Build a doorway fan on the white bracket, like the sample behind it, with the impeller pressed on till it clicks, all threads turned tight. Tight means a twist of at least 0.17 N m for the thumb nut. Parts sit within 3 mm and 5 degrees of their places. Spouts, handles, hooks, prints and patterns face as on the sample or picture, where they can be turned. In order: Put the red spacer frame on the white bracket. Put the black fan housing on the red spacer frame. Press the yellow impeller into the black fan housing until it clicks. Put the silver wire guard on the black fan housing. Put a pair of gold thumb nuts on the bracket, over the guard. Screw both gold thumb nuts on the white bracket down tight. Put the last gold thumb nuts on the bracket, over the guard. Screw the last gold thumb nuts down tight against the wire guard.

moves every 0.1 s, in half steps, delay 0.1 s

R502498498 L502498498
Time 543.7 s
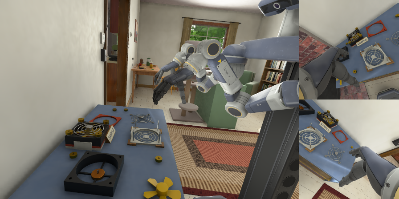C517 R529543484500600500401500486096t515488623i521606624m504606625r487607622l472604602e602545518 L524544398500600500599500513096t515512623i521394624m504394625r487393622l472396602e604546412

B504497497
B514488488
B525477478
B533469472
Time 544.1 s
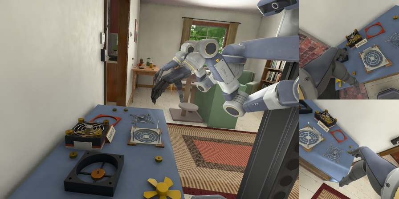C517 R527542491500600500401500490096t515488623i521606624m504606625r487607622l472604602e599545523 L519543405500600500600500510096t515512623i521394624m504394625r487393622l472396602e598546417

B536467470
B533470472
B524478479
B512490490
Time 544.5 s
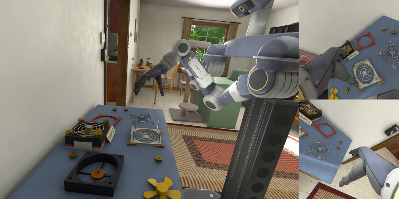C517 R516544513501600499400501498096t515488623i521606624m504606625r487607622l472604602e594545537 L502544428501600499600499502096t515512623i521394624m504394625r487393622l472396602e583546431

hold
hold
hold
hold
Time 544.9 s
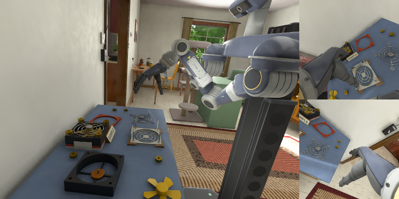C517 R518542511500600500400500498096t515488623i521606624m504606625r487607622l472604602e594545537 L504543426500600500600500501096t515512623i521394624m504394625r487393622l472396602e583546431

hold
hold
hold
hold
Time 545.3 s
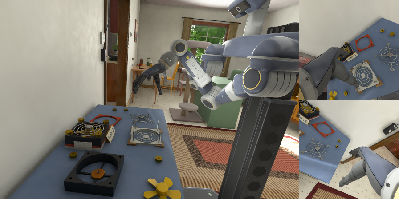C517 R517543512500600500400500498096t515488623i521606624m504606625r487607622l472604602e594545537 L502544428500600500600500501096t515512623i521394624m504394625r487393622l472396602e583546432

hold
hold
R500494500e500494500 L500494500e500494500
R502478498e500480500 L502478498e500480500
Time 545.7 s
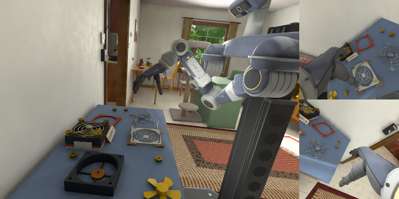C517 R517543512500600500400500499096t515488623i521606624m504606625r487607622l472604602e594545537 L502543428500600500600500501096t515512623i521394624m504394625r487393622l472396602e583545432

R504462496e500466500 L504462496e498464500
R504452496e498456502 L504452496e498456502
R502450498e496454502 L502450498e496454502
R502454498e498458500 L502454498e498456502
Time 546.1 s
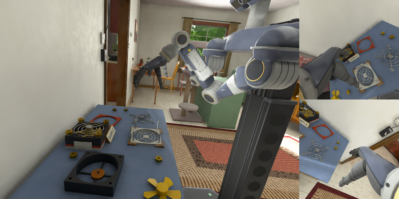C517 R517533512500600500400500499096t515488623i521606624m504606625r487607622l472604602e593535538 L503533427500600500600500501096t515512623i521394624m504394625r487393622l472396602e582536432

R502458498e500460500 L502460498e500458500
R502464498e504466498 L502466498e502464498
R502480498e505480494 L502480498e504478496
hold
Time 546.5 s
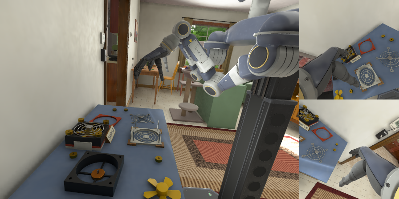C517 R517526512500600500400500498096t515488623i521606624m504606625r487607622l472604602e593528537 L502526427500600500600500501096t515512623i521394624m504394625r487393622l472396602e583529432

hold
hold
hold
hold
hold
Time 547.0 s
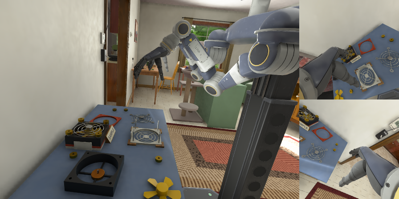C517 R517526512500600500400500498096t515488623i521606624m504606625r487607622l472604602e594528537 L502526427500600500600500501096t515512623i521394624m504394625r487393622l472396602e583529432

L498496496502500502500
L491494493502500504500
L485490489505500506500e481506494
L479484486507500509500e471510490
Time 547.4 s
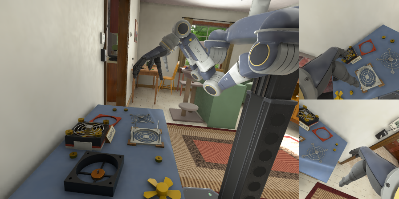C517 R517526512500600500400500498096t515488623i521606624m504606625r487607622l472604602e594528537 L500525426498600502600502501096t515512623i521394624m504394625r487393622l472396602e581529431

L472482482507498511500e467512489
L468478479509498513500e463512485
L464472475512500517500e456514480
L461468469510502519500e452516476
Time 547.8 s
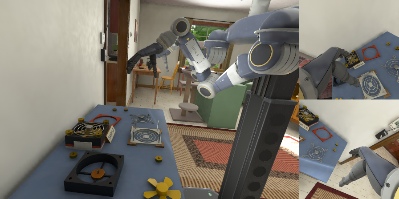C517 R517526512500600500400500498096t515488623i521606624m504606625r487607622l472604602e594528537 L492520423487599508599513503096t515512623i521394624m504394625r487393622l472396602e572532428

L459466465510502521500e449518470
L459462463510502523500e447520464
L461460461508504523500e444522459
L464456459506504526500e444520453
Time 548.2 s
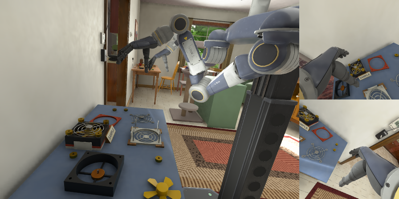C517 R517526512500600500400500498096t515488623i521606624m504606625r487607622l472604602e594528537 L482512415471595515596529502096t515512623i521394624m504394625r487393622l472396602e560536420

L468454459506506528500e445522445
L472450460504508528500e444520439
L477450462500508526500e446518434
L483454467498510526500e452518430
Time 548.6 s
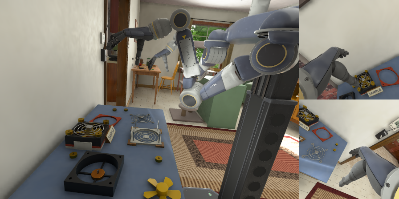C517 R517526512500600500400500498096t515488623i521606624m504606625r487607622l472604602e594528537 L474501407453586519588548497096t515512623i521394624m504394625r487393622l472396602e547540407

L489460471496512524500e457518423
L494466472496514522500e461516419
L500474476494516519500e468516414
L506484479491518517500e476516412
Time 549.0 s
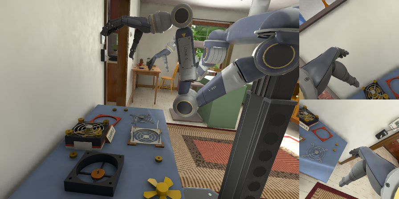C517 R517526512500600500400500499096t515488623i521606624m504606625r487607622l472604602e594528537 L472493401441578521577562486096t515512623i521394624m504394625r487393622l472396602e539544389

L510494481491518513500e484516411
L511502487491518507500e488510413
L509512493488518503500e492504412
L508524497484516497500e496500412
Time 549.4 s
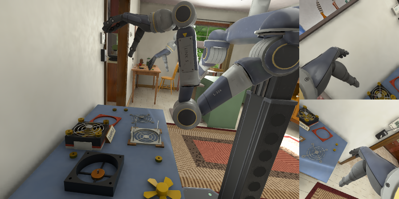C517 R517526512500600500400500498096t515488623i521606624m504606625r487607622l472604602e594528537 L473494399440576523570564470096t515512623i521394624m504394625r487393622l472396602e536546369

L504534496483514491500e498494412
L501544492483510487500e503490413
L503556488483508483500e509490415
L506566481482508481500e515490418
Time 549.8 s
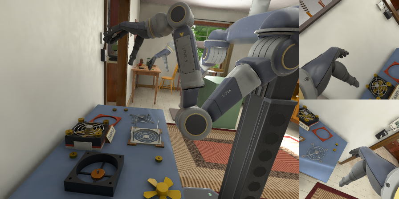C517 R517526512500600500400500498096t515488623i521606624m504606625r487607622l472604602e594528537 L474504398449584516573553456096t515512623i521394624m504394625r487393622l472396602e537544350

L508572475484506477500e520490424
L512574471488502475500e522488428
L515574467490502475500e526488433
L517574464490500475500e529490441
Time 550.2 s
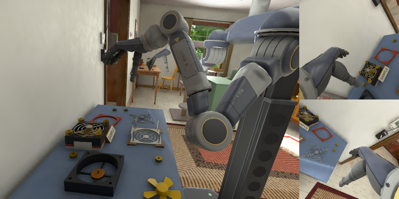C517 R517526512500600500400500499096t515488623i521606624m504606625r487607622l472604602e594528537 L477522391465594508579533449096t515512623i521394624m504394625r487393622l472396602e542543333

L519570464492498475500e530488447
L521566464494498474500e530488453
L523560464496498476500e529490459
L523554468496496478500e527492466
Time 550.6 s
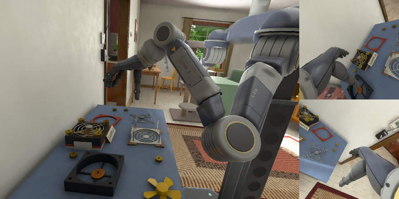C517 R517526512500600500400500498096t515488623i521606624m504606625r487607622l472604602e594528537 L482537383484599502585515449096t515512623i521394624m504394625r487393622l472396602e549541322

L524546472496496480500e523492470
R502498500 L522538476499496484500e522492476
L518532480499498486500e518496480
L515522485499498490500e511496487
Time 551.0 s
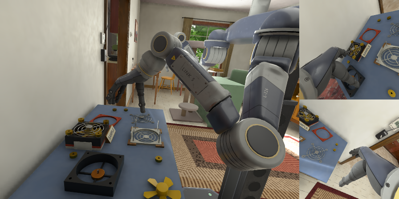C517 R517526512500600500400500498096t515488623i521606624m504606625r487607622l472604602e594528537 L487547378497600500587503451096t515512623i521394624m504394625r487393622l472396602e554539317

L509514489499498494500e507498491
L506506495
hold
hold
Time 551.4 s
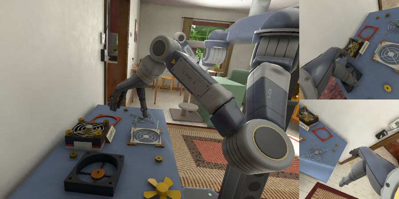C517 R517526512500600500400500498096t515488623i521606624m504606625r487607622l472604602e594528537 L488549377500600500588500452096t515512623i521394624m504394625r487393622l472396602e556539316

hold
hold
L502498498
L504498498
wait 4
Li501500500r500507501l500501501
Li502500500m501500500r500533498l502518507
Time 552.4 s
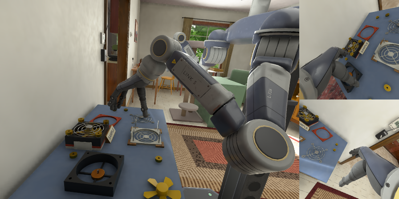C517 R517526512500600500400500498096t515488623i521606624m504606625r487607622l472604602e594528537 L488548377500600500588500452096t515512623i521394624m504394625r488394622l472396602e556539316

Lm502500500r502562474l505549500
Li502500500r502556453l507563474
Lr503532451l505545454
Lr502508471l503517458
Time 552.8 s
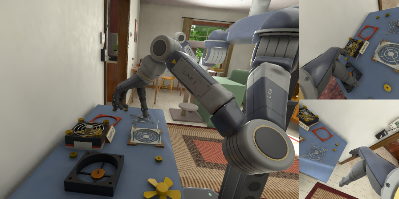C517 R517526512500600500400500498096t515488623i521606624m504606625r487607622l472604602e594528537 L488548377500600500588500452096t515512623i524395624m506394625r490459580l478461582e556539316

Ll500501479
Lr500500498l501500496
Rm500499500 Lr500499496l501500498
Ri498500500m500488501r500494501l500499500
Ri496500500m500457488r500467498l502482507
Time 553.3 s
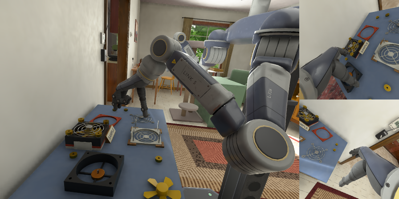C517 R517526512500600500400500498096t515488623i521606624m504606625r487607622l472604602e594528537 L488548377500600500588500452096t515512623i524395624m506394625r490460568l479461561e556539316

Ri495500500m502442464r502438474l505451500
Rm502455454r502444453l507437475
Ri498500500m502479464r503467451l505454453
Rr502492471l503482460
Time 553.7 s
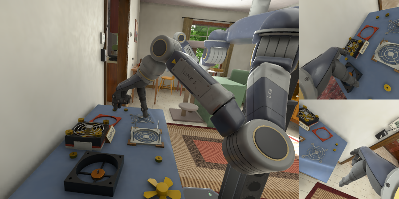C517 R517526512500600500400500499072t515488623i516604624m506546587r490543588l477545593e594528537 L488548377500600500588500452096t515512623i524395624m506394625r490460567l479461560e556539316

Rm500498493l500499479
Rm500499496l501500496
R498504496t500507501i499493501r500501496l501501496 L496502498500502498500t500493501i500510501m500508500
R487514489t500512501i499489501 L486510495498504496500t500488501i500515501m500512500
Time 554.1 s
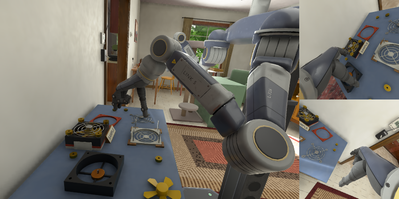C517 R517526512500600500400500499071t515488623i516605624m506543575r490539570l479538562e593528537 L488549377500600500588500452096t515512623i524395624m506394625r490460567l479461560e555539316

R472526478500502500500t500513501i500488501l500501498 L471520490495508492500t500488501i500514500m500512500
R455542468500504500500t500511498i500487493 L457528490493512489500t500487500i500511500m500512500
R442554461500506502500t500511492i500487487 L449534488491514487500t500487500i500512500m500512500
R436560455500506502500t501514483i501487483 L445536487491514487500t500487500i500513500m500512500
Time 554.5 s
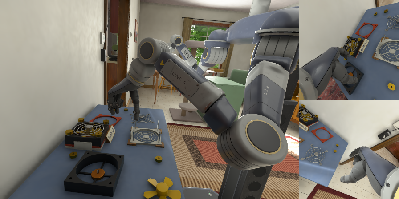C517 R509534507501600500400501501046t515504624i515587622m506543575r490540566l479539560e587533535 L480554375507600495583491446071t515497624i524413625m506409625r490460567l479461560e549535317

R434562454500506502500i501490489e454522482 L445536487491514489500t500488500i500505500m500512500
R434564454500506502500t501511489i502490494e454520482 L447536487491514489500t500496500i500504500m500505500
R434564454500506502500t500510496i501490499e452520478 L449536486489516489500t500497500i500502500m500505500
R434564454500506502500t501510499i501495500 L447536487489516489500t500501500i500501500m500501500
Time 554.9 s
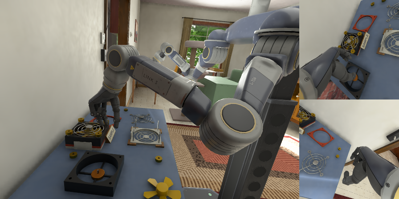C517 R494548497500600500400500505025t517518607i517573608m506543575r490540566l479539560e576537531 L468562371517598487575479438048t515485624i524422625m506421625r490460567l479461560e539529322

R434564454t501509499i501495500 L447540487489514489500t500490499i499505500m500506499r500500498l500499498
R434564454500504502500t500501500i500498499m500500499 L451542488489514489500t500499500i500501500m500501500r500500499l500500499
R432564456500506504500t499502498i501491496m500500498r500500498l500500498 L459546490489512491500t501490499i500506499m500506499r500500498l500500498
R432564456500506504500t500498500i500497500m500501500r500500499l501500500e447510468 L473554492492510495500t500503500i500498500m500498500r500500501l500500501
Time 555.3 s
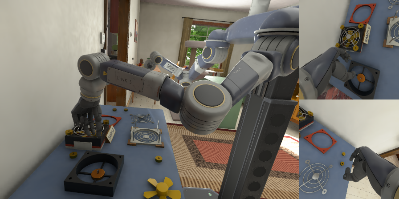C517 R478563486500600500400500509013t517526606i517567607m506543574r490540566l479539560e565541523 L456571369524594476565466432040t515480624i523425625m506425625r490460565l479461559e529523333

R432560454500506502500t500502500i500499501l500500501e441502467 L488554495496506496500i500498500
R428554452500506502500t501504499i501497500m500501500l500500501e436500459 L496544498
R425548448500506502500t501513496i502489495m500500497r500500497l500500498e432496454 L502530498
R421542447500508502500t500501500i500499500m500499500r500500501l500500499e427488450
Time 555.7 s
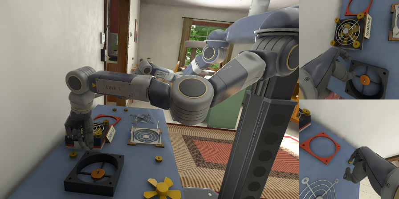C517 R462576476499600500401499513009t517529605i518563607m506544574r490540565l479539560e551541515 L453582368525593472561462431043t515482624i524424625m506424625r490460566l479461560e527525337

R417534447500508504500i499504502m500500501l500500501e425480444
R415526445500506504500
R417520447500506502500i499504501l500500501
R421514449498506502500t500499501
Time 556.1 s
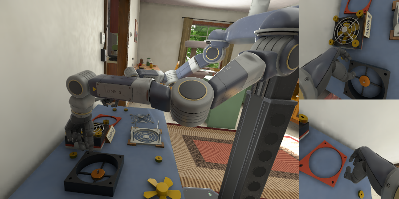C517 R444584464499600501402499517009t517529606i518564608m506544574r490540566l479539560e535536501 L453583368525593472562463431044t515483624i524424625m506424625r490460566l479461560e528525337

R434510456
R453506468500504502500
R472502482
R490498495
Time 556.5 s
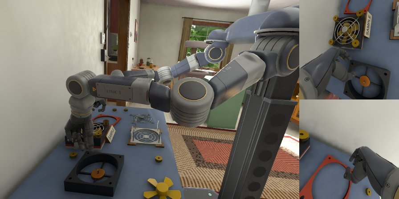C517 R431587455499600501402498520010t517529607i517565608m506544574r490540566l479539560e526531489 L453583367525593472562463431044t515483624i524424625m506424625r490460566l479461560e528525337

L502498502498500500500
hold
hold
hold
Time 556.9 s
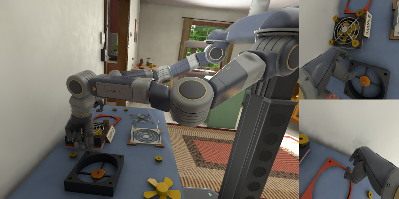C517 R430587455498600501402498520010t517529607i517565608m506544574r490540566l479539560e526531489 L453583368525593472562462431044t515483624i524424625m506424625r490460566l479461560e527525337

R502498500
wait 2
R502514502
R502532504500500502500
R504548502
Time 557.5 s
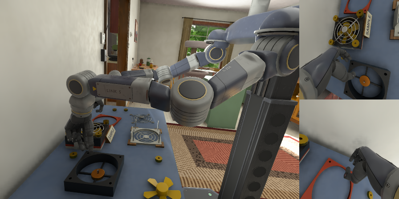C517 R430590455498600501402498521010t517529607i517565608m506544574r490540566l479539560e526532488 L453583368525593472562462431044t515483624i524424625m506424625r490460566l479461560e527525337

R504554502t500504500i500496500
R502542502t500505500i500495500
R502526500
Ri501495500
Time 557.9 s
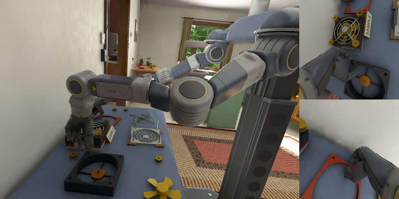C517 R430600455497600501402497520005t517532607i518562608m506544574r490540566l479539560e527534484 L453583368525593472562462431044t515483624i524424625m506424625r490460566l479461560e527525337

R504502500i501495500
Rt501501500i501495500
Rt500502500i500495500
Rt500503500i500495500
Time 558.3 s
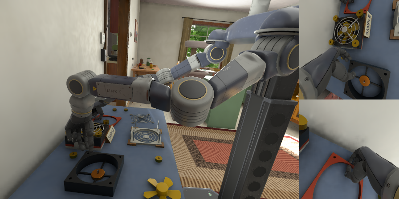C517 R430600455497600501402497520001t517534606i519557608m506544574r490540566l479539560e527534484 L453583368525593472562462431044t515483624i524424625m506424625r490460566l479461560e527525337

Rt500503500e496494500
R504496502t500499500i500500501
R504486502498502498500t501501499i501498499r500500499l500500499
R502470502497502492500t501504497i501496497m500500497r500500497l501500497
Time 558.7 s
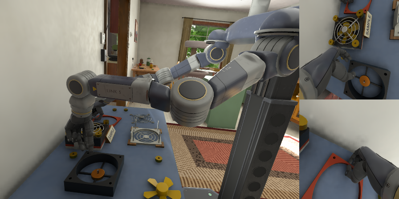C517 R430600455497600501402497521000t517535607i519555608m506544574r490540566l479539560e526534485 L453583368525593472562462431044t515483624i524424625m506424625r490460566l479461560e527525337

R500460502497500486500t501507496i501494495
R500462500497500484500i501495497m500500497r500500497 L504498500
R502470500497500486500i501494497m500500497r500500497l501500497
R502482500m500500497
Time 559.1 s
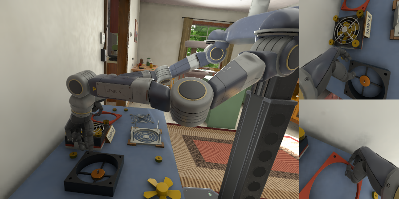C517 R429592455507600498403507521000t518536605i519554607m506544571r490540563l479539557e523529484 L453583367525593472562462431044t515483624i524424625m506424625r490460566l479461560e527525337

Rm500500497r500500497
Rm500500497r500500497l500500498
hold
Rm500500497r500501497l500501498
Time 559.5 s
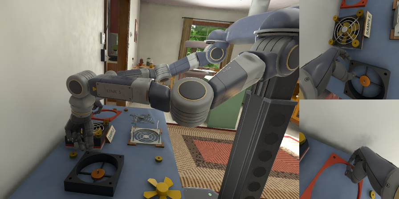C517 R429591455509600498403509521000t518536606i519554607m506544567r491540560l479539554e523528484 L453583367525593472562462431044t515483624i524424625m506424625r490460566l479461560e527525337

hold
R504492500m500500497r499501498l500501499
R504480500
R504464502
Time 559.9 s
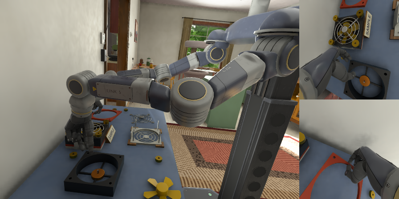C517 R430590455509600498403509521000t518536606i519554607m506544564r490541557l479540552e523528484 L453583367525593472562462431044t515483624i524424625m506424625r490460566l479461560e527525337

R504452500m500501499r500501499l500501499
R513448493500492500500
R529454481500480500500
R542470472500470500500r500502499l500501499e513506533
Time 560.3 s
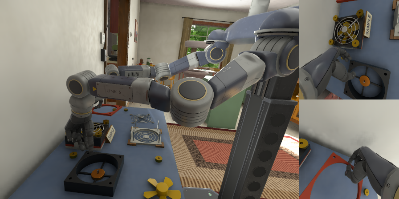C517 R431580454508600498402509517000t518537605i519553607m506545562r490542556l478541551e524527489 L453583367525593472562462431044t515483624i524424625m506424625r490460566l479461560e527525337

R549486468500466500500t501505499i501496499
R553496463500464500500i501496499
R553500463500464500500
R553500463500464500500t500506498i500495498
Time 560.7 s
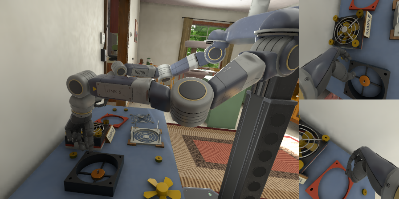C517 R442578446508600501401508490000t518539605i520550607m506545562r490543556l478542550e528531496 L453583368525593472562462431044t515483624i524424625m506424625r490460566l479461560e527525337

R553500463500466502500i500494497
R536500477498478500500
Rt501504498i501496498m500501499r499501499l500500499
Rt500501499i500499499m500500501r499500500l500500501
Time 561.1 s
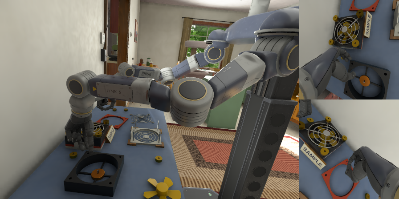C517 R451578440507600502405507471000t517539606i519550607m506545562r490543556l478542550e531534498 L453583368525593472562462431044t515483624i524424625m506424625r490460566l479461560e527525337

R502498500500500500500m500500502r500499502
R499500508500506502500t500500499i500501500m500498503r500499502l500500502
R492504519500516504500t500495501i499507500m500499505r500498505l501498505
R484508529498524504500t500490502i498513501m500499508r500497505l502496505
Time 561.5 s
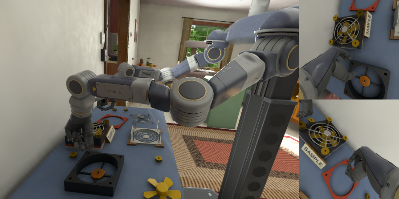C517 R450578441506600502404507474000t517539605i519551607m506544564r490543557l478542552e532535498 L453583367525593472562462431044t515483624i524424625m506424625r490460566l479461560e527525337

R481510536498530504500t500490501i498514500m500500505r500498507l501498504
R479512538501534506500
R479514536501534508500m500500502r500501503l500500502
R481518534501532506500m500500504r500500502
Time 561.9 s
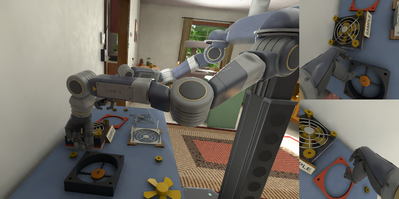C517 R445581449503600500400503497011t517529607i517566607m506544570r490540564l478539557e533537498 L453583368525593472562462431044t515483624i524424625m506424625r490460566l479461560e527525337

R483522534501532506500i500500501
R484522529501530506500t500501500i500499500l500500502
R488520523503526506500
R493512515502518504500i500499500e493496493
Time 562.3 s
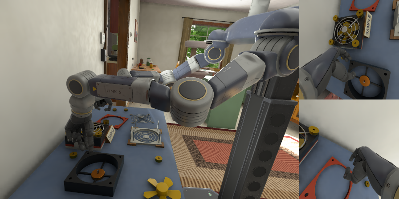C517 R440586456499600500402499521011t517529606i517566608m506544574r490540566l478539559e533538495 L453583368525593472562462431044t515483624i524424625m506424625r490460566l479461560e527525337

R499504506
hold
hold
R500514502
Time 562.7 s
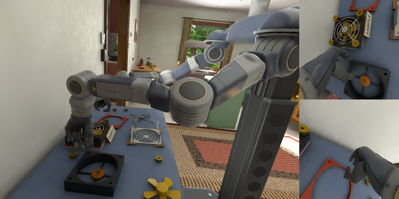C517 R440587457498600501404497526010t517529606i517565608m506544574r490540566l478539560e532538495 L453583368525593472562462431044t515483624i524424625m506424625r490460566l479461560e527525337

R500534502
R502548500
R502552500t500503500i500496500
R502542502t500504500i501495500
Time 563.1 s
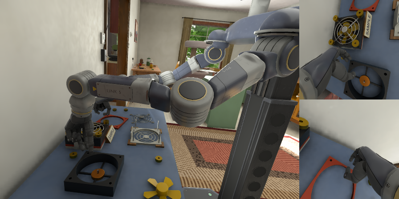C517 R439595457498600501403497526010t517529606i517565608m506544574r490540566l478539560e533540493 L453583368525593472562462431044t515483624i524424625m506424625r490460566l479461560e527525337

R502526500i501495500
R502510500t500503500i501495500
R504504500i500495500
Ri500495500
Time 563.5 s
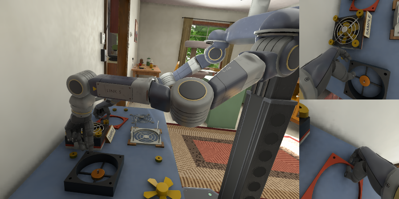C517 R439600457497600501403497526002t517534606i519559608m506544574r490540566l478539560e534541492 L453583368525593472562462431044t515483624i524424625m506424625r490460566l479461560e527525337

Rt500502500i500495500
Rt500503500i500495500
R504502502
R504496502t500499500i500499500
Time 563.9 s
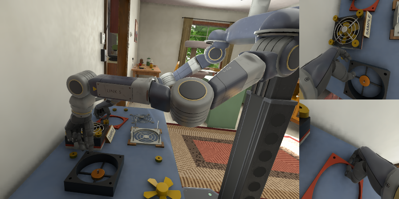C517 R439600457497600501403497526000t517536606i519554608m506544574r490540566l478539560e534541492 L453583368525593472562462431044t515483624i524424625m506424625r490460566l479461560e527525337

R504488502500500498500t501502498i501498498m500500499r500500499l501500499
R500472502497500492500t501505497i501496497m500500497r500500497l501500497
R498460502495500486500t501507496i501495496
R500462500495500484500t501506497i501495497m500500497r500500497
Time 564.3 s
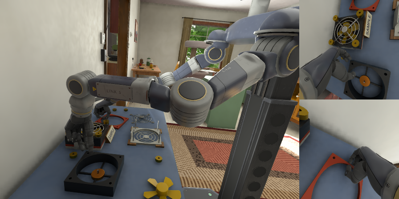C517 R439596458501600499403501526000t518536606i519554607m506544572r490540564l479539558e532539492 L453583368525593472562462431044t515483624i524424625m506424625r490460566l479461560e527525337

R500470500497500486500t501507497i501494497m500500497r500500497l501501497e478470496
R502482500m500500497
Rm500500497r500500497
Rt500506497m500500497r500501497l500500498
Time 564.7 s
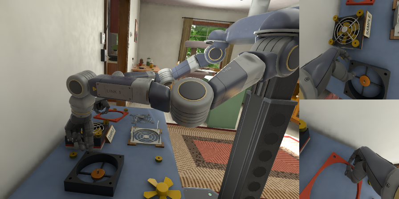C517 R439591457509600498404509526000t518536606i519554607m507544569r490540561l479540555e529535492 L453583367525593472562462431044t515483624i524424625m506424625r490460566l479461560e527525337

hold
R502496500m500500497r500501497l500500498
R502486500
R502472500
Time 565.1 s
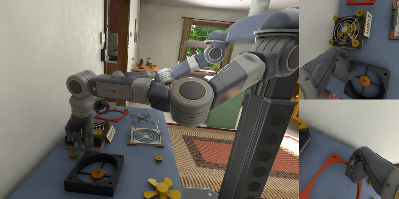C517 R439591457509600498404509526000t518536606i519554607m507544565r490541558l479540552e529535492 L453583368525593472562462431044t515483624i524424625m506424625r490460566l479461560e527525337

R504458500m500501498r500501499l500501499
R508448497500498500500
R519450488500486500500
R530462475500474500500r499501499l500501499
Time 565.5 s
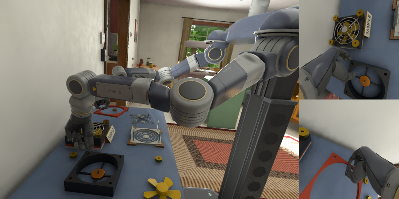C517 R440581457509600498403509524000t518536606i519554607m507545563r490542557l478541551e529533495 L453583368525593472562462431044t515483624i524424625m506424625r490460566l479461560e527525337

R539480466500466500500
R543492462500464500500
R547498462500464500500e516510517
R547500462500462500500
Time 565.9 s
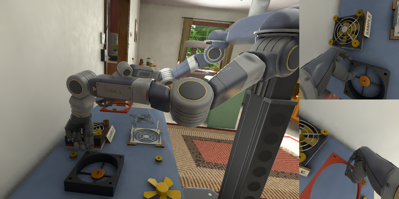C517 R449578449509600500400509498000t518536606i519554607m507545563r490542556l478542551e533536499 L453583368525593472562462431044t515483624i524424625m506424625r490460566l479461560e527525337

R545500462500462500500
R545498462500464500500
R547498462500464500500
R547500462498464500500
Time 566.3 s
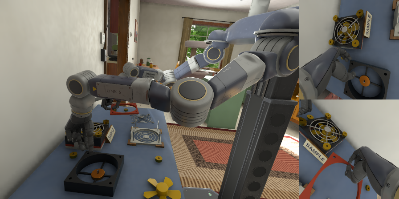C517 R458578441507600503405508470000t518536606i519554607m507545563r490542556l478542551e536539501 L453583368525593472562462431044t515483624i524424625m506424625r490460566l479461560e527525337

R545498462498464500500
R545498462500462500500e505500506
R547500462500462500500e502498504
R545498462498464500500e502500502
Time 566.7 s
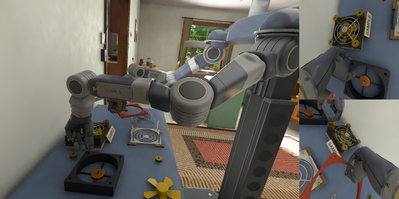C517 R468578432506600505417507444000t518536606i519554607m507545563r490542556l478542551e538540502 L453583367525593472562462431044t515483624i524424625m506424625r490460566l479461560e527525337

R547500462498464500500
R545500464500464500500
R545500462500464500500
R547502462498464500500
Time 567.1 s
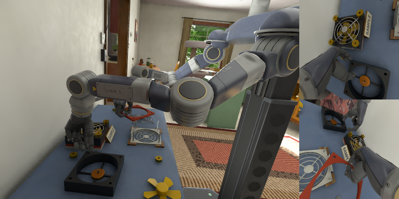C517 R478578424504600506436507423000t518536606i519554607m507545563r490542556l478542551e538541502 L453583368525593472562462431044t515483624i524424625m506424625r490460566l479461560e527525337

R547502462498464500500
R545502462500464500500
R545504462500462500500
R547504464498462500500e489494489
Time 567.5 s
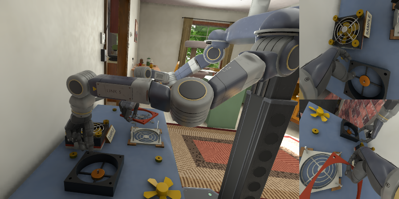C517 R488579415502600506460506408000t518536606i519554607m507545563r490542556l478542551e537541499 L453583368525593472562462431044t515483624i524424625m506424625r490460566l479461560e527525337

R547504464498464500500
R545504462498464500500
R545506464500464500500
R541504466500466500500
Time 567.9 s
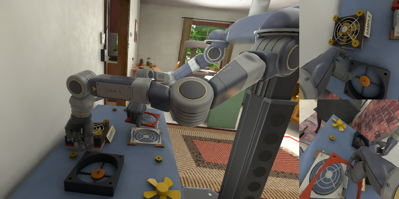C517 R498580406500600505488505401000t518536606i519554607m507545563r490542556l478542551e535540496 L453583368525593472562462431044t515483624i524424625m506424625r490460566l479461560e527525337

R532502473498474500500
R523502482498482500500
R515500491500490500500
hold
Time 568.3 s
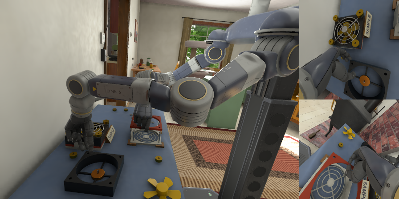C517 R504581401499600504506504400000t518536606i519554607m507545563r490542556l478542551e534540493 L453583367525593472562462431044t515483624i524424625m506424625r490460566l479461560e527525337

hold
hold
R504508502498502498500
R504516502498504496500
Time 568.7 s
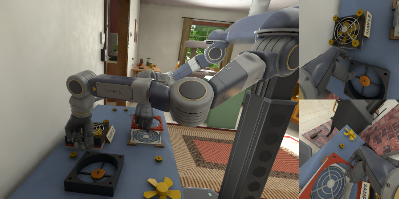C517 R504581401499600504507504400000t518536606i519554607m507545563r490542556l478542551e534541493 L453583367525593472562462431044t515483624i524424625m506424625r490460566l479461560e527525337

R504518502
R502516502
R502510502
hold
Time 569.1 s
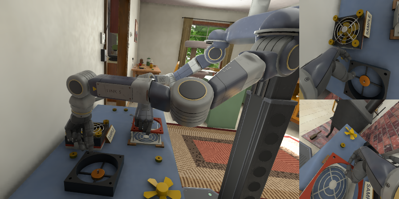C517 R504585401501600504505504400000t518536606i519554607m507545563r490542556l478542551e536543493 L453583367525593472562462431044t515483624i524424625m506424625r490460566l479461560e527525337

hold
R502498500
hold
hold
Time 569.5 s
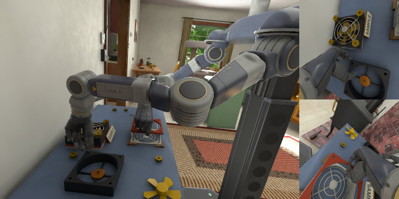C517 R504585401501600504505504400000t518536606i519554607m507545563r490542556l478542551e536543493 L453583367525593472562462431044t515483624i524424625m506424625r490460566l479461560e527525337

R502508500498500500500
R504518502498502498500
R504528502e506508501
R502536502e506508499
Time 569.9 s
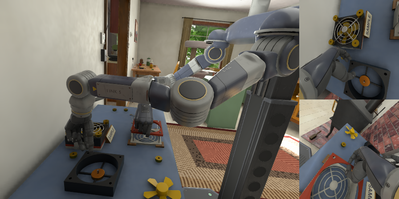C517 R505588401501600502504502400000t517536606i519554607m507545563r490542556l478542551e537544493 L453583367525593472562462431044t515483624i524424625m506424625r490460566l479461560e527525337

R502538500e508510495
R502534500e509510493
R502532500e507510493
R502526498e504506496
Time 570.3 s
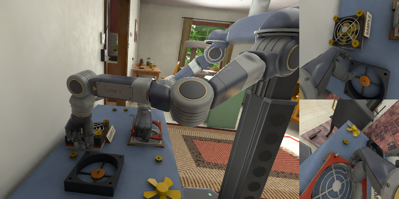C517 R504595401501600502504502400000t517538604i520551605m507545562r490542556l478542551e539546492 L453583368525593472562462431044t515483624i524424625m506424625r490460566l479461560e527525337

R502516502t501505499i501497499m500500502r500501500
Ri501496499
hold
Rt501505498i500495498
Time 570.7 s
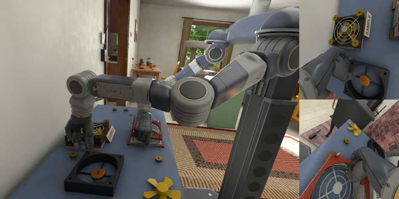C517 R504596400501600502504502400000t518539605i520550606m507546559r490543556l478542551e539546492 L453583367525593472562462431044t515483624i524424625m506424625r490460566l479461560e527525337

Rt501506497
Ri501494497
Rt500502500i500498500m500500502r500501499l500501499
R500500502500500500500t500501500i500499500m500499505r500500501l501500501
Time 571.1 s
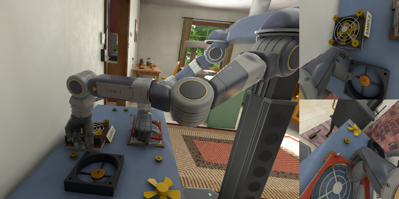C517 R504596400501600502504502400000t517539606i519550607m507546559r490543556l478542550e539546492 L453583367525593472562462431044t515483624i524424625m506424625r490460566l479461560e527525337

Rm500499506r500499503l501499503
Ri500500499m500499506
R502502502m500499506r500499503l500499503
Rr500499502
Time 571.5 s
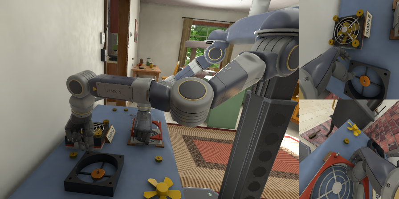C517 R504596400501600502504502400000t517539606i519551607m507545563r490542559l478541553e538546492 L453583368525593472562462431044t515483624i524424625m506424625r490460566l479461560e527525337

Rm500500502
Rt500500499i500502500m499500502r500500502l501500502
Rt500495500i499508501m499499507r500500502l501499504
Rt500493502i498511501m499499506
Rt501493502m500500507r500500502l500498503
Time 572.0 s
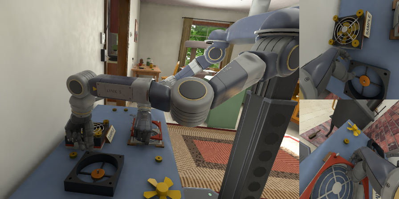C517 R504595400501600502504502400000t517535606i518558608m506543565r490542562l479540557e538546492 L453583367525593472562462431044t515483624i524424625m506424625r490460566l479461560e527525337

Rt500495500i499505500m500500507r500500502l500500502
Rt500498499m500500508r500500502l500500502
Rt500500499m500500508r500500502
Rm500501509
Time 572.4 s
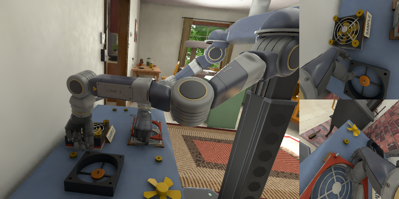C517 R504595400500600502504502400006t517531606i518563608m506543567r490542564l478539560e538546492 L453583368525593472562462431044t515483624i524424625m506424625r490460566l479461560e527525337

Rm500501510r500499501
R502510504502500500500m500501510r500499501
R501502506506502503500m499502510
R501490506511504507500m500500501
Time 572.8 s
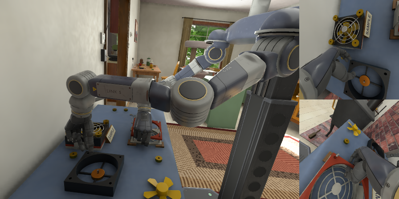C517 R504595400499600504504504400007t518531606i518563608m506544578r490541565l478539560e538546492 L453583367525593472562462431044t515483624i524424625m506424625r490460566l479461560e527525337

R501486506513504511500m500500498r500499502
R502484504511502511500m500499495
R502490502506502505500m500499498
Rm500500498
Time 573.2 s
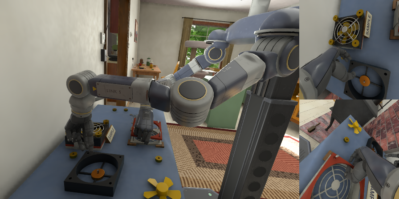C517 R504593401493599512501512401006t518531606i518563608m506544575r490540567l478539560e536543491 L453583367525593472562462431044t515483624i524424625m506424625r490460566l479461560e527525337

Rm500500499r500500499
Rt500504500i501496500
Rt500505500i501495500
Ri501495500
Rt500498500i500495500
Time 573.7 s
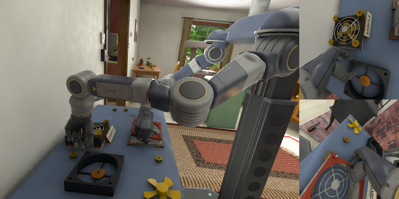C517 R504593401493599512501512401002t518534607i519559608m506544574r490540566l478539560e536543491 L453583367525593472562462431044t515483624i524424625m506424625r490460566l479461560e527525337

Ri500495500
Ri500495500
Rt500500499i500499499
Rt500504498i500497498m500500499r500500499l500500499
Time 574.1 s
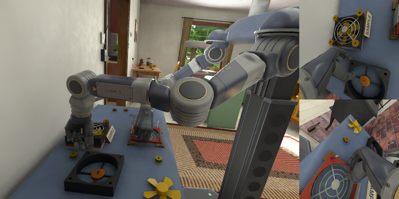C517 R504593401493599512501512401001t517532607i519554608m506543574r490540566l478539560e536543491 L453583367525593472562462431044t515483624i524424625m506424625r490460566l479461560e527525337

Rt500503500i500497500m500500501r500501500
Rt500504500
Rt500504501m500500501r500500501l501500500
Rt500504500
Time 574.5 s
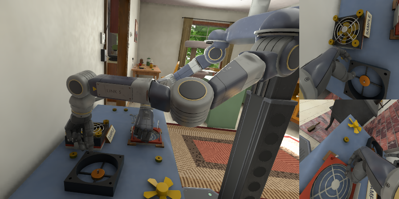C517 R504593401493599512501512401000t518536606i519551608m506543574r490541566l478539559e536543491 L453583367525593472562462431044t515483624i524424625m506424625r490460566l479461560e527525337

Rt500504500
Rt500504500
Rt500504500
Rt500501499i500498498
R502498502t501502498i501497497m500500497r500500497l500500498
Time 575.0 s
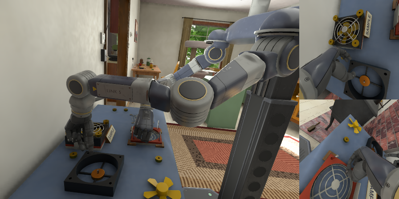C517 R504593401493599512501512401000t517540607i519552609m506543574r490540566l479539559e536543491 L453583367525593472562462431044t515483624i524424625m506424625r490460566l479461560e527525337

R502494502496500498500
R502488502492500495500t500502499m500500497r500500497l500500497
R502486500490500495500i500497499m500500497r500500497
R502488500492500495500m500500497r500501498l500501498
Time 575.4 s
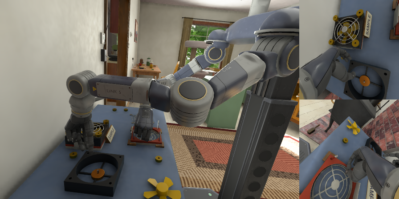C517 R504591401496600507501507400000t517540606i519551607m507543571r490540563l479539556e537544493 L453583367525593472562462431044t515483624i524424625m506424625r490460566l479461560e527525337

R502488502492502495500r500501498
R502490502492502495500
R502492500494500497500
R502496500i500498499
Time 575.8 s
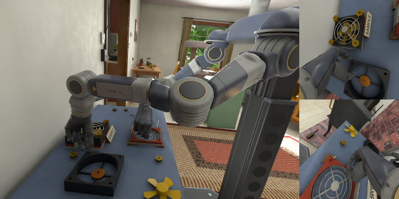C517 R504589401500600501501501400000t517540606i519551608m507543569r490541561l479540555e538545494 L453583367525593472562462431044t515483624i524424625m506424625r490460566l479461560e527525337

hold
hold
R502486502t500500499i500500499
R502468502t500496500i499506500m500500502r500500502l500500501
R502452500t500490501i499512500m500500505r500499503l500500502e480476504
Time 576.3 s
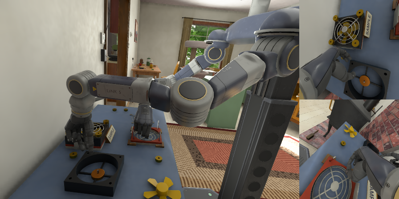C517 R504587401500600501501501400000t517539606i519551608m507543569r490541561l479540555e538544494 L453583367525593472562462431044t515483624i524424625m506424625r490460566l479461560e527525337

R502444500500500498500t500490501i498514500r500498503l500500503
R502450502m500500502r500500502l500500502
R502462500498500500500m500500501r500500502
R502480500i500501500l500499501
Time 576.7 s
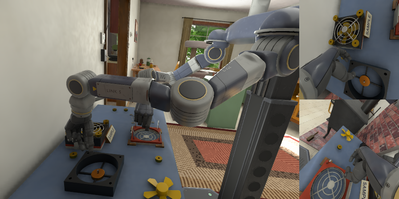C517 R504576401500600501501501400010t517529607i517566608m507543573r490540564l478540558e534540495 L453583367525593472562462431044t515483624i524424625m506424625r490460566l479461560e527525337

R502494502
hold
Ri500499500l501500501
hold
Rt501497504i500503506m499500505
Rt501487513i500516515m498505522
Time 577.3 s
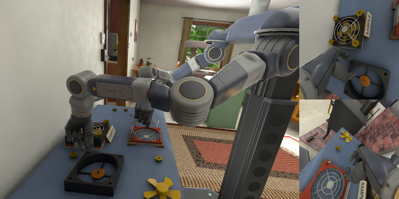C517 R504575401500600500501500400011t517528608i517566609m506543575r490540566l479539559e534540495 L453583367525593472562462431044t515483624i524424625m506424625r490460566l479461560e527525337

Rt501475517i503531517m498527543
Rt499466513i505533510m500552545
Rt499472504i505522501m501553529
Rt497484499i504510498m501539509
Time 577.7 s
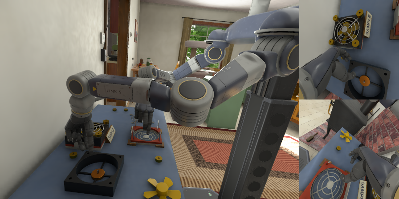C517 R504575401500600500501500400085t517495625i522603625m505587625r490540566l479539560e534540495 L453583367525593472562462431044t515483624i524424625m506424625r490460566l479461560e527525337

Rt498493498m501519500
Rt498497499
hold
hold
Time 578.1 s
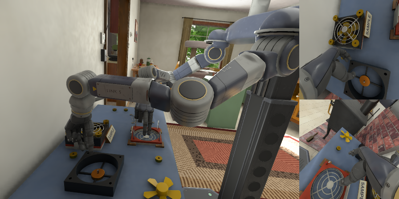C517 R504575401500600500501500400096t515488623i523603625m506606625r490540566l479539560e534540495 L453583367525593472562462431044t515483624i524424625m506424625r490460566l479461560e527525337

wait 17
R499498516500498500500t500510502i500497500m500495500 L502512502
R497498536t500518502i500489500m500488500 L502524502
R495498559500496500500m500488500 L504534504
R495498577500492500500t500512500m500488500e526502546 L504538504t500496500i500504500m500503500
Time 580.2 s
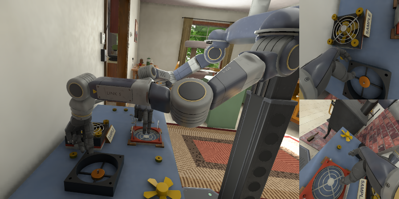C517 R503575406500600500502500400081t515500625i523595627m506598625r490540566l479539560e537541499 L453587368525593472562462431044t515483624i524424625m506424625r490460566l479461560e528526338

R492498591500492500500t500510500i500493499m500488500e533500551 L502530502t500488500i500512500m500511500
R491498599500492500500t500513500i500489500m500488500e537498551 L502518500m500511500
R491498601500492498500t500506500i500488500m500488500e536496547 L502508500t500490500i500512500m500511500
R489500601500492498500t500503500i500489500m500490500 Lt500499500i500501500m501500500
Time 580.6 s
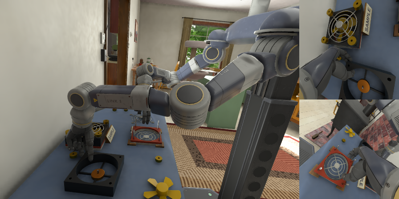C517 R501574427500600500508500400054t515514625i523584625m506584625r490540566l479539560e546541511 L453593368525593472562462431028t515476625i524433626m506432625r490460566l479461560e528528340

R489502601502492500500t500502500i500495500m500495500 Lt501489497i499502498m500501498r500500498l500500498
R489508599502490500500i500496500m500497500 Lt502481494i499505497m500504497r500500497
R488518597500490500500t500503500e527492530 Lt502479494i499507498m500506498l501500497
R490526595500492500500i500497500m500498500 L504500500i499510498m500509498r500500497
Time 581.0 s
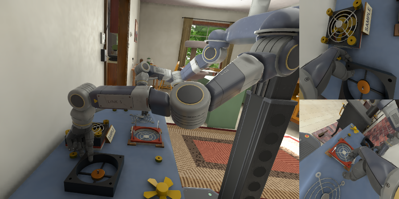C517 R498576449500600499515499401044t515517625i523576625m506576625r490540566l479539560e553540518 L453593368525593472562462431027t515474624i524433625m506432624r490460564l479461558e528528340

R491532587502492500500t501508498i500495499m500495499r500501498l500500498 L504494500500500500500i498510498r500500497l501499498
R492534575502494500500t500501500i501500500m500499500r499500500l500499500 L504484500m500509497l500500498
R495528555502494500500m500501500r500500501 L502470500t501488497i498507498m500506497r500500497l500500498
R499518534l500500501 L502458500t501486496i498508498m500507497l500500498
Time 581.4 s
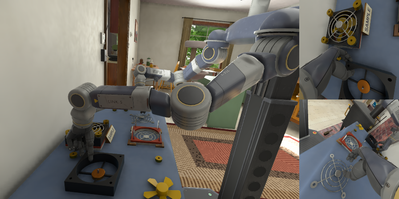C517 R496583468500600499520499402037t515521624i524573625m506573625r490540565l479539559e557540521 L453591368525593472562463431026t515474624i524433625m506432625r490460561l479460555e528528339

R501508516i500501500 L504458500t501484496i498509498m500508497r500500497l500499498
R502502504500500500500 L504466500t501482495i498510498m500509497r500499497l500499498
L502480500l500499498
Ll500499498
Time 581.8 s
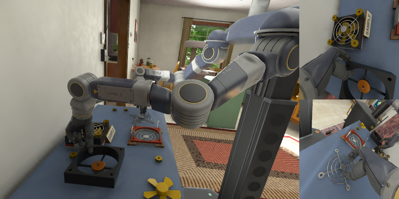C517 R496585471500600500522499402041t515518625i524575625m506575625r490540566l479539560e558540521 L453584368524593472562463431026t515473624i524433626m505432625r491459558l479459553e528526337

Li499510497r499499499
hold
L504496500
L506486503t502482495r500499499
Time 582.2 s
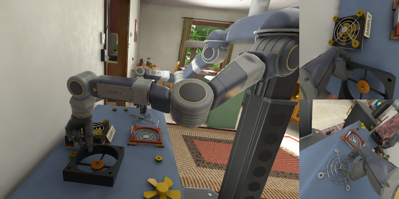C517 R496585471501600500522500402041t515518625i524575625m506575625r490540566l479539560e558540521 L453584368525593472562463431026t515473624i524433625m505432625r490458557l478459551e528526337

L507476507
L511464515
L516456525498498498500
L526454540e498486496
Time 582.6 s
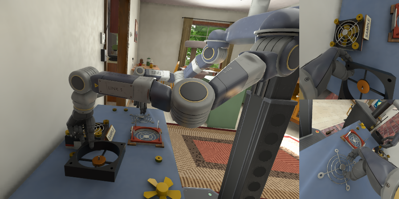C517 R496585471501600500522500402041t515518625i524575625m506575625r490540566l479539560e558540521 L455578371525593472562463431026t515473624i524433625m505432625r490458556l478459551e528525336

L533456555e498492500
L542470571500498498500e497502510
L549484582500496498500e497508516
L552492586e498510520
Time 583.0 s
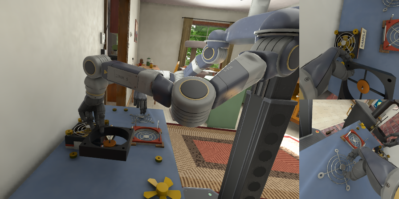C517 R496585471501600500522500402041t515518625i524575625m506575625r490540566l479539560e558540521 L463571384525593473563463432026t515473624i524433625m506432625r490458556l478459551e528525337

L552496586500498498500e494510527
L552500586500498498500e493510531
L552500586498498498500e491508537
L552502586498498498500e490506541
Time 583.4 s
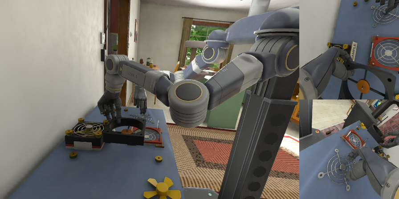C517 R496585471501600500522500402041t515518625i524575625m506575625r490540566l479539560e558540521 L474571404526593473564463433026t515473624i524433625m505432625r490458556l478459551e526528343

L551506584500496498500e492506543
L547506578e494506543
L542506571e493504541
L537506557e493502535
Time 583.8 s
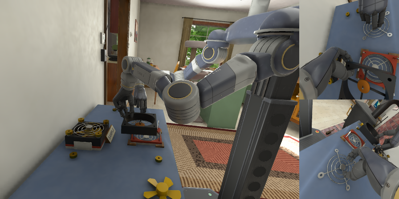C517 R496585471501600500522500402041t515518625i524575625m506575625r490540566l479539560e558540521 L484572422527593474565463434026t515473624i524433625m505432625r490458556l478459551e525529352

L530506546500498500500e497502530
L521502532e498500524
L516500521e497500516
L509500509e497500510
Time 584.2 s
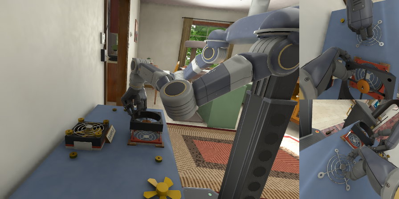C517 R496585471501600500522500402041t515518625i524575625m506575625r490540566l479539560e558540521 L490574432527593474566463435026t515473624i524433625m505432625r490458556l478459551e524530357

L504498504e499498506
hold
hold
hold
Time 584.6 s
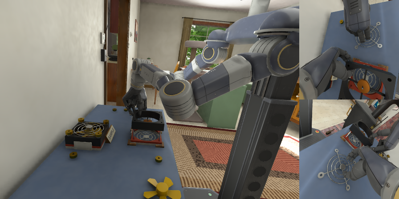C517 R496585471501600500522500402041t515518625i524575625m506575625r490540566l479539560e558540521 L490574433527593474566463435026t515473624i524433625m505432625r490458556l478459551e524530358

hold
hold
hold
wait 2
L502504498498500498500
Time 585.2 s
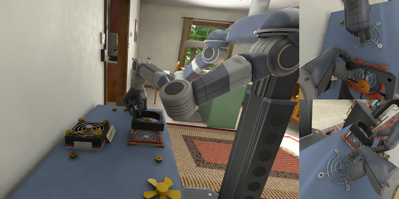C517 R496585471501600500522500402041t515518625i524575625m506575625r490540566l479539560e558540521 L490574433527593474566463435026t515473624i524433625m505432625r490458556l478459551e524530358

L502514498496500500500
L502516498
L502512498
L504506498
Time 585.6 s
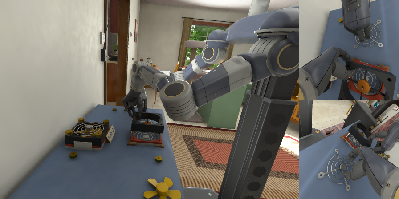C517 R496585471501600500522500402041t515518625i524575625m506575625r490540566l479539560e558540521 L490577433526593473566462435026t515473624i524433625m505432625r490458556l478459551e525531358

L504502498
hold
hold
hold
L502510498
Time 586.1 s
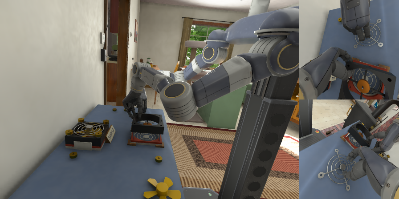C517 R496585471501600500522500402041t515518625i524575625m506575625r490540566l479539560e558540521 L490578433526593473566462435026t515473624i524433625m505432625r490458556l478459551e525531358

L502522500
L502534500
L502538498
L502530498
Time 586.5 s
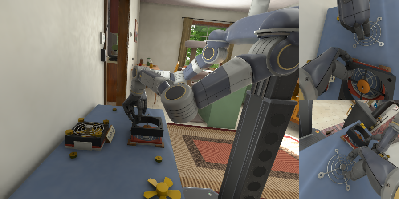C517 R496585471501600500522500402041t515518625i524575625m506575625r490540566l479539560e558540521 L490584433526593473566462435026t515473624i524433625m505432625r490458556l478459551e527535358

L502518498502498500500
L502508498
L502502498
hold
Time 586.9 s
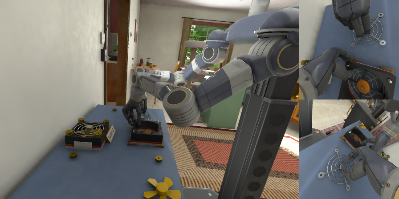C517 R496585471500600500522500402041t515518625i524575625m506575625r490540566l479539560e558540521 L490588433526593474567463435026t515473624i524433625m505432625r490458556l478459551e528536358

hold
Lt501491498i499505499m501505499
L502498498t500499500i500500501m500500501
Lt500501500i500498500m500498500
L504496498t500502500i500497500m500497500
L502486498t500503499i500496499m500495499
L502474498t500499500i500501500m500500499e490484499
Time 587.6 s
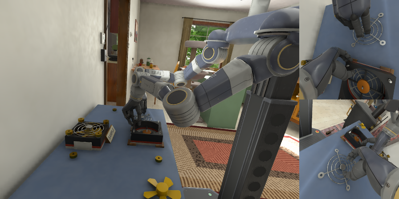C517 R496585471501600500522500402041t515518625i524575625m506575625r490540566l479539560e558540521 L490588433527593474567463435031t515476624i525430626m506430625r490458556l478459551e528535358

L504454496t500507500i500493500m500493500r500501502l500501501e486478495
L505438488500502502500t500509500i499490500m500492500r500503503l501503503e489478487
L516446454504502504500t500510500m500492501r500501506l500502505e506496453
L525462420506502505500r500501504l500501503
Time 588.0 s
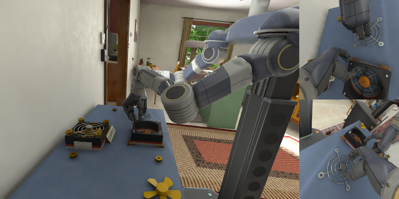C517 R496585471501600500522499402041t515518625i524575625m506575625r490540566l479539560e558540521 L491577431525593474566464435045t515483624i524422625m506422625r490460558l479461553e526532353

L532482401509504507500r500500503l500500502
L533494397509504507500m501499500r500500502l500499503
L535500397509504507500r500500502e575532411
L533500397507504507500r500500502e585528416
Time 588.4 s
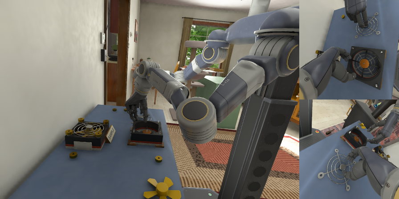C517 R496585471501600500522500402041t515518625i524575625m506575625r490540566l479539560e558540521 L497574409519596480567472431052t515487624i524420625m506420625r490460563l478461557e541540332

L533500397507504507500r500500502l501500501e594528428
L533500397509504507500r500500502e603526437
L533504397509504507500r500500502l501501501e610522448
L533506397509504507500
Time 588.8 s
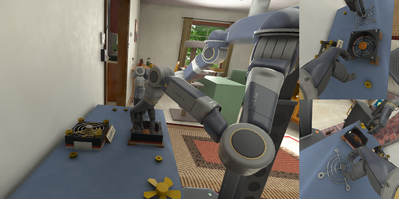C517 R496585471501600500522499402041t515518625i524575625m506575625r490540566l479539560e558540521 L504574387512598487566482427053t515487624i524420625m507420625r490460565l479460559e565546317

L533510397508504505500
L533514397508504505500
L531520399509504507500
L532524401507504507500e595500502
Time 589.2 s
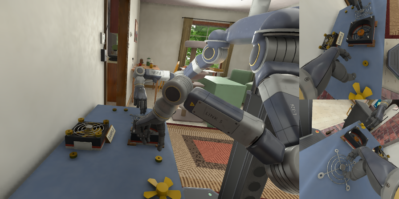C517 R496585471501600500522500402041t515518625i524575625m506575625r490540566l479539560e558540521 L511577364506600494565491424053t515487624i524420625m507420625r490460566l479461559e591550315

L530524405506504505500
L527522413506502505500
L521518436504502504500
L514512459504502502500
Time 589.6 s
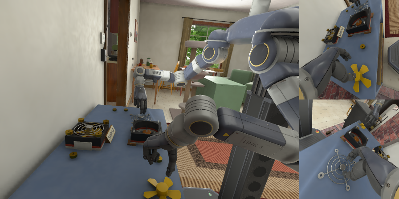C517 R496585471500600500522500402041t515518625i524575625m506575625r490540566l479539560e557540521 L517582345501600499564499423053t515487624i524420625m507420625r490460566l479461559e605549317

L508504477502502502500
hold
hold
hold
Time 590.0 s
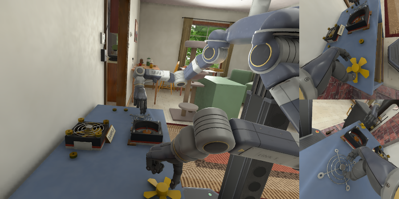C517 R496585471501600500522500402041t515518625i524575625m506575625r490540566l479539560e557540521 L518583341500600501562500422053t515487624i524420625m507420625r490460566l479461559e606549317

hold
hold
L500500502
hold
L502500502
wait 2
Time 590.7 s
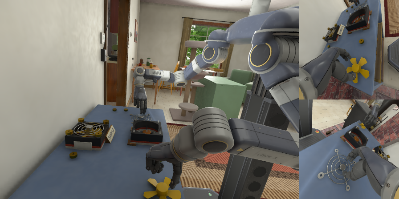C517 R496585471501600500522500402041t515518625i524575625m506575625r490540566l479539560e557540521 L518583341500600501563500422053t515487624i524420625m507420625r490460566l479461559e606549317

L502510502
L500524502498500500500
L500534500
L502538500t500495500i500504500m500504500
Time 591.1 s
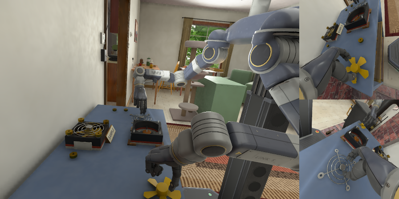C517 R496585471501600500522500402041t515518625i524575625m506575625r490540566l479539560e557540521 L518588341500600500563500422053t515487624i524420625m507420625r490460566l479461559e607551319

L502530502t500488500i500512500m500512500
L502518500t500488500i500512500m500512500
L502508500t500489500i500512500m500512500
Lt500491500i500505500m500505500
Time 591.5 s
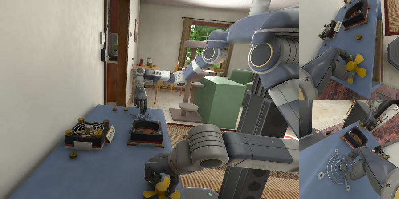C517 R496585471500600500522500402041t515518625i524575625m506575625r490540566l479539560e557540521 L518593341500600500563500422031t515477624i524431625m507431625r490460566l479461559e607552321

Lt500499500i500501500m500501500
Lt501490497i499504498m499504498r500499498l500500499
Lt502481494i498509497m499509496r500500497l500500497
L502500500t502478493i498510497m499510496l501500497
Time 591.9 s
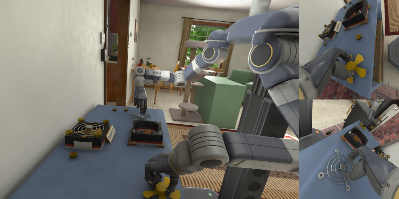C517 R496585471501600500522500402041t515518625i524575625m506575625r490540566l479539560e557540521 L518593341500600500563500422029t515476624i524432625m506432625r490460564l479461558e607552321

L502492500t502478493i499511497m500511496r500500497
L502482500t501479494r500500497l501499498
L502470500l500500498
L502462502r500500497l500500498e494486482
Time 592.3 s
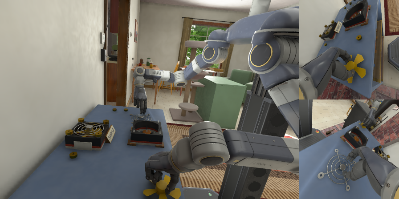C517 R496585471501600500522500402041t515518625i524575625m506575625r490540566l479539560e557540521 L518589341500600500563500422028t515475624i524433625m506432625r490460561l479460555e607551319

L502464502t502479494l500500498e494486482
L502472500e495492486
L500484500r500499498l500499498
hold
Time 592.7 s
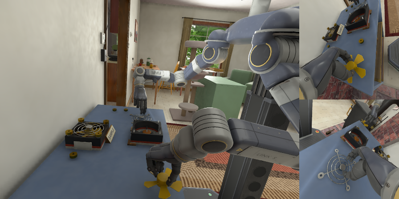C517 R496585471501600500522500402041t515518625i524575625m506575625r490540566l479539560e557540521 L518583341500600500563500422028t515475624i524433625m506432625r491460559l479460553e606549317

hold
Lr499499498l500499499
L502498502
L501492514500496500500
L497486530500492500500
L493478553500486500500r500498499
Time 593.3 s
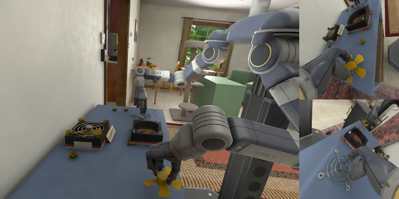C517 R496585471500600500522500402041t515518625i524575625m506575625r490540566l479539560e557540521 L517582343500600500564500423028t515475624i524433625m506432625r490459556l478459551e605550317

L490468573500482500500
L487464585500480500500
L486466592500480502500
L486472596500478502500
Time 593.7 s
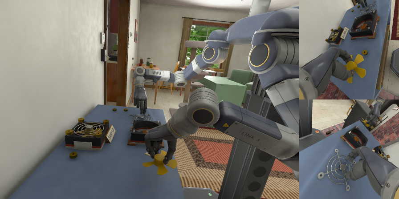C517 R496585471500600500522500402041t515518625i524575625m506575625r490540566l479539560e557540521 L514576360500600500574499433028t515475624i524433625m506432625r490457556l478459551e599554320

L486478598500476500500
L487486600500476500500
L485492600502478500500
L485496600502478500500
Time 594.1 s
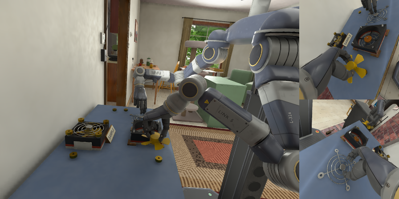C517 R496585471501600500522500402041t515518625i524575625m506575625r490540566l479539560e557540521 L511572382500600500585499447028t515475624i524433625m506432625r490457556l478459551e583559327

L485498600500476502500
L485498602500476502500
L487502600500478500500e408490548
L488508591500480502500e420486545
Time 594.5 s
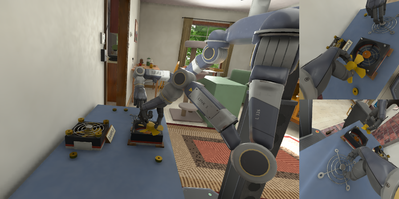C517 R496585471500600500522500402041t515518625i524575625m506575625r490540566l479539560e558540521 L507571404501600500593499463028t515475624i524433625m506432625r490457556l478459551e564560339

L491516579502482502500
L496524549
L500526520500496502500
L502518504
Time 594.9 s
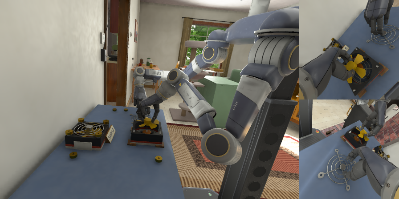C517 R496585471501600500522500402041t515518625i524575625m506575625r490540566l479539560e558540521 L505576418500600500596500473028t515475624i524433625m506432625r490457556l478459551e558559346

L502508500
hold
hold
hold
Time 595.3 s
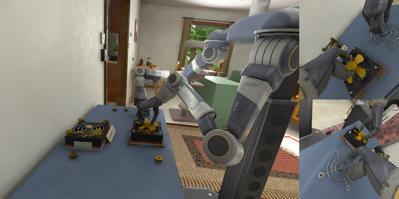C517 R496585471501600500522500402041t515518625i524575625m506575625r490540566l479539560e558540521 L505578419500600500596500473028t515475624i524433625m506432625r490457556l478459551e559560346

hold
hold
L504498498
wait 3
L502508498
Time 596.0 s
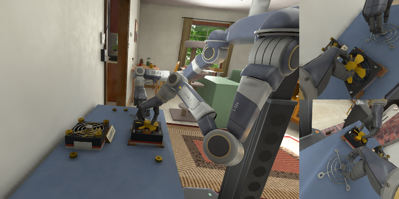C517 R496585471501600500522500402041t515518625i524575625m506575625r490540566l479539560e558540521 L505578419500600500596500473028t515475624i524433625m506432625r490457556l478459551e559560346

L504518500500502498500
L504522500
L502522500
L502522498
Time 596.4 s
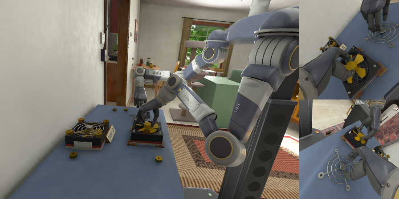C517 R496585471501600500522500402041t515518625i524575625m506575625r490540566l479539560e558540521 L505582419501600500596499472028t515475624i524433625m506432625r490457556l478459551e562561346

L502522498
L502520500e508502497
L502516500e506500495
L504520498e508504497
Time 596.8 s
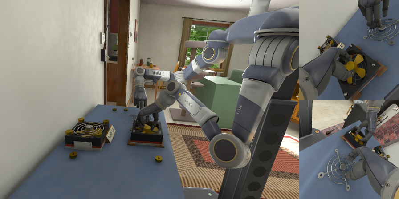C517 R496585471500600500522500402041t515518625i524575625m506575625r490540566l479539560e558540521 L505585419500600500596500472028t515475624i524433625m506432624r490457556l478459551e564562345

L504524498
L504524498
L504522498
L504512498
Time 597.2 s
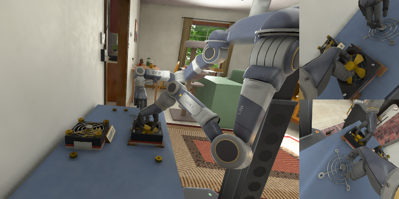C517 R496585471500600500522500402041t515518625i524575625m506575625r490540566l479539560e557540521 L505586419499600500596501472028t515476624i524433625m506433624r490457556l478459551e564562345

L504504498
L504496498
L504488498
L504488498
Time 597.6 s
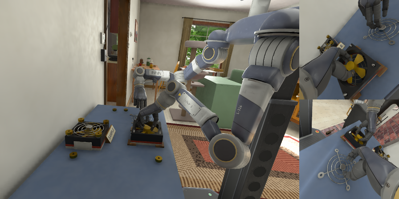C517 R496585471501600500522499402041t515518625i524575625m506575625r490540566l479539560e557540521 L505585419501600500596499472028t515475624i524433625m506432625r490457556l478459551e563562345

hold
L502492500
L502494500
hold
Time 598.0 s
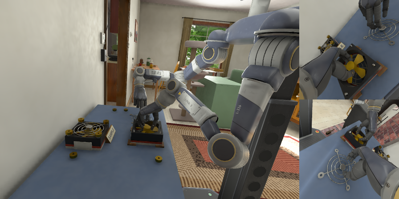C517 R496585471500600500522500402041t515518625i524575625m506575625r490540566l479539560e558540521 L505584419501600500596499472028t515475624i524433625m506432625r490457556l478459551e562561345

hold
R502512498 L502500498t502481495
R504524500500500502500e502502498 L502504498t501486496i499507498m500508497
R504534500 L502506498t500495499i500502499m500503499
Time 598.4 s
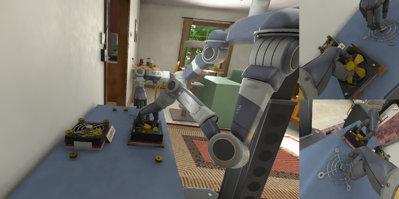C517 R496588471500600500522500402041t515518625i524575625m506575625r490540566l479539560e558541521 L505585419501600500596499472028t515475624i524433625m506432625r490457556l478459551e563561345

R502536500t500506500i500496500m500496500 Lt500501500i500499500m500499500
R502530498t500513500i500488500m500488500 Lt500502500i500498500m500498500
R502520498t500513500i500488500 L502496500t500503500i500497500m500497500
Rt500506500i500489500m500489500 Lt500504500i500496500m500496500
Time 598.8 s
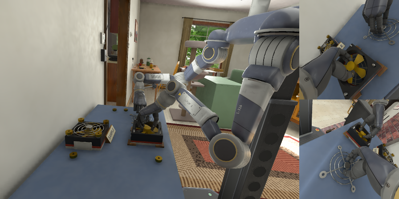C517 R496595471500600500522500402022t515528625i524566626m506566625r490540566l479539560e559543520 L505585419501600500596499472033t515478624i525431625m506430625r490457556l478459551e563561345

Rt500500499i500499500m500498500 L502496498t500509500i500490500m500490500r500502504l500501502
R502500500t501507498i499497499m500499499r500500499 L502490498l500502505
Rt501516495i499496498m500497498r500500497l500500497 L502478498i499493500r500502507l500501504
Rt502520494i498493497m500494497 L500458498r500500504
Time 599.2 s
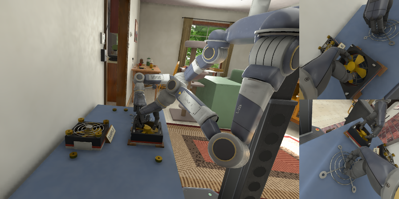C517 R496595471500600500522500402020t515529624i524564626m506564625r490540565l479539559e559543519 L505582419501600500596499472050t515486624i524421625m506420625r490459560l478460555e562561345

Ri498492497r500500497l501500497 L491446493500498500500t500494500i499504500m500504500r500501506l501501504
R502492498t502517495i498491497m500493497r500500497l501501498 L466454473500496500500l501501504e459476490
R502482498l501501498 L438470455500492500500m500505500e466476479
R502470500r500500497l500500498 L423484444500490500500i500501500m500501500e476478478
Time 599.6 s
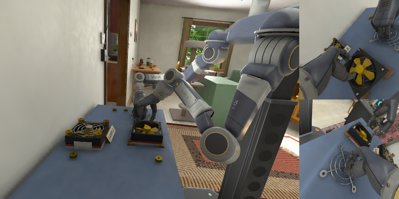C517 R496593471500600500522500402019t515530624i523564625m506564625r491540562l479540555e559542520 L497573413501600500597499476042t515481624i523425625m506424625r490460566l479461559e554556343

R502460500i499491498r500500497l500500498 L421494443500490500500t501493499i500503500m500503499r500500498l500499499e482482479
R502462498 L421500441500490500500t500499500i500501500m500501500r500499500l501500500e482482479
R502470498r499501497l500501498 L421500443500490502500t501493499i500504500m500504499r500500498l500500499e480480482
R502484500 L419498443500492502500t500503501i500500501m500500501r500500501l500500501e479478484
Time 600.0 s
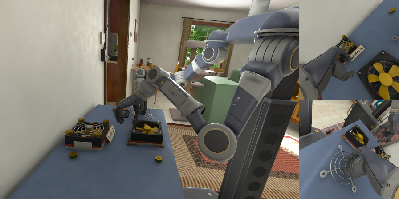C517 R496586471500600500522500402019t515530624i524564625m506564625r491540559l479540553e558540521 L479573401501600500599499483036t515477624i523427625m506426625r490460565l479461559e549552339

R502494500 L419500443500490502500e475476488
Rr500501499l500501498 L421500443500490502500i500498500e473474490
L421498443500490502500e471470492
L421498443502490502500
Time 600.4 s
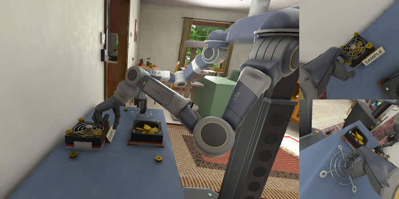C517 R496585471500600500522500402019t515530624i524564626m506564625r490541557l478542551e558540522 L460573388501600500600499490039t515480625i523426625m506426625r490460566l478461560e543546337

Rr500501499 L421500443502490502500
L421502445500490500500
L425506446498492500500
L444532461500494502500
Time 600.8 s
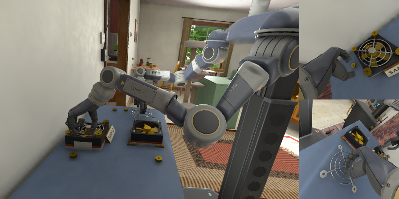C517 R496585471500600500522500402019t515530624i524564626m506564625r490542556l478542551e558540522 L442574376501600500600499497039t515480625i523426625m506426625r490460566l478461560e536538338

L470556477500496502500
L489554491
L500538498
L504520502
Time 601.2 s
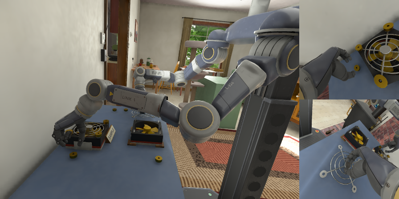C517 R496585471500600500522500402019t515530624i524564626m506564625r490542556l478542551e558540522 L437584372501600500600499499039t515480625i523426625m506426625r490460566l478461560e536540340

hold
hold
hold
R503486490
R506472479500504500500
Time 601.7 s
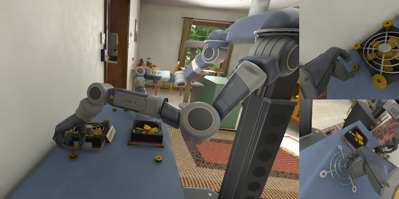C517 R496585471500600500522500402019t515530624i524564626m506564625r490542556l478542551e558540522 L438585373501600500600499499039t515480625i523426625m506426625r490460566l478461560e536540341

R509460463500506500500
R509454445500508500500
R514458427500508500500e477494492
R517468414500510498500e473496486
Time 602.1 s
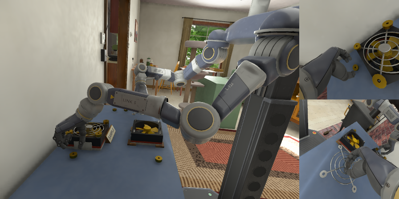C517 R497576461500600500517500401019t515530624i524564626m506564625r490542556l478542551e555539521 L438585373501600500600499499039t515480625i523426625m506426625r490460566l478461560e536540341

R516484408500510498500e474504476
R518496404500510500500e473510468
R518502404498510500500e473512466
R518506406498510500500e471512464
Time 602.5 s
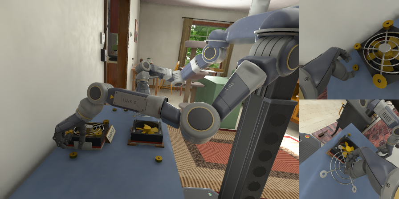C517 R501574440501600500509500400019t515530624i524564626m506564625r490542556l478542551e550541515 L438585373501600500600499499039t515480625i523426625m506426625r490460566l478461560e536540341

R516508412498508500500e473510462 Le496494496
R516508424498508500500e475506464
R511506445
R507502465500504500500
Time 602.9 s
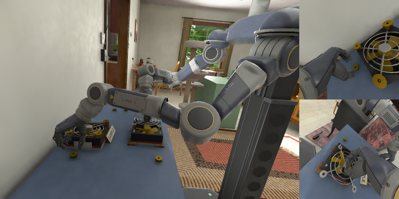C517 R504576422501600499503499400019t515530624i524564626m506564625r490542556l478542551e544542507 L438585372501600500600499499039t515480625i523426625m506426625r490460566l478461560e536539340

R504500482
hold
R502500500498500500500
hold
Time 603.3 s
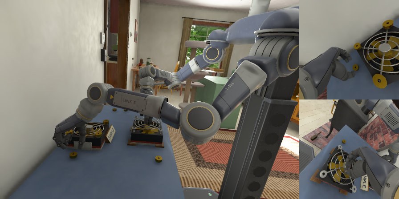C517 R505576419502600500502499400019t515530624i524564626m506564625r490542556l478542551e543543506 L438585372501600500600499499039t515480625i523426625m506426625r490460566l478461560e536539340

hold
hold
R502504502
R504512504
R504516502
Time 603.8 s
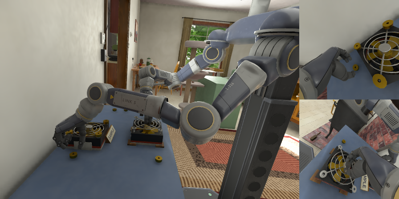C517 R505577419502600499502499400019t515530624i524564626m506564625r490542556l478542551e544543506 L438585372501600500600499499039t515480625i523426625m506426625r490460566l478461560e536539340

R502516500
R500514500
R500512502
R502506502
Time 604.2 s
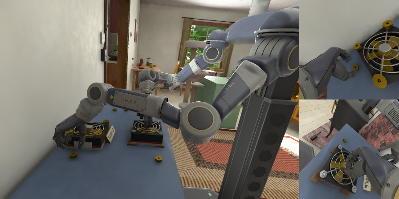C517 R505581419502600499502499400019t515530624i524564626m506564625r490542556l478542551e546545506 L438585372501600500600499499039t515480625i523426625m506426625r490460566l478461560e536539340

hold
Rt501516495i499490497m499493498r500501500 L502500500
hold
Rt501512497i499493498m500495499
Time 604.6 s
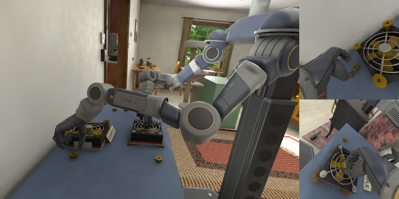C517 R505581419501600499502499400019t515530624i524564625m506564625r490542556l478542551e546545506 L438585372501600500600499499039t515480625i523426625m506426625r490460566l478461560e536540340

Rt500504499i499498499m500498499
R502500500t500499500i500501500m501501500r500499500
R502498500500500500500t500498500i500502500m500503500
Rt500497500i500503500m500504500
R502490502t500496500i500504500m500505500
R500478504t500491500i500509500m500508500r500499504l500498503
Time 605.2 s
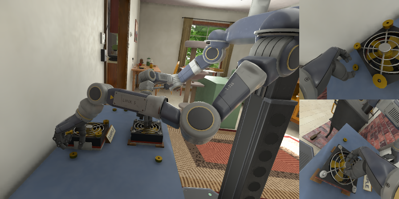C517 R505580419502600499502499400026t515526624i524568625m506568625r490542556l478542551e546545506 L438585372501600500600499499039t515480625i523426625m506426625r490460566l478461560e536540340

R494468519l500499503
R485464537500502500500t500497500i499503500m500502500r500499507l501498506
R473476565500504500500t500499500i499500500m500501501l501499503
R463490583500504502500r500500504l500500502e517486535
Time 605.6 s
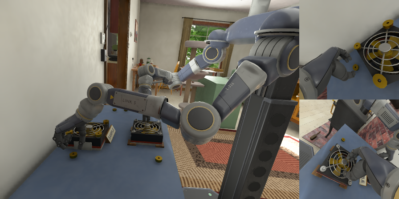C517 R501574427501600499500499400038t515520624i524574626m506574625r490540563l479539556e546542510 L438585372501600500600499499039t515480625i523426625m506426625r490460566l478461560e536540340

R460498592500504502500l500500502e517484535
R458500594502504500500r500500502
R458498592502504500500
R460498592502504500500l500500502
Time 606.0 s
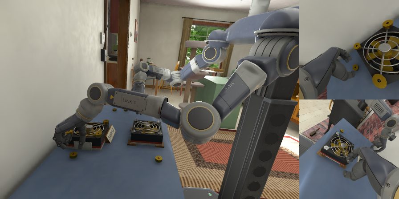C517 R491574448501600499497499400039t515520624i523574626m506574626r491540565l479539558e550539517 L438585373501600500600499499039t515480625i523426625m506426625r490460566l478461560e536540340

R460502592502506500500
R460506592500506502500e500480518
R458512590500504502500e495478516
R460516590502504500500e489478509
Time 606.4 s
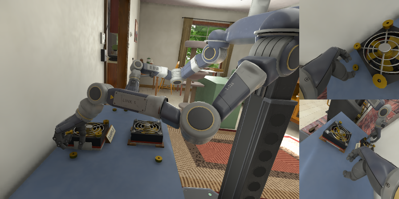C517 R481575469500600499493499400039t515520624i523574626m506574626r491540565l478539559e551536521 L438585373501600500600499499039t515480625i523426625m506426625r490460566l478461560e536540340

R459522588502504500500
R461526586502506502500
R465528579
R468526571502504502500
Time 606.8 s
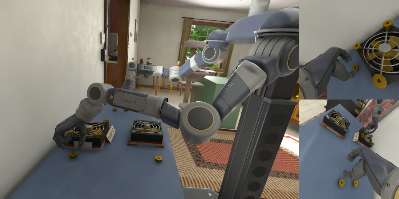C517 R472581488500600499489499401039t515520624i523574626m506574626r491540565l478539559e547532521 L438585373501600500600499499039t515480625i523426625m506426625r490460566l478461560e536540340

R477520554
R485512535
R493504517
R500500502
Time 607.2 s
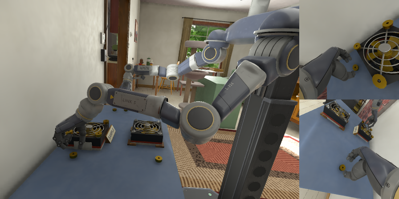C517 R468585497500600500488500401039t515520624i523574626m506574626r491540565l478539559e544529519 L438585373501600500600499499039t515480625i523426625m506426625r490460566l478461560e536540340

hold
R504498500500502500500
hold
R502502498 L502500500
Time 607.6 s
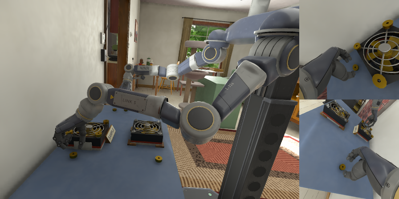C517 R468585497500600500487500401039t515520624i523574626m506574626r491540565l478539559e544530519 L438585373501600500600499499039t515480625i523426625m506426625r490460566l478461560e536540340

R502512498 L502510500500498502500
R502524498 L504524500
R504534498e491502493 L504534500
R504538498t500504500i500495500m500495500 L502536500t500495500i500503500m500505500
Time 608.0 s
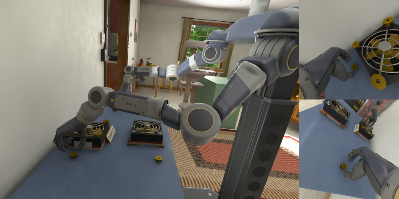C517 R468590497500600500487500401039t515520624i523574626m506574626r491540565l478539559e543531518 L438590373500600500600500500039t515480625i523426625m506426625r490460566l478461560e537541341

R502530498500502500500t500512500i500488500m500487500 L502530498t500487500i500511500m500512500
R502520498i500488500m500487500 L502518498t500487500i500511500m500512500
R502508500t500510500i500494500m500494499 L504508498t500495500i500511500m500506500
Rt500500499i500499499m500499499 Li501500500
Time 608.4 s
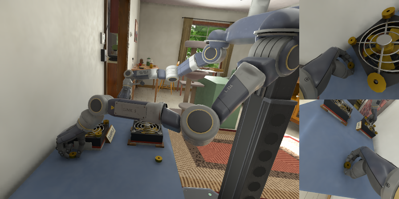C517 R468595497500600500487500401020t515528625i524564626m506564626r491540565l478539559e543532517 L438595373500600500600500500020t515471625i524435626m507436626r490460566l478461560e537542342

Rt501508497i499496498m500496497r500500499l501500499 Lt501492497i500502499m500504498r500500499l501500499
Rt502514495i499491497m500491496r500500497l501500497 Lt502483495i499505498m499507497r500500497l501500497
Rt502519494i499490497m499490496 L502500500t502479493i498509497m499510496
Rr500500497 L502498500r500500497
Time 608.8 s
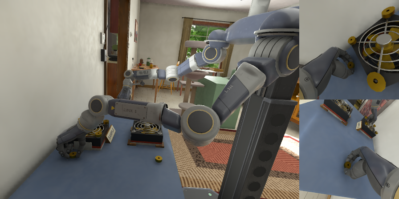C517 R468595497500600500487500401019t515529624i524563625m506563625r491540563l479540557e543532517 L438595373500600500600500500018t515469624i524435625m506437625r490460564l479461557e537542342

R502490498r499500497l500500498 L502492500i498510497r500500497l500500498
R502482498l500500498 L502482500l500500498
R502468500r500500497l500500498 L502468498r500500497l501500498
R504460500r500501497l500501498 L502460498r500500497l501499498
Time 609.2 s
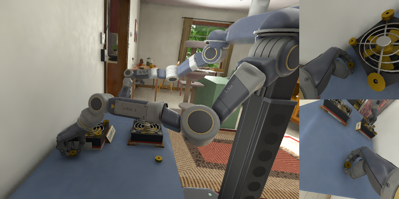C517 R468592497500600500486500401018t515529624i524563625m506563625r490540560l479540555e543531518 L438592373500600500600500500018t515469624i523435625m506438625r490460561l479461555e537542341

R504462498 L502462500
R504470498r500501498l500501498 L502470500r500499497l500500498
R502484500 L502482500l500500498
R502494500
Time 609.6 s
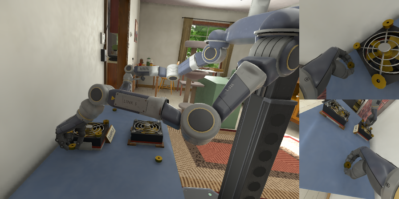C517 R468586497500600500486500401018t515529624i524563625m506563625r490541558l478541552e544530519 L438585373500600500600500500018t515469624i523435625m506438625r491459558l479460553e536540340

Rm500492497r500501499l500501499
Li499511497r499499499l500499499
hold
Ri498490497r499501499l500500499
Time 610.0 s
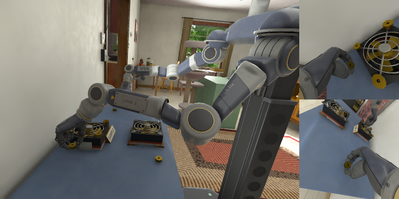C517 R468586497500600500487500401018t515529624i524563625m506563625r490542557l478542551e544530519 L438585373500600500600500500018t515469624i524435625m506438625r490459556l479459551e536540340

R502498498 Lr500498499l500499500
R502498496
hold
hold
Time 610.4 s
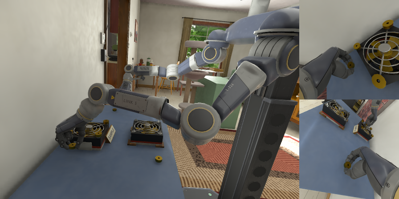C517 R468586497500600500487500401018t515529624i524563625m506563625r490543556l478542551e544530519 L438586373500600500600500500017t515469624i524435625m506438625r490457556l478458551e536541340

hold
R507490487500486500500 L502482500
R512484475500472500500 L504462500
R513480467500468500500 L516440503500498500500e495486486
R513480465500464500500 L533432509500494500500e500490482
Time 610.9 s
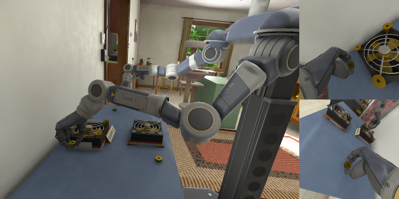C517 R469584493500600500500500400018t515529624i524563625m506563625r490543556l478542551e541528518 L438580373500600500600500500017t515469624i524435625m506438625r490457556l478458551e536539339

R515478465500462500500 L564452521500492500500
R515480465502464500500 L591482532500490500500
R515482463502464500500 L602496537500488500500
R515482463500462500500e472480478 L602500539500486498500
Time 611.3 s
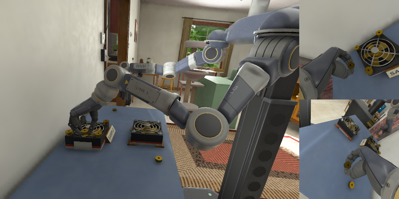C517 R472580486500600501528501404018t515529624i524563625m506563625r490543556l478542551e536525514 L454572379499600500600501507017t515469624i524435625m506438625r490457556l478458551e543546337

R515482463500464498500e472480476 L602502537500486498500
R515484463500464498500e474484474 L602502537500488498500
R515488463498464500500e476488474 L602502539500488498500e535530515
R515488463500464500500 L604502539500488498500e534528517
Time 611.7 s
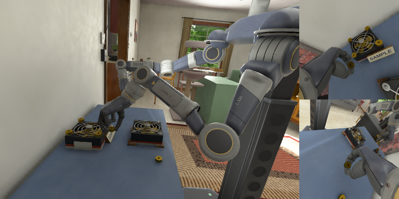C517 R475576477501600500554500416018t515529624i524563625m506563625r490543556l478542551e531522509 L476572387499600500599501517017t515469624i524435625m506438625r490457556l478458551e553554339

R515488463500462500500 L604500537500488498500e532528523
R515490461500462500500 L604500537500488498500e530526527
R515492461500464500500 L602502539498488498500e529524530
R515492461500464500500 L602502539498488498500e525520530
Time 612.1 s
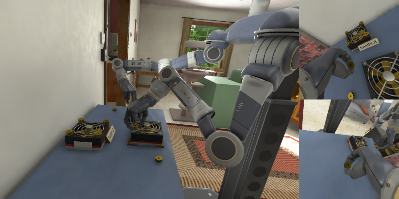C517 R478574469500600500576500435018t515529624i524563625m506563625r490543556l478542551e526520503 L498572396499600500597501526017t515469624i524435625m506438625r490457556l478458551e561560345

R515494463500464500500 L595506536500488498500e523518528
R517496460500464500500 L585510531500488500500e522516526
R517496460500464500500 L558518521
R515496461500464500500 L531524511500496498500
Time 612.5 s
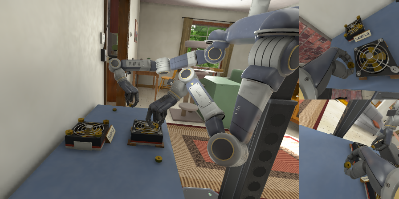C517 R481573460500600500591500459018t515529624i524563625m506563625r490543556l478542551e523519497 L517573403499600500594501534017t515469624i524435625m506438625r490457556l478458551e567564350

R515498461500464500500 L512518505
R515500461500464500500t500518495m500492498e481478468 L504508500
R517498462500462500500e481472470
R515496463500462500500e483474465
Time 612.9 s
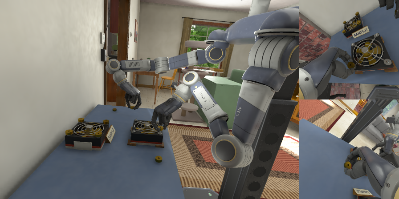C517 R483573452500600500599500487018t514529624i524563625m506563625r490543556l478542551e519515490 L519577404500600500593500536017t515469624i524435625m506438625r490457556l478458551e569565350

R517498460500464500500e485480461
R515498461500464500500e489484461
R515498461500464500500e488482459 L502500500
R515498463500464500500t503518494m500491496e488482459
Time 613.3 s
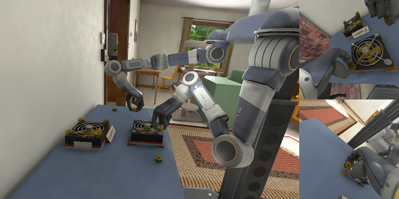C517 R486573443500600500599500515018t513529624i523563625m506564626r490543556l478542551e516511482 L520577404500600500593500536017t515469624i524435625m506438625r490457556l478458551e569565350

R517500462500464500500e493488460
R515504465500464500500e494494458 Lt501482494i498512496
R512510471500468500500
R510516481500474500500
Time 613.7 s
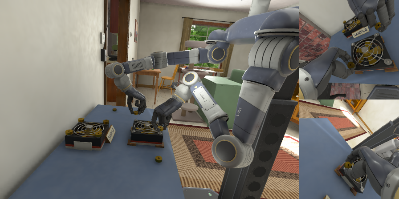C517 R489574435500600500591500542018t514529624i524563625m506563626r490543556l478542551e515509474 L520577404500600500593500536017t515469624i524435625m506438625r490457556l478458551e569565350

R507512489500484500500
R504504496
hold
hold
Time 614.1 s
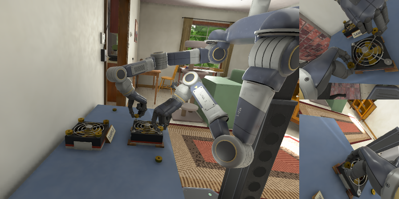C517 R490577432500600501586499551018t514529624i524563625m506563626r490543556l478542551e515510471 L519577404500600500593500536017t514469624i524436625m506438625r490457556l478458551e569565350

Rt504518494
hold
R502500502
R502500502500498500500
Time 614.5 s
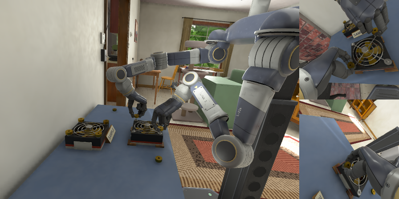C517 R490577433500600501586499551018t515529624i524563625m506563625r490543556l478542551e515510472 L520577404500600500593500536017t514469624i524436625m506438625r490457556l478458551e569565350

hold
R502498502
hold
hold
R502504500498502502500 L504506500
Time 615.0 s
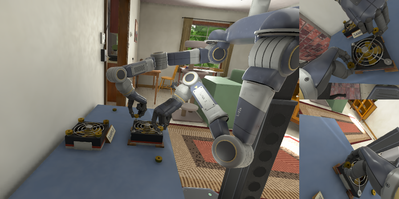C517 R490577433501600501586499551018t515529624i524563625m506563625r490543556l478542551e515510472 L520577404500600500593500536017t514469624i524436625m506438625r490457556l478458551e569565350

R502510500 L506512499
R502512500 L504512502
R502512500 L502510500
hold
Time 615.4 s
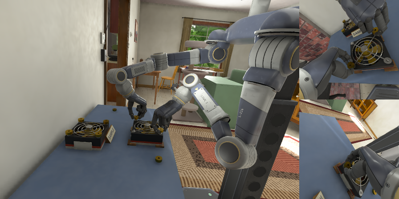C517 R490580433500600500586500551018t515529624i524563625m506563625r490543556l478542551e515511472 L520579404500600500593500536017t514469624i524436625m506438625r490457556l478458551e572566350

L502502500
hold
hold
R502500502500506500500 L504500500498508500500
R502500502500516500500t501518495 L504500500498518500500
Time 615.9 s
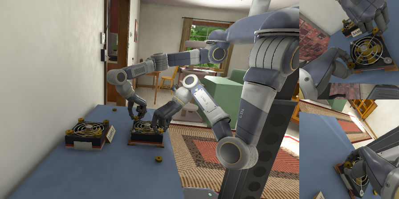C517 R490580433500600500587500549018t515529624i524563625m506563625r490543556l478542551e515512472 L520580404500600500594500533017t514469624i524435625m506438625r490457556l478458551e573566350

R502500500500536500500 L502500500500536500500e513494465
R502500500500556500500 L500500500500554500500
R502500502498574500500e508514541 L500500498500574500500t503482494e489460401
R502500502498588500500 L502500498500590500500
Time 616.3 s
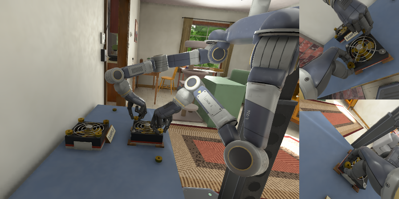C517 R490580433500600500599500511018t514529624i524562625m506563625r490543556l478542551e516514477 L520580404499600499600501494017t514469624i523436625m506438625r490457556l478458551e573561336

R502500502500596500500 L502502498500596498500
R502500502500596500500e529528584 L502502498500598498500
R502500502500596500500 L502502500500598498500
R502500502500596500500e548532586 L502502500500596498500
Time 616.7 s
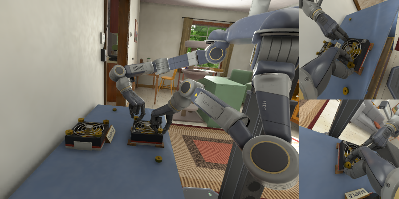C517 R490580433500600500581500441018t514529624i524563625m506563625r490543556l478542551e523521495 L519580404500600499569499428017t515469624i524435625m506438625r490457556l478458551e565543313

R504502502500596502500 L502502498502594498500
R504500502500594502500e559530575 L502502498502594500500e438424483
R502500502498592500500 L500500500500592500500
R502502502500592500500e557520557 L500500500500592500500
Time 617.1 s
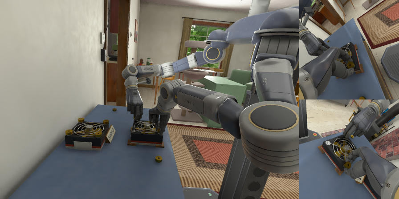C517 R490580433500600500521500402018t514530624i524563625m506563625r490543556l478542551e536527512 L519580404500600499505499400017t515468624i524435625m506437625r490457556l478458551e552526309

R504502500500590500500 L500500500500592500500
R504502500500588500500e553532528 L500500500500592500500
R504502500500588500500e549542512 L502500502500590498500
R504502500502588500500 L502500502498590498500
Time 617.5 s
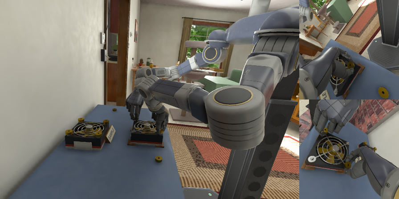C517 R490580433500600499454500411018t514530624i524563625m506564625r490543556l478542551e547534519 L519580404500600500441500420017t515469624i523435625m506438625r490457556l478458551e538522319

R504500500500582500500 L502500502498584500500
R502500500500574500500t503518494 L502500502500574500500
R502500500500560500500t502510497i499494498m500495498 L502500502500560500500t501490497i499507498m501505498e462482551
R502500500502540500500t500501500i500499500m500499500 L502500500500538500500t500499500i500501500m500501500
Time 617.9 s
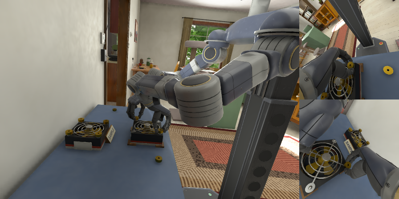C517 R490580433500600499414499449018t514529624i524563625m506564625r490543556l478542551e551542514 L519580404500600500407500464018t515469624i523435625m506438625r490457556l478458551e527519332

R502500500502520500500t500499500i500501500m500501500 L502500500500520500500t500501500i500498500m500498500
R502500500500508500500t500497500i500502500m500503500 Lt500502500i500497500m499497500
R502500500500502500500t500497500i500504500m500504500 Lt500503500i500496500m500496500
Rt500493500i500508500m500508500r500499502l500499501 Lt500507500i500493500m500491500r500501502l500501501
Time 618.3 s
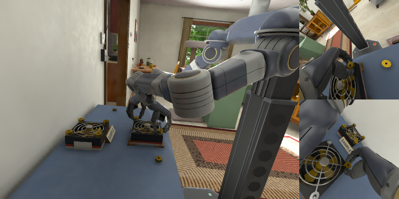C517 R490580433500600499410500457024t514527624i524566625m506567626r490543556l478542551e552544513 L519580404500600500404500473023t515472624i524432625m505435625r490457556l478458551e526519334

Rm500506500r500500504l501499504 Lt500507500i500495500r500502504l500502503
Rt501496500r500499503l501499503 Li500498500r500503505l501502506
R502500500500498500500r500499506l501499505 L502500500500498500500r500501506l500501504
R502500500500478500500r500499504 L502500500500480502500m501500500l500500502
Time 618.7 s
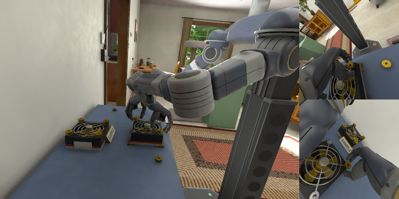C517 R490580433500600500410500456036t515521624i524572625m506573626r490542560l478540554e552544513 L519580404500600500404500472036t515478624i524428625m506427625r490460561l478460556e526519334

R502498500500454500500r500500504l500500503 L502498500500456502500r500500502l500500502
R502498500500434500500r500500502l500500502 L504498498500434500500i500499500r500500502e538514447
R502500502500420500500r500500502 L504498498500420500500r500500502
R502498502500414502500l500500501 L504498498500414500500r500500502l501500501e559518435
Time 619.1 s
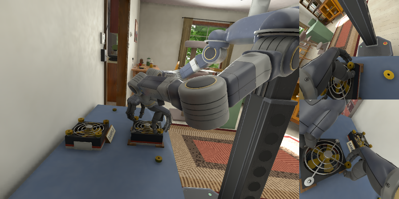C517 R491580433500600500440501420036t515521624i524572625m506573626r490541564l478540558e548535519 L519580404500600499427499432036t515479624i524428625m507427625r490459564l478460558e534522323

R502496500500414502500l501500501 L504500500500412500500r500500502l501500501
R500498500500412500500r500499501 L504500500500412500500e563512444
R500498500500406498500 L504498500500408502500l500501501
R500498498498406500500l500499501 L502498500500408502500
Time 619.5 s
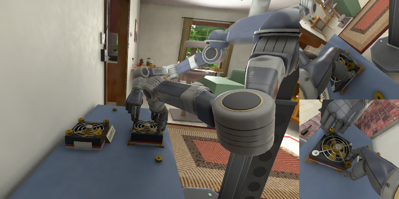C517 R490580434500600501504501400036t515521624i524572625m506573626r490540566l479540559e539528515 L519580404500600499487499401036t515479624i524427625m507427625r490459566l479461559e548524311

R502498498498412500500 L504498500502412500500
R502498500500414500500 L504500500502416500500
R502498500500412500500e441466427 L504500502500414500500
R500498500500410502500 L502500502498410500500e549590538
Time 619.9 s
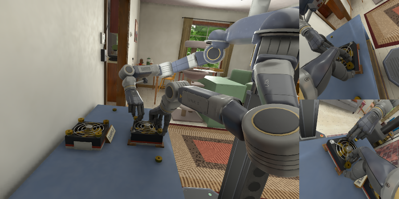C517 R490580433500600500566500425036t515521624i524572625m506573626r490540566l478539560e526523501 L520580404500600500551500414036t515479624i524427625m507427625r490460566l478461559e559532308

R500500500500408502500 L498498502500406502500
R502500500500406500500 L498498500500402502500
R502498500502404500500e470468412 L500498500498402500500
R500498502502406502500m500499500 L502500500498406500500
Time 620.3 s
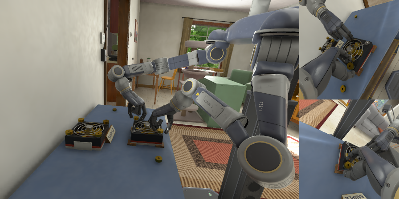C517 R490579433500600500599500487036t515521624i524572625m506573626r490540566l478539560e518516483 L520579405500600501595501470036t515479624i524427625m507427625r490460566l478461559e568554325

R500498502500420502500t500506499i499497499m500496499l501500499 L502502500498418500500t501494499i500502500m500503499r500500499e507556604
R502500500500436500500t500504500i500496500m500495500l501500500 L502504500496434498500t500496500i500503500m500504500r500501500
R502500500500454500500t500511500i500489500m500489500 L504504500496454498500t500489500i500511500m500512500
R502500500500474500500i500490500m500495500 L504502500498474500500i500511500
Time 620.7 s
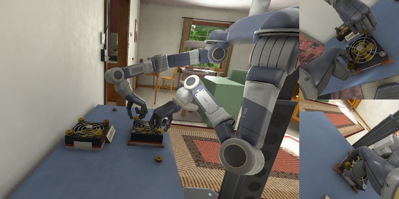C517 R490579433500600499593500537026t515526624i524568625m507567626r490540566l479539559e516513473 L520579405500600500598500521027t515474624i524431625m507432625r490460566l478461559e570564344

R502500500500496500500t500503500i500495500m500494500 L502500500498496500500t500497500i500502500m500501500r500499500
R502500500500516500500m500497499e500496504 L504502500498516500500t501492497i499500499m499503497r500499498l501499498
R502500502500538500500t501508498i499496499m499493498r500500499l500501499 L502502500500538500500t502484495i499504498m499507496r500500497
R502500502500560502500t501516495i499493498m499491496r500500497l500500497 L500500500500560500500t501490497i499503499m499505498r500500497l501499497e493468422
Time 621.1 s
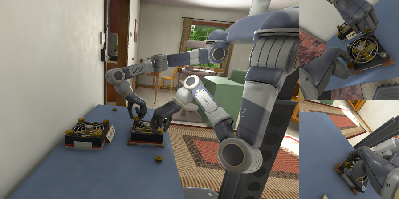C517 R490579433500600500596500527020t515529624i524563626m506565626r490540566l479539559e516513475 L520580405500600500599500510020t516469624i523435625m506434625r490460564l479461558e571563341

R502500500500582500500t502519494i499491497m499489495l501500497 L500498498500582500500t500494498i500502499m500504498r500500497
R502500500500596500500i499492497r500500497l501500497e518526569 L502500498500598498500t500492497m500504498r500500497l500500498
R502500502498602500500t501519494i498491497m500488496r500500497l501501497 L504500498500604498500t499489497i500502499m500505498r500500497l500500498
R502498502498602500500e540532593 L504500500500602500500t499488496i499504499r500500497l500500498
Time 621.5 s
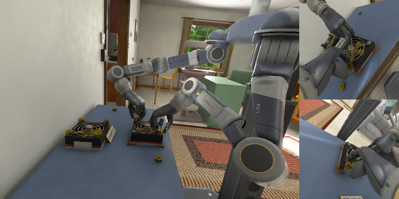C517 R490580433500600500591500459017t516530624i524562625m506564625r490540562l479539556e520519490 L520580404500600499583499443019t516469623i524435624m506434624r490460561l479460555e566547317

R502498502500596500500r500500497l500500498 L502500500502598500500t499487496i499505499m500508498r500500497l500499498
R502500502500592500500r500501497l500500498 L502500500502592500500l500499498
R502500502498588500500e554530572 L500498498502588500500t500486496i499507499m500510497r500499498l500499498e438414483
R502500502498586500500 L498498500500586498500l500499498
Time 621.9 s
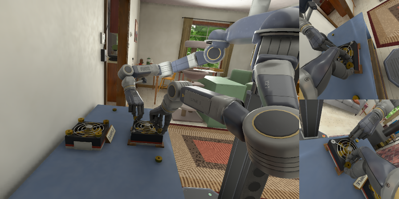C517 R490580433500600500542500409017t515530624i523562625m506564626r490541559l479540553e532526508 L520580404500600499526499403018t515468623i523436625m506434625r491460558l479459553e554525307

R502500502500588500500r500501498l500501499 L498498500500590500500i499507498r499499498
R502500502502594500500e554516549 L498498500502594500500
R502500502502594500500e555530533 L498498502502596498500
R502500502500592500500m499488495r500501499l500501499 L500498502500594500500t499485495r500498499
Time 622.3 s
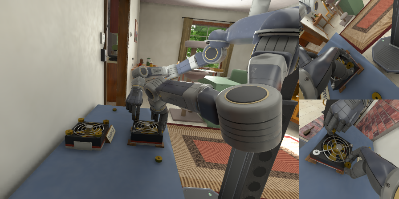C517 R490580433500600500473500404017t515530624i523562625m506564626r490541557l478541552e544532518 L519580404500600499457499410018t515469623i523437624m505434625r490459556l478458551e541521315

R502500500500590500500e538540501 L500498502500590500500
R502500500500582500500 L500498502500582500500
R502500500500570500500t500514496i499493498m500491496 L502498504500570500500t499488497i500504499m500507498
R502498502500550500500t500505499i500498500m500497499 L502498504500550500500t500496499i500501499m500502499
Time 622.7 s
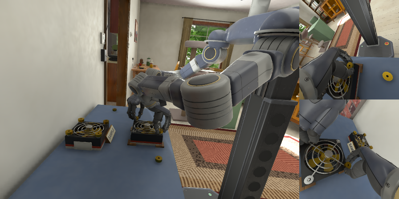C517 R491580433500600499422500437017t515530624i523562625m506564626r490542556l478542551e551541516 L519580404500600500413500451018t515469623i523437624m505435625r490457556l478458551e530519328

R502498502500530502500t500499500i500501500m500501500 L502498502500530500500t500501500i500499500m500499500r500501500e480488528
R502498502502514502500t500498500i500502500m500502500 Lt500502500i499498500m500498500
Rt500497500i500503500m500503500 Lt499503500i500497500m500497500
R500500500500500500500t500496500i500504500m500504500 L502500502500500500500t499504500i500496500m500496500
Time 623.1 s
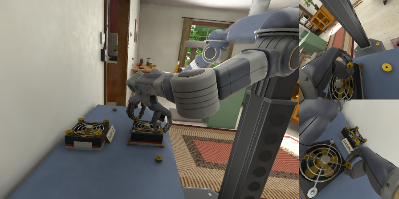C517 R491579433499600500414499449023t515528624i524565626m506567626r490542556l478542551e552543514 L519580404500600500407500464023t516472624i523435624m505433625r490458556l478458551e527517331

Rt500493500i500508499m500507499r500500503l500500503 Lt499507500i500494500m500496500r500501504l500501501
Ri500506500m500505499r500499504l500499504 Li500495501m501497500r500501503l501502505
Rr500498507l501498506 Lm501498500r500501507l500501504
R502498500500496500500 L502498498500496500500i501498501l500501503
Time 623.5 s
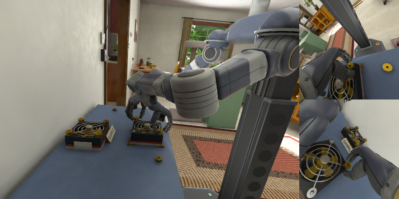C517 R490580433499600500414499449035t515522624i524572625m506573625r490541561l478540555e552543514 L519580404500600500407500464035t515478624i523429625m506428625r490459560l479460555e527518332

R502498500500474500500r500499505l500500503 L502498498500474500500l500500502
R502500500500448500500r500500502l500500502 L502500500500448502500r500500502
R502500502502428500500r500500502 L502500500500430502500r500500502l500500502e543514444
R502500502502418500500 L504500500500418500500r500500502
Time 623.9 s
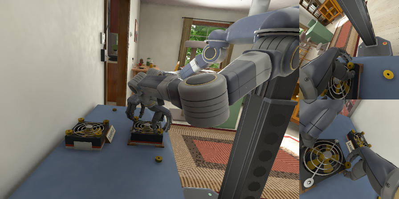C517 R490580433500600500437500422036t515521624i524572626m506573625r490540565l478540559e549536518 L519580404499600500425499434036t515479624i524428626m506428625r490460564l478460557e533520323

R502498500500412500500l500499501 L504498498500412500500l500500502e559510439
R502498500498410500500 L504498500500410500500r500500501
R502498500498408500500 L502498500500410500500
R502498498500410500500 L504500500500412500500
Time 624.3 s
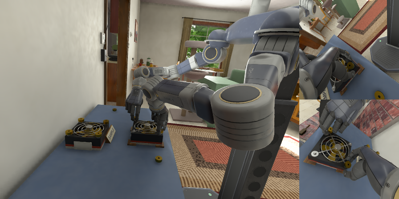C517 R490580434500600500501500400036t515521624i524572626m506573625r490540566l478539559e540530515 L519580404500600499484499401036t515479624i524428626m506428625r490460566l478460559e547522311

R500498498500412500500 L504500502500412500500l501501501e558534477
R500498500500412500500 L504500502500412500500
R502498500500412500500 L502498502500412502500e555570511
R502500500500408500500 L500498502500410502500
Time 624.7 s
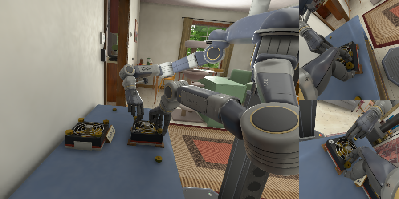C517 R490580433500600500563500422036t515521624i524572626m506573625r490540566l478539559e527524502 L520580404500600499549499413036t515479624i524428626m506428625r490460566l479461560e559533308

R502500500500404500500e448462412 L500500502500404502500
R500498500500400502500 L500500500498398502500
R500498500500398502500 L498498500498396500500
R502500500502402500500t500502500i500498500m500499500e477470416 L500500502498402500500t500499500i500502499
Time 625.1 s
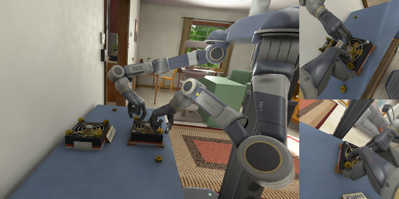C517 R490579433500600499599500488036t515521624i524572626m506573625r490540566l478539559e518517483 L519579405500600501595501470036t515479624i524428626m506428625r490460566l479461560e568554326

R502500502502416500500t500508499i499495499m500496499r500500499l501500499 L502502500498414500500t501493499i499505499m500503499r500500499l500500499
R500498502500436500500t500506500i500493500m500493500r499500500l501500500 L504504500498432498500t500495500i500507500m500506500r499500500l500499500
R502498500500456500500t500508500i500492500m500491500 L506504499496454498500t500490501i500510501m500511501
R502500500500478502500t500503500i500498500m500498500 L504504500496478500500t500499501i500501501m500502501
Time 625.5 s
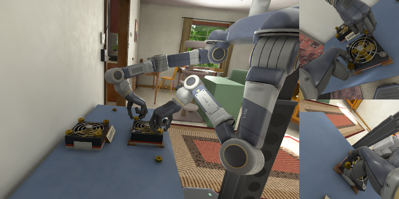C517 R490579433500600500593500538023t515528624i524566625m506567625r490540566l479539559e516513473 L520579405500600500598500522024t515473624i524435626m506433625r490460566l479461560e571564345

R502500500500500502500t501511497i499494498m500495498r500500497l500500498 L502502500498500500500t501494499i499502499m500502499r500500499l500500499
R502500502500522500500t501518494i499492497m500493496 L502502500500522498500t501488496i499504498m499504497r501500497l500500497
R502500502500546500500t501516495m500492497l501500497e504506520 L502500500500546500500t502483494i499508497m499508496l501500497e497478442
R502500502500568500500t501510497i499494498m500494498r500500497l501501497 L502498500500568500500t501488496i499506498m500506498r500500497
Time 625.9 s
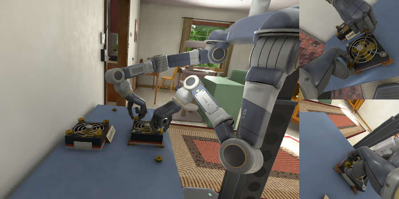C517 R490580433500600500597500523018t515531623i524564625m506565624r490540563l479539557e516514475 L520580405500600500600500507018t516469623i523437625m506435624r490460564l478460557e571562340

R504500502500586500500t501512497i499494499m500493498 L502500498500588500500t501485496i499508498m500508498r500500497l501499498
R504500502498598500500r500500497l501501498e521526578 L502500498500600500500t500484495l501500498
R502500502498602500500t502514496r500501497l500500498 L504500498500604500500t500483495r500500497l500500498
R502500502500600500500t502516495i499493498m499493498l500500498 L504500498500602500500i499508498m500508497r500500497l500500498
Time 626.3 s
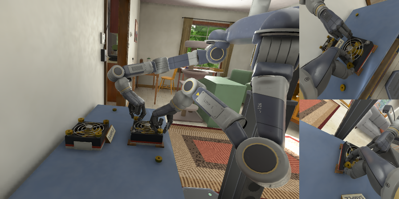C517 R490580433500600500589500454018t515531624i524563625m506565625r490540560l479540554e521519491 L520580404500600499579500439018t516469623i524437625m506435625r490460561l479460555e566546316

R502500502500596500500i499492497m499492497r500501497l500500498e549534584 L502500498500596498500
R502500502498592500500t502518494i498490497m500490497l500501498 L500500498500590498500m500509497r500499497l500499498
R504500502498588500500t502517495r500501498e556530567 L500500498502588500500e441426489
R504500502500586500500 L500500500502588500500
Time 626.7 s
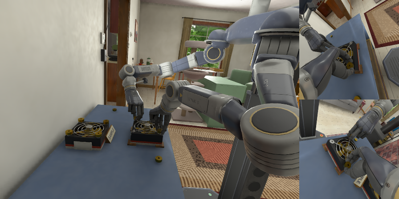C517 R490580433499600500537500407018t515531624i524563625m506565625r490541557l478541552e533527509 L520580404500600499521499402017t515469624i524438625m506435625r490459557l479459552e554525307

R502500500500588500500 L498500500502590500500r499499499l500499498
R502500500500594500500r500501499l500501499 L498500500500596498500
R504502502500594500500e556536525 L498500502500596500500
R504502502500592498500 L500500502502594500500r500498499
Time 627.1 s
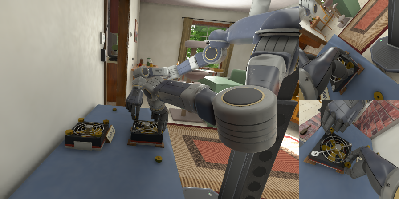C517 R490580433499600500468500405018t516531624i523563625m507565625r490542556l478542551e546533518 L519580404499600499453499412017t516469624i524438625m506435625r490458556l478458551e541522316

R502502500500588498500 L500498502500588500500
R502500500500578500500 L500498504500580500500e442482567
R502500500500564500500t501511497i499495499m499494498 L500498504500564498500t500490497i499505498m500505498
R502500500500544500500t500502500i500499500m500499500 L500498504500544500500t500498500i500501500m500501500r500501500
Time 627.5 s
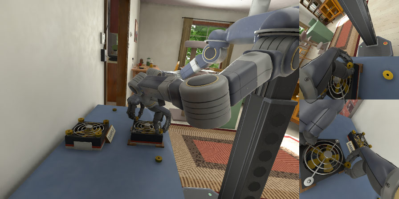C517 R490580433500600499421500439018t516531624i523563625m506565625r490542556l478542551e552541516 L519580404500600500412500453018t516469624i524438625m506435625r490457556l478458551e529519329

R502500500500524500500t500499500i500501500m500501500 L502498504500524500500t500501500i500499500m500499500
R502500500500510500500t500498500i500502500m501503500 L502500502500510500500t499502500i500498500m500497500
Rt500497500i500504500m500504500 L502500502t499503500i500496500m500496500
Rt500494500i500507500m500506500r500499502l500499501 Lt499506500i500492500m500493500r500501502l500501501
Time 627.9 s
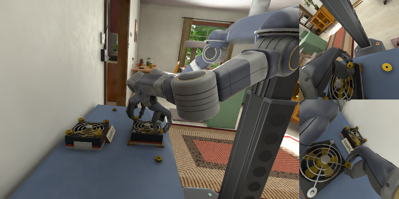C517 R490580433500600499414499448023t515528624i524566625m507568625r490542556l478542551e552544514 L519580404500600500407500464023t516472624i524435625m506433625r490458556l478458551e527519332

Rt500493500i500507500r500497503 Lt499507500i500492500m500495500r500503503l500501503
Ri500504500r500499506l501498505 Li500495500r500501506l500501503
Rr500499504l501499504 Lr500501504l501502506
Rr500500503l501499506 L502498500500498500500r500500503l500501504
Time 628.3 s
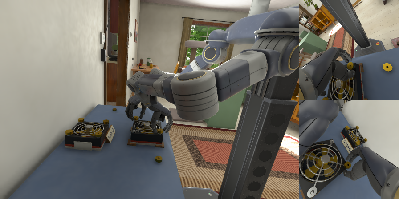C517 R491580433500600499414500448035t515522624i524572625m506572625r490540561l479540555e552544514 L519580404500600500407500464036t515479624i524428625m506428625r490460561l478460554e527519332

R502500500502480500500r500501504 L502500500500480500500r500500502l500500503e509500483
R502500502502452500500l500499504 L502500500500454500500r500500502l500500502
R502500502500432500500r500500503l500500502 L502498498500432500500r500500502
R502498500500420500500l500500501 L504498498500418500500r500500502e555516437
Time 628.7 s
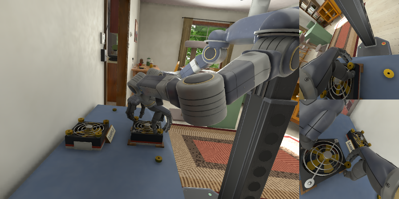C517 R491580433500600500435500424036t515521624i524572625m506572625r490541565l479539559e550538518 L519580404500600500423500436036t515479624i524428625m506428625r490460564l478461558e533521324

R500498500500412500500r500499501 L504500498500414502500r500500502l501500501
R500498500500410500500 L502500500500412502500r500500502l501500501e561510443
R502498500498410500500 L502498500500410500500
R502498500498410500500 L504498500500410500500e565526462
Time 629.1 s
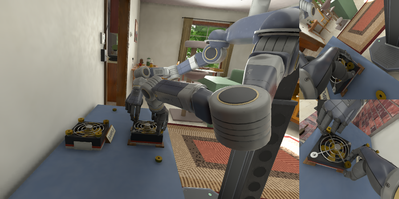C517 R490580434500600501497501400036t515521624i524572625m506572625r490540566l479539559e540530516 L519580404500600499480499402036t515479624i524428625m506428625r490460566l479461559e546523311

R502498500498410500500 L504500502500412500500e564540476
R502498498500412500500 L504500502500412500500
R500498500500412502500 L502500502500412500500
R500500500500410502500 L502500502500412502500e553582530
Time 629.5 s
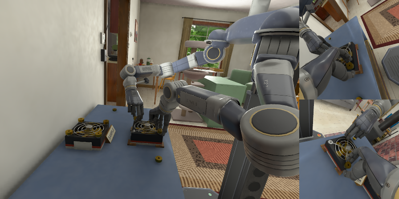C517 R490580433500600500561500420036t515521624i524572625m506572625r490540566l479539559e528524503 L520580404501600499546499411036t515479624i524428625m506428625r490460566l479461559e559533309

R502500500500406500500 L500498502500406502500
R502498500500402500500e454462408 L498498500500400502500
R500498500500398502500 L500500500498396500500
R500500500502400502500t500501500i500499500m500499500 L500500500498398500500t500499500
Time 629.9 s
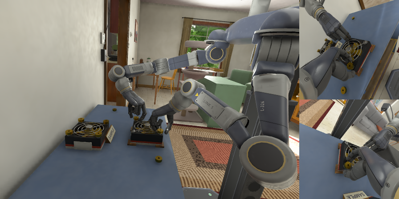C517 R490580433500600499599500483036t515521624i524572625m506572625r490540566l479539559e518517484 L520580405500600501594501466036t515479624i524428625m506428625r490460566l479461559e569554325

R502500502502412500500t500506499i500497499m500496499r500500499l500500499e484474433 L500500500498412500500t500493499i499503499m500503499r500500499
R502498500500430500500t500504500i500495500m500495500r499500500l501500500 L504502500496430498500t500495500i500505500m500505500r500500501e506542596
R502500500500452500500t500511500i500489500m500489500 L506504499496450498500t500489500i500511500m500511500r500500501
R502500500500474500500t500502500i500499500m500499500 L504504500498472500500i500510501m500510501r500500501
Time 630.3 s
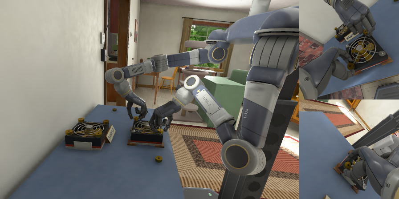C517 R490580433500600500593500537025t515526624i524567625m506567625r490540566l479539559e516513473 L519579405500600501598500520025t515473624i524433625m506433625r490460566l479461559e572564345

R502500500500496500500t501510498i499496499m500495498r500501498l500500498 L502502500498496500500t500496499i499501499m500502499r500500499
R502500502500518502500t501515495i499494497m499493496r500500497 L502502500498518498500t501490496i499501498m500503497r500500497l500500498
R502500502500542502500t501517495i499492498m499491497l501500497 L502502500498542500500t502483494i499504497m499506496
R502498502500562500500t502517495i499491498m500491497r500500497 L502500500500564500500t501484495r500500497l501500497e493468418
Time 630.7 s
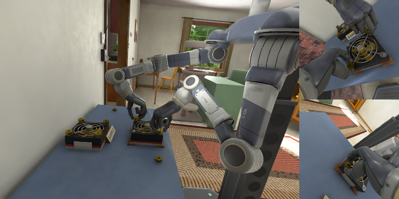C517 R490580433499600500597501525019t515531623i524565625m506565624r490540563l479539557e516514475 L520580405500600500600500508020t516470623i523436624m506435624r490460564l479461558e572563342

R502498502500582500500r500500497l501501498e510518551 L502500498500584500500r500500497
R504500502500598500500l500500498 L502500498500598500500i499505499r500500497l501499498
R504500502498602500500r500500497l500500498e532532588 L502500498500602498500r500500497l500500498
R502500502498602500500l500500498 L502502498500602498500t500484495i499506499m500508497r500500497l500500498
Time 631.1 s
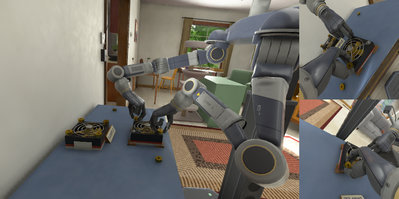C517 R490580433499600500590501457018t515531624i524564625m507564625r490540560l479540555e521520490 L520580404500600499582499442019t516469623i523436624m506435624r490460561l479460555e567548318

R502500502498598500500e550534588 L502502498500600500500l500500498
R504500502498594500500r500501498l500501498 L502500498502596500500r500499497l500499498
R504500502498592500500 L500500498502592498500e438422483
R502500502500590500500 L498500500502590500500
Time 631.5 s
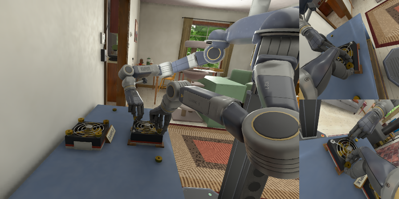C517 R490580433500600500538500408018t515531624i524564625m507564625r490541558l478540552e533527508 L520580404500600499522499402018t515469623i523437625m506435624r490459558l479460553e554527308

R504500502500592500500r500501499l500501499e559522557 L498500500502592500500t501484495r499499499l500499498
R504500502500596502500 L498500502502596500500
R504500502500594500500e560542525 L498500502500598500500
R504500500500592500500r500501499 L498500504500594500500t501483495r500499499
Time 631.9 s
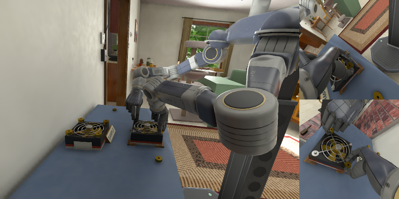C517 R490580433500600500468500405018t515531624i524564625m507565625r490541557l478541552e546534518 L520580403500600499453499412018t515469623i523437625m506435624r490459557l478459551e541523316

R504500500500586500500 L498498504500588500500
R502500500500578502500 L500498504502580500500e443482565
R502498500500564502500t501510497i499495498m500495498 L501500506502566498500t500490497i500504499m500505499
R502498500500544502500t500502500i500499500m500499500 L501500506500544498500t500498500i500501500m500501500
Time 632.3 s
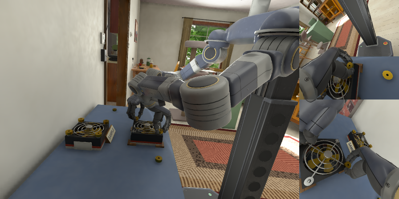C517 R490580433500600500421500439018t515531624i524565625m507565625r490542556l478541551e552542515 L519580404500600500412500453019t516469624i523437625m506435624r490458556l478459551e529520329

R502498500500524500500t500499500i500501500m500501500 L502498504500524500500t500501500i500499500m500499500
R502498500500510500500t500498500i500502500m500503500 L502500504500510502500t499502500i499497500m500497500
Rt500497500i500504500m500504500 Lt499503500i500496500m500496500
Rt500494500i500506500m500506500r500499502l500499501 Lt499505500i500494500m500495500r500501502l500501501
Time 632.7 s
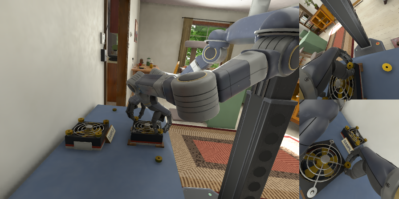C517 R490580433500600499414499449024t515528624i524567625m507568625r490542556l478541551e553545513 L519580404499600500407499463025t516473624i523434625m506432625r490458556l478459551e528519332

Rt500493500l500499504 Lt499506500l500501503
Rr500499506l500499503 L502498500i500496500m500497500r500501506l500501503
R502500500r500499504l501498503 Ll501501506
Rl501498503 Ll500500504
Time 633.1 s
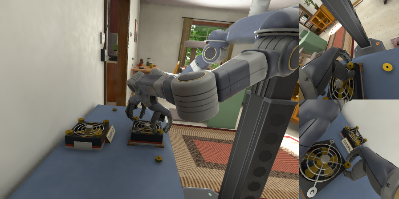C517 R490580433500600500414499448035t515522624i524572625m507572625r490541561l478540555e553544513 L519580404500600500407500463035t515478624i523428625m506428625r490459561l478460554e528519332

R502500500r500500502l501499503 Lr500500502l500500502
Rr500500502 Lr500500502l500500502
Rr500500502l500500502 Lr500500502
Rr500500502 Lr500500502
R502500500500498500500r500500502l500500502 Lr500500502l500500501
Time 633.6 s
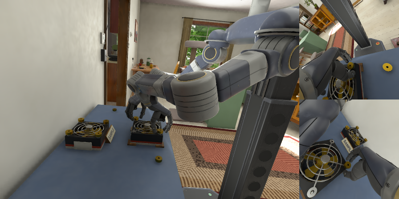C517 R490580433500600500414499448036t515521624i524572625m507572625r490540564l479539558e553545513 L519580404500600500407499463036t515479624i523428625m506428625r490459564l478460558e528519332

R502500500500478500500r500500502 L502500500500480500500
R502500500500454500500 L502500500500454500500e527510462
R502500500502432500500 L504498498500430500500l501501501
R502498500502416500500 L504498498500416500500e557516435
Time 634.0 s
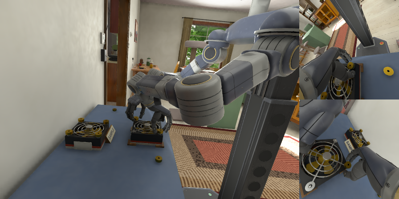C517 R491580433500600500430500429036t515521624i524572625m507572625r490540566l478539560e550538518 L519580404500600499419499442036t515479624i523428625m506428625r490459566l478460559e533521324

R502498500500410500500e462462501 L504500498500412500500
R500498500498410500500 L502500500500410500500
R500496498498408500500 L502498500500410502500e562506446
R500496498498408500500 L504498500500410502500e565520460
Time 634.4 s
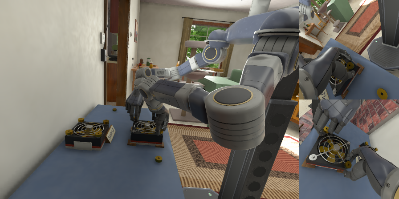C517 R490580434500600501490501401036t515521624i524572625m507572625r490540566l478539560e541531515 L519580404500600499474499404036t515479624i523428625m506428625r490459566l479461560e547524311

R502498500500408500500 L504500500500410500500e568544478
R502498500500408500500 L504500502502408500500
R502500500500408500500 L502500502500408500500
R502500500500408500500 L502498502500408502500e553586538
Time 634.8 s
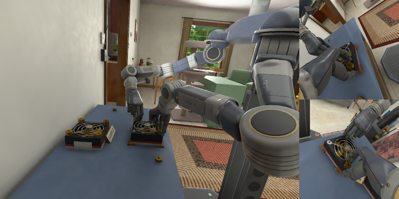C517 R490580433500600500557500418036t515521624i524572625m507572625r490540566l478539560e527525501 L520580404500600500542499409036t515479624i523428625m506428625r490459566l479461560e561535309

R500500500500404502500 L500498502498402502500
R500498500500400502500e456460407 L498498502498398502500
R500498500502398500500 L498500500498396500500
R500500500502404500500t500501500i499499500m500499500 L500500500498402500500t500498500
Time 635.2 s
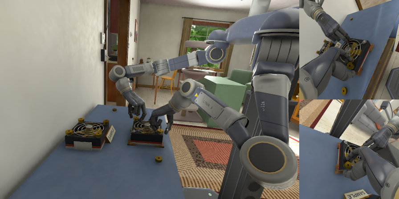C517 R490580433500600500598500479036t515521624i524572625m507572625r490540566l478539560e518517482 L519580405500600501592500462036t515479624i523428625m506428625r490459566l479461560e570556327

R502500500500418500500t501508499i499496499m500496499r500500499l500501499e487476443 L502502500498416500500t501492499i500503500m500503500r500500499l500500499
R502498502500438500500t500506500i500493500m500493500r499500500l501500500 L504504500498436500500t500493500i500506500m500506500r500501500l500499500
R502500500500458500500t500510500i500489500m500489500 L506506499496458498500t500490501i500510501m500511501l500499500
R502500500500480502500t500499500i500501500m499500500 L504504500496480498500t500500501i500502501m500502501l500500501
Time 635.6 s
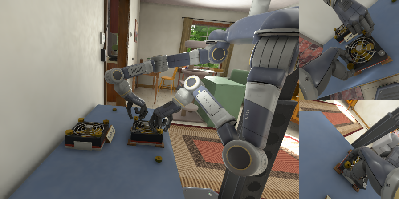C517 R490580433500600500594500534025t515527624i524567625m507567625r490540566l479539559e516513473 L519580405500600501598500518025t515472624i523432625m506432625r490460566l479461559e573565346

R502500500500502502500t501507499i499498499m499498499r500500498l500500498 L502502500498502500500t501495498i500501499m500501499r500500499l500500499
R502500500500524500500t501514496i499495498m499495497r500500497 L502502500500526500500t501488496i499504498m500504497r500500497l500500497
R502500502500548500500t502519495i499491498m500491497l501500497 L500500500500548500500t502482494i499507497m500508496l501500497e497480438
R502500502500570500500i499491498r500500497l501501497 L500498500500570500500t501484495r500500497l501499497
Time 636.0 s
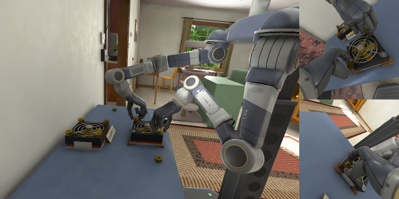C517 R490580433500600500596500527019t515530624i523565625m506564624r490540564l479539558e516515475 L520580405500600500600500510020t515470624i523435625m506434624r490460564l478460558e573563341

R504500502500588500500i499491498r500500497e513520561 L502498500500588500500t501482494i499507498m500508497r500500497l501499498
R504500504498598500500t502517495m500492498l500500498 L502498500500600500500m500507498l500500498
R504500504498602500500m500493498r500501497l500500498 L504500500500604500500r500500497l500500498
R504500502498600500500l500500498e544536589 L504500500500600500500t501483495l500500498
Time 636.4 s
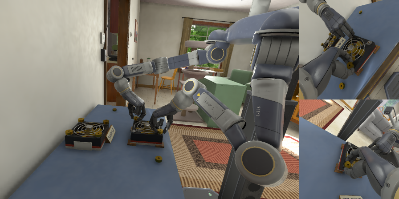C517 R490580433499600500592501460018t515531624i524564625m506563624r490540561l479540555e522521492 L520580404500600499583499445019t516469623i523436624m506435624r490460561l479460555e568548317

R504500502498596500500 L502500500502596498500m500508497r500499497l500499498
R504500502498594500500t502518494r500501497l500501498 L500500500502594498500
R506500501498594500500e563532573 L500498500502594500500r500499498l500499498
R506500501500594500500 L500498500502594500500e437458515
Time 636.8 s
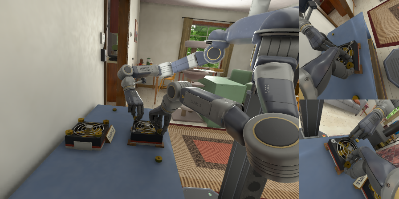C517 R490580433500600500541500409018t515531624i524564625m506563625r490541558l478540553e534528509 L520580404500600499525499403018t515468624i523436624m506435624r490459558l479459553e554527308

R506500499500596500500t503518494r500501499l500501499 L500498502500598500500
R506502499498600500500e567544534 L500498502500602500500r499499499l500499499
R506502499498598500500e563552513 L500498502502600500500
R506500497500592500500 L500498504502594500500
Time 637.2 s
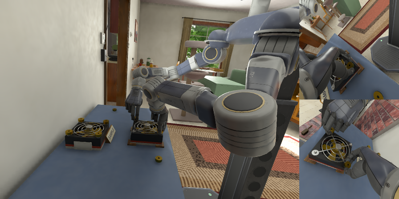C517 R490580433500600500468500405018t515531624i524564625m506564625r490542556l478541551e548536517 L519580404500600499452499412018t516469624i523436625m506435624r490459557l478458551e539523318

R506500495500582502500 L502498504500584500500t499484494r500498499
R504500496500572502500t503514496i499493498m500494498r500501499 L502498502500572500500t499487496i499505499m500506498r500499500
R504500498500552500500t501505498i500497499m500498499r500501500 L502498502500550500500t499495499i500502500m500502500e464484545
R502498498500532500500t500499500i500501500m500501500r500499500 L502498502500530500500t500501500i500499500m500499500r500501500
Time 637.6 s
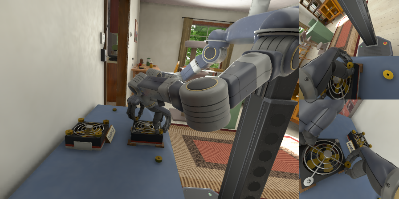C517 R490580433500600499421500439018t515531624i524565625m506564625r490543556l478542551e554544514 L519580404500600500411500454019t516469624i523435625m506435624r490457556l478458551e529520330

R502500498502514502500t500498500i500502500m500502500r500499500 L502498502500516500500t500502500i500498500m500498500r500501500
Rt500498500i500504500m500503500 Lt500502500i500497500m500496500
Rt500497500i500505500m500504500 Lt500503500i500496500m500495500
R502500500500500500500t500493500i500505500m500506500r500499504l500500502 Lt499507500i500495500r500501502l500500502
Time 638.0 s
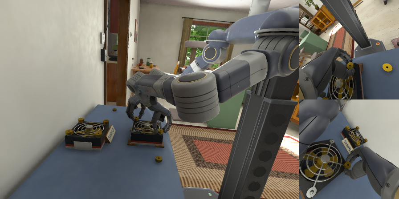C517 R490580433500600500415499447024t514527624i524567625m506566625r490542556l478542551e554546512 L519580404500600500407500463025t517472624i524433625m506432625r490459556l478458551e528519332

Ri500504500m500505500l500499503 Lm500497500r500501506l501502505
R502498500r500499507l501497504 Lr500501505l501503506
Rl501498505 Lt499502500i500499500l500502503
Rr500500504l500500503 L500500500m501499500r500500502l500500502
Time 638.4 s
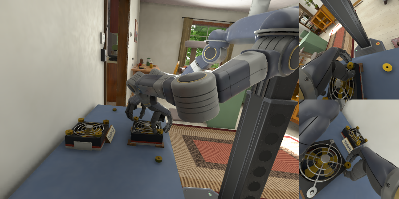C517 R490580433500600499415499448035t514521624i524572625m506572625r490540562l478539555e554546512 L519580404500600500407500463035t516478624i524429625m506428625r490460561l479460556e528519332

Rl500500503 Li500499500r500500502l500500502
Rr500500502 L502500500
Lr500500502
Rl501500501 Lr500500502l500500501
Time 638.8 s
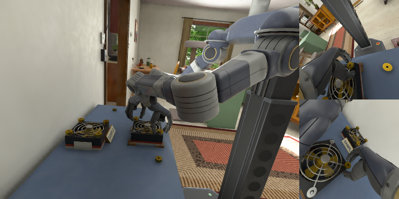C517 R490580433500600500415499447036t514521624i524572625m506572625r490540565l478539558e554546512 L519580404500600500407500463036t515479624i524428625m507428625r490460564l478460558e528520332

R502500500500488500500r500500501 L502500500500488500500r500500502
R502500500500464500500 L502500500500464500500
R502500500502440500500 L502498500500440500500r500500501e536512451
R502500500502422500500 L504498500500422502500l501501501
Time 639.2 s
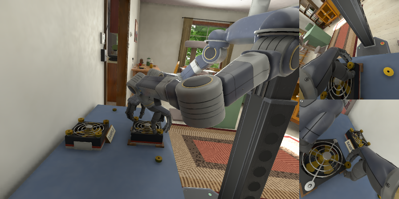C517 R490580433500600500431500427036t514521624i524572625m506572625r490540566l479539559e551541516 L519580404500600500420500440036t515479624i524428625m507428625r490460566l478460559e532521326

R502498500500412500500 L504500498500412502500
R500496500498408500500m500501500 L504500498500408500500e565514438
R500496500498406500500 L504498500500406500500
R502498500498406500500 L504498500500408500500
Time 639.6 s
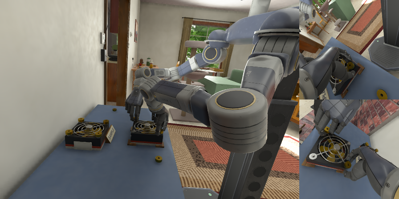C517 R490580433500600500493500400036t514521624i524572625m506573625r490541566l479539559e542532515 L519580404499600499477499403036t515479624i524428625m507428625r490460566l479461560e546525312

R502498498500408500500 L504500500500410500500e570540474
R502498498500408500500 L504500502500410500500
R502498500500408500500 L504500502500408500500e561566511
R500500500500408500500 L502500502500408502500
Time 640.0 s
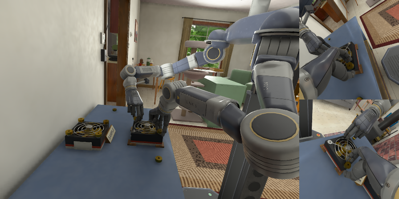C517 R490580433500600500560500420036t514521624i524572625m506573625r490540566l479539559e528526502 L520581404501600499545499411036t515479624i524428625m507428625r490460566l479461560e561535310

R500500500500404502500e446460414 L500498502500404502500
R502500500500402502500 L498498500500400500500
R500498500500400500500 L500500500498396500500
R500500500502400500500t501500500e474466414 L500500502498400500500i500499500
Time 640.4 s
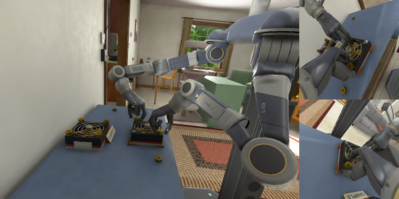C517 R490580433500600499598500483036t514521624i524572625m506573625r490540566l479539559e519518483 L519580405500600501594500466036t515479624i524428625m507428625r490460566l479461560e571555326

R502500500502412502500t501506500i499497500m500498500r500500499 L500500502498412500500t500494499i500502500m500502500r500500499l500500499
R502498500500432500500t501504500i500496500m500496500r499500500 L504504500496430498500t500496500i500504500m500504500r500499500l500499500
R502498502500454500500t500511500i500489500m500489500 L506506499496452498500t500489500i500511500m500511500r500499500
R502500502500474500500t500509500i500490500m500489500 L506506499496472498500t500491501i500511501m500511501r500500501
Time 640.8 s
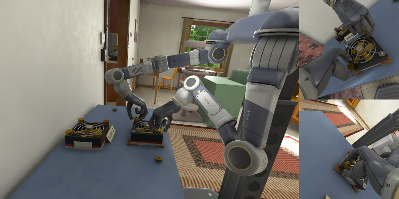C517 R490580433500600500594500535027t515526624i524568625m506568625r490540566l479539559e516514473 L519580405500600501598500519027t515474624i524432625m507432625r490459566l479461560e575566347

R502500500500494500500t500504500i500498500m500499500 L504502498498496500500t500498500i500501500m500501500r500501500
R502500500500516500500t501510497i499497498m500498498r500500497l500500498 L504502498498518500500t501492498i499501499m499503498r500500498l500500498
R502500500500542502500t501517494i499494497m499494496 L502502500498540500500t501484494i499504497m499507495r500500497e496484448
R502500500500564500500i499493497m499492496l501500497 L500500500500562500500t501483494m499508496r500500497l501500497
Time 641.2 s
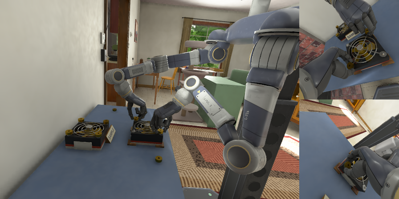C517 R490580433499600500597501525019t515531624i524564625m506566625r490540564l479539558e516515475 L519580405500600500600500508019t516469624i523437625m506435625r490460564l479460558e575564343

R504500500500582500500t501517495i499491498m499491497r500500497e511516553 L502500498500584500500t501482494i499507498m500510497r500500497
R504498500498596500500t501516495l501501498 L504500498500598500500r500500497l501499498
R504498500498600500500r500500497l500500498 L504500498500602498500t500483495r500500497l500500498
R504500500498602500500r500500497l500500498e542536589 L502500498500604498500r500500497l500500498
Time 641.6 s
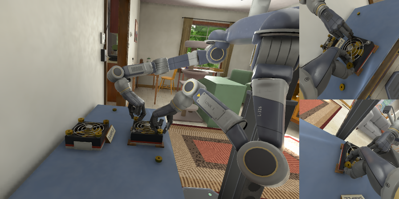C517 R490580433500600500590500457018t516531624i524563625m506564624r490540561l479540555e521521490 L520580405500600499582499442017t516469624i523438624m506435625r490460561l479460556e569550319

R502500500500600500500l500500498 L502500498502602498500l500500498
R502500500500598500500r500501497l500501498e557536579 L502500498502598498500r500499497l500500498e434406456
R502500500498594500500 L500500498502594500500
R502500500498594500500e564532563 L498500500502594500500t499483494l500499498
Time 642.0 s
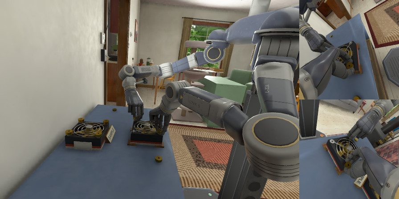C517 R490580433500600500536500407018t515531624i524563625m506564624r490541558l478540553e533529508 L520580404500600499520499402017t516469624i523438624m506435625r490459558l479460553e556530309

R502500500500594500500r500501498l500501498 L498500500502596500500r499499498
R502500500500596500500 L498500502502598500500
R502500500500594500500 L498500502502596500500
R502500500500590500500r500502499 L498498504500592500500r500498499l500499499
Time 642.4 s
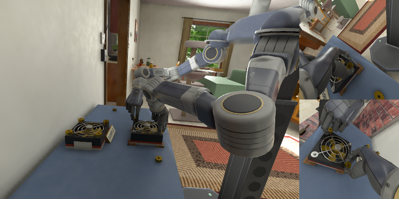C517 R490580433500600501465500406017t515531624i524563625m506565625r490542556l478541551e546534518 L520580404499600500450499413017t516469624i523438624m506436625r490458556l478459552e542525317

R502500500498584500500 L498498504500586500500
R502500500498576500500e521534486 L498498504500578498500e441478563
R502498500500560500500t500509498i499496499m500496499r500499500 L501498506500560500500t499491497i500503499m500505498r500501500
R500498500500540500500t501500500i500499500m500499500 L501498506500540500500t500501500i500501500m500501500l500501501
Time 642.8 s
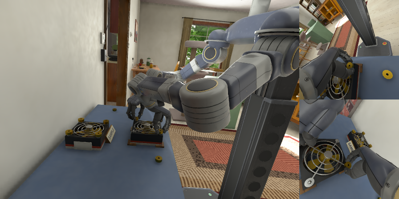C517 R490580433500600500421500439018t515531624i524563625m506565625r490543556l478541551e551541516 L519580404500600499411499454018t516469624i523438624m506436625r490457556l478458551e530521329

R500498500500522500500t500498500i500501500m500501500 L500498504500522500500t500501500i500498500m500499500
Rt501498500i500503500m500503500 Lt499502500i500497500m500497500
Rt500497500i500504500m500504500 Lt499503500i500496500m500496500
Rt500494500i500507500m500506500r500499502l500499501 Lt499507500i500493500m500494500r500501502l501500502
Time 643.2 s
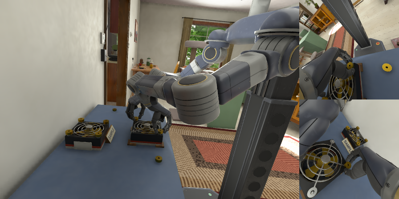C517 R490580433500600499415500447024t515528624i524566625m506568625r490542556l478541551e552543514 L519580404500600499407500462024t517472624i524434624m506433625r490458556l478459552e528521332

Rt500494500i500506500m500504500r500499504l500499503 Lt499507500i500494501m500495500r500501504l501502503
Ri500505500l501497504 Ll501501503
R502500500500496500500m501501500r500499506l501499506 L504500500500496500500t499502500r500501506l501502503
R502500500500474500500t500499500l501500504 L504500500500474500500i500499500l501502503
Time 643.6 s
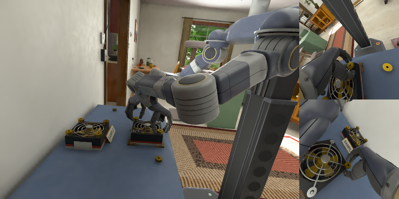C517 R490580433500600499416500446034t515522624i524572625m506572625r490541560l478539555e552543514 L519580404500600499408500461035t516479624i524428625m506428625r490460561l479460555e528521332

R502500502502450500500r500500504l501500503 L502500500500450500500r500500504l501501503e529510459
R502500502502430500500r500500502l500500502 L502498498500430500500r500500502l500500502
R502500500500418500500r500500502 L502498498500418502500r500500502e557516437
R502498500498412500500r500500502l500500502 L502498500502414502500r500500502l500500501
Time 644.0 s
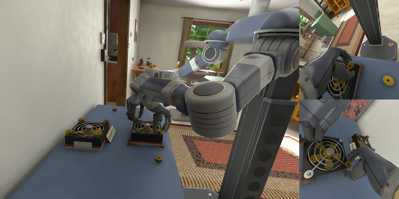C517 R490581433500600501452501412035t515522624i524572625m507572625r490540565l478539558e547534519 L519580404500600499438499422036t515479624i524428625m506428625r490460565l479461558e538524320

R500496500498410500500 L504500500502412500500l500500501e566516446
R502496498498410500500 L504500500500410500500
R502498498498410500500 L504500500500412500500
R502500500500412500500 L504498502500412500500
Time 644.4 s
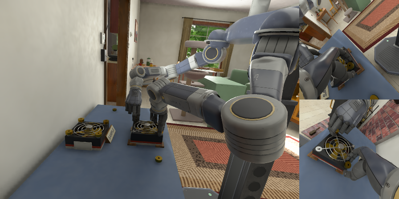C517 R490580433500600500518500402035t515522624i524572625m507572625r490540566l479539560e536529512 L519581404500600499501499400036t515479624i524428625m506428625r490460566l478461559e552527310

R500500500500412502500 L504498502500412500500
R500498500500412502500e440466429 L502500502500414502500
R502498500500410500500 L500500502500412502500
R500500500500406500500 L500498502500404500500
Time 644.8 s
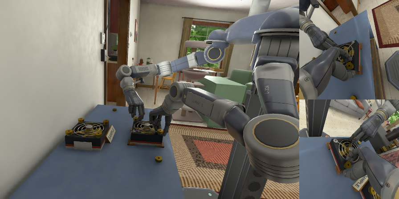C517 R490580433500600500576500435035t515522624i524572625m507572625r490540566l479539560e524522497 L520581405500600500563500422036t515479624i524428625m506428625r490460566l478461559e563539311

R500500500500402500500e456462405 L498498502500398500500
R502498500502398502500 L498500500498396502500
R500498500502404502500t500501500i500499500m500499500 L500500500498402500500t500498500i500501500
R502500500500416500500t501507499i499496499m500496499r500500499l500500499 L500500500498416500500t501492499i500504499m500503499r500500499l500499499
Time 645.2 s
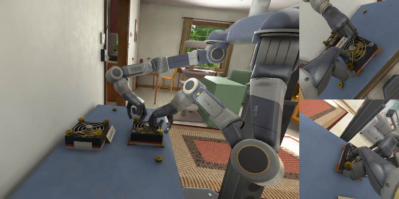C517 R489580433500600500600500505035t515522624i524572625m507572625r490540566l479539560e517515478 L519580405500600501599501487036t515478624i524428625m506428625r490460566l478461559e570559332

R502500502500434500500t500506500i500494500m500494500r499500500l501500500e492480459 L504504500496434500500t500494500i500506500m500506500r499500500l500500501
R502500502500456502500t500510500i500489500m500489500 L506506499496454498500t500490500i500511500m500511500r499500500
R502500500500478502500t500501501i500498501m500499501 L504504500498478498500t500501500i500500501m500499500r500500501l501500501
R502500500500500500500t501505499i499500499m499498499r500500499l500500499 L502502500498500500500t500493498i500502499m500502499r500500499l501499499
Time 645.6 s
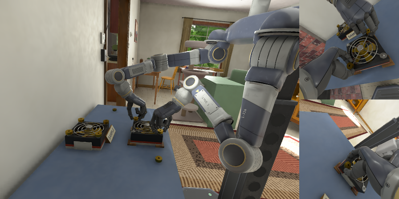C517 R490580433500600500592501540021t515529624i524564626m507566626r490540566l479539560e516512473 L519580405500600500597500523022t515471624i524436626m506434625r490460566l478461560e572565346

R500500500500524500500t501512496i499498498m499496497r501500497l500500497 L502500500498522500500t501486496i499503498m500505497r501500497l501500497
R502500500500546500500t501514496i499495498m499494497 L500498500500546500500i499506498m500507498r500500497l501500497
R502500502500566500500t500508497i500496499m500495498r500500497 L500498498500568500500t500490498i499503499m500505499r500500497l501500497
R504498502500586500500t500509497i499494499m500493498r500500497l501501497e513518561 L502500498500588500500t500489497i500503500m500506499r500500497l501500497
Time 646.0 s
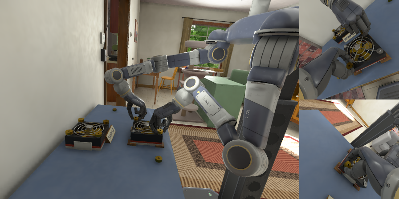C517 R489580433500600500600500508019t516531623i523565624m506566624r490540563l479539557e517515477 L519580405500600500600500491019t516470624i523437624m506434624r490460563l479461557e572561335

R504498502500598500500 L502500498500600500500t501486496i500503499m500506498
R502500502498602500500i499495499r500500497 L502500498500602500500t501484495i500504499m500507498r500500497l500500498
R502498502498600500500r500500497l500500498e542534591 L502502500500602498500t501482494i499505498m499508497r500500497l500500498
R502498502498596500500 L502500500500598498500i499505499l500500498
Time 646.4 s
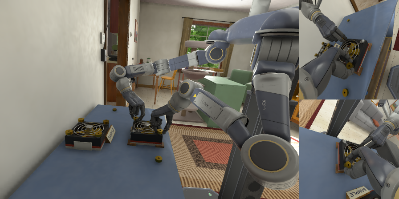C517 R490580433499600500578500437019t516531623i523564625m506565625r490540560l479540554e524522496 L520581405500600498566499425018t516469624i523437624m506435625r490460560l479461554e564541313

R502500500500594500500m500495498r500501497l500500498e555530580 L500500498502594500500t501482494i499505499m500509497r500499497l500499498
R502498500500592500500 L498500500502590500500e439424487
R502498500498590500500 L496498500502590500500
R502500500498592500500r499501499l500501499 L496498502502594500500
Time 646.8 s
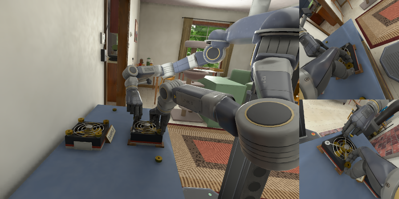C517 R490580433499600500518500402019t516530623i523564625m506565624r490541557l479540552e536528512 L520581404500600498502498400018t517469624i523437624m506435624r490459557l479460552e551525309

R504500500500594500500t500513497i499495499m500494498 L498498502502596500500t500482494r499499499l500499499
R504498500500594500500t500516496i499494499m500493498r499501499e554536523 L498498504502596498500
R504498500498592500500t501516495i499493498m500492497r500502499l500501499 L498498504502594498500
R502500500498584500500t501517495i499492498m500490497 L499498506502586500500t499482494m499508497r500498499l500499500
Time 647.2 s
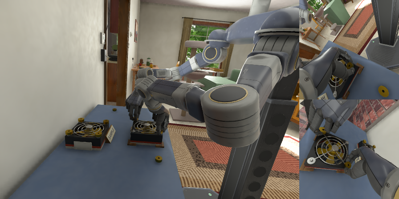C517 R490580433499600500449500414018t514531624i523564625m506565625r490542556l478541551e549536518 L519581404500600499436499424018t517469624i523437624m507435625r490459556l478459551e537522320

R502500498500576500500 L499498506502576500500e443478563
R502498498500560500500t501509498i499496499m500495499r500499500 L501498506500560500500t499491498i500503500m500504499r500499500
R500498500500538500500t500501500i500501500m500501500l500499501 L501498506500540500500t499500500i500501500m501500500r500501500l500501500
R502498500500520500500t501499500i500502500m500502500 L501498506502522500500t500502500i500499500m501498500
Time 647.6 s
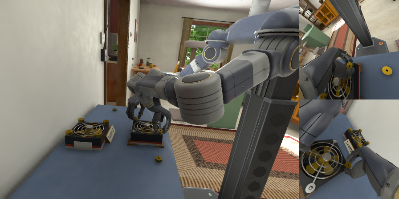C517 R490580433499600499417499444019t514530624i523564625m506565625r490542556l478542551e552543514 L519580404500600499409500459019t518470624i524437625m506435625r490458556l478458551e528519331

Rt500498499i500504500m500503499 Lt499502500i499497500m500497500r500501500
R502500502502502498500t500497499i500504500m500504499 L502498504500504500500t499503500i499496500m500496500
Rt501494500i500506500m500506500r500499502l501500502 L502498504t498506500i500494500m500495500r500501502l501500501
R500500500500500500500t501494500m500504500r500499504l501500503 L502498502500500500500t497507500r500501504l501502503
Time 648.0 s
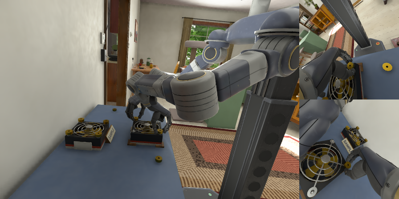C517 R490580433500600500415500448028t514526623i523569625m506570625r490542556l478541552e552544514 L519580404500600500407500463028t518474624i523432625m507430625r490459557l478459551e527519332

R502500500t501495501l501499503 Li500496500l501501505
Rr500499506l501499505 Lt498502500i500498500r500500506
R502500500500486500500 L502500500500486500500r500500505l500500502
R502500500500462500500i500501500r500500504l500499504 L502500500500462500500r500500504l500500502
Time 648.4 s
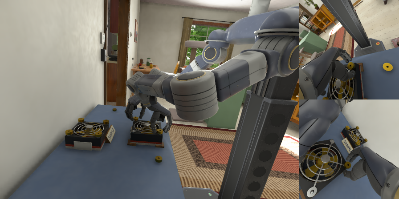C517 R490580433500600499417499444035t515521624i523572625m506572625r490540563l479540557e552543514 L519580405500600500409500459036t515479624i524428625m507428625r490460563l478460556e528519331

R502500502502438500500r500500502l500500502 L502500498500438502500e538514449
R502500502502422500500r500500502 L502498498500422502500r500500502l500500502
R502498500500416500500 L504498498500416500500e559514437
R500498500500412500500 L504500500500412500500l500500502
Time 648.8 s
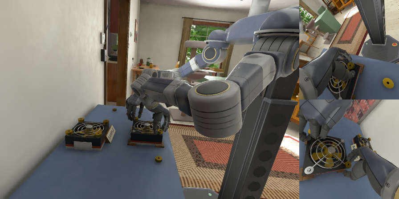C517 R490580433500600501459501409036t515521624i523573625m506572625r490540565l479539559e546533519 L519580404500600499444499417036t515479624i524428625m507428625r490460566l478461558e539523318

R500498500500410500500 L504500500500410500500l501500501e562508446
R502498498498408500500 L504500500502410500500l501500501
R502498498498408500500 L502498500500410502500e566536472
R502498500500408500500 L504498502500410500500
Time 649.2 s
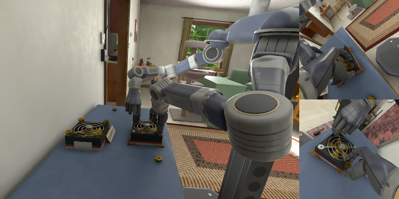C517 R490580433500600500527500404036t515521624i523573625m506572625r490540566l479539559e535528510 L519581404500600499510499400036t515479624i524428625m507428625r490460566l479461559e553527309

R500498500500408500500 L502498502500408500500e559564505
R500500500500408500500 L502500502500408500500
R500500500500406502500 L500500502500404502500
R502498500500402502500e452460408 L498500500498400502500
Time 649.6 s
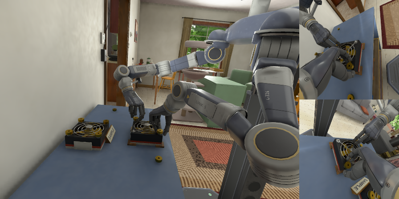C517 R489580433500600500584500445036t515521624i523573625m506572625r490540566l479539559e522522494 L520580405500600500572500431036t515479624i524428625m507428625r490460566l479461559e566544314

R502498500502398500500 L498498500498396500500
R500498500502400500500t500502500i500498500m500498500 L500500500498398500500
R502500500500412500500t500506499i500499500 L502502500498412500500t501494500i500502500m499502500r500500499
R502500502500428500500t500504500i500497500m500497500e490480453 L504502500496428500500t500496500i500503500m500503500r499500500
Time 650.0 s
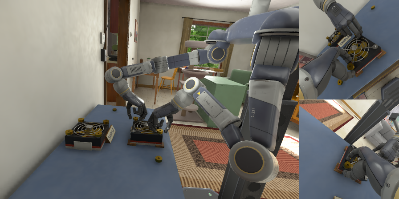C517 R489580433500600500599500516033t515523624i523571625m506571625r490540566l479539559e517515476 L519580405499600502600501498034t515478624i524428625m507428625r490460566l479461559e572562337

R502500502500450500500t500510500i500490500m500490500 L504504500496448498500t500489500i500511500m500511500r499500500
R500500500500472502500i500489500m500490500 L506506499498470498500t500499500i500501500m500501500r500500501
R502500500500494502500t500502500i500499500m500499500 L504504500498494500500t501491498i500504499m500503499r500500498l500500499
R502500500500514500500t501508497i499499499m500499498r500500499l500500499 L502502500498516500500t500502500i500505500m500499500r501500500l500501500
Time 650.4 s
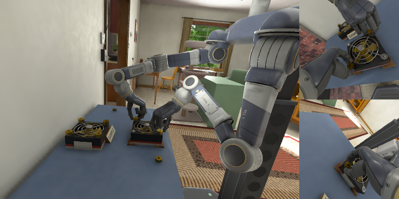C517 R489580433500600500592500539021t515529625i524565626m506565626r490540566l479539559e516513473 L519580405499600500597501523023t515471624i524434625m506432625r490460566l479461559e574565347

R502500500500538500500t502516495i499496498m500495497r500500497l501500497 L500500498498540500500t500495499i500504500m500504500r500500499
R502500500500562500500t502518494i499493498m500492497 L500498498500560500500t501488497i499506499m499508498r500499498l500500498e487468423
R504500502500582500500t502517495i499491498m500492498r500500497e511518553 L502498500500580498500t501480494i499507497m499510496r500500497l501500497
R504498502500596500500t501517495m500492498r500500497l500500498 L504500498500596498500m500508497r500500497
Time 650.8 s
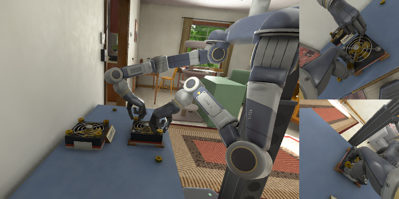C517 R489580433500600500600500496018t515531624i523565625m506564624r490540563l479539556e517516480 L519580405500600500598500479018t516470624i523439625m506436624r490459564l478461557e571559332

R504498502498600500500l500500498e530530588 L504500498500602500500t500481494i499507498r500500497l501499497
R504500502498600500500r500500497l500500498 L504500498500604500500r500500497
R504500502498598500500t502518494r500500497l500501498e548536588 L502500498500600500500m499508497l501499498
R504500502500594500500 L500500498502594498500m499509497r500499497l500500498
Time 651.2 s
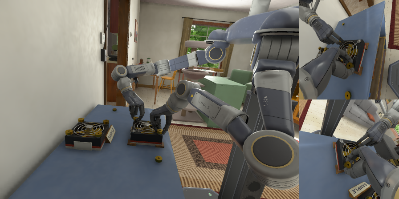C517 R489580433500600500569500428018t515531624i523565625m506564625r490540559l479540554e526523499 L520581404500600498555499417017t516469624i524439625m506436625r490460560l479460554e562538311

R504500502500592500500r500501498l500501498 L500500498502592498500e436420479
R504500500498590500500e560528565 L498500498502590500500r500499497l500500498
R504500500500590500500 L496498498502592500500
R504500500500594500500r499501499l500501499 L496498500502596500500
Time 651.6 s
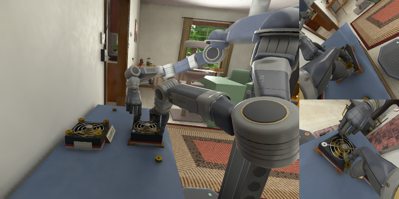C517 R490580433500600500506500400018t515531624i523565625m506564625r490541557l478541552e539529514 L519580404500600499489499401017t517469624i524438625m506436625r490459557l479460552e549525310

R504500498500594500500e561542527 L496498502502596500500t499483495r499499499l500499499
R504500498500592500500 L498498502500594500500
R504500498500588500500r500501499 L498498502500588500500
R502500498500578500500 L498498504502580500500e441482565
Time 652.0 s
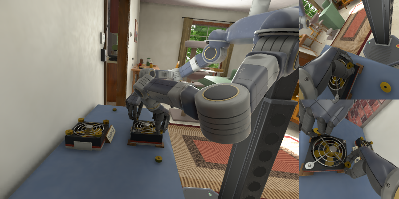C517 R490580433500600500440500420018t514531624i523565625m506564625r490542557l478542551e550538518 L519580404500600499428499431017t517469624i524438625m506436625r490458556l478459551e535522323

R502498498500566500500t502512497i499495499m500495498 L498498504502566500500t498489496i499505498m500506498l500499500
R502498498500546500500t500503500i500499500m500499500 L498498504500546500500t499497500i500501500m500501500l500499500
R502498498500526502500t500499500i500501500m500501500r500499501 L500498504500528500500t500501500i500499500m500499500l500501500
R502500498502510500500t500498500i500503500m500502500 L500498504t500502500i500498500m500498500l500501500
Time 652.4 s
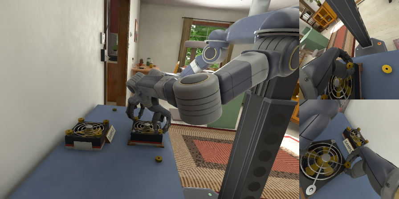C517 R490580433499600498415499447021t514529625i523565625m506565625r490542556l478542551e553544514 L519580404500600499408500462019t518470625i524437625m506435625r490458556l478458551e528520331

Rt501498500i500504500m500504500 Lt500503500i500497500m500497500
R500500500502500500500t501495500i500506500m500505500r500500501l500500501 Lt499506500i500494500m500495500r500501501l501500501
Rt501493500m500506500r500500502l501498503 Lt498508500i500491500m500494500r500500502l501500503
Rr500499506l500499503 Lt498506500i500493500r500501506l501501503
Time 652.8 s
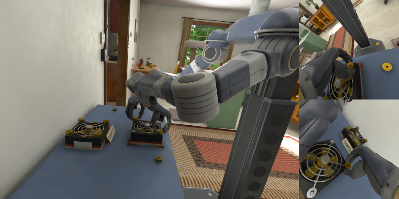C517 R490580433500600499415499448031t514524625i523571625m506570625r490541558l478541552e553544513 L519580404500600500407500463030t517476624i524431625m506430625r490458557l478459552e528520332

Rt501497500l501498505 Li500497500r500500505l501501506
Ri500501500r500500503 Lt499501500r500501503
Rr500500502l501499504 Lr500500502
Rr500500502l500500502 L502498500r500500502l500500502
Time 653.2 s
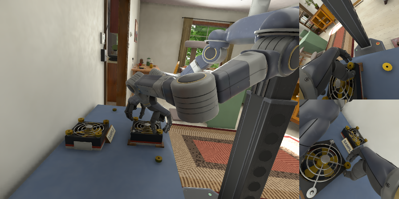C517 R490580433500600499415499448036t515521625i523572625m506572625r490540563l479539558e552544513 L519580404500600500407500463036t515479624i524428625m506428625r490459563l479461558e528520332

Rl500500502 Lr500500502
Rr500500502 Lr500500502
hold
R502500500500482500500 L502500500500482500500
R504500500500456500500 L504500500500456500500r500501501e525508464
R504500502502432500500 L504498500500434502500
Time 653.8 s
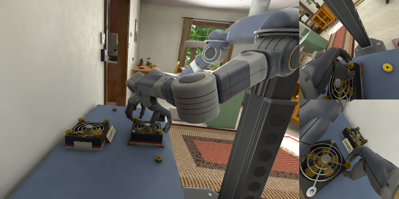C517 R490580433500600500421500439036t515521625i523572625m506572625r490540566l479539559e552541516 L519580404500600500412500453036t515479624i524428625m506428625r490459565l478461559e530521328

R502500502502418500500 L504498500500418502500e555518437
R500498500500410500500 L504500498500410500500
R498496500498408500500 L502500498500410500500e565514440
R500496500498408500500 L502498500502410500500
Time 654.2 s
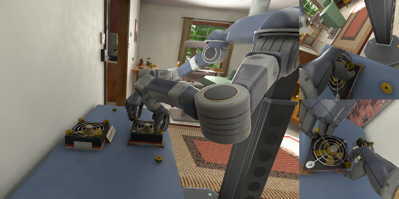C517 R490580433500600501472501404036t515521625i523572625m506572625r490540566l479539559e543531517 L519580404500600499457499410036t515479624i524428625m506427625r490460566l478461559e544524314

R502498500498408500500 L504500500500410500500e565524462
R502498498500408500500 L506500501500408500500e568542478
R500498498500410502500 L504500502500408500500
R502500500500410500500 L502500502500410502500e557566513
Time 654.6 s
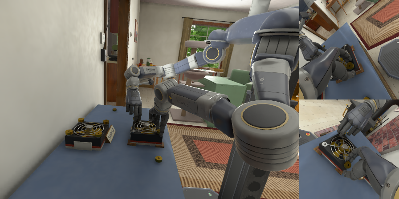C517 R490580433500600500541500409036t515521625i523572625m506572625r490540566l479539559e530526505 L520580404500600499525499403036t515479624i524428625m506427625r490460566l478461559e558532309

R502500500500406500500 L502500502500408502500
R500498500500402500500 L500498502500402500500
R500498500500400502500e456462405 L498498500498398500500
R502500500500398502500 L498498500498396500500
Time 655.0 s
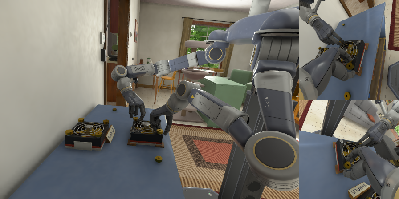C517 R489580433500600499591500459036t515521625i523572625m506572625r490540566l479539559e519519487 L519580405500600501583500444036t515479624i524428625m506427625r490460566l478461559e569552321

R502500502502404500500t500503500i500499500m500499500 L500500502498402502500t500498500m500501500
R502500502502416500500t500508498i500496499m500497499r500500499l500500499e486476437 L502502500496414500500t500491498i499503499m500504499r500500499l501500499
R500498500500434500500t500507500i500494500m500494500r500500501l501500500 L504504500496434498500t500493500i500506500m500506500r500500501l500500501
R502498500500456500500t500510500i500489500m500489500 L506506499498456498500t500490500i500511500m500511500
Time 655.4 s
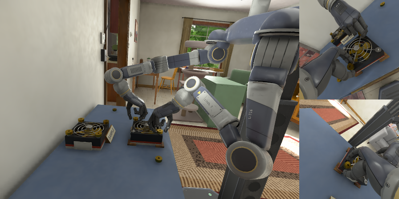C517 R489580433500600500596500527030t515526624i523570625m506571625r490540565l479539559e516514473 L519579405499600501600500510030t515474624i523429625m506430625r490460565l479461559e574565345

R502500500500478502500t500503500i500499500m500499500r500500501 L506504497498478500500r500500501
R502500500500500502500t501511497i499496499m500496498r500500497l500500498 L504502500498500500500t500497499i499500500m500502499r500500499l501500500
R502500500500524500500t501518494i499494498m499494497 L502502500498522498500t500490496i499501498m500504497r500500497l501500497
R504500502500546500500t501516495i499492498l500500497 L502502500498546498500t501483494i499505498m500507496
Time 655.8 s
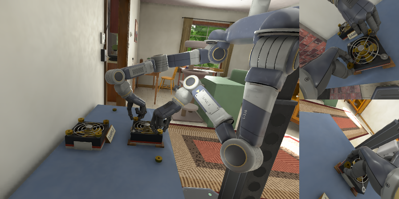C517 R489580433499600500593501537020t516531624i523566625m506566624r490540565l479539558e516514473 L519580405500600500598500520021t516470624i524435625m506434625r490460566l479461560e575565346

R504498502500566500500t501516495i499491498m500491497r500500497l501500497e505512538 L502500500500568500500t500489497i500503499m500505498r500500497e488466413
R504500502498586500500t501517495r500500497 L502498498500588500500t500489497i500503499m500505498r500500497l501500497
R504500502498600500500l501501498e521528578 L502500498500600500500t501486496i499503499m500506498
R504498502498604500500t502518494r500500497l500500498 L502500498500604500500t501484495i499504499m500507497r500500497
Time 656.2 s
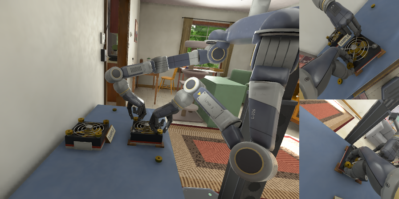C517 R489580433499600500598501482018t515531624i523564625m507565624r490540561l479539555e519518486 L519580405500600499594500465019t516470624i524436624m506435624r490460562l479461556e571554324

R504500502500602500500 L502500498500604500500r500500497l500500498
R502500500500600498500r500501497l500500498e552536586 L502500498502600500500t500483495i499506499m500509497l500500498
R502500500498598500500 L500500498502598498500r500499497l500500498e432408460
R504500500498594500500 L498500500502596498500l500499498
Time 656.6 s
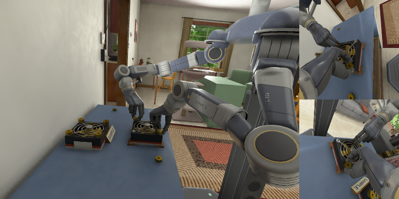C517 R490580433500600500557501418018t515531624i523564625m507565624r491540558l479540553e530526505 L520580404500600499542499409018t516468623i523436625m506435624r490460559l479460553e558533309

R504498500498594500500r499501499l500501499e563530561 L498500500502594500500
R502500500500596500500 L498498500502596500500
R504500498500596500500e559534535 L498498502502598500500r500499499l500499499
R504500500500594500500r500501499l500501499e556546517 L498498504502596500500
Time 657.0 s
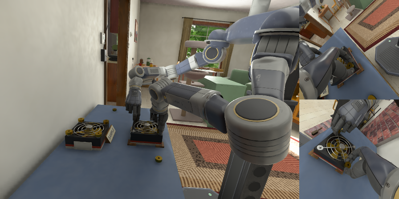C517 R490580433500600501487501401018t515531624i523564625m507565624r490541557l479541552e544533517 L519580404500600499471499404018t516469624i523437625m506435625r490459557l478459552e544525315

R502500500498592500500 L498498504502594500500
R502500498498584500500 L498498504502586500500r499499499
R502498498500574500500t503516495i499494498m499492498r500501499 L499498506500576500500t499484495i500505498m500508497
R500498500500556500500t502507498i500497499m500496499 L501498506500556500500t499493498i500502499m500503499r500499500e460482552
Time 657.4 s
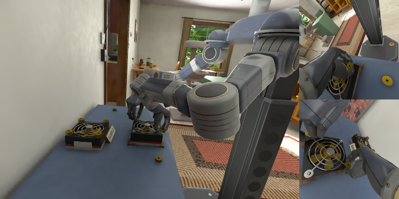C517 R490580433500600500429499430018t514531624i523563625m507565625r490542556l478542551e552543515 L519580404500600500418499443018t517469624i523437625m506435625r490458556l478459551e531522328

R500498500500536500500t501500500i500501500m500500499r500499500 L500498504500536500500t499500500i499500500m500499500r501501500
R500498500502518500500t501498500i500502500m500502499r500499501 L502498504500520500500t499502500i499499500m500498500
R500500502502506500500t501498500i500504500m500503499 Lt498503500i500498500m500497500
Rt501497500i500504500m500504500 Lt498504500i500496500m500496500
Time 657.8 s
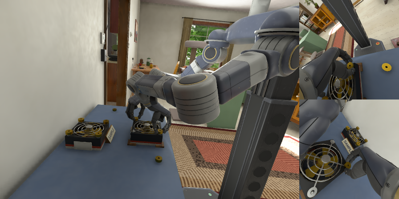C517 R490580433499600499415499448022t514528624i524565625m507567624r490541556l478542551e553545512 L519580404500600499407499464022t518471624i523435625m506434625r491459556l478459551e528520332

R502500500t501494500i500506500m500505501r500499502l500500502 Lt498506500i500493500m500495500r500501502l500501501
Rt501494500i500505500r500501504l500499503 Lt498506500i500495500r499500505l501502505
Rr500499506l501498506 Li501497500m500497500r499501505l500501504
Ri500502500r500499504 Ll500501503
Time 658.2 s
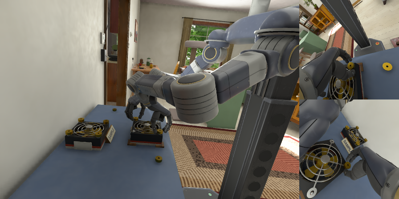C517 R490580433500600500414499448033t515523624i524571625m507572625r490541559l478541553e553545512 L519580404500600499407500464034t516478624i523429625m506429625r490460559l479460554e528520332

R502500500500484500500r500500502l500500503 L502500500500490500500i500499500r500499504l500500502
R502500500500462500500r500500502l500500502 L502500500500476500500r500500504
R502500502500440500500l500500502 L502500500502462500500r500499503l501500502
R502500502500422500500r500500502l501499502 L502500498500450500500r500500502e531510459
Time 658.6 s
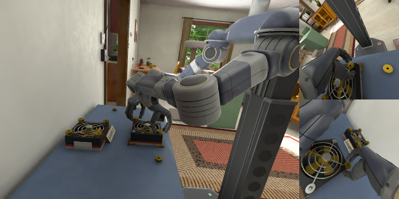C517 R490580433500600500427500432035t515522624i524572625m507572625r490541563l478540558e551541516 L519580404500600499412500452036t515479624i523428625m506427625r490460564l478460557e531522328

R502500502500412500500r500500502l500500501 L502498498500446500500l500500502
R500498500500410500500l500500501 L502498500500444500500l500500502
R500496500500412500500 L504500500500444502500e541514460
R502496498498410500500 L504498500500446502500
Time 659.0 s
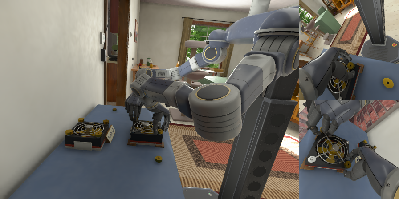C517 R490580434500600501483501401035t515522624i524572625m507572625r490541565l479539559e542532515 L519580404500600499439500420036t515479624i523428625m506427625r490459566l478461559e539525319

R502498498498410500500 L504498500502444500500e541508464
R502498498500410500500 L502500500502444500500
R500498500500420502500 L502500500500452500500
R500500500500436502500t500501500m500499500 L502498500500460500500t500499500m500501500
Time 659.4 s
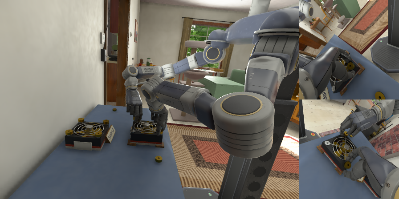C517 R490580433500600500549500413035t515522624i524572625m507572625r490541566l479539560e529526503 L519580404500600500477500403036t515479624i523428625m506427625r490459566l478461559e548527312

R502500500500452500500t500503500 L504498500500470500500t500496500
R502500500500466500500t500500501e477480470 L504500502500478500500t500499500i500499500m500500501
R502502502500480500500t500507500i500492500m500492500 L502502502500488500500t500492500i500508500m500508500
R502500502500490500500t500511500i500489500m500488500 L502502500500494500500t500489500i500510500m500511500e500496498
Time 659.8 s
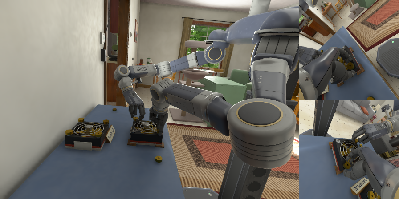C517 R490580433500600499575500434033t515523624i524572625m507571625r490541566l479539560e524523497 L519580404500600500498500400034t515477624i523427625m506428625r490459566l478461559e552528310

R502500502500494500500i500489500 L502500500i500511500m500511500
Rt500499500i500496500m499498500 Lt500501500i500504500m500505500
Rt501508498i499498499m499495498 Lt500498499i500499500m500502499
Rt502522493i498492497m499489495r500500498l500500498 Lt501484495i499505498m499508496r500500499l501500499
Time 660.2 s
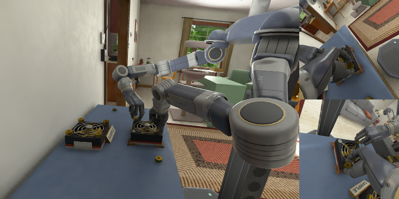C517 R490580433500600499578499437021t515528625i524564625m506564626r490541566l479539560e524523496 L519580404500600500500500400021t515472625i523437625m507436626r490459566l478461559e551527310

R500500502502506502500t504533486i498486494m499484492r500500497l501500497 L502500500500506500500t503470489i498512496m499513494r500500497l501500497
R502500500500514500500t504534485i498484494m499483492 L502498500500518502500t504464484i498516494m499518491
R502498500500530500500m499482492r500500497l501501497 L500498500500540502500t504466485m499518492r500500497
R502498500500544500500t502531487i497485495r500500497 L500498502500560500500r500500497l500500498
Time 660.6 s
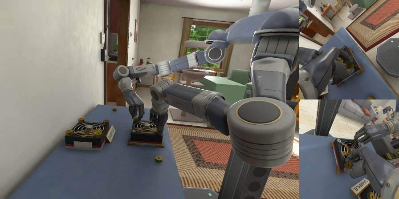C517 R490581433500600500569500428016t515531624i524562624m506563625r490541562l479540556e526524499 L519581404500600500484500401016t517469624i523438625m506437625r490460563l479461556e549527311

R502498500498552500500t503533486i497485495l500500498 L500498502498570500500t501467485l500500498
R502498500498554500500t504532486r500500497l500500498e534518541 L500498502500572500500t499471488i498513496m500514494r500500497l500499498e442482545
R500498498500554502500t505531487i498487495l500500498 L502498500500572500500t498469486i498514495m501514493r500500497l500499498
R500498498500554502500t506529488i498488496m500483492r500501497l500501498 L502498500500572500500t497469487l500499498
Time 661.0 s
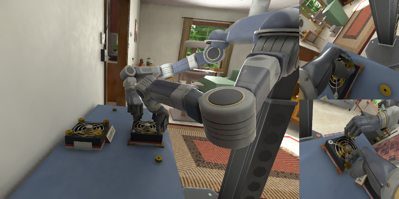C517 R490580433500600500536500407016t513531624i524561625m505564626r491541559l479540554e533529508 L519581404500600500435500424016t520469624i523438625m505438625r490460559l479460554e537524321

R500498500500554500500t505527489i498489496l500501498 L500498502500572500500t496471488i498514495m501513494r500499497l500499498
R500498500500554500500t506526490i498490497m500484493e533512531 L502498502500572500500t495471488i498513495l500499498e449478561
R500498500500548502500r499501499l500501498 L502498500500562500500t495472488m499512494
R498498500500538502500t508525491i498491497r499501499 L502498500498550500500t494473489i499512496r500499499
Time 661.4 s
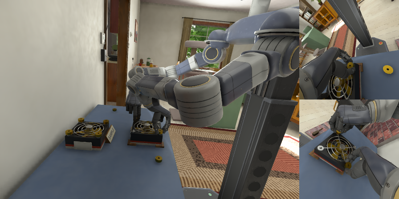C517 R490580433500600500499500400017t511530624i524560625m507564626r490542557l478541552e541532515 L519581404500600500406500466016t520469624i523438625m506438625r490459557l478459551e527520332

R498498500500528500500i498492497m498484493 L502498500498536500500
R498498500500520500500t509524491r500501499 L502498500500524500500t493472489i499513496r499498499
R498498500500512502500i498493497 L502498500500514500500
Lt492473489m501512495
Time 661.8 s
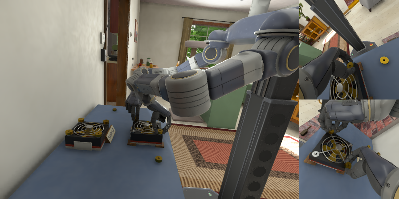C517 R490580433500600500484500401017t511530624i524560624m506564626r490543556l478542551e544533516 L519581404500600500401500485016t520468624i524437625m505438625r490457556l478458551e525519337

hold
Rt510527490i498491497m499483492 Lt490474489m501511495
R498498500500502500500t510528489m500482492 Lt489475490i498512496
R498498500500520500500e507496507 L502498500500520502500t489476490m500511495e489488517
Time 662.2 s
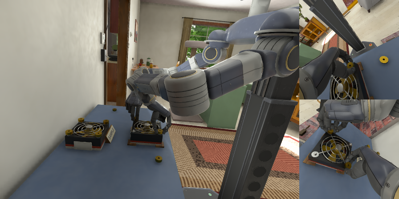C517 R490581433500600500483500401016t512531624i524561625m505564626r490543556l478542551e544533516 L519581404500600499401500485016t520468624i524437625m506438625r490457556l478458551e525519338

R500498500500544500500 L502498502500544500500t489476490i498511496
R500498502500542500500 L502498502500542500500t489476490
R500498502500524502500 L502498502500524500500
R500498500500510502500t512526490m498483492 L502498502500510500500
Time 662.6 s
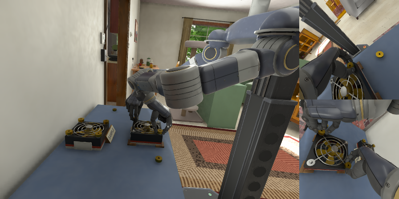C517 R490580433500600499459499409016t511531624i524561625m508564626r490543556l478542551e547534518 L519581404500600499401500510017t519469624i524437625m506437625r490457556l478458551e522517343

Lt489474489i498512496m500512495
hold
Rt514525491
hold
hold
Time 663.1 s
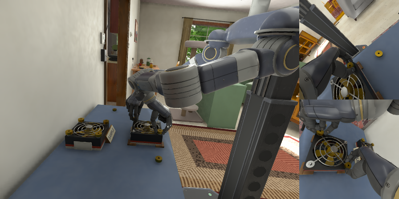C517 R490581433499600499458499409016t512530624i524560625m507564626r490543556l478542551e547534518 L519581404500600499401500511016t519468624i524437625m506437625r490457556l478458551e522517344

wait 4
Rt509517495i498494498m499489496 Lt495484494i499509497m500508496
Rt502504499i499499499m500497499 Lt498496499i500502499m500502499
Rt500499500i500501500m500501500 Lt500501500i500499500m500499500
Rt500498500i500503500m500502500 Lt499502500i500498500m500497500
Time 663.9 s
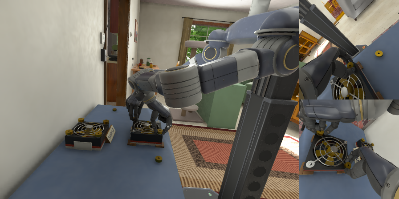C517 R490580433499600499458499409019t513529624i525561625m507565626r490543556l478542551e547534518 L519581404500600499401500511018t521470624i524436625m506437625r490457556l478458551e522517344

R500500502t501497500i500503500m500503500 Lt498503500i500497500m500496500
Rt501495500i500505500m500505500r500500501l500500501 Lt497505500i500495500m500494500r500501501l500500501
Rt502493500i500509500m500507499r500500503l500498504 Lt496509500i500492500m500493500r500502504
Ri499509500r500499504l501497504 Lt496507500i500495500r500501503l501502505
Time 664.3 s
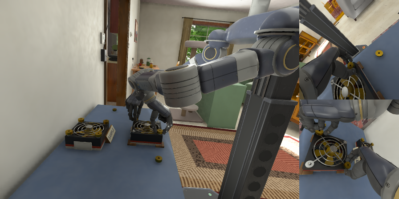C517 R490580433499600499458499409027t513525624i525566625m507569626r490543556l478542551e547534518 L519580405500600500401500512027t519474624i524432625m506432625r490458556l478458552e522517344

Rt501497500i499505500r500498507l500499504 L502500498t497504500r500501506l500501503
Rm499501500r500499504l500500502 Ll501502505
Rr500501503l500500502 Lr500500502l501501504
Rr500500502 Lr500500502l501501504
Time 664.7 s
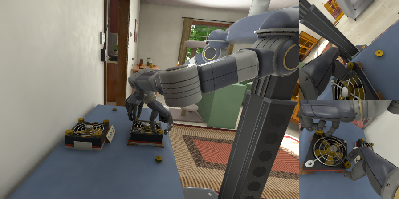C517 R490581433499600499458499409037t514520624i524573625m507573625r490541563l478540556e547534518 L519581404500600499401500512037t515479624i524428625m506428625r490459562l478460556e522517344

Rt501501500l500500502 Lr500500502l500500502
Rl500500502
Rr500499502 Lr500500502
Rl501500502
Lr500501501
R502498500502496500500 L502498500500494500500
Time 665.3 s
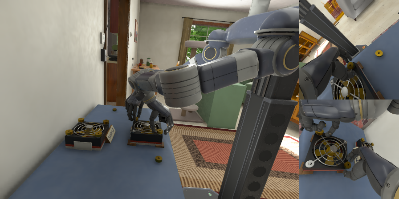C517 R490581433499600499458499409037t515521624i524573625m506573625r490540566l478539559e547534518 L519581404500600499401500512037t515479624i524428625m506428625r490459565l478461559e522517344

R502498500502484500500 L502498500500474500500e506502481
R502498500500468500500 L502500498500452502500
R502498498500452500500 L502500496500430502500e531518441
R502498498500448500500 L504498498502420500500
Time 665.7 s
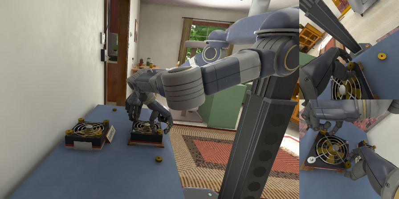C517 R490581434500600500475500403036t515521624i524573625m506573625r490540566l479540559e544532517 L519581404499600499401499485037t515479624i524428625m506428625r490460566l478461559e526519336

R502498498500454500500 L504498498502428500500e539518440
R502498500500462500500 L502498498500444500500t500498500m500501500
R500498500500472500500t500508499i499498500m500497499r500500499l500500499 L502498500500460500500t500492499i499503500m500503499r500500499
R500500502500482500500t500505500i500496500m500495500r499500500l500499500 L502500502500472500500t500495500i500504500m500505500r500500501
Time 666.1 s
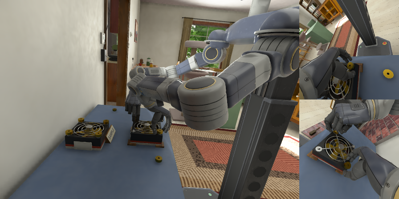C517 R490580433500600500507500400036t515521624i524573625m506573625r490540566l479540559e538531513 L519580404500600499421500439036t515479624i524428625m506428625r490460566l478461559e533522325

R502500502500490500500t500511500i500490500m500489500 L502500500500484500500t500489500i500511500m500512500
R502500500t500508501i500490501m500489501 L502500500500494502500t500497500i500504500m500503500r500500501
R502500500500498500500t500503500i500491500m500495500 L502500500500498502500t501487497i499505499m500505498r500499498l501500499
Ri499500500r501500500 Lt502476491i498508497m500508495r500500497l501500497
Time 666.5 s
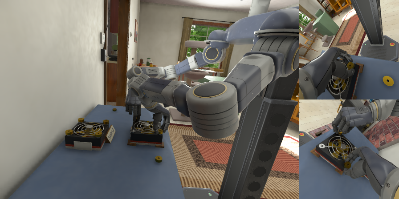C517 R490580433500600499514499401020t515529625i524564626m506564626r489540566l478539559e538531512 L519581404500600499428499431022t515472625i524435625m506435625r490460566l478461559e535523323

Rt501516494i499495497m500493496r501501498l500501499 Lt503467486i498513495m500513494r500500497
R502500502500506500500t503528489i498490496m500488494r500500497l501500497 L504498502500504500500t503470486i498513495r500500497
R502500500500522500500t504535485i498485495m499484493r500500497e511498513 L504498502500520500500t503468486i498516495m499515494r500500497l501499498
R504498500500536502500i498485495m499484493r500500497l501501497 L504498502500536500500r500500497l501499498
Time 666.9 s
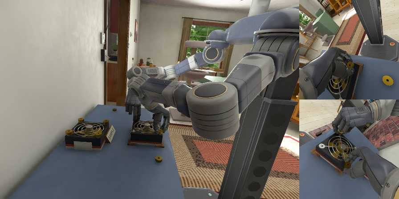C517 R490581433500600500511500401018t516531624i523564625m507564625r490540564l479539558e539530514 L518581404499600499426499433018t516469623i523436624m506436624r490460563l479461556e534523324

R502498500500540502500t503530488i498487496r500500497l501501497 L504498502500544498500t503469487r500500497l500499498
R500498500500538500500t504532486i498486495m499482492r500500497 L504498502500540498500r500500497l500500498e473488534
R500498500500524500500t506532486r500500497l500500498 L504498500500526500500i498517494m500511495l500500498
R498498500500512502500i498488495r500501497l500500498 L504498498500514500500t500468486r500499497l500499498
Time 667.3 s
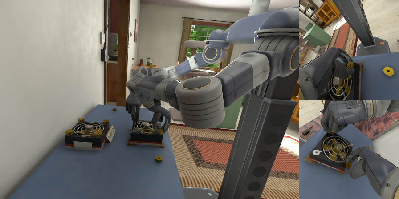C517 R490581433500600500484500401016t511531624i524561625m506565626r490540560l479540554e543532517 L518581405500600500410500456017t519469624i523435625m505439624r490460559l479460554e529521330

Rt509531487i498489496l500500498
Lt498469486l500499499
Rt508529488m501484493r499501498l500501499
Lt497469486r500499499l500499499
R500498500500508500500 L504498498500506500500
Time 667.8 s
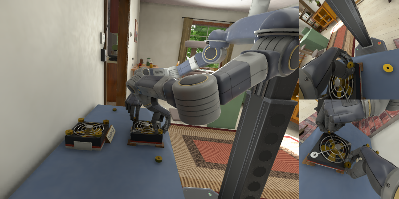C517 R490581433500600500480500402015t513532624i525562625m504563625r490541557l479540552e544532517 L518581404500600500409500458016t519468624i524435625m505439624r490459557l478459552e529521331

R502498500500530500500t508528489m501485493r500501499l500501499 L504498498500522500500
R502498498500544500500t508527489 L504498500500530500500r499498499
R500498500500534500500t510527489r500502499e509502507 L504498500500524500500
R500498500500516500500i497490496m500485493
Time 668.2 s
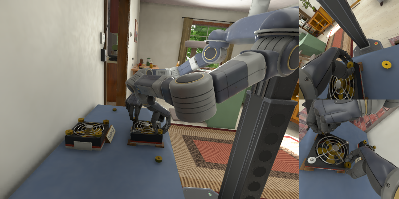C517 R490581433500600499460499408015t510532623i525561624m506564625r490542556l478542551e547533519 L518581404500600500404500472015t519468623i524436625m504439624r490457556l478458551e526520335

Rt513526490 L504498498500506500500t496470487
hold
hold
Lt494470487m502510496
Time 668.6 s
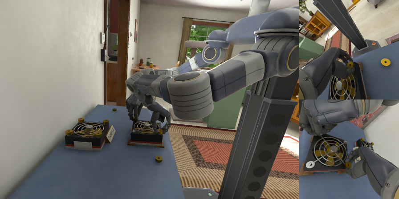C517 R490581433500600499457499410015t511532623i525561624m506564625r490543556l478542551e547533519 L518581404500600500403500475015t519468623i524436625m504439624r489457556l478458551e526520335

Rt514526490
hold
Rt514527489i496489496
hold
Lt493471487i497516494m500509496
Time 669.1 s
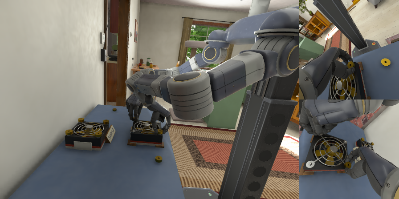C517 R490581433500600499457499410016t513531624i525561624m506564625r490543556l478542551e547533519 L518581404500600500403500475016t518468624i525436625m506439624r489457556l478458551e526520335

hold
Rt513528488m499484492
Rt510522492i497491497m499487494 L506498499t496478492i497512496m500506497
Rt503507498i499497499m500496498 Lt498492498i499504499m501502499
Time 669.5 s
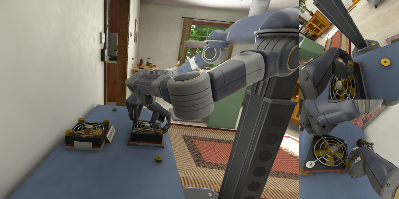C517 R490581433500600499457499410016t514531624i524561625m506564625r490543556l478542551e547533519 L518581404500600500403499474016t517468624i525436625m505439624r489457556l478458551e526520335

Rt499499500i500501500m501501500 Lt501501500i500499500m500499500
Rt500498500i500502500m501502500 Lt501502500i501498500m500498500
Rt500497500i500503500m500503500 Lt500502499i500497500m500496500
R500498500500502500500t500497500i500504500m500504500 Lt499503499i500496500m500495500
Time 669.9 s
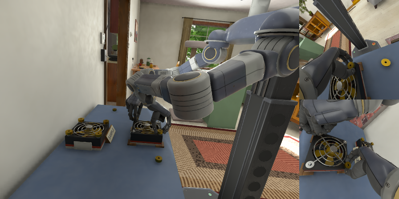C517 R490580433500600499456499410022t513528624i525565625m507566625r490543556l478542551e547533519 L519581404500600500403500475022t518472624i525434625m505437624r489457556l478458551e526520335

Rt501492500i499509500m500507500r500498503l500498504 Lt498508500i499494500m501490501r500502504l501502503
Ri499509500m500505500r500499503l500499503 Lt497508500m501492501l501503504
Rt502495500i499505500r500498506l501498506 Lt498505501m501495501r500502507l500501504
Rr500499503l501500503 Lr500500504l501502503
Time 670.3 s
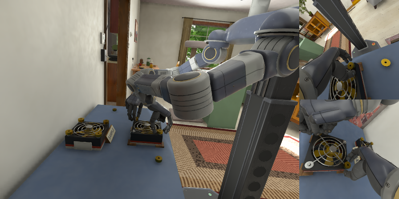C517 R490580433500600499455499410037t514521624i524574625m506573625r490542559l478540554e547533519 L519581404500600500403500476037t515479624i524428625m506428625r490459560l478460554e526520335

R502500500r500497504l500500503 Lr500500502l501502503
Rr500498503l500500502 Lr500500502l501501503
Rr500499503 Lr500500502
hold
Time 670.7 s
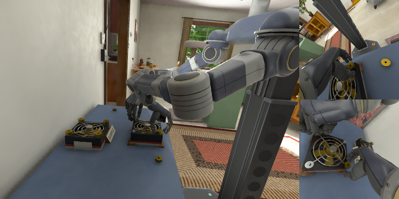C517 R490581433500600499456499410037t515521624i524573625m506573625r490539564l478540558e547533519 L519581404500600500403500476037t515479625i524428625m506428625r490459564l479461558e526520335

Rr500501502l501500501 Lr500500502l500500501
Ll500500501
Ll500500501
Rt500499501i500501501m500501500l500499501 Lt500501500i500498500m500498500r500501501
R502498500 L502498500
R502496500t500499500i500501500m500501500 L502496500
Rm500501500 Le496492502
R502496500 L502496498
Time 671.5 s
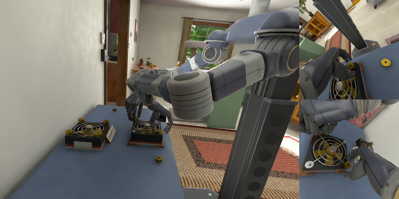C517 R490580433500600499456499410039t515520624i524574625m506574625r490540566l479539560e547533519 L519580404500600500403500476039t515480625i524426625m506426625r490460566l478461559e526519335

R502488500 L502488498
R502478502 L502478498
R493464513500502500500 L501470494500494500500
R482456530502504500500 L501468488500486500500
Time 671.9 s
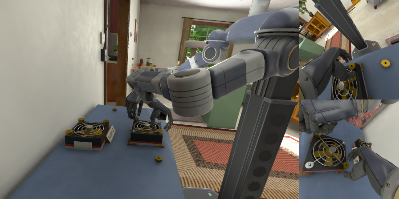C517 R489576435500600499455499411039t515519624i524574625m506574625r490540566l479539560e546531520 L519576404500600500404500474040t515480625i524426625m506426625r490460566l478461559e526517334

R466468553502506500500 L502474482500476500500
R452488574500508500500e512486519 L502482478500468500500e522496458
R447496583500508500500e512488517 L502488474500464500500e528498453
R445500585500510500500e507490511 L499494470500464500500e534504453
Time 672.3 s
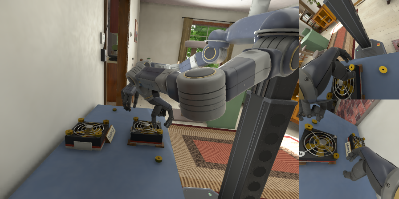C517 R479571450500600500450500413039t515519624i524574625m506574625r490540566l479539560e548528524 L519572399500600500412500453040t515480625i524426625m506426625r490460566l478461559e531516324

R445500583500510500500e503492508 L499498470500464500500e538508455
R445504583500510502500e498494502 L501500470500464500500e540508456
R447510583500508502500e494496499 L501502470500464500500e543508458
R447518583500508500500e489496493 L501504470500464500500e545508460
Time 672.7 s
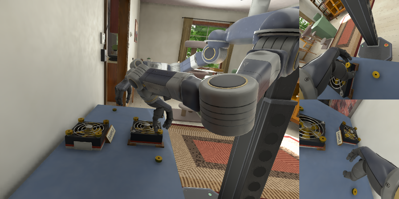C517 R466573469500600499444499417039t515519624i524574625m506574625r490540566l479539560e549526525 L518572392500600500429500430040t515480625i524426625m506426625r490460566l478461559e540518314

R449528579500510500500e483498487 L501506470500464500500e545510464
R450534577502510500500 L500508472500464500500e547510466
R454536570502508502500 L502512474500464500500e548510470
R459534562500508502500 L502514474500464500500e548512474
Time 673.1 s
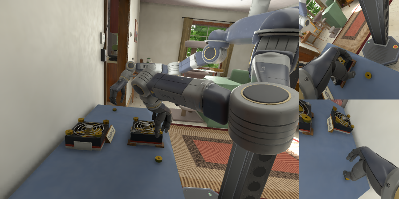C517 R455580486500600500439500421039t515519624i524574625m506574625r490540566l479539560e544526522 L518574386500600500451500413040t515480625i524426625m506426625r490460566l478461559e551520307

R472530547500506500500 L500516476500464502500e548512476
R483520532502504500500 L500518478500464502500
R491508515 L502520478500464500500
L502522480500464500500
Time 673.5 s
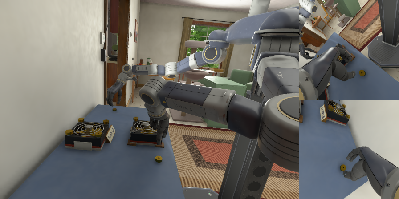C517 R450585493500600500436500423039t515519624i524574625m506574625r490540566l479539560e541526519 L518578381500600500478500403040t515480625i524426625m506426625r490460566l478461559e562523302

L502522482500462500500
L502522482500464500500e543510490
L501522484500466500500e540508493
L501520486500468500500e536508495
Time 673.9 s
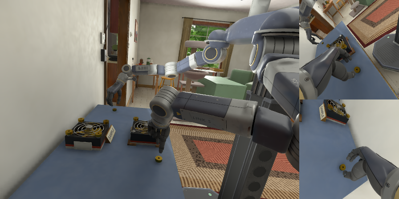C517 R450585493500600500436500423039t515519624i524574625m506574625r490540566l479539560e541526519 L518583377500600500506500400040t515480625i524426625m506426625r490460566l478461559e573526299

L501512492500482502500
hold
L502498500500500500500
hold
hold
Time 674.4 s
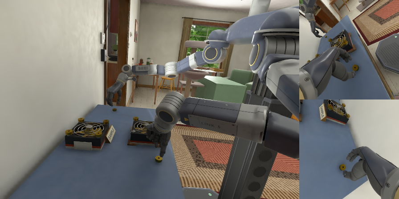C517 R450585493500600500436500423039t515519624i524574625m506574625r490540566l479539560e541526519 L518585376500600500514500401040t515480625i524426625m506426625r490460566l478461559e576527299

hold
R502496500
hold
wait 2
R502510500 L500512500
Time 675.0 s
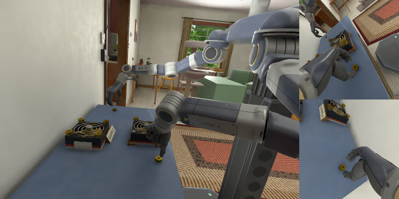C517 R450585493500600500436500423039t515519624i524574625m506574625r490540566l479539560e541526519 L518585376500600500514500401040t515480625i524426625m506426625r490460566l478461559e576527299

R502524502 L500526500
R502536500500502502500 L500536500
R502538500t500504500i500496500m500495500 L502540500500498500500t500495500i500504500m500504500
R502530500500500500500t500512500i500489500m500488500 L502532500t500487500i500512500m500512500
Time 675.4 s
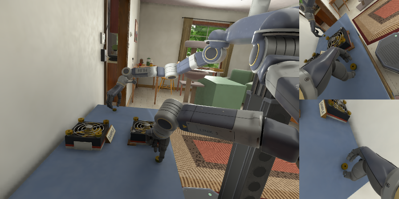C517 R450592493500600500435500424038t515520624i524574625m506573625r490540566l479539560e541529517 L517592376500600500514500401038t515480625i524426625m506426625r490460566l478461559e576530301

R502518500i500489500m500488500 L502520498m500512500
R502508500t500510500i500490500m500494500 L502508500t500495500i500505500m500505500
Rt500498500i500498500m500495500 Lt500495498i499501499m500501499r500500499
Rt501506498i499498499m500496498r500500499l500500499 Lt501488496i499503499m500504498r500500497l501499498
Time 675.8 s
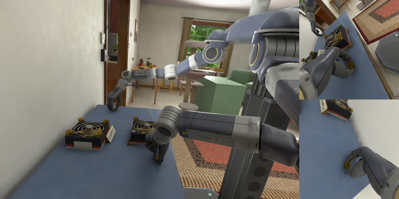C517 R450595494500600500435500424020t514528625i524564626m507564626r490540566l479539560e540530515 L517595376500600500514500401021t515471625i524435625m506435626r490460566l478461559e577532301

Rt502514496i498495498m499493497r500500497l501500497 Lt502481493i498507497m500508496
Rt503521493i498492497m499492496 Lr500500497l501499497
Rt502519494r500500497l501501497 Li499510497m500510496r500500497
R502492498t502519494i499490497m500491496r500500497l501501497 L502492500t501484495l500500498
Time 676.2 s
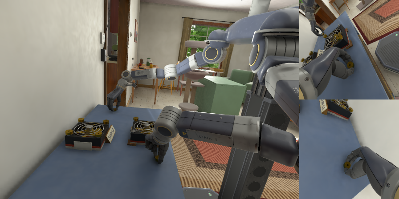C517 R450595494500600500435500424017t515530624i523564625m506562625r490540563l479539557e540530515 L517595376500600500514500401018t516468623i524435625m506435625r490460562l479460556e577532302

R502482498 L502482500r500500497l500500498
R502468500r500500497l500500498 L502470500i498509498l500500498
R504460500r500500497l500500498 L502462500r500499497l500499498
R504462500 L502464500e491480491
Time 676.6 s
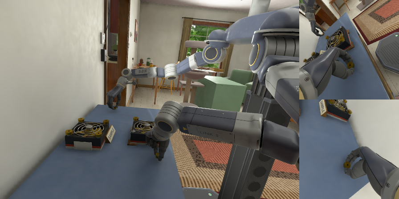C517 R450589493500600500435500424017t515530624i524564625m506562625r490540559l479540554e541528517 L517589376500600500515500401018t516469624i524436625m506435625r490460559l478460554e577530300

R502470502r500501498l500501498 L502472500r500499497l500499498
R502484500 L502484500
R502494500 L502494500
Rt501518494r500501499l500501499 Lr500499499l500499499
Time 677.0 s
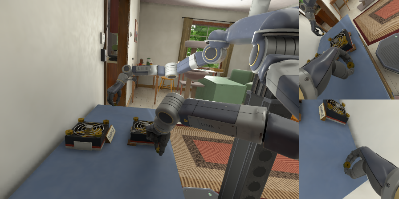C517 R450585493500600500435500424017t515530624i524564625m506562625r490541558l479541552e541527518 L517586376500600500515500401018t516469624i524436625m506435625r490459557l478459552e576527299

hold
R504496498 L500498502
R513492491500494500500r499501499e503494506 L495488506500496500500t500483495r500498499
R524486480500486500500e507494509 L487476515500490500500
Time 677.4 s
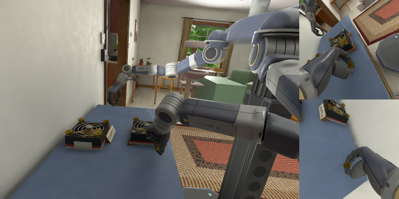C517 R451585493500600500437500422017t514530624i524564625m506562625r490542557l478541551e542527519 L517585377500600500516500401018t516469624i524436625m506435625r490458556l478458551e575527299

R537476469500476500500e513498511 L474462528500484502500
R549470458500470500500e515500513 L463454539500478500500
R554466455500468500500e515498515 L452452550500474500500
R556466451500466500500e511496511 L445456559500470502500
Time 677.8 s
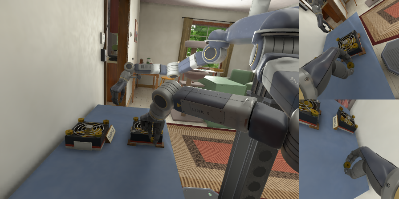C517 R460579484499600500455500411017t514530624i524564625m506562625r490542556l478541551e545526523 L508575385500600500531500405018t514469624i524436625m506435625r490457556l478458551e565524301

R558470451500464500500e509498507 L439468563500468502500
R560472451498466498500e506498505 L437484566500470500500
R560476449498466498500 L441502561500472500500
R560480447500466500500 L450514552500476502500
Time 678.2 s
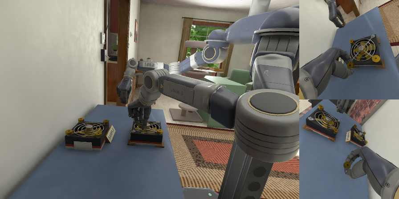C517 R473573473499600500480500402017t514530624i524564625m506562625r490542556l478541551e548526524 L494572399500600499552499414018t514469624i524436625m506435625r490457556l478458551e548523310

R562486446500466500500 L471522531500484502500
R564490446500464498500 L489524511t502482495
R564494446500464498500e496502496 L498518500
R562496446500466500500e492500495 L502508498500498500500
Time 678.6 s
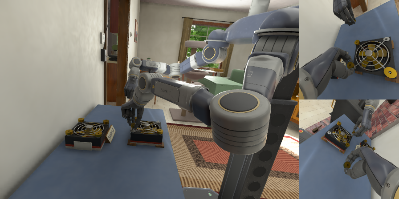C517 R487571461500600500507500400017t514530624i524564625m506562625r490542556l478541551e548527524 L490576404500600499558500418018t514469624i524436625m506435625r490457556l478458551e544526315

R562498446500466500500e491504491
R564500446500466498500e487504487
R562500446500466498500 L502500500
R562498446500466500500
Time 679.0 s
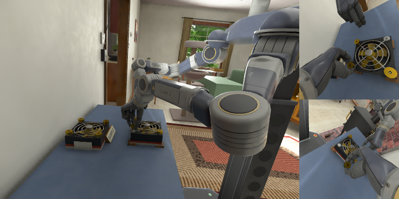C517 R500571449500600500533500406017t514530624i524564625m506562625r490542556l478541551e546528522 L490577404500600499558499419018t514469624i524436625m506435625r490457556l478458551e544526315

R562498446500466500500
R562500446500466500500 Lt503482494
R560506449500466500500e476502474
R554512453500470500500e478504474
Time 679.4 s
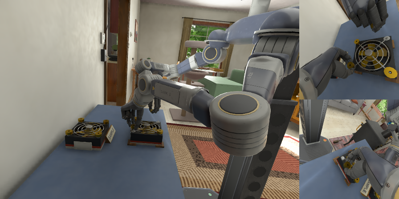C517 R514572437500600500557501418017t514530624i524564625m506562625r490542556l478541551e541529517 L490577404500600499558500419018t515469624i524436625m506435625r490457556l478458551e544526315

R535518469498480500500e486508481
R517524486498490498500
R506516497
R504506500500498500500
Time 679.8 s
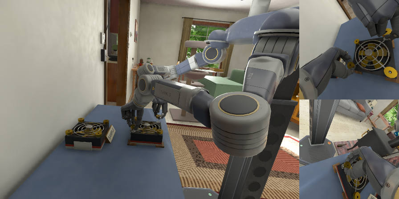C517 R518576433500600500565500424017t514530624i524564625m506562625r490542556l478541551e540531514 L490577404500600499558500419018t516469624i524436625m506435625r490457556l478458551e544526315

hold
R502500500
hold
hold
R502506500500502500500 L504504500502500500500
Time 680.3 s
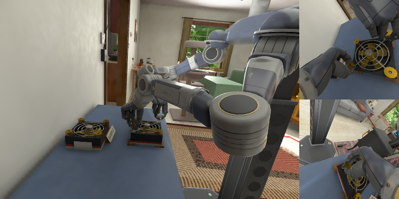C517 R518576433500600500566500424017t514530624i524564625m506562625r490542556l478541551e540531514 L490577404500600499558500419018t516469624i524436625m506435625r490457556l478458551e544526315

R504512500 L504510500
R502514500 L502514500
R500512500 L502512500
R502508500
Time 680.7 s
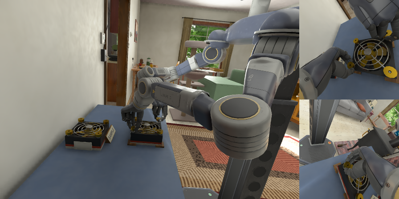C517 R519579433500600500565500424017t514530624i524564625m506562625r490542556l478541551e541533514 L490580404500600500558500419018t515469624i524436625m506435625r490457556l478458551e545528315

hold
hold
R502500500500508500500 L502500500500508500500
R502500500500518500500 L502500500500518500500
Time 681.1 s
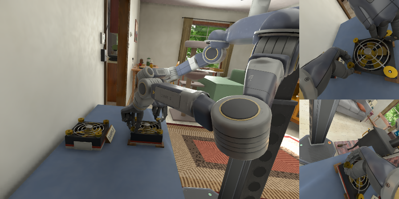C517 R519579433500600500563500422017t514530624i524564625m506562625r490542556l478541551e541533514 L490580404500600500556500417018t516469624i524436625m506435625r490457556l478458551e545528315

R502502500500536500500t503518494m499492497r500501499 L502502500500538500500
R502502500500556500500e547516528 L502502500500556500500
R502502502500574500500 L502502500500572500500
R502502502500584500500 L502502500500586500500
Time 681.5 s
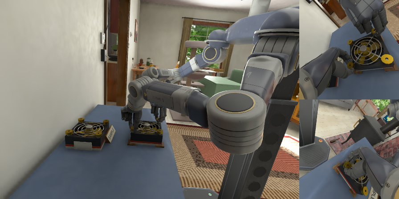C517 R519580433500600500527500404017t514530624i524564625m505561625r490543556l478541551e552537520 L490580403500600500520500402018t516469624i524436625m506435625r490457556l478458551e541525318

R502502502502592500500 L502500500500594500500t501483494m499508497e448488553
R502502502502598500500 L502500500500600500500
R504502502500602502500 L500502500500602500500
R504502502500604502500 L500502500500602500500e440470592
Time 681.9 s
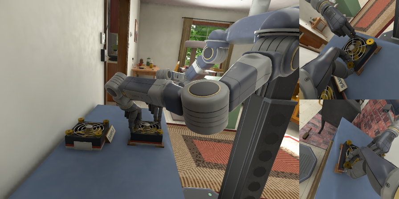C517 R519580433500600500456500410017t514530624i524564625m505561625r490543556l478541551e569546521 L490580404500600500448500414018t515469624i524436625m505435625r490457556l478458551e529522332

R502502500500604500500 L502500502500602502500
R502502500500604500500 L500500502498602502500
R502500500500604500500 L500500502498602500500e463468608
R500500500502602500500 L502500502498602500500
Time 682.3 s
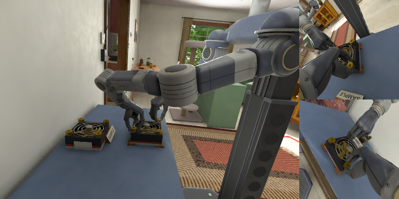C517 R519580433500600499405500468017t514530624i524564625m505561625r490543556l478541551e580561504 L489580404500600501403500476018t515469624i524436625m505436625r490457556l478458551e519515353

R500500500502592500500e542552362 L502500500500594500500
R502500500502580502500t502517495m500495498 L502500500500578500500t500484495i499507498m501506498
R504502500502558500500t501508498i499496499m500498499 L502500500498556502500t500493498i500503499m500503499
R506502501502536500500t501500500i500501500m500501500 L502500500498536502500t500501500i500499500m500499500e496488522
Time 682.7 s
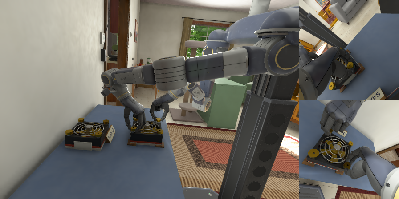C517 R519580433500600499403500526018t513529624i524563625m505561625r490543556l478541551e592569474 L489580404500600501406500534018t515469624i524436625m506436625r490457556l478458551e517512365

R504502502502518500500t501498500i500502500m500501500 L502500500498518502500t500502500i500498500m499498500
Rt500497500i500503500m500502500 Lt500503500i500497500m500497500
Rt500496500i500503500m500503500 L500500500500500500500t500503500i500496500m500496500
R504500500t500493500i500507500m500509500r500499502l500499502 Lt500507500i500494500m500494500r500501502l500501501
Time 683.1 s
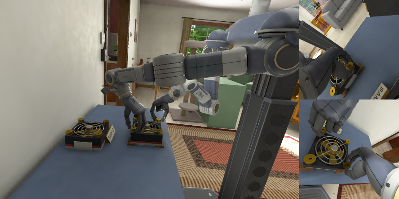C517 R519580433500600500406500533024t514526624i524566625m505564625r490543556l478541551e595569468 L489580404500600500409500541025t515473624i524433625m505432625r490457556l478458551e517511367

Rt501495500r500498506l500499503 Lm501495500r500502506l501502505
Rm501506500r500499505l501497504 Lr500502504l500501503
Rr500499503l501499505 Lr500503504l501502505
Rm501501500r500500502 Lr500502504l501501504
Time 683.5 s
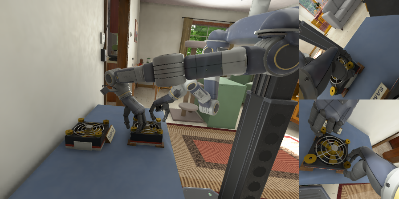C517 R519580433500600500406500533035t515521624i524572625m506572625r490541561l479539555e595569468 L489580404500600500409500541035t515478624i524428625m506428625r490459561l478460555e517511367

Rr500500502l500500503
R502502500r500500502
Rr500500502l500500502 Lr500500502l500500501
R502500502r500500502 Ll500500501
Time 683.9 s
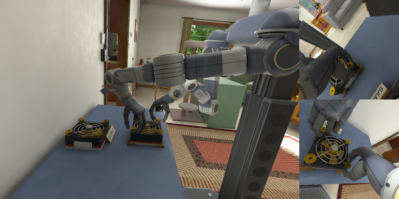C517 R519580433500600500406500533036t515521624i524572625m507572625r490541563l478539558e595569469 L489580404500600500409500541036t515478624i524428625m506428625r490461564l479461559e517511367

Rr500500502
R502498500500492500500 L504500500500492500500r500499501
R500498498500468502500r500499501e451498585 L504500500500468500500
R500498500498440502500e428484639 L502498500500440500500
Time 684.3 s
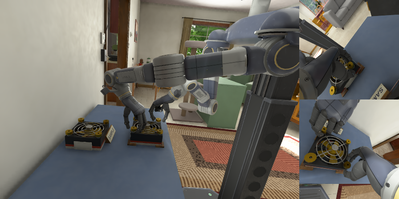C517 R519580433499600500403499523036t515521624i524572625m507572625r490541565l478539559e590569477 L490580404500600500405500531036t515478624i524428625m506428625r490460566l479461559e517511365

R502500504500416498500 L502498500500416500500
R506502501500398498500 L504500498500400500500e515522418
R506500497500394498500 L504498496500396500500
R506498499500396500500e463432602 L504496498502396500500
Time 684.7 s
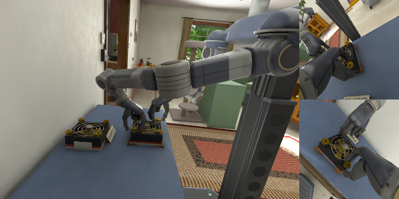C517 R519580434501600501412501453036t515521624i524572625m507572625r490540566l478539559e579558508 L489580404500600500408500461036t515478624i524428625m506428625r490460566l479461559e520516349

R504498500498396500500 L506498497502396500500e545532398
R502498500498396498500e432422568 L504498498500396500500
R498496500498394500500 L504500500500396500500
R498496498498394500500 L504500500500396500500e565524420
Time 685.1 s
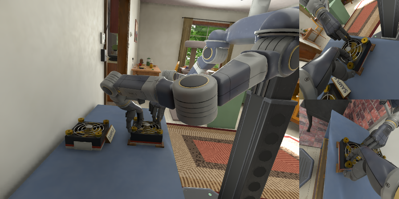C517 R519580434500600502472502404036t515521624i524572625m507572625r490540566l478539559e564542523 L490580404500600500464500407036t515478624i524428625m506428625r490460566l479461559e532523327

R498496498496402500500 L504498500502402500500
R498496498496412500500 L504498500502412500500
R500496498498416500500 L506498501500416500500
R502498498500416500500 L506498503500418500500e539542491
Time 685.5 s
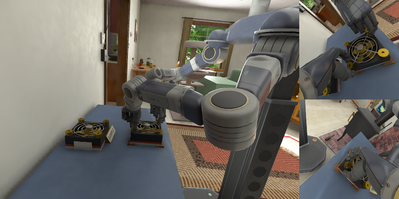C517 R519580434500600500541500409036t515521624i524572625m507572625r490540566l478539559e547533519 L490580404500600500533500406036t515478624i524428625m506428625r490460566l479461559e542525316

R502500498500418500500t500501500i500498500m500498500 L502498502500418500500t500498500i500502500m500502500e541570512
R500500498500422500500t500503500i500499500 L500500500500418500500t500496500i499501500m500501500
R500498500500426500500t500500501 L500498500500424500500t500499500i500501500
R502498500500444500500t500508500i500492500m500491500 L500498500500442500500t500492500i500508500m500508500
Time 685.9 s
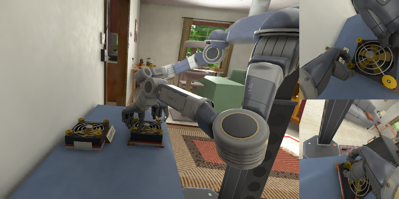C517 R519580433500600500586500449033t515523624i524571625m507570625r490540566l478539559e533528508 L491579404500600501581500441032t515476624i524429625m506429625r490460566l479461559e549538320

R502500500500464500500t500511500i500489500m500490500 L500500500500462500500t500499500i500501500m500501500
R502500502500486500500t500502500i500499500m500499500 L502500500498486500500t500491498i499503499m500504499r500500498l500500499
R502500502500508500500t501508498i499498499m500497498r500500499l501500499 L502500502498508500500t500497500i500504500m500504500r499500500l500501500
R502500502500534502500t502513496i499496498m499494497r500500497l501500497e518506525 L502500500498532500500i500503500m500504500
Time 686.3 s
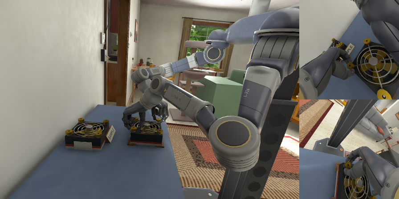C517 R519580433500600500592500460022t515528624i524566625m507565625r490540566l478539559e531527505 L490579404500600501588500452022t515470624i523434625m506433625r490460565l479461559e550541322

R502500502500556500500t502517495i499493498m499492497 L502500500500554500500t500504501i500503501m500503501r500500501l500500501
R504500502500570500500t502517495i499493498m499492497r500500497 L502502500500572500500i500504500m500498500
R504498502500580500500i499493498r500500497l501500498e563524551 L502500498500580500500t500494498i500503499m500503499l500499499
R504498500500584500500t502517495i499492498m500492497l501501498 L502498498500582500500t501485496i499506498m500506497r500500497l501500497
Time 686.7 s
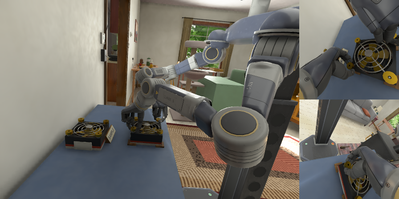C517 R518580433500600500561500421018t515530624i523565625m506563624r490540562l479539556e541531516 L490580404500600500554500416022t515473624i524436626m506434625r490460566l478461560e546531317

R504500500500584500500i499491498r500500497l500501498 L502498498500584500500t501479494i498508497m500510497l501500497
R504500500500586500500r500501497l500500498 L502498500502586500500i498509497m500509497r500500497l501499497
R504500500500594500500e575526530 L500498500502592500500i499510497r500500497l501499497
R506500499500600500500r500501498l500501498 L500498500500600500500r500500497
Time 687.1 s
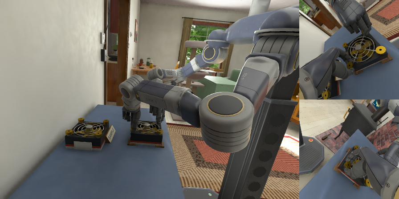C517 R519580433500600501498501400018t514530624i523564625m506563624r490540559l479540554e558537523 L490580403500600500490500400018t516469624i523437625m506435625r490460562l479460556e538527323

R506500499500602502500 L500498502500604502500i499509497r500500497l500500498e432470576
R506500499500602502500e573568468 L500498502500604500500m500509496r500500497l500500498
R504500498500604500500r500501499l500501498 L500498502500604500500
R504500498500606500500 L500498502500604500500r500499497l500499498
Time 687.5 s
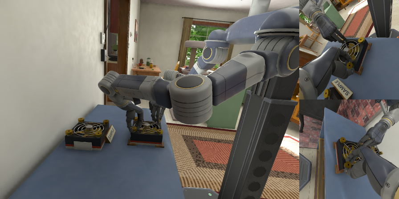C517 R519580433501600500428501430018t514531624i523564625m506563624r490541557l478541552e573551517 L490580403500600500422500437018t516470624i524437625m507436625r490460559l479460553e524520341

R502498498500606502500 L502496502500606500500e459462606
R500498498500606502500r499501499 L502496504498606500500
R500498498500592502500e539560366 L502498504498590500500r499499499l500499499
R502498498500572502500t503519494i499493498 L502496504498570500500
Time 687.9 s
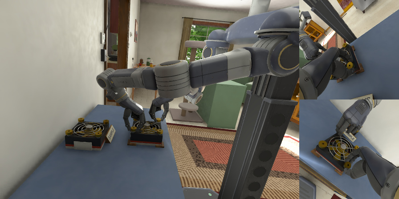C517 R519580433500600500400500499018t514529624i523563625m506562624r490542556l478542551e582566493 L489580404500600501400500507018t517470624i524437625m507436625r490459557l479459552e518514360

R502498498500556502500t502514496i499495498m500495498 L504496502498556502500t500487496i499506498m499506498
R504500498500540500500t501504499i500499499m500499499e580512377 L504496502500540502500t500496499i500502499m500502499r501500500
R504500500502526500500t501499500i500501500m500501500 L504496502500526500500t500501500i500499500m500499500l500501501
R504500500502512500500t501498500i500502500m500502500 L504498502498514500500t499502500i500498500m500498500
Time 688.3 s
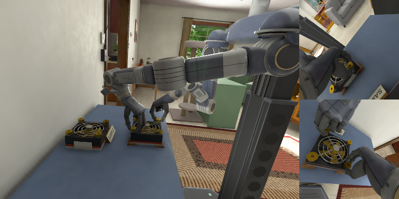C517 R519580433500600500405500531020t513529624i523564625m506564625r490542556l478542551e596569468 L490580404500600501408499538021t518471624i525435625m507435625r491459557l478458551e517512365

Rt501496500i500503500m500503500 Lt499503500i500497500m500497500
Rt501495500i500504500m500504500r500500501l500500501 Lt499504500i500496500m500495500r500501501
Rt501494500i500507500m500507500r500500502l500499501 Lt499507500i500494500m500494500r500502503l501501503
Ri500505500r500498506l501498505 Lt499505500i499495500r499501506l500501503
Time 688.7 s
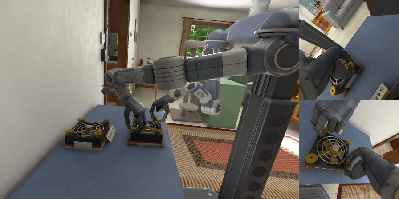C517 R519580433500600500405500532030t514524624i523569625m506569625r490542557l478542551e597569466 L490580404500600501408500540030t516475624i524431625m506430625r491460558l478459553e517512366

R502498500r500499504l501497505 Lr499500504l500501503
Rl501499506 L502500496t499501500r499500503
Ri501500501r500498503l500499504 Lr500500502l500500502
Rr500498503l500500503 Lr500500502
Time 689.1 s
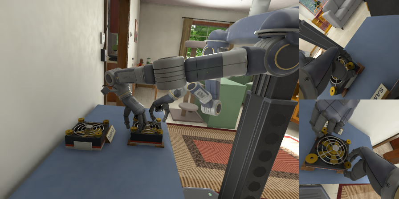C517 R519580433500600500405500532036t515521624i523572625m506573625r490541562l479539558e598569466 L490580404500600500408500540036t515479624i523428625m506428625r490460562l478460556e517512366

Rr500499503 Lr500500502
Lr500500502l501500502
Rr500501502 Lr500500502
R502500500500492502500 L502498500500490500500
R502500500500476502500e429502603 L502498500500476500500l500500501e499498492
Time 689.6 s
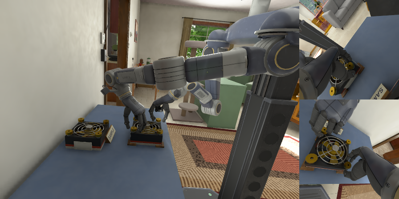C517 R519580433500600500405500531036t515521624i524572626m506573625r490540565l478539559e596569469 L490580404500600500408500539036t515479624i523428625m506428625r490460565l479460558e517513365

R500498502500466500500 L502500500500466500500
R500500504500458498500 L500500500500458500500l500501501
R502500500500436500500 L504498498500438500500
R506500501500416500500 L506498497500416500500e512518435
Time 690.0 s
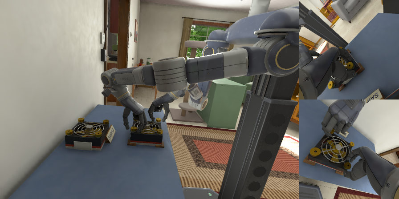C517 R518580433500600500400500501036t515521624i524572626m506573625r490540566l478539559e580565495 L489580404500600500401500510036t515479624i523428625m506428625r490460566l478461559e518515359

R506500501500406498500 L504498498502404500500
R504500502500400498500e471428605 L504498498502400500500
R502498502498396498500 L502498498500398500500
R502498500498396500500 L502500498500398500500e552532407
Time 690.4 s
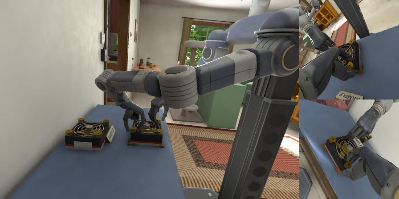C517 R519581434501600501425502434036t515521624i524572626m506573625r490540566l478539559e571548520 L490580404500600500420500440036t515479624i523428625m506428625r490460566l478461560e525521339

R498496500498398500500e428416548 L504500500500398500500
R496496500498398500500 L506500499500398500500
R498496498496398500500 L504498500502400500500
R500496498496402500500 L504498500502402500500e553514445
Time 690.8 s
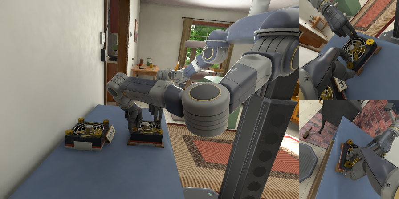C517 R519580434500600502494502400036t515521624i524572626m506573625r490540566l478539559e555532525 L490580403500600499485499401036t515479624i523428625m506428625r490460566l478461560e539528322

R500496498498406500500 L504500500500406500500e549526466
R500498498500408500500 L504500502500410500500e554562497
R500500498500410500500t500502501i500498500m500499501 L502498504500410500500t500498500i500501500m500502500e548568516
R502500500500416500500t501503500i499497499m500499500 L502498502500414500500t500496500m500501500
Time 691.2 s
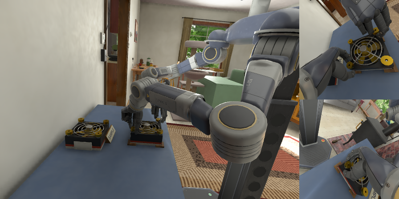C517 R519580434500600500561501421036t515521624i524572626m506573625r490540566l478539559e538526515 L491580404500600500554500416036t515479624i523428625m506428625r490460566l478461560e550538319

R502500500500426500500t500501500 L502498500500424500500t500499500
R500500500500444500500t500508500i500494500m500491500 L500500500500442500500t500491500i500508500m500509500
R500498500500464500500t500510500i500491500m500489500 L500500502500462500500t500490500i500511500m500511500
R502498500500486500500t500505500i500496500m500495500 L502500500498486500500t500493500i500508500m500507500
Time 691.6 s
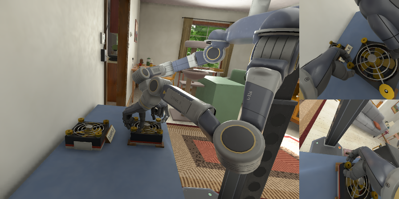C517 R518580434500600500592500460026t515526624i524567625m506568625r490540566l478539559e529524506 L490580404500600501588501453026t515473624i524432625m506433625r490460566l478461560e553545325

R502500500500508500500t501507498i499497499m500498499r500500499 L502500500498508500500t500496499i500499500m500500499
R502500502500534500500t501514495i499494498m500495497r500500497l501500497 L504500500498534500500t501489496i499502498m499503497r500500498l501499498e492476477
R502500502500556500500t502519493i499491497m500492496e536514543 L504500500500556500500t502485495i499504498m499506497r500500497
R504500500500572500500t502517494r500500497 L502500500500572500500t501487496i499506498l501499497
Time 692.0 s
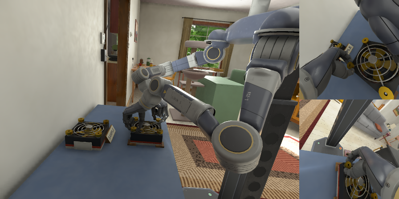C517 R518580434500600500585500448019t515531624i524564625m506565625r490540564l479539558e533526511 L490580404500600500580500441020t515469624i523434625m506434625r490460565l479461559e551541321

R504498500500582502500t501515496m500492497r500500497l501501498 L502500500500582500500t501485495i499509498m500509497r500500497
R504498500500588502500t501511497i499494499m500494498l501501498e569522554 L502500500500588500500t501484495i499510498m500510497r500500497l500500498
R502500500500590500500r500500497l501501498 L502498500500590500500l500500498
R502500500498592500500t501513496r500501497l500500498 L502498500502592500500t501483495m500509497r500500497l500500498
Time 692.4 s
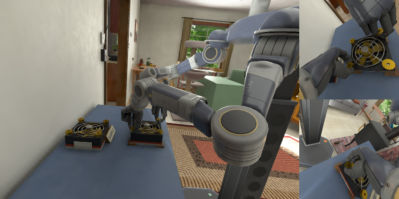C517 R519580434500600501537501407018t515531624i524564625m506565625r490540561l479540555e548531522 L490580403500600499530499405018t516469624i524435625m505436625r490460561l479460556e544531319

R502500500500594500500t501515496i499493498m500493498l500500498 L502498500502594500500l500499498
R502500500500594500500t501514496r500501497l500500498 L502500500500596500500
R504500500500596500500t502516495i498492497m499492497l500501498 L502500500500600500500r500499498l500499498
R502500500500600500500t502518494i498492497m499491496r500501498 L502500500500600500500e435460582
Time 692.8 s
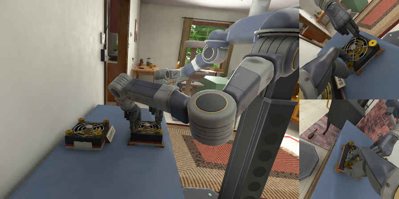C517 R519580433500600500467500406018t515531624i524563625m507565625r490541558l479540552e564539526 L490580403500600500459500409018t516469624i524436625m505436625r490460559l478459553e531527332

R500500500502602500500 L502500500500600502500
R500500500502602502500m500491497r500501499l500501499 L502498500500602502500t500483494i499507497m501507497r500499499l500499498
R500498500500604502500r499501499 L502500500500604500500e460460600
R498498500500604502500 L502500500498604500500t500482494r499499499
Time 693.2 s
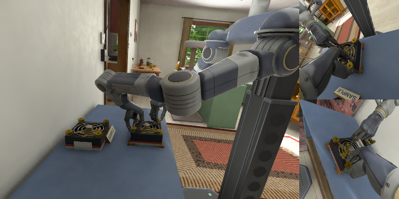C517 R519580433500600500410500455018t515531624i523563625m506565625r490542556l478542551e575557509 L490580404500600501407500464018t516469624i524436625m506436625r490459557l478458551e520518352

R498498500502592502500 L502498500498590502500r499499499
R498496500502574502500 L502498500500572500500i498508498
R500498500502556500500t501511497i499496499m500495498 L502498498500556500500t500489497i499505499m500505498
R502502502502538500500t501502500i500499500m500499500 L504498498498540502500t500498500i500501500m500501500e496486520
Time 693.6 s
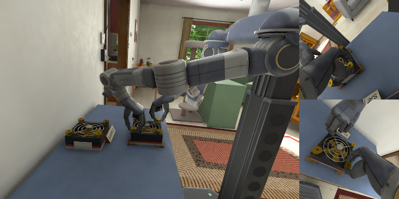C517 R519580433500600499402500518018t514530624i523563624m506564625r490542556l478542551e583568483 L489580404501600501403500526019t516469624i524435625m507436625r490458556l478458551e517514365

R504502504502522500500t501499500i500502500m500501500 L504498498498524502500t500501500i500499500m500499500r500501501
R502500502502510500500t501498500i500503500m500502500e489500493 Lt500502500i500497500m500498500
Rt500497500i500504500m500504500 Lt500503500i500496500m500496500
Rt500494500i500506500m500506500r500499502l500499501 Lt500507500i500494500m500494500r500500501l500501501
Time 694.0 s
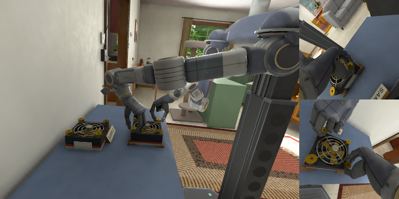C517 R519580433500600500406500533023t515528624i523565625m506566625r490542556l478542551e584569479 L490580404500600500408500540023t516472624i524433625m507434625r490459557l478458551e517512366

Rt500494500r501497503 Lm500494500r500501504l501503503
Ri500504500r500499506l501498505 L502500500l500501504
Rm500502500r500499504l501499503 Lr500499505l501502504
R502500502500494500500m500501500r500500503l501499506 L502500500500496500500t499501500r500500505l501501505
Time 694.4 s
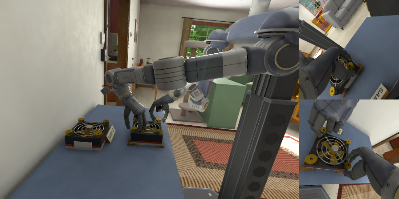C517 R519580433500600500405500533034t515522624i523571625m506572625r490540560l478540554e583569479 L490580404500600500408500540035t516478624i524428625m507428625r490460560l478460554e517513366

R502500500500482500500r500501504e578506447 L504500500500484500500l501501504
R502498498500474500500i500501500r500500504l500499504 L504498498500474500500r500501503l500500503
R504496500500470502500l500500502e592488426 L504498498500470500500
R504500500500460502500r500500502 L502500498500460500500r500500501l500500501
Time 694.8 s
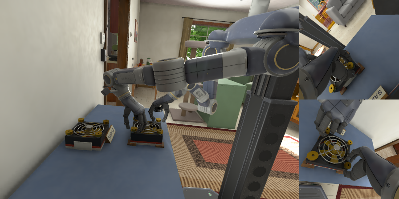C517 R519580433501600500402501519036t515521624i523572625m506572625r490540565l478539559e602568466 L490580404500600500404500527036t515479624i524428625m507427625r490460565l479461559e517514364

R502502502500438500500r500500501 L502500500500436502500
R502500504500416500500 L502500500500416502500e512520433
R502498502500402502500 L502500498502404500500
R500498502500394502500 L504498498502396500500e536536405
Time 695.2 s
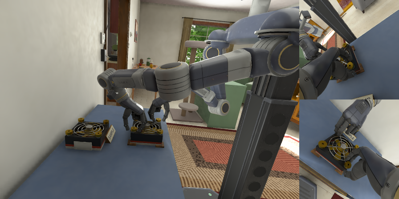C517 R519580433501600500406501467036t515521624i524572625m506572625r490540566l478539559e606567464 L490580404499600500403499474036t515479624i524428625m507427625r490460566l478461559e521519350

R500498500500392502500 L504498498500392500500
R502498502500392500500 L504498500500392500500e558538405
R504500502500390500500 L504498502502392500500
R502500504500390500500 L504498502502392500500e570534424
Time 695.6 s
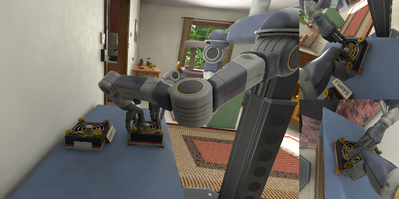C517 R519580433500600500461500408036t515521624i524572625m506572625r490540566l478539559e586569476 L490580403499600500453499411036t515479624i524428625m507427625r490460566l478461559e533528329

R502500502500394498500e382472576 L504500500500396500500
R502500502502400498500 L506500501500400498500e563536460
R500500502500404500500e390452556 L504498504502404500500e559548483
R502500500500406500500e391436558 L502498504502408500500
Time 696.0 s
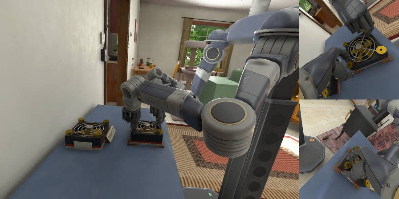C517 R519580433499600500538500408036t515521624i524572625m506572625r490540566l478539559e561561491 L491580403500600500530500405036t515479624i524428625m507427625r490460566l478461559e547536319

R502500502500412498500t500501500i500501500e392422552 L502498502500412500500t500498500i500499500
R502500502500422498500t501507499i500498500m500497499r500500499e403418535 L502498502500420500500t501492499i499502500m500503499r500500499l500500499e522544526
R500500502500436500500t500506500i500496500m500494500r500500501e421426517 L502498502500432500500t500494500i500505500m500506500r500500501l501500500
R502500500500454500500t500511500i500490500m500488500r500500501e444444507 L500498500498450500500t500490500i500511500m500511500
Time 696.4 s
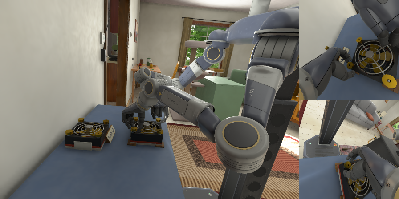C517 R518580434500600500586500449032t515525624i524572625m506571625r490540566l478539559e540544499 L491580404500600501581501441031t515475624i524428625m507429625r490460565l478461559e553544323

R502498500500476500500i500490501r500500501e466462505 L500500498498474500500t500497500i500510500m500510500r500500501
R502498502500498500500t500503500i500494500m500495500 L502500500500498500500t500497500i500504500m500499500
R502500502500520500500t500499500i500501500m500498499e506492520 L504500500500520500500t500496499i499501500m500502499r500500499
R502500500500546500500t501507498i499498499m500494498r500500499e523502534 L504502500498544500500t501488496i499503498m499505497r500500497l500500498
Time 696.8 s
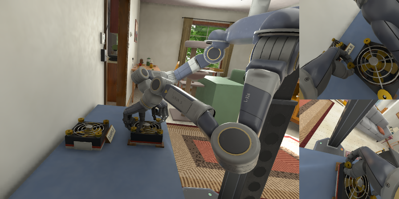C517 R519580434500600500592500461020t515529625i524564626m506565626r490540567l478539559e537539501 L490580404500600501588501453022t515471625i524435626m507434626r490460566l479461559e553545324

R502500502500564500500t501515495i499494498m500491496r500500497l501500498 L504502500498564500500t501486496i499506498m499509497l500500497
R502500502500578500500t502521493i499490497m499488495 L502502498500578500500t501488496m500508497r500500497
R502500502500586500500r500500497l501500497e581544531 L502500498500586500500t501488496i499507498m500508497r500500497l501500497
R502500502500590502500m499488495r500500497 L502500500500590500500t501486496i499507498m500509497r500500497
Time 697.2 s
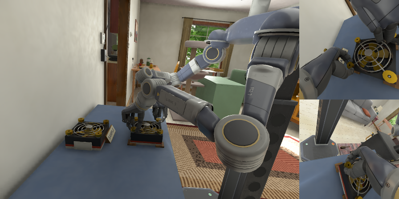C517 R519580434500600501560500420018t515531624i524563625m506564626r490540564l479540558e551546509 L491580403500600500553500415018t515468624i524435625m506434625r490460563l479461557e548535318

R502500500500590502500r500500497l500500498 L502500500500592500500t501484495i498509498m500510497r500500497l501499498
R504500502500594500500r500500497l500500498e600550495 L502500500500596500500i498508498r500500497l500500498
R504500502500602500500 L502500500500602500500l500500498
R504502500500604500500t501518494r500500497l500501498 L502500500500606500500r500499497l500500498
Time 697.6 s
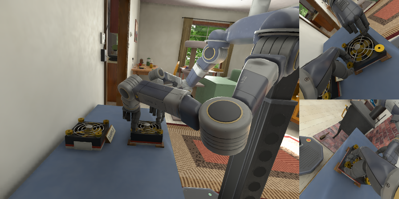C517 R519580434500600500492500400017t516531624i524563625m506564626r490540561l479540555e573558507 L490580403500600500484500401018t515468624i524436625m506435625r490460560l479461554e536529326

R504502500502604500500e597544437 L502500500500606500500
R502500500502606500500r500501497l500501498 L502500502500606500500
R502500500502606500500 L502500502500606500500r500499499l500499499e445458601
R502500502500606500500 L502500500500606500500
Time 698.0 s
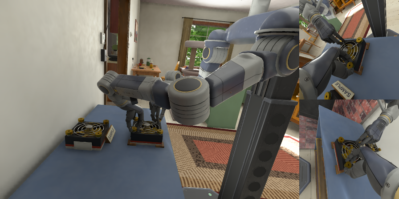C517 R519580433501600500422500437017t516531624i524563625m506564625r490540558l478541553e590565495 L490580404500600501417500444018t515469624i523436625m506436625r490459557l479460552e522520346

R500500502500606502500r500501499l500501499 L502500500498606502500
R500498500502596502500 L502500502498596502500r499499499l500499499e481468580
R502498500502582500500t500518494m500490496 L502500500498582500500m500508497l500499500
R502500502502562500500t500509498i499497499m500495498 L502500500498562500500t500492498i500503499m500503499
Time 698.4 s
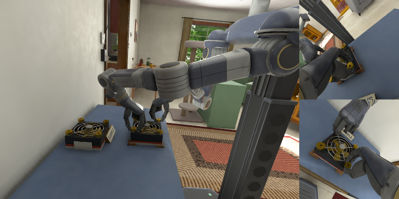C517 R519580433500600499400500507017t516531624i524563625m506564625r490541557l478542552e591569480 L490580404500600501401500515018t516469624i523436625m506436625r490458557l478459551e518514363

R502500502502538500500t501500500i500501500m500499500r500499500l500499501 L502500500500538502500t499500500i500499500m500499500r501501501l500501500
R502498502502520500500t501498500i500502500m500501500 L504498500500520502500t499502500i500498500m500498500
Rt500497500i500503500m500503500 Lt499503500i499497500m500497500
Rt500497500i500504500m500504500 L502500500t499503500i500496500m500496500
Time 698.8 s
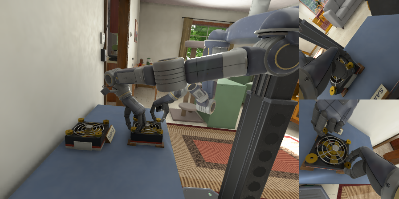C517 R519580433500600500406500533021t516528624i524565625m506565626r490541557l478541552e592569472 L490580404500600501409500540022t516472624i524434625m506434625r491459557l478460551e517513365

Rt499494500i500507500m500507499r500499502l500500502 Lt499506500i500494500m500494500r500500502l501500502
Rt499494500r500501505l501498503 Lr500502503l501501505
Rr500501505l501498503 L502500498r499501505
Rr500499504l501498503 Lt500502500
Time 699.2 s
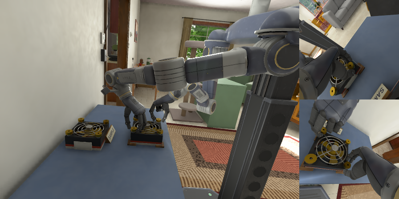C517 R519580433500600500405500533034t515523624i524571625m506572625r491540560l478540555e592569472 L490580404500600501408500540034t515477624i523429625m506428625r491460560l479461554e517513366

R502500500500494500500r500498503l501499503 L502500498500494500500l500500502
R502500500500470500500r500499503l500500502 L502498500500470500500t500501500r500500502l500500502
R502500502500442500500l500500502 L502498500500444500500r500500502
R502500502498418500500 L502500500500418500500r500500502l500500502e508514449
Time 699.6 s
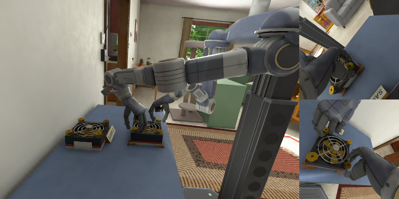C517 R519580433500600501401500517036t515521624i524572625m506573625r491539564l479538558e591568481 L490580404500600500403500525035t515478624i523428625m506428625r490460563l479461557e518515363

R502500502498400500500r499501501 L504500498500400500500r500500502
R504500502500394500500l500501501 L504498498500394500500l500500502
R504498500500392500500r500501501e475474564 L504498498502392500500e540536400
R502498500500392500500r500500501 L504498498502392500500r500499501
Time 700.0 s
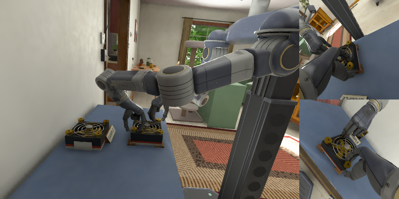C517 R519581434500600501417501445036t515521624i524572625m506573625r490540565l479539559e586563502 L490580404500600500412500452036t515479624i523428625m506428625r490460565l478461559e523521343

R500498500498392500500 L504498498500392500500
R500498500498392498500 L504500500500392500500e569538416
R500498500498394498500 L504500500502394500500
R500498500498396500500 L504498500500398500500
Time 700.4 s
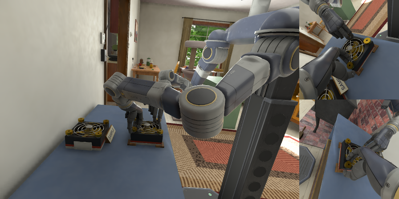C517 R519580434500600501485501401036t515521624i524572625m506573625r490540566l478539559e567552513 L490580403500600500477500403036t515479624i523428625m506428625r490460566l478461560e538530324

R500498500498400500500 L504498502500400500500e561540467
R500498500498406500500 L504500502500404500500
R502498500500410500500 L504500502502408500500e542542498
R502500500500414500500t500502500 L502498502502414500500t500497500m500501500
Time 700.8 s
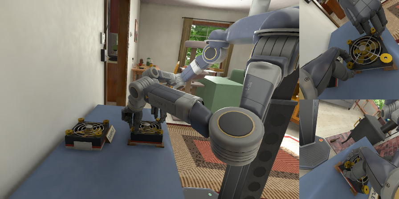C517 R519580434500600500556500417036t515521624i524572625m506573625r490540566l478539559e546541511 L491580403500600500549500413036t515479624i523428625m506428625r490460566l478461560e550539319

R500500498500422500500t500509499i499497500m500497500r500500498l501500499 L502498502500422500500t501492499i500503500m500504499r500500498l501500498
R500500498500438500500t500507500i500494500m500493500r500501500l501500500 L500498502498436500500t500493500i500507500m500507500r500501500l501500500
R502500500500458500500t500510500i500489500m500489500r500500501 L500498500500456500500t500490500i500511500m500511500r500500501
R502500502500480500500t500502500m500490500r500500501l500500501 L500500500500478500500t500499500i500501500m500501500r500500501
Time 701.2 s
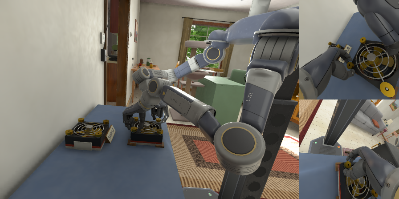C517 R518580433500600500591500458025t515528624i524568625m506568625r490540566l479539559e534535503 L491580404500600501587500450025t515472624i524432625m506433625r490460565l479461559e554547325

R502500502500502500500t500503500i500496500m500498500 L502500500498500500500t501492498i500502499m500503498r500499498l500500498
R502500502500526500500t500504499i499500500m500499499e516506517 L504500500498526500500t502485495i499504498m500506497r500500497
R502500502500550500500t501512496i499497498m500496497r500500497l500500498 L502500500500550500500t502483495i499507498m500508497r500500497
R502500502500568500500t502519494i498493497m500491496 L502500500500568500500t501484495i499508498m500510497r500500497l501500497
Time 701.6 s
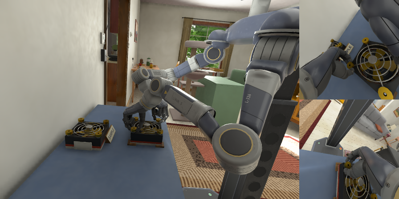C517 R519580434500600500587500451020t515529624i524564626m506566626r490540566l479539560e538537506 L491580404500600500582500443019t516468623i523435625m506434625r490460564l479461558e553544323

R502500502500582500500t502518494i499492497r500500497l501500497 L502500498500582500500t500487496i499506498m500508497r500500497
R504498502500590500500i499491498m500490497r500500497l501501497e581540537 L502500498500590500500t500485495i499507498m500509497r500500497
R504498500500590500500r500500497 L502500500500592500500m500510497r500500497l500500498
R504500500500590500500m500490496r500500497l500500498 L500500500500592500500l500500498
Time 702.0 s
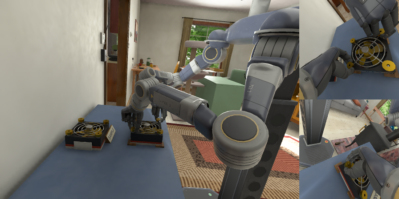C517 R519580434500600500540500409018t515532624i524563625m506565625r490540562l479540556e556546513 L490580403500600500533500406018t516468623i523436624m506434625r490460561l479461555e545534320

R504500502500596502500t502517494r500500497l500500498 L500500500502598500500r500499497l500500498
R504500502502602500500 L502500500502604500500
R502502500502604500500r500501497l500501498 L502500500500606502500t499484495l500499498e428458572
R502502500500606500500 L502500502500606502500r499499498
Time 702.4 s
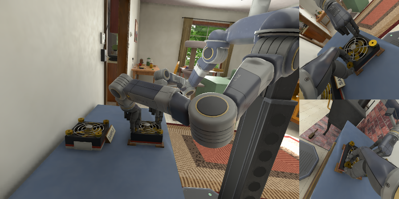C517 R519580434500600500467500406017t516532624i524563625m506565625r490540559l479540554e578558509 L490580403500600500459500409018t516468624i523436624m506435625r491459558l479461553e531527332

R502500500500606500500 L502500502500604500500
R502500500502604500500r500501498l500501498 L502500502500604500500t500485495i499505499m500508497r499499499l500499499e448458599
R502500500502604500500 L502500502500606502500t500483494i499505499r500498499
R502500500502604500500 L502500502498604502500
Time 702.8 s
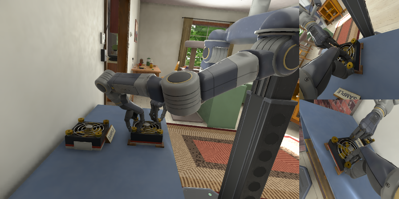C517 R519580433501600500409500458017t516531624i524563625m506565625r490541557l478541552e589565495 L490580404500600501406500467018t516469624i523437625m506435625r490458556l478459551e520518353

R502498500502594502500t501518494i498493497r499502499 L502500502498592500500l500499500
R502498502502576502500t501515496i499494498m499493498r499501500 L502500502498578500500t499486496i500505499m500506498e491476557
R502500502502552500500t500506498i500498499m500497499r500501500 L504500500498554502500t499495498i500502499m500503499
R502500502502532498500t500499500i500501500m500501500r501499500 L504500500500532502500t500501500i500499500m500499500r500501500l500501500
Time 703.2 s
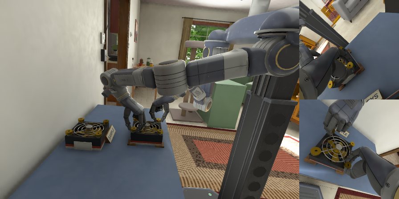C517 R519580433499600499402500522018t516530624i524562625m506564625r490543556l478542551e591569476 L490580404500600500405500530018t516469624i524436625m506435625r490457556l478458551e517513365

R504500502502516498500t500499500i500502501m501502500 L504500500500516500500t500502500i499498500m500498500
R504500502502504500500t500498500i500504501m500504500r500499500 Lt500503500i499496500m500497500
Rt500497500i500504500m500504500 L502500500t499503500i500496500m500496500
Rt500493500i500507500m500506500r500499504l500499501 Lt499507500i500494500m500495500r500500503l501501502
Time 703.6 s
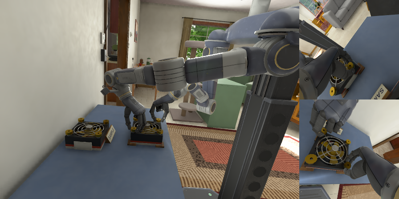C517 R519580433500600500405500532024t515527624i524565626m507567625r491542556l478542551e592569472 L490580404500600501408500540024t517472624i523434625m506433625r490458556l478459551e517513366

Ri500506500r500499503l501498505 Lt499506500m500496500r500501504l501501505
Rt500496500r500499507l500499504 Lm500497500r500502508
Rl500499503 Li501498500
R502500500500488500500l501498503 L502500498500488500500l500500502
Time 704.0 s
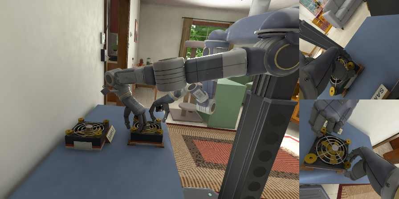C517 R519580433500600500405500532035t515522624i524572626m507572625r491540561l478540555e592569472 L490580404500600500408500540035t516478624i523428625m506428625r490460562l478460556e517513366

R502500500500462500500r500500502l501498503 L502498500500462500500r500500502l500500502
R502500502500436500500r500500502e484490588 L502498500500436500500r500500502
R502500502500412500500 L502500498500412500500l500500502e513520439
R504500500500398500500r499500502l500501501 L504500498500398500500
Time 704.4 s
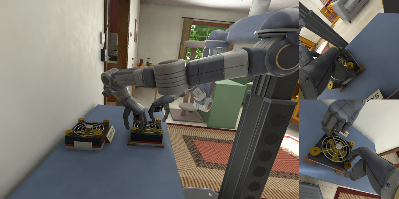C517 R519581433500600500400500496036t515521624i524572626m507572625r491540565l479538558e589567490 L490580404500600500400500505036t515479624i524427625m506427625r490460565l478460558e519517358

R504498500500392500500e485472580 L504498498500394500500e530534405
R504498500500392498500l500501501 L504498498500392500500l501501501
R502498500498392500500l500500501 L504498498500392500500e556540401
R500500500498392500500l500500501 L504500498500392500500
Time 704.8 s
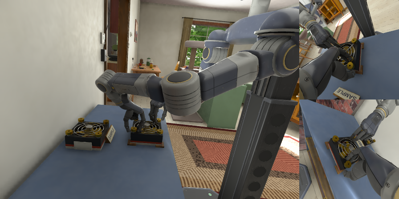C517 R519581434501600501435502424036t515521624i524572626m507572625r490540566l479539559e582560506 L490580404500600500429500430036t515479624i524427625m506427625r490460566l479461559e528525336

R498498502498394500500 L504500500500392500500e571540418
R500498500498394498500 L504498502502394500500
R500498500498398498500 L504498500502400500500
R502498498498402500500 L504500500500404500500e562542475
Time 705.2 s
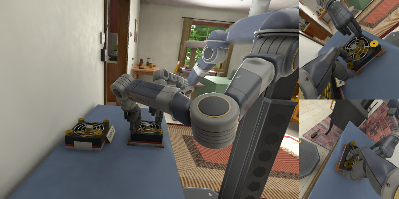C517 R519581434500600501511501401036t515521624i524572626m507572625r490540566l479539560e559548514 L490580404500600500502500400036t515479624i524427625m506427625r490460566l479461559e543533321

R502498498498408500500 L504500502500406500500
R502498500500410500500t500502500i500498500m500498500 L504498504500410500500t500499500i500501500m500502500
R502498500500416500500t500504500i499497500r500500499 L502498502500416500500t500497500i499500500
R500500500500426500500t500501500i500497500 L500498502500424500500t500499500
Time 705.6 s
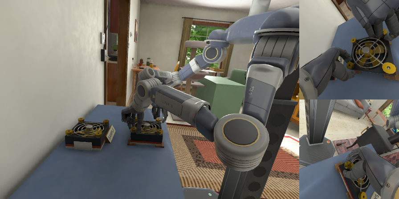C517 R519580434500600500573500432034t515522624i524571626m507572625r490540566l479539560e540538507 L491580404500600500566500425035t515478624i524428625m506428625r490460566l479461559e553542321

R500500500500444500500t500508500i500494500m500491500 L500498502500442500500t499492500i500508500m500509500
R502500500500464500500t500510500i500494500m500489500 L500500500500462502500t499490500i500510500m500511500
R502500500500488500500i500494500m500495500 L502500498498486502500i500511500m500505500
R502500502500508500500t499500500i500494499m500501499 L502500500498508500500t500501500i500504500m500500499
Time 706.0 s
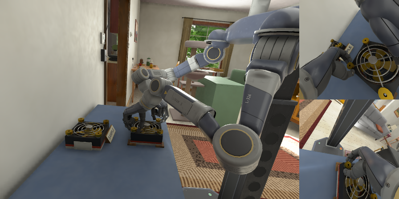C517 R519580433500600500593500463021t515529624i524565626m507565626r490540566l479539560e534535502 L490580404499600501589501455021t515471624i524435625m507435626r490460566l479461559e554548326

R502500502500532500500t500505498i499496499m499495498l500500499e522510522 L502500500498534498500t500499500i500499500m500504499
R502500502500556500500t501512496i499494498m499491497r500500497l500500497 L502500500500556500500t501491498i499503499m499508498r500500498l500499499
R502500502500574500500t502513496m499490497l501500497 L504502498500572500500t502483495i499507498m499511497r500500497l500500497
R502500502500584502500t502514496i499493498r500500497e574540540 L504502498500584500500t502480493i499509497m499511495l501500497
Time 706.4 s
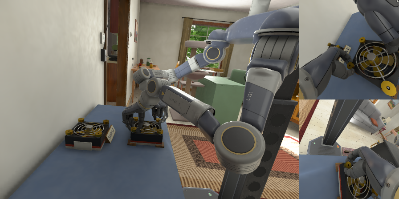C517 R519580434500600500577500436018t515530624i524563625m506565626r490540564l478539558e543540509 L490580404500600500571500430020t515471624i523436625m506436626r490460565l479461559e552541321

R502500502500590502500t502516495m500490496r500500497l501501497 L502500498500592500500i499510497m500513495r500500497l501500497
R502500502500594500500t502517494i498492497m500489495 L502500498500594500500t501482494r500500497l501499497
R502500502500598500500r500500497e595544512 L500500498500596500500
R504502502500600500500m500489496r500501497l500500498 L500498500500602500500t500482494r500500497l500500498
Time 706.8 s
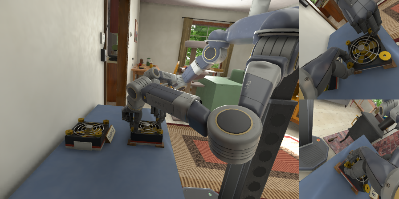C517 R519580434500600500517500402018t516531624i524563625m506565625r490540561l479540555e563550514 L490580404499600500510500400018t516469624i524437625m506436626r490460561l479460555e541532323

R504500502500602500500t501516495i499491497l500500498 L500500500500604500500r500500497l500500498
R504500500502604500500 L500500500500606500500
R502502500502606500500r500501498l500501498 L500498500500606500500e432454590
R502500500502606500500 L500498500500604500500i498508498r499499498l500499499
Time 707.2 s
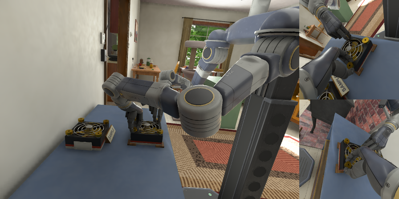C517 R519581433501600500442500418018t516531624i524563625m506565625r490541558l479540553e584561505 L490580403500600501435500424018t516469624i524438625m506436626r491460558l479460553e526524339

R502500500502604500500 L500500500500604500500
R502500500500604502500r500501499l500501499 L502500502498606502500e464460597
R502498502500600502500 L502498502498600502500r500498499l500499499
R502498502502588500500 L502498502500586502500
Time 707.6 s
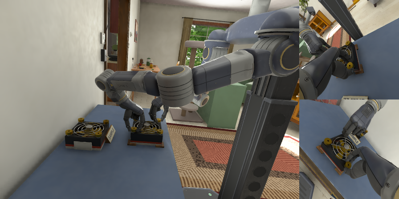C517 R519581433500600499401500485018t516531624i524563625m506565625r490542557l478541551e589567489 L490580404500600500400500494018t516470624i523438625m506437626r490459557l479459552e518516359

R502498500502568500500t500510497i499495499m500494498 L502498502500568500500t500488497i500505499m500507498r500499500
R502498500502544502500t500502500i500499500m500499500 L502500500498544500500t500498500i500501500m500501500r500501500l500501501
R502498502500524502500t500499500i500501500m500501500 L502500500498524502500t500501500i500499500m500499500
R502498502500510500500t500498500i500503500m500502500 L502500500500510502500t500502500i499497500m500497500r500501500
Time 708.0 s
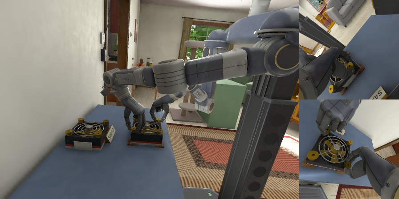C517 R519580433500600500404500529020t516530624i524564625m507565626r490542556l478542551e592569474 L490580404501600500407500537020t516471625i524437626m507436626r490459557l478459552e518514366

Rt500497500i500504500m500504500 Lt500503500i500496500m500496500
Rt500494500i500506500m500506500r500499502l500499501 L502500500t500506500i500493500m500493500r500501502l501500501
Rt499494500i500506500l501498503 Lt499507500i500493500m500493499r500502503l501502503
Rt499495500r500499506l501498505 Lt499504500i500495500r500500505l501501505
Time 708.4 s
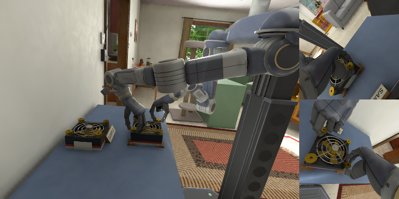C517 R519580433500600500405500532029t516525624i524569625m507570626r490541557l478541551e592569472 L490580404500600500408500539030t516476625i523431626m506430626r490460558l478460553e518514366

R502500500 Lr500500504
L502498500l500500503
Rt500499500r500500502l500500502 L502498502r500500502
Rr500500502 Lm500501500r500500502l500500502
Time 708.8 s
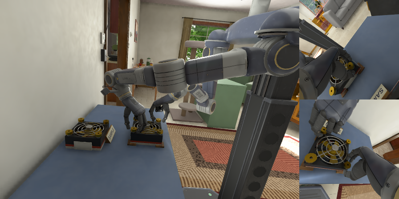C517 R519580433500600500405500532035t515522624i524572625m507572626r490541562l479539556e592569473 L490580404500600500408500539036t515479625i523428626m507427625r490460562l479461557e518514366

Rr500500502l500500502 Lr500500502
Rr500500502 Lr500500502l500500502
R502500500500498500500r500500502l500500502
R502500500500478500500 L502498498500480500500r500499502
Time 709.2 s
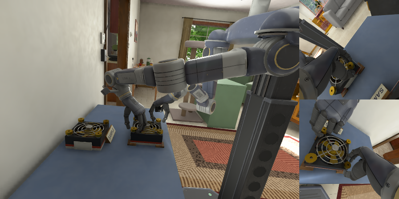C517 R519580433500600500405500531036t515521624i524572625m507572626r490541565l478539558e592569473 L490580404500600500408500539036t515479625i523428626m507428625r490460565l478461559e518514366

R502498500500452500500e486494567 L502500498500452500500e502504478
R502498502500426500500l501500501 L504500500500424500500
R502500502500404500500e487476608 L504500500500404500500
R502500502500394500500 L504500498500396500500
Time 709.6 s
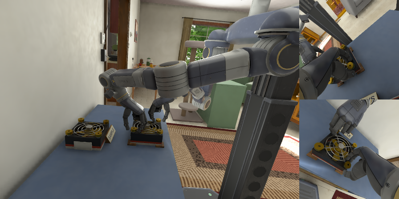C517 R519581433500600501403501478036t515521624i524572625m507572626r490541566l479539560e589566492 L490580404500600500401500486036t515479625i523428626m507428625r490459566l478461560e519518356

R504498500498394500500e482472572 L504498498500394500500e534534405
R502498500498394500500 L504498498502394500500
R500500500498394500500 L504498498502394500500e558542407
R500498500498394500500e412454556 L502498500500394500500
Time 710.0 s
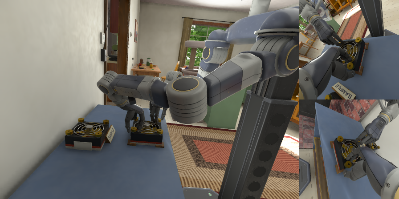C517 R519581434500600501449501414035t515521624i524572625m506572625r490541566l479539560e580558508 L490580404500600500442500418036t515479625i523428626m507428625r490459567l478461560e529526335

R500498500498394500500m500501500 L502500500500394500500
R500498500498394498500 L504500500500394500500
R500498500500396498500 L506498501500398500500e569546462
R502498498498402500500 L504498502502402500500
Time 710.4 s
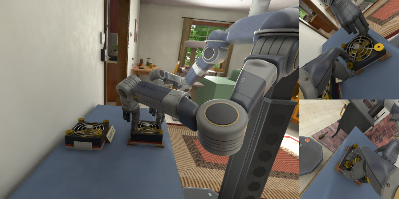C517 R519581434500600501528501404036t515521624i524572625m506573625r490541566l479539560e557547514 L490581404500600499519499402036t515479625i523428626m507428625r490459567l478461560e545536322

R502498498498406500500 L502498502502404500500
R502498500500412500500t500502500i499499500m500498500 L504498504500410500500t500497500i500502500m500501500r500500499
R500500500500420500500t500508499i499496500m500496499r500500499l500500499 L502498502500420500500t501493498i500504499m500503499r500500498l501500499
R500500500500436500500t500506500i500494500m500493500r500499500l500499500e445466465 L500498500500434500500t500493500i500507500m500506500r500501500l501500500
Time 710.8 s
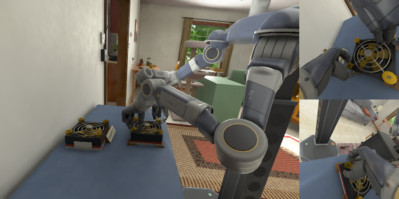C517 R519580434500600500582500443032t515523624i524571625m506571625r490541566l479539560e539538506 L491580404500600501576500435032t515476624i523430625m507429625r490459566l479461560e553544323

R502500500500456500500t500508500i500491500m500492500 L500500500500454500500m500506500
R502500500500478500500t500503499i500498499m500497499l500500499 L502500500498476500500t500496500i500502500m500502500r499500500l500500499
R502500502500500500500t501510498i499496499m500495498r500500497l500500498 L502500500498500500500t501488496i499505498m500505498r500500497l500500498
R502500502500522500500t501513496i499495498m500494497l501500497 L502500500500524500500t502481494i499508497m499508497l500500497
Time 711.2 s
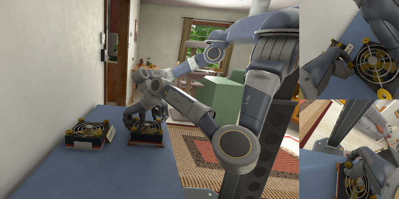C517 R519580434500600500591500459021t515530623i524566625m506566625r490540565l479539559e535535503 L491580404500600500588500452021t516470624i523435625m507433625r490460565l479461559e554548326

R502500502500546500500r500500497l501500497 L500500500500546500500t501483495r500500497
R504498502500566500500t501514496i499493498m499491497r500500497e553528538 L500498500498566500500i499508498m499508497r500500497l501499497
R504498502500582500500i499492498r500500497l500500497 L502500500500582500500r500500497
R504500502500590500500t502516495m500490497r500500497 L500500498500592500500t500483495r500500497l501499498
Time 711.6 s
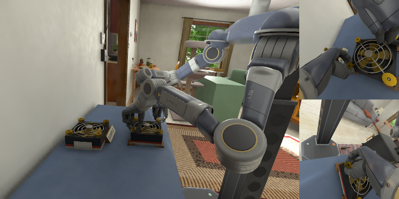C517 R519580434500600500563500422018t515531623i523564625m506565625r490540561l479539555e546541510 L491580404500600500556499417018t516469624i523437624m506435624r490460561l479460555e550539321

R504500502500594502500m500491497r500500497l500500498e591544528 L500498498500594502500m500508498r500500497l500500498
R502500502500596502500i499492498r500501497l500501498 L498498500502596500500
R504500502500598500500m500490497 L498498500502600500500i499508498r500499497l500500498
R504500500500600500500 L498498502502604500500
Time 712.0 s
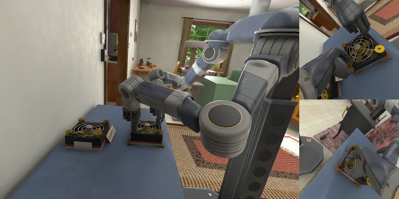C517 R519580434500600500494500400018t515531623i524564625m506565625r491540558l479540553e567552514 L490580404500600500486500401018t516469624i523436625m506435625r490460558l479460553e539532325

R504500500500602500500r499501499l500501499 L498498502500604500500
R502500500500604500500 L500498504500604500500m500508497r499499499l500499499e429454586
R502500500502604500500 L500498504500606500500
R502500500502604500500r500501499l500501499 L500498504500606500500
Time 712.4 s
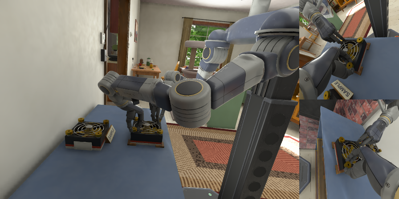C517 R519580433500600500424500434018t516531623i524564625m506564625r490541557l478541552e586562502 L490580403499600500419499441018t516469624i523437625m506435625r490459557l478459552e524523343

R502500500500604500500 L501498506500604500500t499483494r500498499l500499499e460458600
R502498500500602500500 L501498506500602500500
R502498500502588500500 L503498506500592500500
R502500500502572500500t500513496i499495498m500494497r500501500 L503498506500576500500t499487496i499506498m500506498
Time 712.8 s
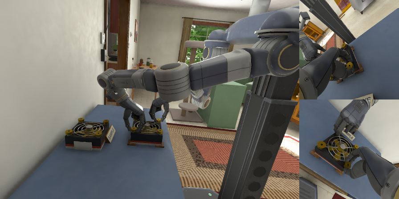C517 R519580433500600499400500503018t516530624i524563625m506564625r490542556l478542551e590568485 L489580404499600501401499511018t516469624i523437625m506435625r490457556l478458551e518516361

R504500500502550500500t500505499i500498500m500498499 L505498506500552500500t500496499i500502499m500502499
R504498500502530500500t501500500i500501500m500501500r500499500 L505498506500530500500t500501500i500499500m500499500r500501500
Rt501498500i500503500m500502500r500499500 L505498506500514498500t500502500i500498500m500498500
Rt501497500i500504500m500503500 L504498504t499503500i500497500m500497500
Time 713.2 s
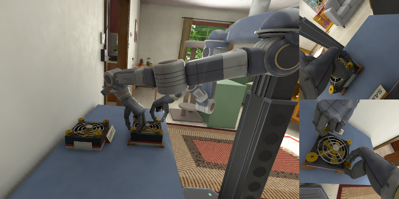C517 R519580433500600500404500530022t516528624i524565625m506566625r490541556l478542551e592569474 L489580404500600501407500537022t517471624i523435625m506434625r490458556l478458551e518515366

R504500502500500500500t500496500i500505500m500504500 L504498504498502500500t499504500i500496500m500496500
Rt499494500i500505500m500506500r500500503l500499504 Lt499507500i500493500m500495500r500502503l500501501
Ri500504500r500499503l500499503 Lt499506500i500495500r500501506l501502505
Rr500499507l501498506 Lr500501505l500502504
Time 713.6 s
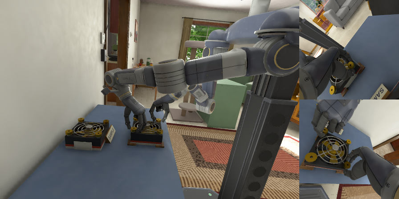C517 R519580433500600499405500530033t516523624i524571625m506571625r490541559l478541554e592569474 L490580405500600500407500538034t516477624i523428625m506429625r490460559l478459552e518515366

Ri500502500l500500503 Ll501502506
R502500500502486500500l500500503 L502498498500486500500r500500502e499494494
R502500500502460500500r500500502l500500502 L502498498500460500500r500500502l501500504
R502500502500434500500r500500502e484488590 L502500498500434502500r500500502l500500502
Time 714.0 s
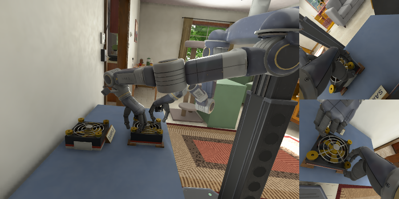C517 R519580433500600501401500516035t515522624i524572625m506572625r490540564l478540557e591569480 L490580404500600500403500524036t515479624i524428625m506428625r490460563l479461558e518515364

R502500502498412500500r500500502 L504500498500412500500r500500502
R502500502500398500500l500500501e490472597 L504500498502398500500r500500502l500500501e521530418
R504500500500394500500 L504498498502396500500r500500502
R504498500498394498500 L504498498500396500500
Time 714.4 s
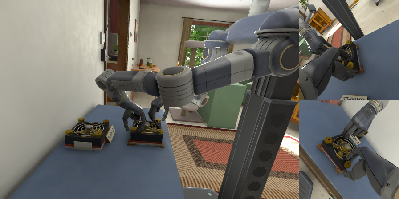C517 R519581434500600501416501445036t515521624i524573625m506572625r490540566l478540559e587563500 L490580404500600500412500453036t515479624i524428625m506428625r490460565l479461560e522521347

R502498500498394500500l501499501e443466557 L504498500500394500500e554542407
R500498500498394500500 L504498500502394500500
R498498502498396500500 L504500500502396500500
R498498500498398500500 L504500500500396500500e569534436
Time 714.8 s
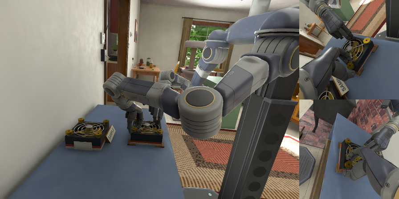C517 R519581434500600501482501402036t515521624i524573625m506572625r490540566l479539560e571554513 L490580404500600500473500404036t515479624i524428625m506428625r490460566l479461560e536531328

R500498500498398500500 L504500500500398500500
R502498500498400500500 L506498501500400500500e566550478
R502498498500402498500 L504498502500402500500
R502498498500408500500i500501500 L502498502502406500500i500499500
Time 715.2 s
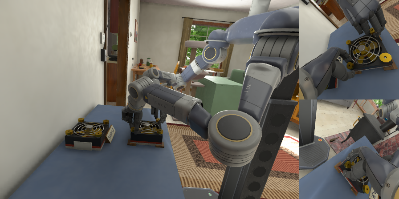C517 R519580434500600501556501417036t515521624i524573625m506572625r490540566l479539560e548542512 L491580404500600499548500412036t515479624i524428625m506428625r490460566l479461560e550540321

R502498500498418500500t500505499i499498500m500497499l500500499 L502498502502418500500t500494499i500501500m500502499l500500499
R502500500500432500500t500504500i500496500m500495500 L500498502500432500500t500496500i500503500m500504500l501500500
R502500500500452500500t500510500i500489500m500488500 L500500502498450500500t500489500i500510500m500511500l501500500
R502500500500474500500t500509501i500489501 L502500500498472500500t500491501i500510501m500510501
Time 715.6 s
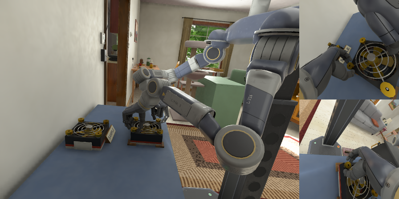C517 R519580434500600500590500456026t515526624i524568625m506567625r490540566l479539559e536536504 L490580404500600501585500448027t515474624i524431625m506432625r490460566l479461560e555548327

R502500502500496500500t500501500i499500500m500499500 L502498500500496500500t500499500i500502500m500499500
R502500502500518500500t500507498i499500499m500498498r500500498l500501499e509502511 L502500500500518500500t500496498i500499499m500501498r500500499l500500499
R502502502500542500500t501515495i499496498m499494496r500500497l500500497 L502502498500540500500t501489496i499501498m500505497r500500497l500500497
R502500502500562500500t501513496i500495498l501500497 L502500498498560500500t500493498i499501499m500504498
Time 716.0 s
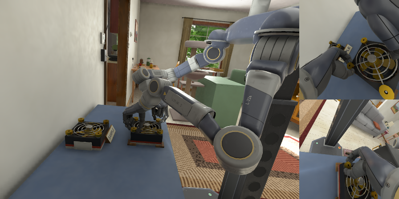C517 R519580434500600500584500445020t515530624i523565625m506565625r490540564l479539558e538537506 L491580404500600501579500438021t516470624i524434625m506434625r490460565l479461559e555547325

R504500502500578500500t501509498i500496499m500494498r500500497l501501497 L502500500498578500500i500502500m500505499r500500497
R504500502500588500500t502511497i499495499m500493498r500500497l501501498e580540537 L502500500500590500500t500492498i500504499m500506498r500500497l500500498
R504498500500594500500t502512497i499494499m500492498l500500498 L502498500502596500500t500490497i500505499m500507498l501500498
R504500500500596502500t502515496i499493498m500491497r500500497l500500498 L500498500502598500500t500487496i499506498m500508497r500500497l501499498
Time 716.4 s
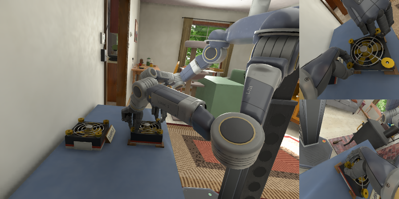C517 R519580434500600500533500406019t515530624i523565625m506565625r490540561l479540555e556546514 L490580404500600499525499403020t516470623i524435624m506434625r490460561l479461556e546537322

R504500502500598502500t502517495i499492498m500490497l500500498 L500498500502600500500t500485495m500509497r500500497l500499498
R504500502500600500500r500501497l500501498 L502498502502602502500t500484495i499506498l500500498
R504502500502602500500m500490496l500501498e591546466 L502498502500602502500m500509497r500499497l500500498e428456568
R504502500502602500500t502516495 L502498502500602500500i499506499l500499498
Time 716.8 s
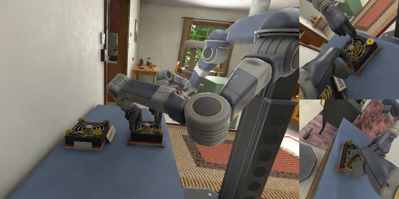C517 R519581433500600500458500409018t515531624i524565625m506564625r491541558l479541552e578557510 L490581404499600500451500413019t516469623i524436624m506435625r491460558l479460553e532529333

R504500500500602500500r499501499l500501499 L502498502500604500500
R504500500500602500500 L502498502500604500500e446454597
R502500500502602500500 L502498504498604500500r499499499l500499499
R502498500502602500500r500501499 L502498504498602502500
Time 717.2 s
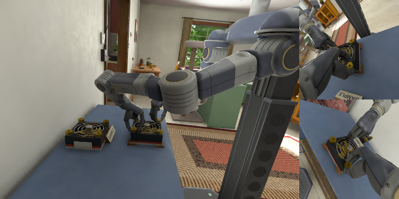C517 R519580433500600500406500466018t516531624i524565625m506564625r490542557l478541551e589565496 L490580404500600501403500474019t517470623i524436625m506435625r490459557l479459552e520519353

R502498500500590502500 L502498502500590502500
R502500500500574502500t501514496i499493498m500493497 L504498502498574500500t498487496i499505498m500506498r500499500e491476553
R504500500502552500500t500506498i500498499m500498499 L504498502498552500500t499495499i500502499m500503499
R504498500502530498500t500500499i500501500m500501500r500499500 L504498502498532500500t500501500i500499500m500499500r500501500
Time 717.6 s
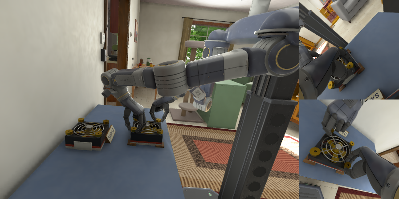C517 R519580433499600499402500522019t516530624i524564625m507564625r490542556l478542551e591569478 L490580404500600501404500529019t517470624i524435625m506435625r490458556l478458551e518515364

R504498500502514498500t500498500i500502500m500502500 L504498502498516502500t500502500i500498500m500498500r500501500
Rt500497500i500504500m500503500 Lt500503500i500497500m500497500
Rt500497500i500505500m500504500 Lt500504500i500496500m500496500
Rt500494500i500506500m500506500r500499504l500498502 Lt499506500i500495500m500495500r500501504l501502502
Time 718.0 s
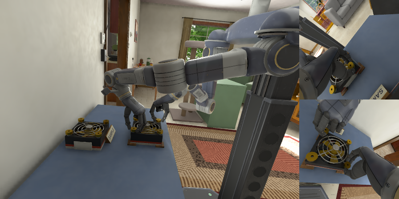C517 R519580433500600500404500528026t516527624i524568625m507567625r490541556l478542551e592569474 L490580404500600500407499536026t517473624i524432625m506432625r490459556l478458551e518514365

R502502500i500504500m500505500l500498506 L502500498500500500500t498505500m500496500r500501503l501502505
Rr500501505 Lm500497500r500501507l500501504
R502500500500488502500r500500505l500500503 L502498498500488500500t499502500l500501503
R502500502500464502500t499499500l501500502 L502498500500464500500
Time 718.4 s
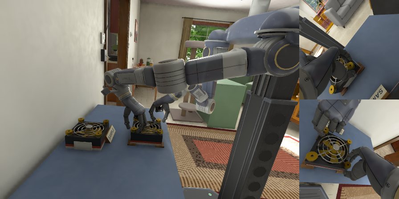C517 R519580433500600500403500525035t516522624i524572625m507572625r490541562l478540557e591569476 L490580404500600501405500532035t516478624i524428625m506428625r490460562l478460555e518515365

R502500502500438500500r500499503e487488581 L502500500500438500500r500500502l500500502
R502498502500414498500r500500502l500500502 L504500498500416500500t499501501i500499501r500500502l500500502
R502498500500400500500r500500502l500500502 L504500498500402500500r500500502e519528422
R504500500500396500500 L504498498500398500500l500500502
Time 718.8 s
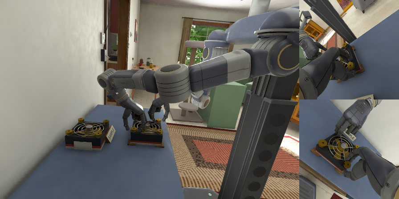C517 R519581434500600501407501464035t515521624i524572625m507572625r490540565l478539559e588565496 L490580404500600500404500473037t515479625i524427626m506428625r490460565l478461558e520520353

R504500502500396500500e471472563 L502498498500396500500e542538406
R500498502498398500500 L502500498502396500500
R500498500498398500500 L504498498502398500500l501500501e563544414
R500498500498396500500 L504498498500398500500
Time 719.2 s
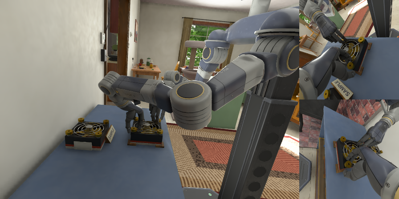C517 R519581434500600501460501409036t515521624i524572625m507572625r490540566l479539559e577557510 L490580404499600500452500412037t515479625i524427626m506428625r490460566l478461559e532529333

R500498500498398498500 L504500500500398500500e569536436
R500498498498400498500 L504500502502400500500
R500498498498402500500 L504498502502402500500
R502498500498406500500 L504498502500406498500
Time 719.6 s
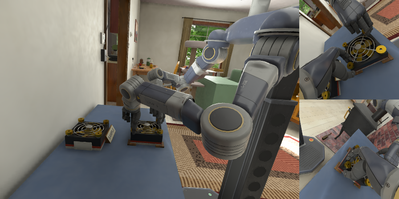C517 R519581434500600501535501406036t515521624i524572625m507572625r490540566l479539559e555545514 L490580404500600500527500404037t515479625i524427626m506428625r490460566l479461559e546537321

R502498500500412500500t500502500i500498500m500498500 L504498502500412498500t500498499i500501499
R502500500500420500500t501504500r500500499 L502498502500420500500t500494499i500504499m500502500
R502500500500430500500t500502500m500497500r499500500 L500498502500428502500t500496500i500504500m500503500e516532521
R502500500500450500500t500509500i500491500m500490500 L500498500500448502500t500489500i500511500m500511500
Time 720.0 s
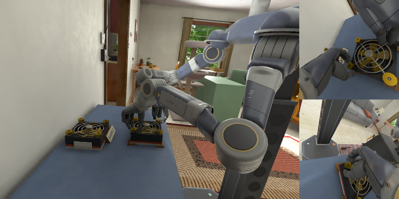C517 R519580434500600500583500444031t515524624i524571625m507570625r490540566l479539559e539537506 L490580404500600501578500437031t515475624i524430625m506429625r490460566l479461559e553544323

R502500500500470500500t500502500i500499500m500498500 L502500500500468500500t500498500i500503500m500503500
R502500500500492500500t501509498i499496499m499496498r500500498l500500498 L502500500500490500500t501493498i499503499m500504499r500500499l500500499
R502498502500512500500t500498500i500496500m499500500r501500500l501500500 L502500500498512500500t501487496i499504498m499506497r500500497l500500497
R502498502500536500500i500497500m500501500e524512522 L502500500498536500500t502481494i499508498m499509497
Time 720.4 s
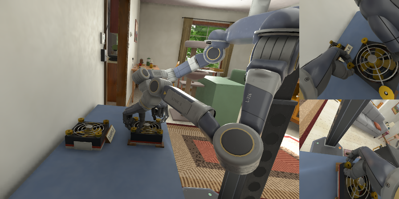C517 R519580434500600500588500452022t516529623i523566625m506566625r490540565l479539558e537536505 L490580404500600500583500444020t515470623i523436624m506434625r490460565l479461558e553545324

R502500500500556500500i500498501r500500501 L502500500500556500500r500500497
R502500500500574502500t500501500m500499500 L502500498500574500500r500500497l501500498
R502500502500586502500t501510498i499496499m500495499r500500498l500500499e578538537 L500498498500586500500t500485495l501499498
R502500502500590500500t501517495i499492497m500491497r500500497l500500497 L500498500500590500500t500484495m500509497r500500497l501499498
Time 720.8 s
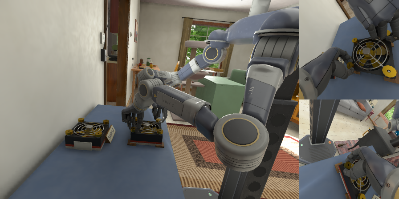C517 R519580434500600500550500414021t515528624i524564626m506566625r490540566l479539559e550543512 L491580404500600500543500410018t516468623i524437625m506435625r490460561l479460555e548536319

R502500502500592500500t501518495i499491497m500490496 L500498500500594500500r500500497l500500498
R502500502500596500500i499490497m500489496r500500497l501500497 L500498500500596500500l500500498
R502500502500598500500r500500497l501500498 L500500500500598500500
R504500502500598500500l501500498 L500498502500600500500m500508497r500499498l500499498
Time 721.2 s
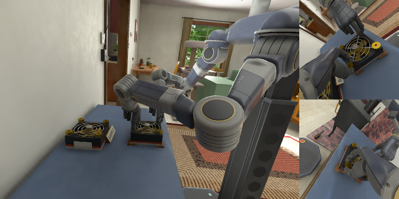C517 R519581434500600500480500402018t516531623i524563625m507566625r490540562l479539556e571554513 L490580403500600500472500404017t516468623i524437625m506435625r491460558l479460553e536530327

R502500500500600500500i498491497m499489496r500500497l500500498 L500498502500602500500e431456580
R502500500502600500500 L500498502500602500500
R502498502502600500500t502516495r500501497l500500498 L500498502500600500500t499484495r499499499l500499499
R502498502502600500500 L502498504498600500500e456460600
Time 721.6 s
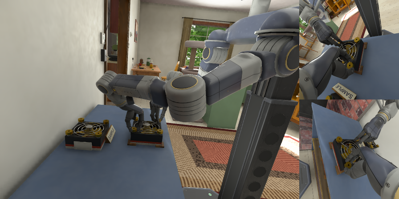C517 R519581433501600500418500443018t515531623i524562625m506565625r490540559l479540553e587563500 L490580403500600501413500450018t516468624i524437625m506435625r490459557l479459551e523522346

R500498502502600502500 L502498504498600500500
R502498502500590502500r499501498l500501499 L502498504498592500500i499507498r500498500
R502498502500576502500t501515496i499493498m500491497 L504498504498578500500t499486495i499506498r500499500
R502498502502554500500t500507498i499497499m500496499r500501500 L504498504498556500500t499494498i499503499m500503499
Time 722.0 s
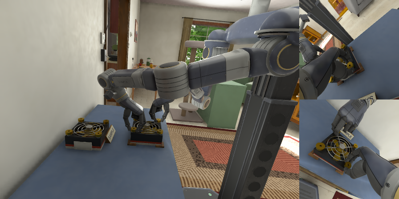C517 R519581433500600499400500508018t516531624i524563625m506565625r490541557l479540552e590568484 L489580404500600501401500516018t516468624i524437625m506435625r490458556l478458551e518515362

R502498502502532500500t500499500i500501500m500501500r501499501l500499501 L504498502498534502500t500501500i500499500m500499500r500501500e494488525
R502498504500516500500t500498500i500502500m500501500 L504498502498518502500t500502500i500498500m500498500
R502498504500506500500t500497500i500502500m500503500 Lt500503500i500497500m500497500
Rt500496500i500503500m500503500 Lt499503500i500496500m500496500
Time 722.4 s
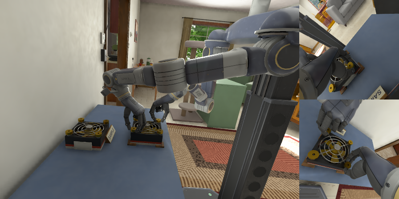C517 R519580433500600499403500524022t516529624i524566625m506567626r491540558l478539553e591569477 L490580404500600501405499532023t517471624i524434625m506433625r490459556l478458551e517514365

Rt500494500i500507500m500505500r500500502l501500502 Lt499507500i500494500m500495500r500501502l500501501
Rt499494501i500507500r499500504 Lr500501506l501502505
Rr499499504l500501504 Ll500501504
Rt499498500i500501500r499501504l500500503 Lt499503500l500501503
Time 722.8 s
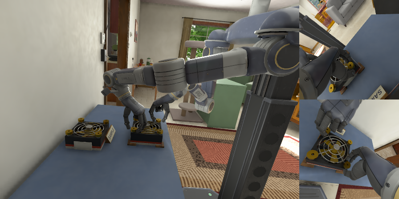C517 R519580433500600500403500524035t515522625i524573625m506572626r490540561l479540555e591569477 L490580404500600500405499532034t516477624i524428625m506428625r490460561l479460555e517514365

Rr500501503l500500503 Lr500500502l501502503
Rr500501503 Lr500500502l501502503
Rr500500502l500500502 Li500499501r500500502
Rr500500502 Lr500500502
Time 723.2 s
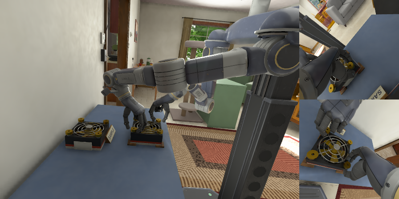C517 R519580433500600500403500524035t515522624i524572625m506572626r490541565l478539559e591569477 L490580404500600500405500532036t515479624i524427625m506428625r490460564l479462558e517514365

Lr500500502l500500501
R502500500500492500500r500500501 L502498498500496500500t500500501
R502500500500468500500 L502498498500484500500l500499501
R502500500500442500500e488490575 L504500500500472500500
R502498502500418500500 L504500500500458500500
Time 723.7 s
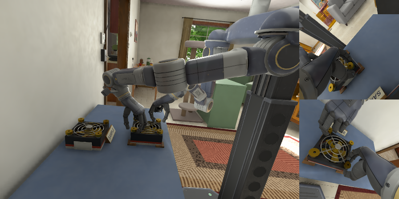C517 R519580433500600500400500507035t515522624i524572625m506572626r490540566l478540559e589568486 L490580404500600500403500524037t515479625i524427626m506428625r490460566l479461559e518515363

R504498502500400500500e492474591 L502498500500450500500
R504500500500394500500 L502498498500448500500
R502500500498394500500 L504500498502448500500e507512459
R502500500498394500500 L504500498502448500500
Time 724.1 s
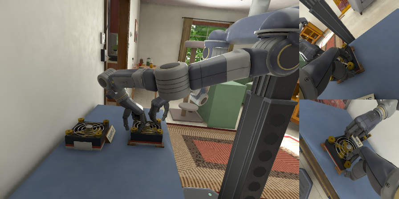C517 R519581434500600501423501437035t515522624i524572625m506572626r490540566l478540559e585561504 L490580404500600500401500486036t515479625i524427626m506428625r490460566l479461559e519518355

R500498500498394500500e419456557 L502498498500448500500
R500498500500394498500 L502498500500448500500
R500498500500394498500 L502498498500448500500
R500498498498394500500m500501500 L504500498500448500500e524518452
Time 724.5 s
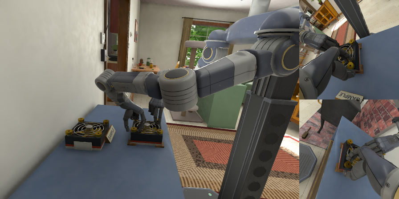C517 R519581434500600502493502400035t515522624i524572625m506572625r490540566l478540559e564550514 L490580404500600500414500448036t515479625i524427626m506428625r490460566l479461559e523522344

R502498498498394500500 L504500498502448500500
R502498498498394500500 L504500498502448500500
R502498498498394498500 L504498500500448500500
R502498498500394500500 L504498500500448500500e531516459
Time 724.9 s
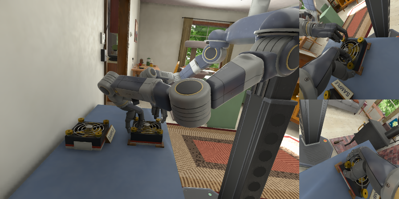C517 R519580434500600500568500427035t515522624i524572625m506573625r490540566l478540559e542539508 L490580404500600500442500419036t515479625i524427626m506428625r490460566l479461559e530527334

R502500498500398500500e417442443 L502498500500450500500
R502500498500414500500e426430452 L504498500500458500500
R502500500500434500500m500499500e441428463 L504500500500468500500t500497499i500502499
R502500502500452500500t500506499i499497499m500496499r500500499e457442470 L502500500500476500500t500493499i499504499m500502500r500500499l500500499
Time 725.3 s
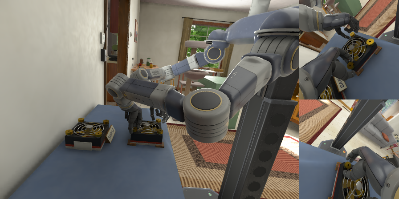C517 R519580433500600500599500489035t515522624i524572625m506573625r490540566l478540559e526525498 L490580404500600500473500404036t515479625i524427626m506428625r490460566l479461559e536530327

R500502502500468500500t500504500i500495500m500495500r500499500e474460478 L502500500500484500500t500494500i500506500m500504501r500500501l500500501
R500502500500482500500t500511500i500489500m500488500r500499500 L502500502500492500500t500490500i500511500m500511500
R502500500500492500500t500509501i500490501 L502500502500496500500t500496500i500506500m501506500r500500501l500500501
R504500502500496500500t500506499i499497499m500496499r500501499 Lt501487496i499506498m500506497r500499498l500500498
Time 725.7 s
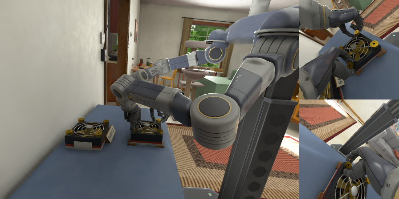C517 R518581433500600500599500511021t515528624i524565625m506565626r490540566l478540559e522519494 L490580404500600500484500401021t515471624i524436625m506434626r490460566l479461560e538531325

Rt502517494i498495497m500493495r500501498l501500498 Lt502475491i498509497m500511495r500500497
Rt503530487i498489495m500488493r500500497 Lt504467485i498514494m499515492r500500497l501500497
Rt503531486i498487495m499486493r500500497l501500497 L502498500500502502500t503469486i498514495m499515493r500500497l501499497
R502498500500508500500t502528489i499486496m499485494r500500497 L502498502500512502500t503469486i498515495m499517493r500500497
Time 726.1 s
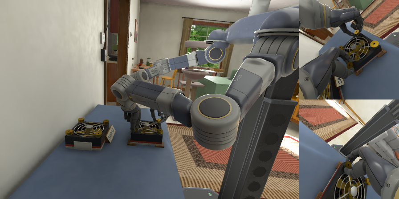C517 R518581433500600500599500512017t516531623i523564624m506564625r490540564l479540557e522520494 L490581403500600500484500401017t516468623i524437625m506435624r490460564l479461557e538531325

R504498500500520500500t503530487i498485495m499483493r500500497l500500498 L502498502500526500500r500500497l500500498
R504498502498534500500r500500497l500500498 L502498502500544500500r500500497l500500498
R502498502498544500500l500500498e519510534 L502498502500558500500m500516493l500500498
R502498500500548500500t502526489i498488496m500486494r500500497l500501498 L500498502500564500500r500499497l500499498
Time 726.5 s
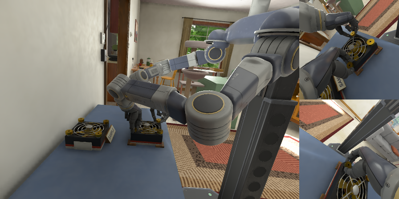C517 R518581434500600500600500493017t516531624i524563625m505564625r490540560l479540555e525522500 L490581403500600501460500408016t516468624i524438625m506435625r490460560l479460554e532528331

R502498500500548502500t501521492i499491497m500488495l500501498 L502498502500564500500
R502498502500548502500r500501497l500501498 L502498502500564500500l500499498e461470558
R502498502500548500500l500501498e527512536 L502498502500564500500t502469486r499499498
R502498500500548500500i498491497 L502498502498564502500
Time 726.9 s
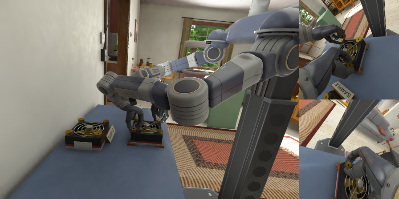C517 R519581434500600500590500457017t515531624i524563625m506565625r490540557l479541552e531525508 L490581403500600501421501438016t516468624i524438625m506435625r491459558l479459552e524522343

R502498500500548500500r499501499l500501499 L504498502498564502500
R502498500498550500500t503524491i498490497m500486494r499502499e535514533 L504498502500564500500
R502498500498546502500t504527489i498488496m499484493 L502498500500562500500t500468486m499515494r500498499l500499499
R502498500500538502500t505530487i498486495m499482492 L502498500498552500500
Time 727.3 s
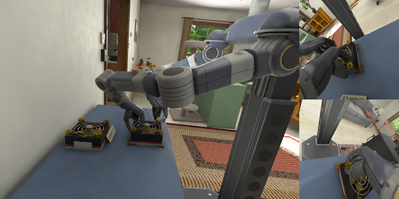C517 R519581434501600500568499427017t513532623i524562625m507565625r490542556l478542551e539528516 L490581404500600501402500482016t519468624i524437625m506437624r490458556l478459552e519518356

R500498498500528500500t507530487r500501500 L504498500498538500500
R500498498500520500500i497488496m499481492 L504498500500526500500t497469486m500513494
R500498498500514502500t509530487 L504498498500518500500t495470487i498514495m500511495e495488514
hold
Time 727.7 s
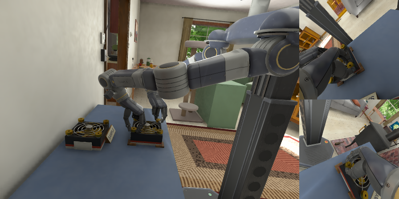C517 R519581434501600500553499415016t511532623i524561624m506565625r490543556l478542551e544530519 L490581404500600501400500508015t521468624i524437625m505438624r490457556l478458551e518516361

Lt493471487
hold
L504498500
R498498498500508502500 L504498500500510500500
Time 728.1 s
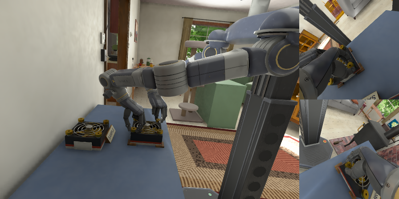C517 R519581434500600500552499414016t512532623i523562625m506565625r490543556l478542551e544530519 L490581404500600500401500510016t520468624i524437625m505438625r490457556l478458551e518515361

R498498498500530502500t509531486i498488495m500481491e519502514 L504498500500532500500t492471487i498513495m501511495
R498498498500544500500 L504498500500544502500
R498498500500534500500 L504498500500534502500
R498498500500516502500 L504498500500518500500
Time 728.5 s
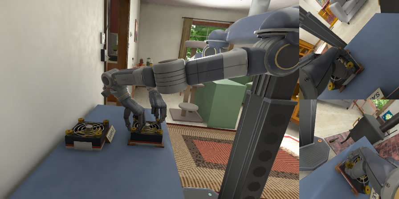C517 R519581434501600499532499405016t512532623i523561624m507566625r490543556l478542551e549531522 L490581404500600501405499532016t520468624i524437625m505438625r490457556l478458551e517514365

R498498498502506502500 Lt490470486i498514495
Rt511530487i498489496m498480491
hold
hold
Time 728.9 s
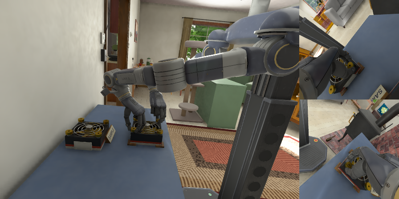C517 R519581434501600500528500404016t512532623i524561624m508566625r490543556l478542551e550531523 L489581404500600501407500536016t520468624i524437625m505437625r490457556l478458551e517514365

Rt511531486 Lt489470486
hold
hold
hold
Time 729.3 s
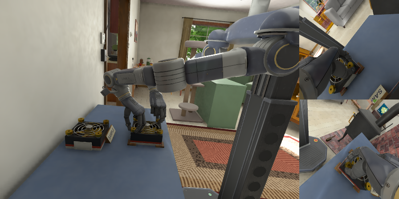C517 R519581434501600500528500404016t513532623i524561624m509566625r490543556l478542551e550531523 L489581404500600501407500536016t519468624i524437625m505437625r490457556l478458551e517514365

Rt512531486m497479490 Lt488470486
hold
hold
Rt505517495i499494498m498489496 Lt495485495i499507498m500506498
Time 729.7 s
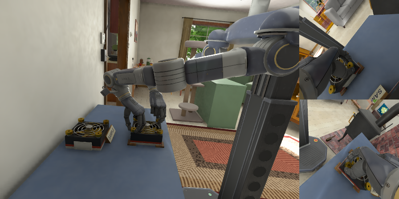C517 R519581434501600500528500404016t515532623i524561624m509566625r490543556l478542551e549531523 L489581404500600501406500535016t518468624i524437625m505437625r490457556l478458551e517514365

Rt498500500i500499500m500500501 Lt501500500i499500500m500501500
Rt498499500i500502500m500501500 Lt501501500i500498500m500499500
Rt499498500i500503500m500503500 Lt500502500i500497500m500497500
Rt500497499i500504500m500503499 Lt498503500i500496500m500496500
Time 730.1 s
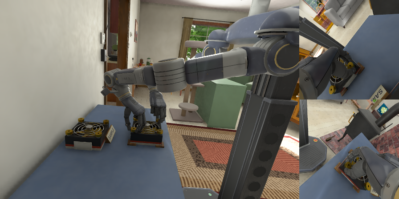C517 R519581434500600500528500404021t514529624i524563625m509568626r490543556l478542551e550531523 L490580404500600501407500536021t521471624i524435625m505435625r490457556l478458551e517514365

Rt500492500i500508500m500507499r500499502l500499501 Lt497508500i500493500m500492500r500501502l500501501
Rt501492500i499509500m499506499r500500504l501498505 Lt495509500m501494500r500504504l501503503
Rt501494501i499509501m498502500r500499503l500499503 Lr500501505l501502506
Ri499503501r500498506l501498506 Lt497502500r500501503l500501504
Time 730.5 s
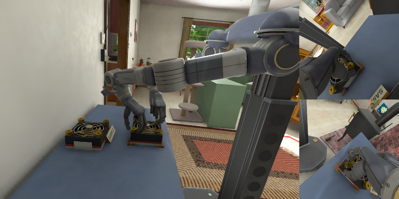C517 R519581434500600500528500404036t514522624i524573625m508574625r490542559l478540554e549531523 L490581404500600501407500536036t516479624i524428625m506428625r490460559l479460554e517514365

Rr500498505 Lt499500500r500500506l500500502
Ri500498500r500500504 Ll500500502
Rr500500502l500500502 Lr500501505
Rr500500502 Lr500500502
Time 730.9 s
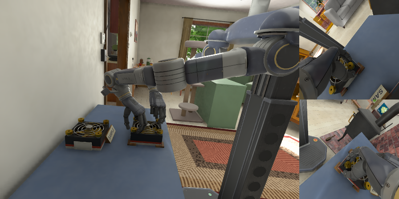C517 R519581434500600500528500404037t515521624i524573625m507573625r490541564l479539559e549531523 L490581404500600501407500536036t515479624i524428625m506428625r490460565l478460557e517514365

Ll500500502
hold
hold
R502500500500476500500 L502498498500490500500l501500501
R502500500500450500500 L502498498500480500500
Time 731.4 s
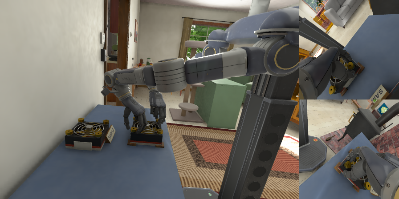C517 R519581434500600500535500406037t515521624i524573625m507573625r490541566l478539559e548531522 L490580404500600500406500533036t515479624i524428625m506428625r490460566l478460559e517514365

R500498498500428500500e436476459 L502500498500472500500l501501501
R500498496500416500500 L502500496500468500500
R500498496500422500500 L502498498500470500500
R502498498500436500500 L504498498500474500500
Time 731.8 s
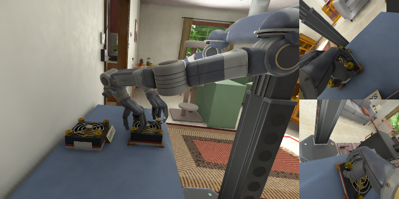C517 R518581434500600500580500440037t515521624i524573625m507573625r490541566l478539559e534526511 L489580404500600500401500512036t515479624i524428625m506428625r490460566l479461560e518516362

R502498500500454500500t501506499i500497499m500497499e465480465 L504498498500482500500
R502500500500470500500t500504500i500496500m500497500 L502498500500488500500
R502500500500482502500t500511500i500489500m500489500 L502498500500492502500
R502500498500490502500t500510500i500490500m500489500 L502498500
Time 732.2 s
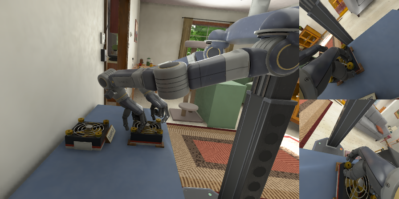C517 R518581434500600500593500464027t515526624i524568625m507569625r490541566l478539559e529524506 L490580404500600500400500501036t515479624i524428625m506428625r490460566l479461560e518517359

Rt501506499i500498499m500497499
R500500500t502515495i499495498m499494497r500500498l501500498
R500500500500500500500t503527488i498490495m499488493r500500497
R502500500500502500500t503530487i498486495m499485493l501500497
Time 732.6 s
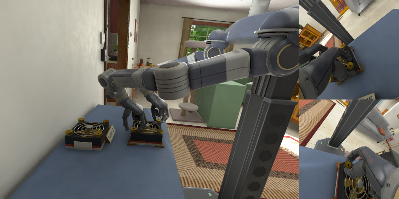C517 R518581434500600500594500466018t516532623i524564625m506566625r490541564l479539558e529523505 L489580404499600500400499500036t515479624i524428625m506428625r490460566l479461560e519517359

R504498500500518500500t502523491i498488496m499486494r500500497 L502498498500498500500
R504498500500534500500r500500497l501500497
R502498498500542500500t503527489i498487496m499484494 L504498500
R502498498500540500500t505530487i498486496m500483493r500500497l500500498e523506528
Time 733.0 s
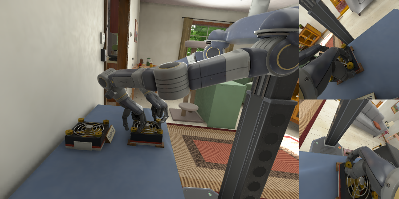C517 R519581434500600500584500447016t512532623i524563624m506565625r490540561l479539555e533526510 L489580404500600500400500499036t515479624i524428625m506428625r490460566l479461560e519517359

R502498498500526500500t507530487l500500498
R502498498500514500500t509530487r500501497l500500498
Rm499482492l500501498
hold
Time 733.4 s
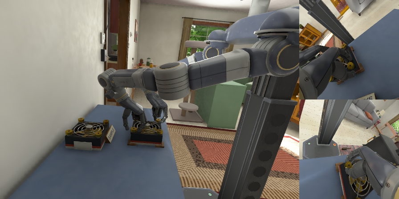C517 R519581434500600500577500436016t510532623i525561625m507566625r490541558l479540552e535526513 L489580404500600500400500499036t515479624i524428625m506428625r490460566l479461560e519517359

Rt511530486r499501498
hold
R500498498500504500500i496487495r500501499l500501499
R502498498500518500500
R502498498500530502500
R500498498500526502500t513530487r500501499l500501500
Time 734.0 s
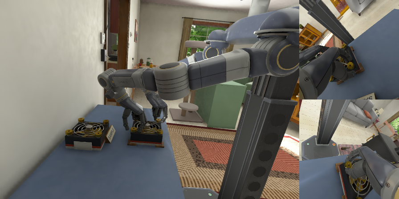C517 R519581434501600500571499430015t510533623i525561625m507566625r490542556l478541551e538528515 L490580404500600500400500500036t515479624i524428625m506428625r490460566l479461560e519517359

R500498498500514500500
hold
Rt516529487
hold
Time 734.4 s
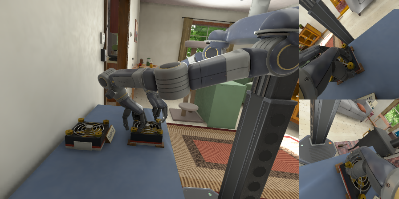C517 R519581434501600500565499424015t509533623i525561624m507566625r490543556l478542551e539528516 L490580404500600500400500500036t515479624i524428625m506428625r490460566l479461560e519517359

hold
R500498498500520502500
R500498498500534502500
R498498498500528502500t516529487m498482492
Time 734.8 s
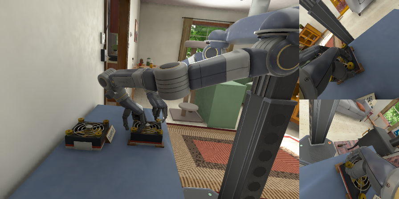C517 R519581434500600500559500419016t511532623i525561625m507566625r490543556l478542551e542530518 L490580404500600500400500500036t515479624i524428625m506428625r490460566l479461560e519517359

R498498498500516502500
Re500494504
R498498498500504500500
Rt516530486
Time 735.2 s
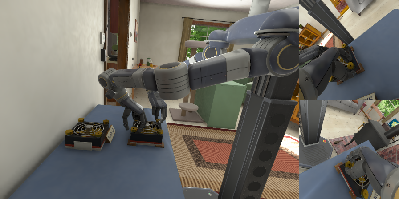C517 R519581434500600500551500414016t512532623i525561625m506566625r490543556l478542551e543529519 L490580404500600500400500499036t515479624i524428625m506428625r490460566l479461560e519517359

hold
Ri496484494
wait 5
Rt507516495i498492498m500491497
Rt500499500i500499500m500499500
Rt500498500i500501500m500501500
Rt501498500i500503500m500503500
Rt501497500i499504500m500503500
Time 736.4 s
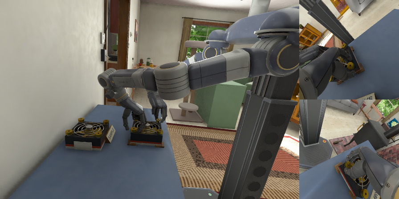C517 R519581434500600500551500414020t514530624i525564625m505567626r490543556l478542551e543529519 L490580404500600500400500500036t515479624i524428625m506428625r490460566l479461560e519517359

Rt501491500i500508500m500507500r500499502l500499501
Ri499508500m500505500r500498506l500500503
Rt500494501i499506500m501503500r500499504l500499503
Ri499501500m501500500r500497504l501498506
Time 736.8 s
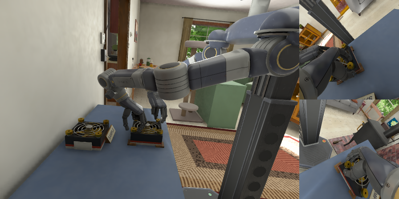C517 R519581434500600500550500413035t515522624i525573625m505573625r490541559l478541553e543529519 L489580404500600500400500500036t515479624i524428625m506428625r490460566l479461560e519517359

Rr500499505
Rl500500503
Rl500500502
Rr500500502
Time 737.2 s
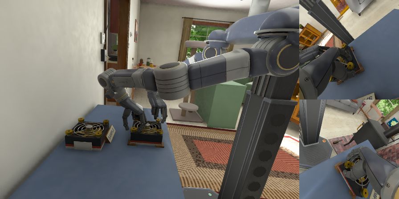C517 R519581434500600500550500413036t515521625i524572625m506573625r490540565l478540558e543529519 L490580404500600500400500499036t515479624i524428625m506428625r490460566l479461560e519517359

Rl501499502
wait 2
Rt500499500i500502500m500501500 Lt500501500i500498500m500498500
R502498498 L502496498
R502496498
R502494500t500499500m500501500 L502496500
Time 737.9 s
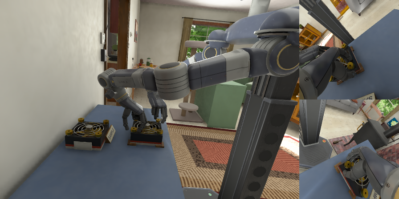C517 R519580434500600500550500413038t515520625i524574625m506574626r490540566l479539560e543529519 L489580404500600500400500500039t515480624i524426625m506426625r490460566l479461560e518517359

R502490500 L504488500
R502482500 L504478498e496484496
R505466506500504500500 L503466492500494500500
R506452518500510500500t500496500i500503500m500503500 L504458482500484500500t500505500i500496500m500496500
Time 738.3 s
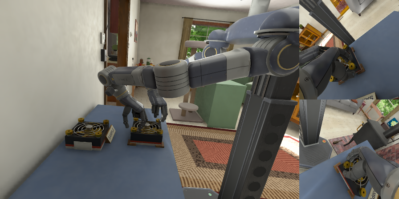C517 R519576434500600500549500413039t515520625i524574625m506574626r490540566l479539560e543527520 L490575403500600500400500498039t515480624i524426625m506426625r490460566l479461560e518514357

R508450541500520500500t500488500i500511500m500511500 L508460471502474500500t500512500i500489500m500488500
R512454563500528500500e559482555 L509468463502466500500m500489500
R515458575500532500500 L510474459500464498500
R517462579500532500500 L510478457500464498500
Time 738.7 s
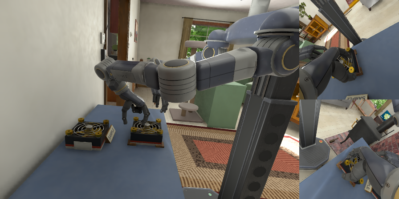C517 R521566447500600500531500405060t515509625i524585625m506585626r490540566l479539560e556524531 L491568396500600500403500474061t515491624i524416625m506415625r490460566l479461560e521514343

R514468573500530500500 L510480455500464500500e525502438
R512472565502526500500 L510480453500464500500e529500437
R510478549502518498500 L510480453500464500500e531506443
R507486532500512498500 L510482453500464500500e533504445
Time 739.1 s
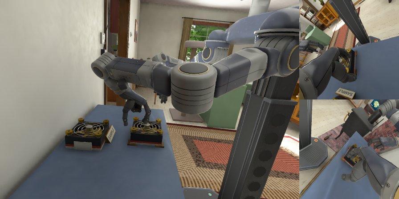C517 R523559462500600500512500401062t515508625i524585625m506585626r490540566l479539560e572522538 L493563386500600500414500448062t515492624i524415625m506415625r490460566l479461560e528516329

R503492514500506500500 L510482453500464500500
L510480455500466500500
L509482461500470500500
R502500500 L507486467500474500500
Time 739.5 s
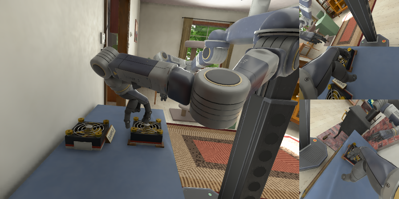C517 R524559463500600500509500400062t515508625i524585625m506585626r490540566l479539560e574522539 L494560376499600500431500428062t515492624i524415625m506415625r490460566l479461560e536517318

L506492481500484500500
L503496494
hold
hold
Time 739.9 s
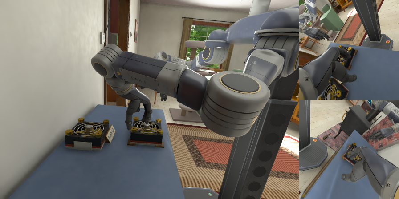C517 R524559464500600500509500400062t515508625i524585625m506585626r490540566l479539560e574522539 L495559374499600500436500423062t515492624i524415625m506415625r490460566l479461560e539517315

hold
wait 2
L502498502
hold
hold
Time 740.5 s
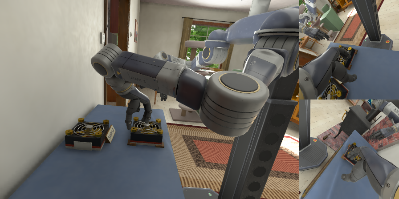C517 R524559464500600500509500400062t515508625i524585625m506585626r490540566l479539560e574522539 L495558374500600500436500423062t515492624i524415625m506415625r490460566l479461560e538517316

hold
hold
hold
hold
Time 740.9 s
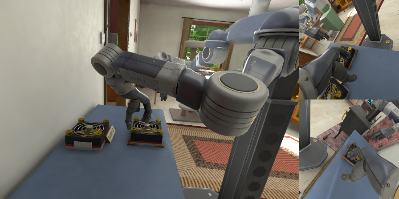C517 R524559464500600500509500400062t515508625i524585625m506585626r490540566l479539560e574522539 L495558374499600500436500423062t515492624i524415625m506415625r490460566l479461560e538517316

hold
hold
hold
hold
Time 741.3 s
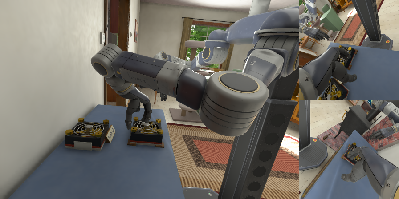C517 R524559464500600500509500400062t515508625i524585625m506585626r490540566l479539560e574522539 L495558374499600500436500423062t515492624i524415625m506415625r490460566l479461560e538517316

done
